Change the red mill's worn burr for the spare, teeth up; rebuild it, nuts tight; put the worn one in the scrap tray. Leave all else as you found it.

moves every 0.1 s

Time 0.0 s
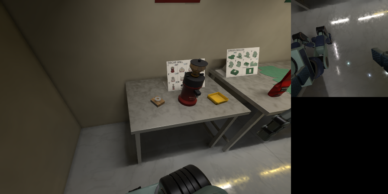C541 R597574295499600500597501526138e545515225

hold
R500498500
R500491500e500491500
R500483500e500482500
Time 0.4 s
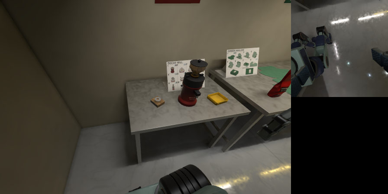C541 R597574295499600500597501526138e545516225

R500477500e500478500
R500475500e500479501
R500476500e500479501
R500479500e500479500
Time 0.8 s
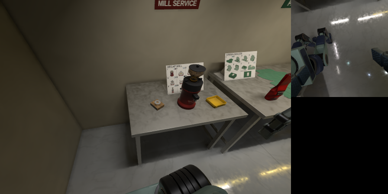C541 R597573295499600500597501526138e545516225

R500481500e500479500
R500479500e500479500
R500482500e500480500
R500489500e500483499
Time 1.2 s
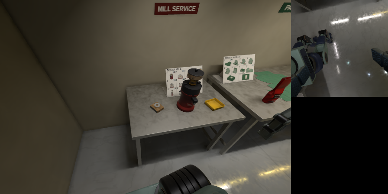C541 R597573295499600500597501526138e545515225

hold
hold
hold
hold
hold
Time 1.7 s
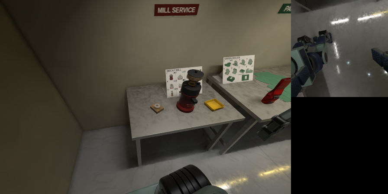C541 R597575295499600500597501525138e545515225

R500499501
R499498506501499499500
R497496517502498498500
R493494531504498497500
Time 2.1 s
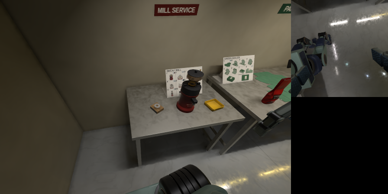C541 R596573300501600502596498527138e545514226

R489491546507496495500
R482489559509495494500e494490520
R473487569511494494500e491489525
R460486582513492494500e491489528
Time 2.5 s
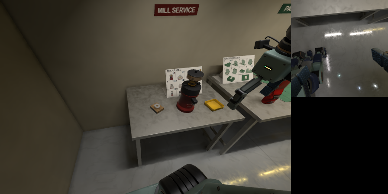C541 R587568327509598516593486534138e543510235

R446486591515490495500e489489531
R428486598517488497500e486489534
R409488598519487499500e483491535
R387492596520486503500
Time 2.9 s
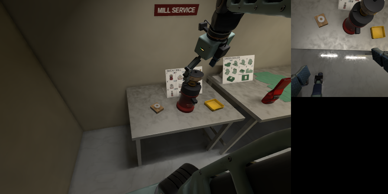C541 R552563369508591540586473544138e536505252

R383497579517487505500
R422503542508494502500
R464509512499501499500e482499516
R488513499494504498500e484500514
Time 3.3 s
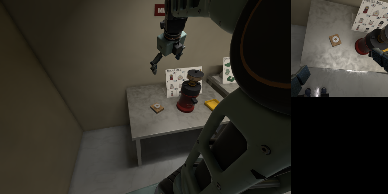C541 R524566385505589546583471547138e527503265

R492517499492505498500e487501517
R491520500492505498500
R493521499491506499500
R493521499491506499500e496503523
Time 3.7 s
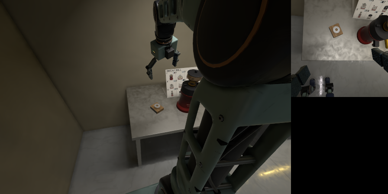C541 R520574384511594533587475543138e522504273

R495522499491506500500e501503524
R498522498490507501500e505504525
R497520498491507502500e507505524
R497516497492506502500e510505520
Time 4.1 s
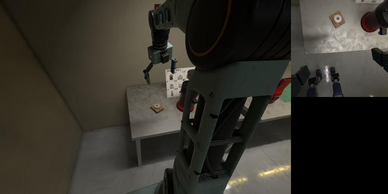C541 R519583383512597519591481537138e524506283

R499514496492506503500e512505519
R501511497493506503500e514505517
R501508497494506503500e515505514
R501505497495506504500e516505512
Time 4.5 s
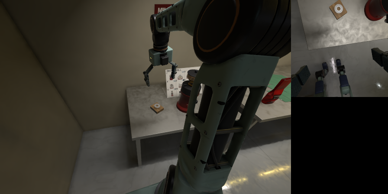C541 R519587382509599508595489530138e530508290

R502504497496505504500e516505510
R503502497496505504500e516505508
R502500498497505504500e515505506
R502499498498504504500e514504505
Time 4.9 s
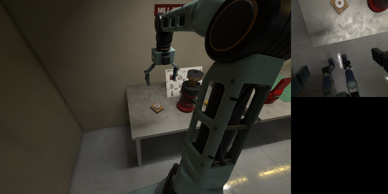C541 R520588381504600502597496523138e536510294

R503498498498503503500
R503497498498503502500e510503503
R502498499499502502500
hold
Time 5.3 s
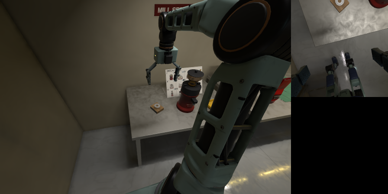C541 R521587380500600500598500520138e540511294

R500499499500501501500
Re504501502
hold
hold
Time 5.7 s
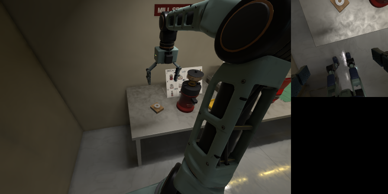C541 R521587380500600500598500519138e541511294

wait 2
B502498500
B504494499
R500501501 B507489498
B509486498
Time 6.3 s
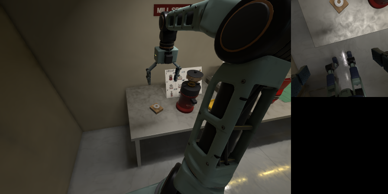C541 R521587380500600500598500519138e541511294

B512482498
B514479497
B516476496
B518474496
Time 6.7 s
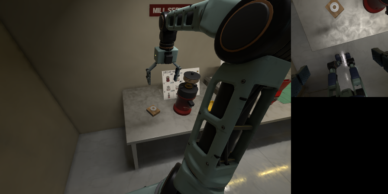C541 R521587380500600500598500519138e541511294

B520471496
B521468495
B522466495
B523465495
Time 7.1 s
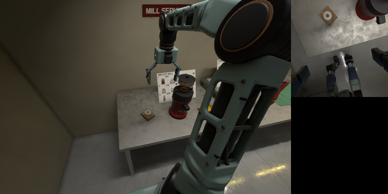C541 R521587380500600500598500519138e541511294

B524464495
B525463494
B525461494
B525462495
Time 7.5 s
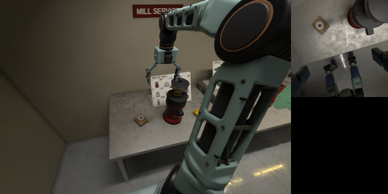C541 R521587380500600500598500519138e541511294

B526461495
B525462494
B524464494
B523466495
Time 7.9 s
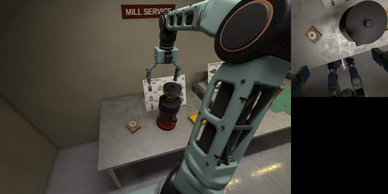C541 R521587380499600500598500519138e541511294

B522467495
B521469495
B519471496
B517473497
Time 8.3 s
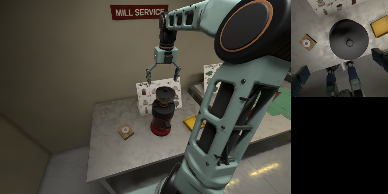C541 R521587380500600500598500519138e541511294

B515476497
B514480497
B512483497
B509487498
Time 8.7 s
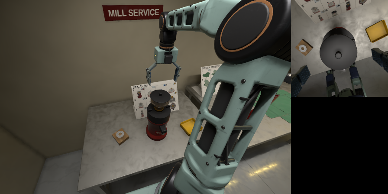C541 R521587380500600500598500519138e541511294

B506491499
B504494499
hold
hold
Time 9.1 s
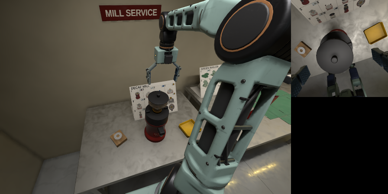C541 R521587380499600500598500519138e541511294

hold
R496508494
R492517490
R489524487
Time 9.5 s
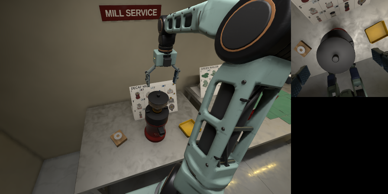C541 R519591378500600500598500519138e540510293

R490529487500499499500
R494532492
R498532498
R500533500
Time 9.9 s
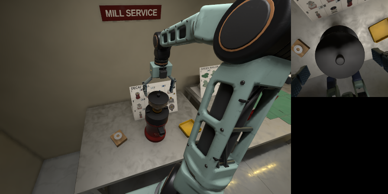C541 R517604374501600500598499520138e540510293

R500533500
R500531500
R500528500e508506510
R500520500
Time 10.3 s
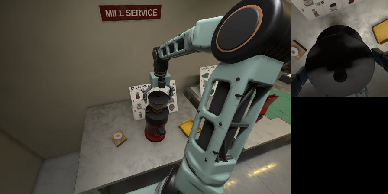C541 R517618374501600500598499520138e542513298

R500512500
R500504500
R500501500
hold
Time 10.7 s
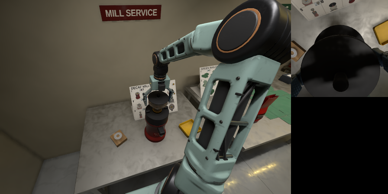C541 R517621374501600500598499520138e543514299

R500500500500500501460
R500500500500500501460
R500500500500500500460
R500500500500500500460
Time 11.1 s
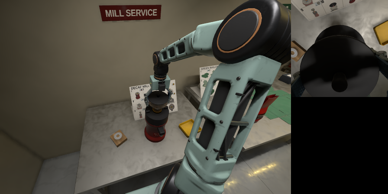C541 R517621374500600500598500520120e543514299

R500500500500500500460
R500500500500500500490
R500500500500500500490
R500501500500500500490
R500499500
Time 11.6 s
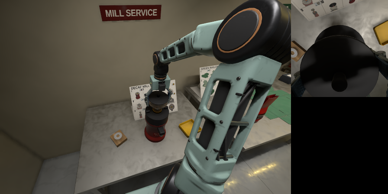C541 R517621375500600500598500520119e543514299

R500492500
R499483499
R496477498
R491477495
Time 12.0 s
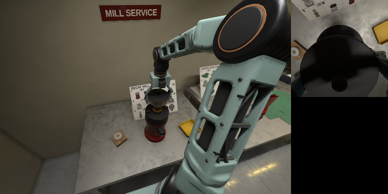C541 R516615374500600500598500520119e541512296

R479485488
R466493481
R458497476
R456497475
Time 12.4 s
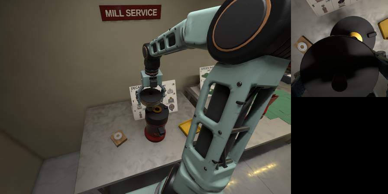C541 R503611366500600501598500519119e535509291

R456498475e488496492
R456501474
R458508476
R458516476
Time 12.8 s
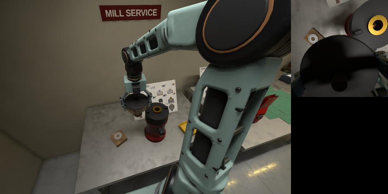C541 R484612356501600501598499519119e529507288

R461525478
R465531481
R468535482
R468536482
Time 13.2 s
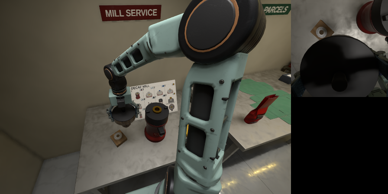C541 R468625347501600500598499519119e525510297

R468536481
R469534482e483514526
R468536481
R468536482
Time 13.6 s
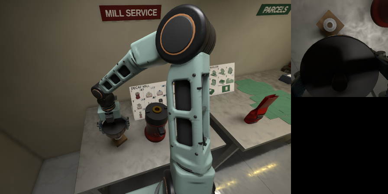C541 R455641339501600500598499519119e516517309

R468536481500500501500
R468536481
R469534482
R469534482
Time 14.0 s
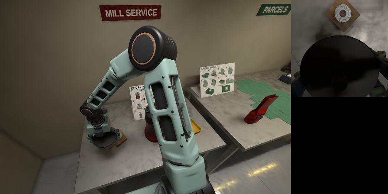C541 R441657330501600500598499519119e501526317

R468535482
R470535483e465525508
R473534484
R478532487
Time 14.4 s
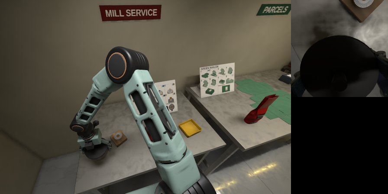C541 R428673323501600500598499519119e485537321

R488527493
R496523498
R500516501
R500512500
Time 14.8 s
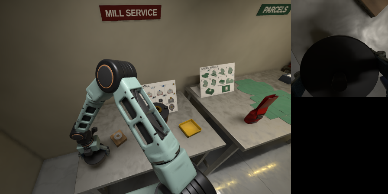C541 R424684321501600500598499519119e477544322

R500506500
hold
hold
R500500500
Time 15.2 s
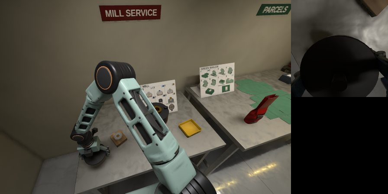C541 R424685321500600500598499519119e476544322

hold
hold
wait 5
R500500500500500500519
hold
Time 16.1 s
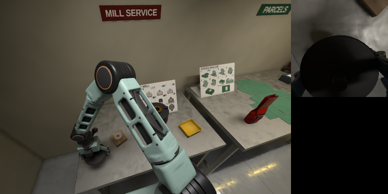C541 R424685321500600500598500519120e477544322

hold
hold
R500498500
R500491500500499500500
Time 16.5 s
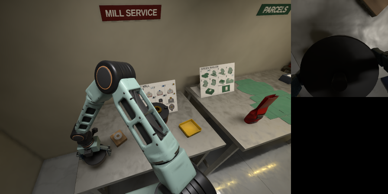C541 R424684321500600500598500519138e477544322

R500481501500498501500
R501468501500497501500
R501457500499495500500
R503452501499494499500
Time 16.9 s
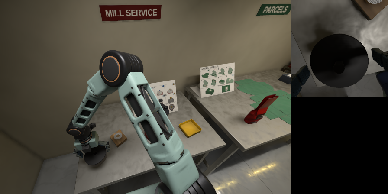C541 R424671321499600500597501524138e484536319

R507453504500493499460e529477494
R518459511500493500460
R530466518500493500460
R536471521499494499460
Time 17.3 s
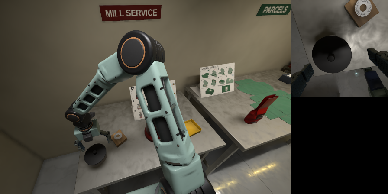C541 R432653326499600501594501534119e499525316

R537473522499494499460
R538475522499494499471
R539475522500494499500
R539475523500494499500e534488487
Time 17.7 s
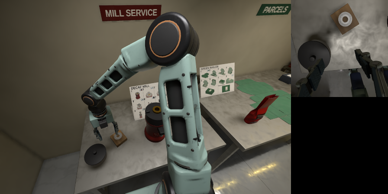C541 R449641335499600500590501543076e515518310

R539475522500494499500e532490486
R539474523500494499500
R539474523500493499500
R539477523500493499500
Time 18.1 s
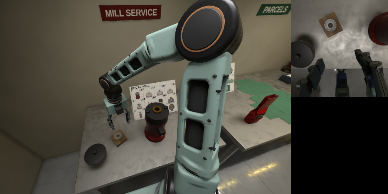C541 R466630345499600500586500552076e527513302

R540480524500494499500
R542484525499494499500e520498492
R542489524499494499500e520501497
R544494526500494499500e520503499
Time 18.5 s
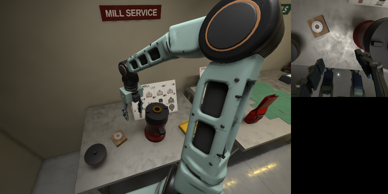C541 R484622356499600500580501560076e536512298

R544497525500494499500e520504501
R545499526500494499500
R545499526500494499500
R542499524500494500500
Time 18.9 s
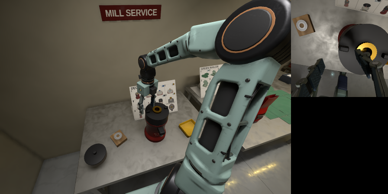C541 R503621367500600499574501567076e545514299

R539499522501494500500
R530499517501496499500
R519499511500498499500e510505504
R509500506e507503503
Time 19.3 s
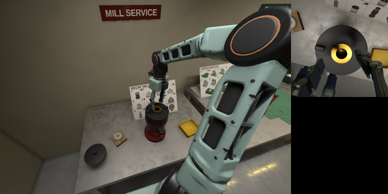C541 R517621374499600499569501572076e552517301

hold
hold
hold
R500508500501496500500
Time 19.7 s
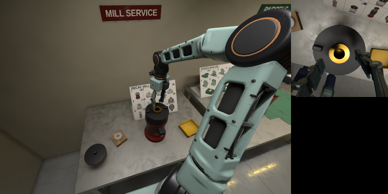C541 R517621375500600500569500572076e552517301

R500516499501493500500
R500520499500494500500
R499520499
R500516500500499500500
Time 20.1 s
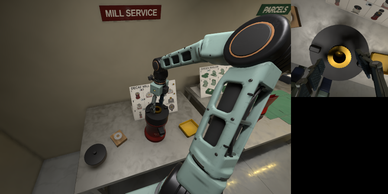C541 R517629374500600500564500577076e553520304

R500510500
R500504500
hold
hold
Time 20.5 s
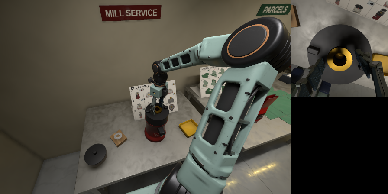C541 R517632374500600500563500577076e554521306

R500500500500500500460
R500500500500500500460
R500500500500500500460
R500500500500500500460
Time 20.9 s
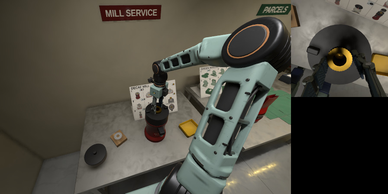C541 R517632374500600500563500577058e554521306

R500500500500500500460
R500500500500500500490
R500498500500500500490
R500490500500500500490
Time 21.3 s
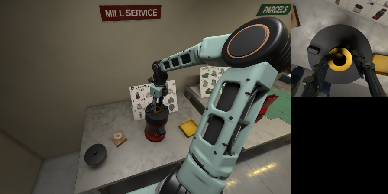C541 R517631374500600500563500577058e554521305

R500481500
R502476500
R505475503e500496491
R516480511500501500500e506502498
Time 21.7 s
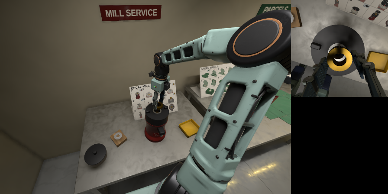C541 R519621376500600500563500577058e553518302

R528488519e511507505
R538494525500501500500e515512510
R544497528500502499500e517515513
R545500529
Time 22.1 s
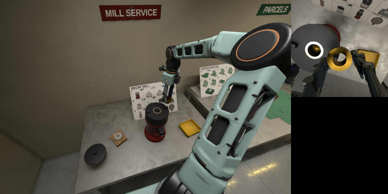C541 R536619387500600500565500576058e559523305

R543505529501501500500
R536520524501501500500
R528536518
R519546514501501499500
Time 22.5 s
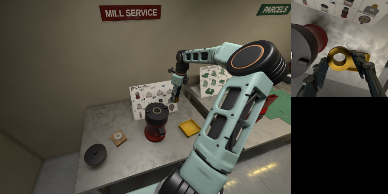C541 R550630396499600500566501575058e566532313

R514550510501502499500e512525517
R511551508
R511553507
R509552507501501500500
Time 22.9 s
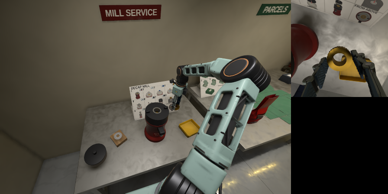C541 R556652400500600500567500574058e571544321

R507551506
R505553504500501500500e506530517
R503552502500502500500e506531515
R502550501
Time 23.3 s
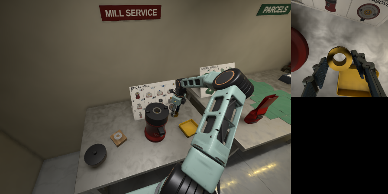C541 R558676401500600499569501572058e573557328

R501546501
R501536501
R500526500
R499518499
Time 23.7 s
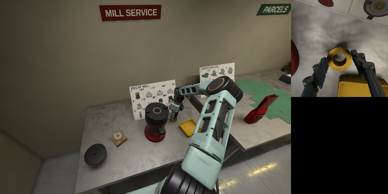C541 R558691402500600500569500572058e573567333

R500512500
R500506500
hold
hold
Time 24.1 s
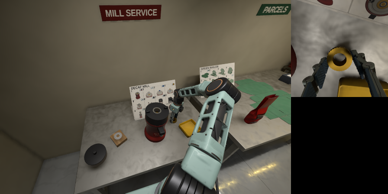C541 R558693402500600500569500572058e573569334

R500501500500500500518
hold
hold
hold
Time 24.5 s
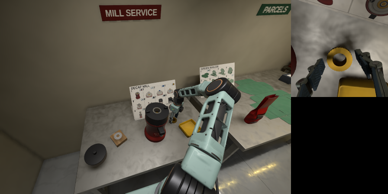C541 R558694402500600500569500572076e573569334

hold
hold
R500495500
R500485500500498500500
R499472499500495500460e503483491
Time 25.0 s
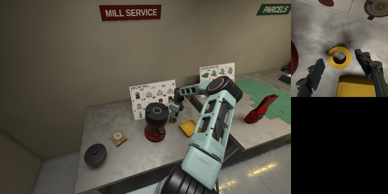C541 R558689402500600500568500574076e573567333

R498460498500492500460e504476487
R498452498500489500460e503473485
R496449498500488500466e501473485
R495449497499487500500e499473485
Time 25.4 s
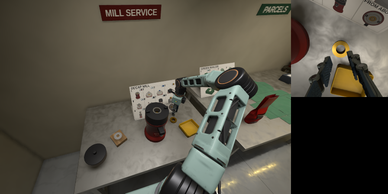C541 R557668401500600501554499584033e574555327

R494449497499487500500e498475485
R493449497499488500500e498477485
R492449495499488500500
R491449495499487500500
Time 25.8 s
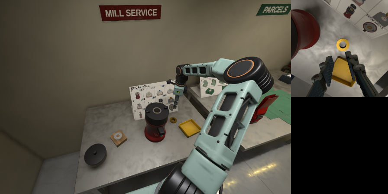C541 R554645399500600501537499593032e573544320

R490450495499487500500
R486452492499487500500
R479457488500486500500e494481485
R469466483500485500500
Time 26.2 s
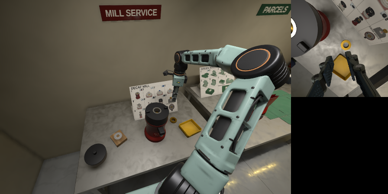C541 R546625395501600501517499599032e569535313

R462480478499486500500
R456491476499487501500
R455496476499487501500
R455497474499487500500e489490494
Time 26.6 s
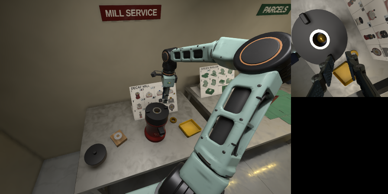C541 R527621384500600501496500600032e564527308

R454497475499488500500e490491496
R456497476500488501500e489492497
R458498476499488501500e488493498
R463498479499490501500e489495500
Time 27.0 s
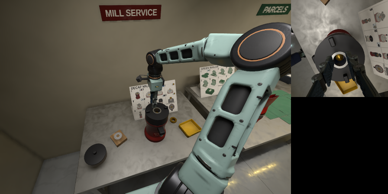C541 R508620373500600500478500598032e559523306

R472498485500493500500e492496501
R485499491500496500500e496498501
Re499500501
hold
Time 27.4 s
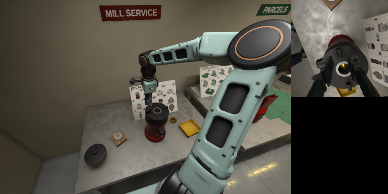C541 R502620370501600501473500596032e556522306

hold
R500500500
R500502500
R500509500
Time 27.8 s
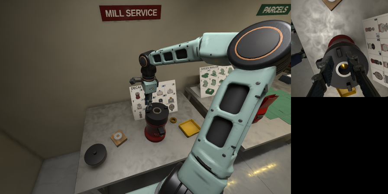C541 R502621370500600500473500596032e556522306

R500518500
R500523500
R499523500500499501500
R500517500
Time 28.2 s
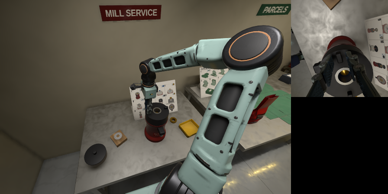C541 R502630370500600500472500596032e557525310

R500511499500500500500
hold
R500501500
hold
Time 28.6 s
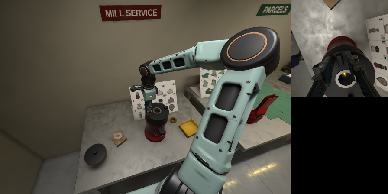C541 R502632370500600500473500596032e557525311

R501500500500500500468
R500500500
hold
hold
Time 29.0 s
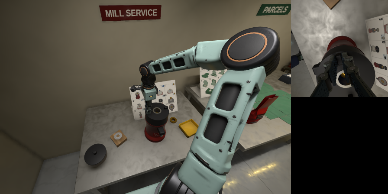C541 R502632370500600500473500596014e557525311

hold
hold
R500495500
R500487500
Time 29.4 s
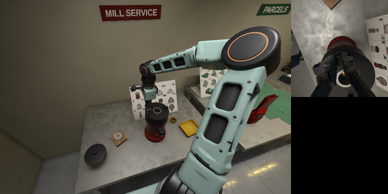C541 R502631370500600500473500596013e557525310

R500479500
R500474500
R500474500
R500475500e500495492
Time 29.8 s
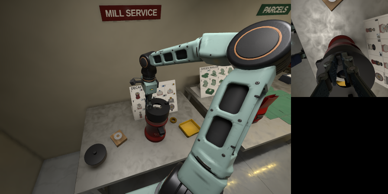C541 R502620370500600500473500596013e556522306

R497476497
R493479491
R484484482
R474492471
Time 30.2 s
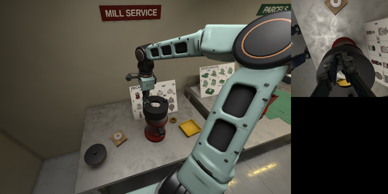C541 R497612364500600500473500596013e554518301

R469496465
R467497462
R467498461
R467501461e485492488
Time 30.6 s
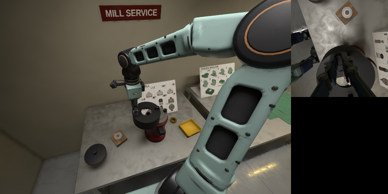C541 R483611347500600501473500596013e546512294

R470511466
R475526472
R483539481
R490547489
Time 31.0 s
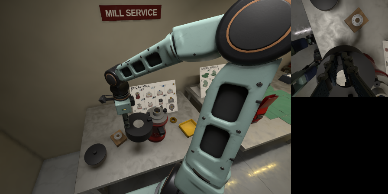C541 R473624336500600500473500596013e540511295

R495549495
R497551496
R497549497
R497550496e484519534
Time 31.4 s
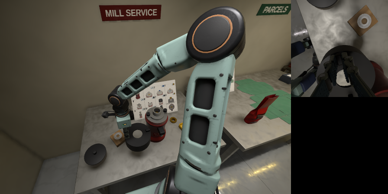C541 R471647335500600500473500596013e534517309

R497550496
R497551496500500500500
R497547496
R498543497
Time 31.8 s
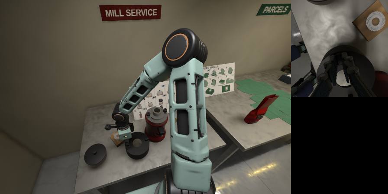C541 R470669333500600499473501596013e524527323

R499536498
R499528499
R500520500
R500515500
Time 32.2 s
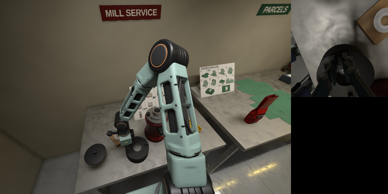C541 R470680333501600500473500596013e515534330

R500509499
R501505500e503505504
hold
R501502500
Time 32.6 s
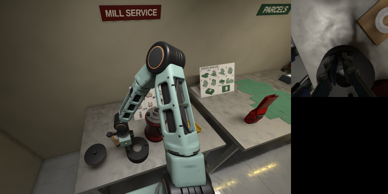C541 R470682333501600500473500596013e514536331

hold
hold
R500500500500500500500
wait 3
R500500500500500500519
hold
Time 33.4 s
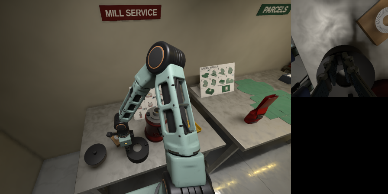C541 R470682333501600500473500596018e514536331

hold
hold
hold
hold
R500497500500502501500
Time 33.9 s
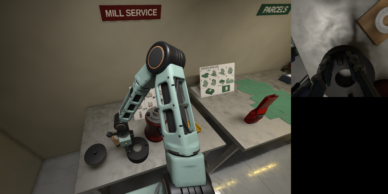C541 R470682333501600500473500596032e514536331

R500489500500508501500
R502481501499517501505
R504475504499530501500
R507473508500540500500
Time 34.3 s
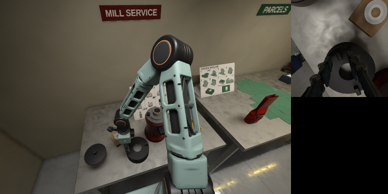C541 R470674333500600500499500600037e517530326

R508472511500543500500
R509473512499543500500
R510474513499543500500e511484480
R510474512500542500500e509484479
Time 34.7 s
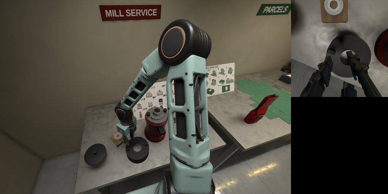C541 R474662338500600500562500579037e521521316

R511474512500542500500
R511474513500542500500
R510474513499542500500
R511473513499543500500
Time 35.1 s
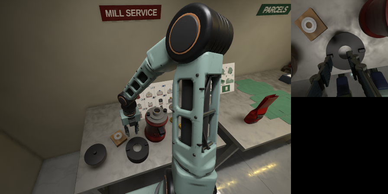C541 R479650344499600500597500526037e523514305

R511473512500543500500
R511473512500544500500
R511473513500543500500
R511474514500543500500
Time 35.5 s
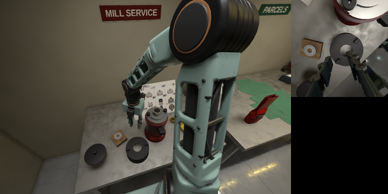C541 R484638349499600500592501461037e522510295

R512477514499543500500
R513480515499543500500
R515484518500543499500e502500498
R515488519500543499500e503501502
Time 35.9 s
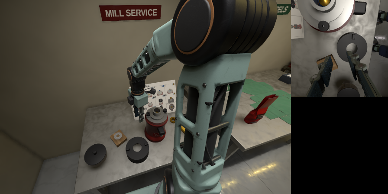C541 R489629356499600500548500412037e522508292

R517492520500543500500
R518495521500542500500
R519497523500542500500
R519499522500541500500
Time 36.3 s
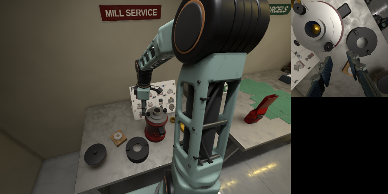C541 R497626365499600499484499401037e522510296

R516500519501534499500
R512500514501524499500
R506500507500512500500
hold
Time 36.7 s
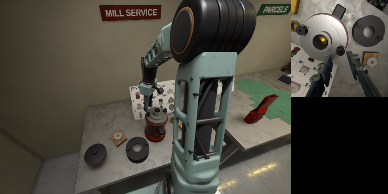C541 R502626372500600500449499414037e522511299

hold
hold
R499509497501496500500
R500518495501493500500
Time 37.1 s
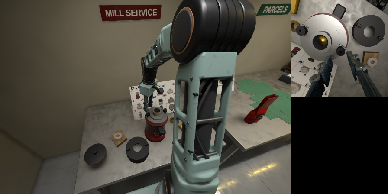C541 R502627371500600500451500413037e522511299

R500523496500493500500
R500523498500495500500
R500518499
R500511499500499500493
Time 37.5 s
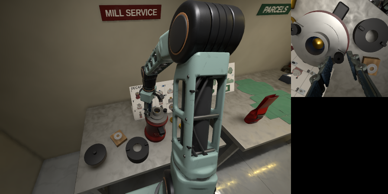C541 R502637370500600500457500410037e522513303

hold
hold
hold
R500500500500504500500
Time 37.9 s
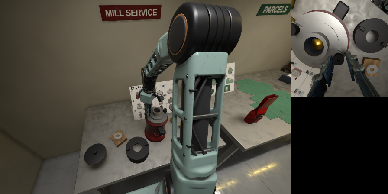C541 R502638370500600500458500409030e522513304

R500500500500522500500e499500500
R500500500500537500470
R500500500500527500500
R500500500500511500500
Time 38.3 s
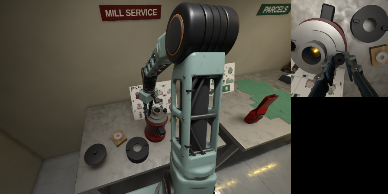C541 R503638370500600500427500431024e521513303

hold
hold
hold
R499500499500495500500
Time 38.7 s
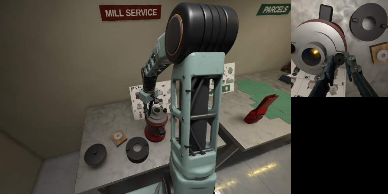C541 R503638370500600500426500433023e521513303

R499500499500475500500
R499500499500453499500
R499500499500442499500
R499500499499440500500e514501503
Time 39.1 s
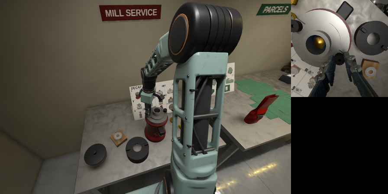C541 R503638370500600501475501403022e523514304

R499500499499442500500
R499500499499442500500
R499500499499442500500
R499500499499442500500e516503504
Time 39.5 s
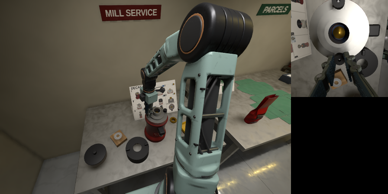C541 R503638370500600501559501419022e528514305

R499500499499443500500
R499500499499442499500
R499500499500442499500e516505505
R499500499500441500500
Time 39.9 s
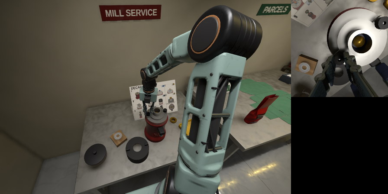C541 R503638370500600501600500492022e535516307

R499500499499441500500
R499500499500442499500
R499500499500442499500e519508506
R499500499500442499500
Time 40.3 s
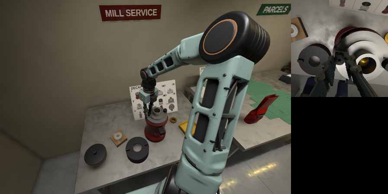C541 R503638370500600500570500571022e543519309

R499500499500442500500
R499500499500443500500e522512507
R499500499500443500500
R499500499500443500500
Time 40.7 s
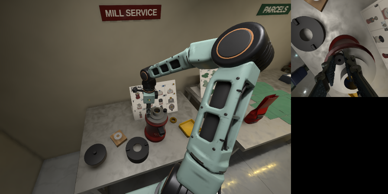C541 R503638370500600500489500599022e552524311

R499500499500443499500e522517509
R499500499500442500500
R499500499499442500500
R498500499499443500500
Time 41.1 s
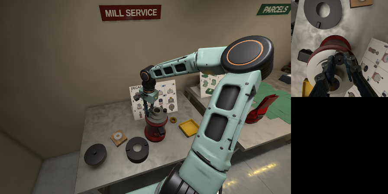C541 R503638370500600501416500555022e561531315

R498500499499443500500e520523510
R499500499500446500500
R499500499500466500500
hold
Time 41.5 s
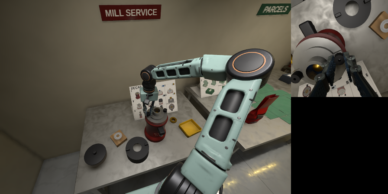C541 R503638370500600500401500487022e568539318

hold
R498500499500500500500
R498500499500500500510
R498500499500500500508
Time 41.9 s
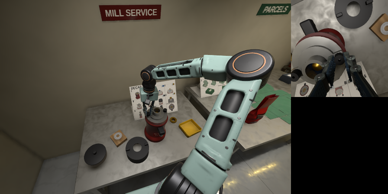C541 R503638370499600500401500485024e568539318

hold
hold
R501501500500505500500
R501500500499525500500e494493498
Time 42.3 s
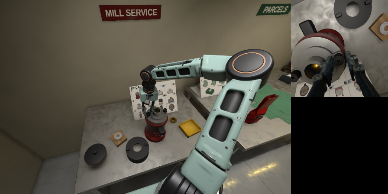C541 R502638370500600501401500487030e568538318

R501500500499547500500
R500500501500557500500
R500500500500558500500e481480492
R500499500500559500500
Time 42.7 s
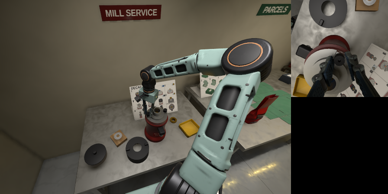C541 R503638370500600500421500561030e561531315

R500499500500559500500
R500499500500559500500e479484491
R500500500500558500500
R501500500500558500500
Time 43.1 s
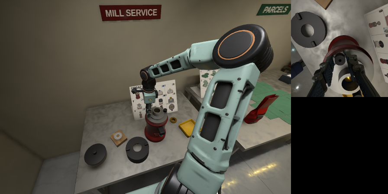C541 R503638370500600500498500600030e551523312

R500500500500558500500
R500500500500558500500e482490494
R500500500500558501500
R500500499500557500500
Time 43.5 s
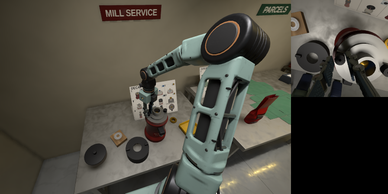C541 R503638370500600500577500564030e542519309

R499499500500558500500
R499499500500558500500e485494495
R501500500500558500500
R501500500500558500500
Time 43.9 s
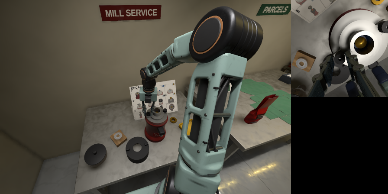C541 R503638370500600500598500480030e534516307

R499500500501557500500
R500500500501558500500
R500500499500558500500e489498497
R500500500500560500500
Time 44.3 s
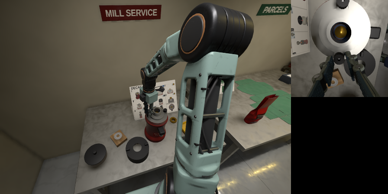C541 R502638370500600500547500411030e528514305

R500500500500558500500
R500500500501559500500
R500500500501554500470
R500500500500534500500
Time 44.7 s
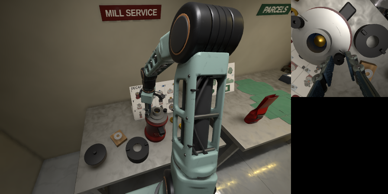C541 R502638370500600500463500407030e522513304

R500500500500511500500
hold
hold
hold
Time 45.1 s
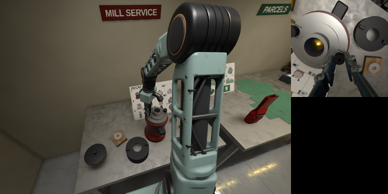C541 R502638370500600500453500412023e522513304

R500500498500495500500
R500500498499475500500e509501502
R500500498499453500500
R500500498499442500500
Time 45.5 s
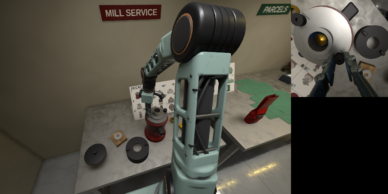C541 R502638370500600500487500401023e524514304

R500500498499439500500
R500500499499440499500
R500500499499441499500e515503505
R500500499499441499500
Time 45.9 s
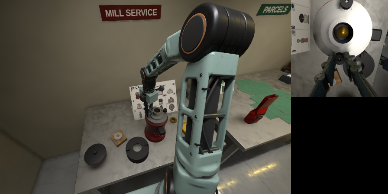C541 R503638370500600501569500428023e530515305

R500500499499440500500
R500500499499442499500
R499500499499441499500e517506506
R499500500499441499500
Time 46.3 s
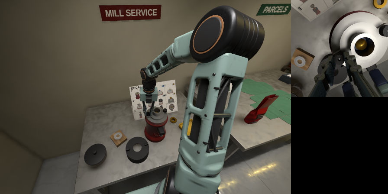C541 R503638370500600500600500509023e537516307

R499500500500441500500
R499500500500441500500e520508506
R499500500500441500500
R499500499500442500500
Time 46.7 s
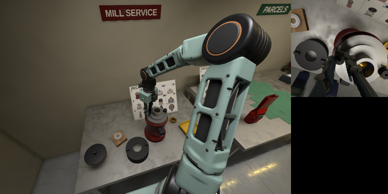C541 R503638370500600500555500584023e545520309

R498500499500442500500e522512507
R498500499500441500500
R498500499500442500500
R498500499500441500500e523517509
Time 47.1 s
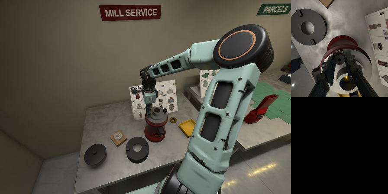C541 R503638370501600500470500595023e554525312

R498500499499442500500
R499500499499442500500
R499500499499442500500e522522510
R499500499499442500500
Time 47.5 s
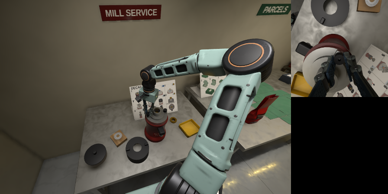C541 R503638370500600500407500537023e564533316

R499500499499445500500
R499500499500466500500
R499500499500488500500
hold
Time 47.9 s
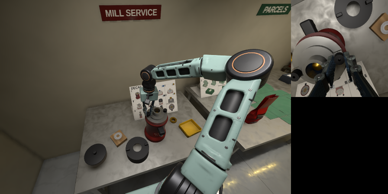C541 R503638370500600500401500485023e568539318

hold
R499500499500501500510
R499500499500501500507
hold
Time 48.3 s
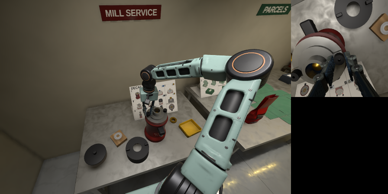C541 R503638370500600500401500485031e568539318

hold
R500500500500504500500
R500500499500525500500e495493497
R500500499499547500500
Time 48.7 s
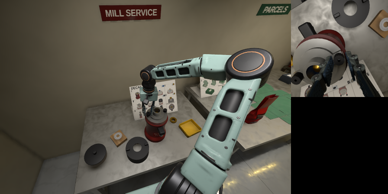C541 R503638370500600500400500502030e567537318

R500500500500556500500
R500500501500559500500
R500500500500558500500
R501499500500559500500e481483491
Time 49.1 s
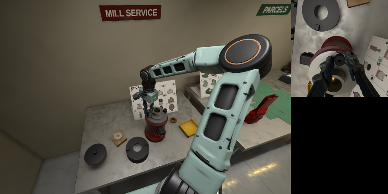C541 R503638370500600500437501578030e558528314

R500499499500558501500
R500500500500558501500
R500500500500558500500
R500500500500558499500e479488493
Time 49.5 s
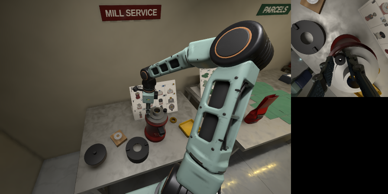C541 R503638370500600500520500598030e549522311

R500500500500559500500
R500500500500557500500
R500499500500558500500
R500499500500558500500e484493495
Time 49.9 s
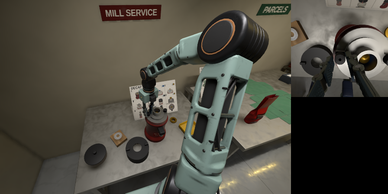C541 R503638370500600500588500547030e540517308

R500500500500560500500
R500500500500560500500
R499500500501559500500
R500500499501558500500e487496496
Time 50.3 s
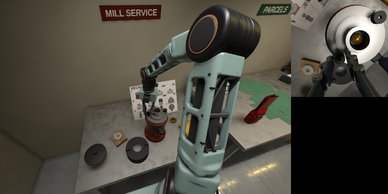C541 R502638370500600500592500460030e532515306

R501500499500559500500
R500500500500558500500
R499500501500559500500
R500500500500557500500
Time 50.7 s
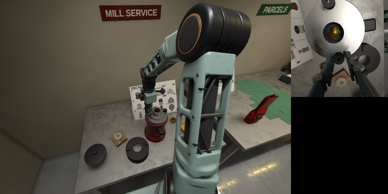C541 R502638370500600499526499403030e526514305

R501500500501558500500e491499496
R500500499501555500470
R500500499500535500500
hold
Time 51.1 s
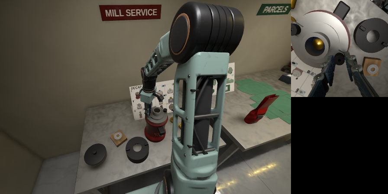C541 R503638370500600500455500411025e523513303

R499500498500501500500
hold
hold
R499500498500495500500
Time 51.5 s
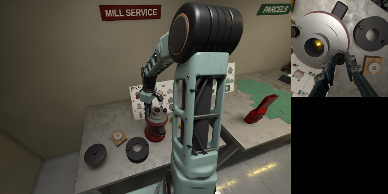C541 R503638370500600500453500412024e523513304

R499500498500475500500
R499500498499452500500
R499500498499441500500
R499500498500440500500
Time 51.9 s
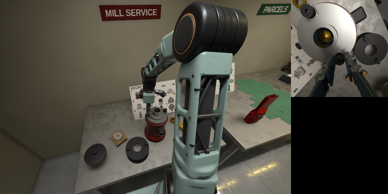C541 R503638370500600500510500400024e525514304

R499500498500441500500e515502503
R499499498500439499500
R499500498499439499500
R499500498499440500500
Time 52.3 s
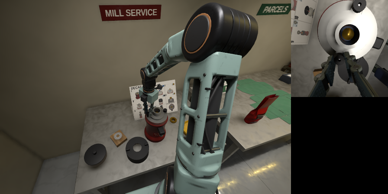C541 R503638370500600501583500444024e531515305

R499500498499439500500e518505506
R499500498499440499500
R499500499499440499500
R499500499499440499500e519508507
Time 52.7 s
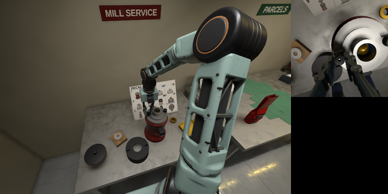C541 R503638370500600501596500530024e538517307

R499499499499440499500
R499499499500439499500
R499500498500441500500e521511506
R499500499500440500500
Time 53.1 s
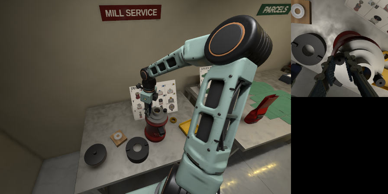C541 R503637370500600500537500593024e547521310

R499500499500441500500
R499500499500441500500e524515508
R499500499500440500500
R499500499500440500500
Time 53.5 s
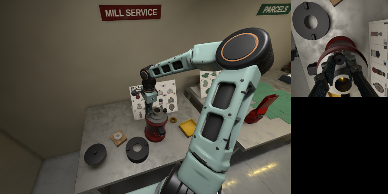C541 R503637370500600500452500588024e556527313

R499500499500439500500e524520509
R499500499500441500500
R499500499500440500500
R499500499499445500500e519522509
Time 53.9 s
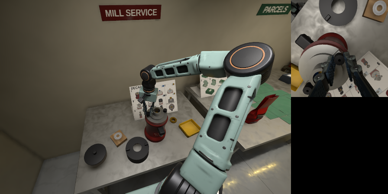C541 R503637370500600500401500516024e565535317

R499500499499466500500
R499500499500487500500
hold
hold
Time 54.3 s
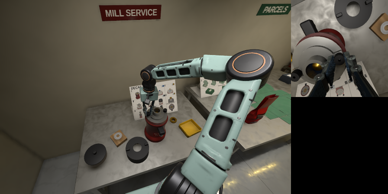C541 R503637370500600500401500486024e568539318

R500500500500500500500
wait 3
R500500500500500500510
R500500500500500500506
hold
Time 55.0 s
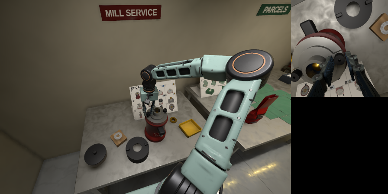C541 R503637370500600500401500486030e568539318

hold
R500500500500509500500
R500499499500531500500
R499499499500550500500
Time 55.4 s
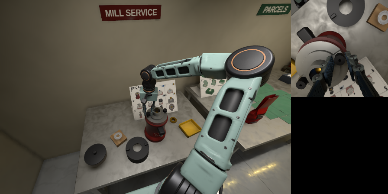C541 R503637370500600500402500517030e566536317

R499499500500557500500
R500500500500559500500e481482492
R500500500500558500500
R501500500500559500500
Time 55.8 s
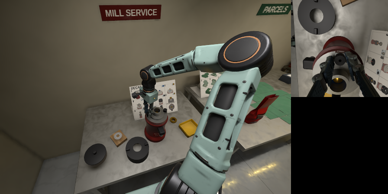C541 R503637370500600500452500587030e557528314

R500499500500559500500
R500499500500558501500
R500500500500559501500e481488493
R500500500500559500500
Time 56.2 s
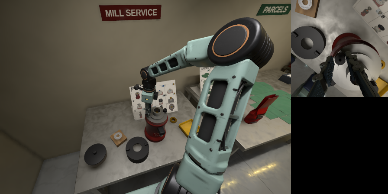C541 R503637370500600500537501593030e548521310

R500500500500559500500
R499499500500558500500e481491494
R500500499500558500500
R500500500500559500500
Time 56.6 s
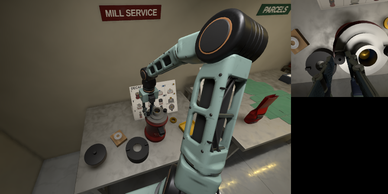C541 R503637370500600500596500529030e539517308

R500500500500559500500e484495495
R500499500500558500500
R501500500500559500500
R500500500500558500500
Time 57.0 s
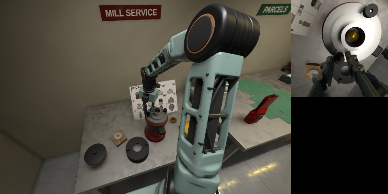C541 R503637370500600500583500445030e532515306

R500500500500559500500e488497497
R500500500500559500500
R500500500500559500500
R500500500501559500500
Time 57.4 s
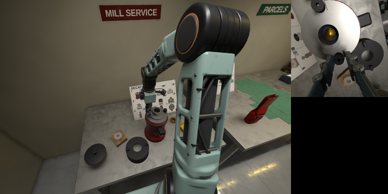C541 R503637370500600500509500400030e526514304

R500500500501558500500e490498497
R500500499500549500470
R500500500500526500500
R500500500500508500500
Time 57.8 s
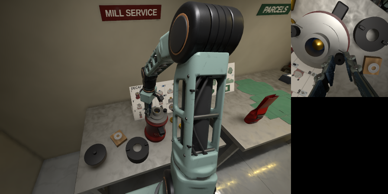C541 R503637370500600500454500411024e523513303

hold
hold
hold
R499500498499490500500
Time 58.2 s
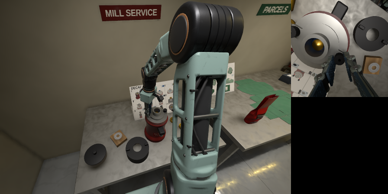C541 R503637370500600500455500411023e522513303

R499500498499467499500
R499500498499448499500
R500500498499440500500
R500500498499440500500e516502503
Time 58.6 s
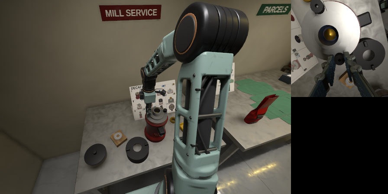C541 R503637370500600500527500404023e525514304

R499500498499440500500
R499500498499440500500
R499500498499440500500
R500500498499439500500
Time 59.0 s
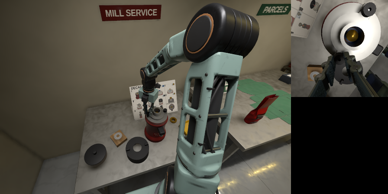C541 R503637370500600500592500461022e531515305

R500500499499440500500e519505505
R500500499499441500500
R500500499499439500500
R499500499499441499500
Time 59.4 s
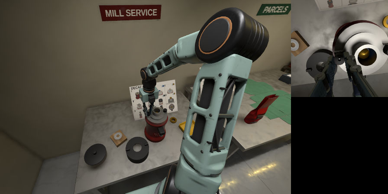C541 R503637370500600500588500547022e539517307

R499500499499441499500e520509507
R499500499499441500500
R499500499500442500500
R499500499500440500500
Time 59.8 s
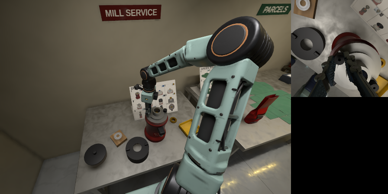C541 R503637370500600500519500598022e547521310

R499500499499441500500e524515509
R499500499500441500500
R499500499500440500500
R499500499499442500500e524519510
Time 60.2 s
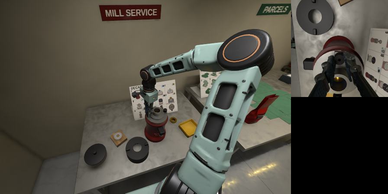C541 R503637370500600500436500577022e556527313

R499500499499441500500
R499500499499440500500
R499500499499440500500e522524510
R499500499500449500500
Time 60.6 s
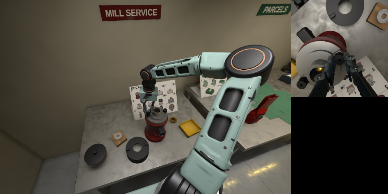C541 R503637370500600500400500500022e566536317

R500500499500473500500
R500500499499492500500
hold
hold
R500500499500500500510
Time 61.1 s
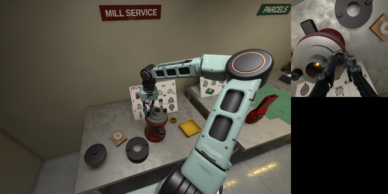C541 R503637370500600500401500485022e568539318

R500500499500500500508
hold
hold
R500500500500510500500
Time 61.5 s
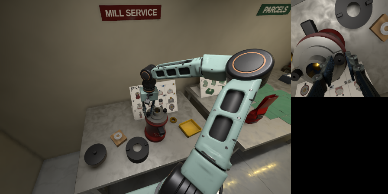C541 R503637370500600500401500485030e568538318

R500500499500532500500
R499499499500551500500e485483493
R499499500500558500500
R501500501500558501500
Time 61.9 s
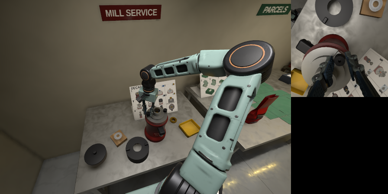C541 R503637370500600500412500548030e562532315

R500500500500559501500
R500500499500558500500
R500499500500558500500e479485493
R500499500500558500500
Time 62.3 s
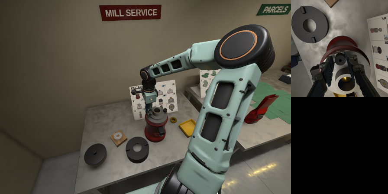C541 R503637370500600500483500598030e553524311

R500500500500559500500
R500500500500559500500
R500500500500558500500
R500500500500559500500e483493495
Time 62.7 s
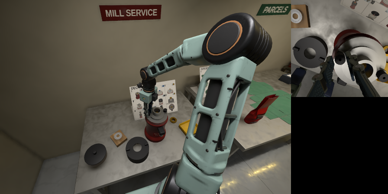C541 R503637370500600500565500576030e543519309

R500499500500559500500
R500500500500559500500
R500500500500557500500
R500500500500557500500
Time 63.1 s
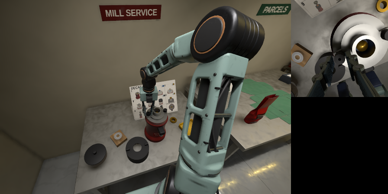C541 R503637370500600499600500497030e535516307

R500500500501559500500e487496495
R500500500501559500500
R501500499500558500500
R500500500500559500500
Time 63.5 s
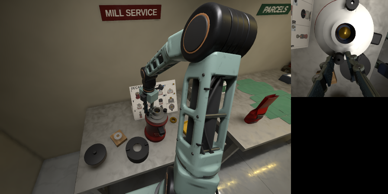C541 R503637370500600500560500420030e529514305

R500500500500559500500
R500499500501558500500e490498497
R500500500501557500500
R500500500500549500470
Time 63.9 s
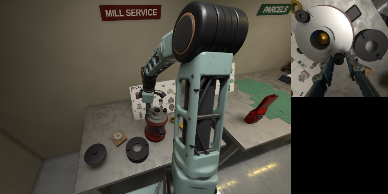C541 R503637370500600500475500403030e524513304

R499500500500526500500
hold
hold
R500500498500500500500
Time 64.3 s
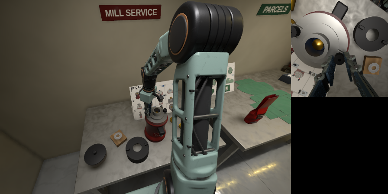C541 R503637370500600500454500411023e522513303

hold
R500500498500490500500
R500500498499467500500
R500500498499448500500
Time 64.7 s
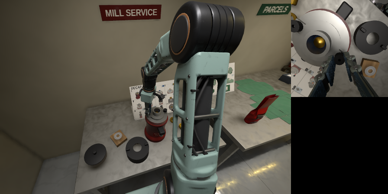C541 R503637370500600500472500404023e523513303

R500500498500441500500e514501503
R500500498499440500500
R500500498499441500500
R500500498499440500500
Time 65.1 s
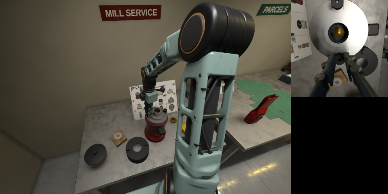C541 R503637370500600500557500418023e529514304

R500500498499441499500e515504504
R500500498500441499500
R500500498499441500500
R500500499499441499500
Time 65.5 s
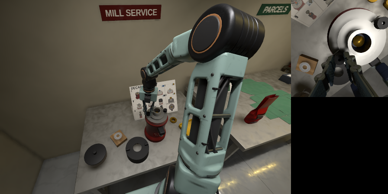C541 R503637370500600500600500492023e535515306

R499500499499439499500e519507506
R499500499499439500500
R500500499500440500500
R499500499500441500500
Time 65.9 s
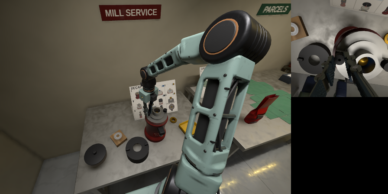C541 R503637370500600500568500573023e542518308

R499500499499441500500e523511508
R499500499500440500500
R499500499500440500500
R499500499499441500500e525517509
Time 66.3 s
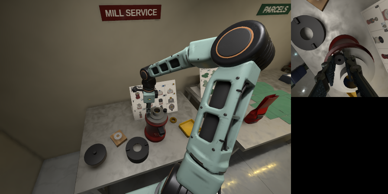C541 R503637370500600500486500599022e551523311

R500500499499441500500
R500500499499440500500
R500499499500441500500e523520509
R500499499500441500500
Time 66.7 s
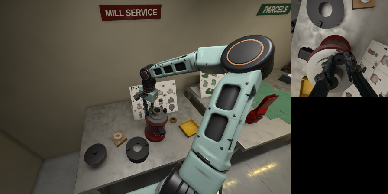C541 R503636370501600500414500550022e562531315

R500498499499442500500
R500498499499450500500
R500499500500473500500
hold
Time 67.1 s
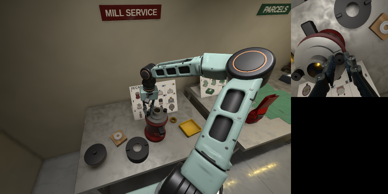C541 R503636370500600500401500486022e568537317

hold
R500491500500503500500e502499498
R501482499500507500500e501494494
R505478498500513500500e500488487
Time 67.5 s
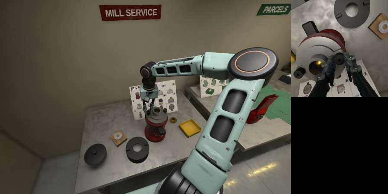C541 R503632370500600500401500490022e568537316

R512480497499520500500e500484482
R526486494499526501500e506483474
R540494491500530500500e511484467
R548497488500533500500
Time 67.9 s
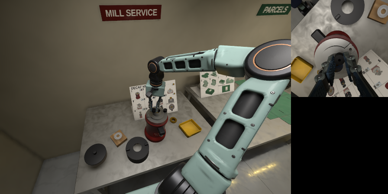C541 R514626367500600500404500527022e570529305

R550497487499535500500
R550497487499535500500
R551499487499536499500
R548506488500535499500
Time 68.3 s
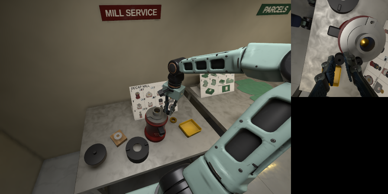C541 R536625361499600500431500573022e573523288

R546514489500535499500
R541525490500535499500e502498491
R535535491500535500500
R533540492500536500500
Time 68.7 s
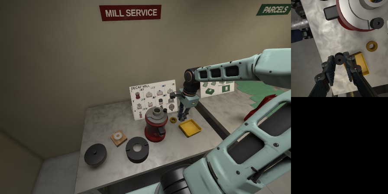C541 R554636357499600500479500598022e574522283

R532540492500535499500
R531539492500535499500
R531539492501535499500
R532539492501534499500
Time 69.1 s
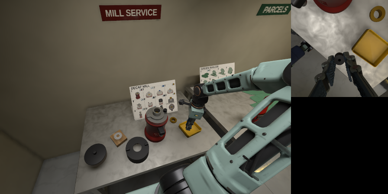C541 R568653353499600499532501595022e576525288

R533540491500535499500e513516512
R532539492500535500500e514518513
R532539492500535499500e511517515
R532539492500535499500
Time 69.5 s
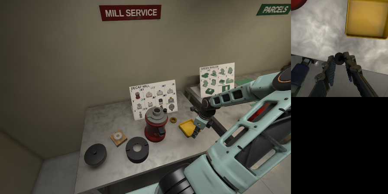C541 R582671350499600499577501564022e583533294

R531538493501534499500
R528538493501531499500
R522534494500525499500
R513529496500515499500
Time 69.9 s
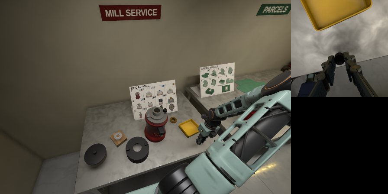C541 R594688347499600499597501523022e588543301

R505524499
R500518500
R499512500
R499506500
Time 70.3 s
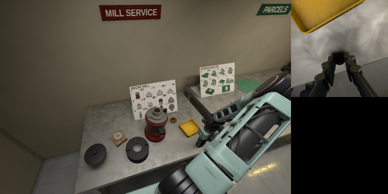C541 R595696346500600500598500519022e589549305

hold
hold
R500500500
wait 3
R500500500500500500515
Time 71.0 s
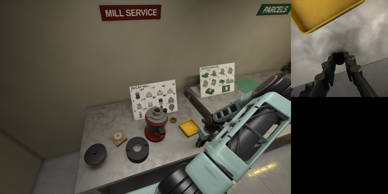C541 R595696346500600500598500519022e589549306

hold
hold
hold
R500497500500501500500
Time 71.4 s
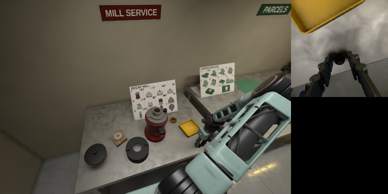C541 R595696346500600500598500519037e589549306

R500489500500504500500
R498478501500509500500
R495466503500518500500
R488459506500526501500
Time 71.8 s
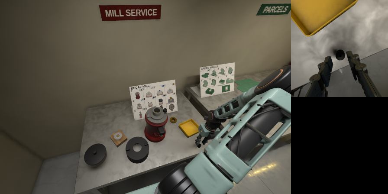C541 R594687347500600500600500504037e585541303

R478460511500529501500
R472460514500530500500
R470461515500530500500
R470461515500530501500e469476496
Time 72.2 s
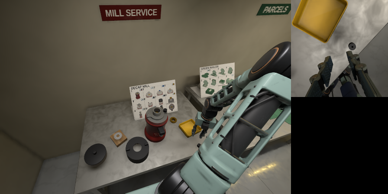C541 R583669352501600500592500460037e571528302

R471461516500530501500e471479495
R471461515499530501500
R470462515499530501500
R471462515500530501500
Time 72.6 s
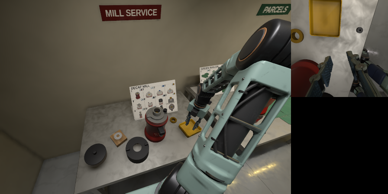C541 R570652359500600500564500423037e557519300

R471461515500530500500
R470462515500530500500
R469463516500530501500
R467466517500531501500
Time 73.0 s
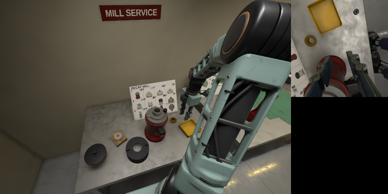C541 R557635365500600500524500403037e544513296

R463473519500532500500
R459481521500532500500
R459490522500530500500e489503511
R463496519500526501500
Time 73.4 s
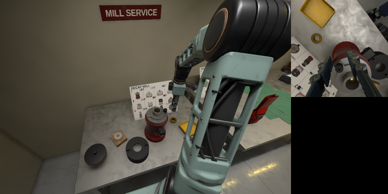C541 R540626374500600500477500403037e536512299

R471499515500519501500
R482500509500512500500
R492501504
hold
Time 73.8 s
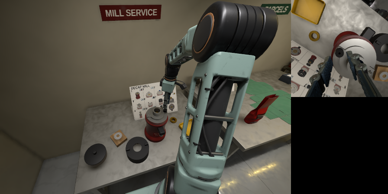C541 R531626379500600499458499409037e534513302

R501500500501500501500
hold
hold
R499509500
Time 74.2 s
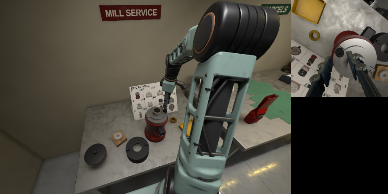C541 R532626379499600500458500409037e534513302

R499518499500501500500
R500523499
R500523499
R500517500
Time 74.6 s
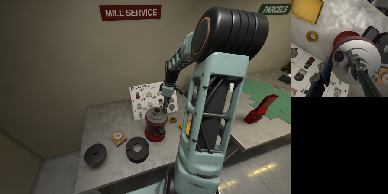C541 R531635378499600500457500410037e534515306

R500511500500500500493
hold
hold
hold
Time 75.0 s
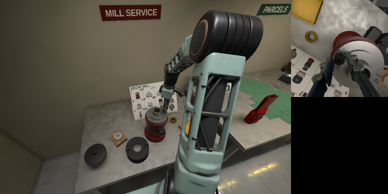C541 R531638378499600500457500410030e535516307

R500500499500503500500
R500500500500519500500
R500500500500535500500
R500500500500542499500
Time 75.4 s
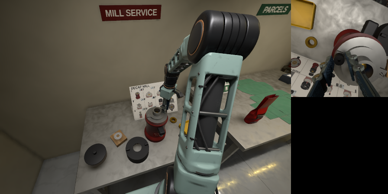C541 R531638378499600500434499425030e533516307

R500500500500540499470e493499500
R500500500500525500500
hold
R499500499500501500500
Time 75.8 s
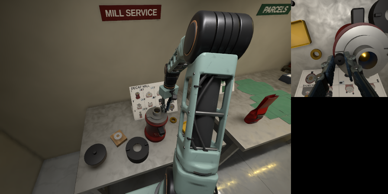C541 R531638378500600500410500455024e531516308

hold
hold
R499500500500496500500
R499500500500476500500
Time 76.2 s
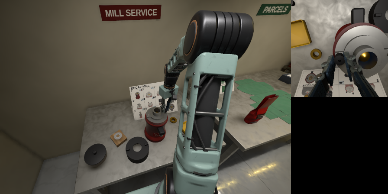C541 R531638378500600500411500454023e531516308

R499500500500453500500
R499500500500443500500
R499500499500442500500
R499500499499442500500e516502500
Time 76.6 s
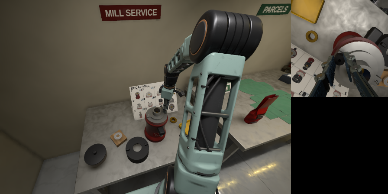C541 R531638378500600500469500405022e535516307

R499500499499442500500
R499500499499442500500
R499500499499442500500
R499500499499442500500e517504500
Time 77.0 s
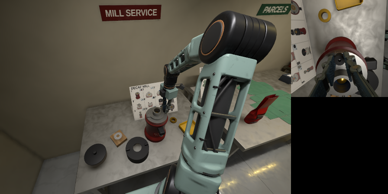C541 R531638378500600500553500415022e541517307

R499500499499442500500
R499500499499442500500
R499500499499441500500e519506500
R500500498499441500500
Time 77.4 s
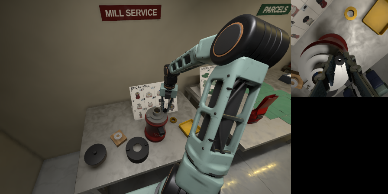C541 R531638379500600501599500487022e549519307

R500500498499442499500
R500500499499443499500e519509501
R500500499499443499500
R500500499500442500500
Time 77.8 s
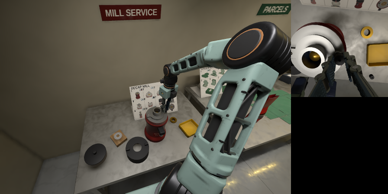C541 R531638378500600500574500567022e557523307

R500500499500442500500e522512501
R501500499500442499500
R501500499500443499500
R501500499500442500500e523516503
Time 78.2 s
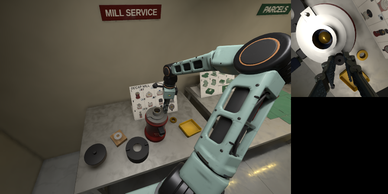C541 R531637378500600500496500600022e566528307

R501500500500442500500
R501500500500442500500e522519503
R501500500500443500500
R501500500500442500500
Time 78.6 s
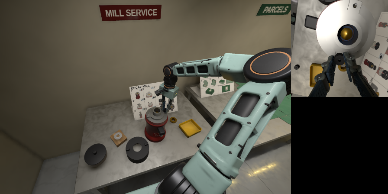C541 R531638378500600500421500561022e575536308

R500500500500446500500e517520504
R500500500500467500500
R500500501500489500500
hold
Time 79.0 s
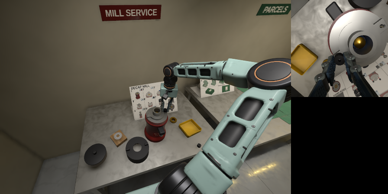C541 R532638378500600500401500513022e580541309

hold
R500500501500500500510
R500500501500500500508
hold
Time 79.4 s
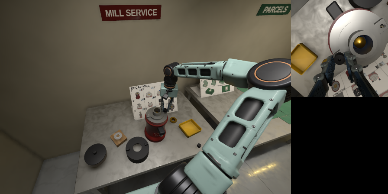C541 R532637379500600500401500512030e580541309

hold
R499500499500505500500
R499500499500525500500
R499500500500547500500
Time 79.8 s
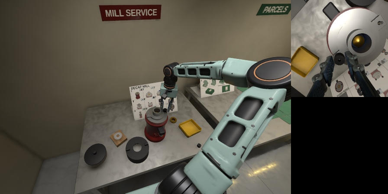C541 R531638378499600500404500528030e578539309

R500500500500557500500e482481497
R500500500500559500500
R501500500500558500500e481483497
R500499500500559500500
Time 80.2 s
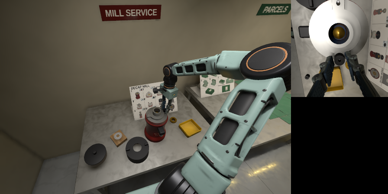C541 R531638378500600500460500592030e570531308

R500500500500558500500
R500500500500559500500e479485498
R500500500500558500500
R500500499500559500500
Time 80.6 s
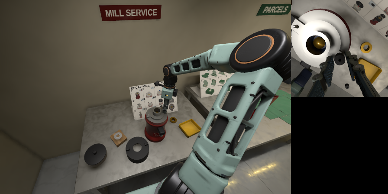C541 R531638378500600500547500588030e560525307

R499499500500558500500e481490498
R500499500500558500500
R501500500500559500500
R500500500501558500500
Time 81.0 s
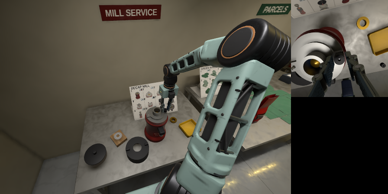C541 R532638378500600499598500519030e551520307

R499500501501558500500e484494499
R499500502500559500500
R500500500500558500500
R500500499500558500500
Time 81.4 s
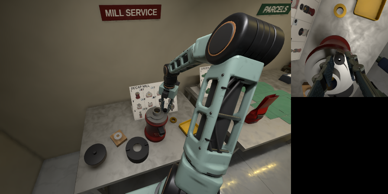C541 R531637378500600500577500436030e544518307

R500500499500558500500e487496500
R500500500501559500500
R500500500501559500500
R500500500500559500500
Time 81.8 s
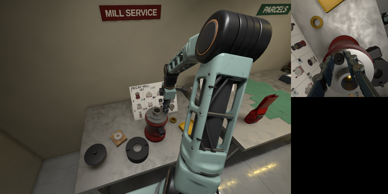C541 R531638378500600500499500400030e537516307

R500500500500559500500e489499501
R500500500501553500470
R501500500501534500500
R500500500500512500500
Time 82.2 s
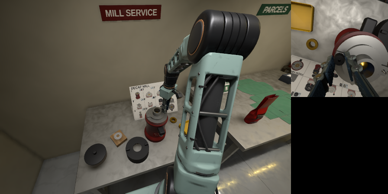C541 R531638378500600500432500426024e533516307

hold
hold
hold
R499500499500496500500
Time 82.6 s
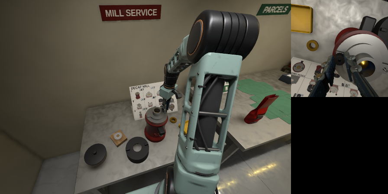C541 R531638378500600500431500428023e533516307

R499500499500475500500
R499500499500453500500
R499500499499442500500
R499500499499441500500e516502500
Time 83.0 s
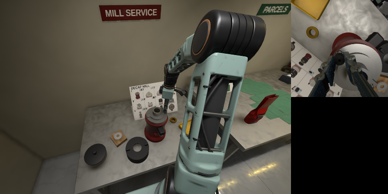C541 R531638378500600500483500402023e536516307

R499500499499441500500
R499500499499440500500
R499500499499440500500
R499500499499440500500e518505500
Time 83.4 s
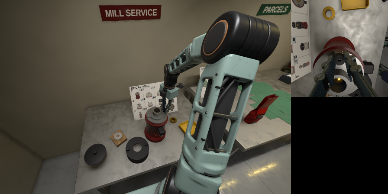C541 R531638378500600501565501424023e542517307

R499500499499441499500
R499500499499442499500
R499500499499440499500e519507501
R500500499499440500500
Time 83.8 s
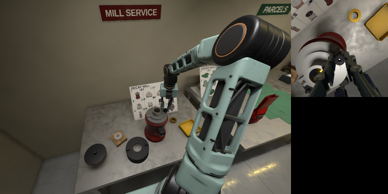C541 R531638378500600500600500502023e550520307

R500500499500439500500
R500500499500441500500
R500500499500441499500e522511502
R500500499500442499500
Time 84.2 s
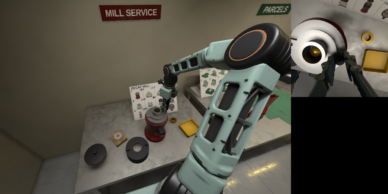C541 R531638378500600500560500580023e559524307

R500500499500442500500
R500500500500441500500
R500500500500441500500e524517502
R500500500500441500500
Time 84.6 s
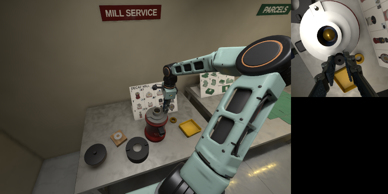C541 R531638378500600500476500597023e568530308

R500500500500441500500
R500500500499442500500e521520504
R500500500499441499500
R500500500500446500500
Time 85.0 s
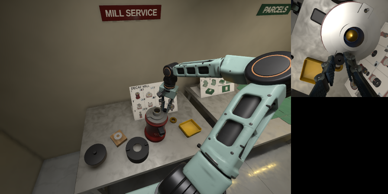C541 R531638378500600500409500542023e577538309

R500500500500467500500e511513502
R500500500500489500500
hold
hold
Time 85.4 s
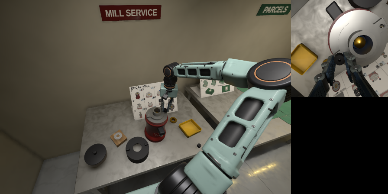C541 R532638378500600500401500513023e580541309

R500500500500500500510
R500500500500500500507
hold
hold
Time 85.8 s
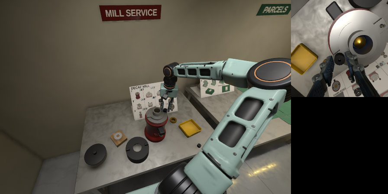C541 R532638378500600500401500513030e580541309

R499500500500504500500
R499500501500525500500
R500500501500547500500
R500500500500557500500e483482496
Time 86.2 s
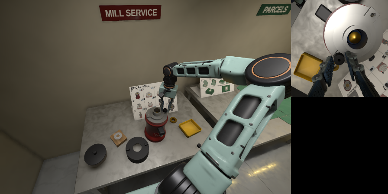C541 R531638379500600500412500548030e576537309

R500500499500558500500
R500500500500558500500
R500499500501558500500e481483497
R500499500501558500500
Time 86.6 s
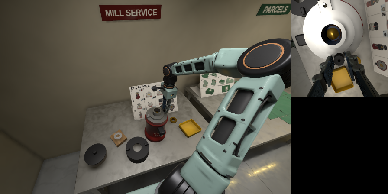C541 R531637378500600500482500598030e568529308

R501500500500559501500
R500500500500559501500
R500500500500559500500
R500499500500559500500e480490499
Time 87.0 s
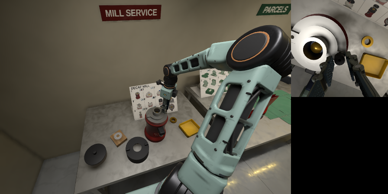C541 R531638378500600500566500575030e558523307

R499499500500557500500
R500500499500558500500
R500500500500558500500e483493499
R499500501501558500500
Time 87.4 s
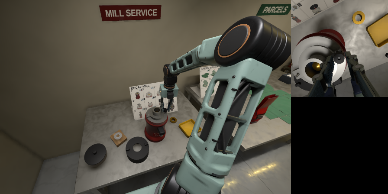C541 R532637378500600499600500498030e550520307

R499500505501559500500
R500501502500558501500
R501500500500559500500e487497500
R500500499500559500500
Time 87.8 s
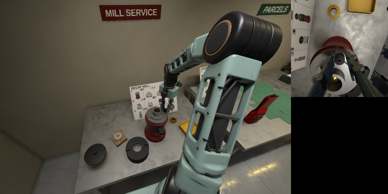C541 R531637379500600500561500421030e542517307

R500501500500559500500
R500500500500558500500
R500499500501559500500
R500500500501559500500e489497500
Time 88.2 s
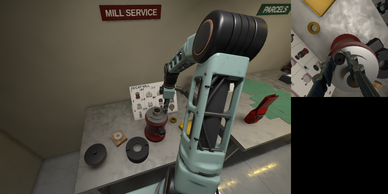C541 R531637379500600500477500403030e535516307

R500500499500555500470
R500500499500533500500
R499500500500511500500
hold
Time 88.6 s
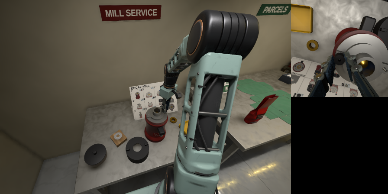C541 R531638378500600500431500428024e533516307

hold
hold
R500500500500495500500
R500500500500475500500
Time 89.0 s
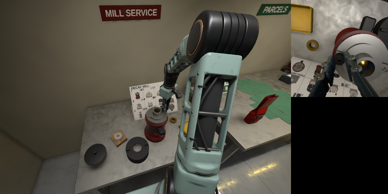C541 R531638378500600500433500426024e533516307

R500500500500453500500
R499500500500443500500
R499500500500442500500e516503499
R499500500500442500500
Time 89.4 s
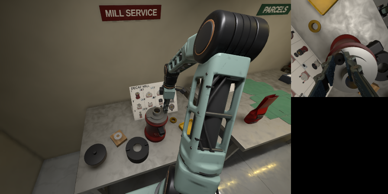C541 R531637378500600500505500400024e538517307

R499500500500442500500
R499500500499440500500
R499500500499441499500e517504501
R499500500500441499500
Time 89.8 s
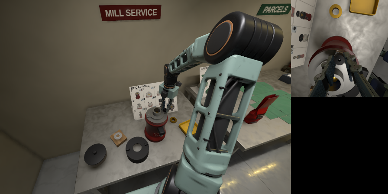C541 R531637378500600500581500441024e544518307

R500500500499442500500
R499500500499440499500
R499500500500441499500e519508501
R499500500500442500500
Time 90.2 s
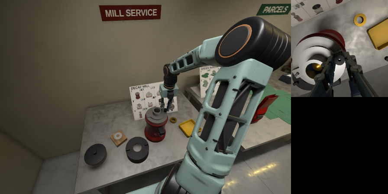C541 R531637378500600500597500525024e552521307

R500500500500441500500
R500500500500440499500
R500500500500441499500e522512502
R500500500500442500500
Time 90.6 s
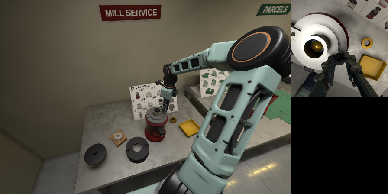C541 R531637378500600500542500591024e561525307

R500500500500441500500
R500500500500441500500
R500500500500441500500e523518502
R500500500500442500500
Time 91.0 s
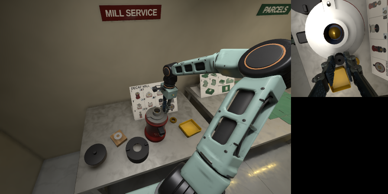C541 R531637378500600500455500589024e570531308

R500500500500441500500
R500500500500441500500e520521504
R500500501500445500500
R500500501500465500500
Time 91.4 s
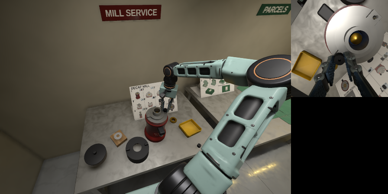C541 R531637378500600500403500524024e579540309

hold
hold
hold
R499500501500500499510
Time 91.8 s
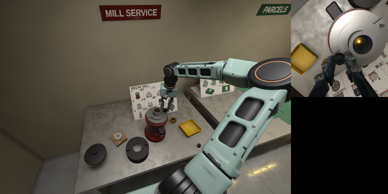C541 R532637378500600500401500513024e580541309

R499500501500500499506
hold
R500501499500501500500
R500500499500514500500
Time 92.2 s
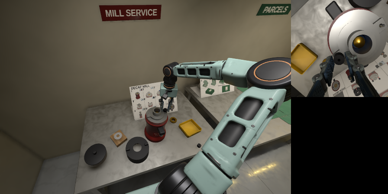C541 R531637378500600500401500516030e579541309

R500500499500537500500e490488498
R500500500500553500500
R500500500500558500500
R500500500500559500500
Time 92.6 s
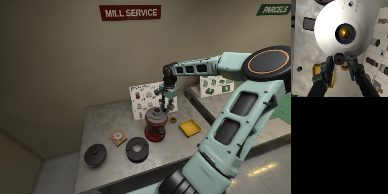C541 R531638378501600500441501581030e573534309

R499500500501558501500e481484497
R500499500501559500500
R501499499500558500500
R500500500500558501500e481488498
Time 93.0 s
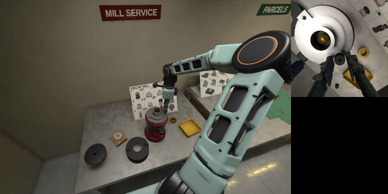C541 R531637378500600500527500596030e563526307

R500500500500557501500
R500500500500557500500
R500499500500558500500e480490499
R500500500500559500500
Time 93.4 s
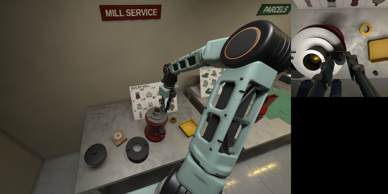C541 R531637378500600500591500541030e555522307

R501500500500557500500
R500500500500559500500e483493499
R499500500500559500500
R500500500501559500500
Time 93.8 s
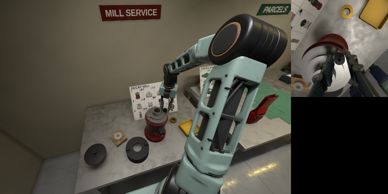C541 R531637378500600500589500455030e546519307

R500500500501558500500
R500499499500559500500e487496500
R500500500500558500500
R501500500500559500500
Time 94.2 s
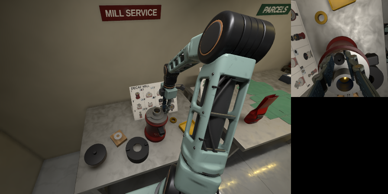C541 R531638378500600500520500402030e540517307

R500500500501558500500
R500500500501558500500
R500500499500559500500e489499500
R500500500500546500470
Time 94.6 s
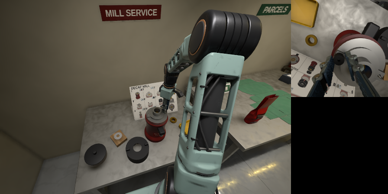C541 R531637378500600500439500421030e534516307

R500500500500522500500
hold
hold
hold
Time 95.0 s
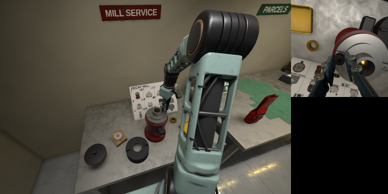C541 R531637378500600500431500428024e533516307

hold
R499500499500486500500
R499500499500463500500
R499500499500447500500
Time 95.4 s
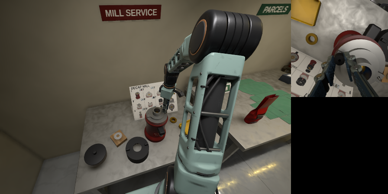C541 R531637378500600500460500408024e534516307

R499500499500440500500e515502499
R499500499499439500500
R499500499499440500500
R499500499500440500500
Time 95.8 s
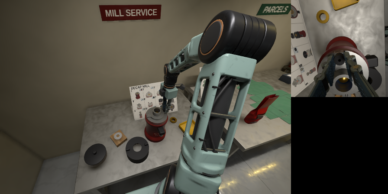C541 R531637378500600500547500412024e540517307

R499500499499440500500e518504500
R499500499499441499500
R499500499499441500500
R499500499499441499500e519507501
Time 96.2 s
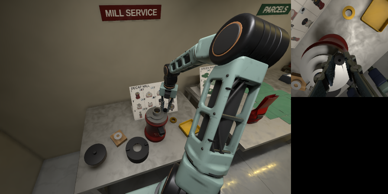C541 R531637378500600501598500480024e547518306

R499500499499440499500
R499500499499441500500
R499500499499440499500
R499500499499440499500e521510502
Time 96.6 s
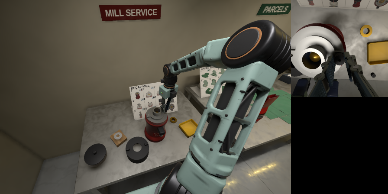C541 R531637378500600500576500565024e555522306

R500500500499440499500
R500500500500441500500
R500500500500441500500e523514501
R500500500500441500500
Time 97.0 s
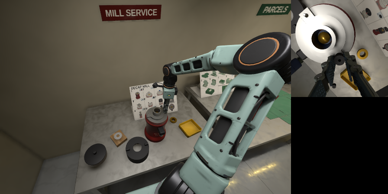C541 R531637378501600500498500600024e564527307

R500500500500441500500
R500500500500442500500e522518503
R500500500499442500500
R500500500499441500500
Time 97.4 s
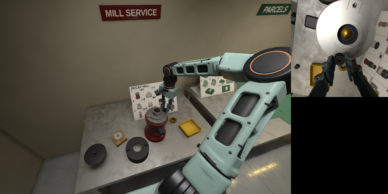C541 R531637378500600500421500562024e574534308

R499500500500442500500e519521504
R499500500500454500500
R499500501500478500500
hold
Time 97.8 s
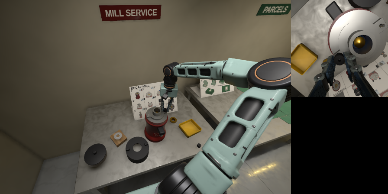C541 R531637378500600500401500513024e580541309

hold
R499500500500500500510
R499500500500500500506
R500500500
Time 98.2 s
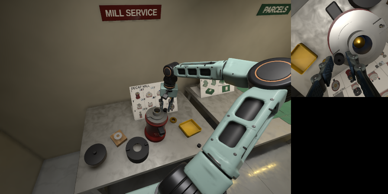C541 R531637378500600500401500513032e580541309

hold
R500500500500505500500
R500500500500525500500
R500500500500547500500e486485498
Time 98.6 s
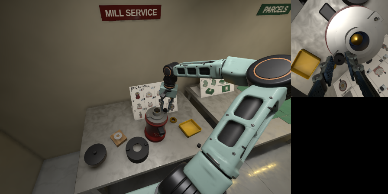C541 R531637378500600500408500538030e578539309

R500500500500557500500
R500500500500558500500
R500499500500558500500
R500499500500559500500e481484498
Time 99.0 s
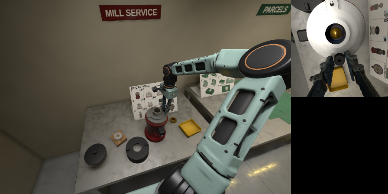C541 R531637378500600500471500596030e569531308

R500500500500559500500
R501500500500558501500
R500499500501558500500
R500500499500558500500e480489498
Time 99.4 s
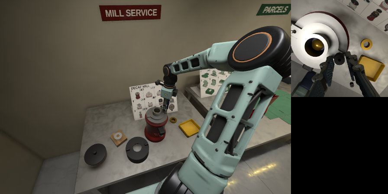C541 R531637378501600500556500583030e560524307

R499500499500558500500
R500500500500559500500
R500499500501559500500e482492499
R500500500501559500500
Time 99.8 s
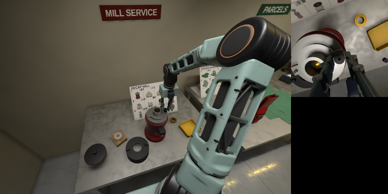C541 R532637377501600499600499508030e551520307

R500500502501559501500
R499500506501558500500
R500501501500558500500
R500499499500559500500e486496500
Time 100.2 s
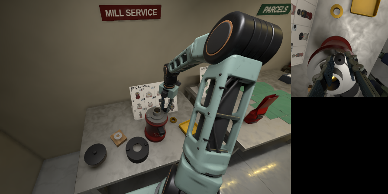C541 R531637379500600500569500428030e543518307

R500499499500558500500
R500500499500558500500
R500500499501559500500
R500500500501558500500e489498500
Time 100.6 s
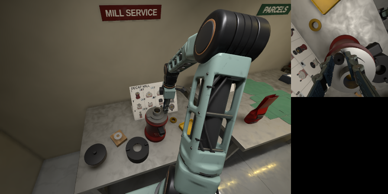C541 R531637378500600500488500401030e537516307

R500500500501559500500
R500500500500555500470
R499500500500533500500
R500500500500512500500
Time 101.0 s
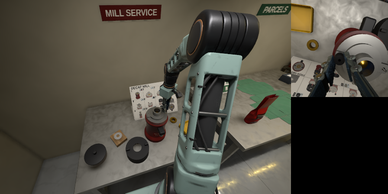C541 R531637378500600500431500428023e532516307

hold
R500500499500500500500
hold
R500500499500495500500
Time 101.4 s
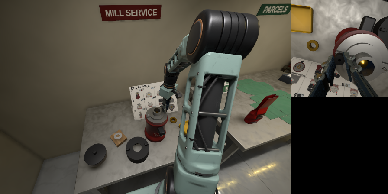C541 R531637378500600500431500427023e532516307

R499500499500475500500
R500500499499454500500
R499500499499443500500e515502500
R499500499499441500500
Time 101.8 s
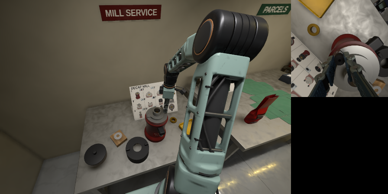C541 R531637378501600500493500400022e536516307

R499500499499441500500
R499500499499441500500
R499500499499440500500e518504500
R499500499499440500500
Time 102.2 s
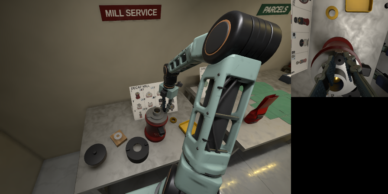C541 R531637378501600501573500432022e542517306

R499500499499441500500
R499500499499441500500
R499500499498441500500e520508502
R500500499499440500500
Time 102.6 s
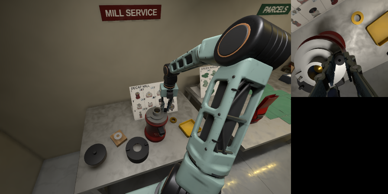C541 R531637378500600500599500514022e550519306

R500500499499441500500
R500500499499442499500e521510502
R500500499499441499500
R500500499500441500500
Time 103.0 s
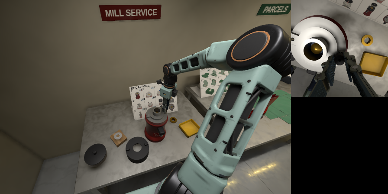C541 R531637378500600500551500586022e559523307

R500500499500441500500e522513502
R500500499500442499500
R500500500500442499500
R500500500499443500500e523519504
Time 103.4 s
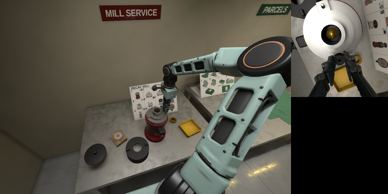C541 R531637378501600500465500594022e568529307

R500500500499442500500
R500499500500442500500
R500498500500442500500e519519502
R500498500500445500500
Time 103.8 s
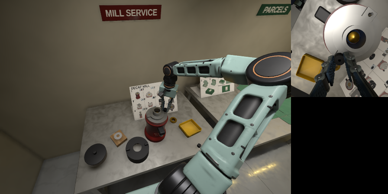C541 R532636378500600500406500533022e577537308

R500499501500466500500
hold
hold
hold
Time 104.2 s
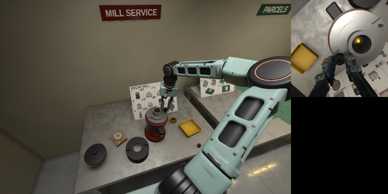C541 R531636378500600500401500513022e579540309

R500491500500503500500
R500482499500507500500
R503479497500515500500e497488490
R507480492500524500500e497485484
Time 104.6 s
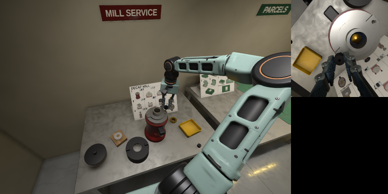C541 R532629377500600500405500530022e578537306

R515485482500531501500
R524492471500536500500
R530497465500539500500
R530503465499541500500
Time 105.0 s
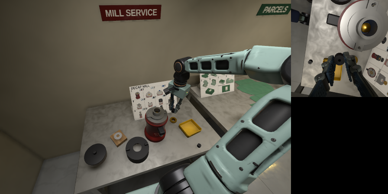C541 R543626365500600501435500576022e576526291

R523518472499542501500
R517534480499542501500
R513543485499542500500e493497506
R512545486500542500500e495500512
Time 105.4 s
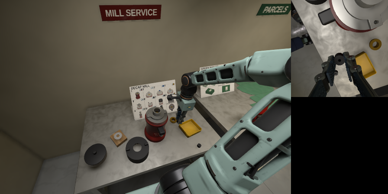C541 R550641356500600499494501600022e572521286

R511545486501542499500e495502515
R511545486501542499500
R510545487500542500500
R509543490500540500500
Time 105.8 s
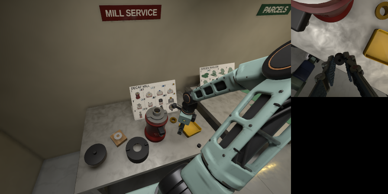C541 R555661350500600499554501584022e571524294

R506540494500537500500
R502537497501534499500
R500536499501533499500
R500536499500532500500
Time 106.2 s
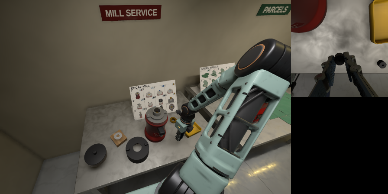C541 R556678349500600500589500545022e568530308

R500536500500528500500
R500534500500523499500e488520531
R500529500500513499500e491518525
R500523500
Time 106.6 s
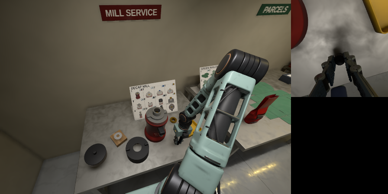C541 R556692349500600499598500519022e564538321

R500516500
R500512499
R500507500
hold
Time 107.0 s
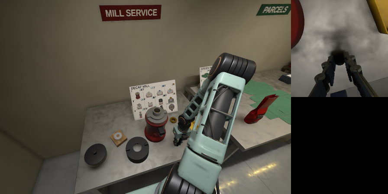C541 R556696349500600500598500520022e562542326

hold
R500500500
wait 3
R500500500500500500515
hold
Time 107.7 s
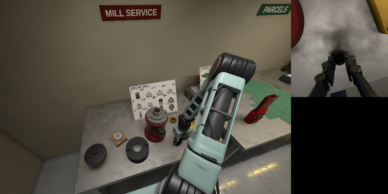C541 R556696349500600500598500520024e562542325

hold
hold
hold
hold
R500497500
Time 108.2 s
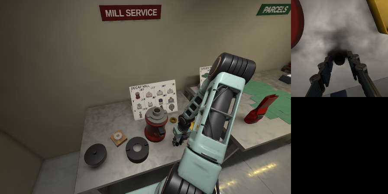C541 R556696349500600500598500520037e562542325

R500489500
R500478500
R500465500
R500456500500499500500
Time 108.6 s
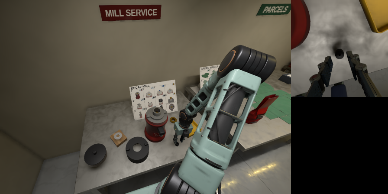C541 R556684349501600500598499520037e564535318

R500451500
R500449501500499501540
R499450501500499501540
R497449502499499501540e494476462
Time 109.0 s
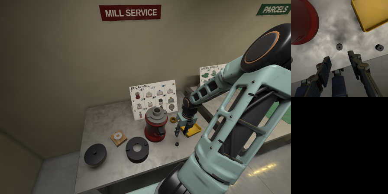C541 R555662349501600501598499521050e562522300

R494451503499499501536e490480467
R494451505500498500500e484480470
R493450505
R490452507499499501500
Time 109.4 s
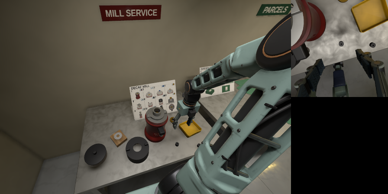C541 R553641351501600501597499523080e555513287

R485454511499499501500
R477461516
R467474521500499500500
R461486526500498501500
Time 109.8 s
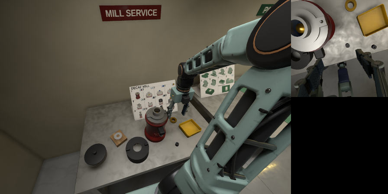C541 R541626359501600500597499525080e546509283

R458493529
R458496528500499500500e505511528
R459497526500499500500
R464497523
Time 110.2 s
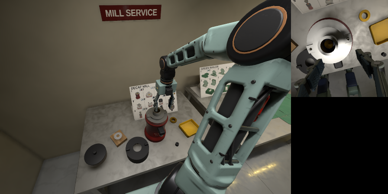C541 R523624370501600499596499527080e548513295

R474498517500499501500
R483499511
R493500505
hold
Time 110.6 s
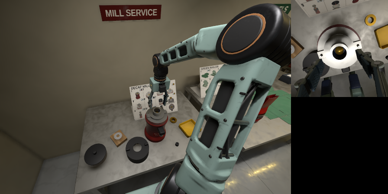C541 R517624374500600499596500528080e547516301

hold
R500510500501500500492
R500520500
R500526500
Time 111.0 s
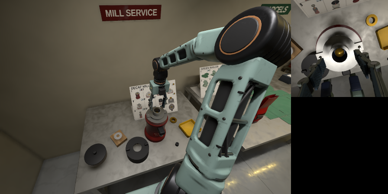C541 R517629374500600500596500528072e547517303

R501526500
R500521499
R500513500
R500505500
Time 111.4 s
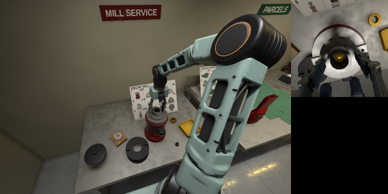C541 R517637374500600500596500528072e548519307

hold
hold
R500500500500500500460
R500500500500500500460
R500500500500500500460
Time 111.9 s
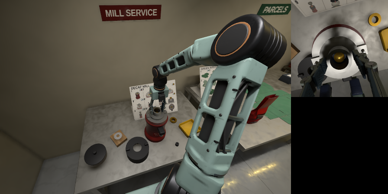C541 R517637374500600500596500528058e548519307

R500500500500500500460
R500500500500500500490
R500500500500500500490
R500498500500500500490
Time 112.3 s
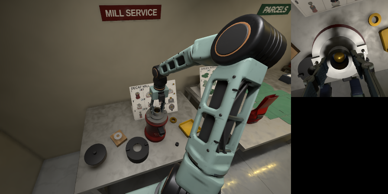C541 R517637374500600500596500528055e548519307

R500491500
R500481500
R498474500e499493489
R494474499
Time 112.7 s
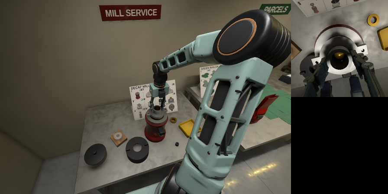C541 R517631374500600500596500528055e548517304

R482480500500501500500
R467487498
R455493498500501500500
R449495498
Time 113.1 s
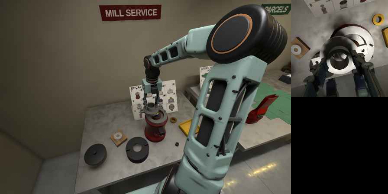C541 R504625374500600500597500526055e542516304

R446497497e482505514
R448498496500501501500e483506515
R448501496e481508517
R447506497501501501500e478510520
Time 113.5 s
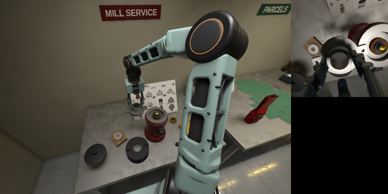C541 R481625372500600500597500525055e533519312

R451515497
R455521497500501501500
R456527497
R458529498
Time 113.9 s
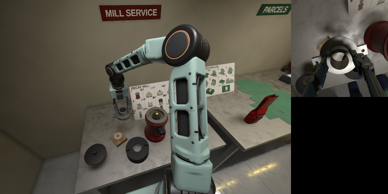C541 R460634371500600500597500524055e522526322

R459529498501501500500
R458530497e470525519
R457530497
R458530498500501501500
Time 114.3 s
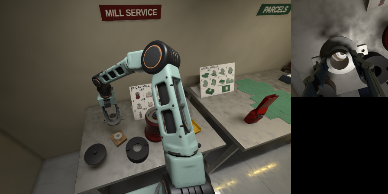C541 R442648370501600500597499523055e508537331

R458529498
R459529497501501501500
R458530497
R459530498501501501500
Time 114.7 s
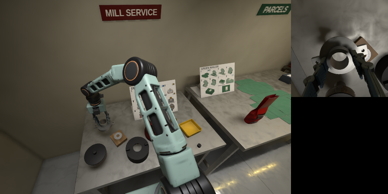C541 R423662369501600500598499521055e492550335

R460531498
R463533498e469539503
R473536499500501501500
R484538500
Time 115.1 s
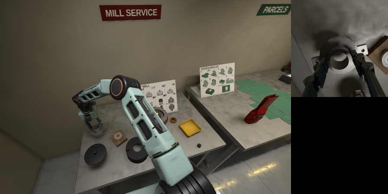C541 R408677368501600500598499520055e479567336

R494533501
R499524501
R501516501
R501511500
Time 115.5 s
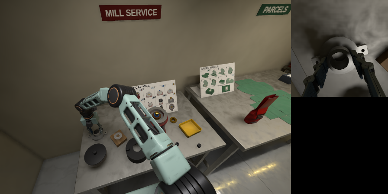C541 R406690368500600500598500519055e475576336

R500505500
hold
hold
R500499500
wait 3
R500498500
hold
hold
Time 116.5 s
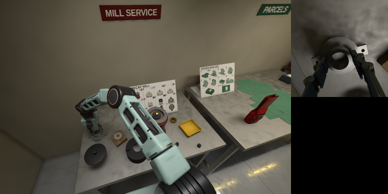C541 R406691368500600500598500519055e475576336

hold
R500500500500500500517
hold
hold
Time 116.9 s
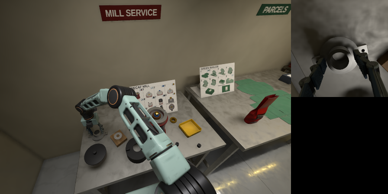C541 R406691368500600500598500519073e474576336

hold
R500498500500501500500
R500490500500503500500
R503481500500508500468
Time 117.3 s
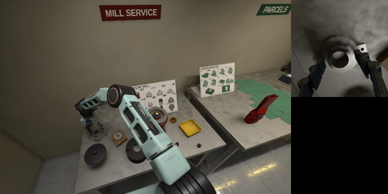C541 R406688368500600500599500516072e475575336

R514471501500518500500
R526466501500526500500
R535465503500530500500
R540469502499530500500
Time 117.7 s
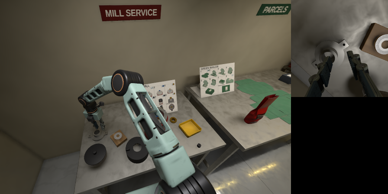C541 R418674369499600501597501477040e482558335

R543470503499530500500e530461494
R544469503499530499500e529463491
R543469502499530499500e527466488
R543469502499531499500
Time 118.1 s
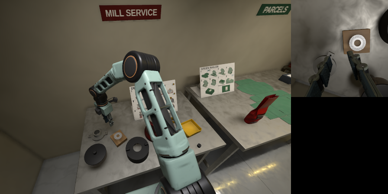C541 R437660370499600501576501435040e495541330

R543470502499530500500
R542469503499530500500
R543469503499530499500
R543470502499530499500
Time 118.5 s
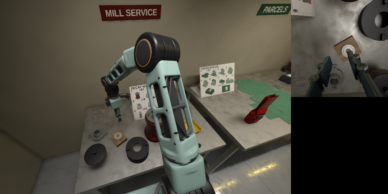C541 R455647371499600501540501408040e506527321

R544469503499531499500
R544469503499531500500
R545472503500531500500e519481478
R546477502500531499500e517485480
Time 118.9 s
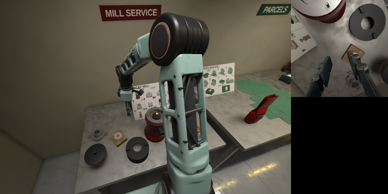C541 R475634372499600501492501400040e514518310

R548484503499531499500
R551489503499530500500
R553493503499530500500
R552496503500530499500
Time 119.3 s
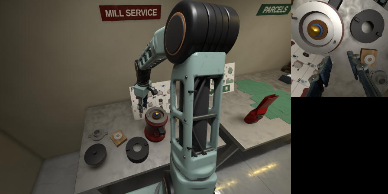C541 R498629373499600500448500415040e520513303

R550498503500529499500
R546498502500526500500
R536498502500521500500
R525498502500514499500
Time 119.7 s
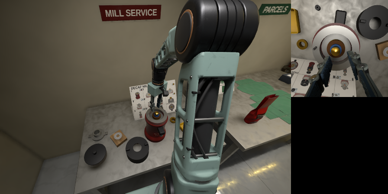C541 R515628374499600501421500439040e524512300

R512499501500506499500
hold
hold
R499502500
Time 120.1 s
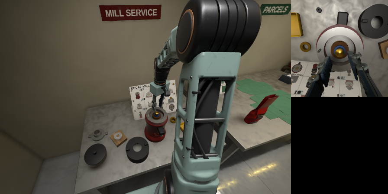C541 R517628374500600501419500441040e525512300

R499510500499501500500
R499519500499502500500
R499524501500502500500
R499525500
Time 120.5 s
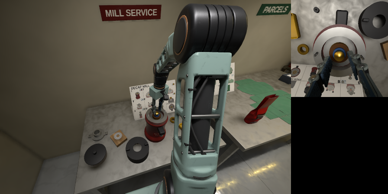C541 R517637374500600500418500443040e524514304

R499519499500501500500e503505510
R500512499500501500460
R501505500
hold
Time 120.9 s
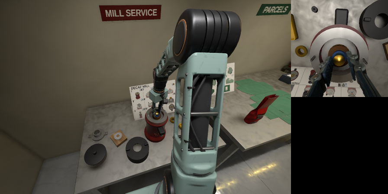C541 R517641374500600500417500444028e525515307

hold
hold
hold
R499500500500496500500
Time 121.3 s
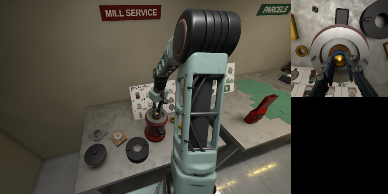C541 R517641374500600500418500443025e525515307

R499500500500475500500
R498500500500453500500
R498500500500443500500
R498500499500441500500
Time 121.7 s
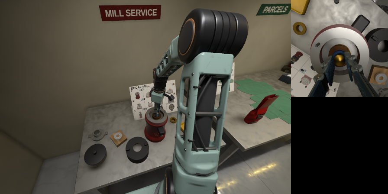C541 R517641374500600500471500404025e528516307

R498500499500441500500e516502501
R498500499500441500500
R498500499500442500500
R498500499499441500500
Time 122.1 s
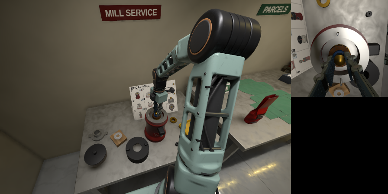C541 R517641374500600500555500416025e534516308

R498500499499441500500e517504502
R498500499499441500500
R498500498499442500500
R498500498499442499500e519506503
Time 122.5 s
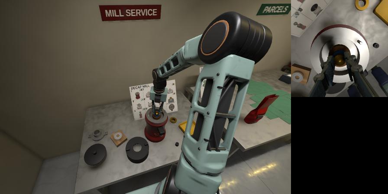C541 R517641374500600500599500489025e541518308

R499500498499441499500
R499500498499442500500
R499500499499441500500
R499500499499441500500
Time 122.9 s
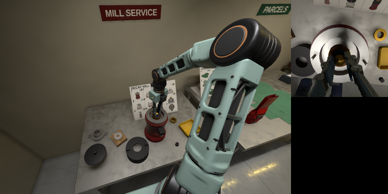C541 R517641374500600500572500570025e549521309

R499500499499441499500e523512504
R499500499500443500500
R500500499500442500500
R500500499500441500500
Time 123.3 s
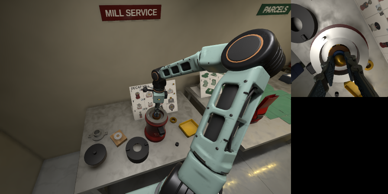C541 R517641374500600500492500600025e558526311

R500500499500441500500e524517505
R500500500499443500500
R499500500499442500500
R499500500500443500500e520521506
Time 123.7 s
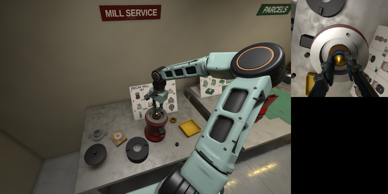C541 R517641374500600500419500558025e568533313

R499500500500442500500
R499500500500447500500
R499500501500466500500
R499500501500488500500
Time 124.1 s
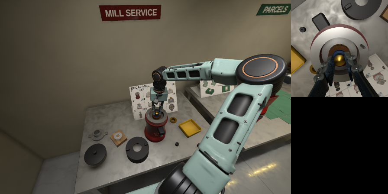C541 R517641374500600500400500500025e574540314

hold
hold
R499500501500500500510
R499500501500500500509
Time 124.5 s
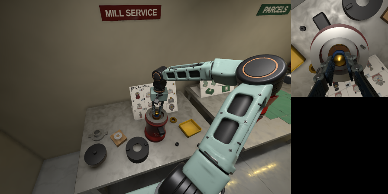C541 R517641374500600500400500498030e575541314

hold
hold
R500500499500505500500
R500500500500525500500e494493499
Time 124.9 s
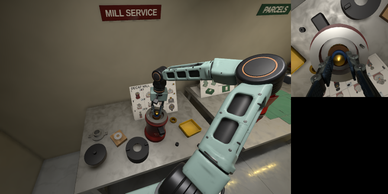C541 R517641374500600500400500506034e574540314

R500499500499547500500
R500499500500557500500
R500500500500559500500e481481495
R500500500500559500500
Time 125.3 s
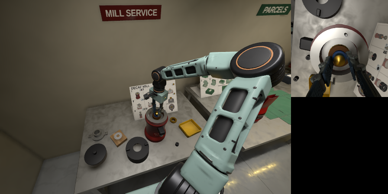C541 R517641374500600500439500579034e567533313

R501500500500559500500
R500499500500558500500
R500499500500558500500e480486495
R500500500500559500500
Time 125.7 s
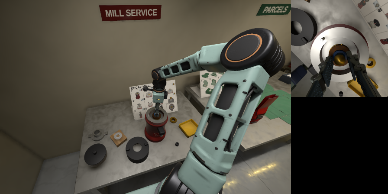C541 R517641374500600500524500597034e558526311

R500500500500559500500
R500500500501558500500e480489496
R500500500501558500500
R500500499500558500500
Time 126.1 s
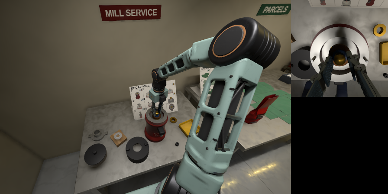C541 R517641374500600500590500543034e548521309

R500499500500558500500
R500500500500558500500e484494498
R500500500501559500500
R500500500501558500500
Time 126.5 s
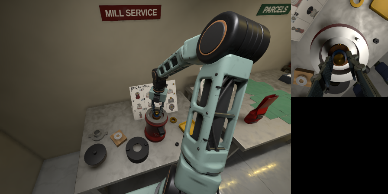C541 R517641374501600500590499457034e540518308

R499499500500557501500
R500500500500559501500e487497498
R500500500500559500500
R500500499500558500500
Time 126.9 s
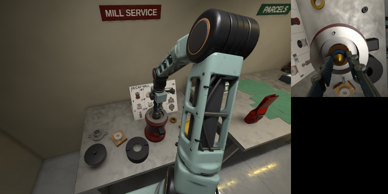C541 R517641374500600500524500403034e533516308

R500500500501558500500
R500500500500559500500e488498499
R500500500500555500466
R500500500500534500500
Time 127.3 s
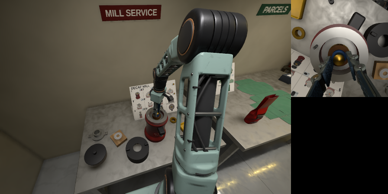C541 R517641374500600500445500416031e528515307

hold
R500500499500501500500
hold
hold
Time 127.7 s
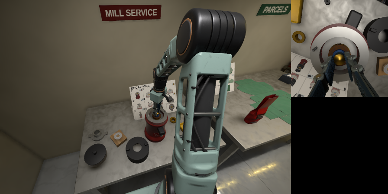C541 R517641374500600500442500419025e527515307

R499500499500496499500
R499500499500475499500
R500500499499453500500
R500500499499443500500e516502501
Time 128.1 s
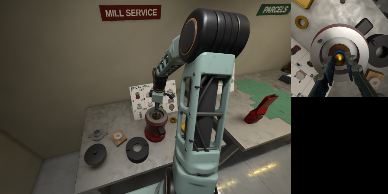C541 R517641374500600500485500401025e529516307

R500500499499442500500
R500500499499441500500
R500500499499441500500
R500500499499442500500e517504503
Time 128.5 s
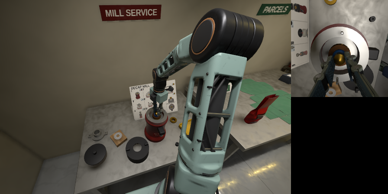C541 R517641374500600501568500427025e535516307

R500500500499441499500
R499500500499442499500
R499500500499441499500e518507504
R499500500499442499500
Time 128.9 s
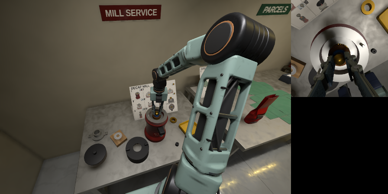C541 R517641374500600500600500506025e543518308

R499500500499441500500
R499500500500441500500
R499500500500442500500e522510504
R499500500500441500500
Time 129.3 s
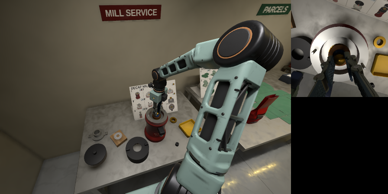C541 R517641374500600500557500582025e551522309

R499500500500442500500
R499500500500442500500e522514504
R499500500500443500500
R499500500500442500500
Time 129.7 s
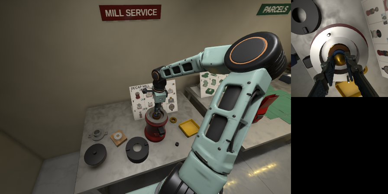C541 R517641374500600500473500596025e561527311

R499500500499441500500e523518506
R499500500499441500500
R499500499499442500500e521521506
R499500499500441500500
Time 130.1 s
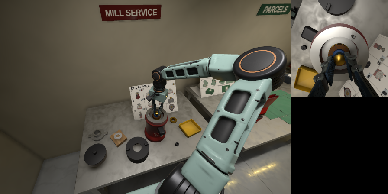C541 R517641374500600500408500540025e570536313

R499500499500446500500
R499500499499466500500
R499500499499489500500
hold
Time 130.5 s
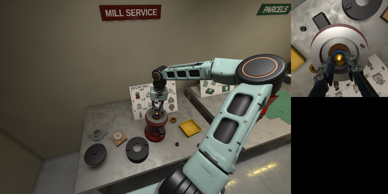C541 R517640374500600500400500499025e575540314

R499500499500500500500
R499500499500500500510
R499500499500500500509
hold
hold
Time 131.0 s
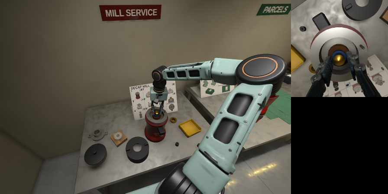C541 R517640374500600500400500499035e575540314

R501500500500505500500e501501501
R501500500500525500500e495494499
R500500500500547500500
R499500500500557500500
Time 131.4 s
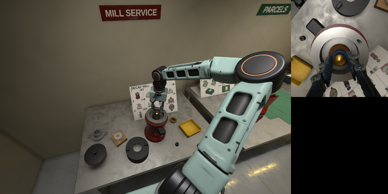C541 R517641374500600500406500534035e572537314

R500500500500559500500
R501500500500559500500e481483495
R500499500500558500500
R500499500500559500500
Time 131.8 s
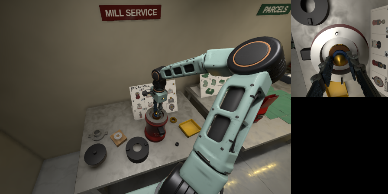C541 R517641374500600500468501595034e563529312

R500500500501558500500
R500500500501558500500e480487496
R500500500500558501500
R500500500500558501500
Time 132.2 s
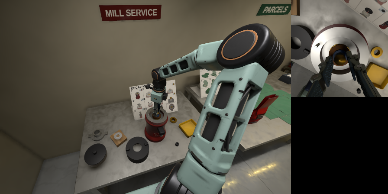C541 R517641374500600500554500584034e553523310

R500499500500558500500
R499499499500557500500e481492497
R500500500500559500500
R500501500500559500500
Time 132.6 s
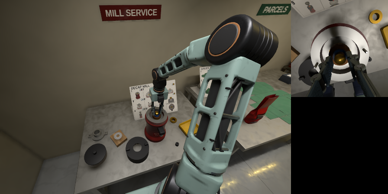C541 R517641374500600500599500512035e544519309

R500500500501559500500
R500499500500558500500e485495498
R500499500500558500500
R500500500500559500500
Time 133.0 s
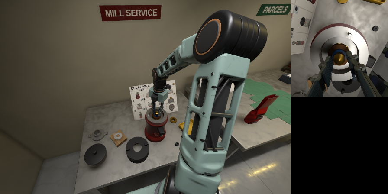C541 R517641374500600500572500430034e537517308

R500500500501559500500
R500500500501559500500e488498498
R500500500500559500500
R500500500500558500500
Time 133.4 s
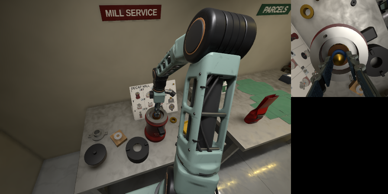C541 R517641374500600500491500400034e531516307

R500500500500555500466
R500500499500534500500
hold
hold
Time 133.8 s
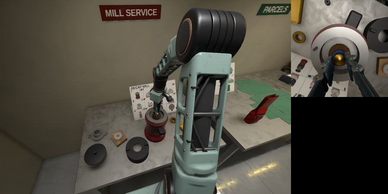C541 R517641374500600500442500419026e527515307

R500500499500500500500
hold
R500500499500495500500
R499500499500474500500
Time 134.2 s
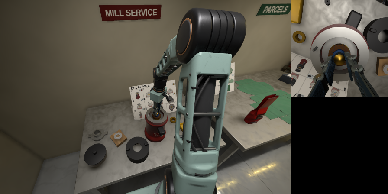C541 R517641374500600500443500418026e527515307

R499500499500453500500e513501501
R500500499500442500500
R500500499500441500500
R500500499500441499500
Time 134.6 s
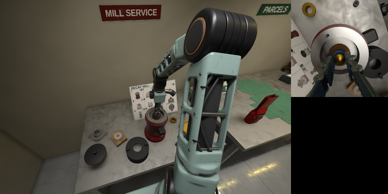C541 R517641374500600500519500402026e532516307

R499500499499442499500e516503502
R500500499499442500500
R500500499499440500500
R500500499499440500500
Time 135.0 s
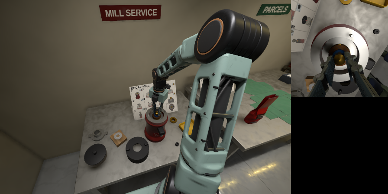C541 R517641374500600501588500453026e539517307

R499500499499442500500
R499500499499442499500e519508504
R499500499499441499500
R499500499499442499500
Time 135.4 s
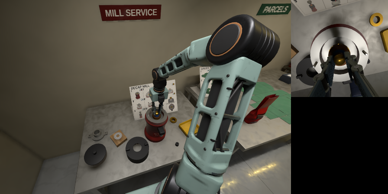C541 R517640374500600500592500539026e547520308

R499500499500442500500
R499500499500442500500e523511504
R499500499500441500500
R499500499499441500500
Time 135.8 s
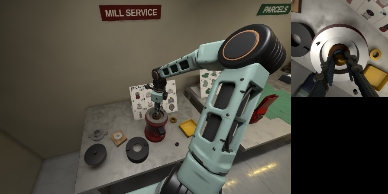C541 R517640374500600500528500596026e556524310

R499500500499442500500e522516505
R499500499500442500500
R499500499500441500500e524519506
R499500499499440500500
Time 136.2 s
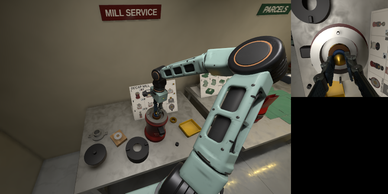C541 R517640374501600500443500582026e566531312

R499500499499441500500
R499500499499442500500
R499500499499445500500e518522507
R499500500499466500500
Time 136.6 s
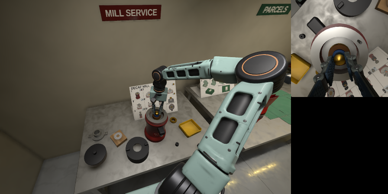C541 R517640374500600500401500510026e574540314

R499500499500488500500
hold
hold
R500500500499500500510
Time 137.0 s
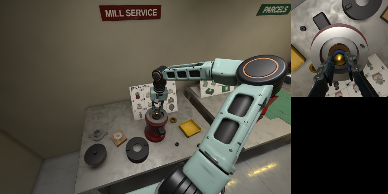C541 R517640374500600500400500499026e575541314

R500500500499500500508
hold
hold
R500501500500504500500
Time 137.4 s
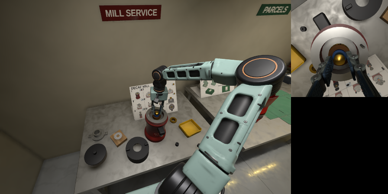C541 R517640374500600500400500499034e575541315

R500501500500525500500
R499500500500547500500
R499499500500556500500e482481495
R500499500500558500500
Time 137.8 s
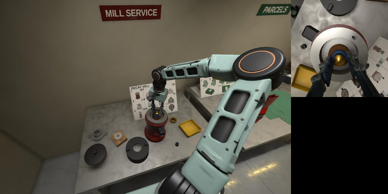C541 R517641374500600500416500554034e570535313

R501500500500559500500
R500500499500558500500e480483495
R500500499500559500500
R500499500500558500500
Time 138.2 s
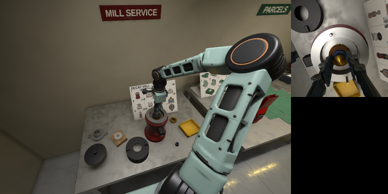C541 R517641374500600499489501599034e560527311

R500499500500559500500e479487496
R500500500500557500500
R500500500500558500500
R499499500500558500500
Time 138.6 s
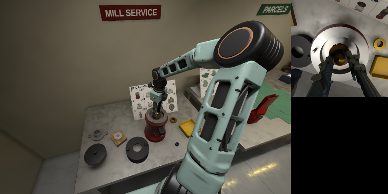C541 R517640374500600499571500570034e550522309

R500500500500558500500e482492497
R501500500500559500500
R500500500500558500500
R499499500500559499500e483494498
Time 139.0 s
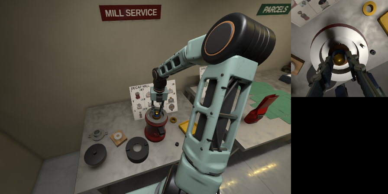C541 R517640374500600500599500489034e542518308

R500500500500558499500
R501500500501557500500
R500500500501559500500
R500500500500559500500
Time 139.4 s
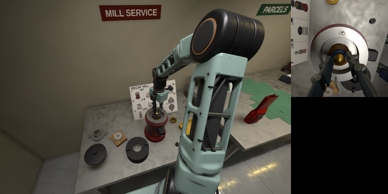C541 R517640374500600500554500416034e535516307

R500500500500558500500e488498499
R500500500501558500500
R500500499501558500500
R499500500500555500466
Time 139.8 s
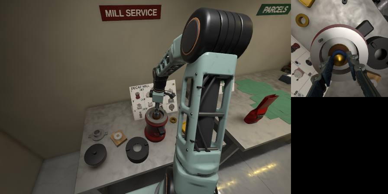C541 R517640374500600500469500405034e529515307

R500500500500535500500
hold
hold
hold
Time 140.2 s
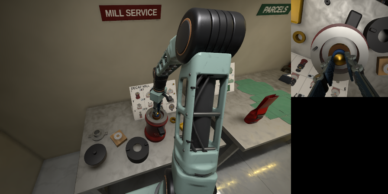C541 R517640374500600500441500419026e527515307

hold
R500500499500495500500
R500500499499475500500e509501501
R500500499499453500500
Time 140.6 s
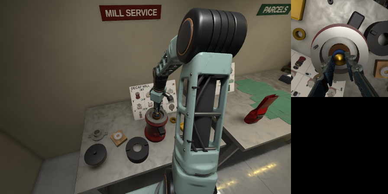C541 R517640374500600500455500411026e528515307

R500500499500443500500
R500500499500440500500
R500500499499441500500e516503502
R500500499499441500500
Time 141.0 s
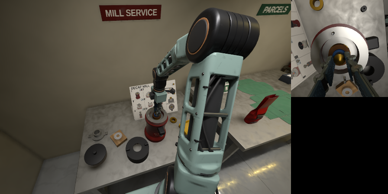C541 R517640374500600500540500409026e534516307

R500500499499442500500
R500500500499440500500e517505503
R500500500499441499500
R500500500499441499500
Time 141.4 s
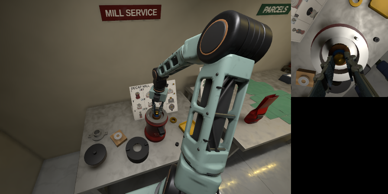C541 R517640374500600500597500474026e541518308

R500500500500443500500e519507503
R500500500500442500500
R499500500500441500500
R499500500500441500500e521510504
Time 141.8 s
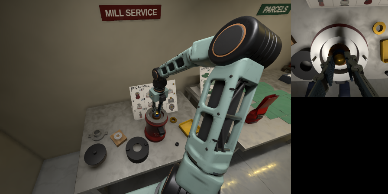C541 R517640374500600500582500558026e549521309

R499500500500441500500
R499500500500441500500
R499500500500441500500e523514505
R499500500500441500500
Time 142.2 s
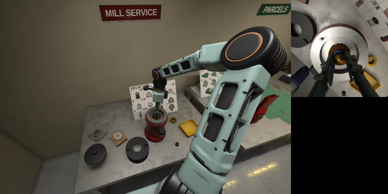C541 R517640374500600500506500600026e558526310

R499500500500441500500
R499500499500441500500e523518505
R499500499500442500500
R499500499499443500500
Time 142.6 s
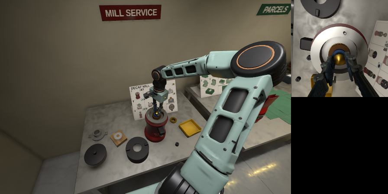C541 R517640374501600500426500567026e568533312

R499500499499442500500e520522506
R499500499499445500500
R499500499499466500500
R500500499500488500500
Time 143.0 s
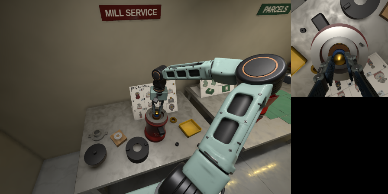C541 R517640374500600500400500501026e574541314

R500500499500498500500
hold
R500500499499500500510
R500500499499500500508
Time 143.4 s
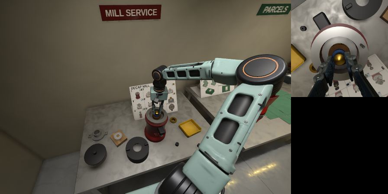C541 R517640374500600500400500499027e575541314

hold
hold
R500500500500504500500
R500500500500525500500
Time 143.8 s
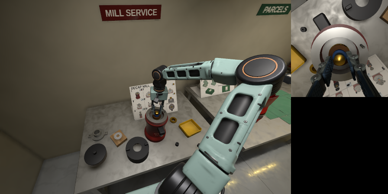C541 R517640374500600499400500501034e575541314

R499500500500547500500e487484496
R499500500500557500500
R500500500500558500500
R500499500500559500500e480481494
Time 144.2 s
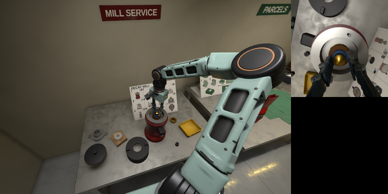C541 R517640374500600499430501572034e567533313

R500499500500559500500
R500500500500559500500
R500500500500559500500e479485495
R500500500500558500500
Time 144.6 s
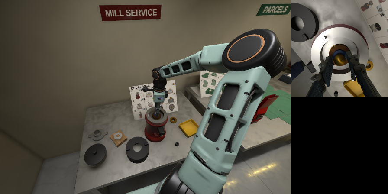C541 R517640374500600499513501599034e558525310

R500500500500557500500
R500500499500557499500e480489496
R500500499500558499500
R500500500500558500500
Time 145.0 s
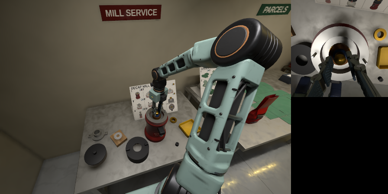C541 R517640374500600499585500553034e548521309

R499499501501558500500
R500499500500558500500e484494497
R500500500500559500500
R501500500500559500500
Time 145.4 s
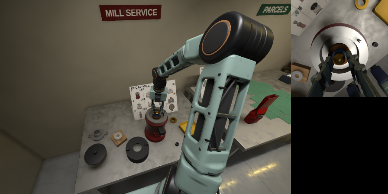C541 R517640374500600499594500467034e540518308

R500500500501558500500
R500500500501558500500e486496498
R500500500500558500500
R500500500500559500500
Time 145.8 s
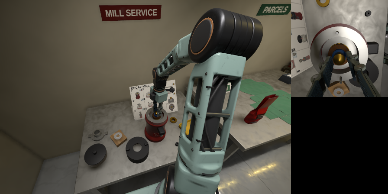C541 R517640374500600500535500406034e534516307

R499500500500559500500
R499499499500559500500e489498499
R500500500500555500466
R501500500500535500500
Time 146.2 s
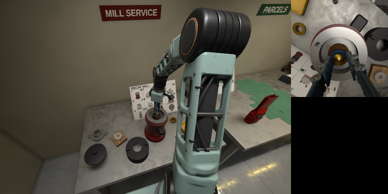C541 R517640374500600499451499413034e528515307

R500500500
hold
hold
hold
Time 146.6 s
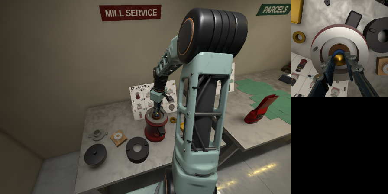C541 R517640374500600500442500419026e527515307

R499500499500496499500
R499500499500475499500
R499500499500452500500
R499500499500442500500
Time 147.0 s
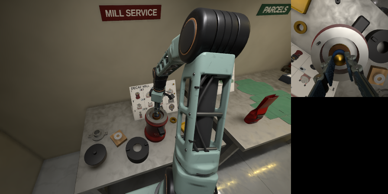C541 R517640374500600500474500403026e529515307

R499500499499441500500e516503501
R499500499499441500500
R499500499499441501500
R499500499499441500500
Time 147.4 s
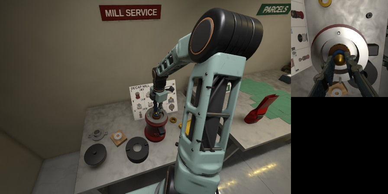C541 R517640374500600500558500419026e535516307

R499500499499440500500e518504503
R499500499499442500500
R499500499499441500500
R499500499499440500500e520508504
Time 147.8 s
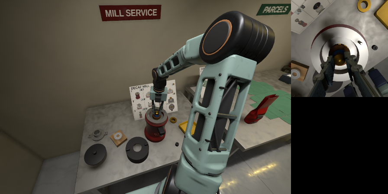C541 R517640374500600500600500496026e542518308

R499500499499442500500
R499500499499441500500
R499500499499442500500e521510504
R499500499499441500500
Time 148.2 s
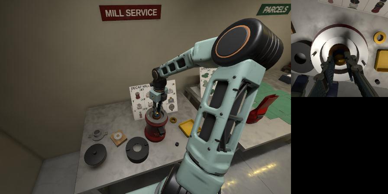C541 R517640374500600500566500575025e551522309

R500500499500442500500
R500500499500441500500e524515505
R499500499499441500500
R500500500499441500500
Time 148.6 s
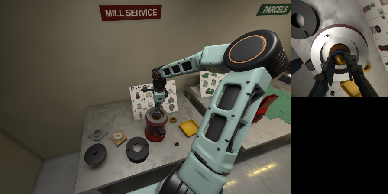C541 R517640374500600500485500599025e561527311

R500500500500441500500e523518505
R500500499500441500500
R500499500500442500500
R500498500499441500500e521521505
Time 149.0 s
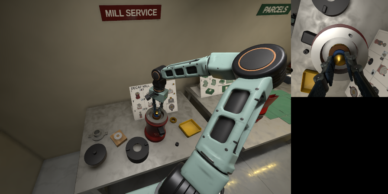C541 R517640374501600500413501550025e570535313

R500497500499445500500
R500498500500466500500
R500499500500489500500
R500500500
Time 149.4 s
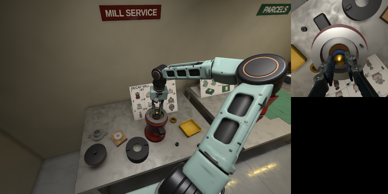C541 R517639374501600500400501499025e575540314

hold
R500499500
R500491500500503500500
R501484499501507501500
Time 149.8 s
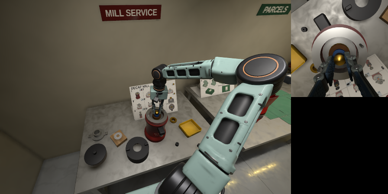C541 R517638374501600499400501501025e574540314

R507482496500516501500
R516484491500524500500e502485480
R528489484500532500500
R537494478500537500500
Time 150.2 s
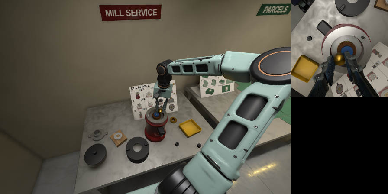C541 R524631370500600500406500535025e575532303

R541496476499539500500
R542498476499540500500
R541505476499540500500
R537515478499540500500e496488475
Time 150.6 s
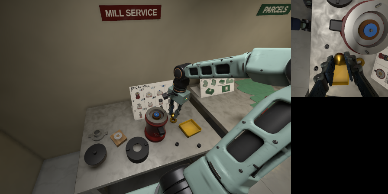C541 R542631360500600500444500583025e575523287

R530528483500541500500e496494490
R524538486500541499500e496498503
R522543487500541499500
R521543488500540500500
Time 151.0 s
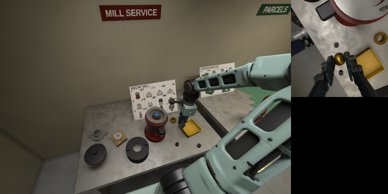C541 R554647353500600500503500600025e574522286

R521543488500540500500
R521543487500541499500
R521543487500541499500
R521543487500541499500e504514522
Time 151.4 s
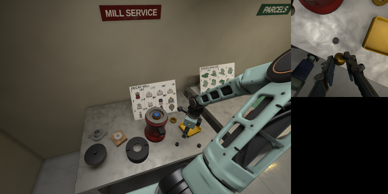C541 R563666347499600499561501579025e575527295

R522543487500541499500
R521543487500541500500
R518540489501535499500
R514537492500527499500
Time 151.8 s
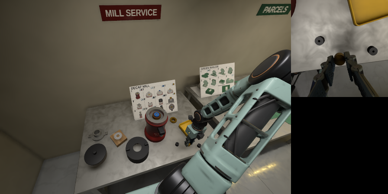C541 R572685342499600500595501532025e577535306

R507528496500515499500
R502523498
R500517500
R500512501
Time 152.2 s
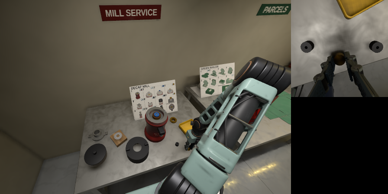C541 R574696341500600500598500519025e576542315

R500506500
hold
hold
R500500500
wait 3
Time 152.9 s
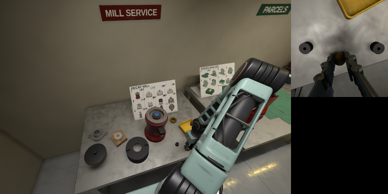C541 R574697341500600500598500519025e575543316

R500500500500500500515
hold
hold
hold
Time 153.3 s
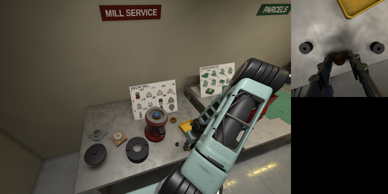C541 R574697341500600500598500519041e575543316

R500497500
R500489500
R499478501500500500510
R494467503500499500500
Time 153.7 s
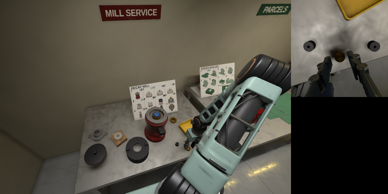C541 R574690341500600500598500519044e575539312

R488459507
R484456510
R481455511500499501500
R480455512500498501500
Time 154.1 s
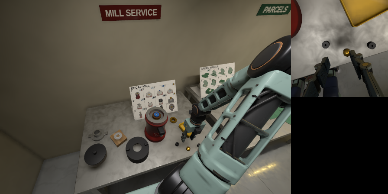C541 R566670345500600500598499521051e570526301

R480456512e486479478
R479456512499499501500e485481479
R480456512499499501500e482482481
R480455513e480483482
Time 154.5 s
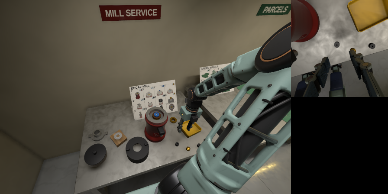C541 R558651351500600500597500523051e561517292

R479456513500499500500e480485484
R476458515500498500500e480488488
R472464517
R465474522500499501500
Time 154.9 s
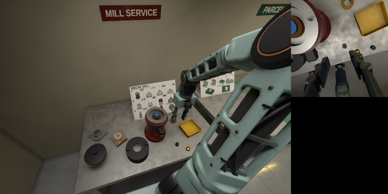C541 R546634357501600500597499525051e552511287

R460485524500499501500
R456495526499499501500
R456501526500499501500
R458503525500499501500
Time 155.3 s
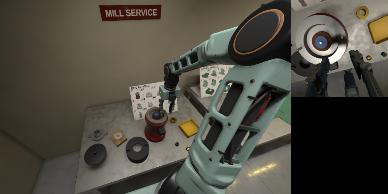C541 R528632368500600499596500526051e549514296

R463502521
R472501516501499500500
R483501510
R493501504
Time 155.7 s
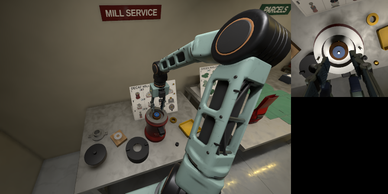C541 R517632374501600499596499527051e547517305

hold
hold
R499499500
hold
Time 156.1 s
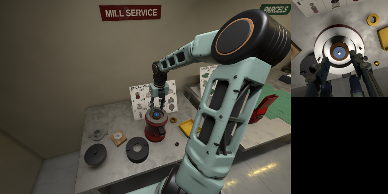C541 R517632374500600500596500527051e547517305

R500500500
R500507500
R500516500e506507509
R500521501
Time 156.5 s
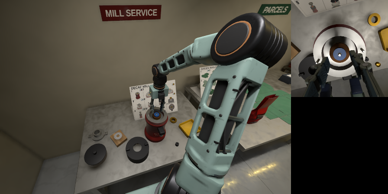C541 R517637374500600500596500527051e548519307

R501523500
R500518499
R500512500
R500505500
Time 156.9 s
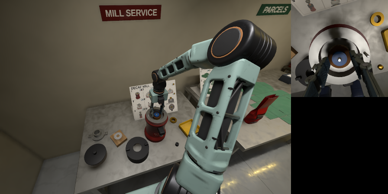C541 R517644374500600500596500527051e549522311

R500502500500500501500
hold
R500500500500500500460
R500500500500500500460
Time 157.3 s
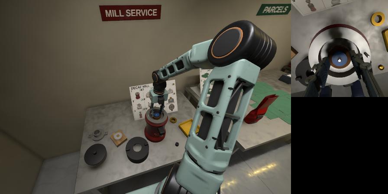C541 R517644374500600500596500528047e549522311

R500500500500500500460
R500500500500500500460
R500500500500500500490
R500500500500500500490
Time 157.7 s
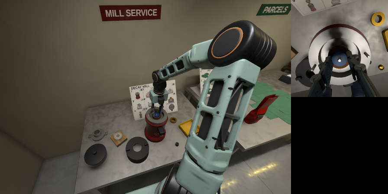C541 R517644374500600500596500527035e549522311

R500499500500500500490
R500493500
R500484500
R499478500
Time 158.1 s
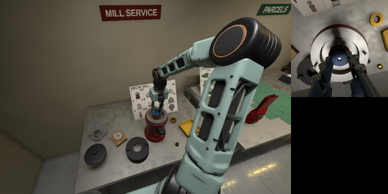C541 R517639374500600500596500528035e549521309

R497476501
R488480504
R475486507500501500500
R462492509
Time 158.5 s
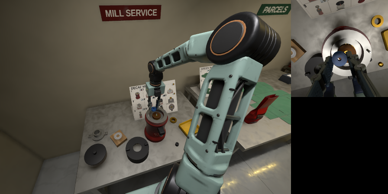C541 R509631377500600500596500527035e545518307

R453496511500501500500e484509520
R450497513500501500500e482512524
R451498513500501500500e480513523
R452507512
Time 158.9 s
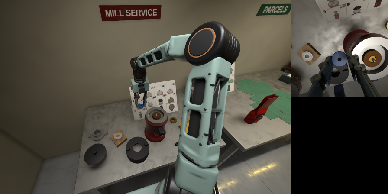C541 R488630382500600499597500525035e537523317

R455518511501501501500
R459527511501502501500
R461531510
R461534509501501501500
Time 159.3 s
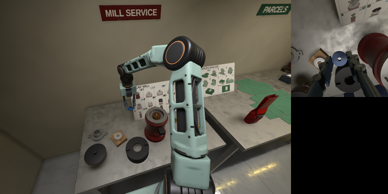C541 R470642386500600499597500523035e526533329

R463534510
R464533510501501500500
R463533509e473531519
R466535508501501501500
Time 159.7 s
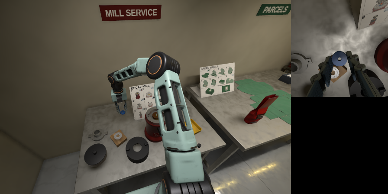C541 R454657390501600499597500522035e514546338

R473535507501501501500
R484536504501501501500
R494537502501501501500
R500538501
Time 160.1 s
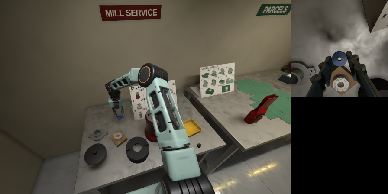C541 R448674392500600499598500520035e506558343

R500537500
R500538500500501500500e495524508
R500537500e496524507
R501533500e496521505
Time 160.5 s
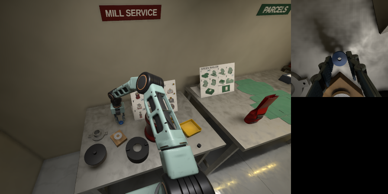C541 R448690392500600499598500519035e503568346

R500524500e496515503
R500518499e497511502
R500514500e498508501
R500507501e499505501
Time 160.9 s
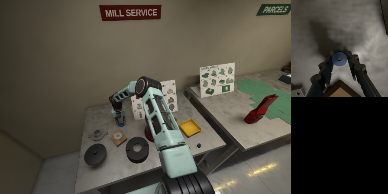C541 R448697392500600499598500519035e502574348

hold
hold
R500502499500500500515
hold
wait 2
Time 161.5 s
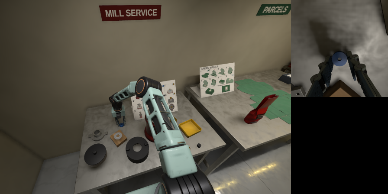C541 R448698392500600500598500519037e502574348

hold
hold
hold
hold
R501497501
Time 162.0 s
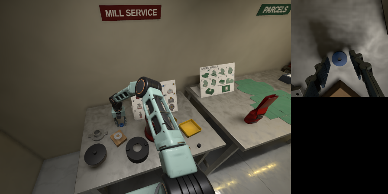C541 R448698392500600499598500520050e502574348

R500488501500499500500
R500476500500497500500
R500464500500494500500
R500456500500491500500
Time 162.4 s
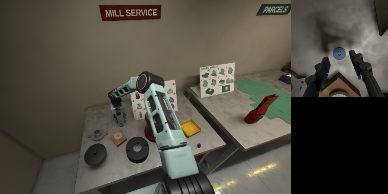C541 R448686392500600500597500526050e504568346

R500451500500489500500
R502451499500489500516e513474493
R506451499500489499500e516474492
R513454497499489499500
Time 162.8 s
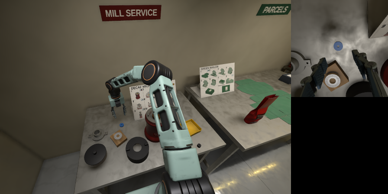C541 R449664392500600501591500542066e509555343

R523457495499489500500
R531462493499489500500
R535464491499489500500
R535465491500490499500
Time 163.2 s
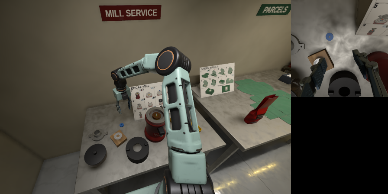C541 R463648388499600501582500557066e521542336

R535466491500490499500
R537467491499489500500e531479480
R540471490499489500500e532482479
R543478489499489499500
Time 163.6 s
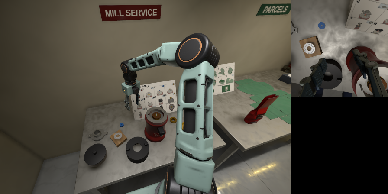C541 R480634384500600501572500570066e534531326

R546486489499489499500
R547494489499489500500
R548499488499489500500
R549501487499489499500e528493480
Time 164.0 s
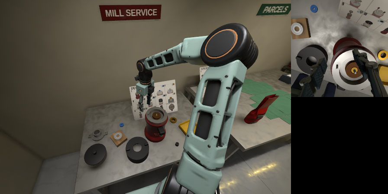C541 R501631378500600501559500581066e546524315

R546502488499490499500
R540503491499492500500
R529502493499494500500
R519501495500496499500
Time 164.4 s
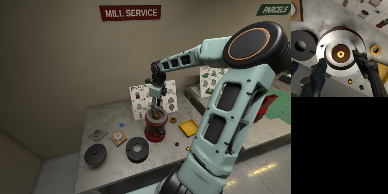C541 R516632375499600500549500587066e556522307

R508501498500498499500
R502500500
hold
hold
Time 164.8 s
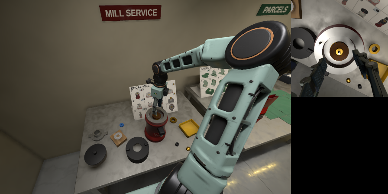C541 R517632374500600500548500588066e556522306

R500507500
R500514500
R500521500
R499523499
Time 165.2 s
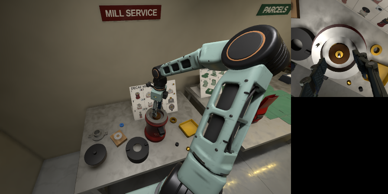C541 R517639374500600500548500588066e557524309

R499520499
R500516500e504509508
R501511500e504507506
R500508500
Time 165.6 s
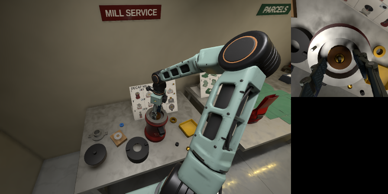C541 R517646374500600500548500588066e558527313

R500504500
hold
hold
R500500500500500500460
R499500500500500500460
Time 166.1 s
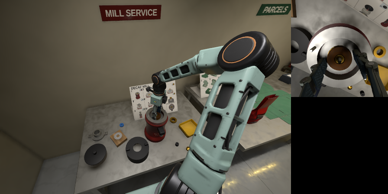C541 R517646374500600500548500588065e558528313

R500500500500500500460
R500500500500500500460
R500500500500500500490
R500500500500500500490
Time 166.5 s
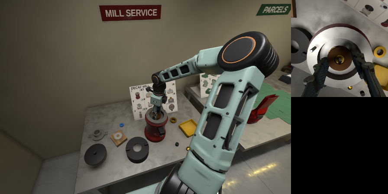C541 R517646374500600500548500588055e558528313

R500498500500500500490
R500491500500501500500
R500482500500502500500
R500476500500503500500
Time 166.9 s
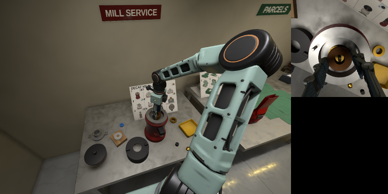C541 R517643374500600500550500587055e557526311

R501474500500504500500
R509477499500505500500
R519481497500507500500
R532488494499508500500
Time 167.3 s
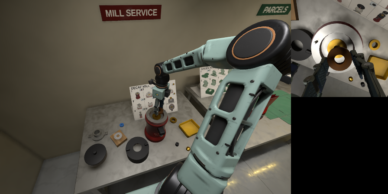C541 R521633373500600500556500583055e557521304

R543494492499508500500e514496480
R550497491500509500500
R552497491500510500500
R552499491500510500500
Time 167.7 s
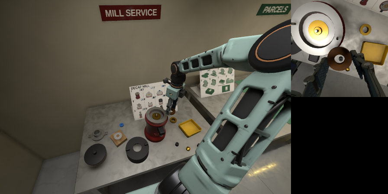C541 R541631370499600500567500574055e562519295

R551504491500509499500
R546516491500509499500
R542527492500510499500e520512500
R540533493500510500500e523515503
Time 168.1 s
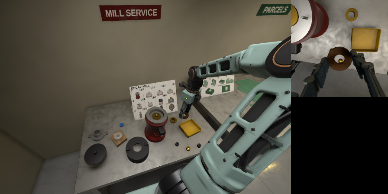C541 R562637366500600500577500564055e569521291

R541533492500509500500e521515504
R540532492500509499500e519516503
R539531493500510499500e518517503
R540532493500510499500
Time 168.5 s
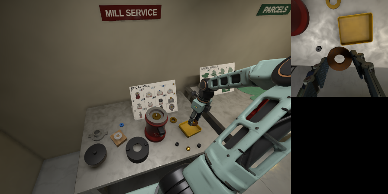C541 R579652363500600499586501552055e578529293

R540532493501509500500
R540533492501509499500
R540532492500509499500
R539531493500509499500
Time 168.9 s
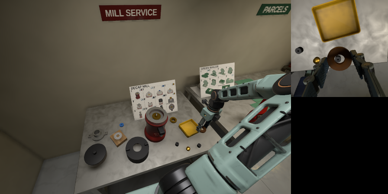C541 R597666360499600500592501539055e587538294

R540532493500510499500
R540532492500510499500e521528500
R538532493500509500500e520530500
R529535495501508500500e515528504
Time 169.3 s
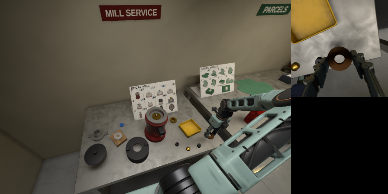C541 R614681356499600499597501526055e596551295

R517537497501507499500e511527508
R507532498
R501525500500501499500
R500517501
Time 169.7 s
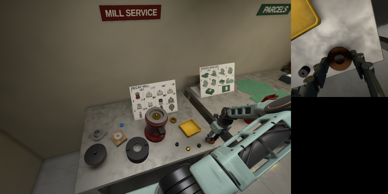C541 R619695355500600500598500519055e600561298

R499512501
R500506500
R500502500
hold
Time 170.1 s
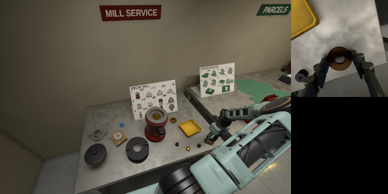C541 R619698356500600499598500519055e600563300

hold
R500500500
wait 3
R500500500500500500511
hold
hold
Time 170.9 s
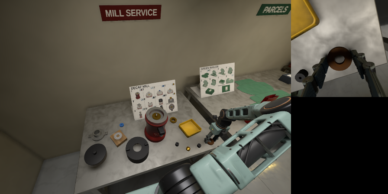C541 R619698355500600499598500519063e600563299

hold
R500497500
R500489500
R498477500501498500514
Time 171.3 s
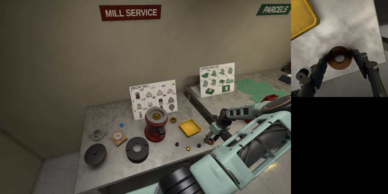C541 R619696356500600500598500519066e599561299

R493465500501496500500
R485459500500495500500
R473460501499494500500
R463465502499494500500e483469494
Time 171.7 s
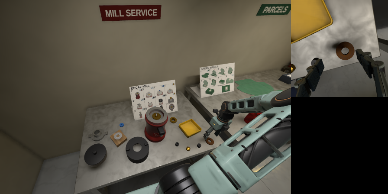C541 R612680356500600500596499526080e594548295

R460466502500494501500e481470494
R461467501500494501500e480472494
R460467502499494501500e479473494
R460466502499494501500e478474494
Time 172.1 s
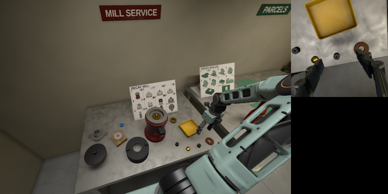C541 R594665356501600500594499535080e585534292

R460467502500494501500e478476492
R460466501500494501500e477477491
R460466501499494501500e477478492
R460467502499494501500e477480492
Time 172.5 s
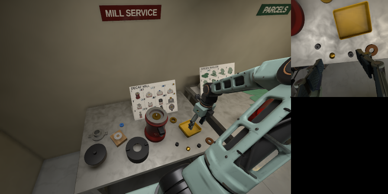C541 R577650357501600501590499544080e574523289

R460467502499494501500e476482491
R459468502500494501500e476483491
R458471502500494501500e476485492
R455476502499494501500e478488496
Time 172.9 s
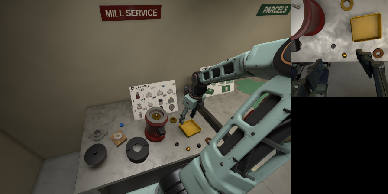C541 R559636357501600501586499552080e562515285

R451483502499494501500e480491500
R450490502500494501500e483494504
R449496502500494501500e486497508
R448499503500494501500e488499512
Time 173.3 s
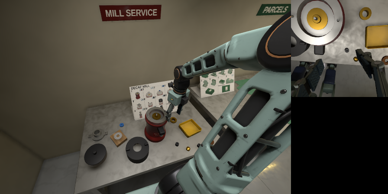C541 R537630358500600500580500560080e553512287

R448500502500494501500e489501514
R449500502500494501500e489502516
R447500502500494501500e489503518
R447500502500494500500e489504520
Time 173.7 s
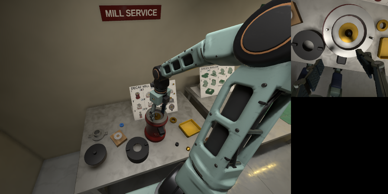C541 R514631359500600500575500567080e548513294

R448500502500494501500
R448501502500494501500
R448503502500494501500
R450507502500494501500
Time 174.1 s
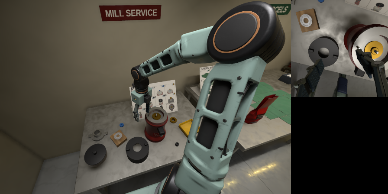C541 R491631360501600500568500573080e541516304

R453516502501494501500
R457526501501494501500e482519533
R462535501500494501500e482524535
R468540502500494501500e480525533
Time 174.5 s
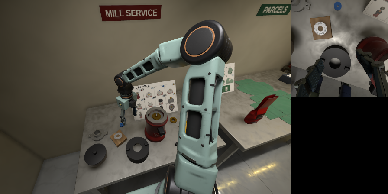C541 R472642361501600499561500579080e533524319

R470542501501494501500e477525530
R470542501501494500500e475526527
R470542501501494501500e474529526
R472541501501494501500
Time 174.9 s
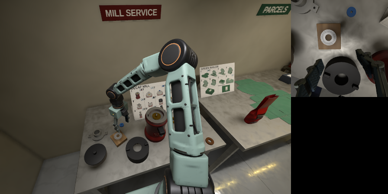C541 R459660361501600499554500584080e522537332

R473540501501494501500
R475535501501495501500
R482527500501496501500
R489517501
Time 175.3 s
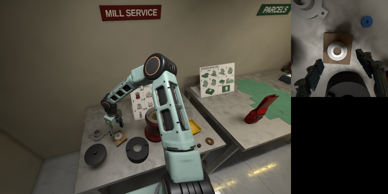C541 R448676361500600500547500588080e511548339

R495506501
R499501500500500500500
hold
hold
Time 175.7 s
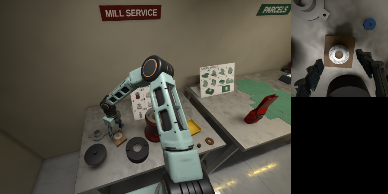C541 R447678361500600500546500589080e509549340

R501508499500500500492
R502517498
R501521497
R500519498e497512506
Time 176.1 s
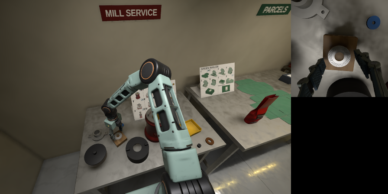C541 R447685361500600500546500589072e508552341

R500515499
R500510500
R500504500
hold
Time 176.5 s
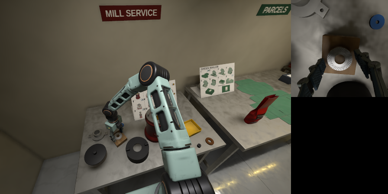C541 R447688360500600500546500589072e507556343

hold
R500500500500500500460
R500500500500500500460
R500500500500500500460
R500500500500500500460
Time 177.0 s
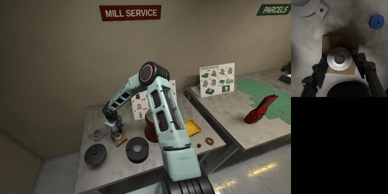C541 R447688360500600500546500589057e507556343

R500500500500500500460
R500500500500500500490
R500500500500500500490
R500500500500500500490
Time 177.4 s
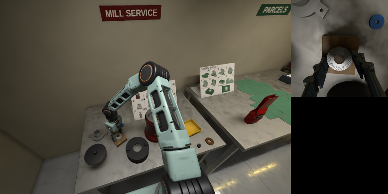C541 R447688360500600500546500589056e507556343

R500495500
R500485500
R506473502
R515464503
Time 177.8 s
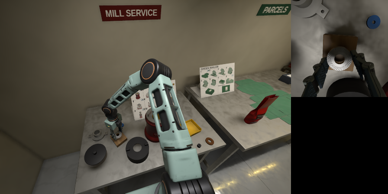C541 R449682361500600500546500589056e509551341

R523458504
R526456505e533473485
R528456506
R529456506
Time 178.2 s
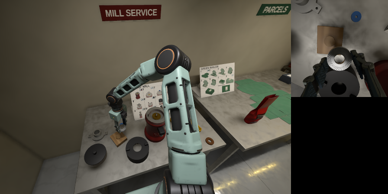C541 R459663363500600501546500589056e522538334

R529455506499501500500
R528457505
R528457506e525480477
R528456506e523481476
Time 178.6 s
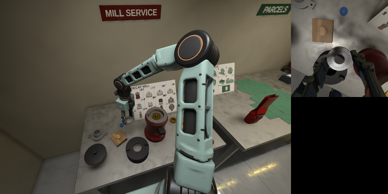C541 R472644365499600500547500588056e534528323

R532460507e522483475
R537471508500501499500e521488478
R543484510
R549495511
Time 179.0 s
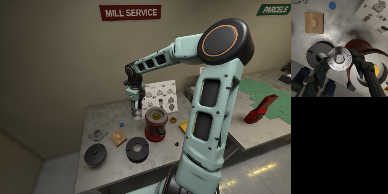C541 R488631369500600500548500588056e544522312

R551502510
R552504510
R548507510e523504494
R539514508
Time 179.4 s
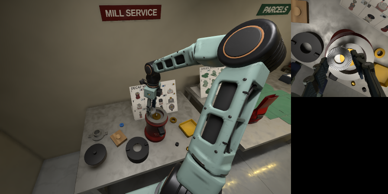C541 R510632373499600500548500588056e554522308

R527520505
R512521502
R502516500
hold
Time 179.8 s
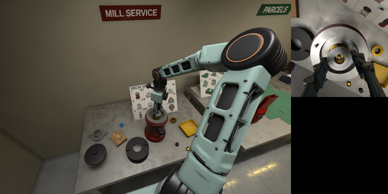C541 R517641374500600500548500588056e558526310

R500501500500501500500
hold
hold
R500500500
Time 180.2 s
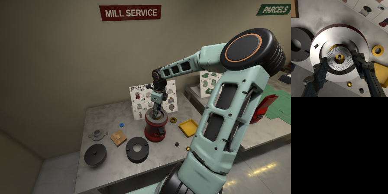C541 R517641374500600500548500587056e558526311

R500502500
R500505500
R500506500
R500505500
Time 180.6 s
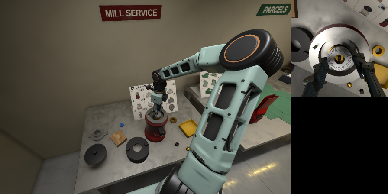C541 R517643374500600500548500588056e558526312

R500505500
R499505500
R499505500
R500505500
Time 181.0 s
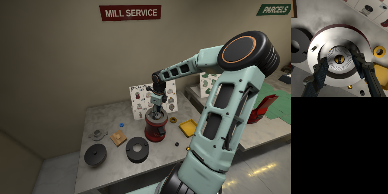C541 R517646374500600500548500588056e558527313

R500504500
hold
hold
R500500500
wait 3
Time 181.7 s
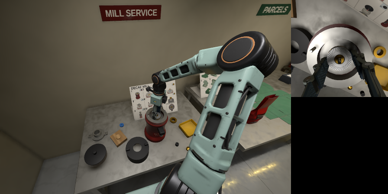C541 R517646374500600500548500587056e558528313

R500500500500500500510
R500500500500500500509
hold
hold
R500499500
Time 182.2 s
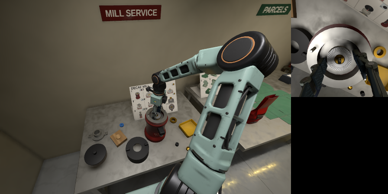C541 R517646374500600500548500587065e558528313

R500491500500501500500
R500482500500502500500
R500475500500504500500
R498473501500506500493
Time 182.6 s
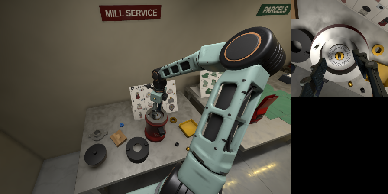C541 R517639374500600500551500586065e556524310

R486478504500507500500
R474484506500508500500
R461491510500510500500
R453496512500511500500e478508522
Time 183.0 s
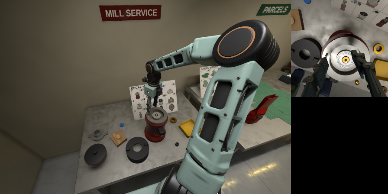C541 R507632377500600500562500579058e550522311

R449498513500511500500
R449500513500511500500
R451506512500511500500
R453513512500511501500
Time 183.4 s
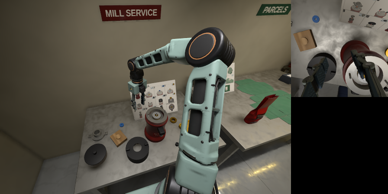C541 R484632383501600499575500567058e537528322

R457522511501511501500
R461529510501511500500
R462533509501510501500e474525523
R463536510501510501500e474527522
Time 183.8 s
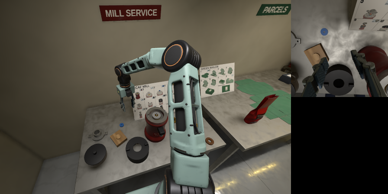C541 R466644387500600499584500554058e525537333

R465537509501511501500e471527519
R465537509501511501500e470529517
R469537508501510500500e472529514
R476537506501509500500e476528511
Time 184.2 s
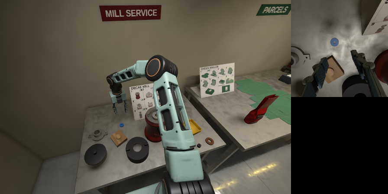C541 R451660391501600499592500539058e511551341

R487537504501509501500
R496538502501508501500
R500539501501508501500
R500537500501508501500
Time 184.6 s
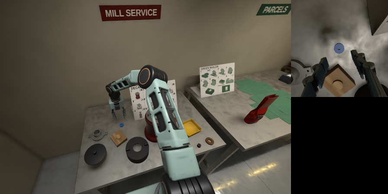C541 R448677392500600499596500527058e505561344

R500531500501506501500
R500523500501504500500
R500511500
R500503500500501500500
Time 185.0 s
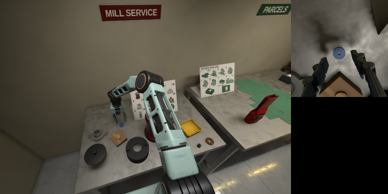C541 R448687392500600500598500520058e503566346

hold
hold
R500508499500500500492
R500516499
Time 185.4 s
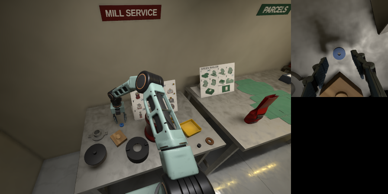C541 R448688392500600500598500519057e502567346

R500520499
R500519500e500514504
R500515500
R500510500
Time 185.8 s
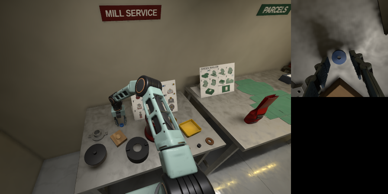C541 R448697392500600500598500519050e502573347

R499504500
hold
hold
R501500501500500501460
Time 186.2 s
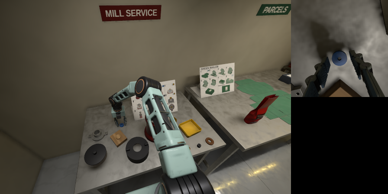C541 R448698392500600500598500519050e501574348

R501500501500500500460
R500500500500500500460
R499500499500500500461
hold
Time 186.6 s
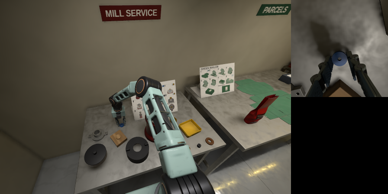C541 R448698392500600500598500519035e502574348

hold
R500495500
R500486500
R500473500500499500500
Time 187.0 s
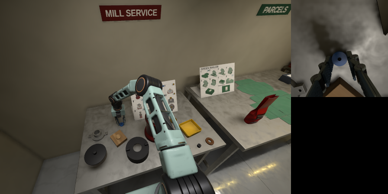C541 R448693392500600500598500519035e502572347

R500462500
R500454500
R500450500499499500500
R503448499e513471490
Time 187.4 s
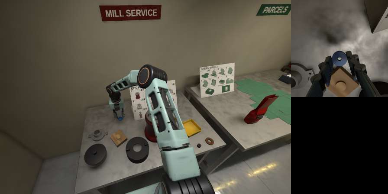C541 R448673392499600500598500521035e505559344

R510450498499499500500e517471489
R519454496500499500500e521468487
R529461493e526468486
R535466491499499499500e528470484
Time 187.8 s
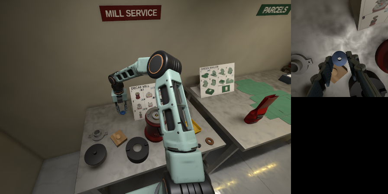C541 R458654389499600501597500522035e515545338

R538466491499498499500e529471481
R538466490
R538467490499499500500
R538467491
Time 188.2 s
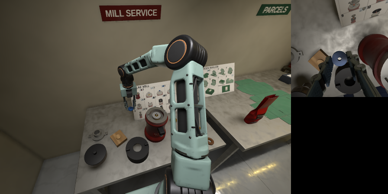C541 R475639385499600501597500524035e527532328

R539468491499499500500
R541476490499499499500
R546488488499499499500
R549498488e525489479
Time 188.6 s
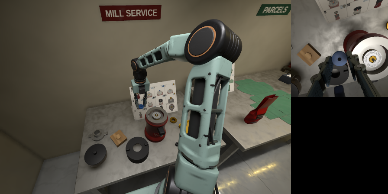C541 R494631380500600501597500526035e537522316

R550503488499499500500
R549505488
R546506489500499499500
R536510491500499499500
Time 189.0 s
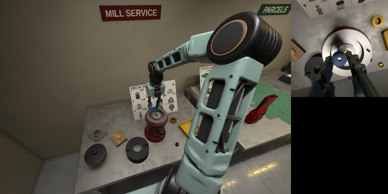C541 R514633375500600501596500527035e545518307

R520516495
R507514499
R501507500
hold
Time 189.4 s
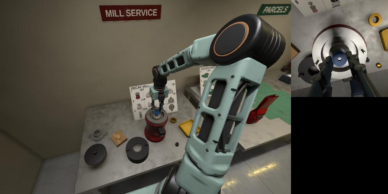C541 R517638374500600500596500527035e548519307

hold
R500500500500499500500
hold
hold
R500501500
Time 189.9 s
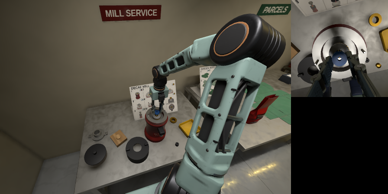C541 R517638374500600500596500528035e548519307

R500503501
R500505501
R500506500
R500506500
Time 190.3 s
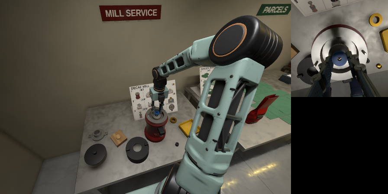C541 R517639374500600500596500528035e548520308

R500506500
R500506500
R500505500
R500505500
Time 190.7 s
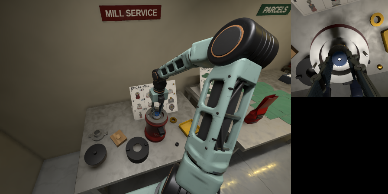C541 R517642374500600500596500528035e548521310

R500506500
R500506500
R500504500
hold
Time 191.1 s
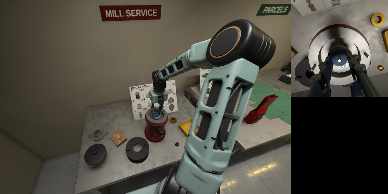C541 R517644375500600500596500528035e548522311

hold
R500500500
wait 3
R500500500500500500515
hold
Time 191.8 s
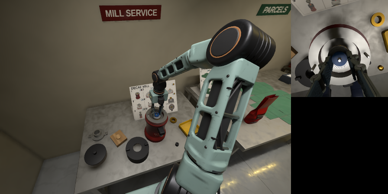C541 R517644374500600500596500528039e548522311

hold
hold
R500499500
R500492500
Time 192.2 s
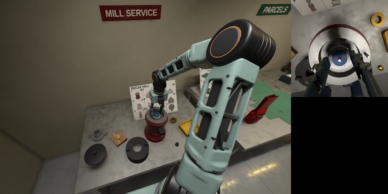C541 R517643374500600500596500528050e548521311

R501484500
R503477498500501500500
R507475496
R519480489500501500500
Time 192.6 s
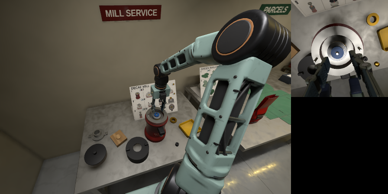C541 R520634373500600501596500528050e547518305

R532489481
R540496477499501500500
R543498475499502500500
R544502475e507493475
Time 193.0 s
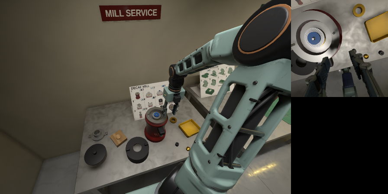C541 R537632363500600500597500525050e548512292

R543507475500501500500e509496480
R540519477500502500500
R534530480
R528539483499501499500
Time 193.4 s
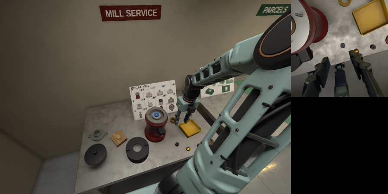C541 R554642353499600501597501523050e554512287

R524543486499501499500
R522546487
R521544488500501499500
R521545487501502499500e522520518
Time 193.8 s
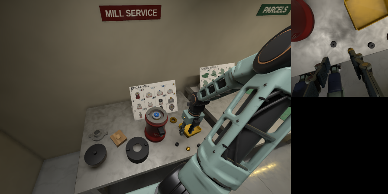C541 R563662347500600500598501522050e564520294

R521545487
R521542488500501500500
R519540489500501500500
R516532491500501499500
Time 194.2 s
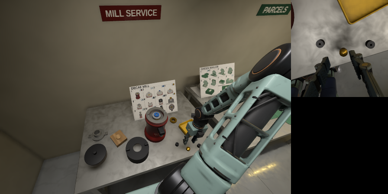C541 R572680342499600500598501520050e574530302

R511522493
R506511497
R502503499
hold
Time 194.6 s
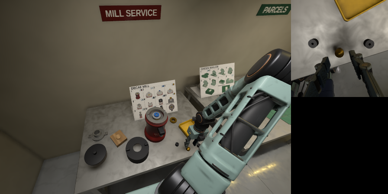C541 R574684341500600500598500520050e575534306

hold
R500509500500501500490
R500520500
R500526500
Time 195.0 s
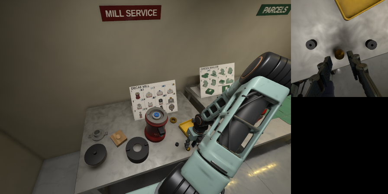C541 R574690341500600500598500519040e575537309

R500525499
R500518499
R501510500500500499460
R501505500
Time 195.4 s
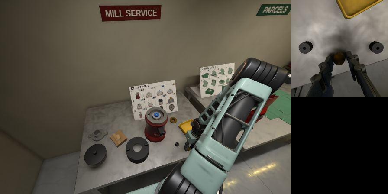C541 R574697341500600500598500519028e575543316

hold
R500500500
hold
hold
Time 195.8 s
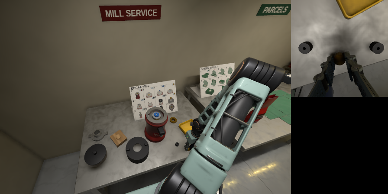C541 R574697341500600500598500519025e574543317

R500499500500499500500
R500490500500496500500
R498480501500491500500
R492469505500480500500
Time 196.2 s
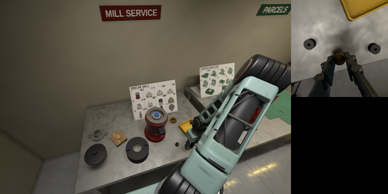C541 R574691341501600500596499530025e574539313

R485461509500469500500e506479467
R481456511500462500500e505479465
R480455512500460501500
R479455513499460501500
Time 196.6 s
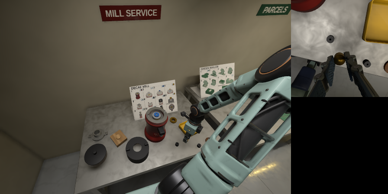C541 R565672346501600500564499577025e575529300

R479455513499460501500
R479454513500460501500
R479455512500460501500
R479455512500460500500e500493482
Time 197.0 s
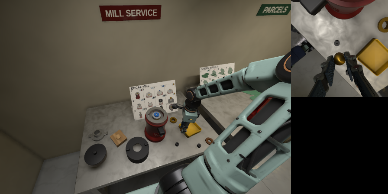C541 R556652351501600500509500600025e573523289

R478454513500459500500e503496484
R478454514499459500500
R477457514499460501500
R470470518499460501500
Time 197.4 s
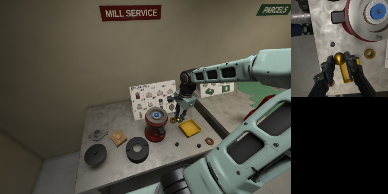C541 R546633357501600500449500586025e573521284

R461483523500458501500
R456496527500459500500
R454501527500459500500
R456504526500461500500e500525543
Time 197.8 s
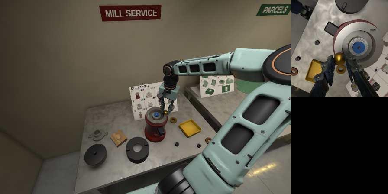C541 R528631368501600499408501540025e574529298

R461506523501464501500
R472510516501470501500
R485513508500478500500
R495509503500488500500
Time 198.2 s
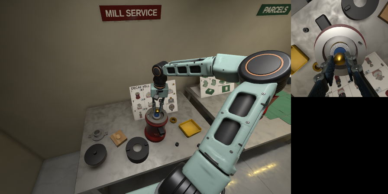C541 R517635374501600499400501500025e574538312

hold
R500500500501500501500
hold
hold
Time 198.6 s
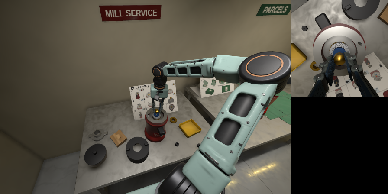C541 R517635375500600500400500499025e574538312

hold
R500502499
R501504499
R500505499
R500505499
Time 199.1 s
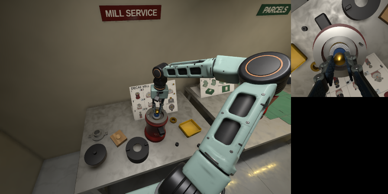C541 R517637374500600500400500499025e574539313

R500506499
R500506499
R500506500
R500505500
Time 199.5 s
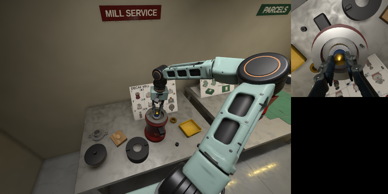C541 R517640374500600500400500499025e574539313

R500503500
hold
hold
R500501500499525499500
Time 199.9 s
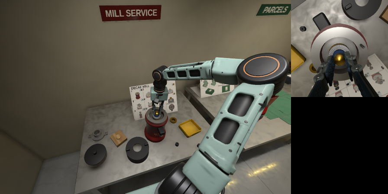C541 R517640374500600500400500504025e574540314

R500501500499549500500e485485498
R500501500500558500500
R500501500500559500500
R500501500500560500500e479483496
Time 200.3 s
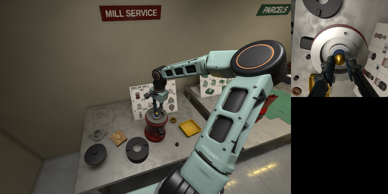C541 R517640374500600500439500580025e567532312

R500501499500559500500
R500501499500558500500
R501501499500558500500
R501501499500558500500
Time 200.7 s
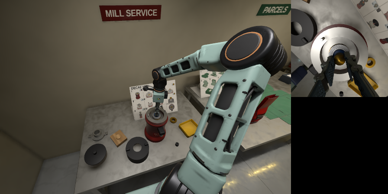C541 R517640374500600500523500597025e557525310

R501501499500558500500e480490498
R500501499500559500500
R500501499500559500500
R500501499500559500500
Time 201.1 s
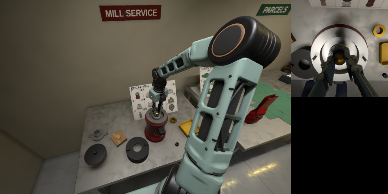C541 R517640374500600500590500543025e548520309

R500501499500559500500e483494498
R500501498500559500500
R500501498500558500500
R500501498500558500500
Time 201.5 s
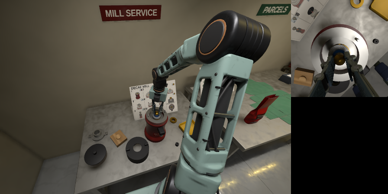C541 R517640374501600500590499456025e540517308

R500501498500558501500
R500501498500557501500e487497499
R500501498500558500500
R500501498500559500500
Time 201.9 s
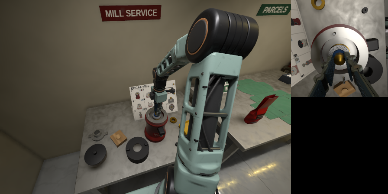C541 R517641374500600500524500403025e533516307

R500501498500559500500e488498498
R500501498501559500500
R500501498501554500510
R500501499500534499509
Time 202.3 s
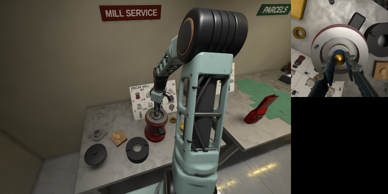C541 R517641374500600500445500417028e527515307

R500501499500512499500
hold
R500500500500495500500
R499500500500475500500
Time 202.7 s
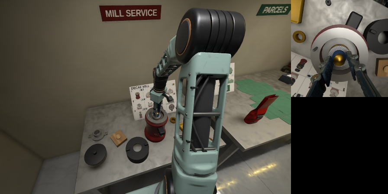C541 R517641374500600500448500415034e526515307

R500500500500453500500
R500500500500443500500e516502502
R500500500499441500500
R500500500499441500500
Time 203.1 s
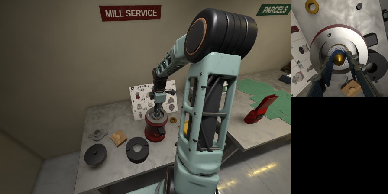C541 R517641374500600500530499405034e532516307

R500500500500442500500
R500500500500442500500e516504501
R500500500500441500500
R500500500499441500500
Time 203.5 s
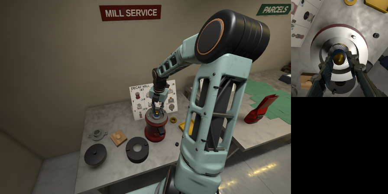C541 R517640374500600500593500464034e538517307

R500500500499442500500
R500501501500443500500e520506503
R500500500500442500500
R500500500500443500500
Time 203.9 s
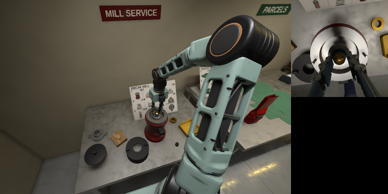C541 R517641374500600500587500549034e546520309

R500500500500442500500
R500500500499442500500e522511504
R500500500499441500500
R500501500500442500500e523514504
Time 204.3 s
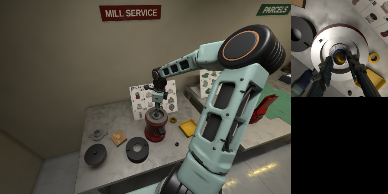C541 R517641374500600499518501598034e555524310

R500500500500442500500
R500500500500441500500
R500500500500442500500e522517505
R500501500500442500500
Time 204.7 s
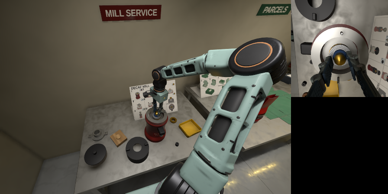C541 R517640374500600500434500575034e565531312

R500501500500441500500
R500500500500442500500e520520506
R500500500500446500466
R501500501500466500500
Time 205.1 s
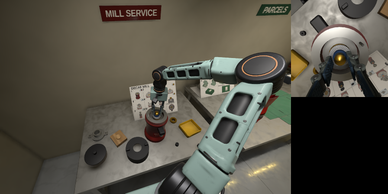C541 R517641374500600500400500504031e573539314

R499500500500488500500
hold
hold
hold
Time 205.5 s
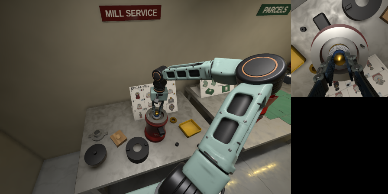C541 R517641374500600500400500500026e574540314

hold
hold
R500500500500524500500
R500500500500549500500e485484496
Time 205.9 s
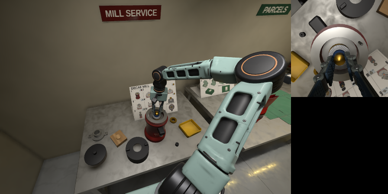C541 R517641374500600500403500524026e573539314

R500500500500558499500
R500500500500559500500
R500500500500558500500e480482495
R500500500500558500500
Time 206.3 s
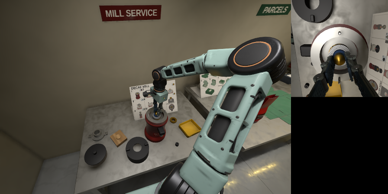C541 R517641374500600500458500591026e564530312

R500500499500558500500
R500500499500559499500e478486496
R500500499500559499500
R500500499500559500500
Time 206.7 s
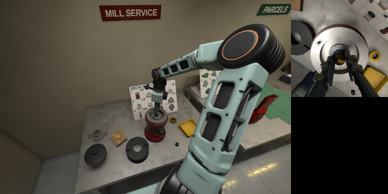C541 R517641374500600500545500590026e555524310

R500500499500558500500
R500500499500558500500e481491497
R500500499500558500500
R500500499500559500500
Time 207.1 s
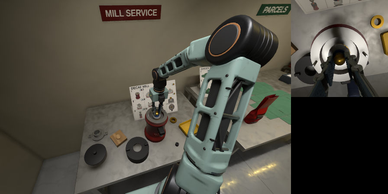C541 R517641374500600500598500522026e546520309

R500500499500559500500
R500500499500558500500e485495498
R500500499500559500500
R500500499500558500500
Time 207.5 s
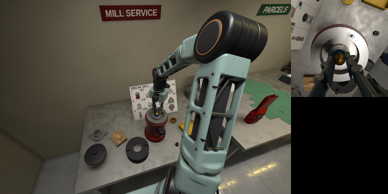C541 R517641374500600500578500438026e538517308

R500500499501559500500
R500500499501558500500
R500500499501557500500e488497498
R500500499501559500500
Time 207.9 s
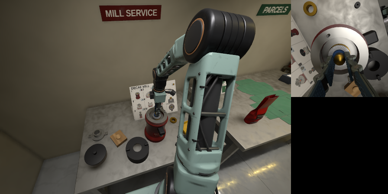C541 R517641374500600500501500400026e531516307

R500500499501558500500
R500500499501554500510
R500500499501533500508
hold
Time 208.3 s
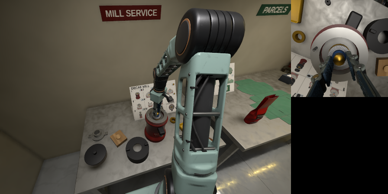C541 R517641374500600500442500419034e526515307

R500500500500502499500
R500500500500496500500
R500500500500475500500
R500500500500453500500e513502501
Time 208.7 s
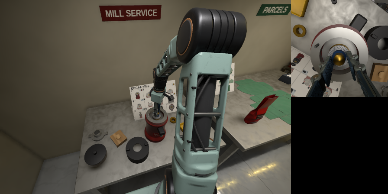C541 R517641374500600500464500407034e527515307

R500500500499444500500
R500500500500441500500
R500500501500442500500
R500500500500441500500e517503502
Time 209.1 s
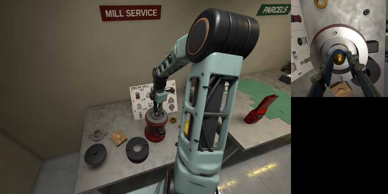C541 R517641374500600500550500413034e533516307

R500500500500442500500
R500500500499442500500
R500500500499442499500
R500500500500442500500e519506502
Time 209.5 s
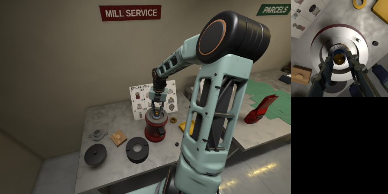C541 R517641374501600500599499484034e540518308

R500501500500442500500
R501500500500442500500
R500500500499442500500
R500500500499440500500e522510504
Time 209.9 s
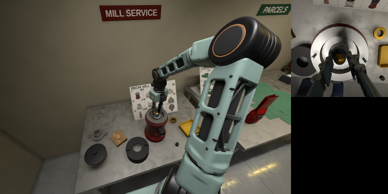C541 R517641374500600500574500568034e548520309

R500501500500443500500
R500500500500443500500e522511504
R500500500500442499500
R500500501500442500500
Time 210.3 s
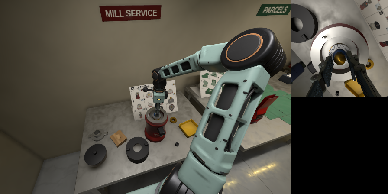C541 R517641374501600500494500600034e558525311

R500501500500443500500e523517505
R500500500500442500500
R500500500500442500500
R500500500500442499500
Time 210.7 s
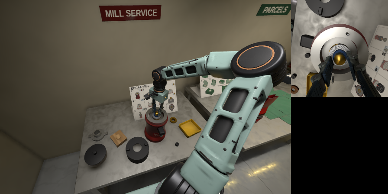C541 R517641374500600500419500559034e567533312

R500501500500441499500e520522506
R500501500499446500466
R501500500499467500500
R499500500500488500500
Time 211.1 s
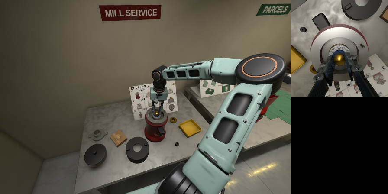C541 R517641374500600500400500499026e574540314

R500500500
hold
hold
hold
hold
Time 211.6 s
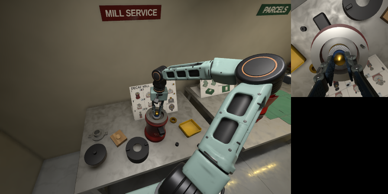C541 R517641374500600500400500499025e574540314

R500500500500525500500
R500500500500550500500
R500500500500559500500e483481495
R500500500501557500500
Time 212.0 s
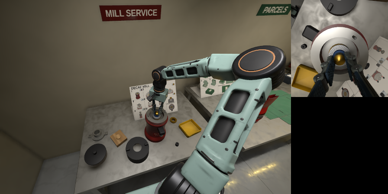C541 R517641374500600500416500555025e569534313

R500500500501559500500
R500500500500559500500
R500500500500559500500e480485495
R500500499500559500500
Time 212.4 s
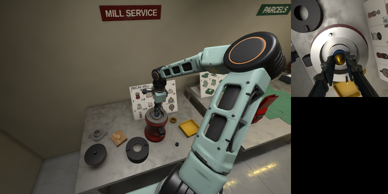C541 R517641374500600500489500599025e560527311

R500500499500559500500
R500500499501558500500
R500500499500558500500e480489496
R500500499500558500500
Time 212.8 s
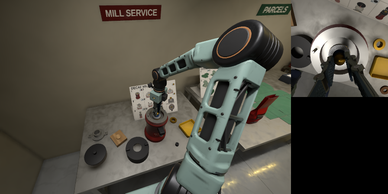C541 R517641374500600500571500571025e550521309

R500500499500559500500
R500500499500559500500e482493497
R500500499500558500500
R500500499500558500500
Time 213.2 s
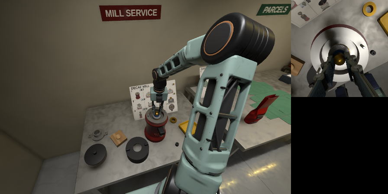C541 R517641374500600500599500488025e542518308

R500500499500558500500
R500500499500558500500e486496498
R500500499500559500500
R500500499500559500500
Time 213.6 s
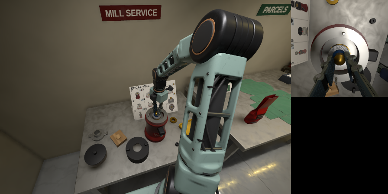C541 R517641374500600500554500416025e535517308

R500500499501558500500
R500500499501559500500
R500500499501558500500e490498498
R500500499501555500510
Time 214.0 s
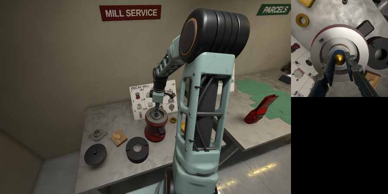C541 R517641374500600500469500405025e529516307

R500500499501535500508
hold
hold
R500500500500496500500
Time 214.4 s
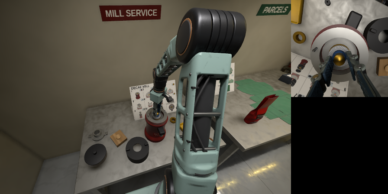C541 R517641374500600500442500419034e527515307

R499500500500475500500
R500500500499453500500
R501501500499443500500
R500501500500441500500
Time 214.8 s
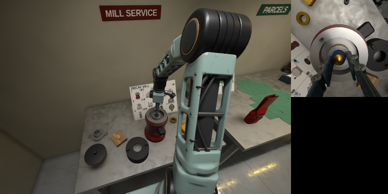C541 R517641374500600500496500400034e530516307

R499500500500441500500e516502501
R500499500500442500500
R501500501500442500500
R500501500500442500500
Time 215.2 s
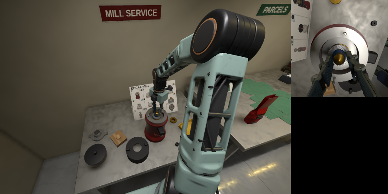C541 R517641374500600500576500435034e537517308

R500500500499442500500e518505503
R500500500499441499500
R500500500500442500500
R499500500500441500500e521507502
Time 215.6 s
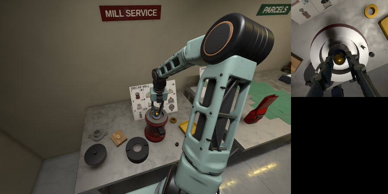C541 R517641374500600500598500518034e544519308

R500500500500442500500
R501500501500441500500
R500500500500442499500
R500500500500443499500e522513504
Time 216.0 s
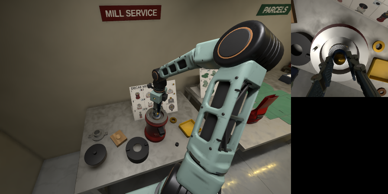C541 R517641374500600500548500587034e552522310

R500501500499442500500
R501501500499442500500
R500500500500442500500
R499500500500441500500e523517505
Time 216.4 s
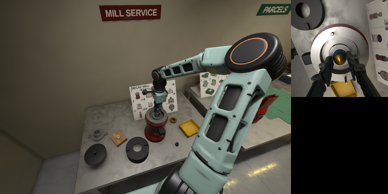C541 R517641374500600500462500593034e563529311

R500500500500442500500
R500501501500441500500
R500501500500441500500e520521505
R500500500500445500466
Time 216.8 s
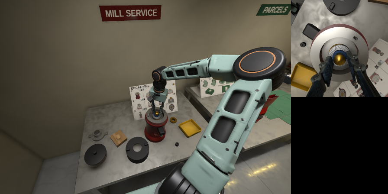C541 R517641374500600500405500530034e572537314

R500500500500465500500
hold
hold
hold
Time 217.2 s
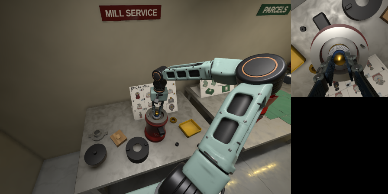C541 R517641374500600500400500499026e574540314

hold
hold
hold
R500500500500524500500
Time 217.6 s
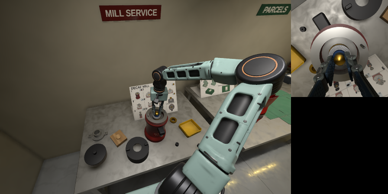C541 R517641374500600500400500504026e574540314

R500500500500549500500e486484496
R500500500500558500500
R500500500500559500500
R500500500500558500500e480482495
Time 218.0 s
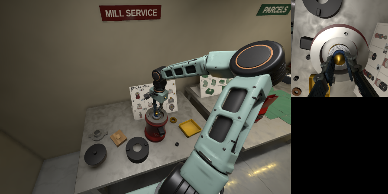C541 R517641374500600500439500579026e567532312

R500500500500559500500
R500500499500558500500
R500500499500559500500e478485496
R500500499500558500500
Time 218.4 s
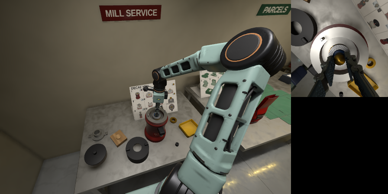C541 R517641374500600500523500597026e557525310

R500500499500559500500
R500500499500559500500e479490497
R500500499500557500500
R500500499500558500500
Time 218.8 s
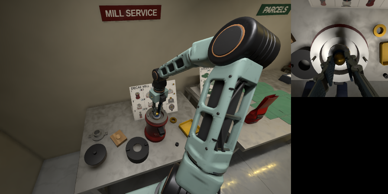C541 R517641374500600500590500543026e548520309

R500500499500558500500
R500500499500558500500e484495498
R500500499500559500500
R500500499500559500500
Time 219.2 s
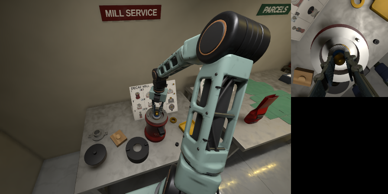C541 R517641374500600500590500457026e540518308

R500500499500559500500
R500500499500558500500
R500500499501558500500e488497498
R500500499501559500500
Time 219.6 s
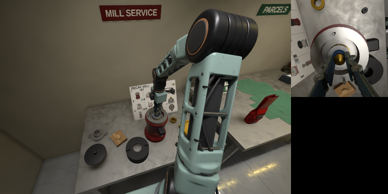C541 R517641374501600500524500403026e533516308

R500500499501558501500
R500500499501559500500
R500500499501553500510
R500500499501533500508
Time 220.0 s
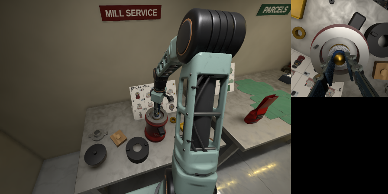C541 R517641374500600500445500416030e527515307

R500500499500512499500
hold
R499501500500495500500
R500500500500475500500
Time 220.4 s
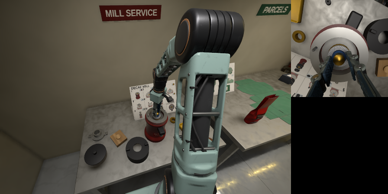C541 R517641374500600500448500415034e526515307

R500500500500453500500e514501501
R500500500500443500500
R501500500500441500500
R500500500500440500500
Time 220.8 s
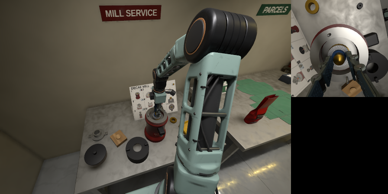C541 R517641374500600500530500404034e532516307

R500500500499441499500e516504502
R500500500499442499500
R500500501500442500500
R500500501500442500500
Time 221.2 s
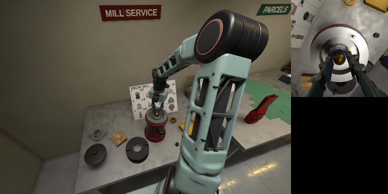C541 R517641374500600501592500462034e538517308

R500500500499441500500e519505503
R500501500499440500500
R500501500500442500500
R500500500500441500500e520508503
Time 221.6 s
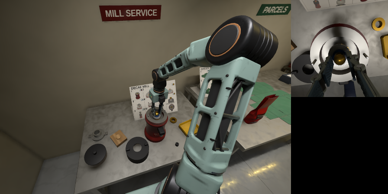C541 R517641374500600500587500549034e546520309

R500500500500442500500
R501500500500442500500e522511504
R500500500500442499500
R500500500500442499500
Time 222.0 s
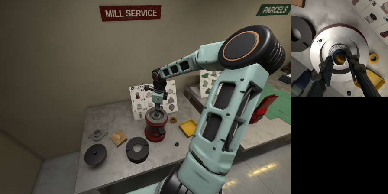C541 R517641374500600500517500599034e556524310

R500501500500443500500e523516505
R500501500499441500500
R500500500500441500500
R499500500500442500500e521518505
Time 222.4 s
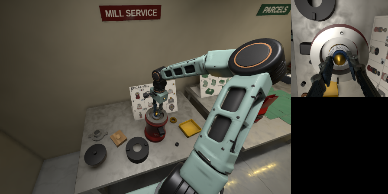C541 R517641374500600500434500575034e565531312

R500500500500442499500
R501501501500442499500
R499500500500446500466e518520505
R500500500500466500500
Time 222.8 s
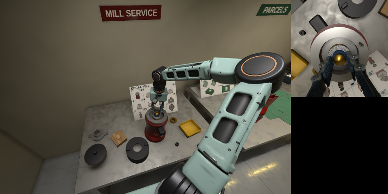C541 R517641374500600500400500504031e574539314

R501500500500488500500
R500500500
hold
hold
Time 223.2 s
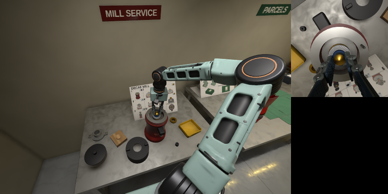C541 R517641374500600500400500499026e575541315

hold
hold
R500500500500523500500
R500500500500546500500
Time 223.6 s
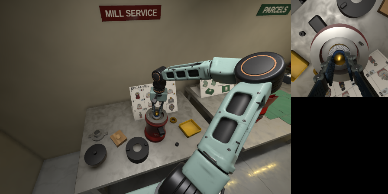C541 R517641374500600500403500523026e573539314

R500500500500555500500e483483496
R500500500500554500500
R500500499500554501500
R500500499500555501500
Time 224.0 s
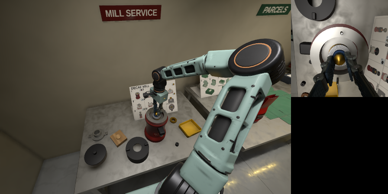C541 R517641374500600500451500587026e565531312

R500500499500554500500e480485496
R500500499500554500500
R500500499500554500500
R500500499500554500500e480488497
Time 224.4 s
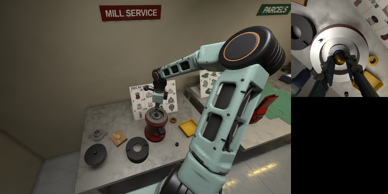C541 R517641374500600500531500595026e556525310

R500500499500554500500
R500500499500555500500
R500500499500554500500e481492497
R500500499500555500500
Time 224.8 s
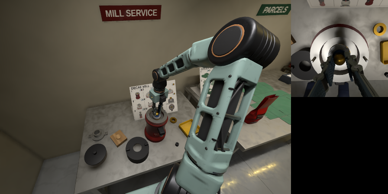C541 R517641374500600500591500541026e548520309

R500500499500554500500
R500500499500555500500
R500500499500555500500e486496499
R500500499500553500500
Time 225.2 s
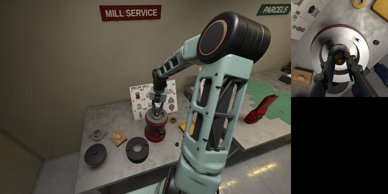C541 R517641374500600500592500460026e540518308

R500500499500543500500
R500500499500532500500
R500500499500528500500
R500500499500528500500
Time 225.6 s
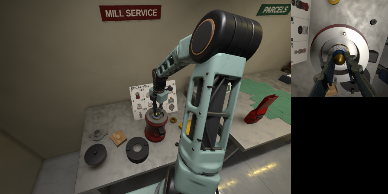C541 R517641374501600500561500421026e535517308

R500500499500527500500
R500500499500527501500
R500500499500527501500
R500500500500492500500
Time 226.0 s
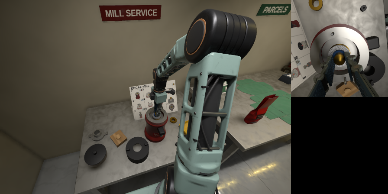C541 R517641374500600500531500405026e532516308

hold
hold
hold
hold
R500500500500510499500
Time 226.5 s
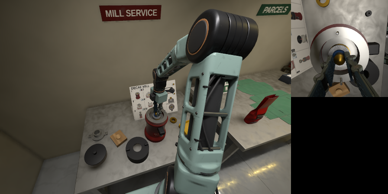C541 R517641374500600500545500411026e533516308

R500500500500520499500
R500500500500524500500
R500500500500525500500
R500500500500525500500
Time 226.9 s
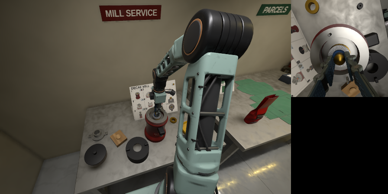C541 R517642374500600500514500401026e530516308

R500500500500524500500
R500500500500515500500
hold
hold
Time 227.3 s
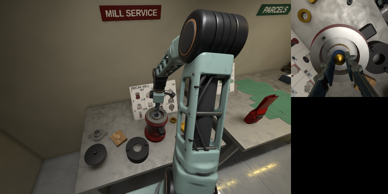C541 R517642374500600500492500400025e529516308

R500500500500500500510
R500500500500500500509
hold
hold
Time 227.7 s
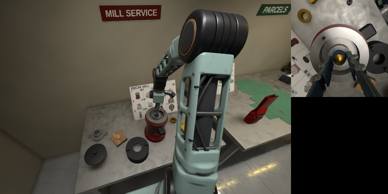C541 R517642374500600499492500400035e529516308

R500498500
R500490500501498500500
R498481500501496500540e503494489
R491479499500491500540
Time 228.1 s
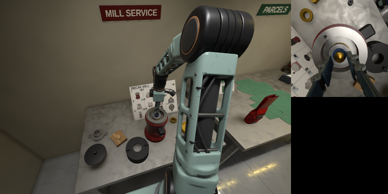C541 R517637374500600501494501400036e529514305

R481482499499486500540
R465489498499482500536
R453495497500479500500
R448498497500479500500
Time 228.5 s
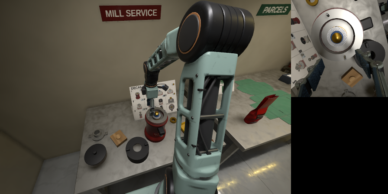C541 R503632374500600500520500402081e526514304

R446498497500479500500
R446501497500478500500
R446505496500478500500e487510516
R450513497500478500500
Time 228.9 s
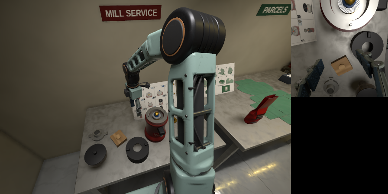C541 R479632372501600500551500414081e520517309

R452519498500478501500
R453525497500478501500
R454528497500479501500
R456529498500479501500
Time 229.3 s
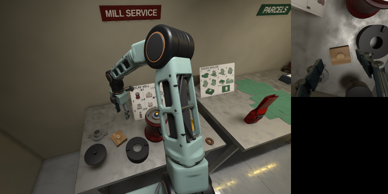C541 R459642371501600500576499436081e511525319

R457530497500479500500
R457530497501479500500
R455530497501479501500e475529519
R457528498500479501500e476531517
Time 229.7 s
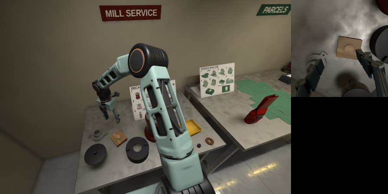C541 R439656370501600500593499464081e499537329

R457529498500479501500e473533514
R456529497501479501500e471534511
R457529497501480501500e471535508
R458528497501480501500e471537506
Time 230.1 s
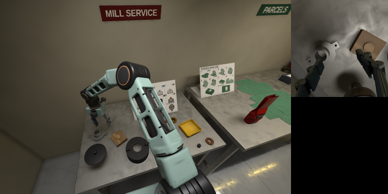C541 R420668369501600500600499495081e486553334

R460527498501481501500
R470520499501485500500
R479514499500490501500
R490506500500495501500
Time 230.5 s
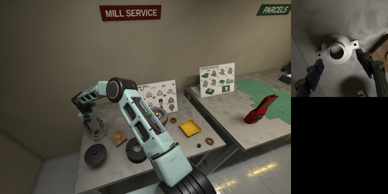C541 R407678368501600500598499518081e476567334

hold
hold
hold
R500510501501500501492
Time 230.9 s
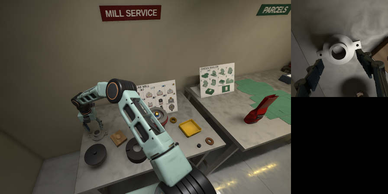C541 R406678368501600500598499520081e476567334

R500520501
R500527500
R499526500
R500520500
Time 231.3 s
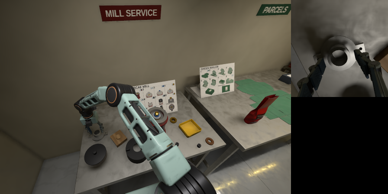C541 R406688368500600500598500520073e474573335

R500512501500500500500
R500505501
R500501500
hold
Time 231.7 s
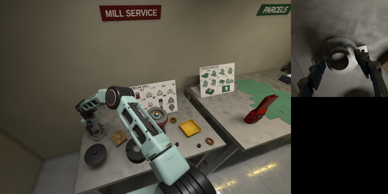C541 R406692368500600500598500520073e473576335

R500500500500500500460
R500500500500500500460
R500500500500500500460
R500500500500500500460
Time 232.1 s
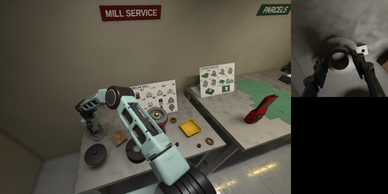C541 R406692368500600500598500520056e473576335

R501500500500500500490
R501500500500500500490
R501495500500500500490
R501485500
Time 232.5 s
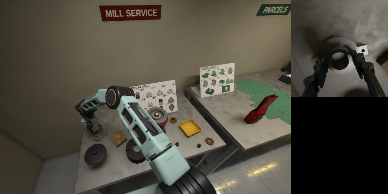C541 R406691368500600500598500520055e474575335

R502471501
R508459501e515472501
R517454501500499500500
R527456501
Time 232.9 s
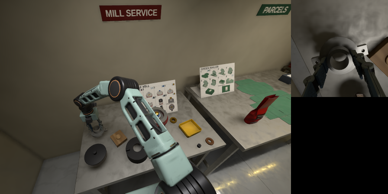C541 R410676368500600501598500520055e480563335

R535461502499499500500
R539464502
R542466503500499500500
R542466502
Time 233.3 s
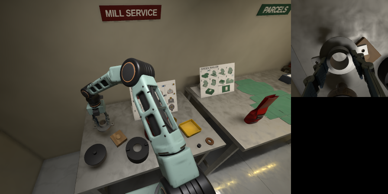C541 R426661369499600501598500522055e494547333

R542466502499499499500e535472492
R541467502499499499500e534475491
R540468502
R541467502500499499500
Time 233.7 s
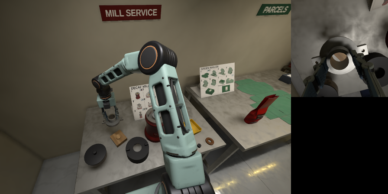C541 R444647370499600501597500523055e509534328

R541467503
R540468503
R541469502499499500500
R542469502e528482479
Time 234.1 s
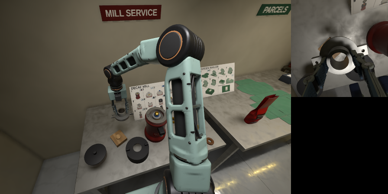C541 R462633371500600500597500524055e522524319

R546473503500499499500e527484479
R547480503500499499500
R550488503
R552494503500499500500
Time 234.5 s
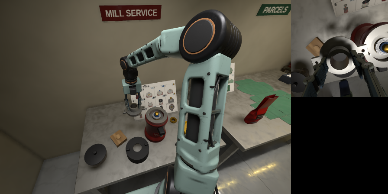C541 R483625372500600501597500525055e532517310

R552499503
R551500503500499499500
R550501503
R548501502e518500492
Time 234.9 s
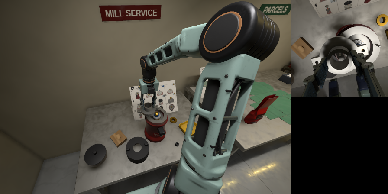C541 R505625373500600500596500527055e540515303

R540504502
R524509501500499500500
R510509501
R503504500
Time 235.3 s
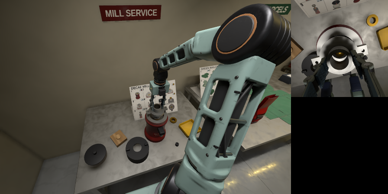C541 R517629374500600500596500528055e545516302

R500499500500500499500
hold
R500498500
R501500500
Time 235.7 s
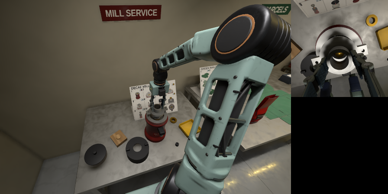C541 R517629374501600500596499528055e545516303

R500502500
R499504500
R500504499
R500504499
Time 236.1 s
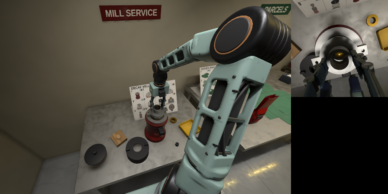C541 R517631374501600500596499528055e545516303

R500504500500501501500
R500504500
R500504500500500500500
R500504499
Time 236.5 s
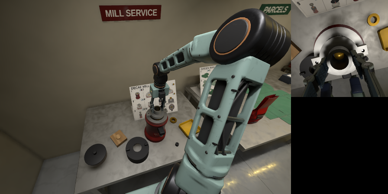C541 R517634374500600500596500527055e546517305

R500504499
R500504500
R500504500
R500504500
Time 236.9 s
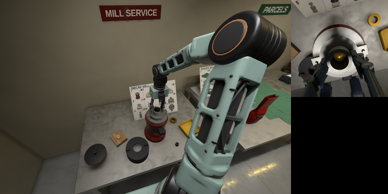C541 R517636374500600500596500527055e546518306

R500504499
R500503500
R500501500
hold
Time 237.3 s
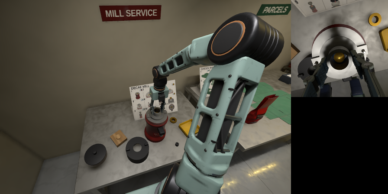C541 R517638374500600500596500527055e546519307

hold
R500499500
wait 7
R500500500500500500517
hold
hold
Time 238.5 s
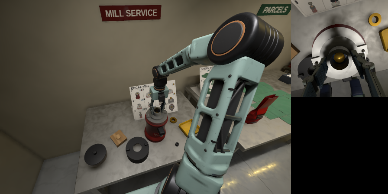C541 R517638374500600500596500527062e546519307

hold
hold
R500493499
R500484499500500500473
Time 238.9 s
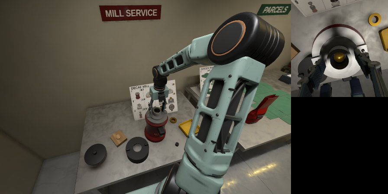C541 R517637374500600500596500527072e546518306

R505480497
R513480492500501500500
R525486484
R536492476499501500500
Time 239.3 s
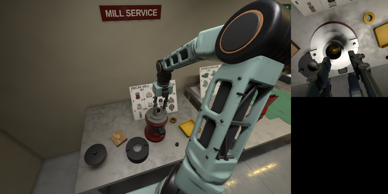C541 R523629370500600501596500526045e545513298

R543497473499501500500
R544498472
R543503472500501499500
R541510473500502499500
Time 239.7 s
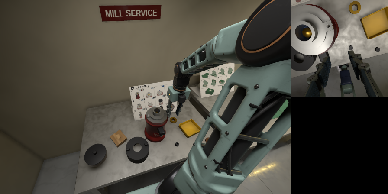C541 R542628359500600501597500525045e544509285

R533525478499502500500e514503496
R523538486e524510511
R515547491499501499500e526514521
R509550494500501499500
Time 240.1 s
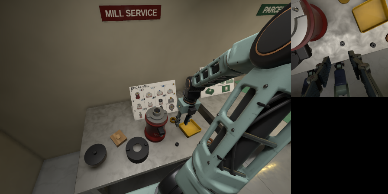C541 R553643351500600500597500523045e553512288

R506551495
R506551496500501500500
R504547497500502499500
R502541498
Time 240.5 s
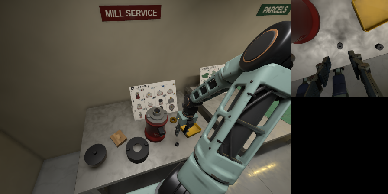C541 R556665349500600500598501521045e561522302

R500538499
R500538500501501500500
R500533501
R500523501
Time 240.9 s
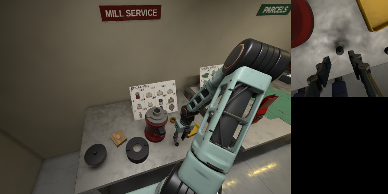C541 R556682349499600500598501520045e562531314

R500513500
hold
R500500500
hold
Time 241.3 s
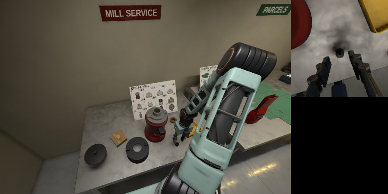C541 R556685349500600500598500520045e562533317

R500501500500500500492
R500507499
R501515499e500512511
R501521500e499516516
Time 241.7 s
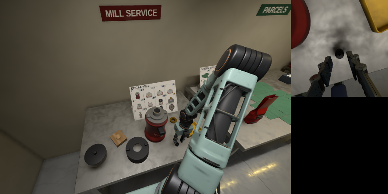C541 R556688349500600500598500520037e562535320

R500523499e496517518
R500518499
R500512500500500499463
hold
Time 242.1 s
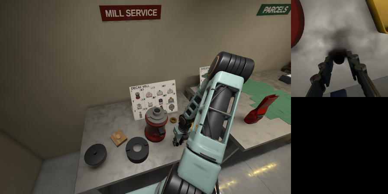C541 R556696349500600500598500520032e560541326

R500501500
hold
hold
hold
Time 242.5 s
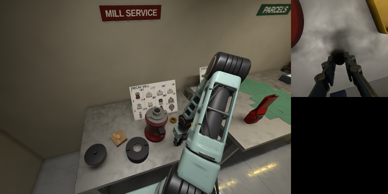C541 R556697349501600500598499520022e559542327

hold
R500492500500497500500
R500482500500492500500
R500469500499481500500
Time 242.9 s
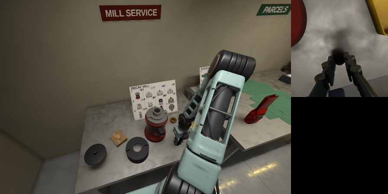C541 R556693349501600500597499525022e560539323

R500458500499468500500
R500451500500461501500
R500448500500458501500
R498449503499458500500
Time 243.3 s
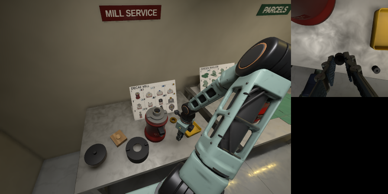C541 R556672349501600501570499572022e568527304

R495449507499457500500
R491451511499457501500e508490468
R489451513499457501500e508494474
R488451515500457500500e506495479
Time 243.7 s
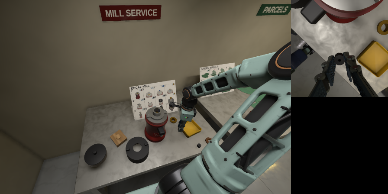C541 R553650353501600500512500599022e570521290

R487451516500457500500
R487453516499457500500
R486455518499457501500
R479469526499457501500
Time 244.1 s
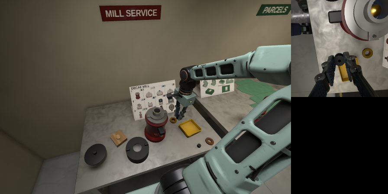C541 R547630360501600500449500586022e572521285

R471487535499456500500
R467501540500456500500
R469508537501459500500e507530544
R478513524501466500500
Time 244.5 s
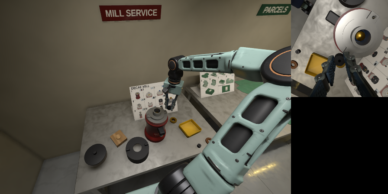C541 R534628375501600499407501537022e576532302

R489517512501475500500
R497513504501486501500
R500505501
hold
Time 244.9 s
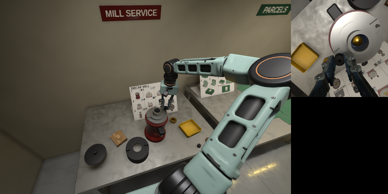C541 R531633378500600500401500513022e578538308

R500499500500500500500
R500500500
hold
R500502500
R500504500
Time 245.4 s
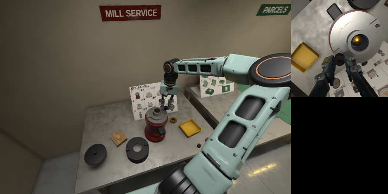C541 R531633378500600500401500513022e578538308

R501506500
R501506501
R500505501
R500505500
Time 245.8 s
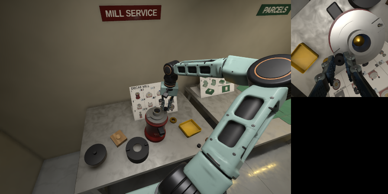C541 R532635379500600500401500513022e578539309

R500506499
R500506499
R500505500
R500504501
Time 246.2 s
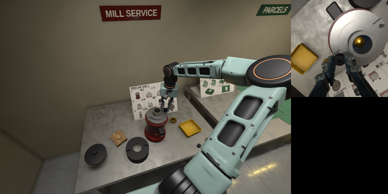C541 R532638378500600500401500513022e578539309

hold
hold
R500500500501525500500
R500500500501549500500e485484496
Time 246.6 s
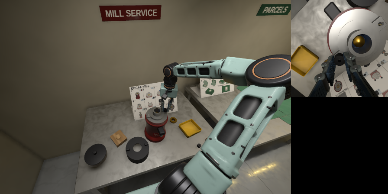C541 R531638378500600500404500527022e577538309

R500499500501558500500
R500499500501560500500
R500499500501558500500
R500499500500559500500e479484498
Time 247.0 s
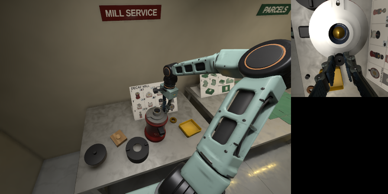C541 R531638378500600500461500592022e568529308

R500499500500558500500
R500499500501559500500
R500499500500559500500e480487498
R500499500500559500500
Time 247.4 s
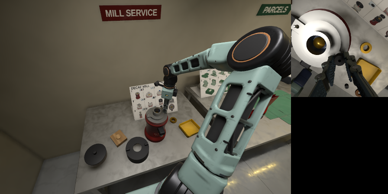C541 R532638378500600500546500589022e559524307

R500499499501559500500
R500499499501558500500e482491498
R500499499500558500500
R500499499500559500500
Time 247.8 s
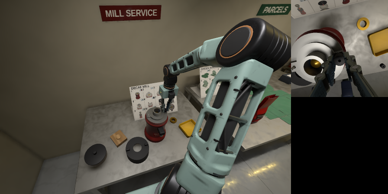C541 R531638378500600500598500520022e550520307

R500499499501559500500
R500499499501559500500
R500499499500559500500e486496499
R500499499500559500500
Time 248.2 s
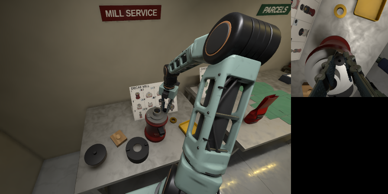C541 R532638378500600500577500436022e543518307

R500499499501558500500
R500499499501558500500
R500499499501558501500
R500499499501558500500e489498499
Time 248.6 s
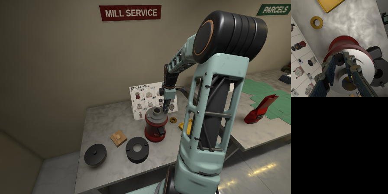C541 R532638378500600500498500400022e536517307

R500499499501558500500
R500499499501554500510
R500499499501533500508
R500499499501512500500
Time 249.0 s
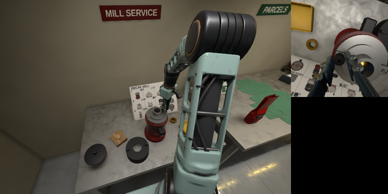C541 R531638378500600500432500426032e532516307

R500500500
R500500501500496500500
R500500501500475500500
R500500500500453499500
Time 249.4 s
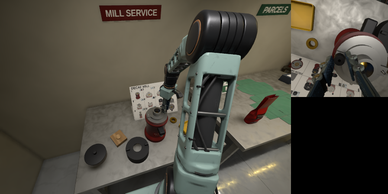C541 R531638378500600500443500418030e532516307

R500500500500443499500e514502500
R500500500499441500500
R501500500499441500500
R500500500500441500500
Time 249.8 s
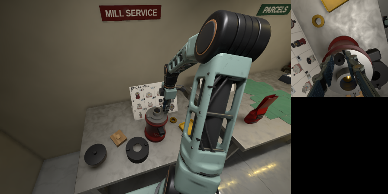C541 R531638378500600500527500404030e538517307

R499500500500442500500e516503500
R500500500499441499500
R501500501500441499500
R500500500500441500500
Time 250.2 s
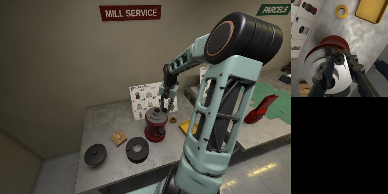C541 R531638378501600501592500460030e544518307

R500500499499441500500e520506500
R500500500499441500500
R500500501500443500500
R499500500500442499500e519508501
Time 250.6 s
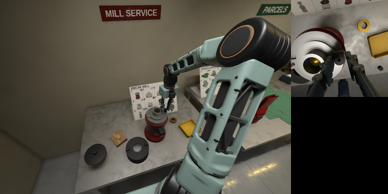C541 R531638378500600500588500547030e553521307

R500500500500442499500
R501500500499442500500
R500500500499441500500
R500500500500443500500e522514501
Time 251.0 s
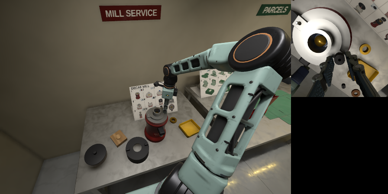C541 R531638378500600500519500598030e561525307

R500500500500443500500
R500500500500441499500
R500500500500440499500e522518503
R500501500500442500500
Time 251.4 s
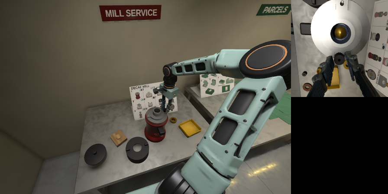C541 R532637378501600500435500576030e571532308

R500501500500443500500
R499500500500445499470
R500500500500467499500
R500500500500489500500
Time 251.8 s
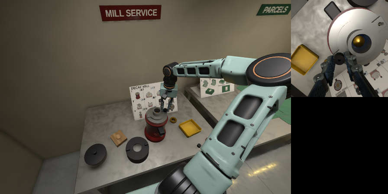C541 R532637378501600501401500515025e577538309

hold
hold
hold
hold
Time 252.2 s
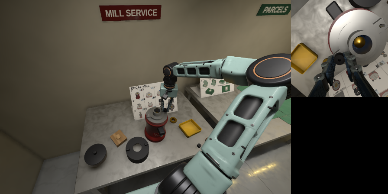C541 R531637378500600501401500513024e578538309

hold
R500501500499524501500e495495500
R500501500499549501500
R500501500500559500500e483483498
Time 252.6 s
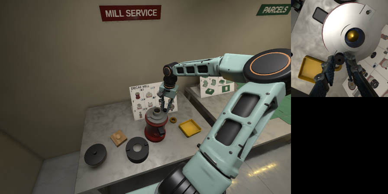C541 R531637378500600500418500557024e575535309

R500501500500559500500
R500501500500558500500
R500501500501559500500
R500501500501559500500e480485497
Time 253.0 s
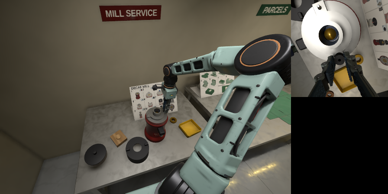C541 R532638379500600500493500600024e566528308

R500501500500558500500
R500501500500558500500
R500501500501558500500
R500501500500559500500e480490498
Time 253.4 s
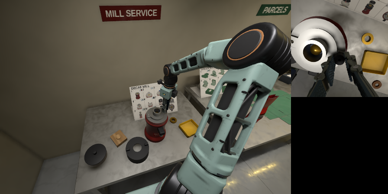C541 R532638379500600500572500569024e556523307

R500501500500559500500
R500501500500559500500
R500501500500559500500e483494499
R500501500500558500500
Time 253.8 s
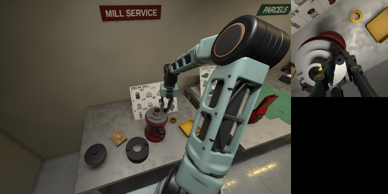C541 R531637379500600500599500486024e548519307

R500501499500559500500
R500501499500558500500
R500501499500558500500e487496500
R500501499500558500500
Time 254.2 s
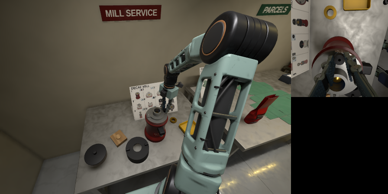C541 R531638378500600500552500415024e541517307

R500501499500559500500
R500501499500559500500
R500501499501559500500
R500501499501559500500e489498500
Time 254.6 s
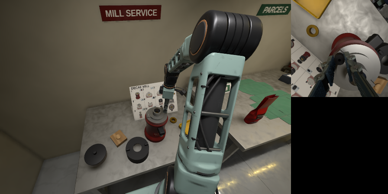C541 R531638378500600500465500406024e534516307

R500501499500555500510
R500500499500533500506
hold
hold
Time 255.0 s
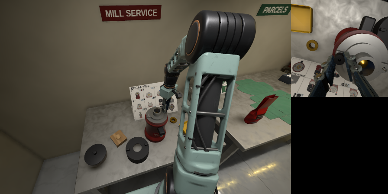C541 R531638378500600500431500428024e532516307

R500500499500500500500
hold
R500500500
hold
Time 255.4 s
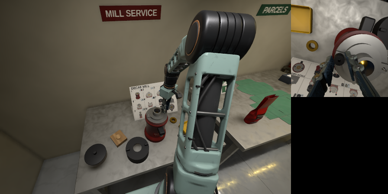C541 R531638378500600500431500428030e532516308

R500500501500495500500
R500500500500475499500
R500500500500453499500
R500500500500443500500
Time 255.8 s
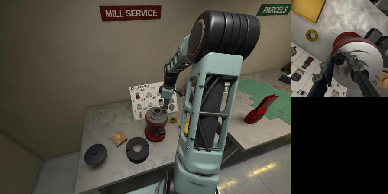C541 R531638378501600500472500404030e533516307

R501500500500442500500e517503499
R500500500499442500500
R500500500499441500500
R500500501500441500500
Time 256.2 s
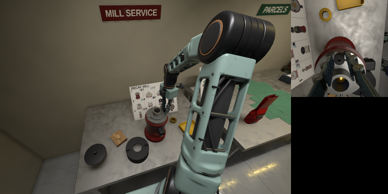C541 R531638378500600500557500418030e540517307

R500501500500441500500
R500500500500442500500e518505500
R500500500499441500500
R500500500499441500500
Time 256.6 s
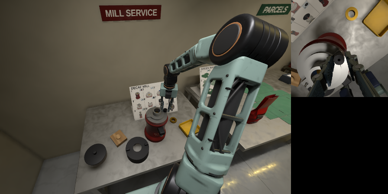C541 R532637378500600500600500492030e547519307

R499500500500442500500
R500501500500441500500e520507500
R501501499500442500500
R501500500500442500500
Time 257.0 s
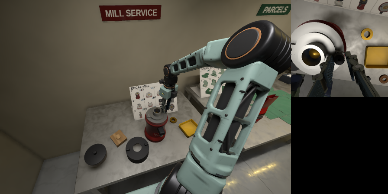C541 R532638378500600500569500573030e555522307

R499500500500442500500e522511502
R499500501500441499500
R501500501500443499500
R499500500499442500500e522516502
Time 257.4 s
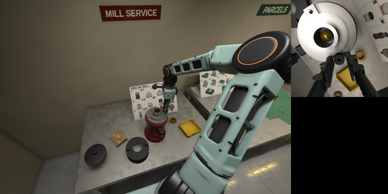C541 R532638378500600500486500599030e564526307

R500500500499441500500
R501501500500442500500
R500501500500442500500e522518502
R499501500500441500500
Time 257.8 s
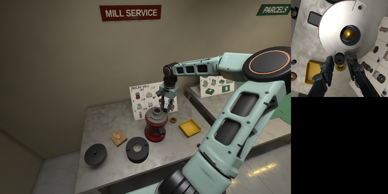C541 R532638379500600500415500552030e573534308

R500500500500446500470
R500500500500466500500
R500500500500489500500e505506501
R499500500500498500500
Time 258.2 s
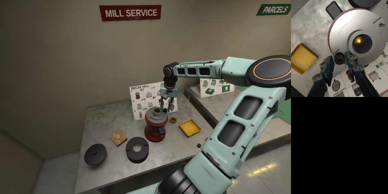C541 R531637379500600500401500513030e578539309

hold
hold
hold
hold
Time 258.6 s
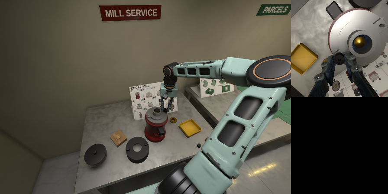C541 R531638378500600500401500513024e578539309

hold
hold
hold
hold
R500500500500525500500
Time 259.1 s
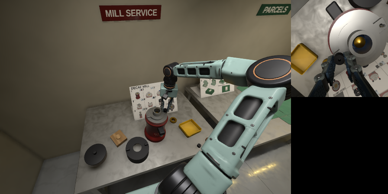C541 R532638378500600500401500513023e578539309

R500500500500550500500
R500500500500557500500e482482497
R500500500500557500500
R500500500500558500500
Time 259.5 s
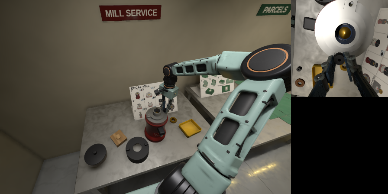C541 R531638378500600500441500581023e570532308

R500500500500559500500
R500500500501558500500e481486497
R500500500501559500500
R500500500501559500500
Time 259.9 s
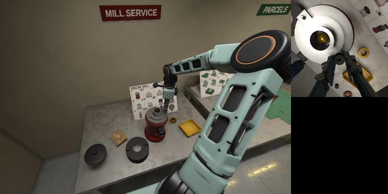C541 R531638378500600500526500596023e561525308

R500500499501558500500
R500500499501559500500
R500500500500559500500e482491499
R500500500500558500500
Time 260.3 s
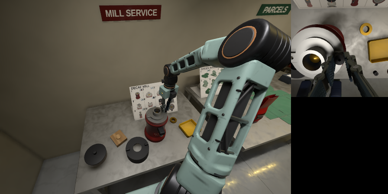C541 R532638378500600500592500540023e552521307

R500500500500558500500
R500500499500559500500e483495500
R500500499500558500500
R500500499500559500500
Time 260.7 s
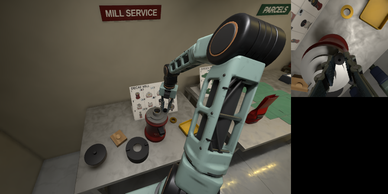C541 R531638378500600500589500454023e544518307

R500500499500558500500
R500500499500558500500e488497500
R500500499500558500500
R501500499501559500500
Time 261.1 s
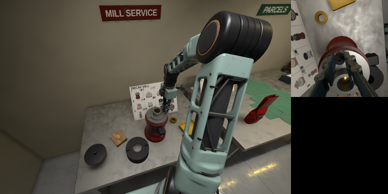C541 R531638378500600500520500402023e538517307

R500500499501558500500
R500500499501559500500
R500500499501553500510
R501500499501534500506e495499499
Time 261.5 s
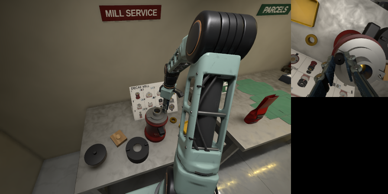C541 R531638378500600500439500421026e532516308

hold
R501500500500502500500
R499500500500496500500
R499500500500475500500
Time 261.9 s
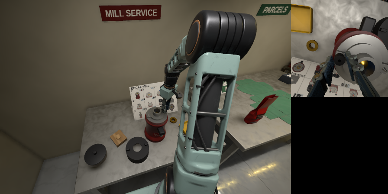C541 R531638378500600500432500426030e532516307

R500500500500453499500
R501500500500443499500
R500500500499441500500e516503500
R500500500499441500500
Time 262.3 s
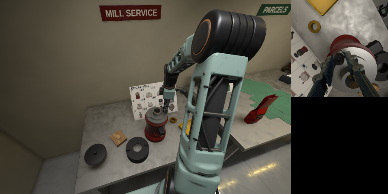C541 R531638378500600500505500400030e537516307

R500501501500441500500
R499501500500441500500
R500500500500441500500e518504500
R501500500499441500500
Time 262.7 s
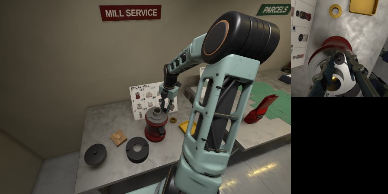C541 R531638378500600500581500442030e543518307

R501500500499442500500
R499500501500441500500
R500500500500442500500e519506500
R500500500500442500500
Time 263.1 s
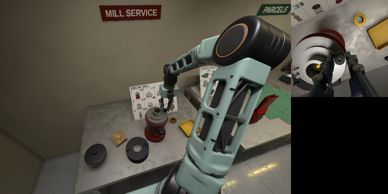C541 R532638378500600500597500525030e551520307

R500500500500441500500
R500500499500442500500e520510501
R500501500500441499500
R501500500500441499500e522513502
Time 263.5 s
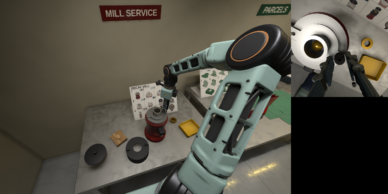C541 R532638378500600500541500591030e559524307

R499500500499442500500
R500500500499442500500
R500501500500441500500
R500501500500441500500e522517502
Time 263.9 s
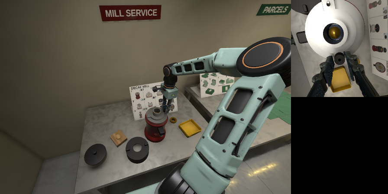C541 R532638378500600500455500589030e569530308

R500500500500441500500
R500500501500442500500e521520503
R500500500500445500470
R500501500500467500500
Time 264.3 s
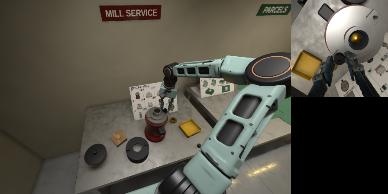C541 R532638378500600500403500523029e578539309

R500501500500489500500
hold
hold
hold
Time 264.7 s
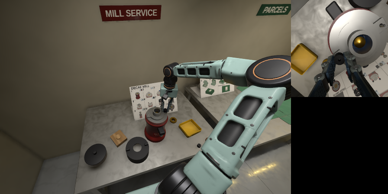C541 R532638378500600500401500513023e578539309

hold
hold
R500500499500525500500
R500500499500549500500e485484497
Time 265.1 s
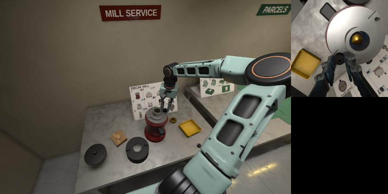C541 R531638378500600500408500538023e577538309

R500500499500558500500
R500500499500558500500
R500500499500560500500e479482497
R500500499500559500500
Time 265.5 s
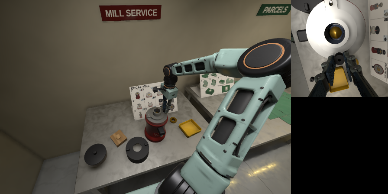C541 R532638378500600500471500596023e568530308

R500500499500558500500
R500500499500559500500e478486498
R500500499500558500500
R500500499500558500500
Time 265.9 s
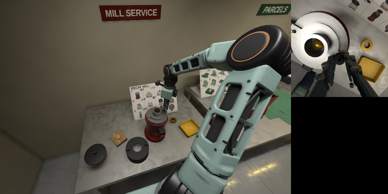C541 R531638378500600500556500583023e559524307

R500500499500559500500e480490500
R500500499500558500500
R500500499500559500500
R500500499500559500500
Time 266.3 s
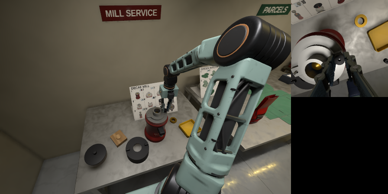C541 R532638378500600500600500508023e550520307

R500500499500558500500e485496500
R500500499500557500500
R500500499500558501500
R500500499500559501500
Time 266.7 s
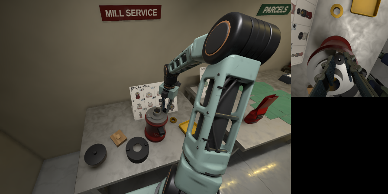C541 R531638378500600500569500428023e543518307

R500500499500559500500
R500500499501558500500e487497499
R500500499501559500500
R500500499500559500500
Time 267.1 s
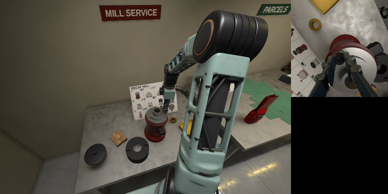C541 R531638378500600500488500401023e537517307

R500500499500558500500
R500500499500555500510
R500500499500535500507
hold
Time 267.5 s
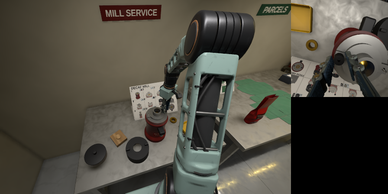C541 R531638378500600500431500428030e531516307

hold
R500500500500496499500
R500500500500475499500e509500500
R500500500500453500500
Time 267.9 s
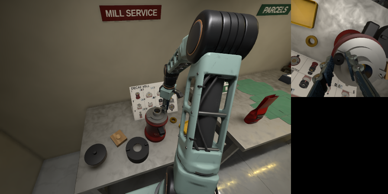C541 R531638378500600500452500412030e533516307

R501500500499444500500
R500500500499442500500
R500500500500441500500
R500500500500441500500e516503499
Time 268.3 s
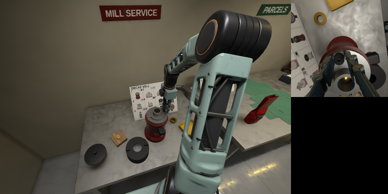C541 R531638378500600500537500407030e538517307

R500500500499441500500
R500500501499442500500
R500500501500442500500
R500500500500441500500e518505500
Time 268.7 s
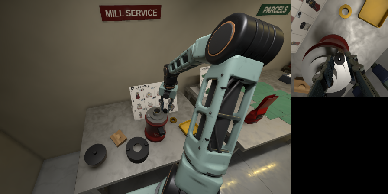C541 R531638378500600500595500470030e545518307

R500500499500441500500
R500500500500440500500
R500501500500442500500e520508501
R500501499499441499500
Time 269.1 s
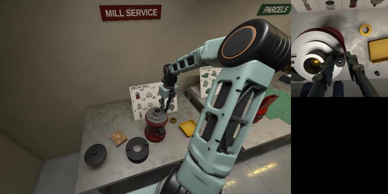C541 R531638379499600501584500555030e553521306

R503501494499442499500
R505502491499440499500e523511499
R502500498500440500500e524513500
R499501501499440499500
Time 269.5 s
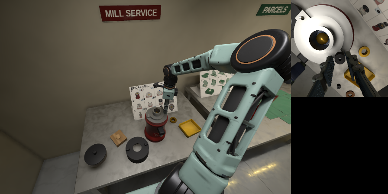C541 R531638378500600500508500600030e562526307

R499500501500442499500
R500500500500443500500e522516502
R500500500499443500500
R500501501500441500500
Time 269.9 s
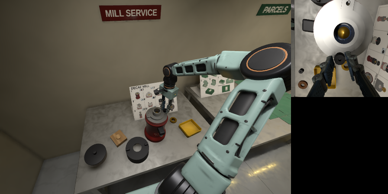C541 R531638378500600500429500570030e571532308

R500501500500441500500e521519503
R500500499500445500470
R500500500500466500500
hold
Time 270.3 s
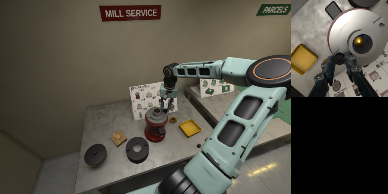C541 R532638378500600500401500513024e578539309

hold
hold
hold
hold
hold
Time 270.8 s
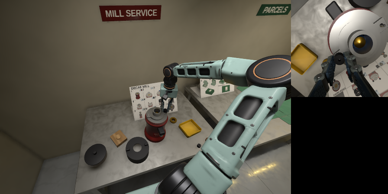C541 R532638378500600500401500513024e578539309

R500500500500523500500
R500500500500546500500e486487499
R500501500500555500500
R500501500500555500500
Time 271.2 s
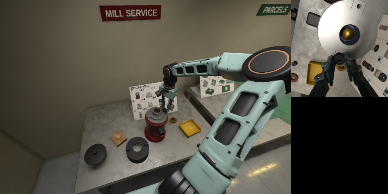C541 R531638378500600500430500571024e573534309

R500500499500554501500
R500500499500554501500e483486497
R500500499500553500500
R500500499500554500500
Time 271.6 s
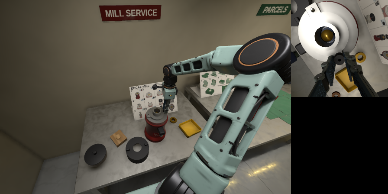C541 R531638378500600500504500600024e565527308

R500500499500554500500
R500500499500555500500e482489499
R500500499500554500500
R500500499500553500500
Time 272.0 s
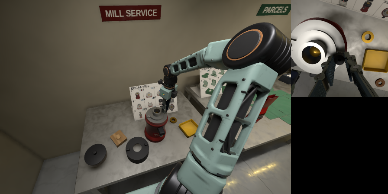C541 R531638378500600500576500565024e556523307

R500500499500555500500
R500500499500555500500e483494499
R500500499500554500500
R500500499500555500500
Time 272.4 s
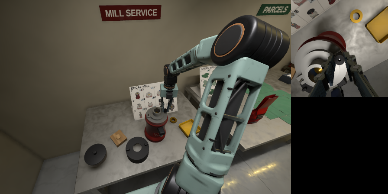C541 R531638378500600500599500487024e548519307

R500500499500554500500
R500500499500553500500e487496500
R500500499500543500500
R500500499500533500500
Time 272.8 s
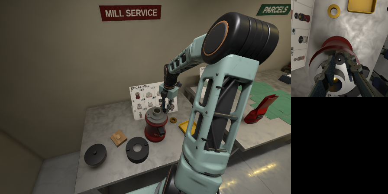C541 R531638378500600500566500425024e542518307

R500500499500528500500
R500500499500527500500
R500500499500527500500
R500500499500527500500
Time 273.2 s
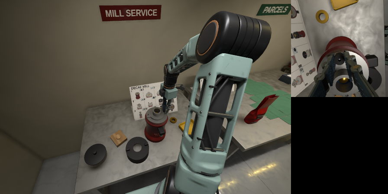C541 R531638378500600499530499405024e539517308

R500500499501527500500
R500500499501527500500e497499499
R500500499500527500500
R500500500500498500500
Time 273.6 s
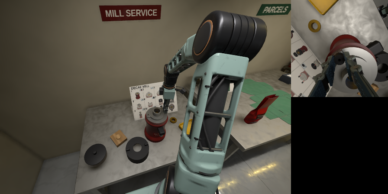C541 R531638378500600500496500400023e536517308

hold
hold
hold
hold
R500500500500506500500
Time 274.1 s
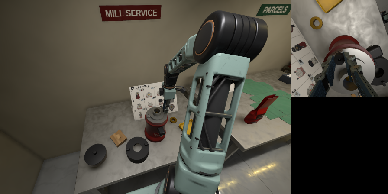C541 R531638378500600500507500400023e537517308

R500500500500513500500
R500500500500516500500
R500500500500516500500
R500500500500510500500
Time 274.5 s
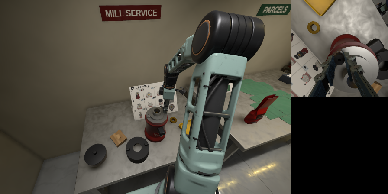C541 R531638379500600500486500401023e535517308

hold
hold
R500500500501507500500
R500500500501513500500
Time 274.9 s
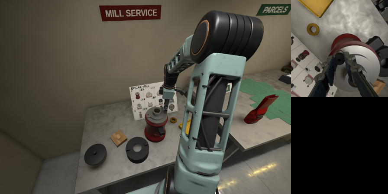C541 R531638378500600500480500402023e535516308

R500500500500510500500
hold
hold
R500500500500507500500
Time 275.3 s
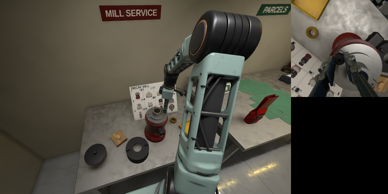C541 R531638378500600500471500404022e534516308

R500500500500512500500
R500500500500509500500
hold
hold
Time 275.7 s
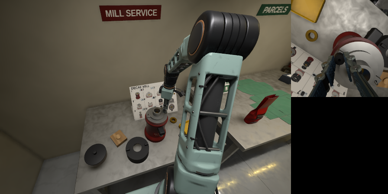C541 R531638379500600500461500408022e533516308

R500500500500501500510
R500500500500501500508
hold
hold
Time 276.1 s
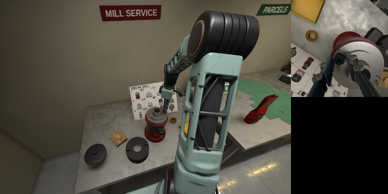C541 R531638379500600500460500408030e533516308

R500498500
R500490500500498500500
R501482499500494500515
R506478497500487500500
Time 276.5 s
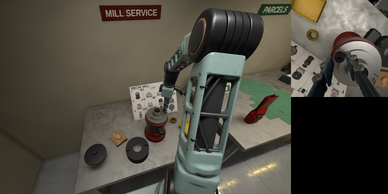C541 R531634378500600500464500407032e533515305

R514478493500480500500
R528485487500475500500
R538495481500472500500
R543505479499470500500
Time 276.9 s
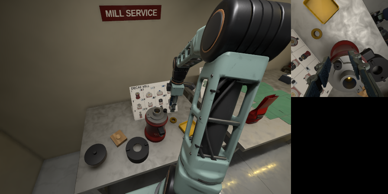C541 R542628373500600501499501400045e537512298

R544512478499467500500
R540523480499466500500
R535533483500468499500e525507504
R532538485500468499500
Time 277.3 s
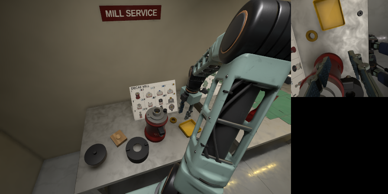C541 R560637364500600500546500411045e546513297

R530539485500469500500
R529539485500470500500
R529539485500469499500
R530540485500469499500
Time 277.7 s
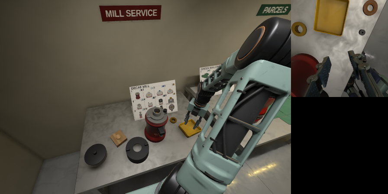C541 R573655358499600500582501442045e559520300

R529539486500470499500
R529538486500470499500
R530539485500469499500
R529538485500470499500e535527498
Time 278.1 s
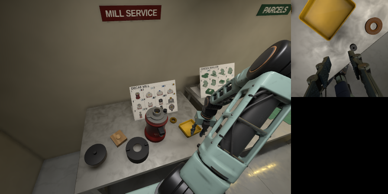C541 R586672351500600500599500485045e573530303

R526535487501473500500e532527497
R521527490501479500500e522521498
R514518493500486499500e513514499
R507508497500493499500
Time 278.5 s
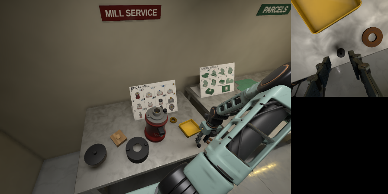C541 R595684347499600500598501518045e584540301

R502502499
hold
hold
R500509500500500499492
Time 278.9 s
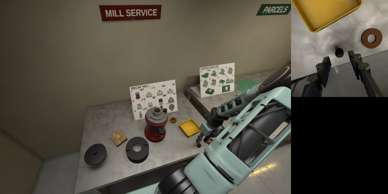C541 R595684347500600500598500519045e585540301

R500519499
R500523499
R500522499
R499517500
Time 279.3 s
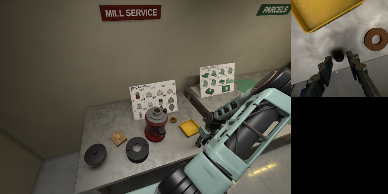C541 R595694346500600500598500520037e586546306

R500510500500500500463
R500505500
hold
hold
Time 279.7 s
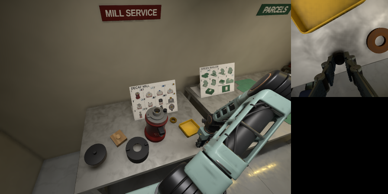C541 R595696346500600500598500520023e587548308

hold
hold
R500498500
R500490500500497500500
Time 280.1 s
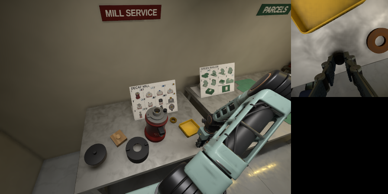C541 R595696346500600500598500520022e587548308

R498479500500492500500
R492468502500482500500
R485459504500472500500
R476457506499467500500
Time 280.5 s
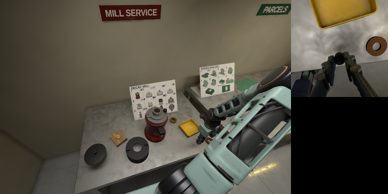C541 R592683347501600501589499545022e584538300

R470459507499466500500
R467461508499466500500e490480482
R466461508499466501500e492482482
R466460509500464501500e490483483
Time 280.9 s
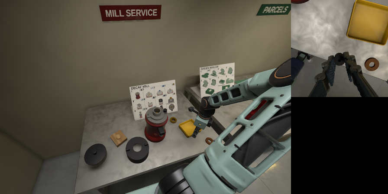C541 R578665351501600500556499583022e578529293

R466460509500464501500
R466461509499466501500
R467461509499466501500
R467460509499466501500
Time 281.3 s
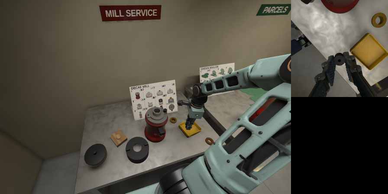C541 R564648354501600500506500600022e572522287

R466459509500465501500e494493489
R466460509500465500500e497496492
R465462510499465500500e498497497
R459471511499465501500
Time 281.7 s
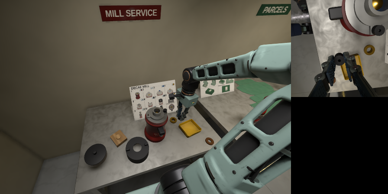C541 R549630358501600500454500589022e569519283

R453483513499465501500
R450494514500465501500
R448500514500464501500
R448503513500465501500
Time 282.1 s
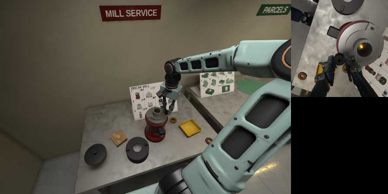C541 R527626364500600500415501552022e569523294

R449503513500466500500
R450505513501466500500
R456507512501468501500
R471512507500474501500
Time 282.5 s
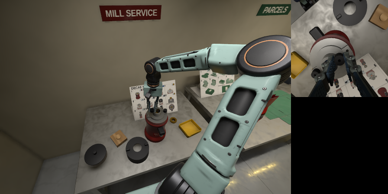C541 R506628369501600500400501503022e565530311

R487516503500482501500e502516517
R496511501501490501500e505510507
hold
hold
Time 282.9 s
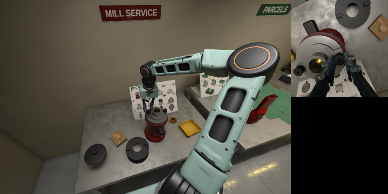C541 R503633370500600500401500485022e566534315

hold
R501502500
R501505501
R501506501
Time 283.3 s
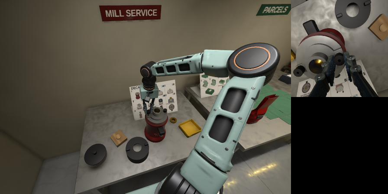C541 R503633370500600500401500485022e566534316

R500506501
R500506500
R500506500
R500505500
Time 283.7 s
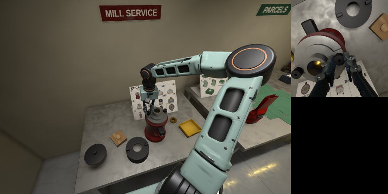C541 R503636370500600500401500485022e566535317

R500505500
hold
hold
hold
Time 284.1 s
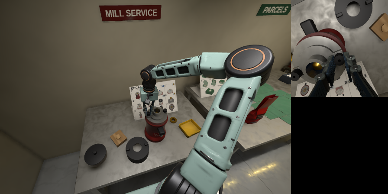C541 R503637370500600500401500485022e566536317

hold
hold
R500500500500525500500
R500500500500549500500
R500500500500557500500e481481492
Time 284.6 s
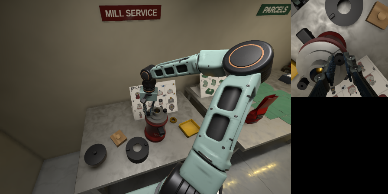C541 R503638370500600500402500522022e562532316

R500500499500558500500
R500500499500558500500
R500500500500557500500
R500500500500558500500e480487493
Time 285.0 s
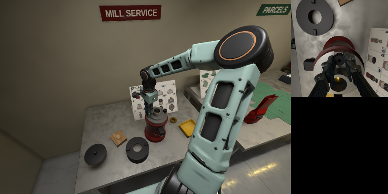C541 R503638370500600500455500589022e552524312

R500500500500558500500
R500500500500557500500
R500499500500559500500
R500499500500559500500
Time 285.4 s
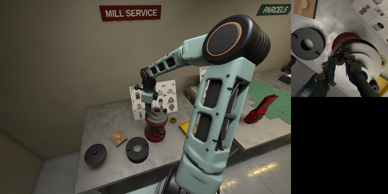C541 R503638370500600500541500591022e543519309

R500499500501559500500e483492494
R500499500501559500500
R500499500500558500500
R500499500501559500500
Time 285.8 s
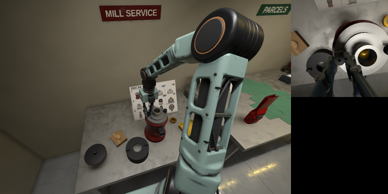C541 R503638370500600499597500526022e536516307

R500499500501559500500
R500499500500560500500
R500499500500559500500e489497496
R500499500501558500500
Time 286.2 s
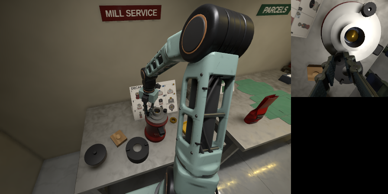C541 R503638370500600500580500440022e529515306

R500499500501558500500
R500499500501559500500
R501499499501558500500
R501499499501559500500
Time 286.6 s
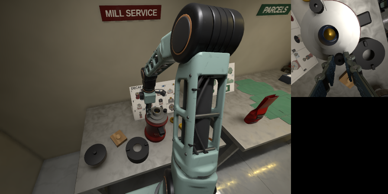C541 R503638370500600500504500400022e523514304

R501499499501554500510e493499497
R500499499501535500508
hold
R500500500
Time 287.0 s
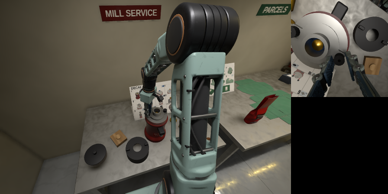C541 R503638370500600500453500412030e521513304

R500500500500495500500
R500500500500475500500
R500500500500454500500
R500500500500444500500
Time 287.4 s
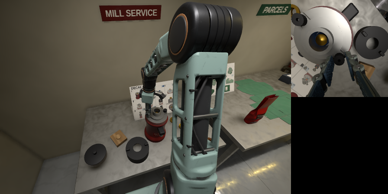C541 R503638370500600500488500401030e523514304

R501500500500441499500
R500500500500441499500
R500500500499441500500e515503505
R500500500499442500500
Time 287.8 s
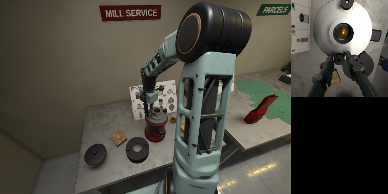C541 R503638370500600500570500429030e528514305

R501500501500442500500
R500500500500441500500
R500500500500441500500e517505505
R500500500500442500500
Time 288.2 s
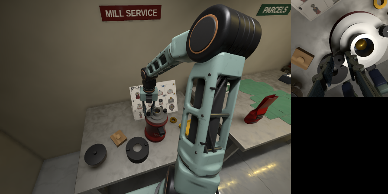C541 R503638370500600500599500510030e535516306

R500500500500442499500
R499500503500442500500
R497500507500441500500e520509508
R497501506500440500500e522511509
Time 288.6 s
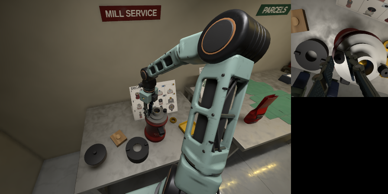C541 R503638370500600500556500583030e542518308

R500500500500441500500e521511507
R500499499500441500500
R500500500500442500500
R500501500500442499500
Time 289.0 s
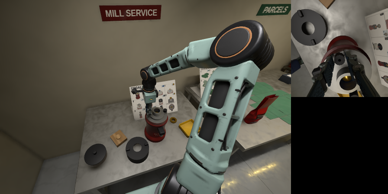C541 R503637370500600500470500595030e551523311

R500500500500442499500e523516509
R500500500500442500500
R500500501500441500500
R500501500500441500500
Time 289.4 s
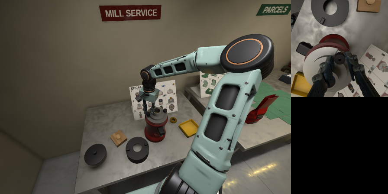C541 R503637370500600500407500537030e560530315

R500501500500445499470
R500500500500467499500e512514506
R500500500500489500500
hold
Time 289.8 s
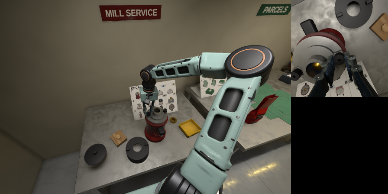C541 R503637370500600500401500485024e566536317

hold
hold
hold
hold
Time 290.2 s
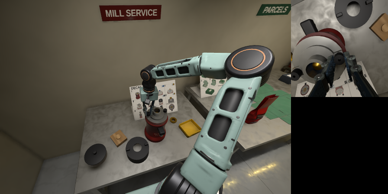C541 R503637370500600500401500485024e566536317

R500500499499525500500
R500500499499550500500
R500500499500558500500
R500500499500558500500
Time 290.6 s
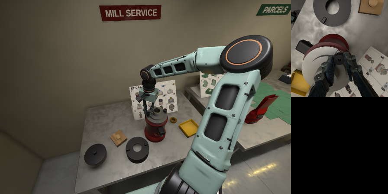C541 R503637370500600500415500552024e560530315

R500500499500559500500
R500500499500558500500e479484492
R499500499500558500500
R499500499500559500500
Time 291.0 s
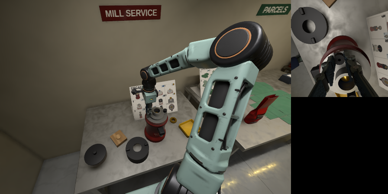C541 R503638370500600499487501599024e550523311

R499500499501559500500
R499500499501559500500e481490493
R499500499500559500500
R499500500500559500500
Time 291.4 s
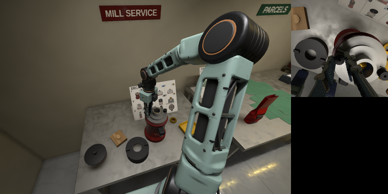C541 R503638370500600499569500572024e541518309

R499500500501558500500
R500500500501558500500
R500500500500559500500e485495495
R500500500500558500500
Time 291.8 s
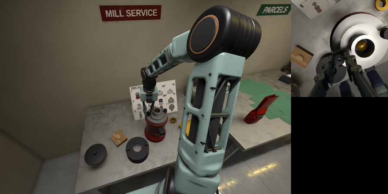C541 R503638370500600500600500492024e534516306

R500500500500559500500
R500500500500558500500
R500500500500559500500e489497497
R500500499500558500500
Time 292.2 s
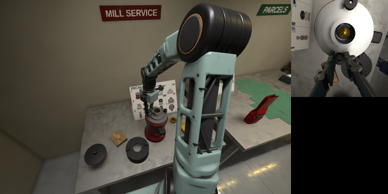C541 R503638370500600500556500417024e528514305

R500500499500560500500
R500500499500558500500
R501500499500558500500
R501500499501555500510e492499497
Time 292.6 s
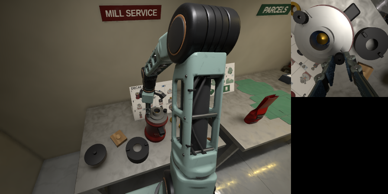C541 R503638370500600500472500404024e522514304

R501500499500533500506
R500500499500511500500
hold
R500500500500496499500
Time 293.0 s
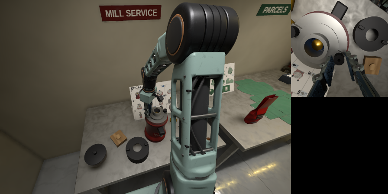C541 R503638370500600500454500411030e521513304

R501500500500475500500
R500500500500453500500
R500500500500444500500
R500500500500441500500
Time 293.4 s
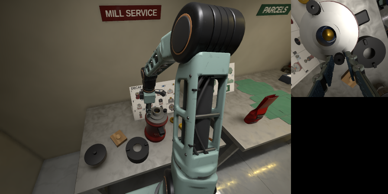C541 R503638370500600500521500402030e524514304

R500500500500441500500
R500500500500442500500e515503504
R500500500500441500500
R501500500500441500500
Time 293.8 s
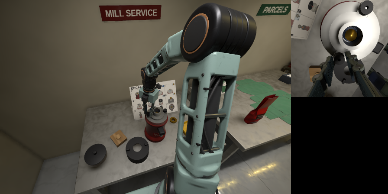C541 R503638370500600500589500455030e530515305

R500500500500441499500
R500500500500441499500e516505505
R500500501499441500500
R501500500499442500500
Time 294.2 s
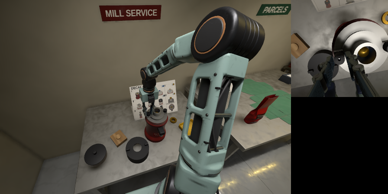C541 R503638369500600499591500542030e536516307

R500500500500442500500
R498500505501441501500
R499502502499442500500e521510508
R500500500500442500500
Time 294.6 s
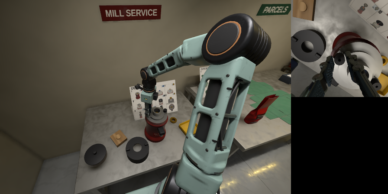C541 R503638370500600500525500597030e544519309

R500500499500441500500
R500501499500442499500e522512507
R500501500500442499500
R500500500500441500500
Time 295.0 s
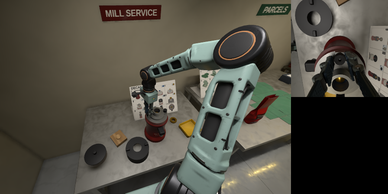C541 R503638370500600500440500580030e553525312

R500500500500441500500
R500500500500442500500e523520509
R500500500500443500500
R500501501500446500470
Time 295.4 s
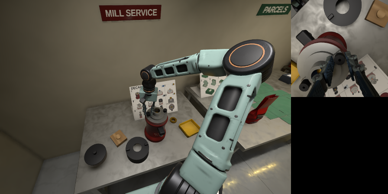C541 R503637370500600500400500505030e563532315

R500501500500466500500
R500500500500489500500
hold
hold
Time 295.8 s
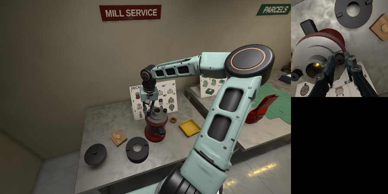C541 R503638370500600500401500485023e566535317

hold
hold
hold
R500500499500525500500
R500500499500549500500e484484494
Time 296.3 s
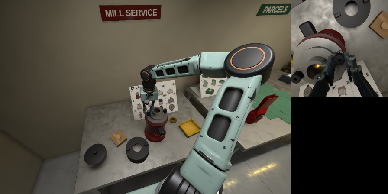C541 R503638370500600500400500501023e564534316

R500500499499557500500
R500500499499560500500
R500500499500560500500
R500500499500559500500
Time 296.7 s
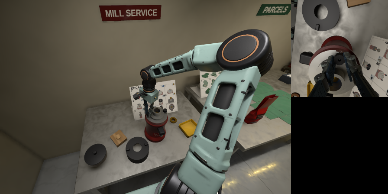C541 R503638370500600500437500578023e555526313

R500500499500558500500e479486493
R500500499500559500500
R500500499500558500500
R499500499500559500500
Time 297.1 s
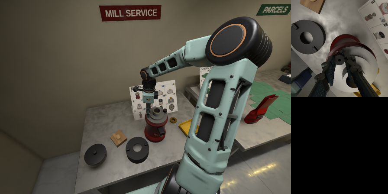C541 R503638370500600500520500598023e545520310

R499500499500558500500e481492494
R500500499500559500500
R500500499500559500500
R500500499500558500500
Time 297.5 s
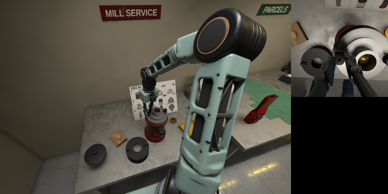C541 R503638370500600500589500545023e537517307

R500500499500558500500e486495496
R500500499500559500500
R500500499500559500500
R500500499500558500500
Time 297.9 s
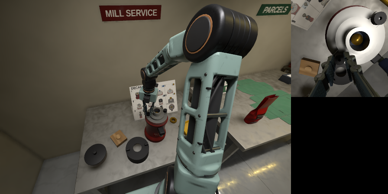C541 R503638370500600500592500461023e530515306

R500500499500560500500
R500500499500558500500e490498497
R500500499500558500500
R500500499500558500500
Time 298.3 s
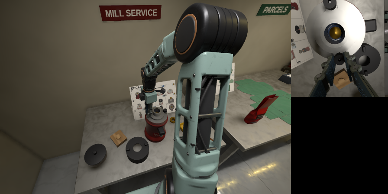C541 R503638370500600500527499404023e525514305

R500500499501559500500
R500500498501555500510
R500500498500534500507
R500500499500512500500
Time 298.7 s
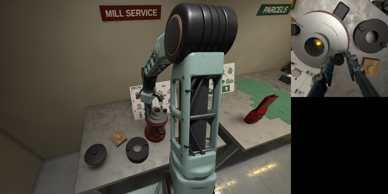C541 R503638370500600499455499411030e520513304

R500500501
R500500501500496500500
R500500500500475500500
R500500500500453500500e512501502
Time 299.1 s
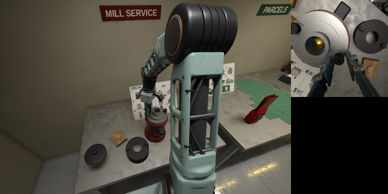C541 R503638370500600500468500405030e521513304

R500500500500443500500
R501500500500442500500
R500500500500441500500
R500500500500441500500
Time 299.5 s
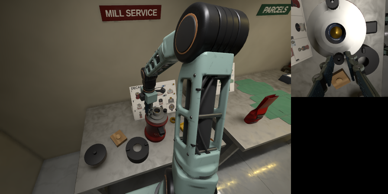C541 R503638370500600500552500414030e526514305

R500500500500441500500e515503504
R500500500500442500500
R500500500500441500500
R500501500500442499500
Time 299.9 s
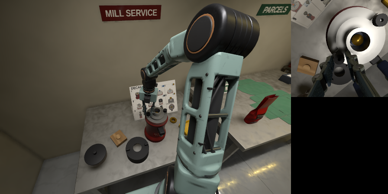C541 R503638370500600500599500487030e532515306

R500500501500441499500e517505506
R500500501499442500500
R500500500499441500500
R500500500500441500500
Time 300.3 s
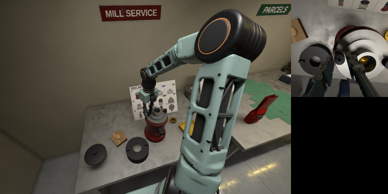C541 R503638370500600500573500569030e539518308

R500500500500441500500e520509505
R500500500500442500500
R500500500500443500500
R500501500500442500500e522513508
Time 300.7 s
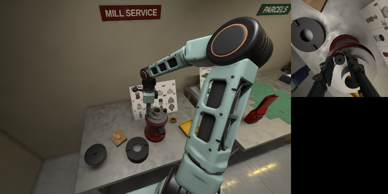C541 R503638370500600500492500600030e548521310

R500501500500442500500
R500500500500442500500
R500500500500442499500e522518510
R500500500500442499500
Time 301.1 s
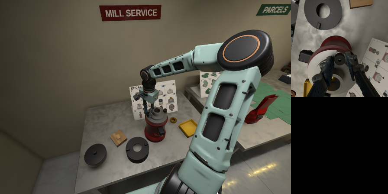C541 R503638370500600500417500556030e558528314

R500501500500442500500
R500501500500446500470
R500500500500466500500
R500500500500489500500
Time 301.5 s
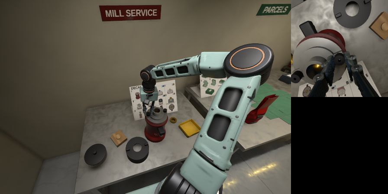C541 R503638370500600500401500487024e565535317

R500500500
hold
hold
hold
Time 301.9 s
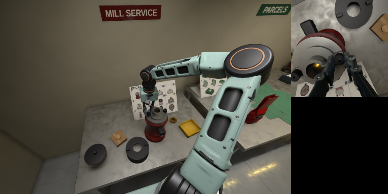C541 R503638370500600500401500485023e565535317

hold
R500500500500525500500e494494498
R500500500500549500500
R500500500500558500500
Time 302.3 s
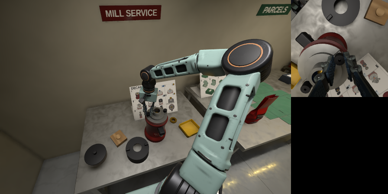C541 R503638370500600500405500533023e562532316

R500500500500559500500
R500500500500558500500
R500500500500558500500e480485492
R500500500500558500500
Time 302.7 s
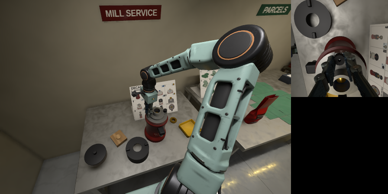C541 R503638370500600499465501594023e553524312

R500500500500559500500
R500500499500559500500
R500500499500559500500e480489493
R500500499500558500500
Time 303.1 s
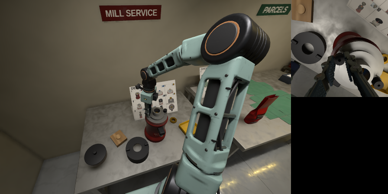C541 R503638370500600500551500586023e543519309

R500500499500559500500
R500500499500559500500
R500500499500558500500e485495495
R500500499500557500500
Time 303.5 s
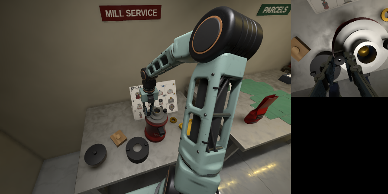C541 R503638370500600500599500514023e535516307

R500500499500558500500
R500500498500558500500
R499500498500558500500
R499500498500558500500e489498497
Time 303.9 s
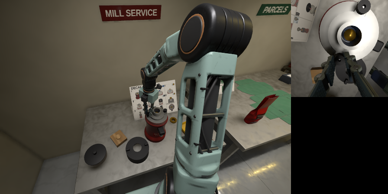C541 R503638370500600500573500432023e528514305

R499500498500559500500
R499500498500558500500
R499500499500559500500
R499500499501559500500
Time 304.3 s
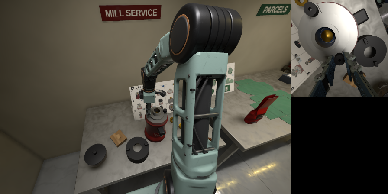C541 R503638370500600499492499400023e523514304

R499500499501555500510
R499500499501533500506
hold
R500500500500501500500
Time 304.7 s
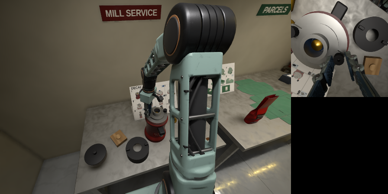C541 R503638370500600500453500412030e520513303

R500500500500496500500
R500500500500475500500e509500502
R500500500500453500500
R501500500500442500500
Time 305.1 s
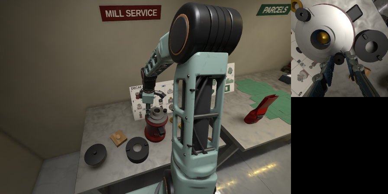C541 R502638370500600500500500400030e523514304

R500500500500442500500
R500500500500442500500
R500500500499442500500
R500500500499441499500e515504505
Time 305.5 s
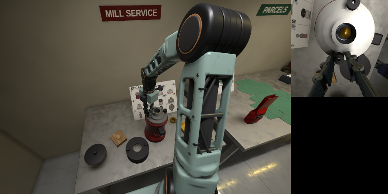C541 R502638370500600499577500436030e527514305

R500500501500441500500
R501500500500441500500
R500500500500442500500
R499500500500442500500
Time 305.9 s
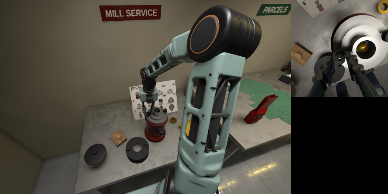C541 R503638370500600500598500521030e534516307

R500501500500443500500e518506506
R501501500499442500500
R501500501500440500500
R500500500500440500500
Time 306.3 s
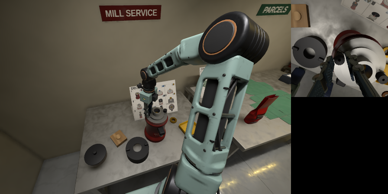C541 R503638370500600500546500589030e542518309

R500500499500442499500e521510507
R500500501500442500500
R500500501500442500500
R500500500500442500500
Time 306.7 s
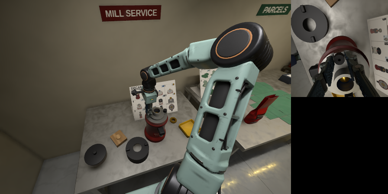C541 R503638370500600500460500591030e551523312

R499501499500442500500e522516508
R500501500500442500500
R500500500500441499500
R500500500500442499500e521520509
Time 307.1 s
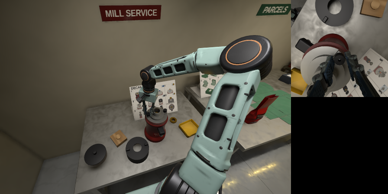C541 R503638370500600500403500525030e560530315

R500501500500446500471
R501501501500468500500
R499500500500488500500
R500500500500498500500
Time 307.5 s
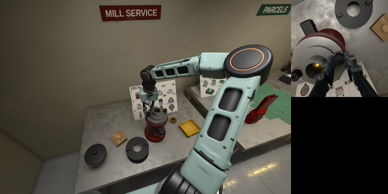C541 R503638370500600500401500485024e566536317

hold
hold
hold
hold
R500500499500523500500
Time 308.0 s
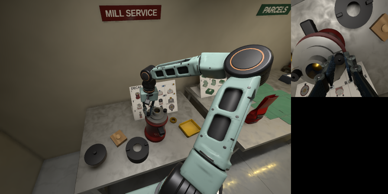C541 R503638370500600500401500485023e566536317

R500500499500546500500
R499500499500554500500
R500500499500555500500e482484493
R500500499500555501500
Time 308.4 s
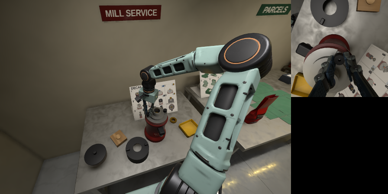C541 R503638370500600500418500558023e558528314

R500500499500554501500
R499500499500554500500
R499500499500555500500
R499500499500554500500
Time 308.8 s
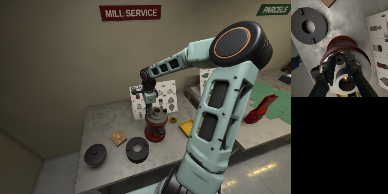C541 R503638370500600500487500599023e549522311

R500500499500554500500e483491494
R500500499500554500500
R499500499500555500500
R499500499500555500500
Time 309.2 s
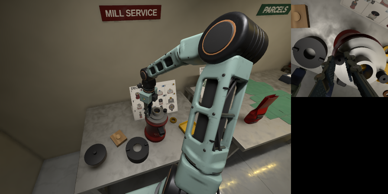C541 R503638370500600500565500576023e540518309

R499500499500554500500
R500500499500554500500e487495495
R500500499500554500500
R500500499500553500500
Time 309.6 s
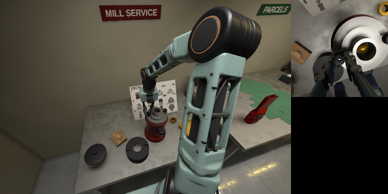C541 R503638370500600500600500504023e534516307

R499500499500552500500
R499500499500543500500
R499500499500532500500
R500500499500528500500
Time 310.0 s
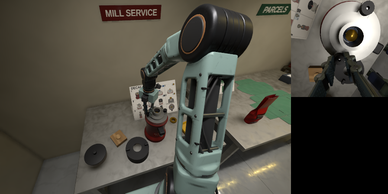C541 R503638370500600499581500442023e528515306

R500500499501527500500
R500500498501527500500e497498498
R499499499500526500500
R500499499500527501500
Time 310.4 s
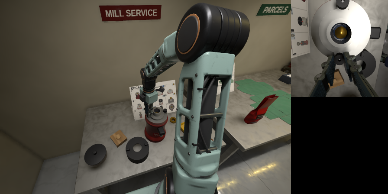C541 R503638370501600500551500414023e526514305

R500499499500527501500
R500499499500527500500
R500499499500527500500
R500499498500527500500
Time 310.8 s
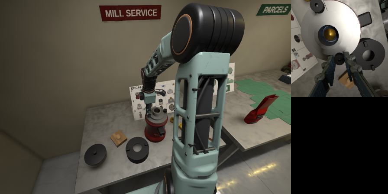C541 R503638370500600500512500401023e524514304

R500499498500526500500
R500499498500527500500
R500499498500527500500
R500499498500527500500
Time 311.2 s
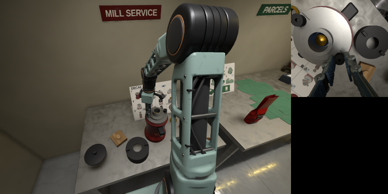C541 R503638370500600500471500404023e521514304

R499499498500527500500
R500499498500527500500
R500499498500525500500
R500499498500516500500e501500498
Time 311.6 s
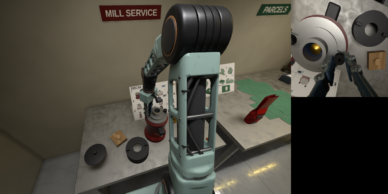C541 R503638370500600499435500424023e519514303

hold
hold
hold
R500500499500500500500
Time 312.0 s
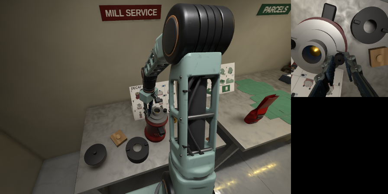C541 R503638370500600500432500427023e519514303

hold
hold
hold
R500500500500500500500
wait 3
R500500500500500500510
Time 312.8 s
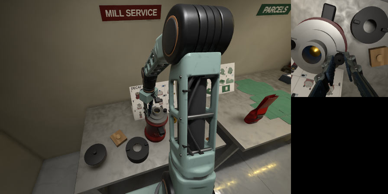C541 R503638370500600499431499427023e519514304

R500500500500500500507
hold
hold
R500500500500493500500
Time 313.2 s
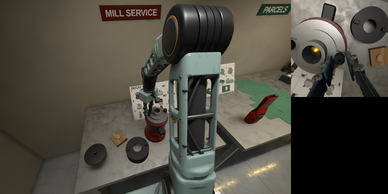C541 R503638370500600499432499427030e519514304

R500499499501472500500
R500499498501453500500
R500499499500444499500
R499500500500444499500
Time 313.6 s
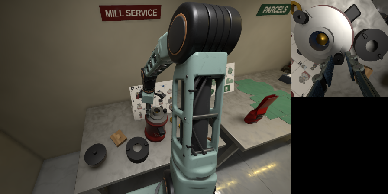C541 R502638370500600500496500400030e522513304

R499500501499443500500
R500500500499444500500e514502504
R501500500500443500500
R501500500500444500500
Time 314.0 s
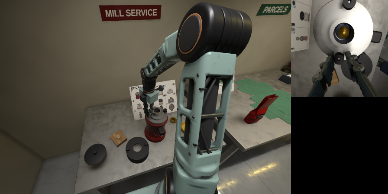C541 R503638370500600500573500431030e527514305

R499500500500444500500
R499500500499444500500
R500500500499443500500e517504505
R500500501500444500500
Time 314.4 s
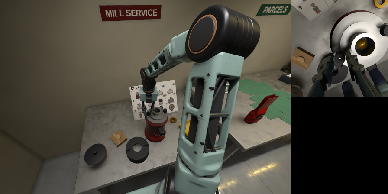C541 R502638370500600500600500510030e533515306

R501500500500444500500
R500501499500444500500
R500501500500443500500e519507505
R500500501500444499500
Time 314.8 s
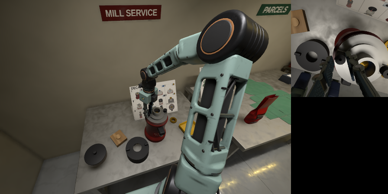C541 R503638370500600500558500581030e540518308

R500500501500444499500
R500500500500449500470
R500500500500471500500e513506503
R500500499500491500500
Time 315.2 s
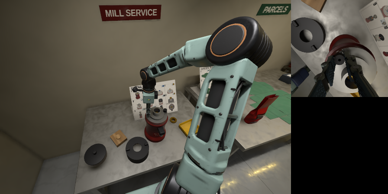C541 R503638370500600500502500600024e546521310

hold
hold
hold
hold
hold
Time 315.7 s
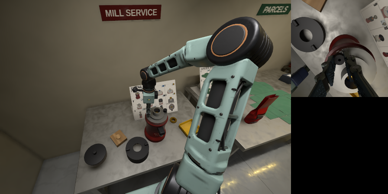C541 R503638370500600500502500600023e547521310

R499500499500512500500
R499500499499523500500
R500500499499527500500
R500500499500527500500
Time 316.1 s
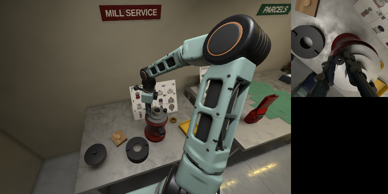C541 R503638370500600500529500596022e544519309

R500500499500527500500
R500500499500527500500
R500500498500527500500
R500500500500497500500
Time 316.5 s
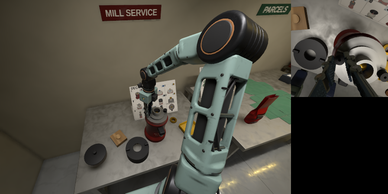C541 R503638370500600500564500577022e540518308

hold
hold
hold
hold
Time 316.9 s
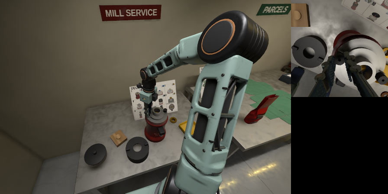C541 R503638370500600500554500584022e541518308

R500500500500506500500
R500500500500513500500
R500500500500516500500
R500500500500516500500
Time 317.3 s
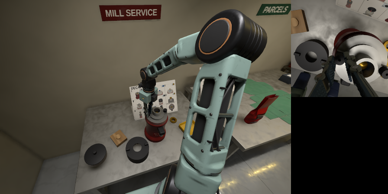C541 R503638370500600500568500574022e539517308

R500500500500510500500
R500500500500504500500
hold
hold
R500500500500501500510
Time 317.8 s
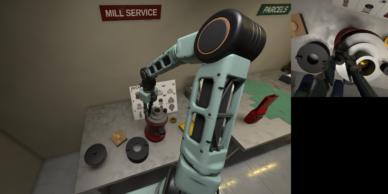C541 R503638370500600500572500570022e538517308

R500500500500501500508
hold
R500500500500500500500
R500495500500499500500
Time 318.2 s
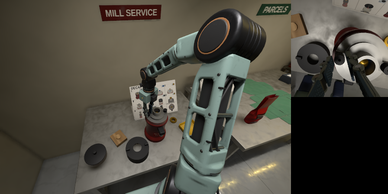C541 R503638370500600500572500569030e538517308

R500487500500497500500
R498480497500494500500
R495477493500490500500
R487481485500486500500e499492484
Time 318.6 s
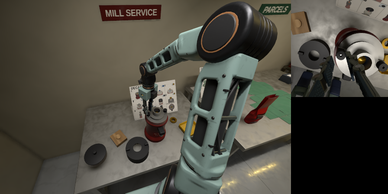C541 R502630369500600500566500575030e538514303

R477489474500483500500
R471500467500481500500
R469510465499480500500
R472521468499479500500
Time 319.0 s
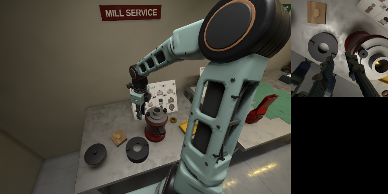C541 R490629356500600500542499591030e535511297

R476532473499479500500
R479538477500480501500
R481540479500481501500
R482540479500481500500
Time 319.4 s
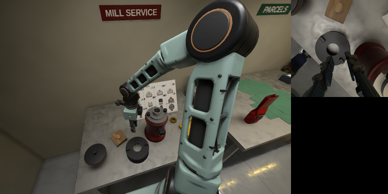C541 R481645345500600500512500599030e532515306

R482540479500481500500
R481540479500481501500e484519530
R483537481500482501500
R486532483500485500500
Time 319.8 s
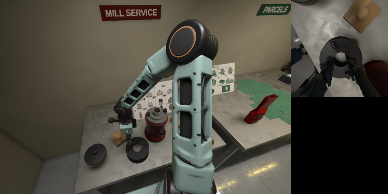C541 R473663336500600500484500599030e524523319

R489524487500489500500
R494513493500493501500
R498505497
hold
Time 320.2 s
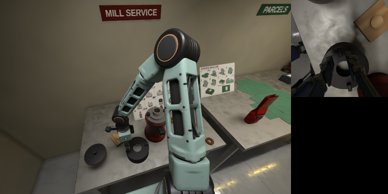C541 R470670332500600500472500596030e519527323

hold
hold
R501509501
R501519501500501499500
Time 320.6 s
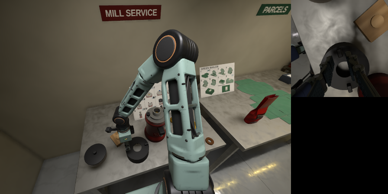C541 R470672333500600500473500596030e518528324

R500524501
R499522501501501500500
R500517500
R500511500
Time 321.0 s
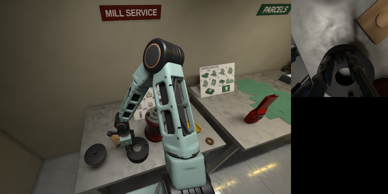C541 R470681333500600500474500597030e511533328

hold
hold
R500500499
R500500499500500500470
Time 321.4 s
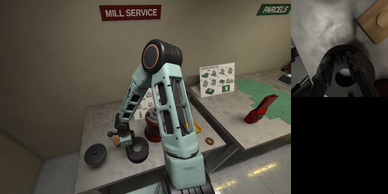C541 R470682333500600500474500597030e510534328

hold
hold
hold
hold
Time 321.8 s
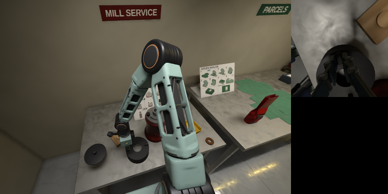C541 R470681333500600500474500597014e510533328

hold
R500498500
R500490500
R501479501
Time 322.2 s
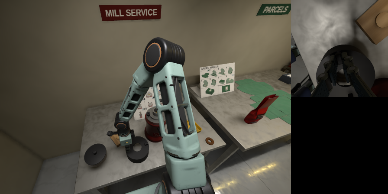C541 R470679333500600500474500597013e512532327

R502465502
R502454503e531477479
R502449503e532477474
R503447504
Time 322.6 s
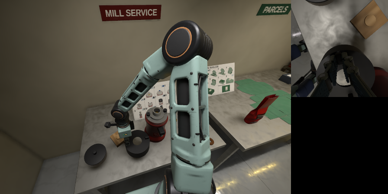C541 R471659334500600500474500597013e523523318

R503446503
R502447503
R502446504
R503446504e512483463
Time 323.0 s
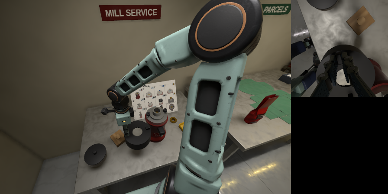C541 R472635335500600500474500597013e531512301

R504447504
R505447507
R512454514500499499500
R520463524
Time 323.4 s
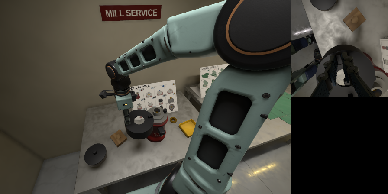C541 R476614340500600500473500596013e534507286

R528478533
R534492539
R535500541e523512524
R534502540
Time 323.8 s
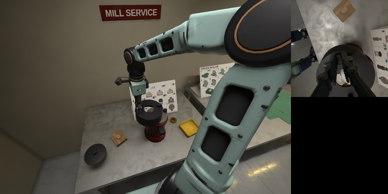C541 R490611356500600499473501596013e542510291

R534503539
R532504536
R522509524
R511512513
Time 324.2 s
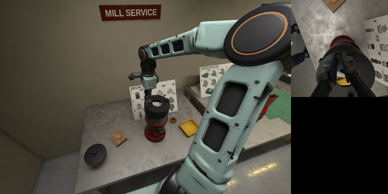C541 R502614369500600499473500596013e549516300

R504509505
hold
hold
hold
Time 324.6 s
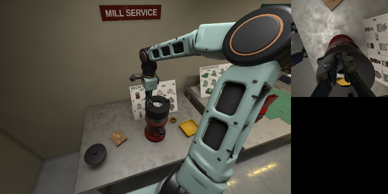C541 R502616370500600500473500596013e549517301

R499505500
R499512500
R499516500
R500516500
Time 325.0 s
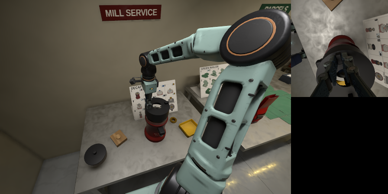C541 R502621370500600500473500596013e550518303

R500516499
R500515499
R500514500
R500514500
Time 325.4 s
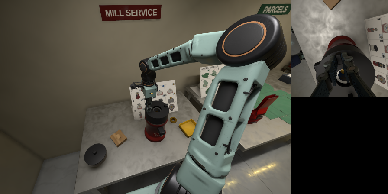C541 R502628370500600500473500596013e550520306

R500512500
R500509500
R500505500
hold
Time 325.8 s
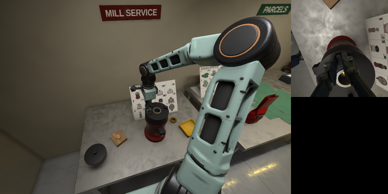C541 R502632370500600500473500596013e550521308

hold
hold
R500501499500500500519
hold
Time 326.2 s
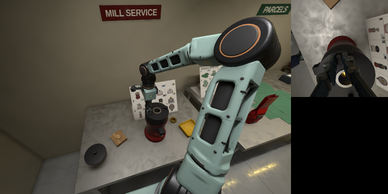C541 R502632370500600500473500596020e550521308

hold
hold
hold
hold
R500495501e502501500
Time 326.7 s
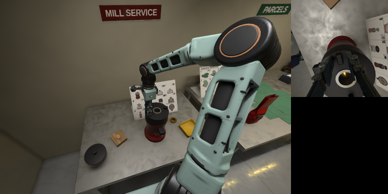C541 R502632370500600500473500596032e550521308

R500486501500501500500e502497495
R506481503500504500540e501495492
R516483508500508500540
R528489516500510500540
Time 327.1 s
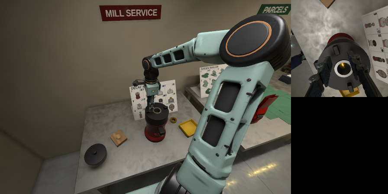C541 R507624372500600500481500598046e551519305

R538495522500511500540
R544498525500513500532
R545499525500513500500
R546499526500513499500e515512508
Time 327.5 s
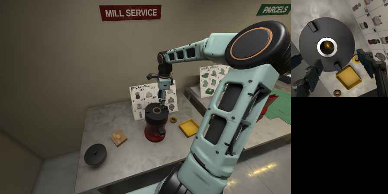C541 R526623383500600500500500600085e556522306

R546498526500513499500
R545500525500513500500
R545504525500514500500
R540515523501514499500
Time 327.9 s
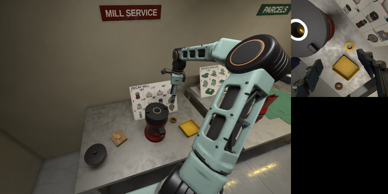C541 R546624394499600499521501598085e563529311

R531530518501515499500
R521541513501514499500
R515548509501514499500e509522516
R509550506501513500500
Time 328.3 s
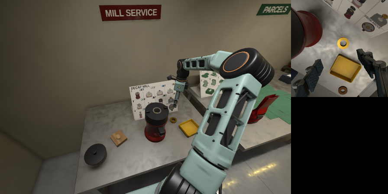C541 R554643399500600499541501591085e567538318

R508550504501512500500
R507551504501513499500
R505552504501513499500
R504551503501512500500
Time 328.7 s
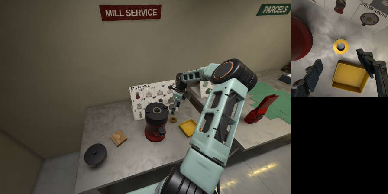C541 R557666401500600500558500581085e568548326

R503547502501511500500
R503540501500510500500e502523512
R501531500500508500500e502518509
R501517500501505500500e501509504
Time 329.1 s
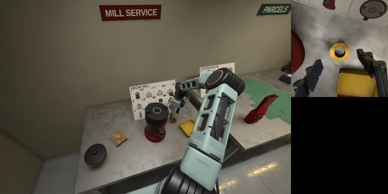C541 R558682401500600499569501572085e569558332

R500506500
hold
hold
R500508500500500500492
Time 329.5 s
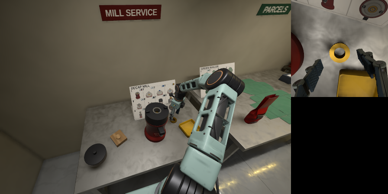C541 R558682402500600500569500572084e569559332

R500517501
R501521501
R501521500
R500515500
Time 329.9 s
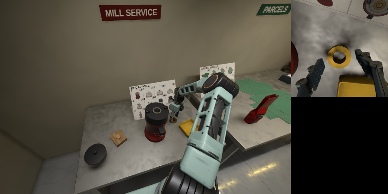C541 R559691402500600500569500572077e569564335

R500509500
R500504500
R500502500
hold
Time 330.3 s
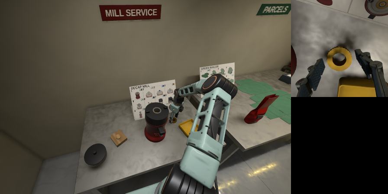C541 R559693402500600500570500572076e569566335

R500500500500500499460
R500500500500500500460
R500500500500499500460
R501500500500500500460
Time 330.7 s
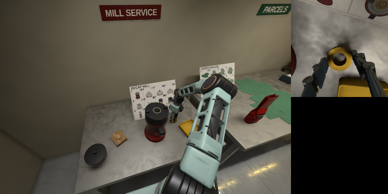C541 R559693402500600500569500572058e568566336

R500500500500500500490
R500500500500500500490
R500498500500500500490
R500490500
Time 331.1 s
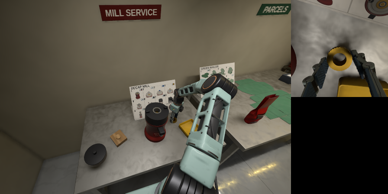C541 R559692402500600500569500572058e568566335

R500478500
R499463499500499500500
R497453498e501472486
R496448498
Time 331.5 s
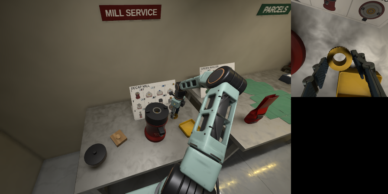C541 R558676401500600500569500573058e568556331

R495447497499499500500
R494447496
R493447495500499500500
R491448494500498500500
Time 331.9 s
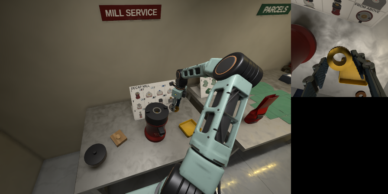C541 R555652399501600501567499574058e566542323

R490447493e494476482
R489447493
R489448493499499500500
R485450491
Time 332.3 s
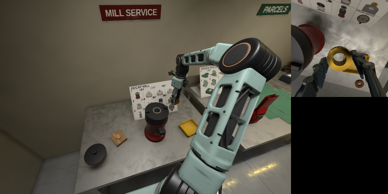C541 R550629396501600500566499575058e562531315

R481454488500499500500
R471470481500499500500
R462484475499499501500
R456495471499498501500e485483483
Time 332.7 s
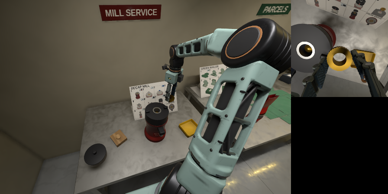C541 R536618387500600500565499576058e554521306

R457501471e486485485
R458505472500499500500e484487487
R461507474
R473512482499499501500
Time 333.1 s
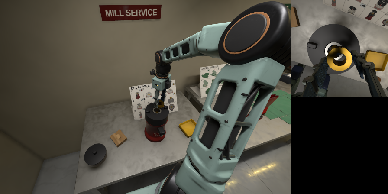C541 R519621375501600501563499577058e547515300

R488515492
R498512498
hold
R500499500
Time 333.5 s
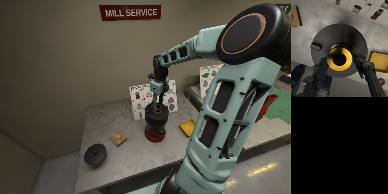C541 R517625374500600500563500577058e547516301

hold
hold
hold
R499501500
R499503500
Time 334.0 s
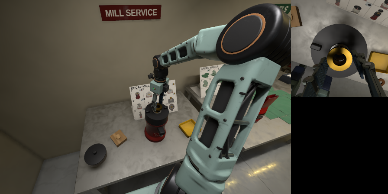C541 R517625374500600500563500577058e547516301

R500504500
R500505500
R500505500
R500505500
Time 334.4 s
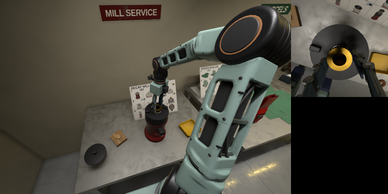C541 R517627374500600500563500577058e547516303

R500505500
R500505500
R500505500
R500505500
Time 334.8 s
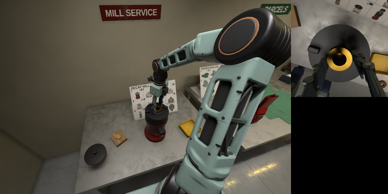C541 R517630374500600500563500577058e547517304

R500505500
R500504500
hold
hold
R500500500
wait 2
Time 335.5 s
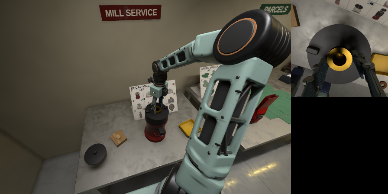C541 R517631374500600500563500577058e547518304

hold
R500499500
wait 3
R500500500500500500518
hold
hold
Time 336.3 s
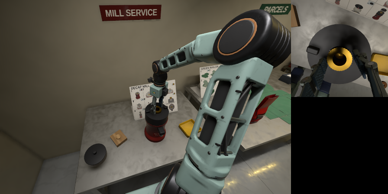C541 R517631374500600500563500577070e548518305

hold
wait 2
R500499500
R500492500
R498484499501501500540
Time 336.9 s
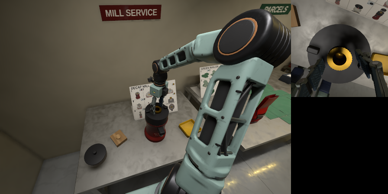C541 R517630374500600500563500577076e547517304

R489483493500504500540
R478486487500506500540
R466491481500508500540
R458495476500509500540
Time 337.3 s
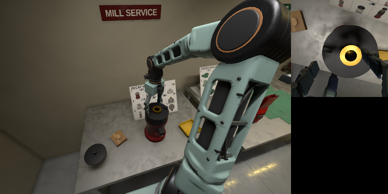C541 R508624369500600500570500572109e541513298

R455498474500508500529
R454499474500508500500
R455499474499509500500e484496496
R454500474499509501500e486498498
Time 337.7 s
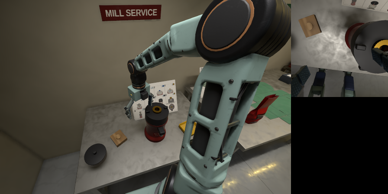C541 R488623358501600501579499562138e532510295

R455504474500509501500e485500501
R456509474500509501500
R457514476499508501500
R458519476499508501500
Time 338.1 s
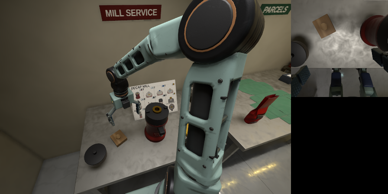C541 R469627347501600500586499551138e525510297

R458522476500509501500
R460522477500509501500
R460522477500508501500
R459523476500508501500
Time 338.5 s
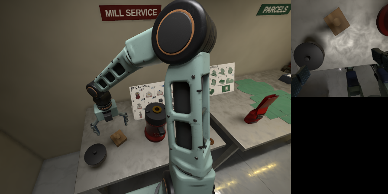C541 R451636336501600500592499539138e514515305

R458523476500509501500e470514516
R461522477500509501500
R462522478500508501500
R464519479500507501500
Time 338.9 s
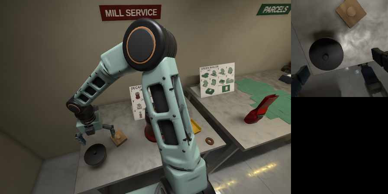C541 R433647326501600500597499526138e499521311

R472515483500506501500
R481511489500504501500
R490505495
hold
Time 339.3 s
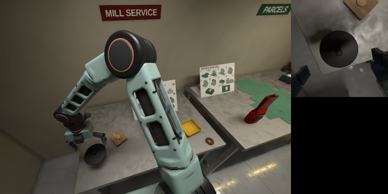C541 R425652321501600500598499520138e491525311

hold
hold
R500509500
R500519500
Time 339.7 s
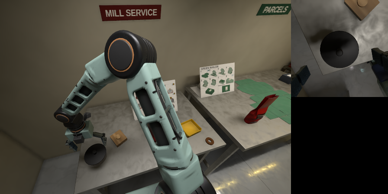C541 R424653321500600500598500520138e490526312

R500527499
R500530499e487514509
R501532499e487516510
R501532500e486516508
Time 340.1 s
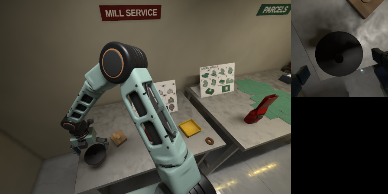C541 R425666321500600500598500520138e485532316

R500531500e485516506
R500530500e485516505
R500528500e486515504
R500525500e487514504
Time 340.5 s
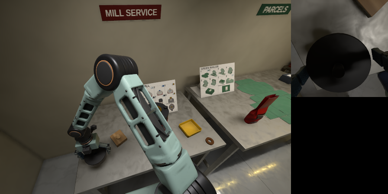C541 R425679321500600500598500520138e478540319

R500517500e491510502
R500510500e495506501
R500505500e498502500
R500501500e499500500
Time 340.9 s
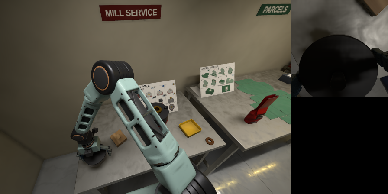C541 R425685321500600500598500520138e475543319

Re500499500
R500500500501500500460
R500500500501500500460
R500500500500500500460
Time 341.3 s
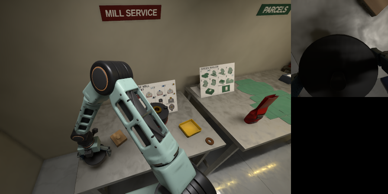C541 R425685321500600501598500520129e475543319

R500500500500500500460
R501500500500500500490
R501500500500500500490
R501499500500500500490
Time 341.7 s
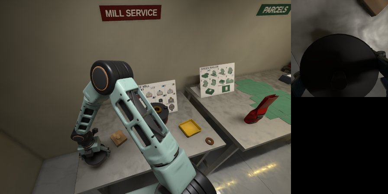C541 R425685321500600500598500520119e475543319

R500491501
R502481502
R512472507
R522467513
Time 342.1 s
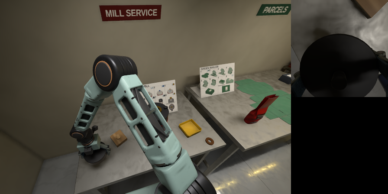C541 R427678322500600501598500520119e480537318

R528463517499499500500e540476501
R530463517e542477499
R531463518500499499500e540477495
R531463518e537478491
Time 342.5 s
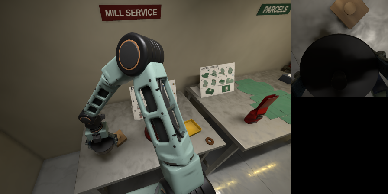C541 R440661329499600501598500521119e498526316

R530463518e536479487
R530464518499499499500e534481484
R530464517e531483481
R531463517e529483478
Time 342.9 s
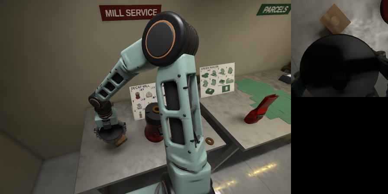C541 R453645337500600500597500523119e513517309

R531463518500499500500
R530464518
R530464518500499499500
R530464518
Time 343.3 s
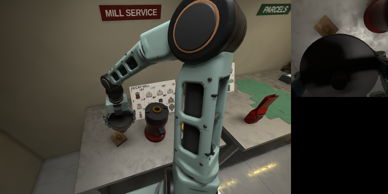C541 R467629345499600500597501524119e523510297

R531464518
R532464518500499499500
R534470520
R537477522
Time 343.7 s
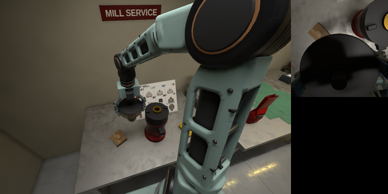C541 R481614353500600501597500525119e526507287

R541486524500499499500
R544493525
R544499525e516504511
R544502525500499499500
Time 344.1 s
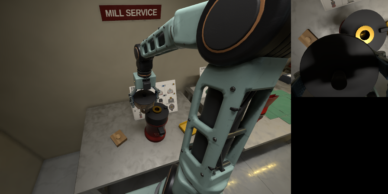C541 R499610364500600500596500527119e531508288

R543502525
R539503523
R528506516
R515508509
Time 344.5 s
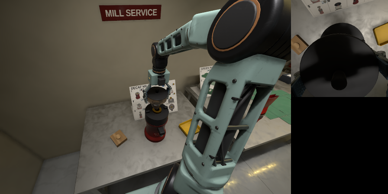C541 R515612373500600500596500528119e538511294

R506505504
hold
R500499499500499500500
hold
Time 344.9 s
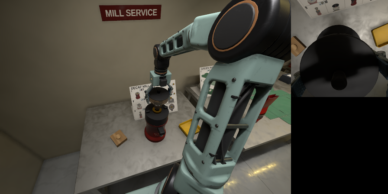C541 R517614374500600500596500528119e538511295

hold
R500504500
R499507499
R499508499
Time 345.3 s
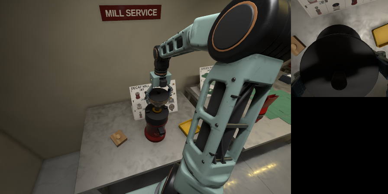C541 R517615374500600500596500528119e539511296

R500507500
hold
hold
hold
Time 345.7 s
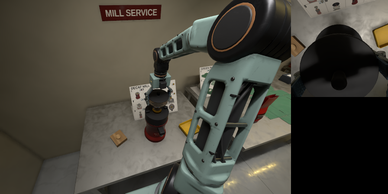C541 R517617374500600500596500528119e539512297

R500503500
R500508500
R500509500
R500508500
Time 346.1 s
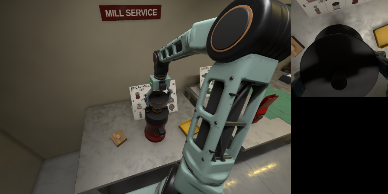C541 R517620374500600500596500528119e539512298

hold
R500502499
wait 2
R500500500500500500500
hold
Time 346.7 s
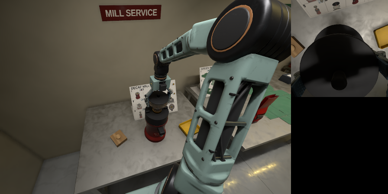C541 R517621374500600500596500528119e540512298

hold
hold
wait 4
R500500500500500500518
hold
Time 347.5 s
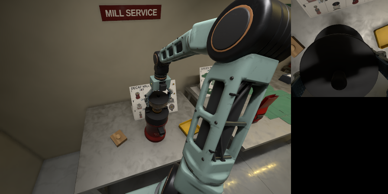C541 R517621374500600500596500528124e540512298

hold
hold
R500498500
R500491500
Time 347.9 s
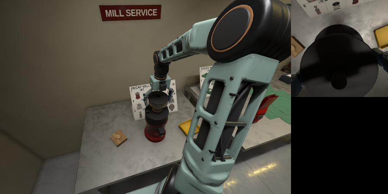C541 R517620374500600500596500528138e540512298

R500482499
R500475499
R500470500500501500500
R500469500
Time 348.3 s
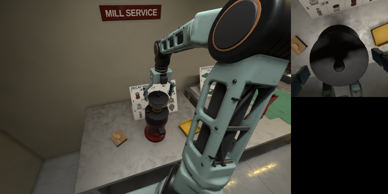C541 R517608374500600501596500527138e537510293

R500470500
R501469500
R505471499499501500460
R519480497499501500460
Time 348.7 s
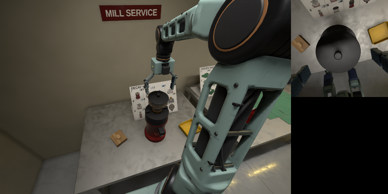C541 R519595373500600500596500527132e535508289

R534487495500501500460
R545493492500501500460
R550497490499501500461
R553498490
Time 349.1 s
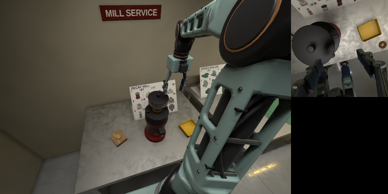C541 R539593370499600500597501526077e536507284

R553500491
R551506491500501499500e512501496
R549514491
R542526492500501499500
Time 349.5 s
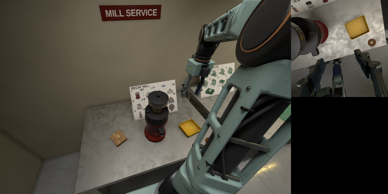C541 R561597366499600500597501525074e541507282

R536536494500501499500
R532542495
R530544495
R528545495500501499500
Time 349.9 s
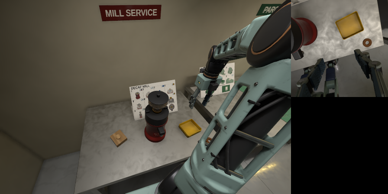C541 R575615363499600500597501524074e549510286

R528545495
R528545495e527514510
R528544495501501500500
R529545494
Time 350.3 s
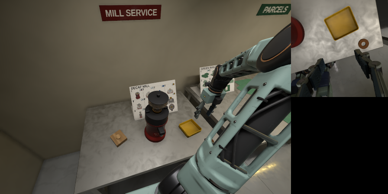C541 R587635361499600500597501522074e561517291

R529545495500501499500
R528544496
R527544495
R529545495501501499500
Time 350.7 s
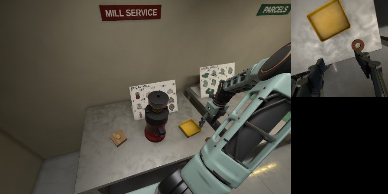C541 R599655359499600500598501522074e573526297

R529545495
R528544495
R528543495500501499500
R527541496e524532507
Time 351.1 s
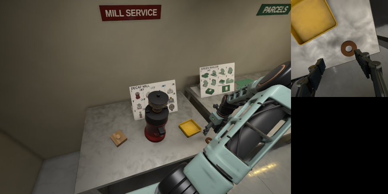C541 R612675357500600499598501520074e584539302

R525540496e522532505
R518532497501501500500
R510520499
R504509499
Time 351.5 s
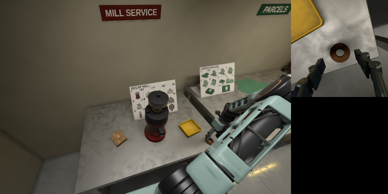C541 R619687356499600500598501519074e591551304

hold
R500500500
R500500500500500499500
hold
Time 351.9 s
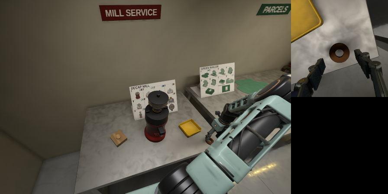C541 R619687356500600500598500519074e591551304

hold
R500508500500500500492
R500516500
R500521500
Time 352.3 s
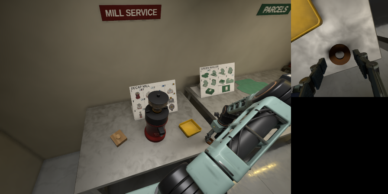C541 R619691355500600500598500519066e592553305

R501520500
R500516500
R500509500
R500504500
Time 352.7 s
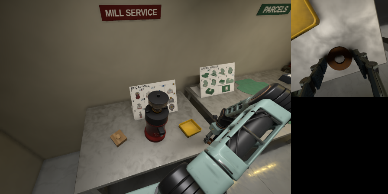C541 R619697355500600500598500519066e593558307

hold
R500500500
R500499500500500500460
R500500500500500500460
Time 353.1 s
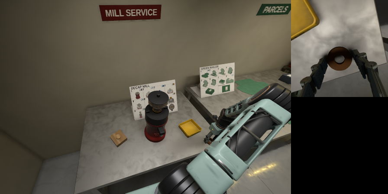C541 R619697356500600500598500519060e593558308

R500500500500500500460
R500500500500500500460
R500500500500500500490
R500500500500500500490
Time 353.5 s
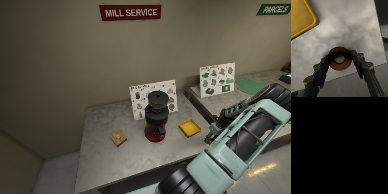C541 R619697356500600500598500519055e593558308

R500499500500500500490
R500490500
R499478501500499500500
R494466506500497500500
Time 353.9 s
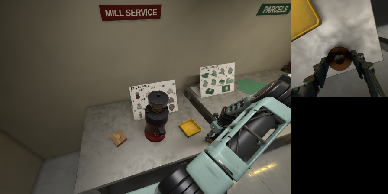C541 R618691356500600500598500520055e592555306

R486462512500495500500
R473470523500495500500
R463484531499495501500
R459491536499495501500
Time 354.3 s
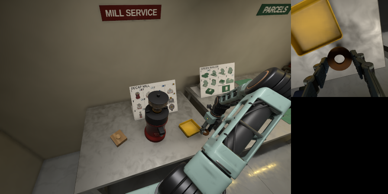C541 R606680367500600500596500528055e585547309

R460492535500495500500
R461492535501495500500
R464493532500496500500e485501517
R471494525500497500500
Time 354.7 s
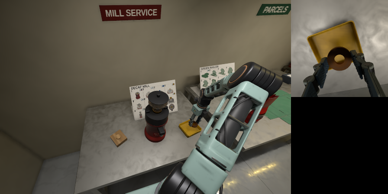C541 R589678381500600500594500534055e577547318

R480496517501498500500
R490498508
hold
R500499500500499501500
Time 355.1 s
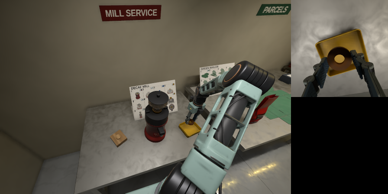C541 R585677384500600500593500536055e574547321

hold
R500500500500500500500
hold
R500499500
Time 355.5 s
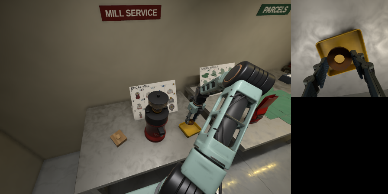C541 R585677384500600500593500536055e574547320

hold
hold
R503509498500499500500
R506519496500497500500
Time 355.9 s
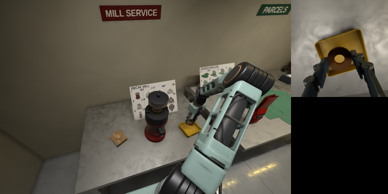C541 R586679384500600500593500537055e575548321

R508528495500497500500
R508531496500497500500
R504529498
R501526499
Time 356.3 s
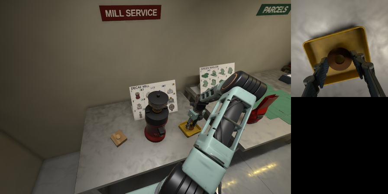C541 R589693382499600500591501540055e578557324

R500518500
R500512499
R500506500
hold
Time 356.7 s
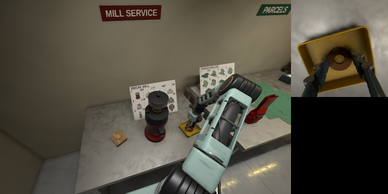C541 R589697382500600500592500540055e579561326

hold
R500500500
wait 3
R500500500500500500511
hold
hold
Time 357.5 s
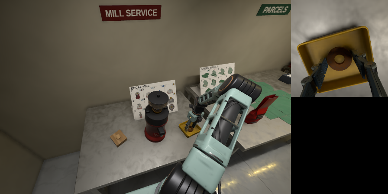C541 R589697382500600500592500540067e578560326

hold
R500497500
R500489500
R499479500
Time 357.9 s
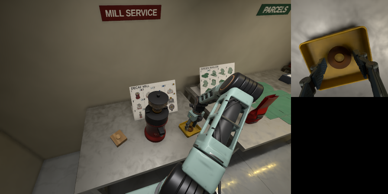C541 R589694382500600500592500540066e578559325

R499471500
R500466500
R500459499
R500454500
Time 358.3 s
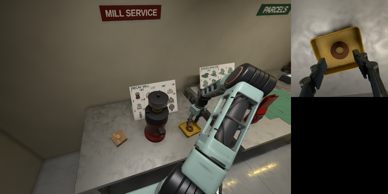C541 R589677382500600500592500540066e576549320

R501450500
R500450499
R499450498
R497451494499500500540
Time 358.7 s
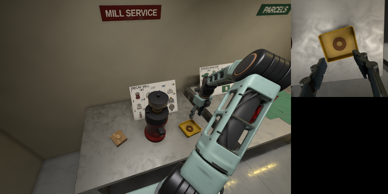C541 R588655381500600500591500540066e572536312

R495451491499500500540e490474477
R494452487500500500540
R493454483500500500540
R491455479499500501540
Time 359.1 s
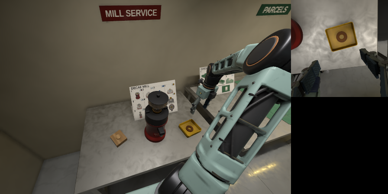C541 R585634375501600501591499541104e565524301

R490457477499500501540
R490458476499500500527
R489458474
R488459474
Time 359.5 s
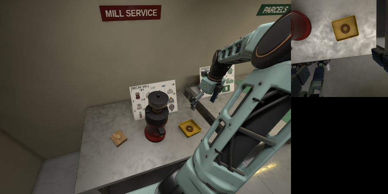C541 R581615364501600501591499541138e555513288

R489461476
R491465479
R494474485
R496483490
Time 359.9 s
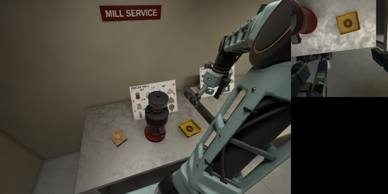C541 R577602356501600501591499541138e543507279

hold
R500499499
hold
hold
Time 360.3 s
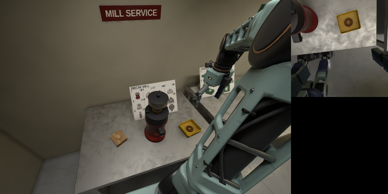C541 R577601355500600500591500541138e542507278

hold
hold
hold
hold
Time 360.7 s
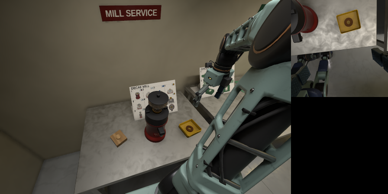C541 R577601355500600500591500541138e542507278

hold
hold
hold
hold
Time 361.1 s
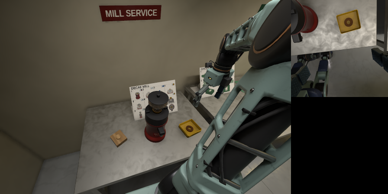C541 R577601355500600500591500541138e542507278

done
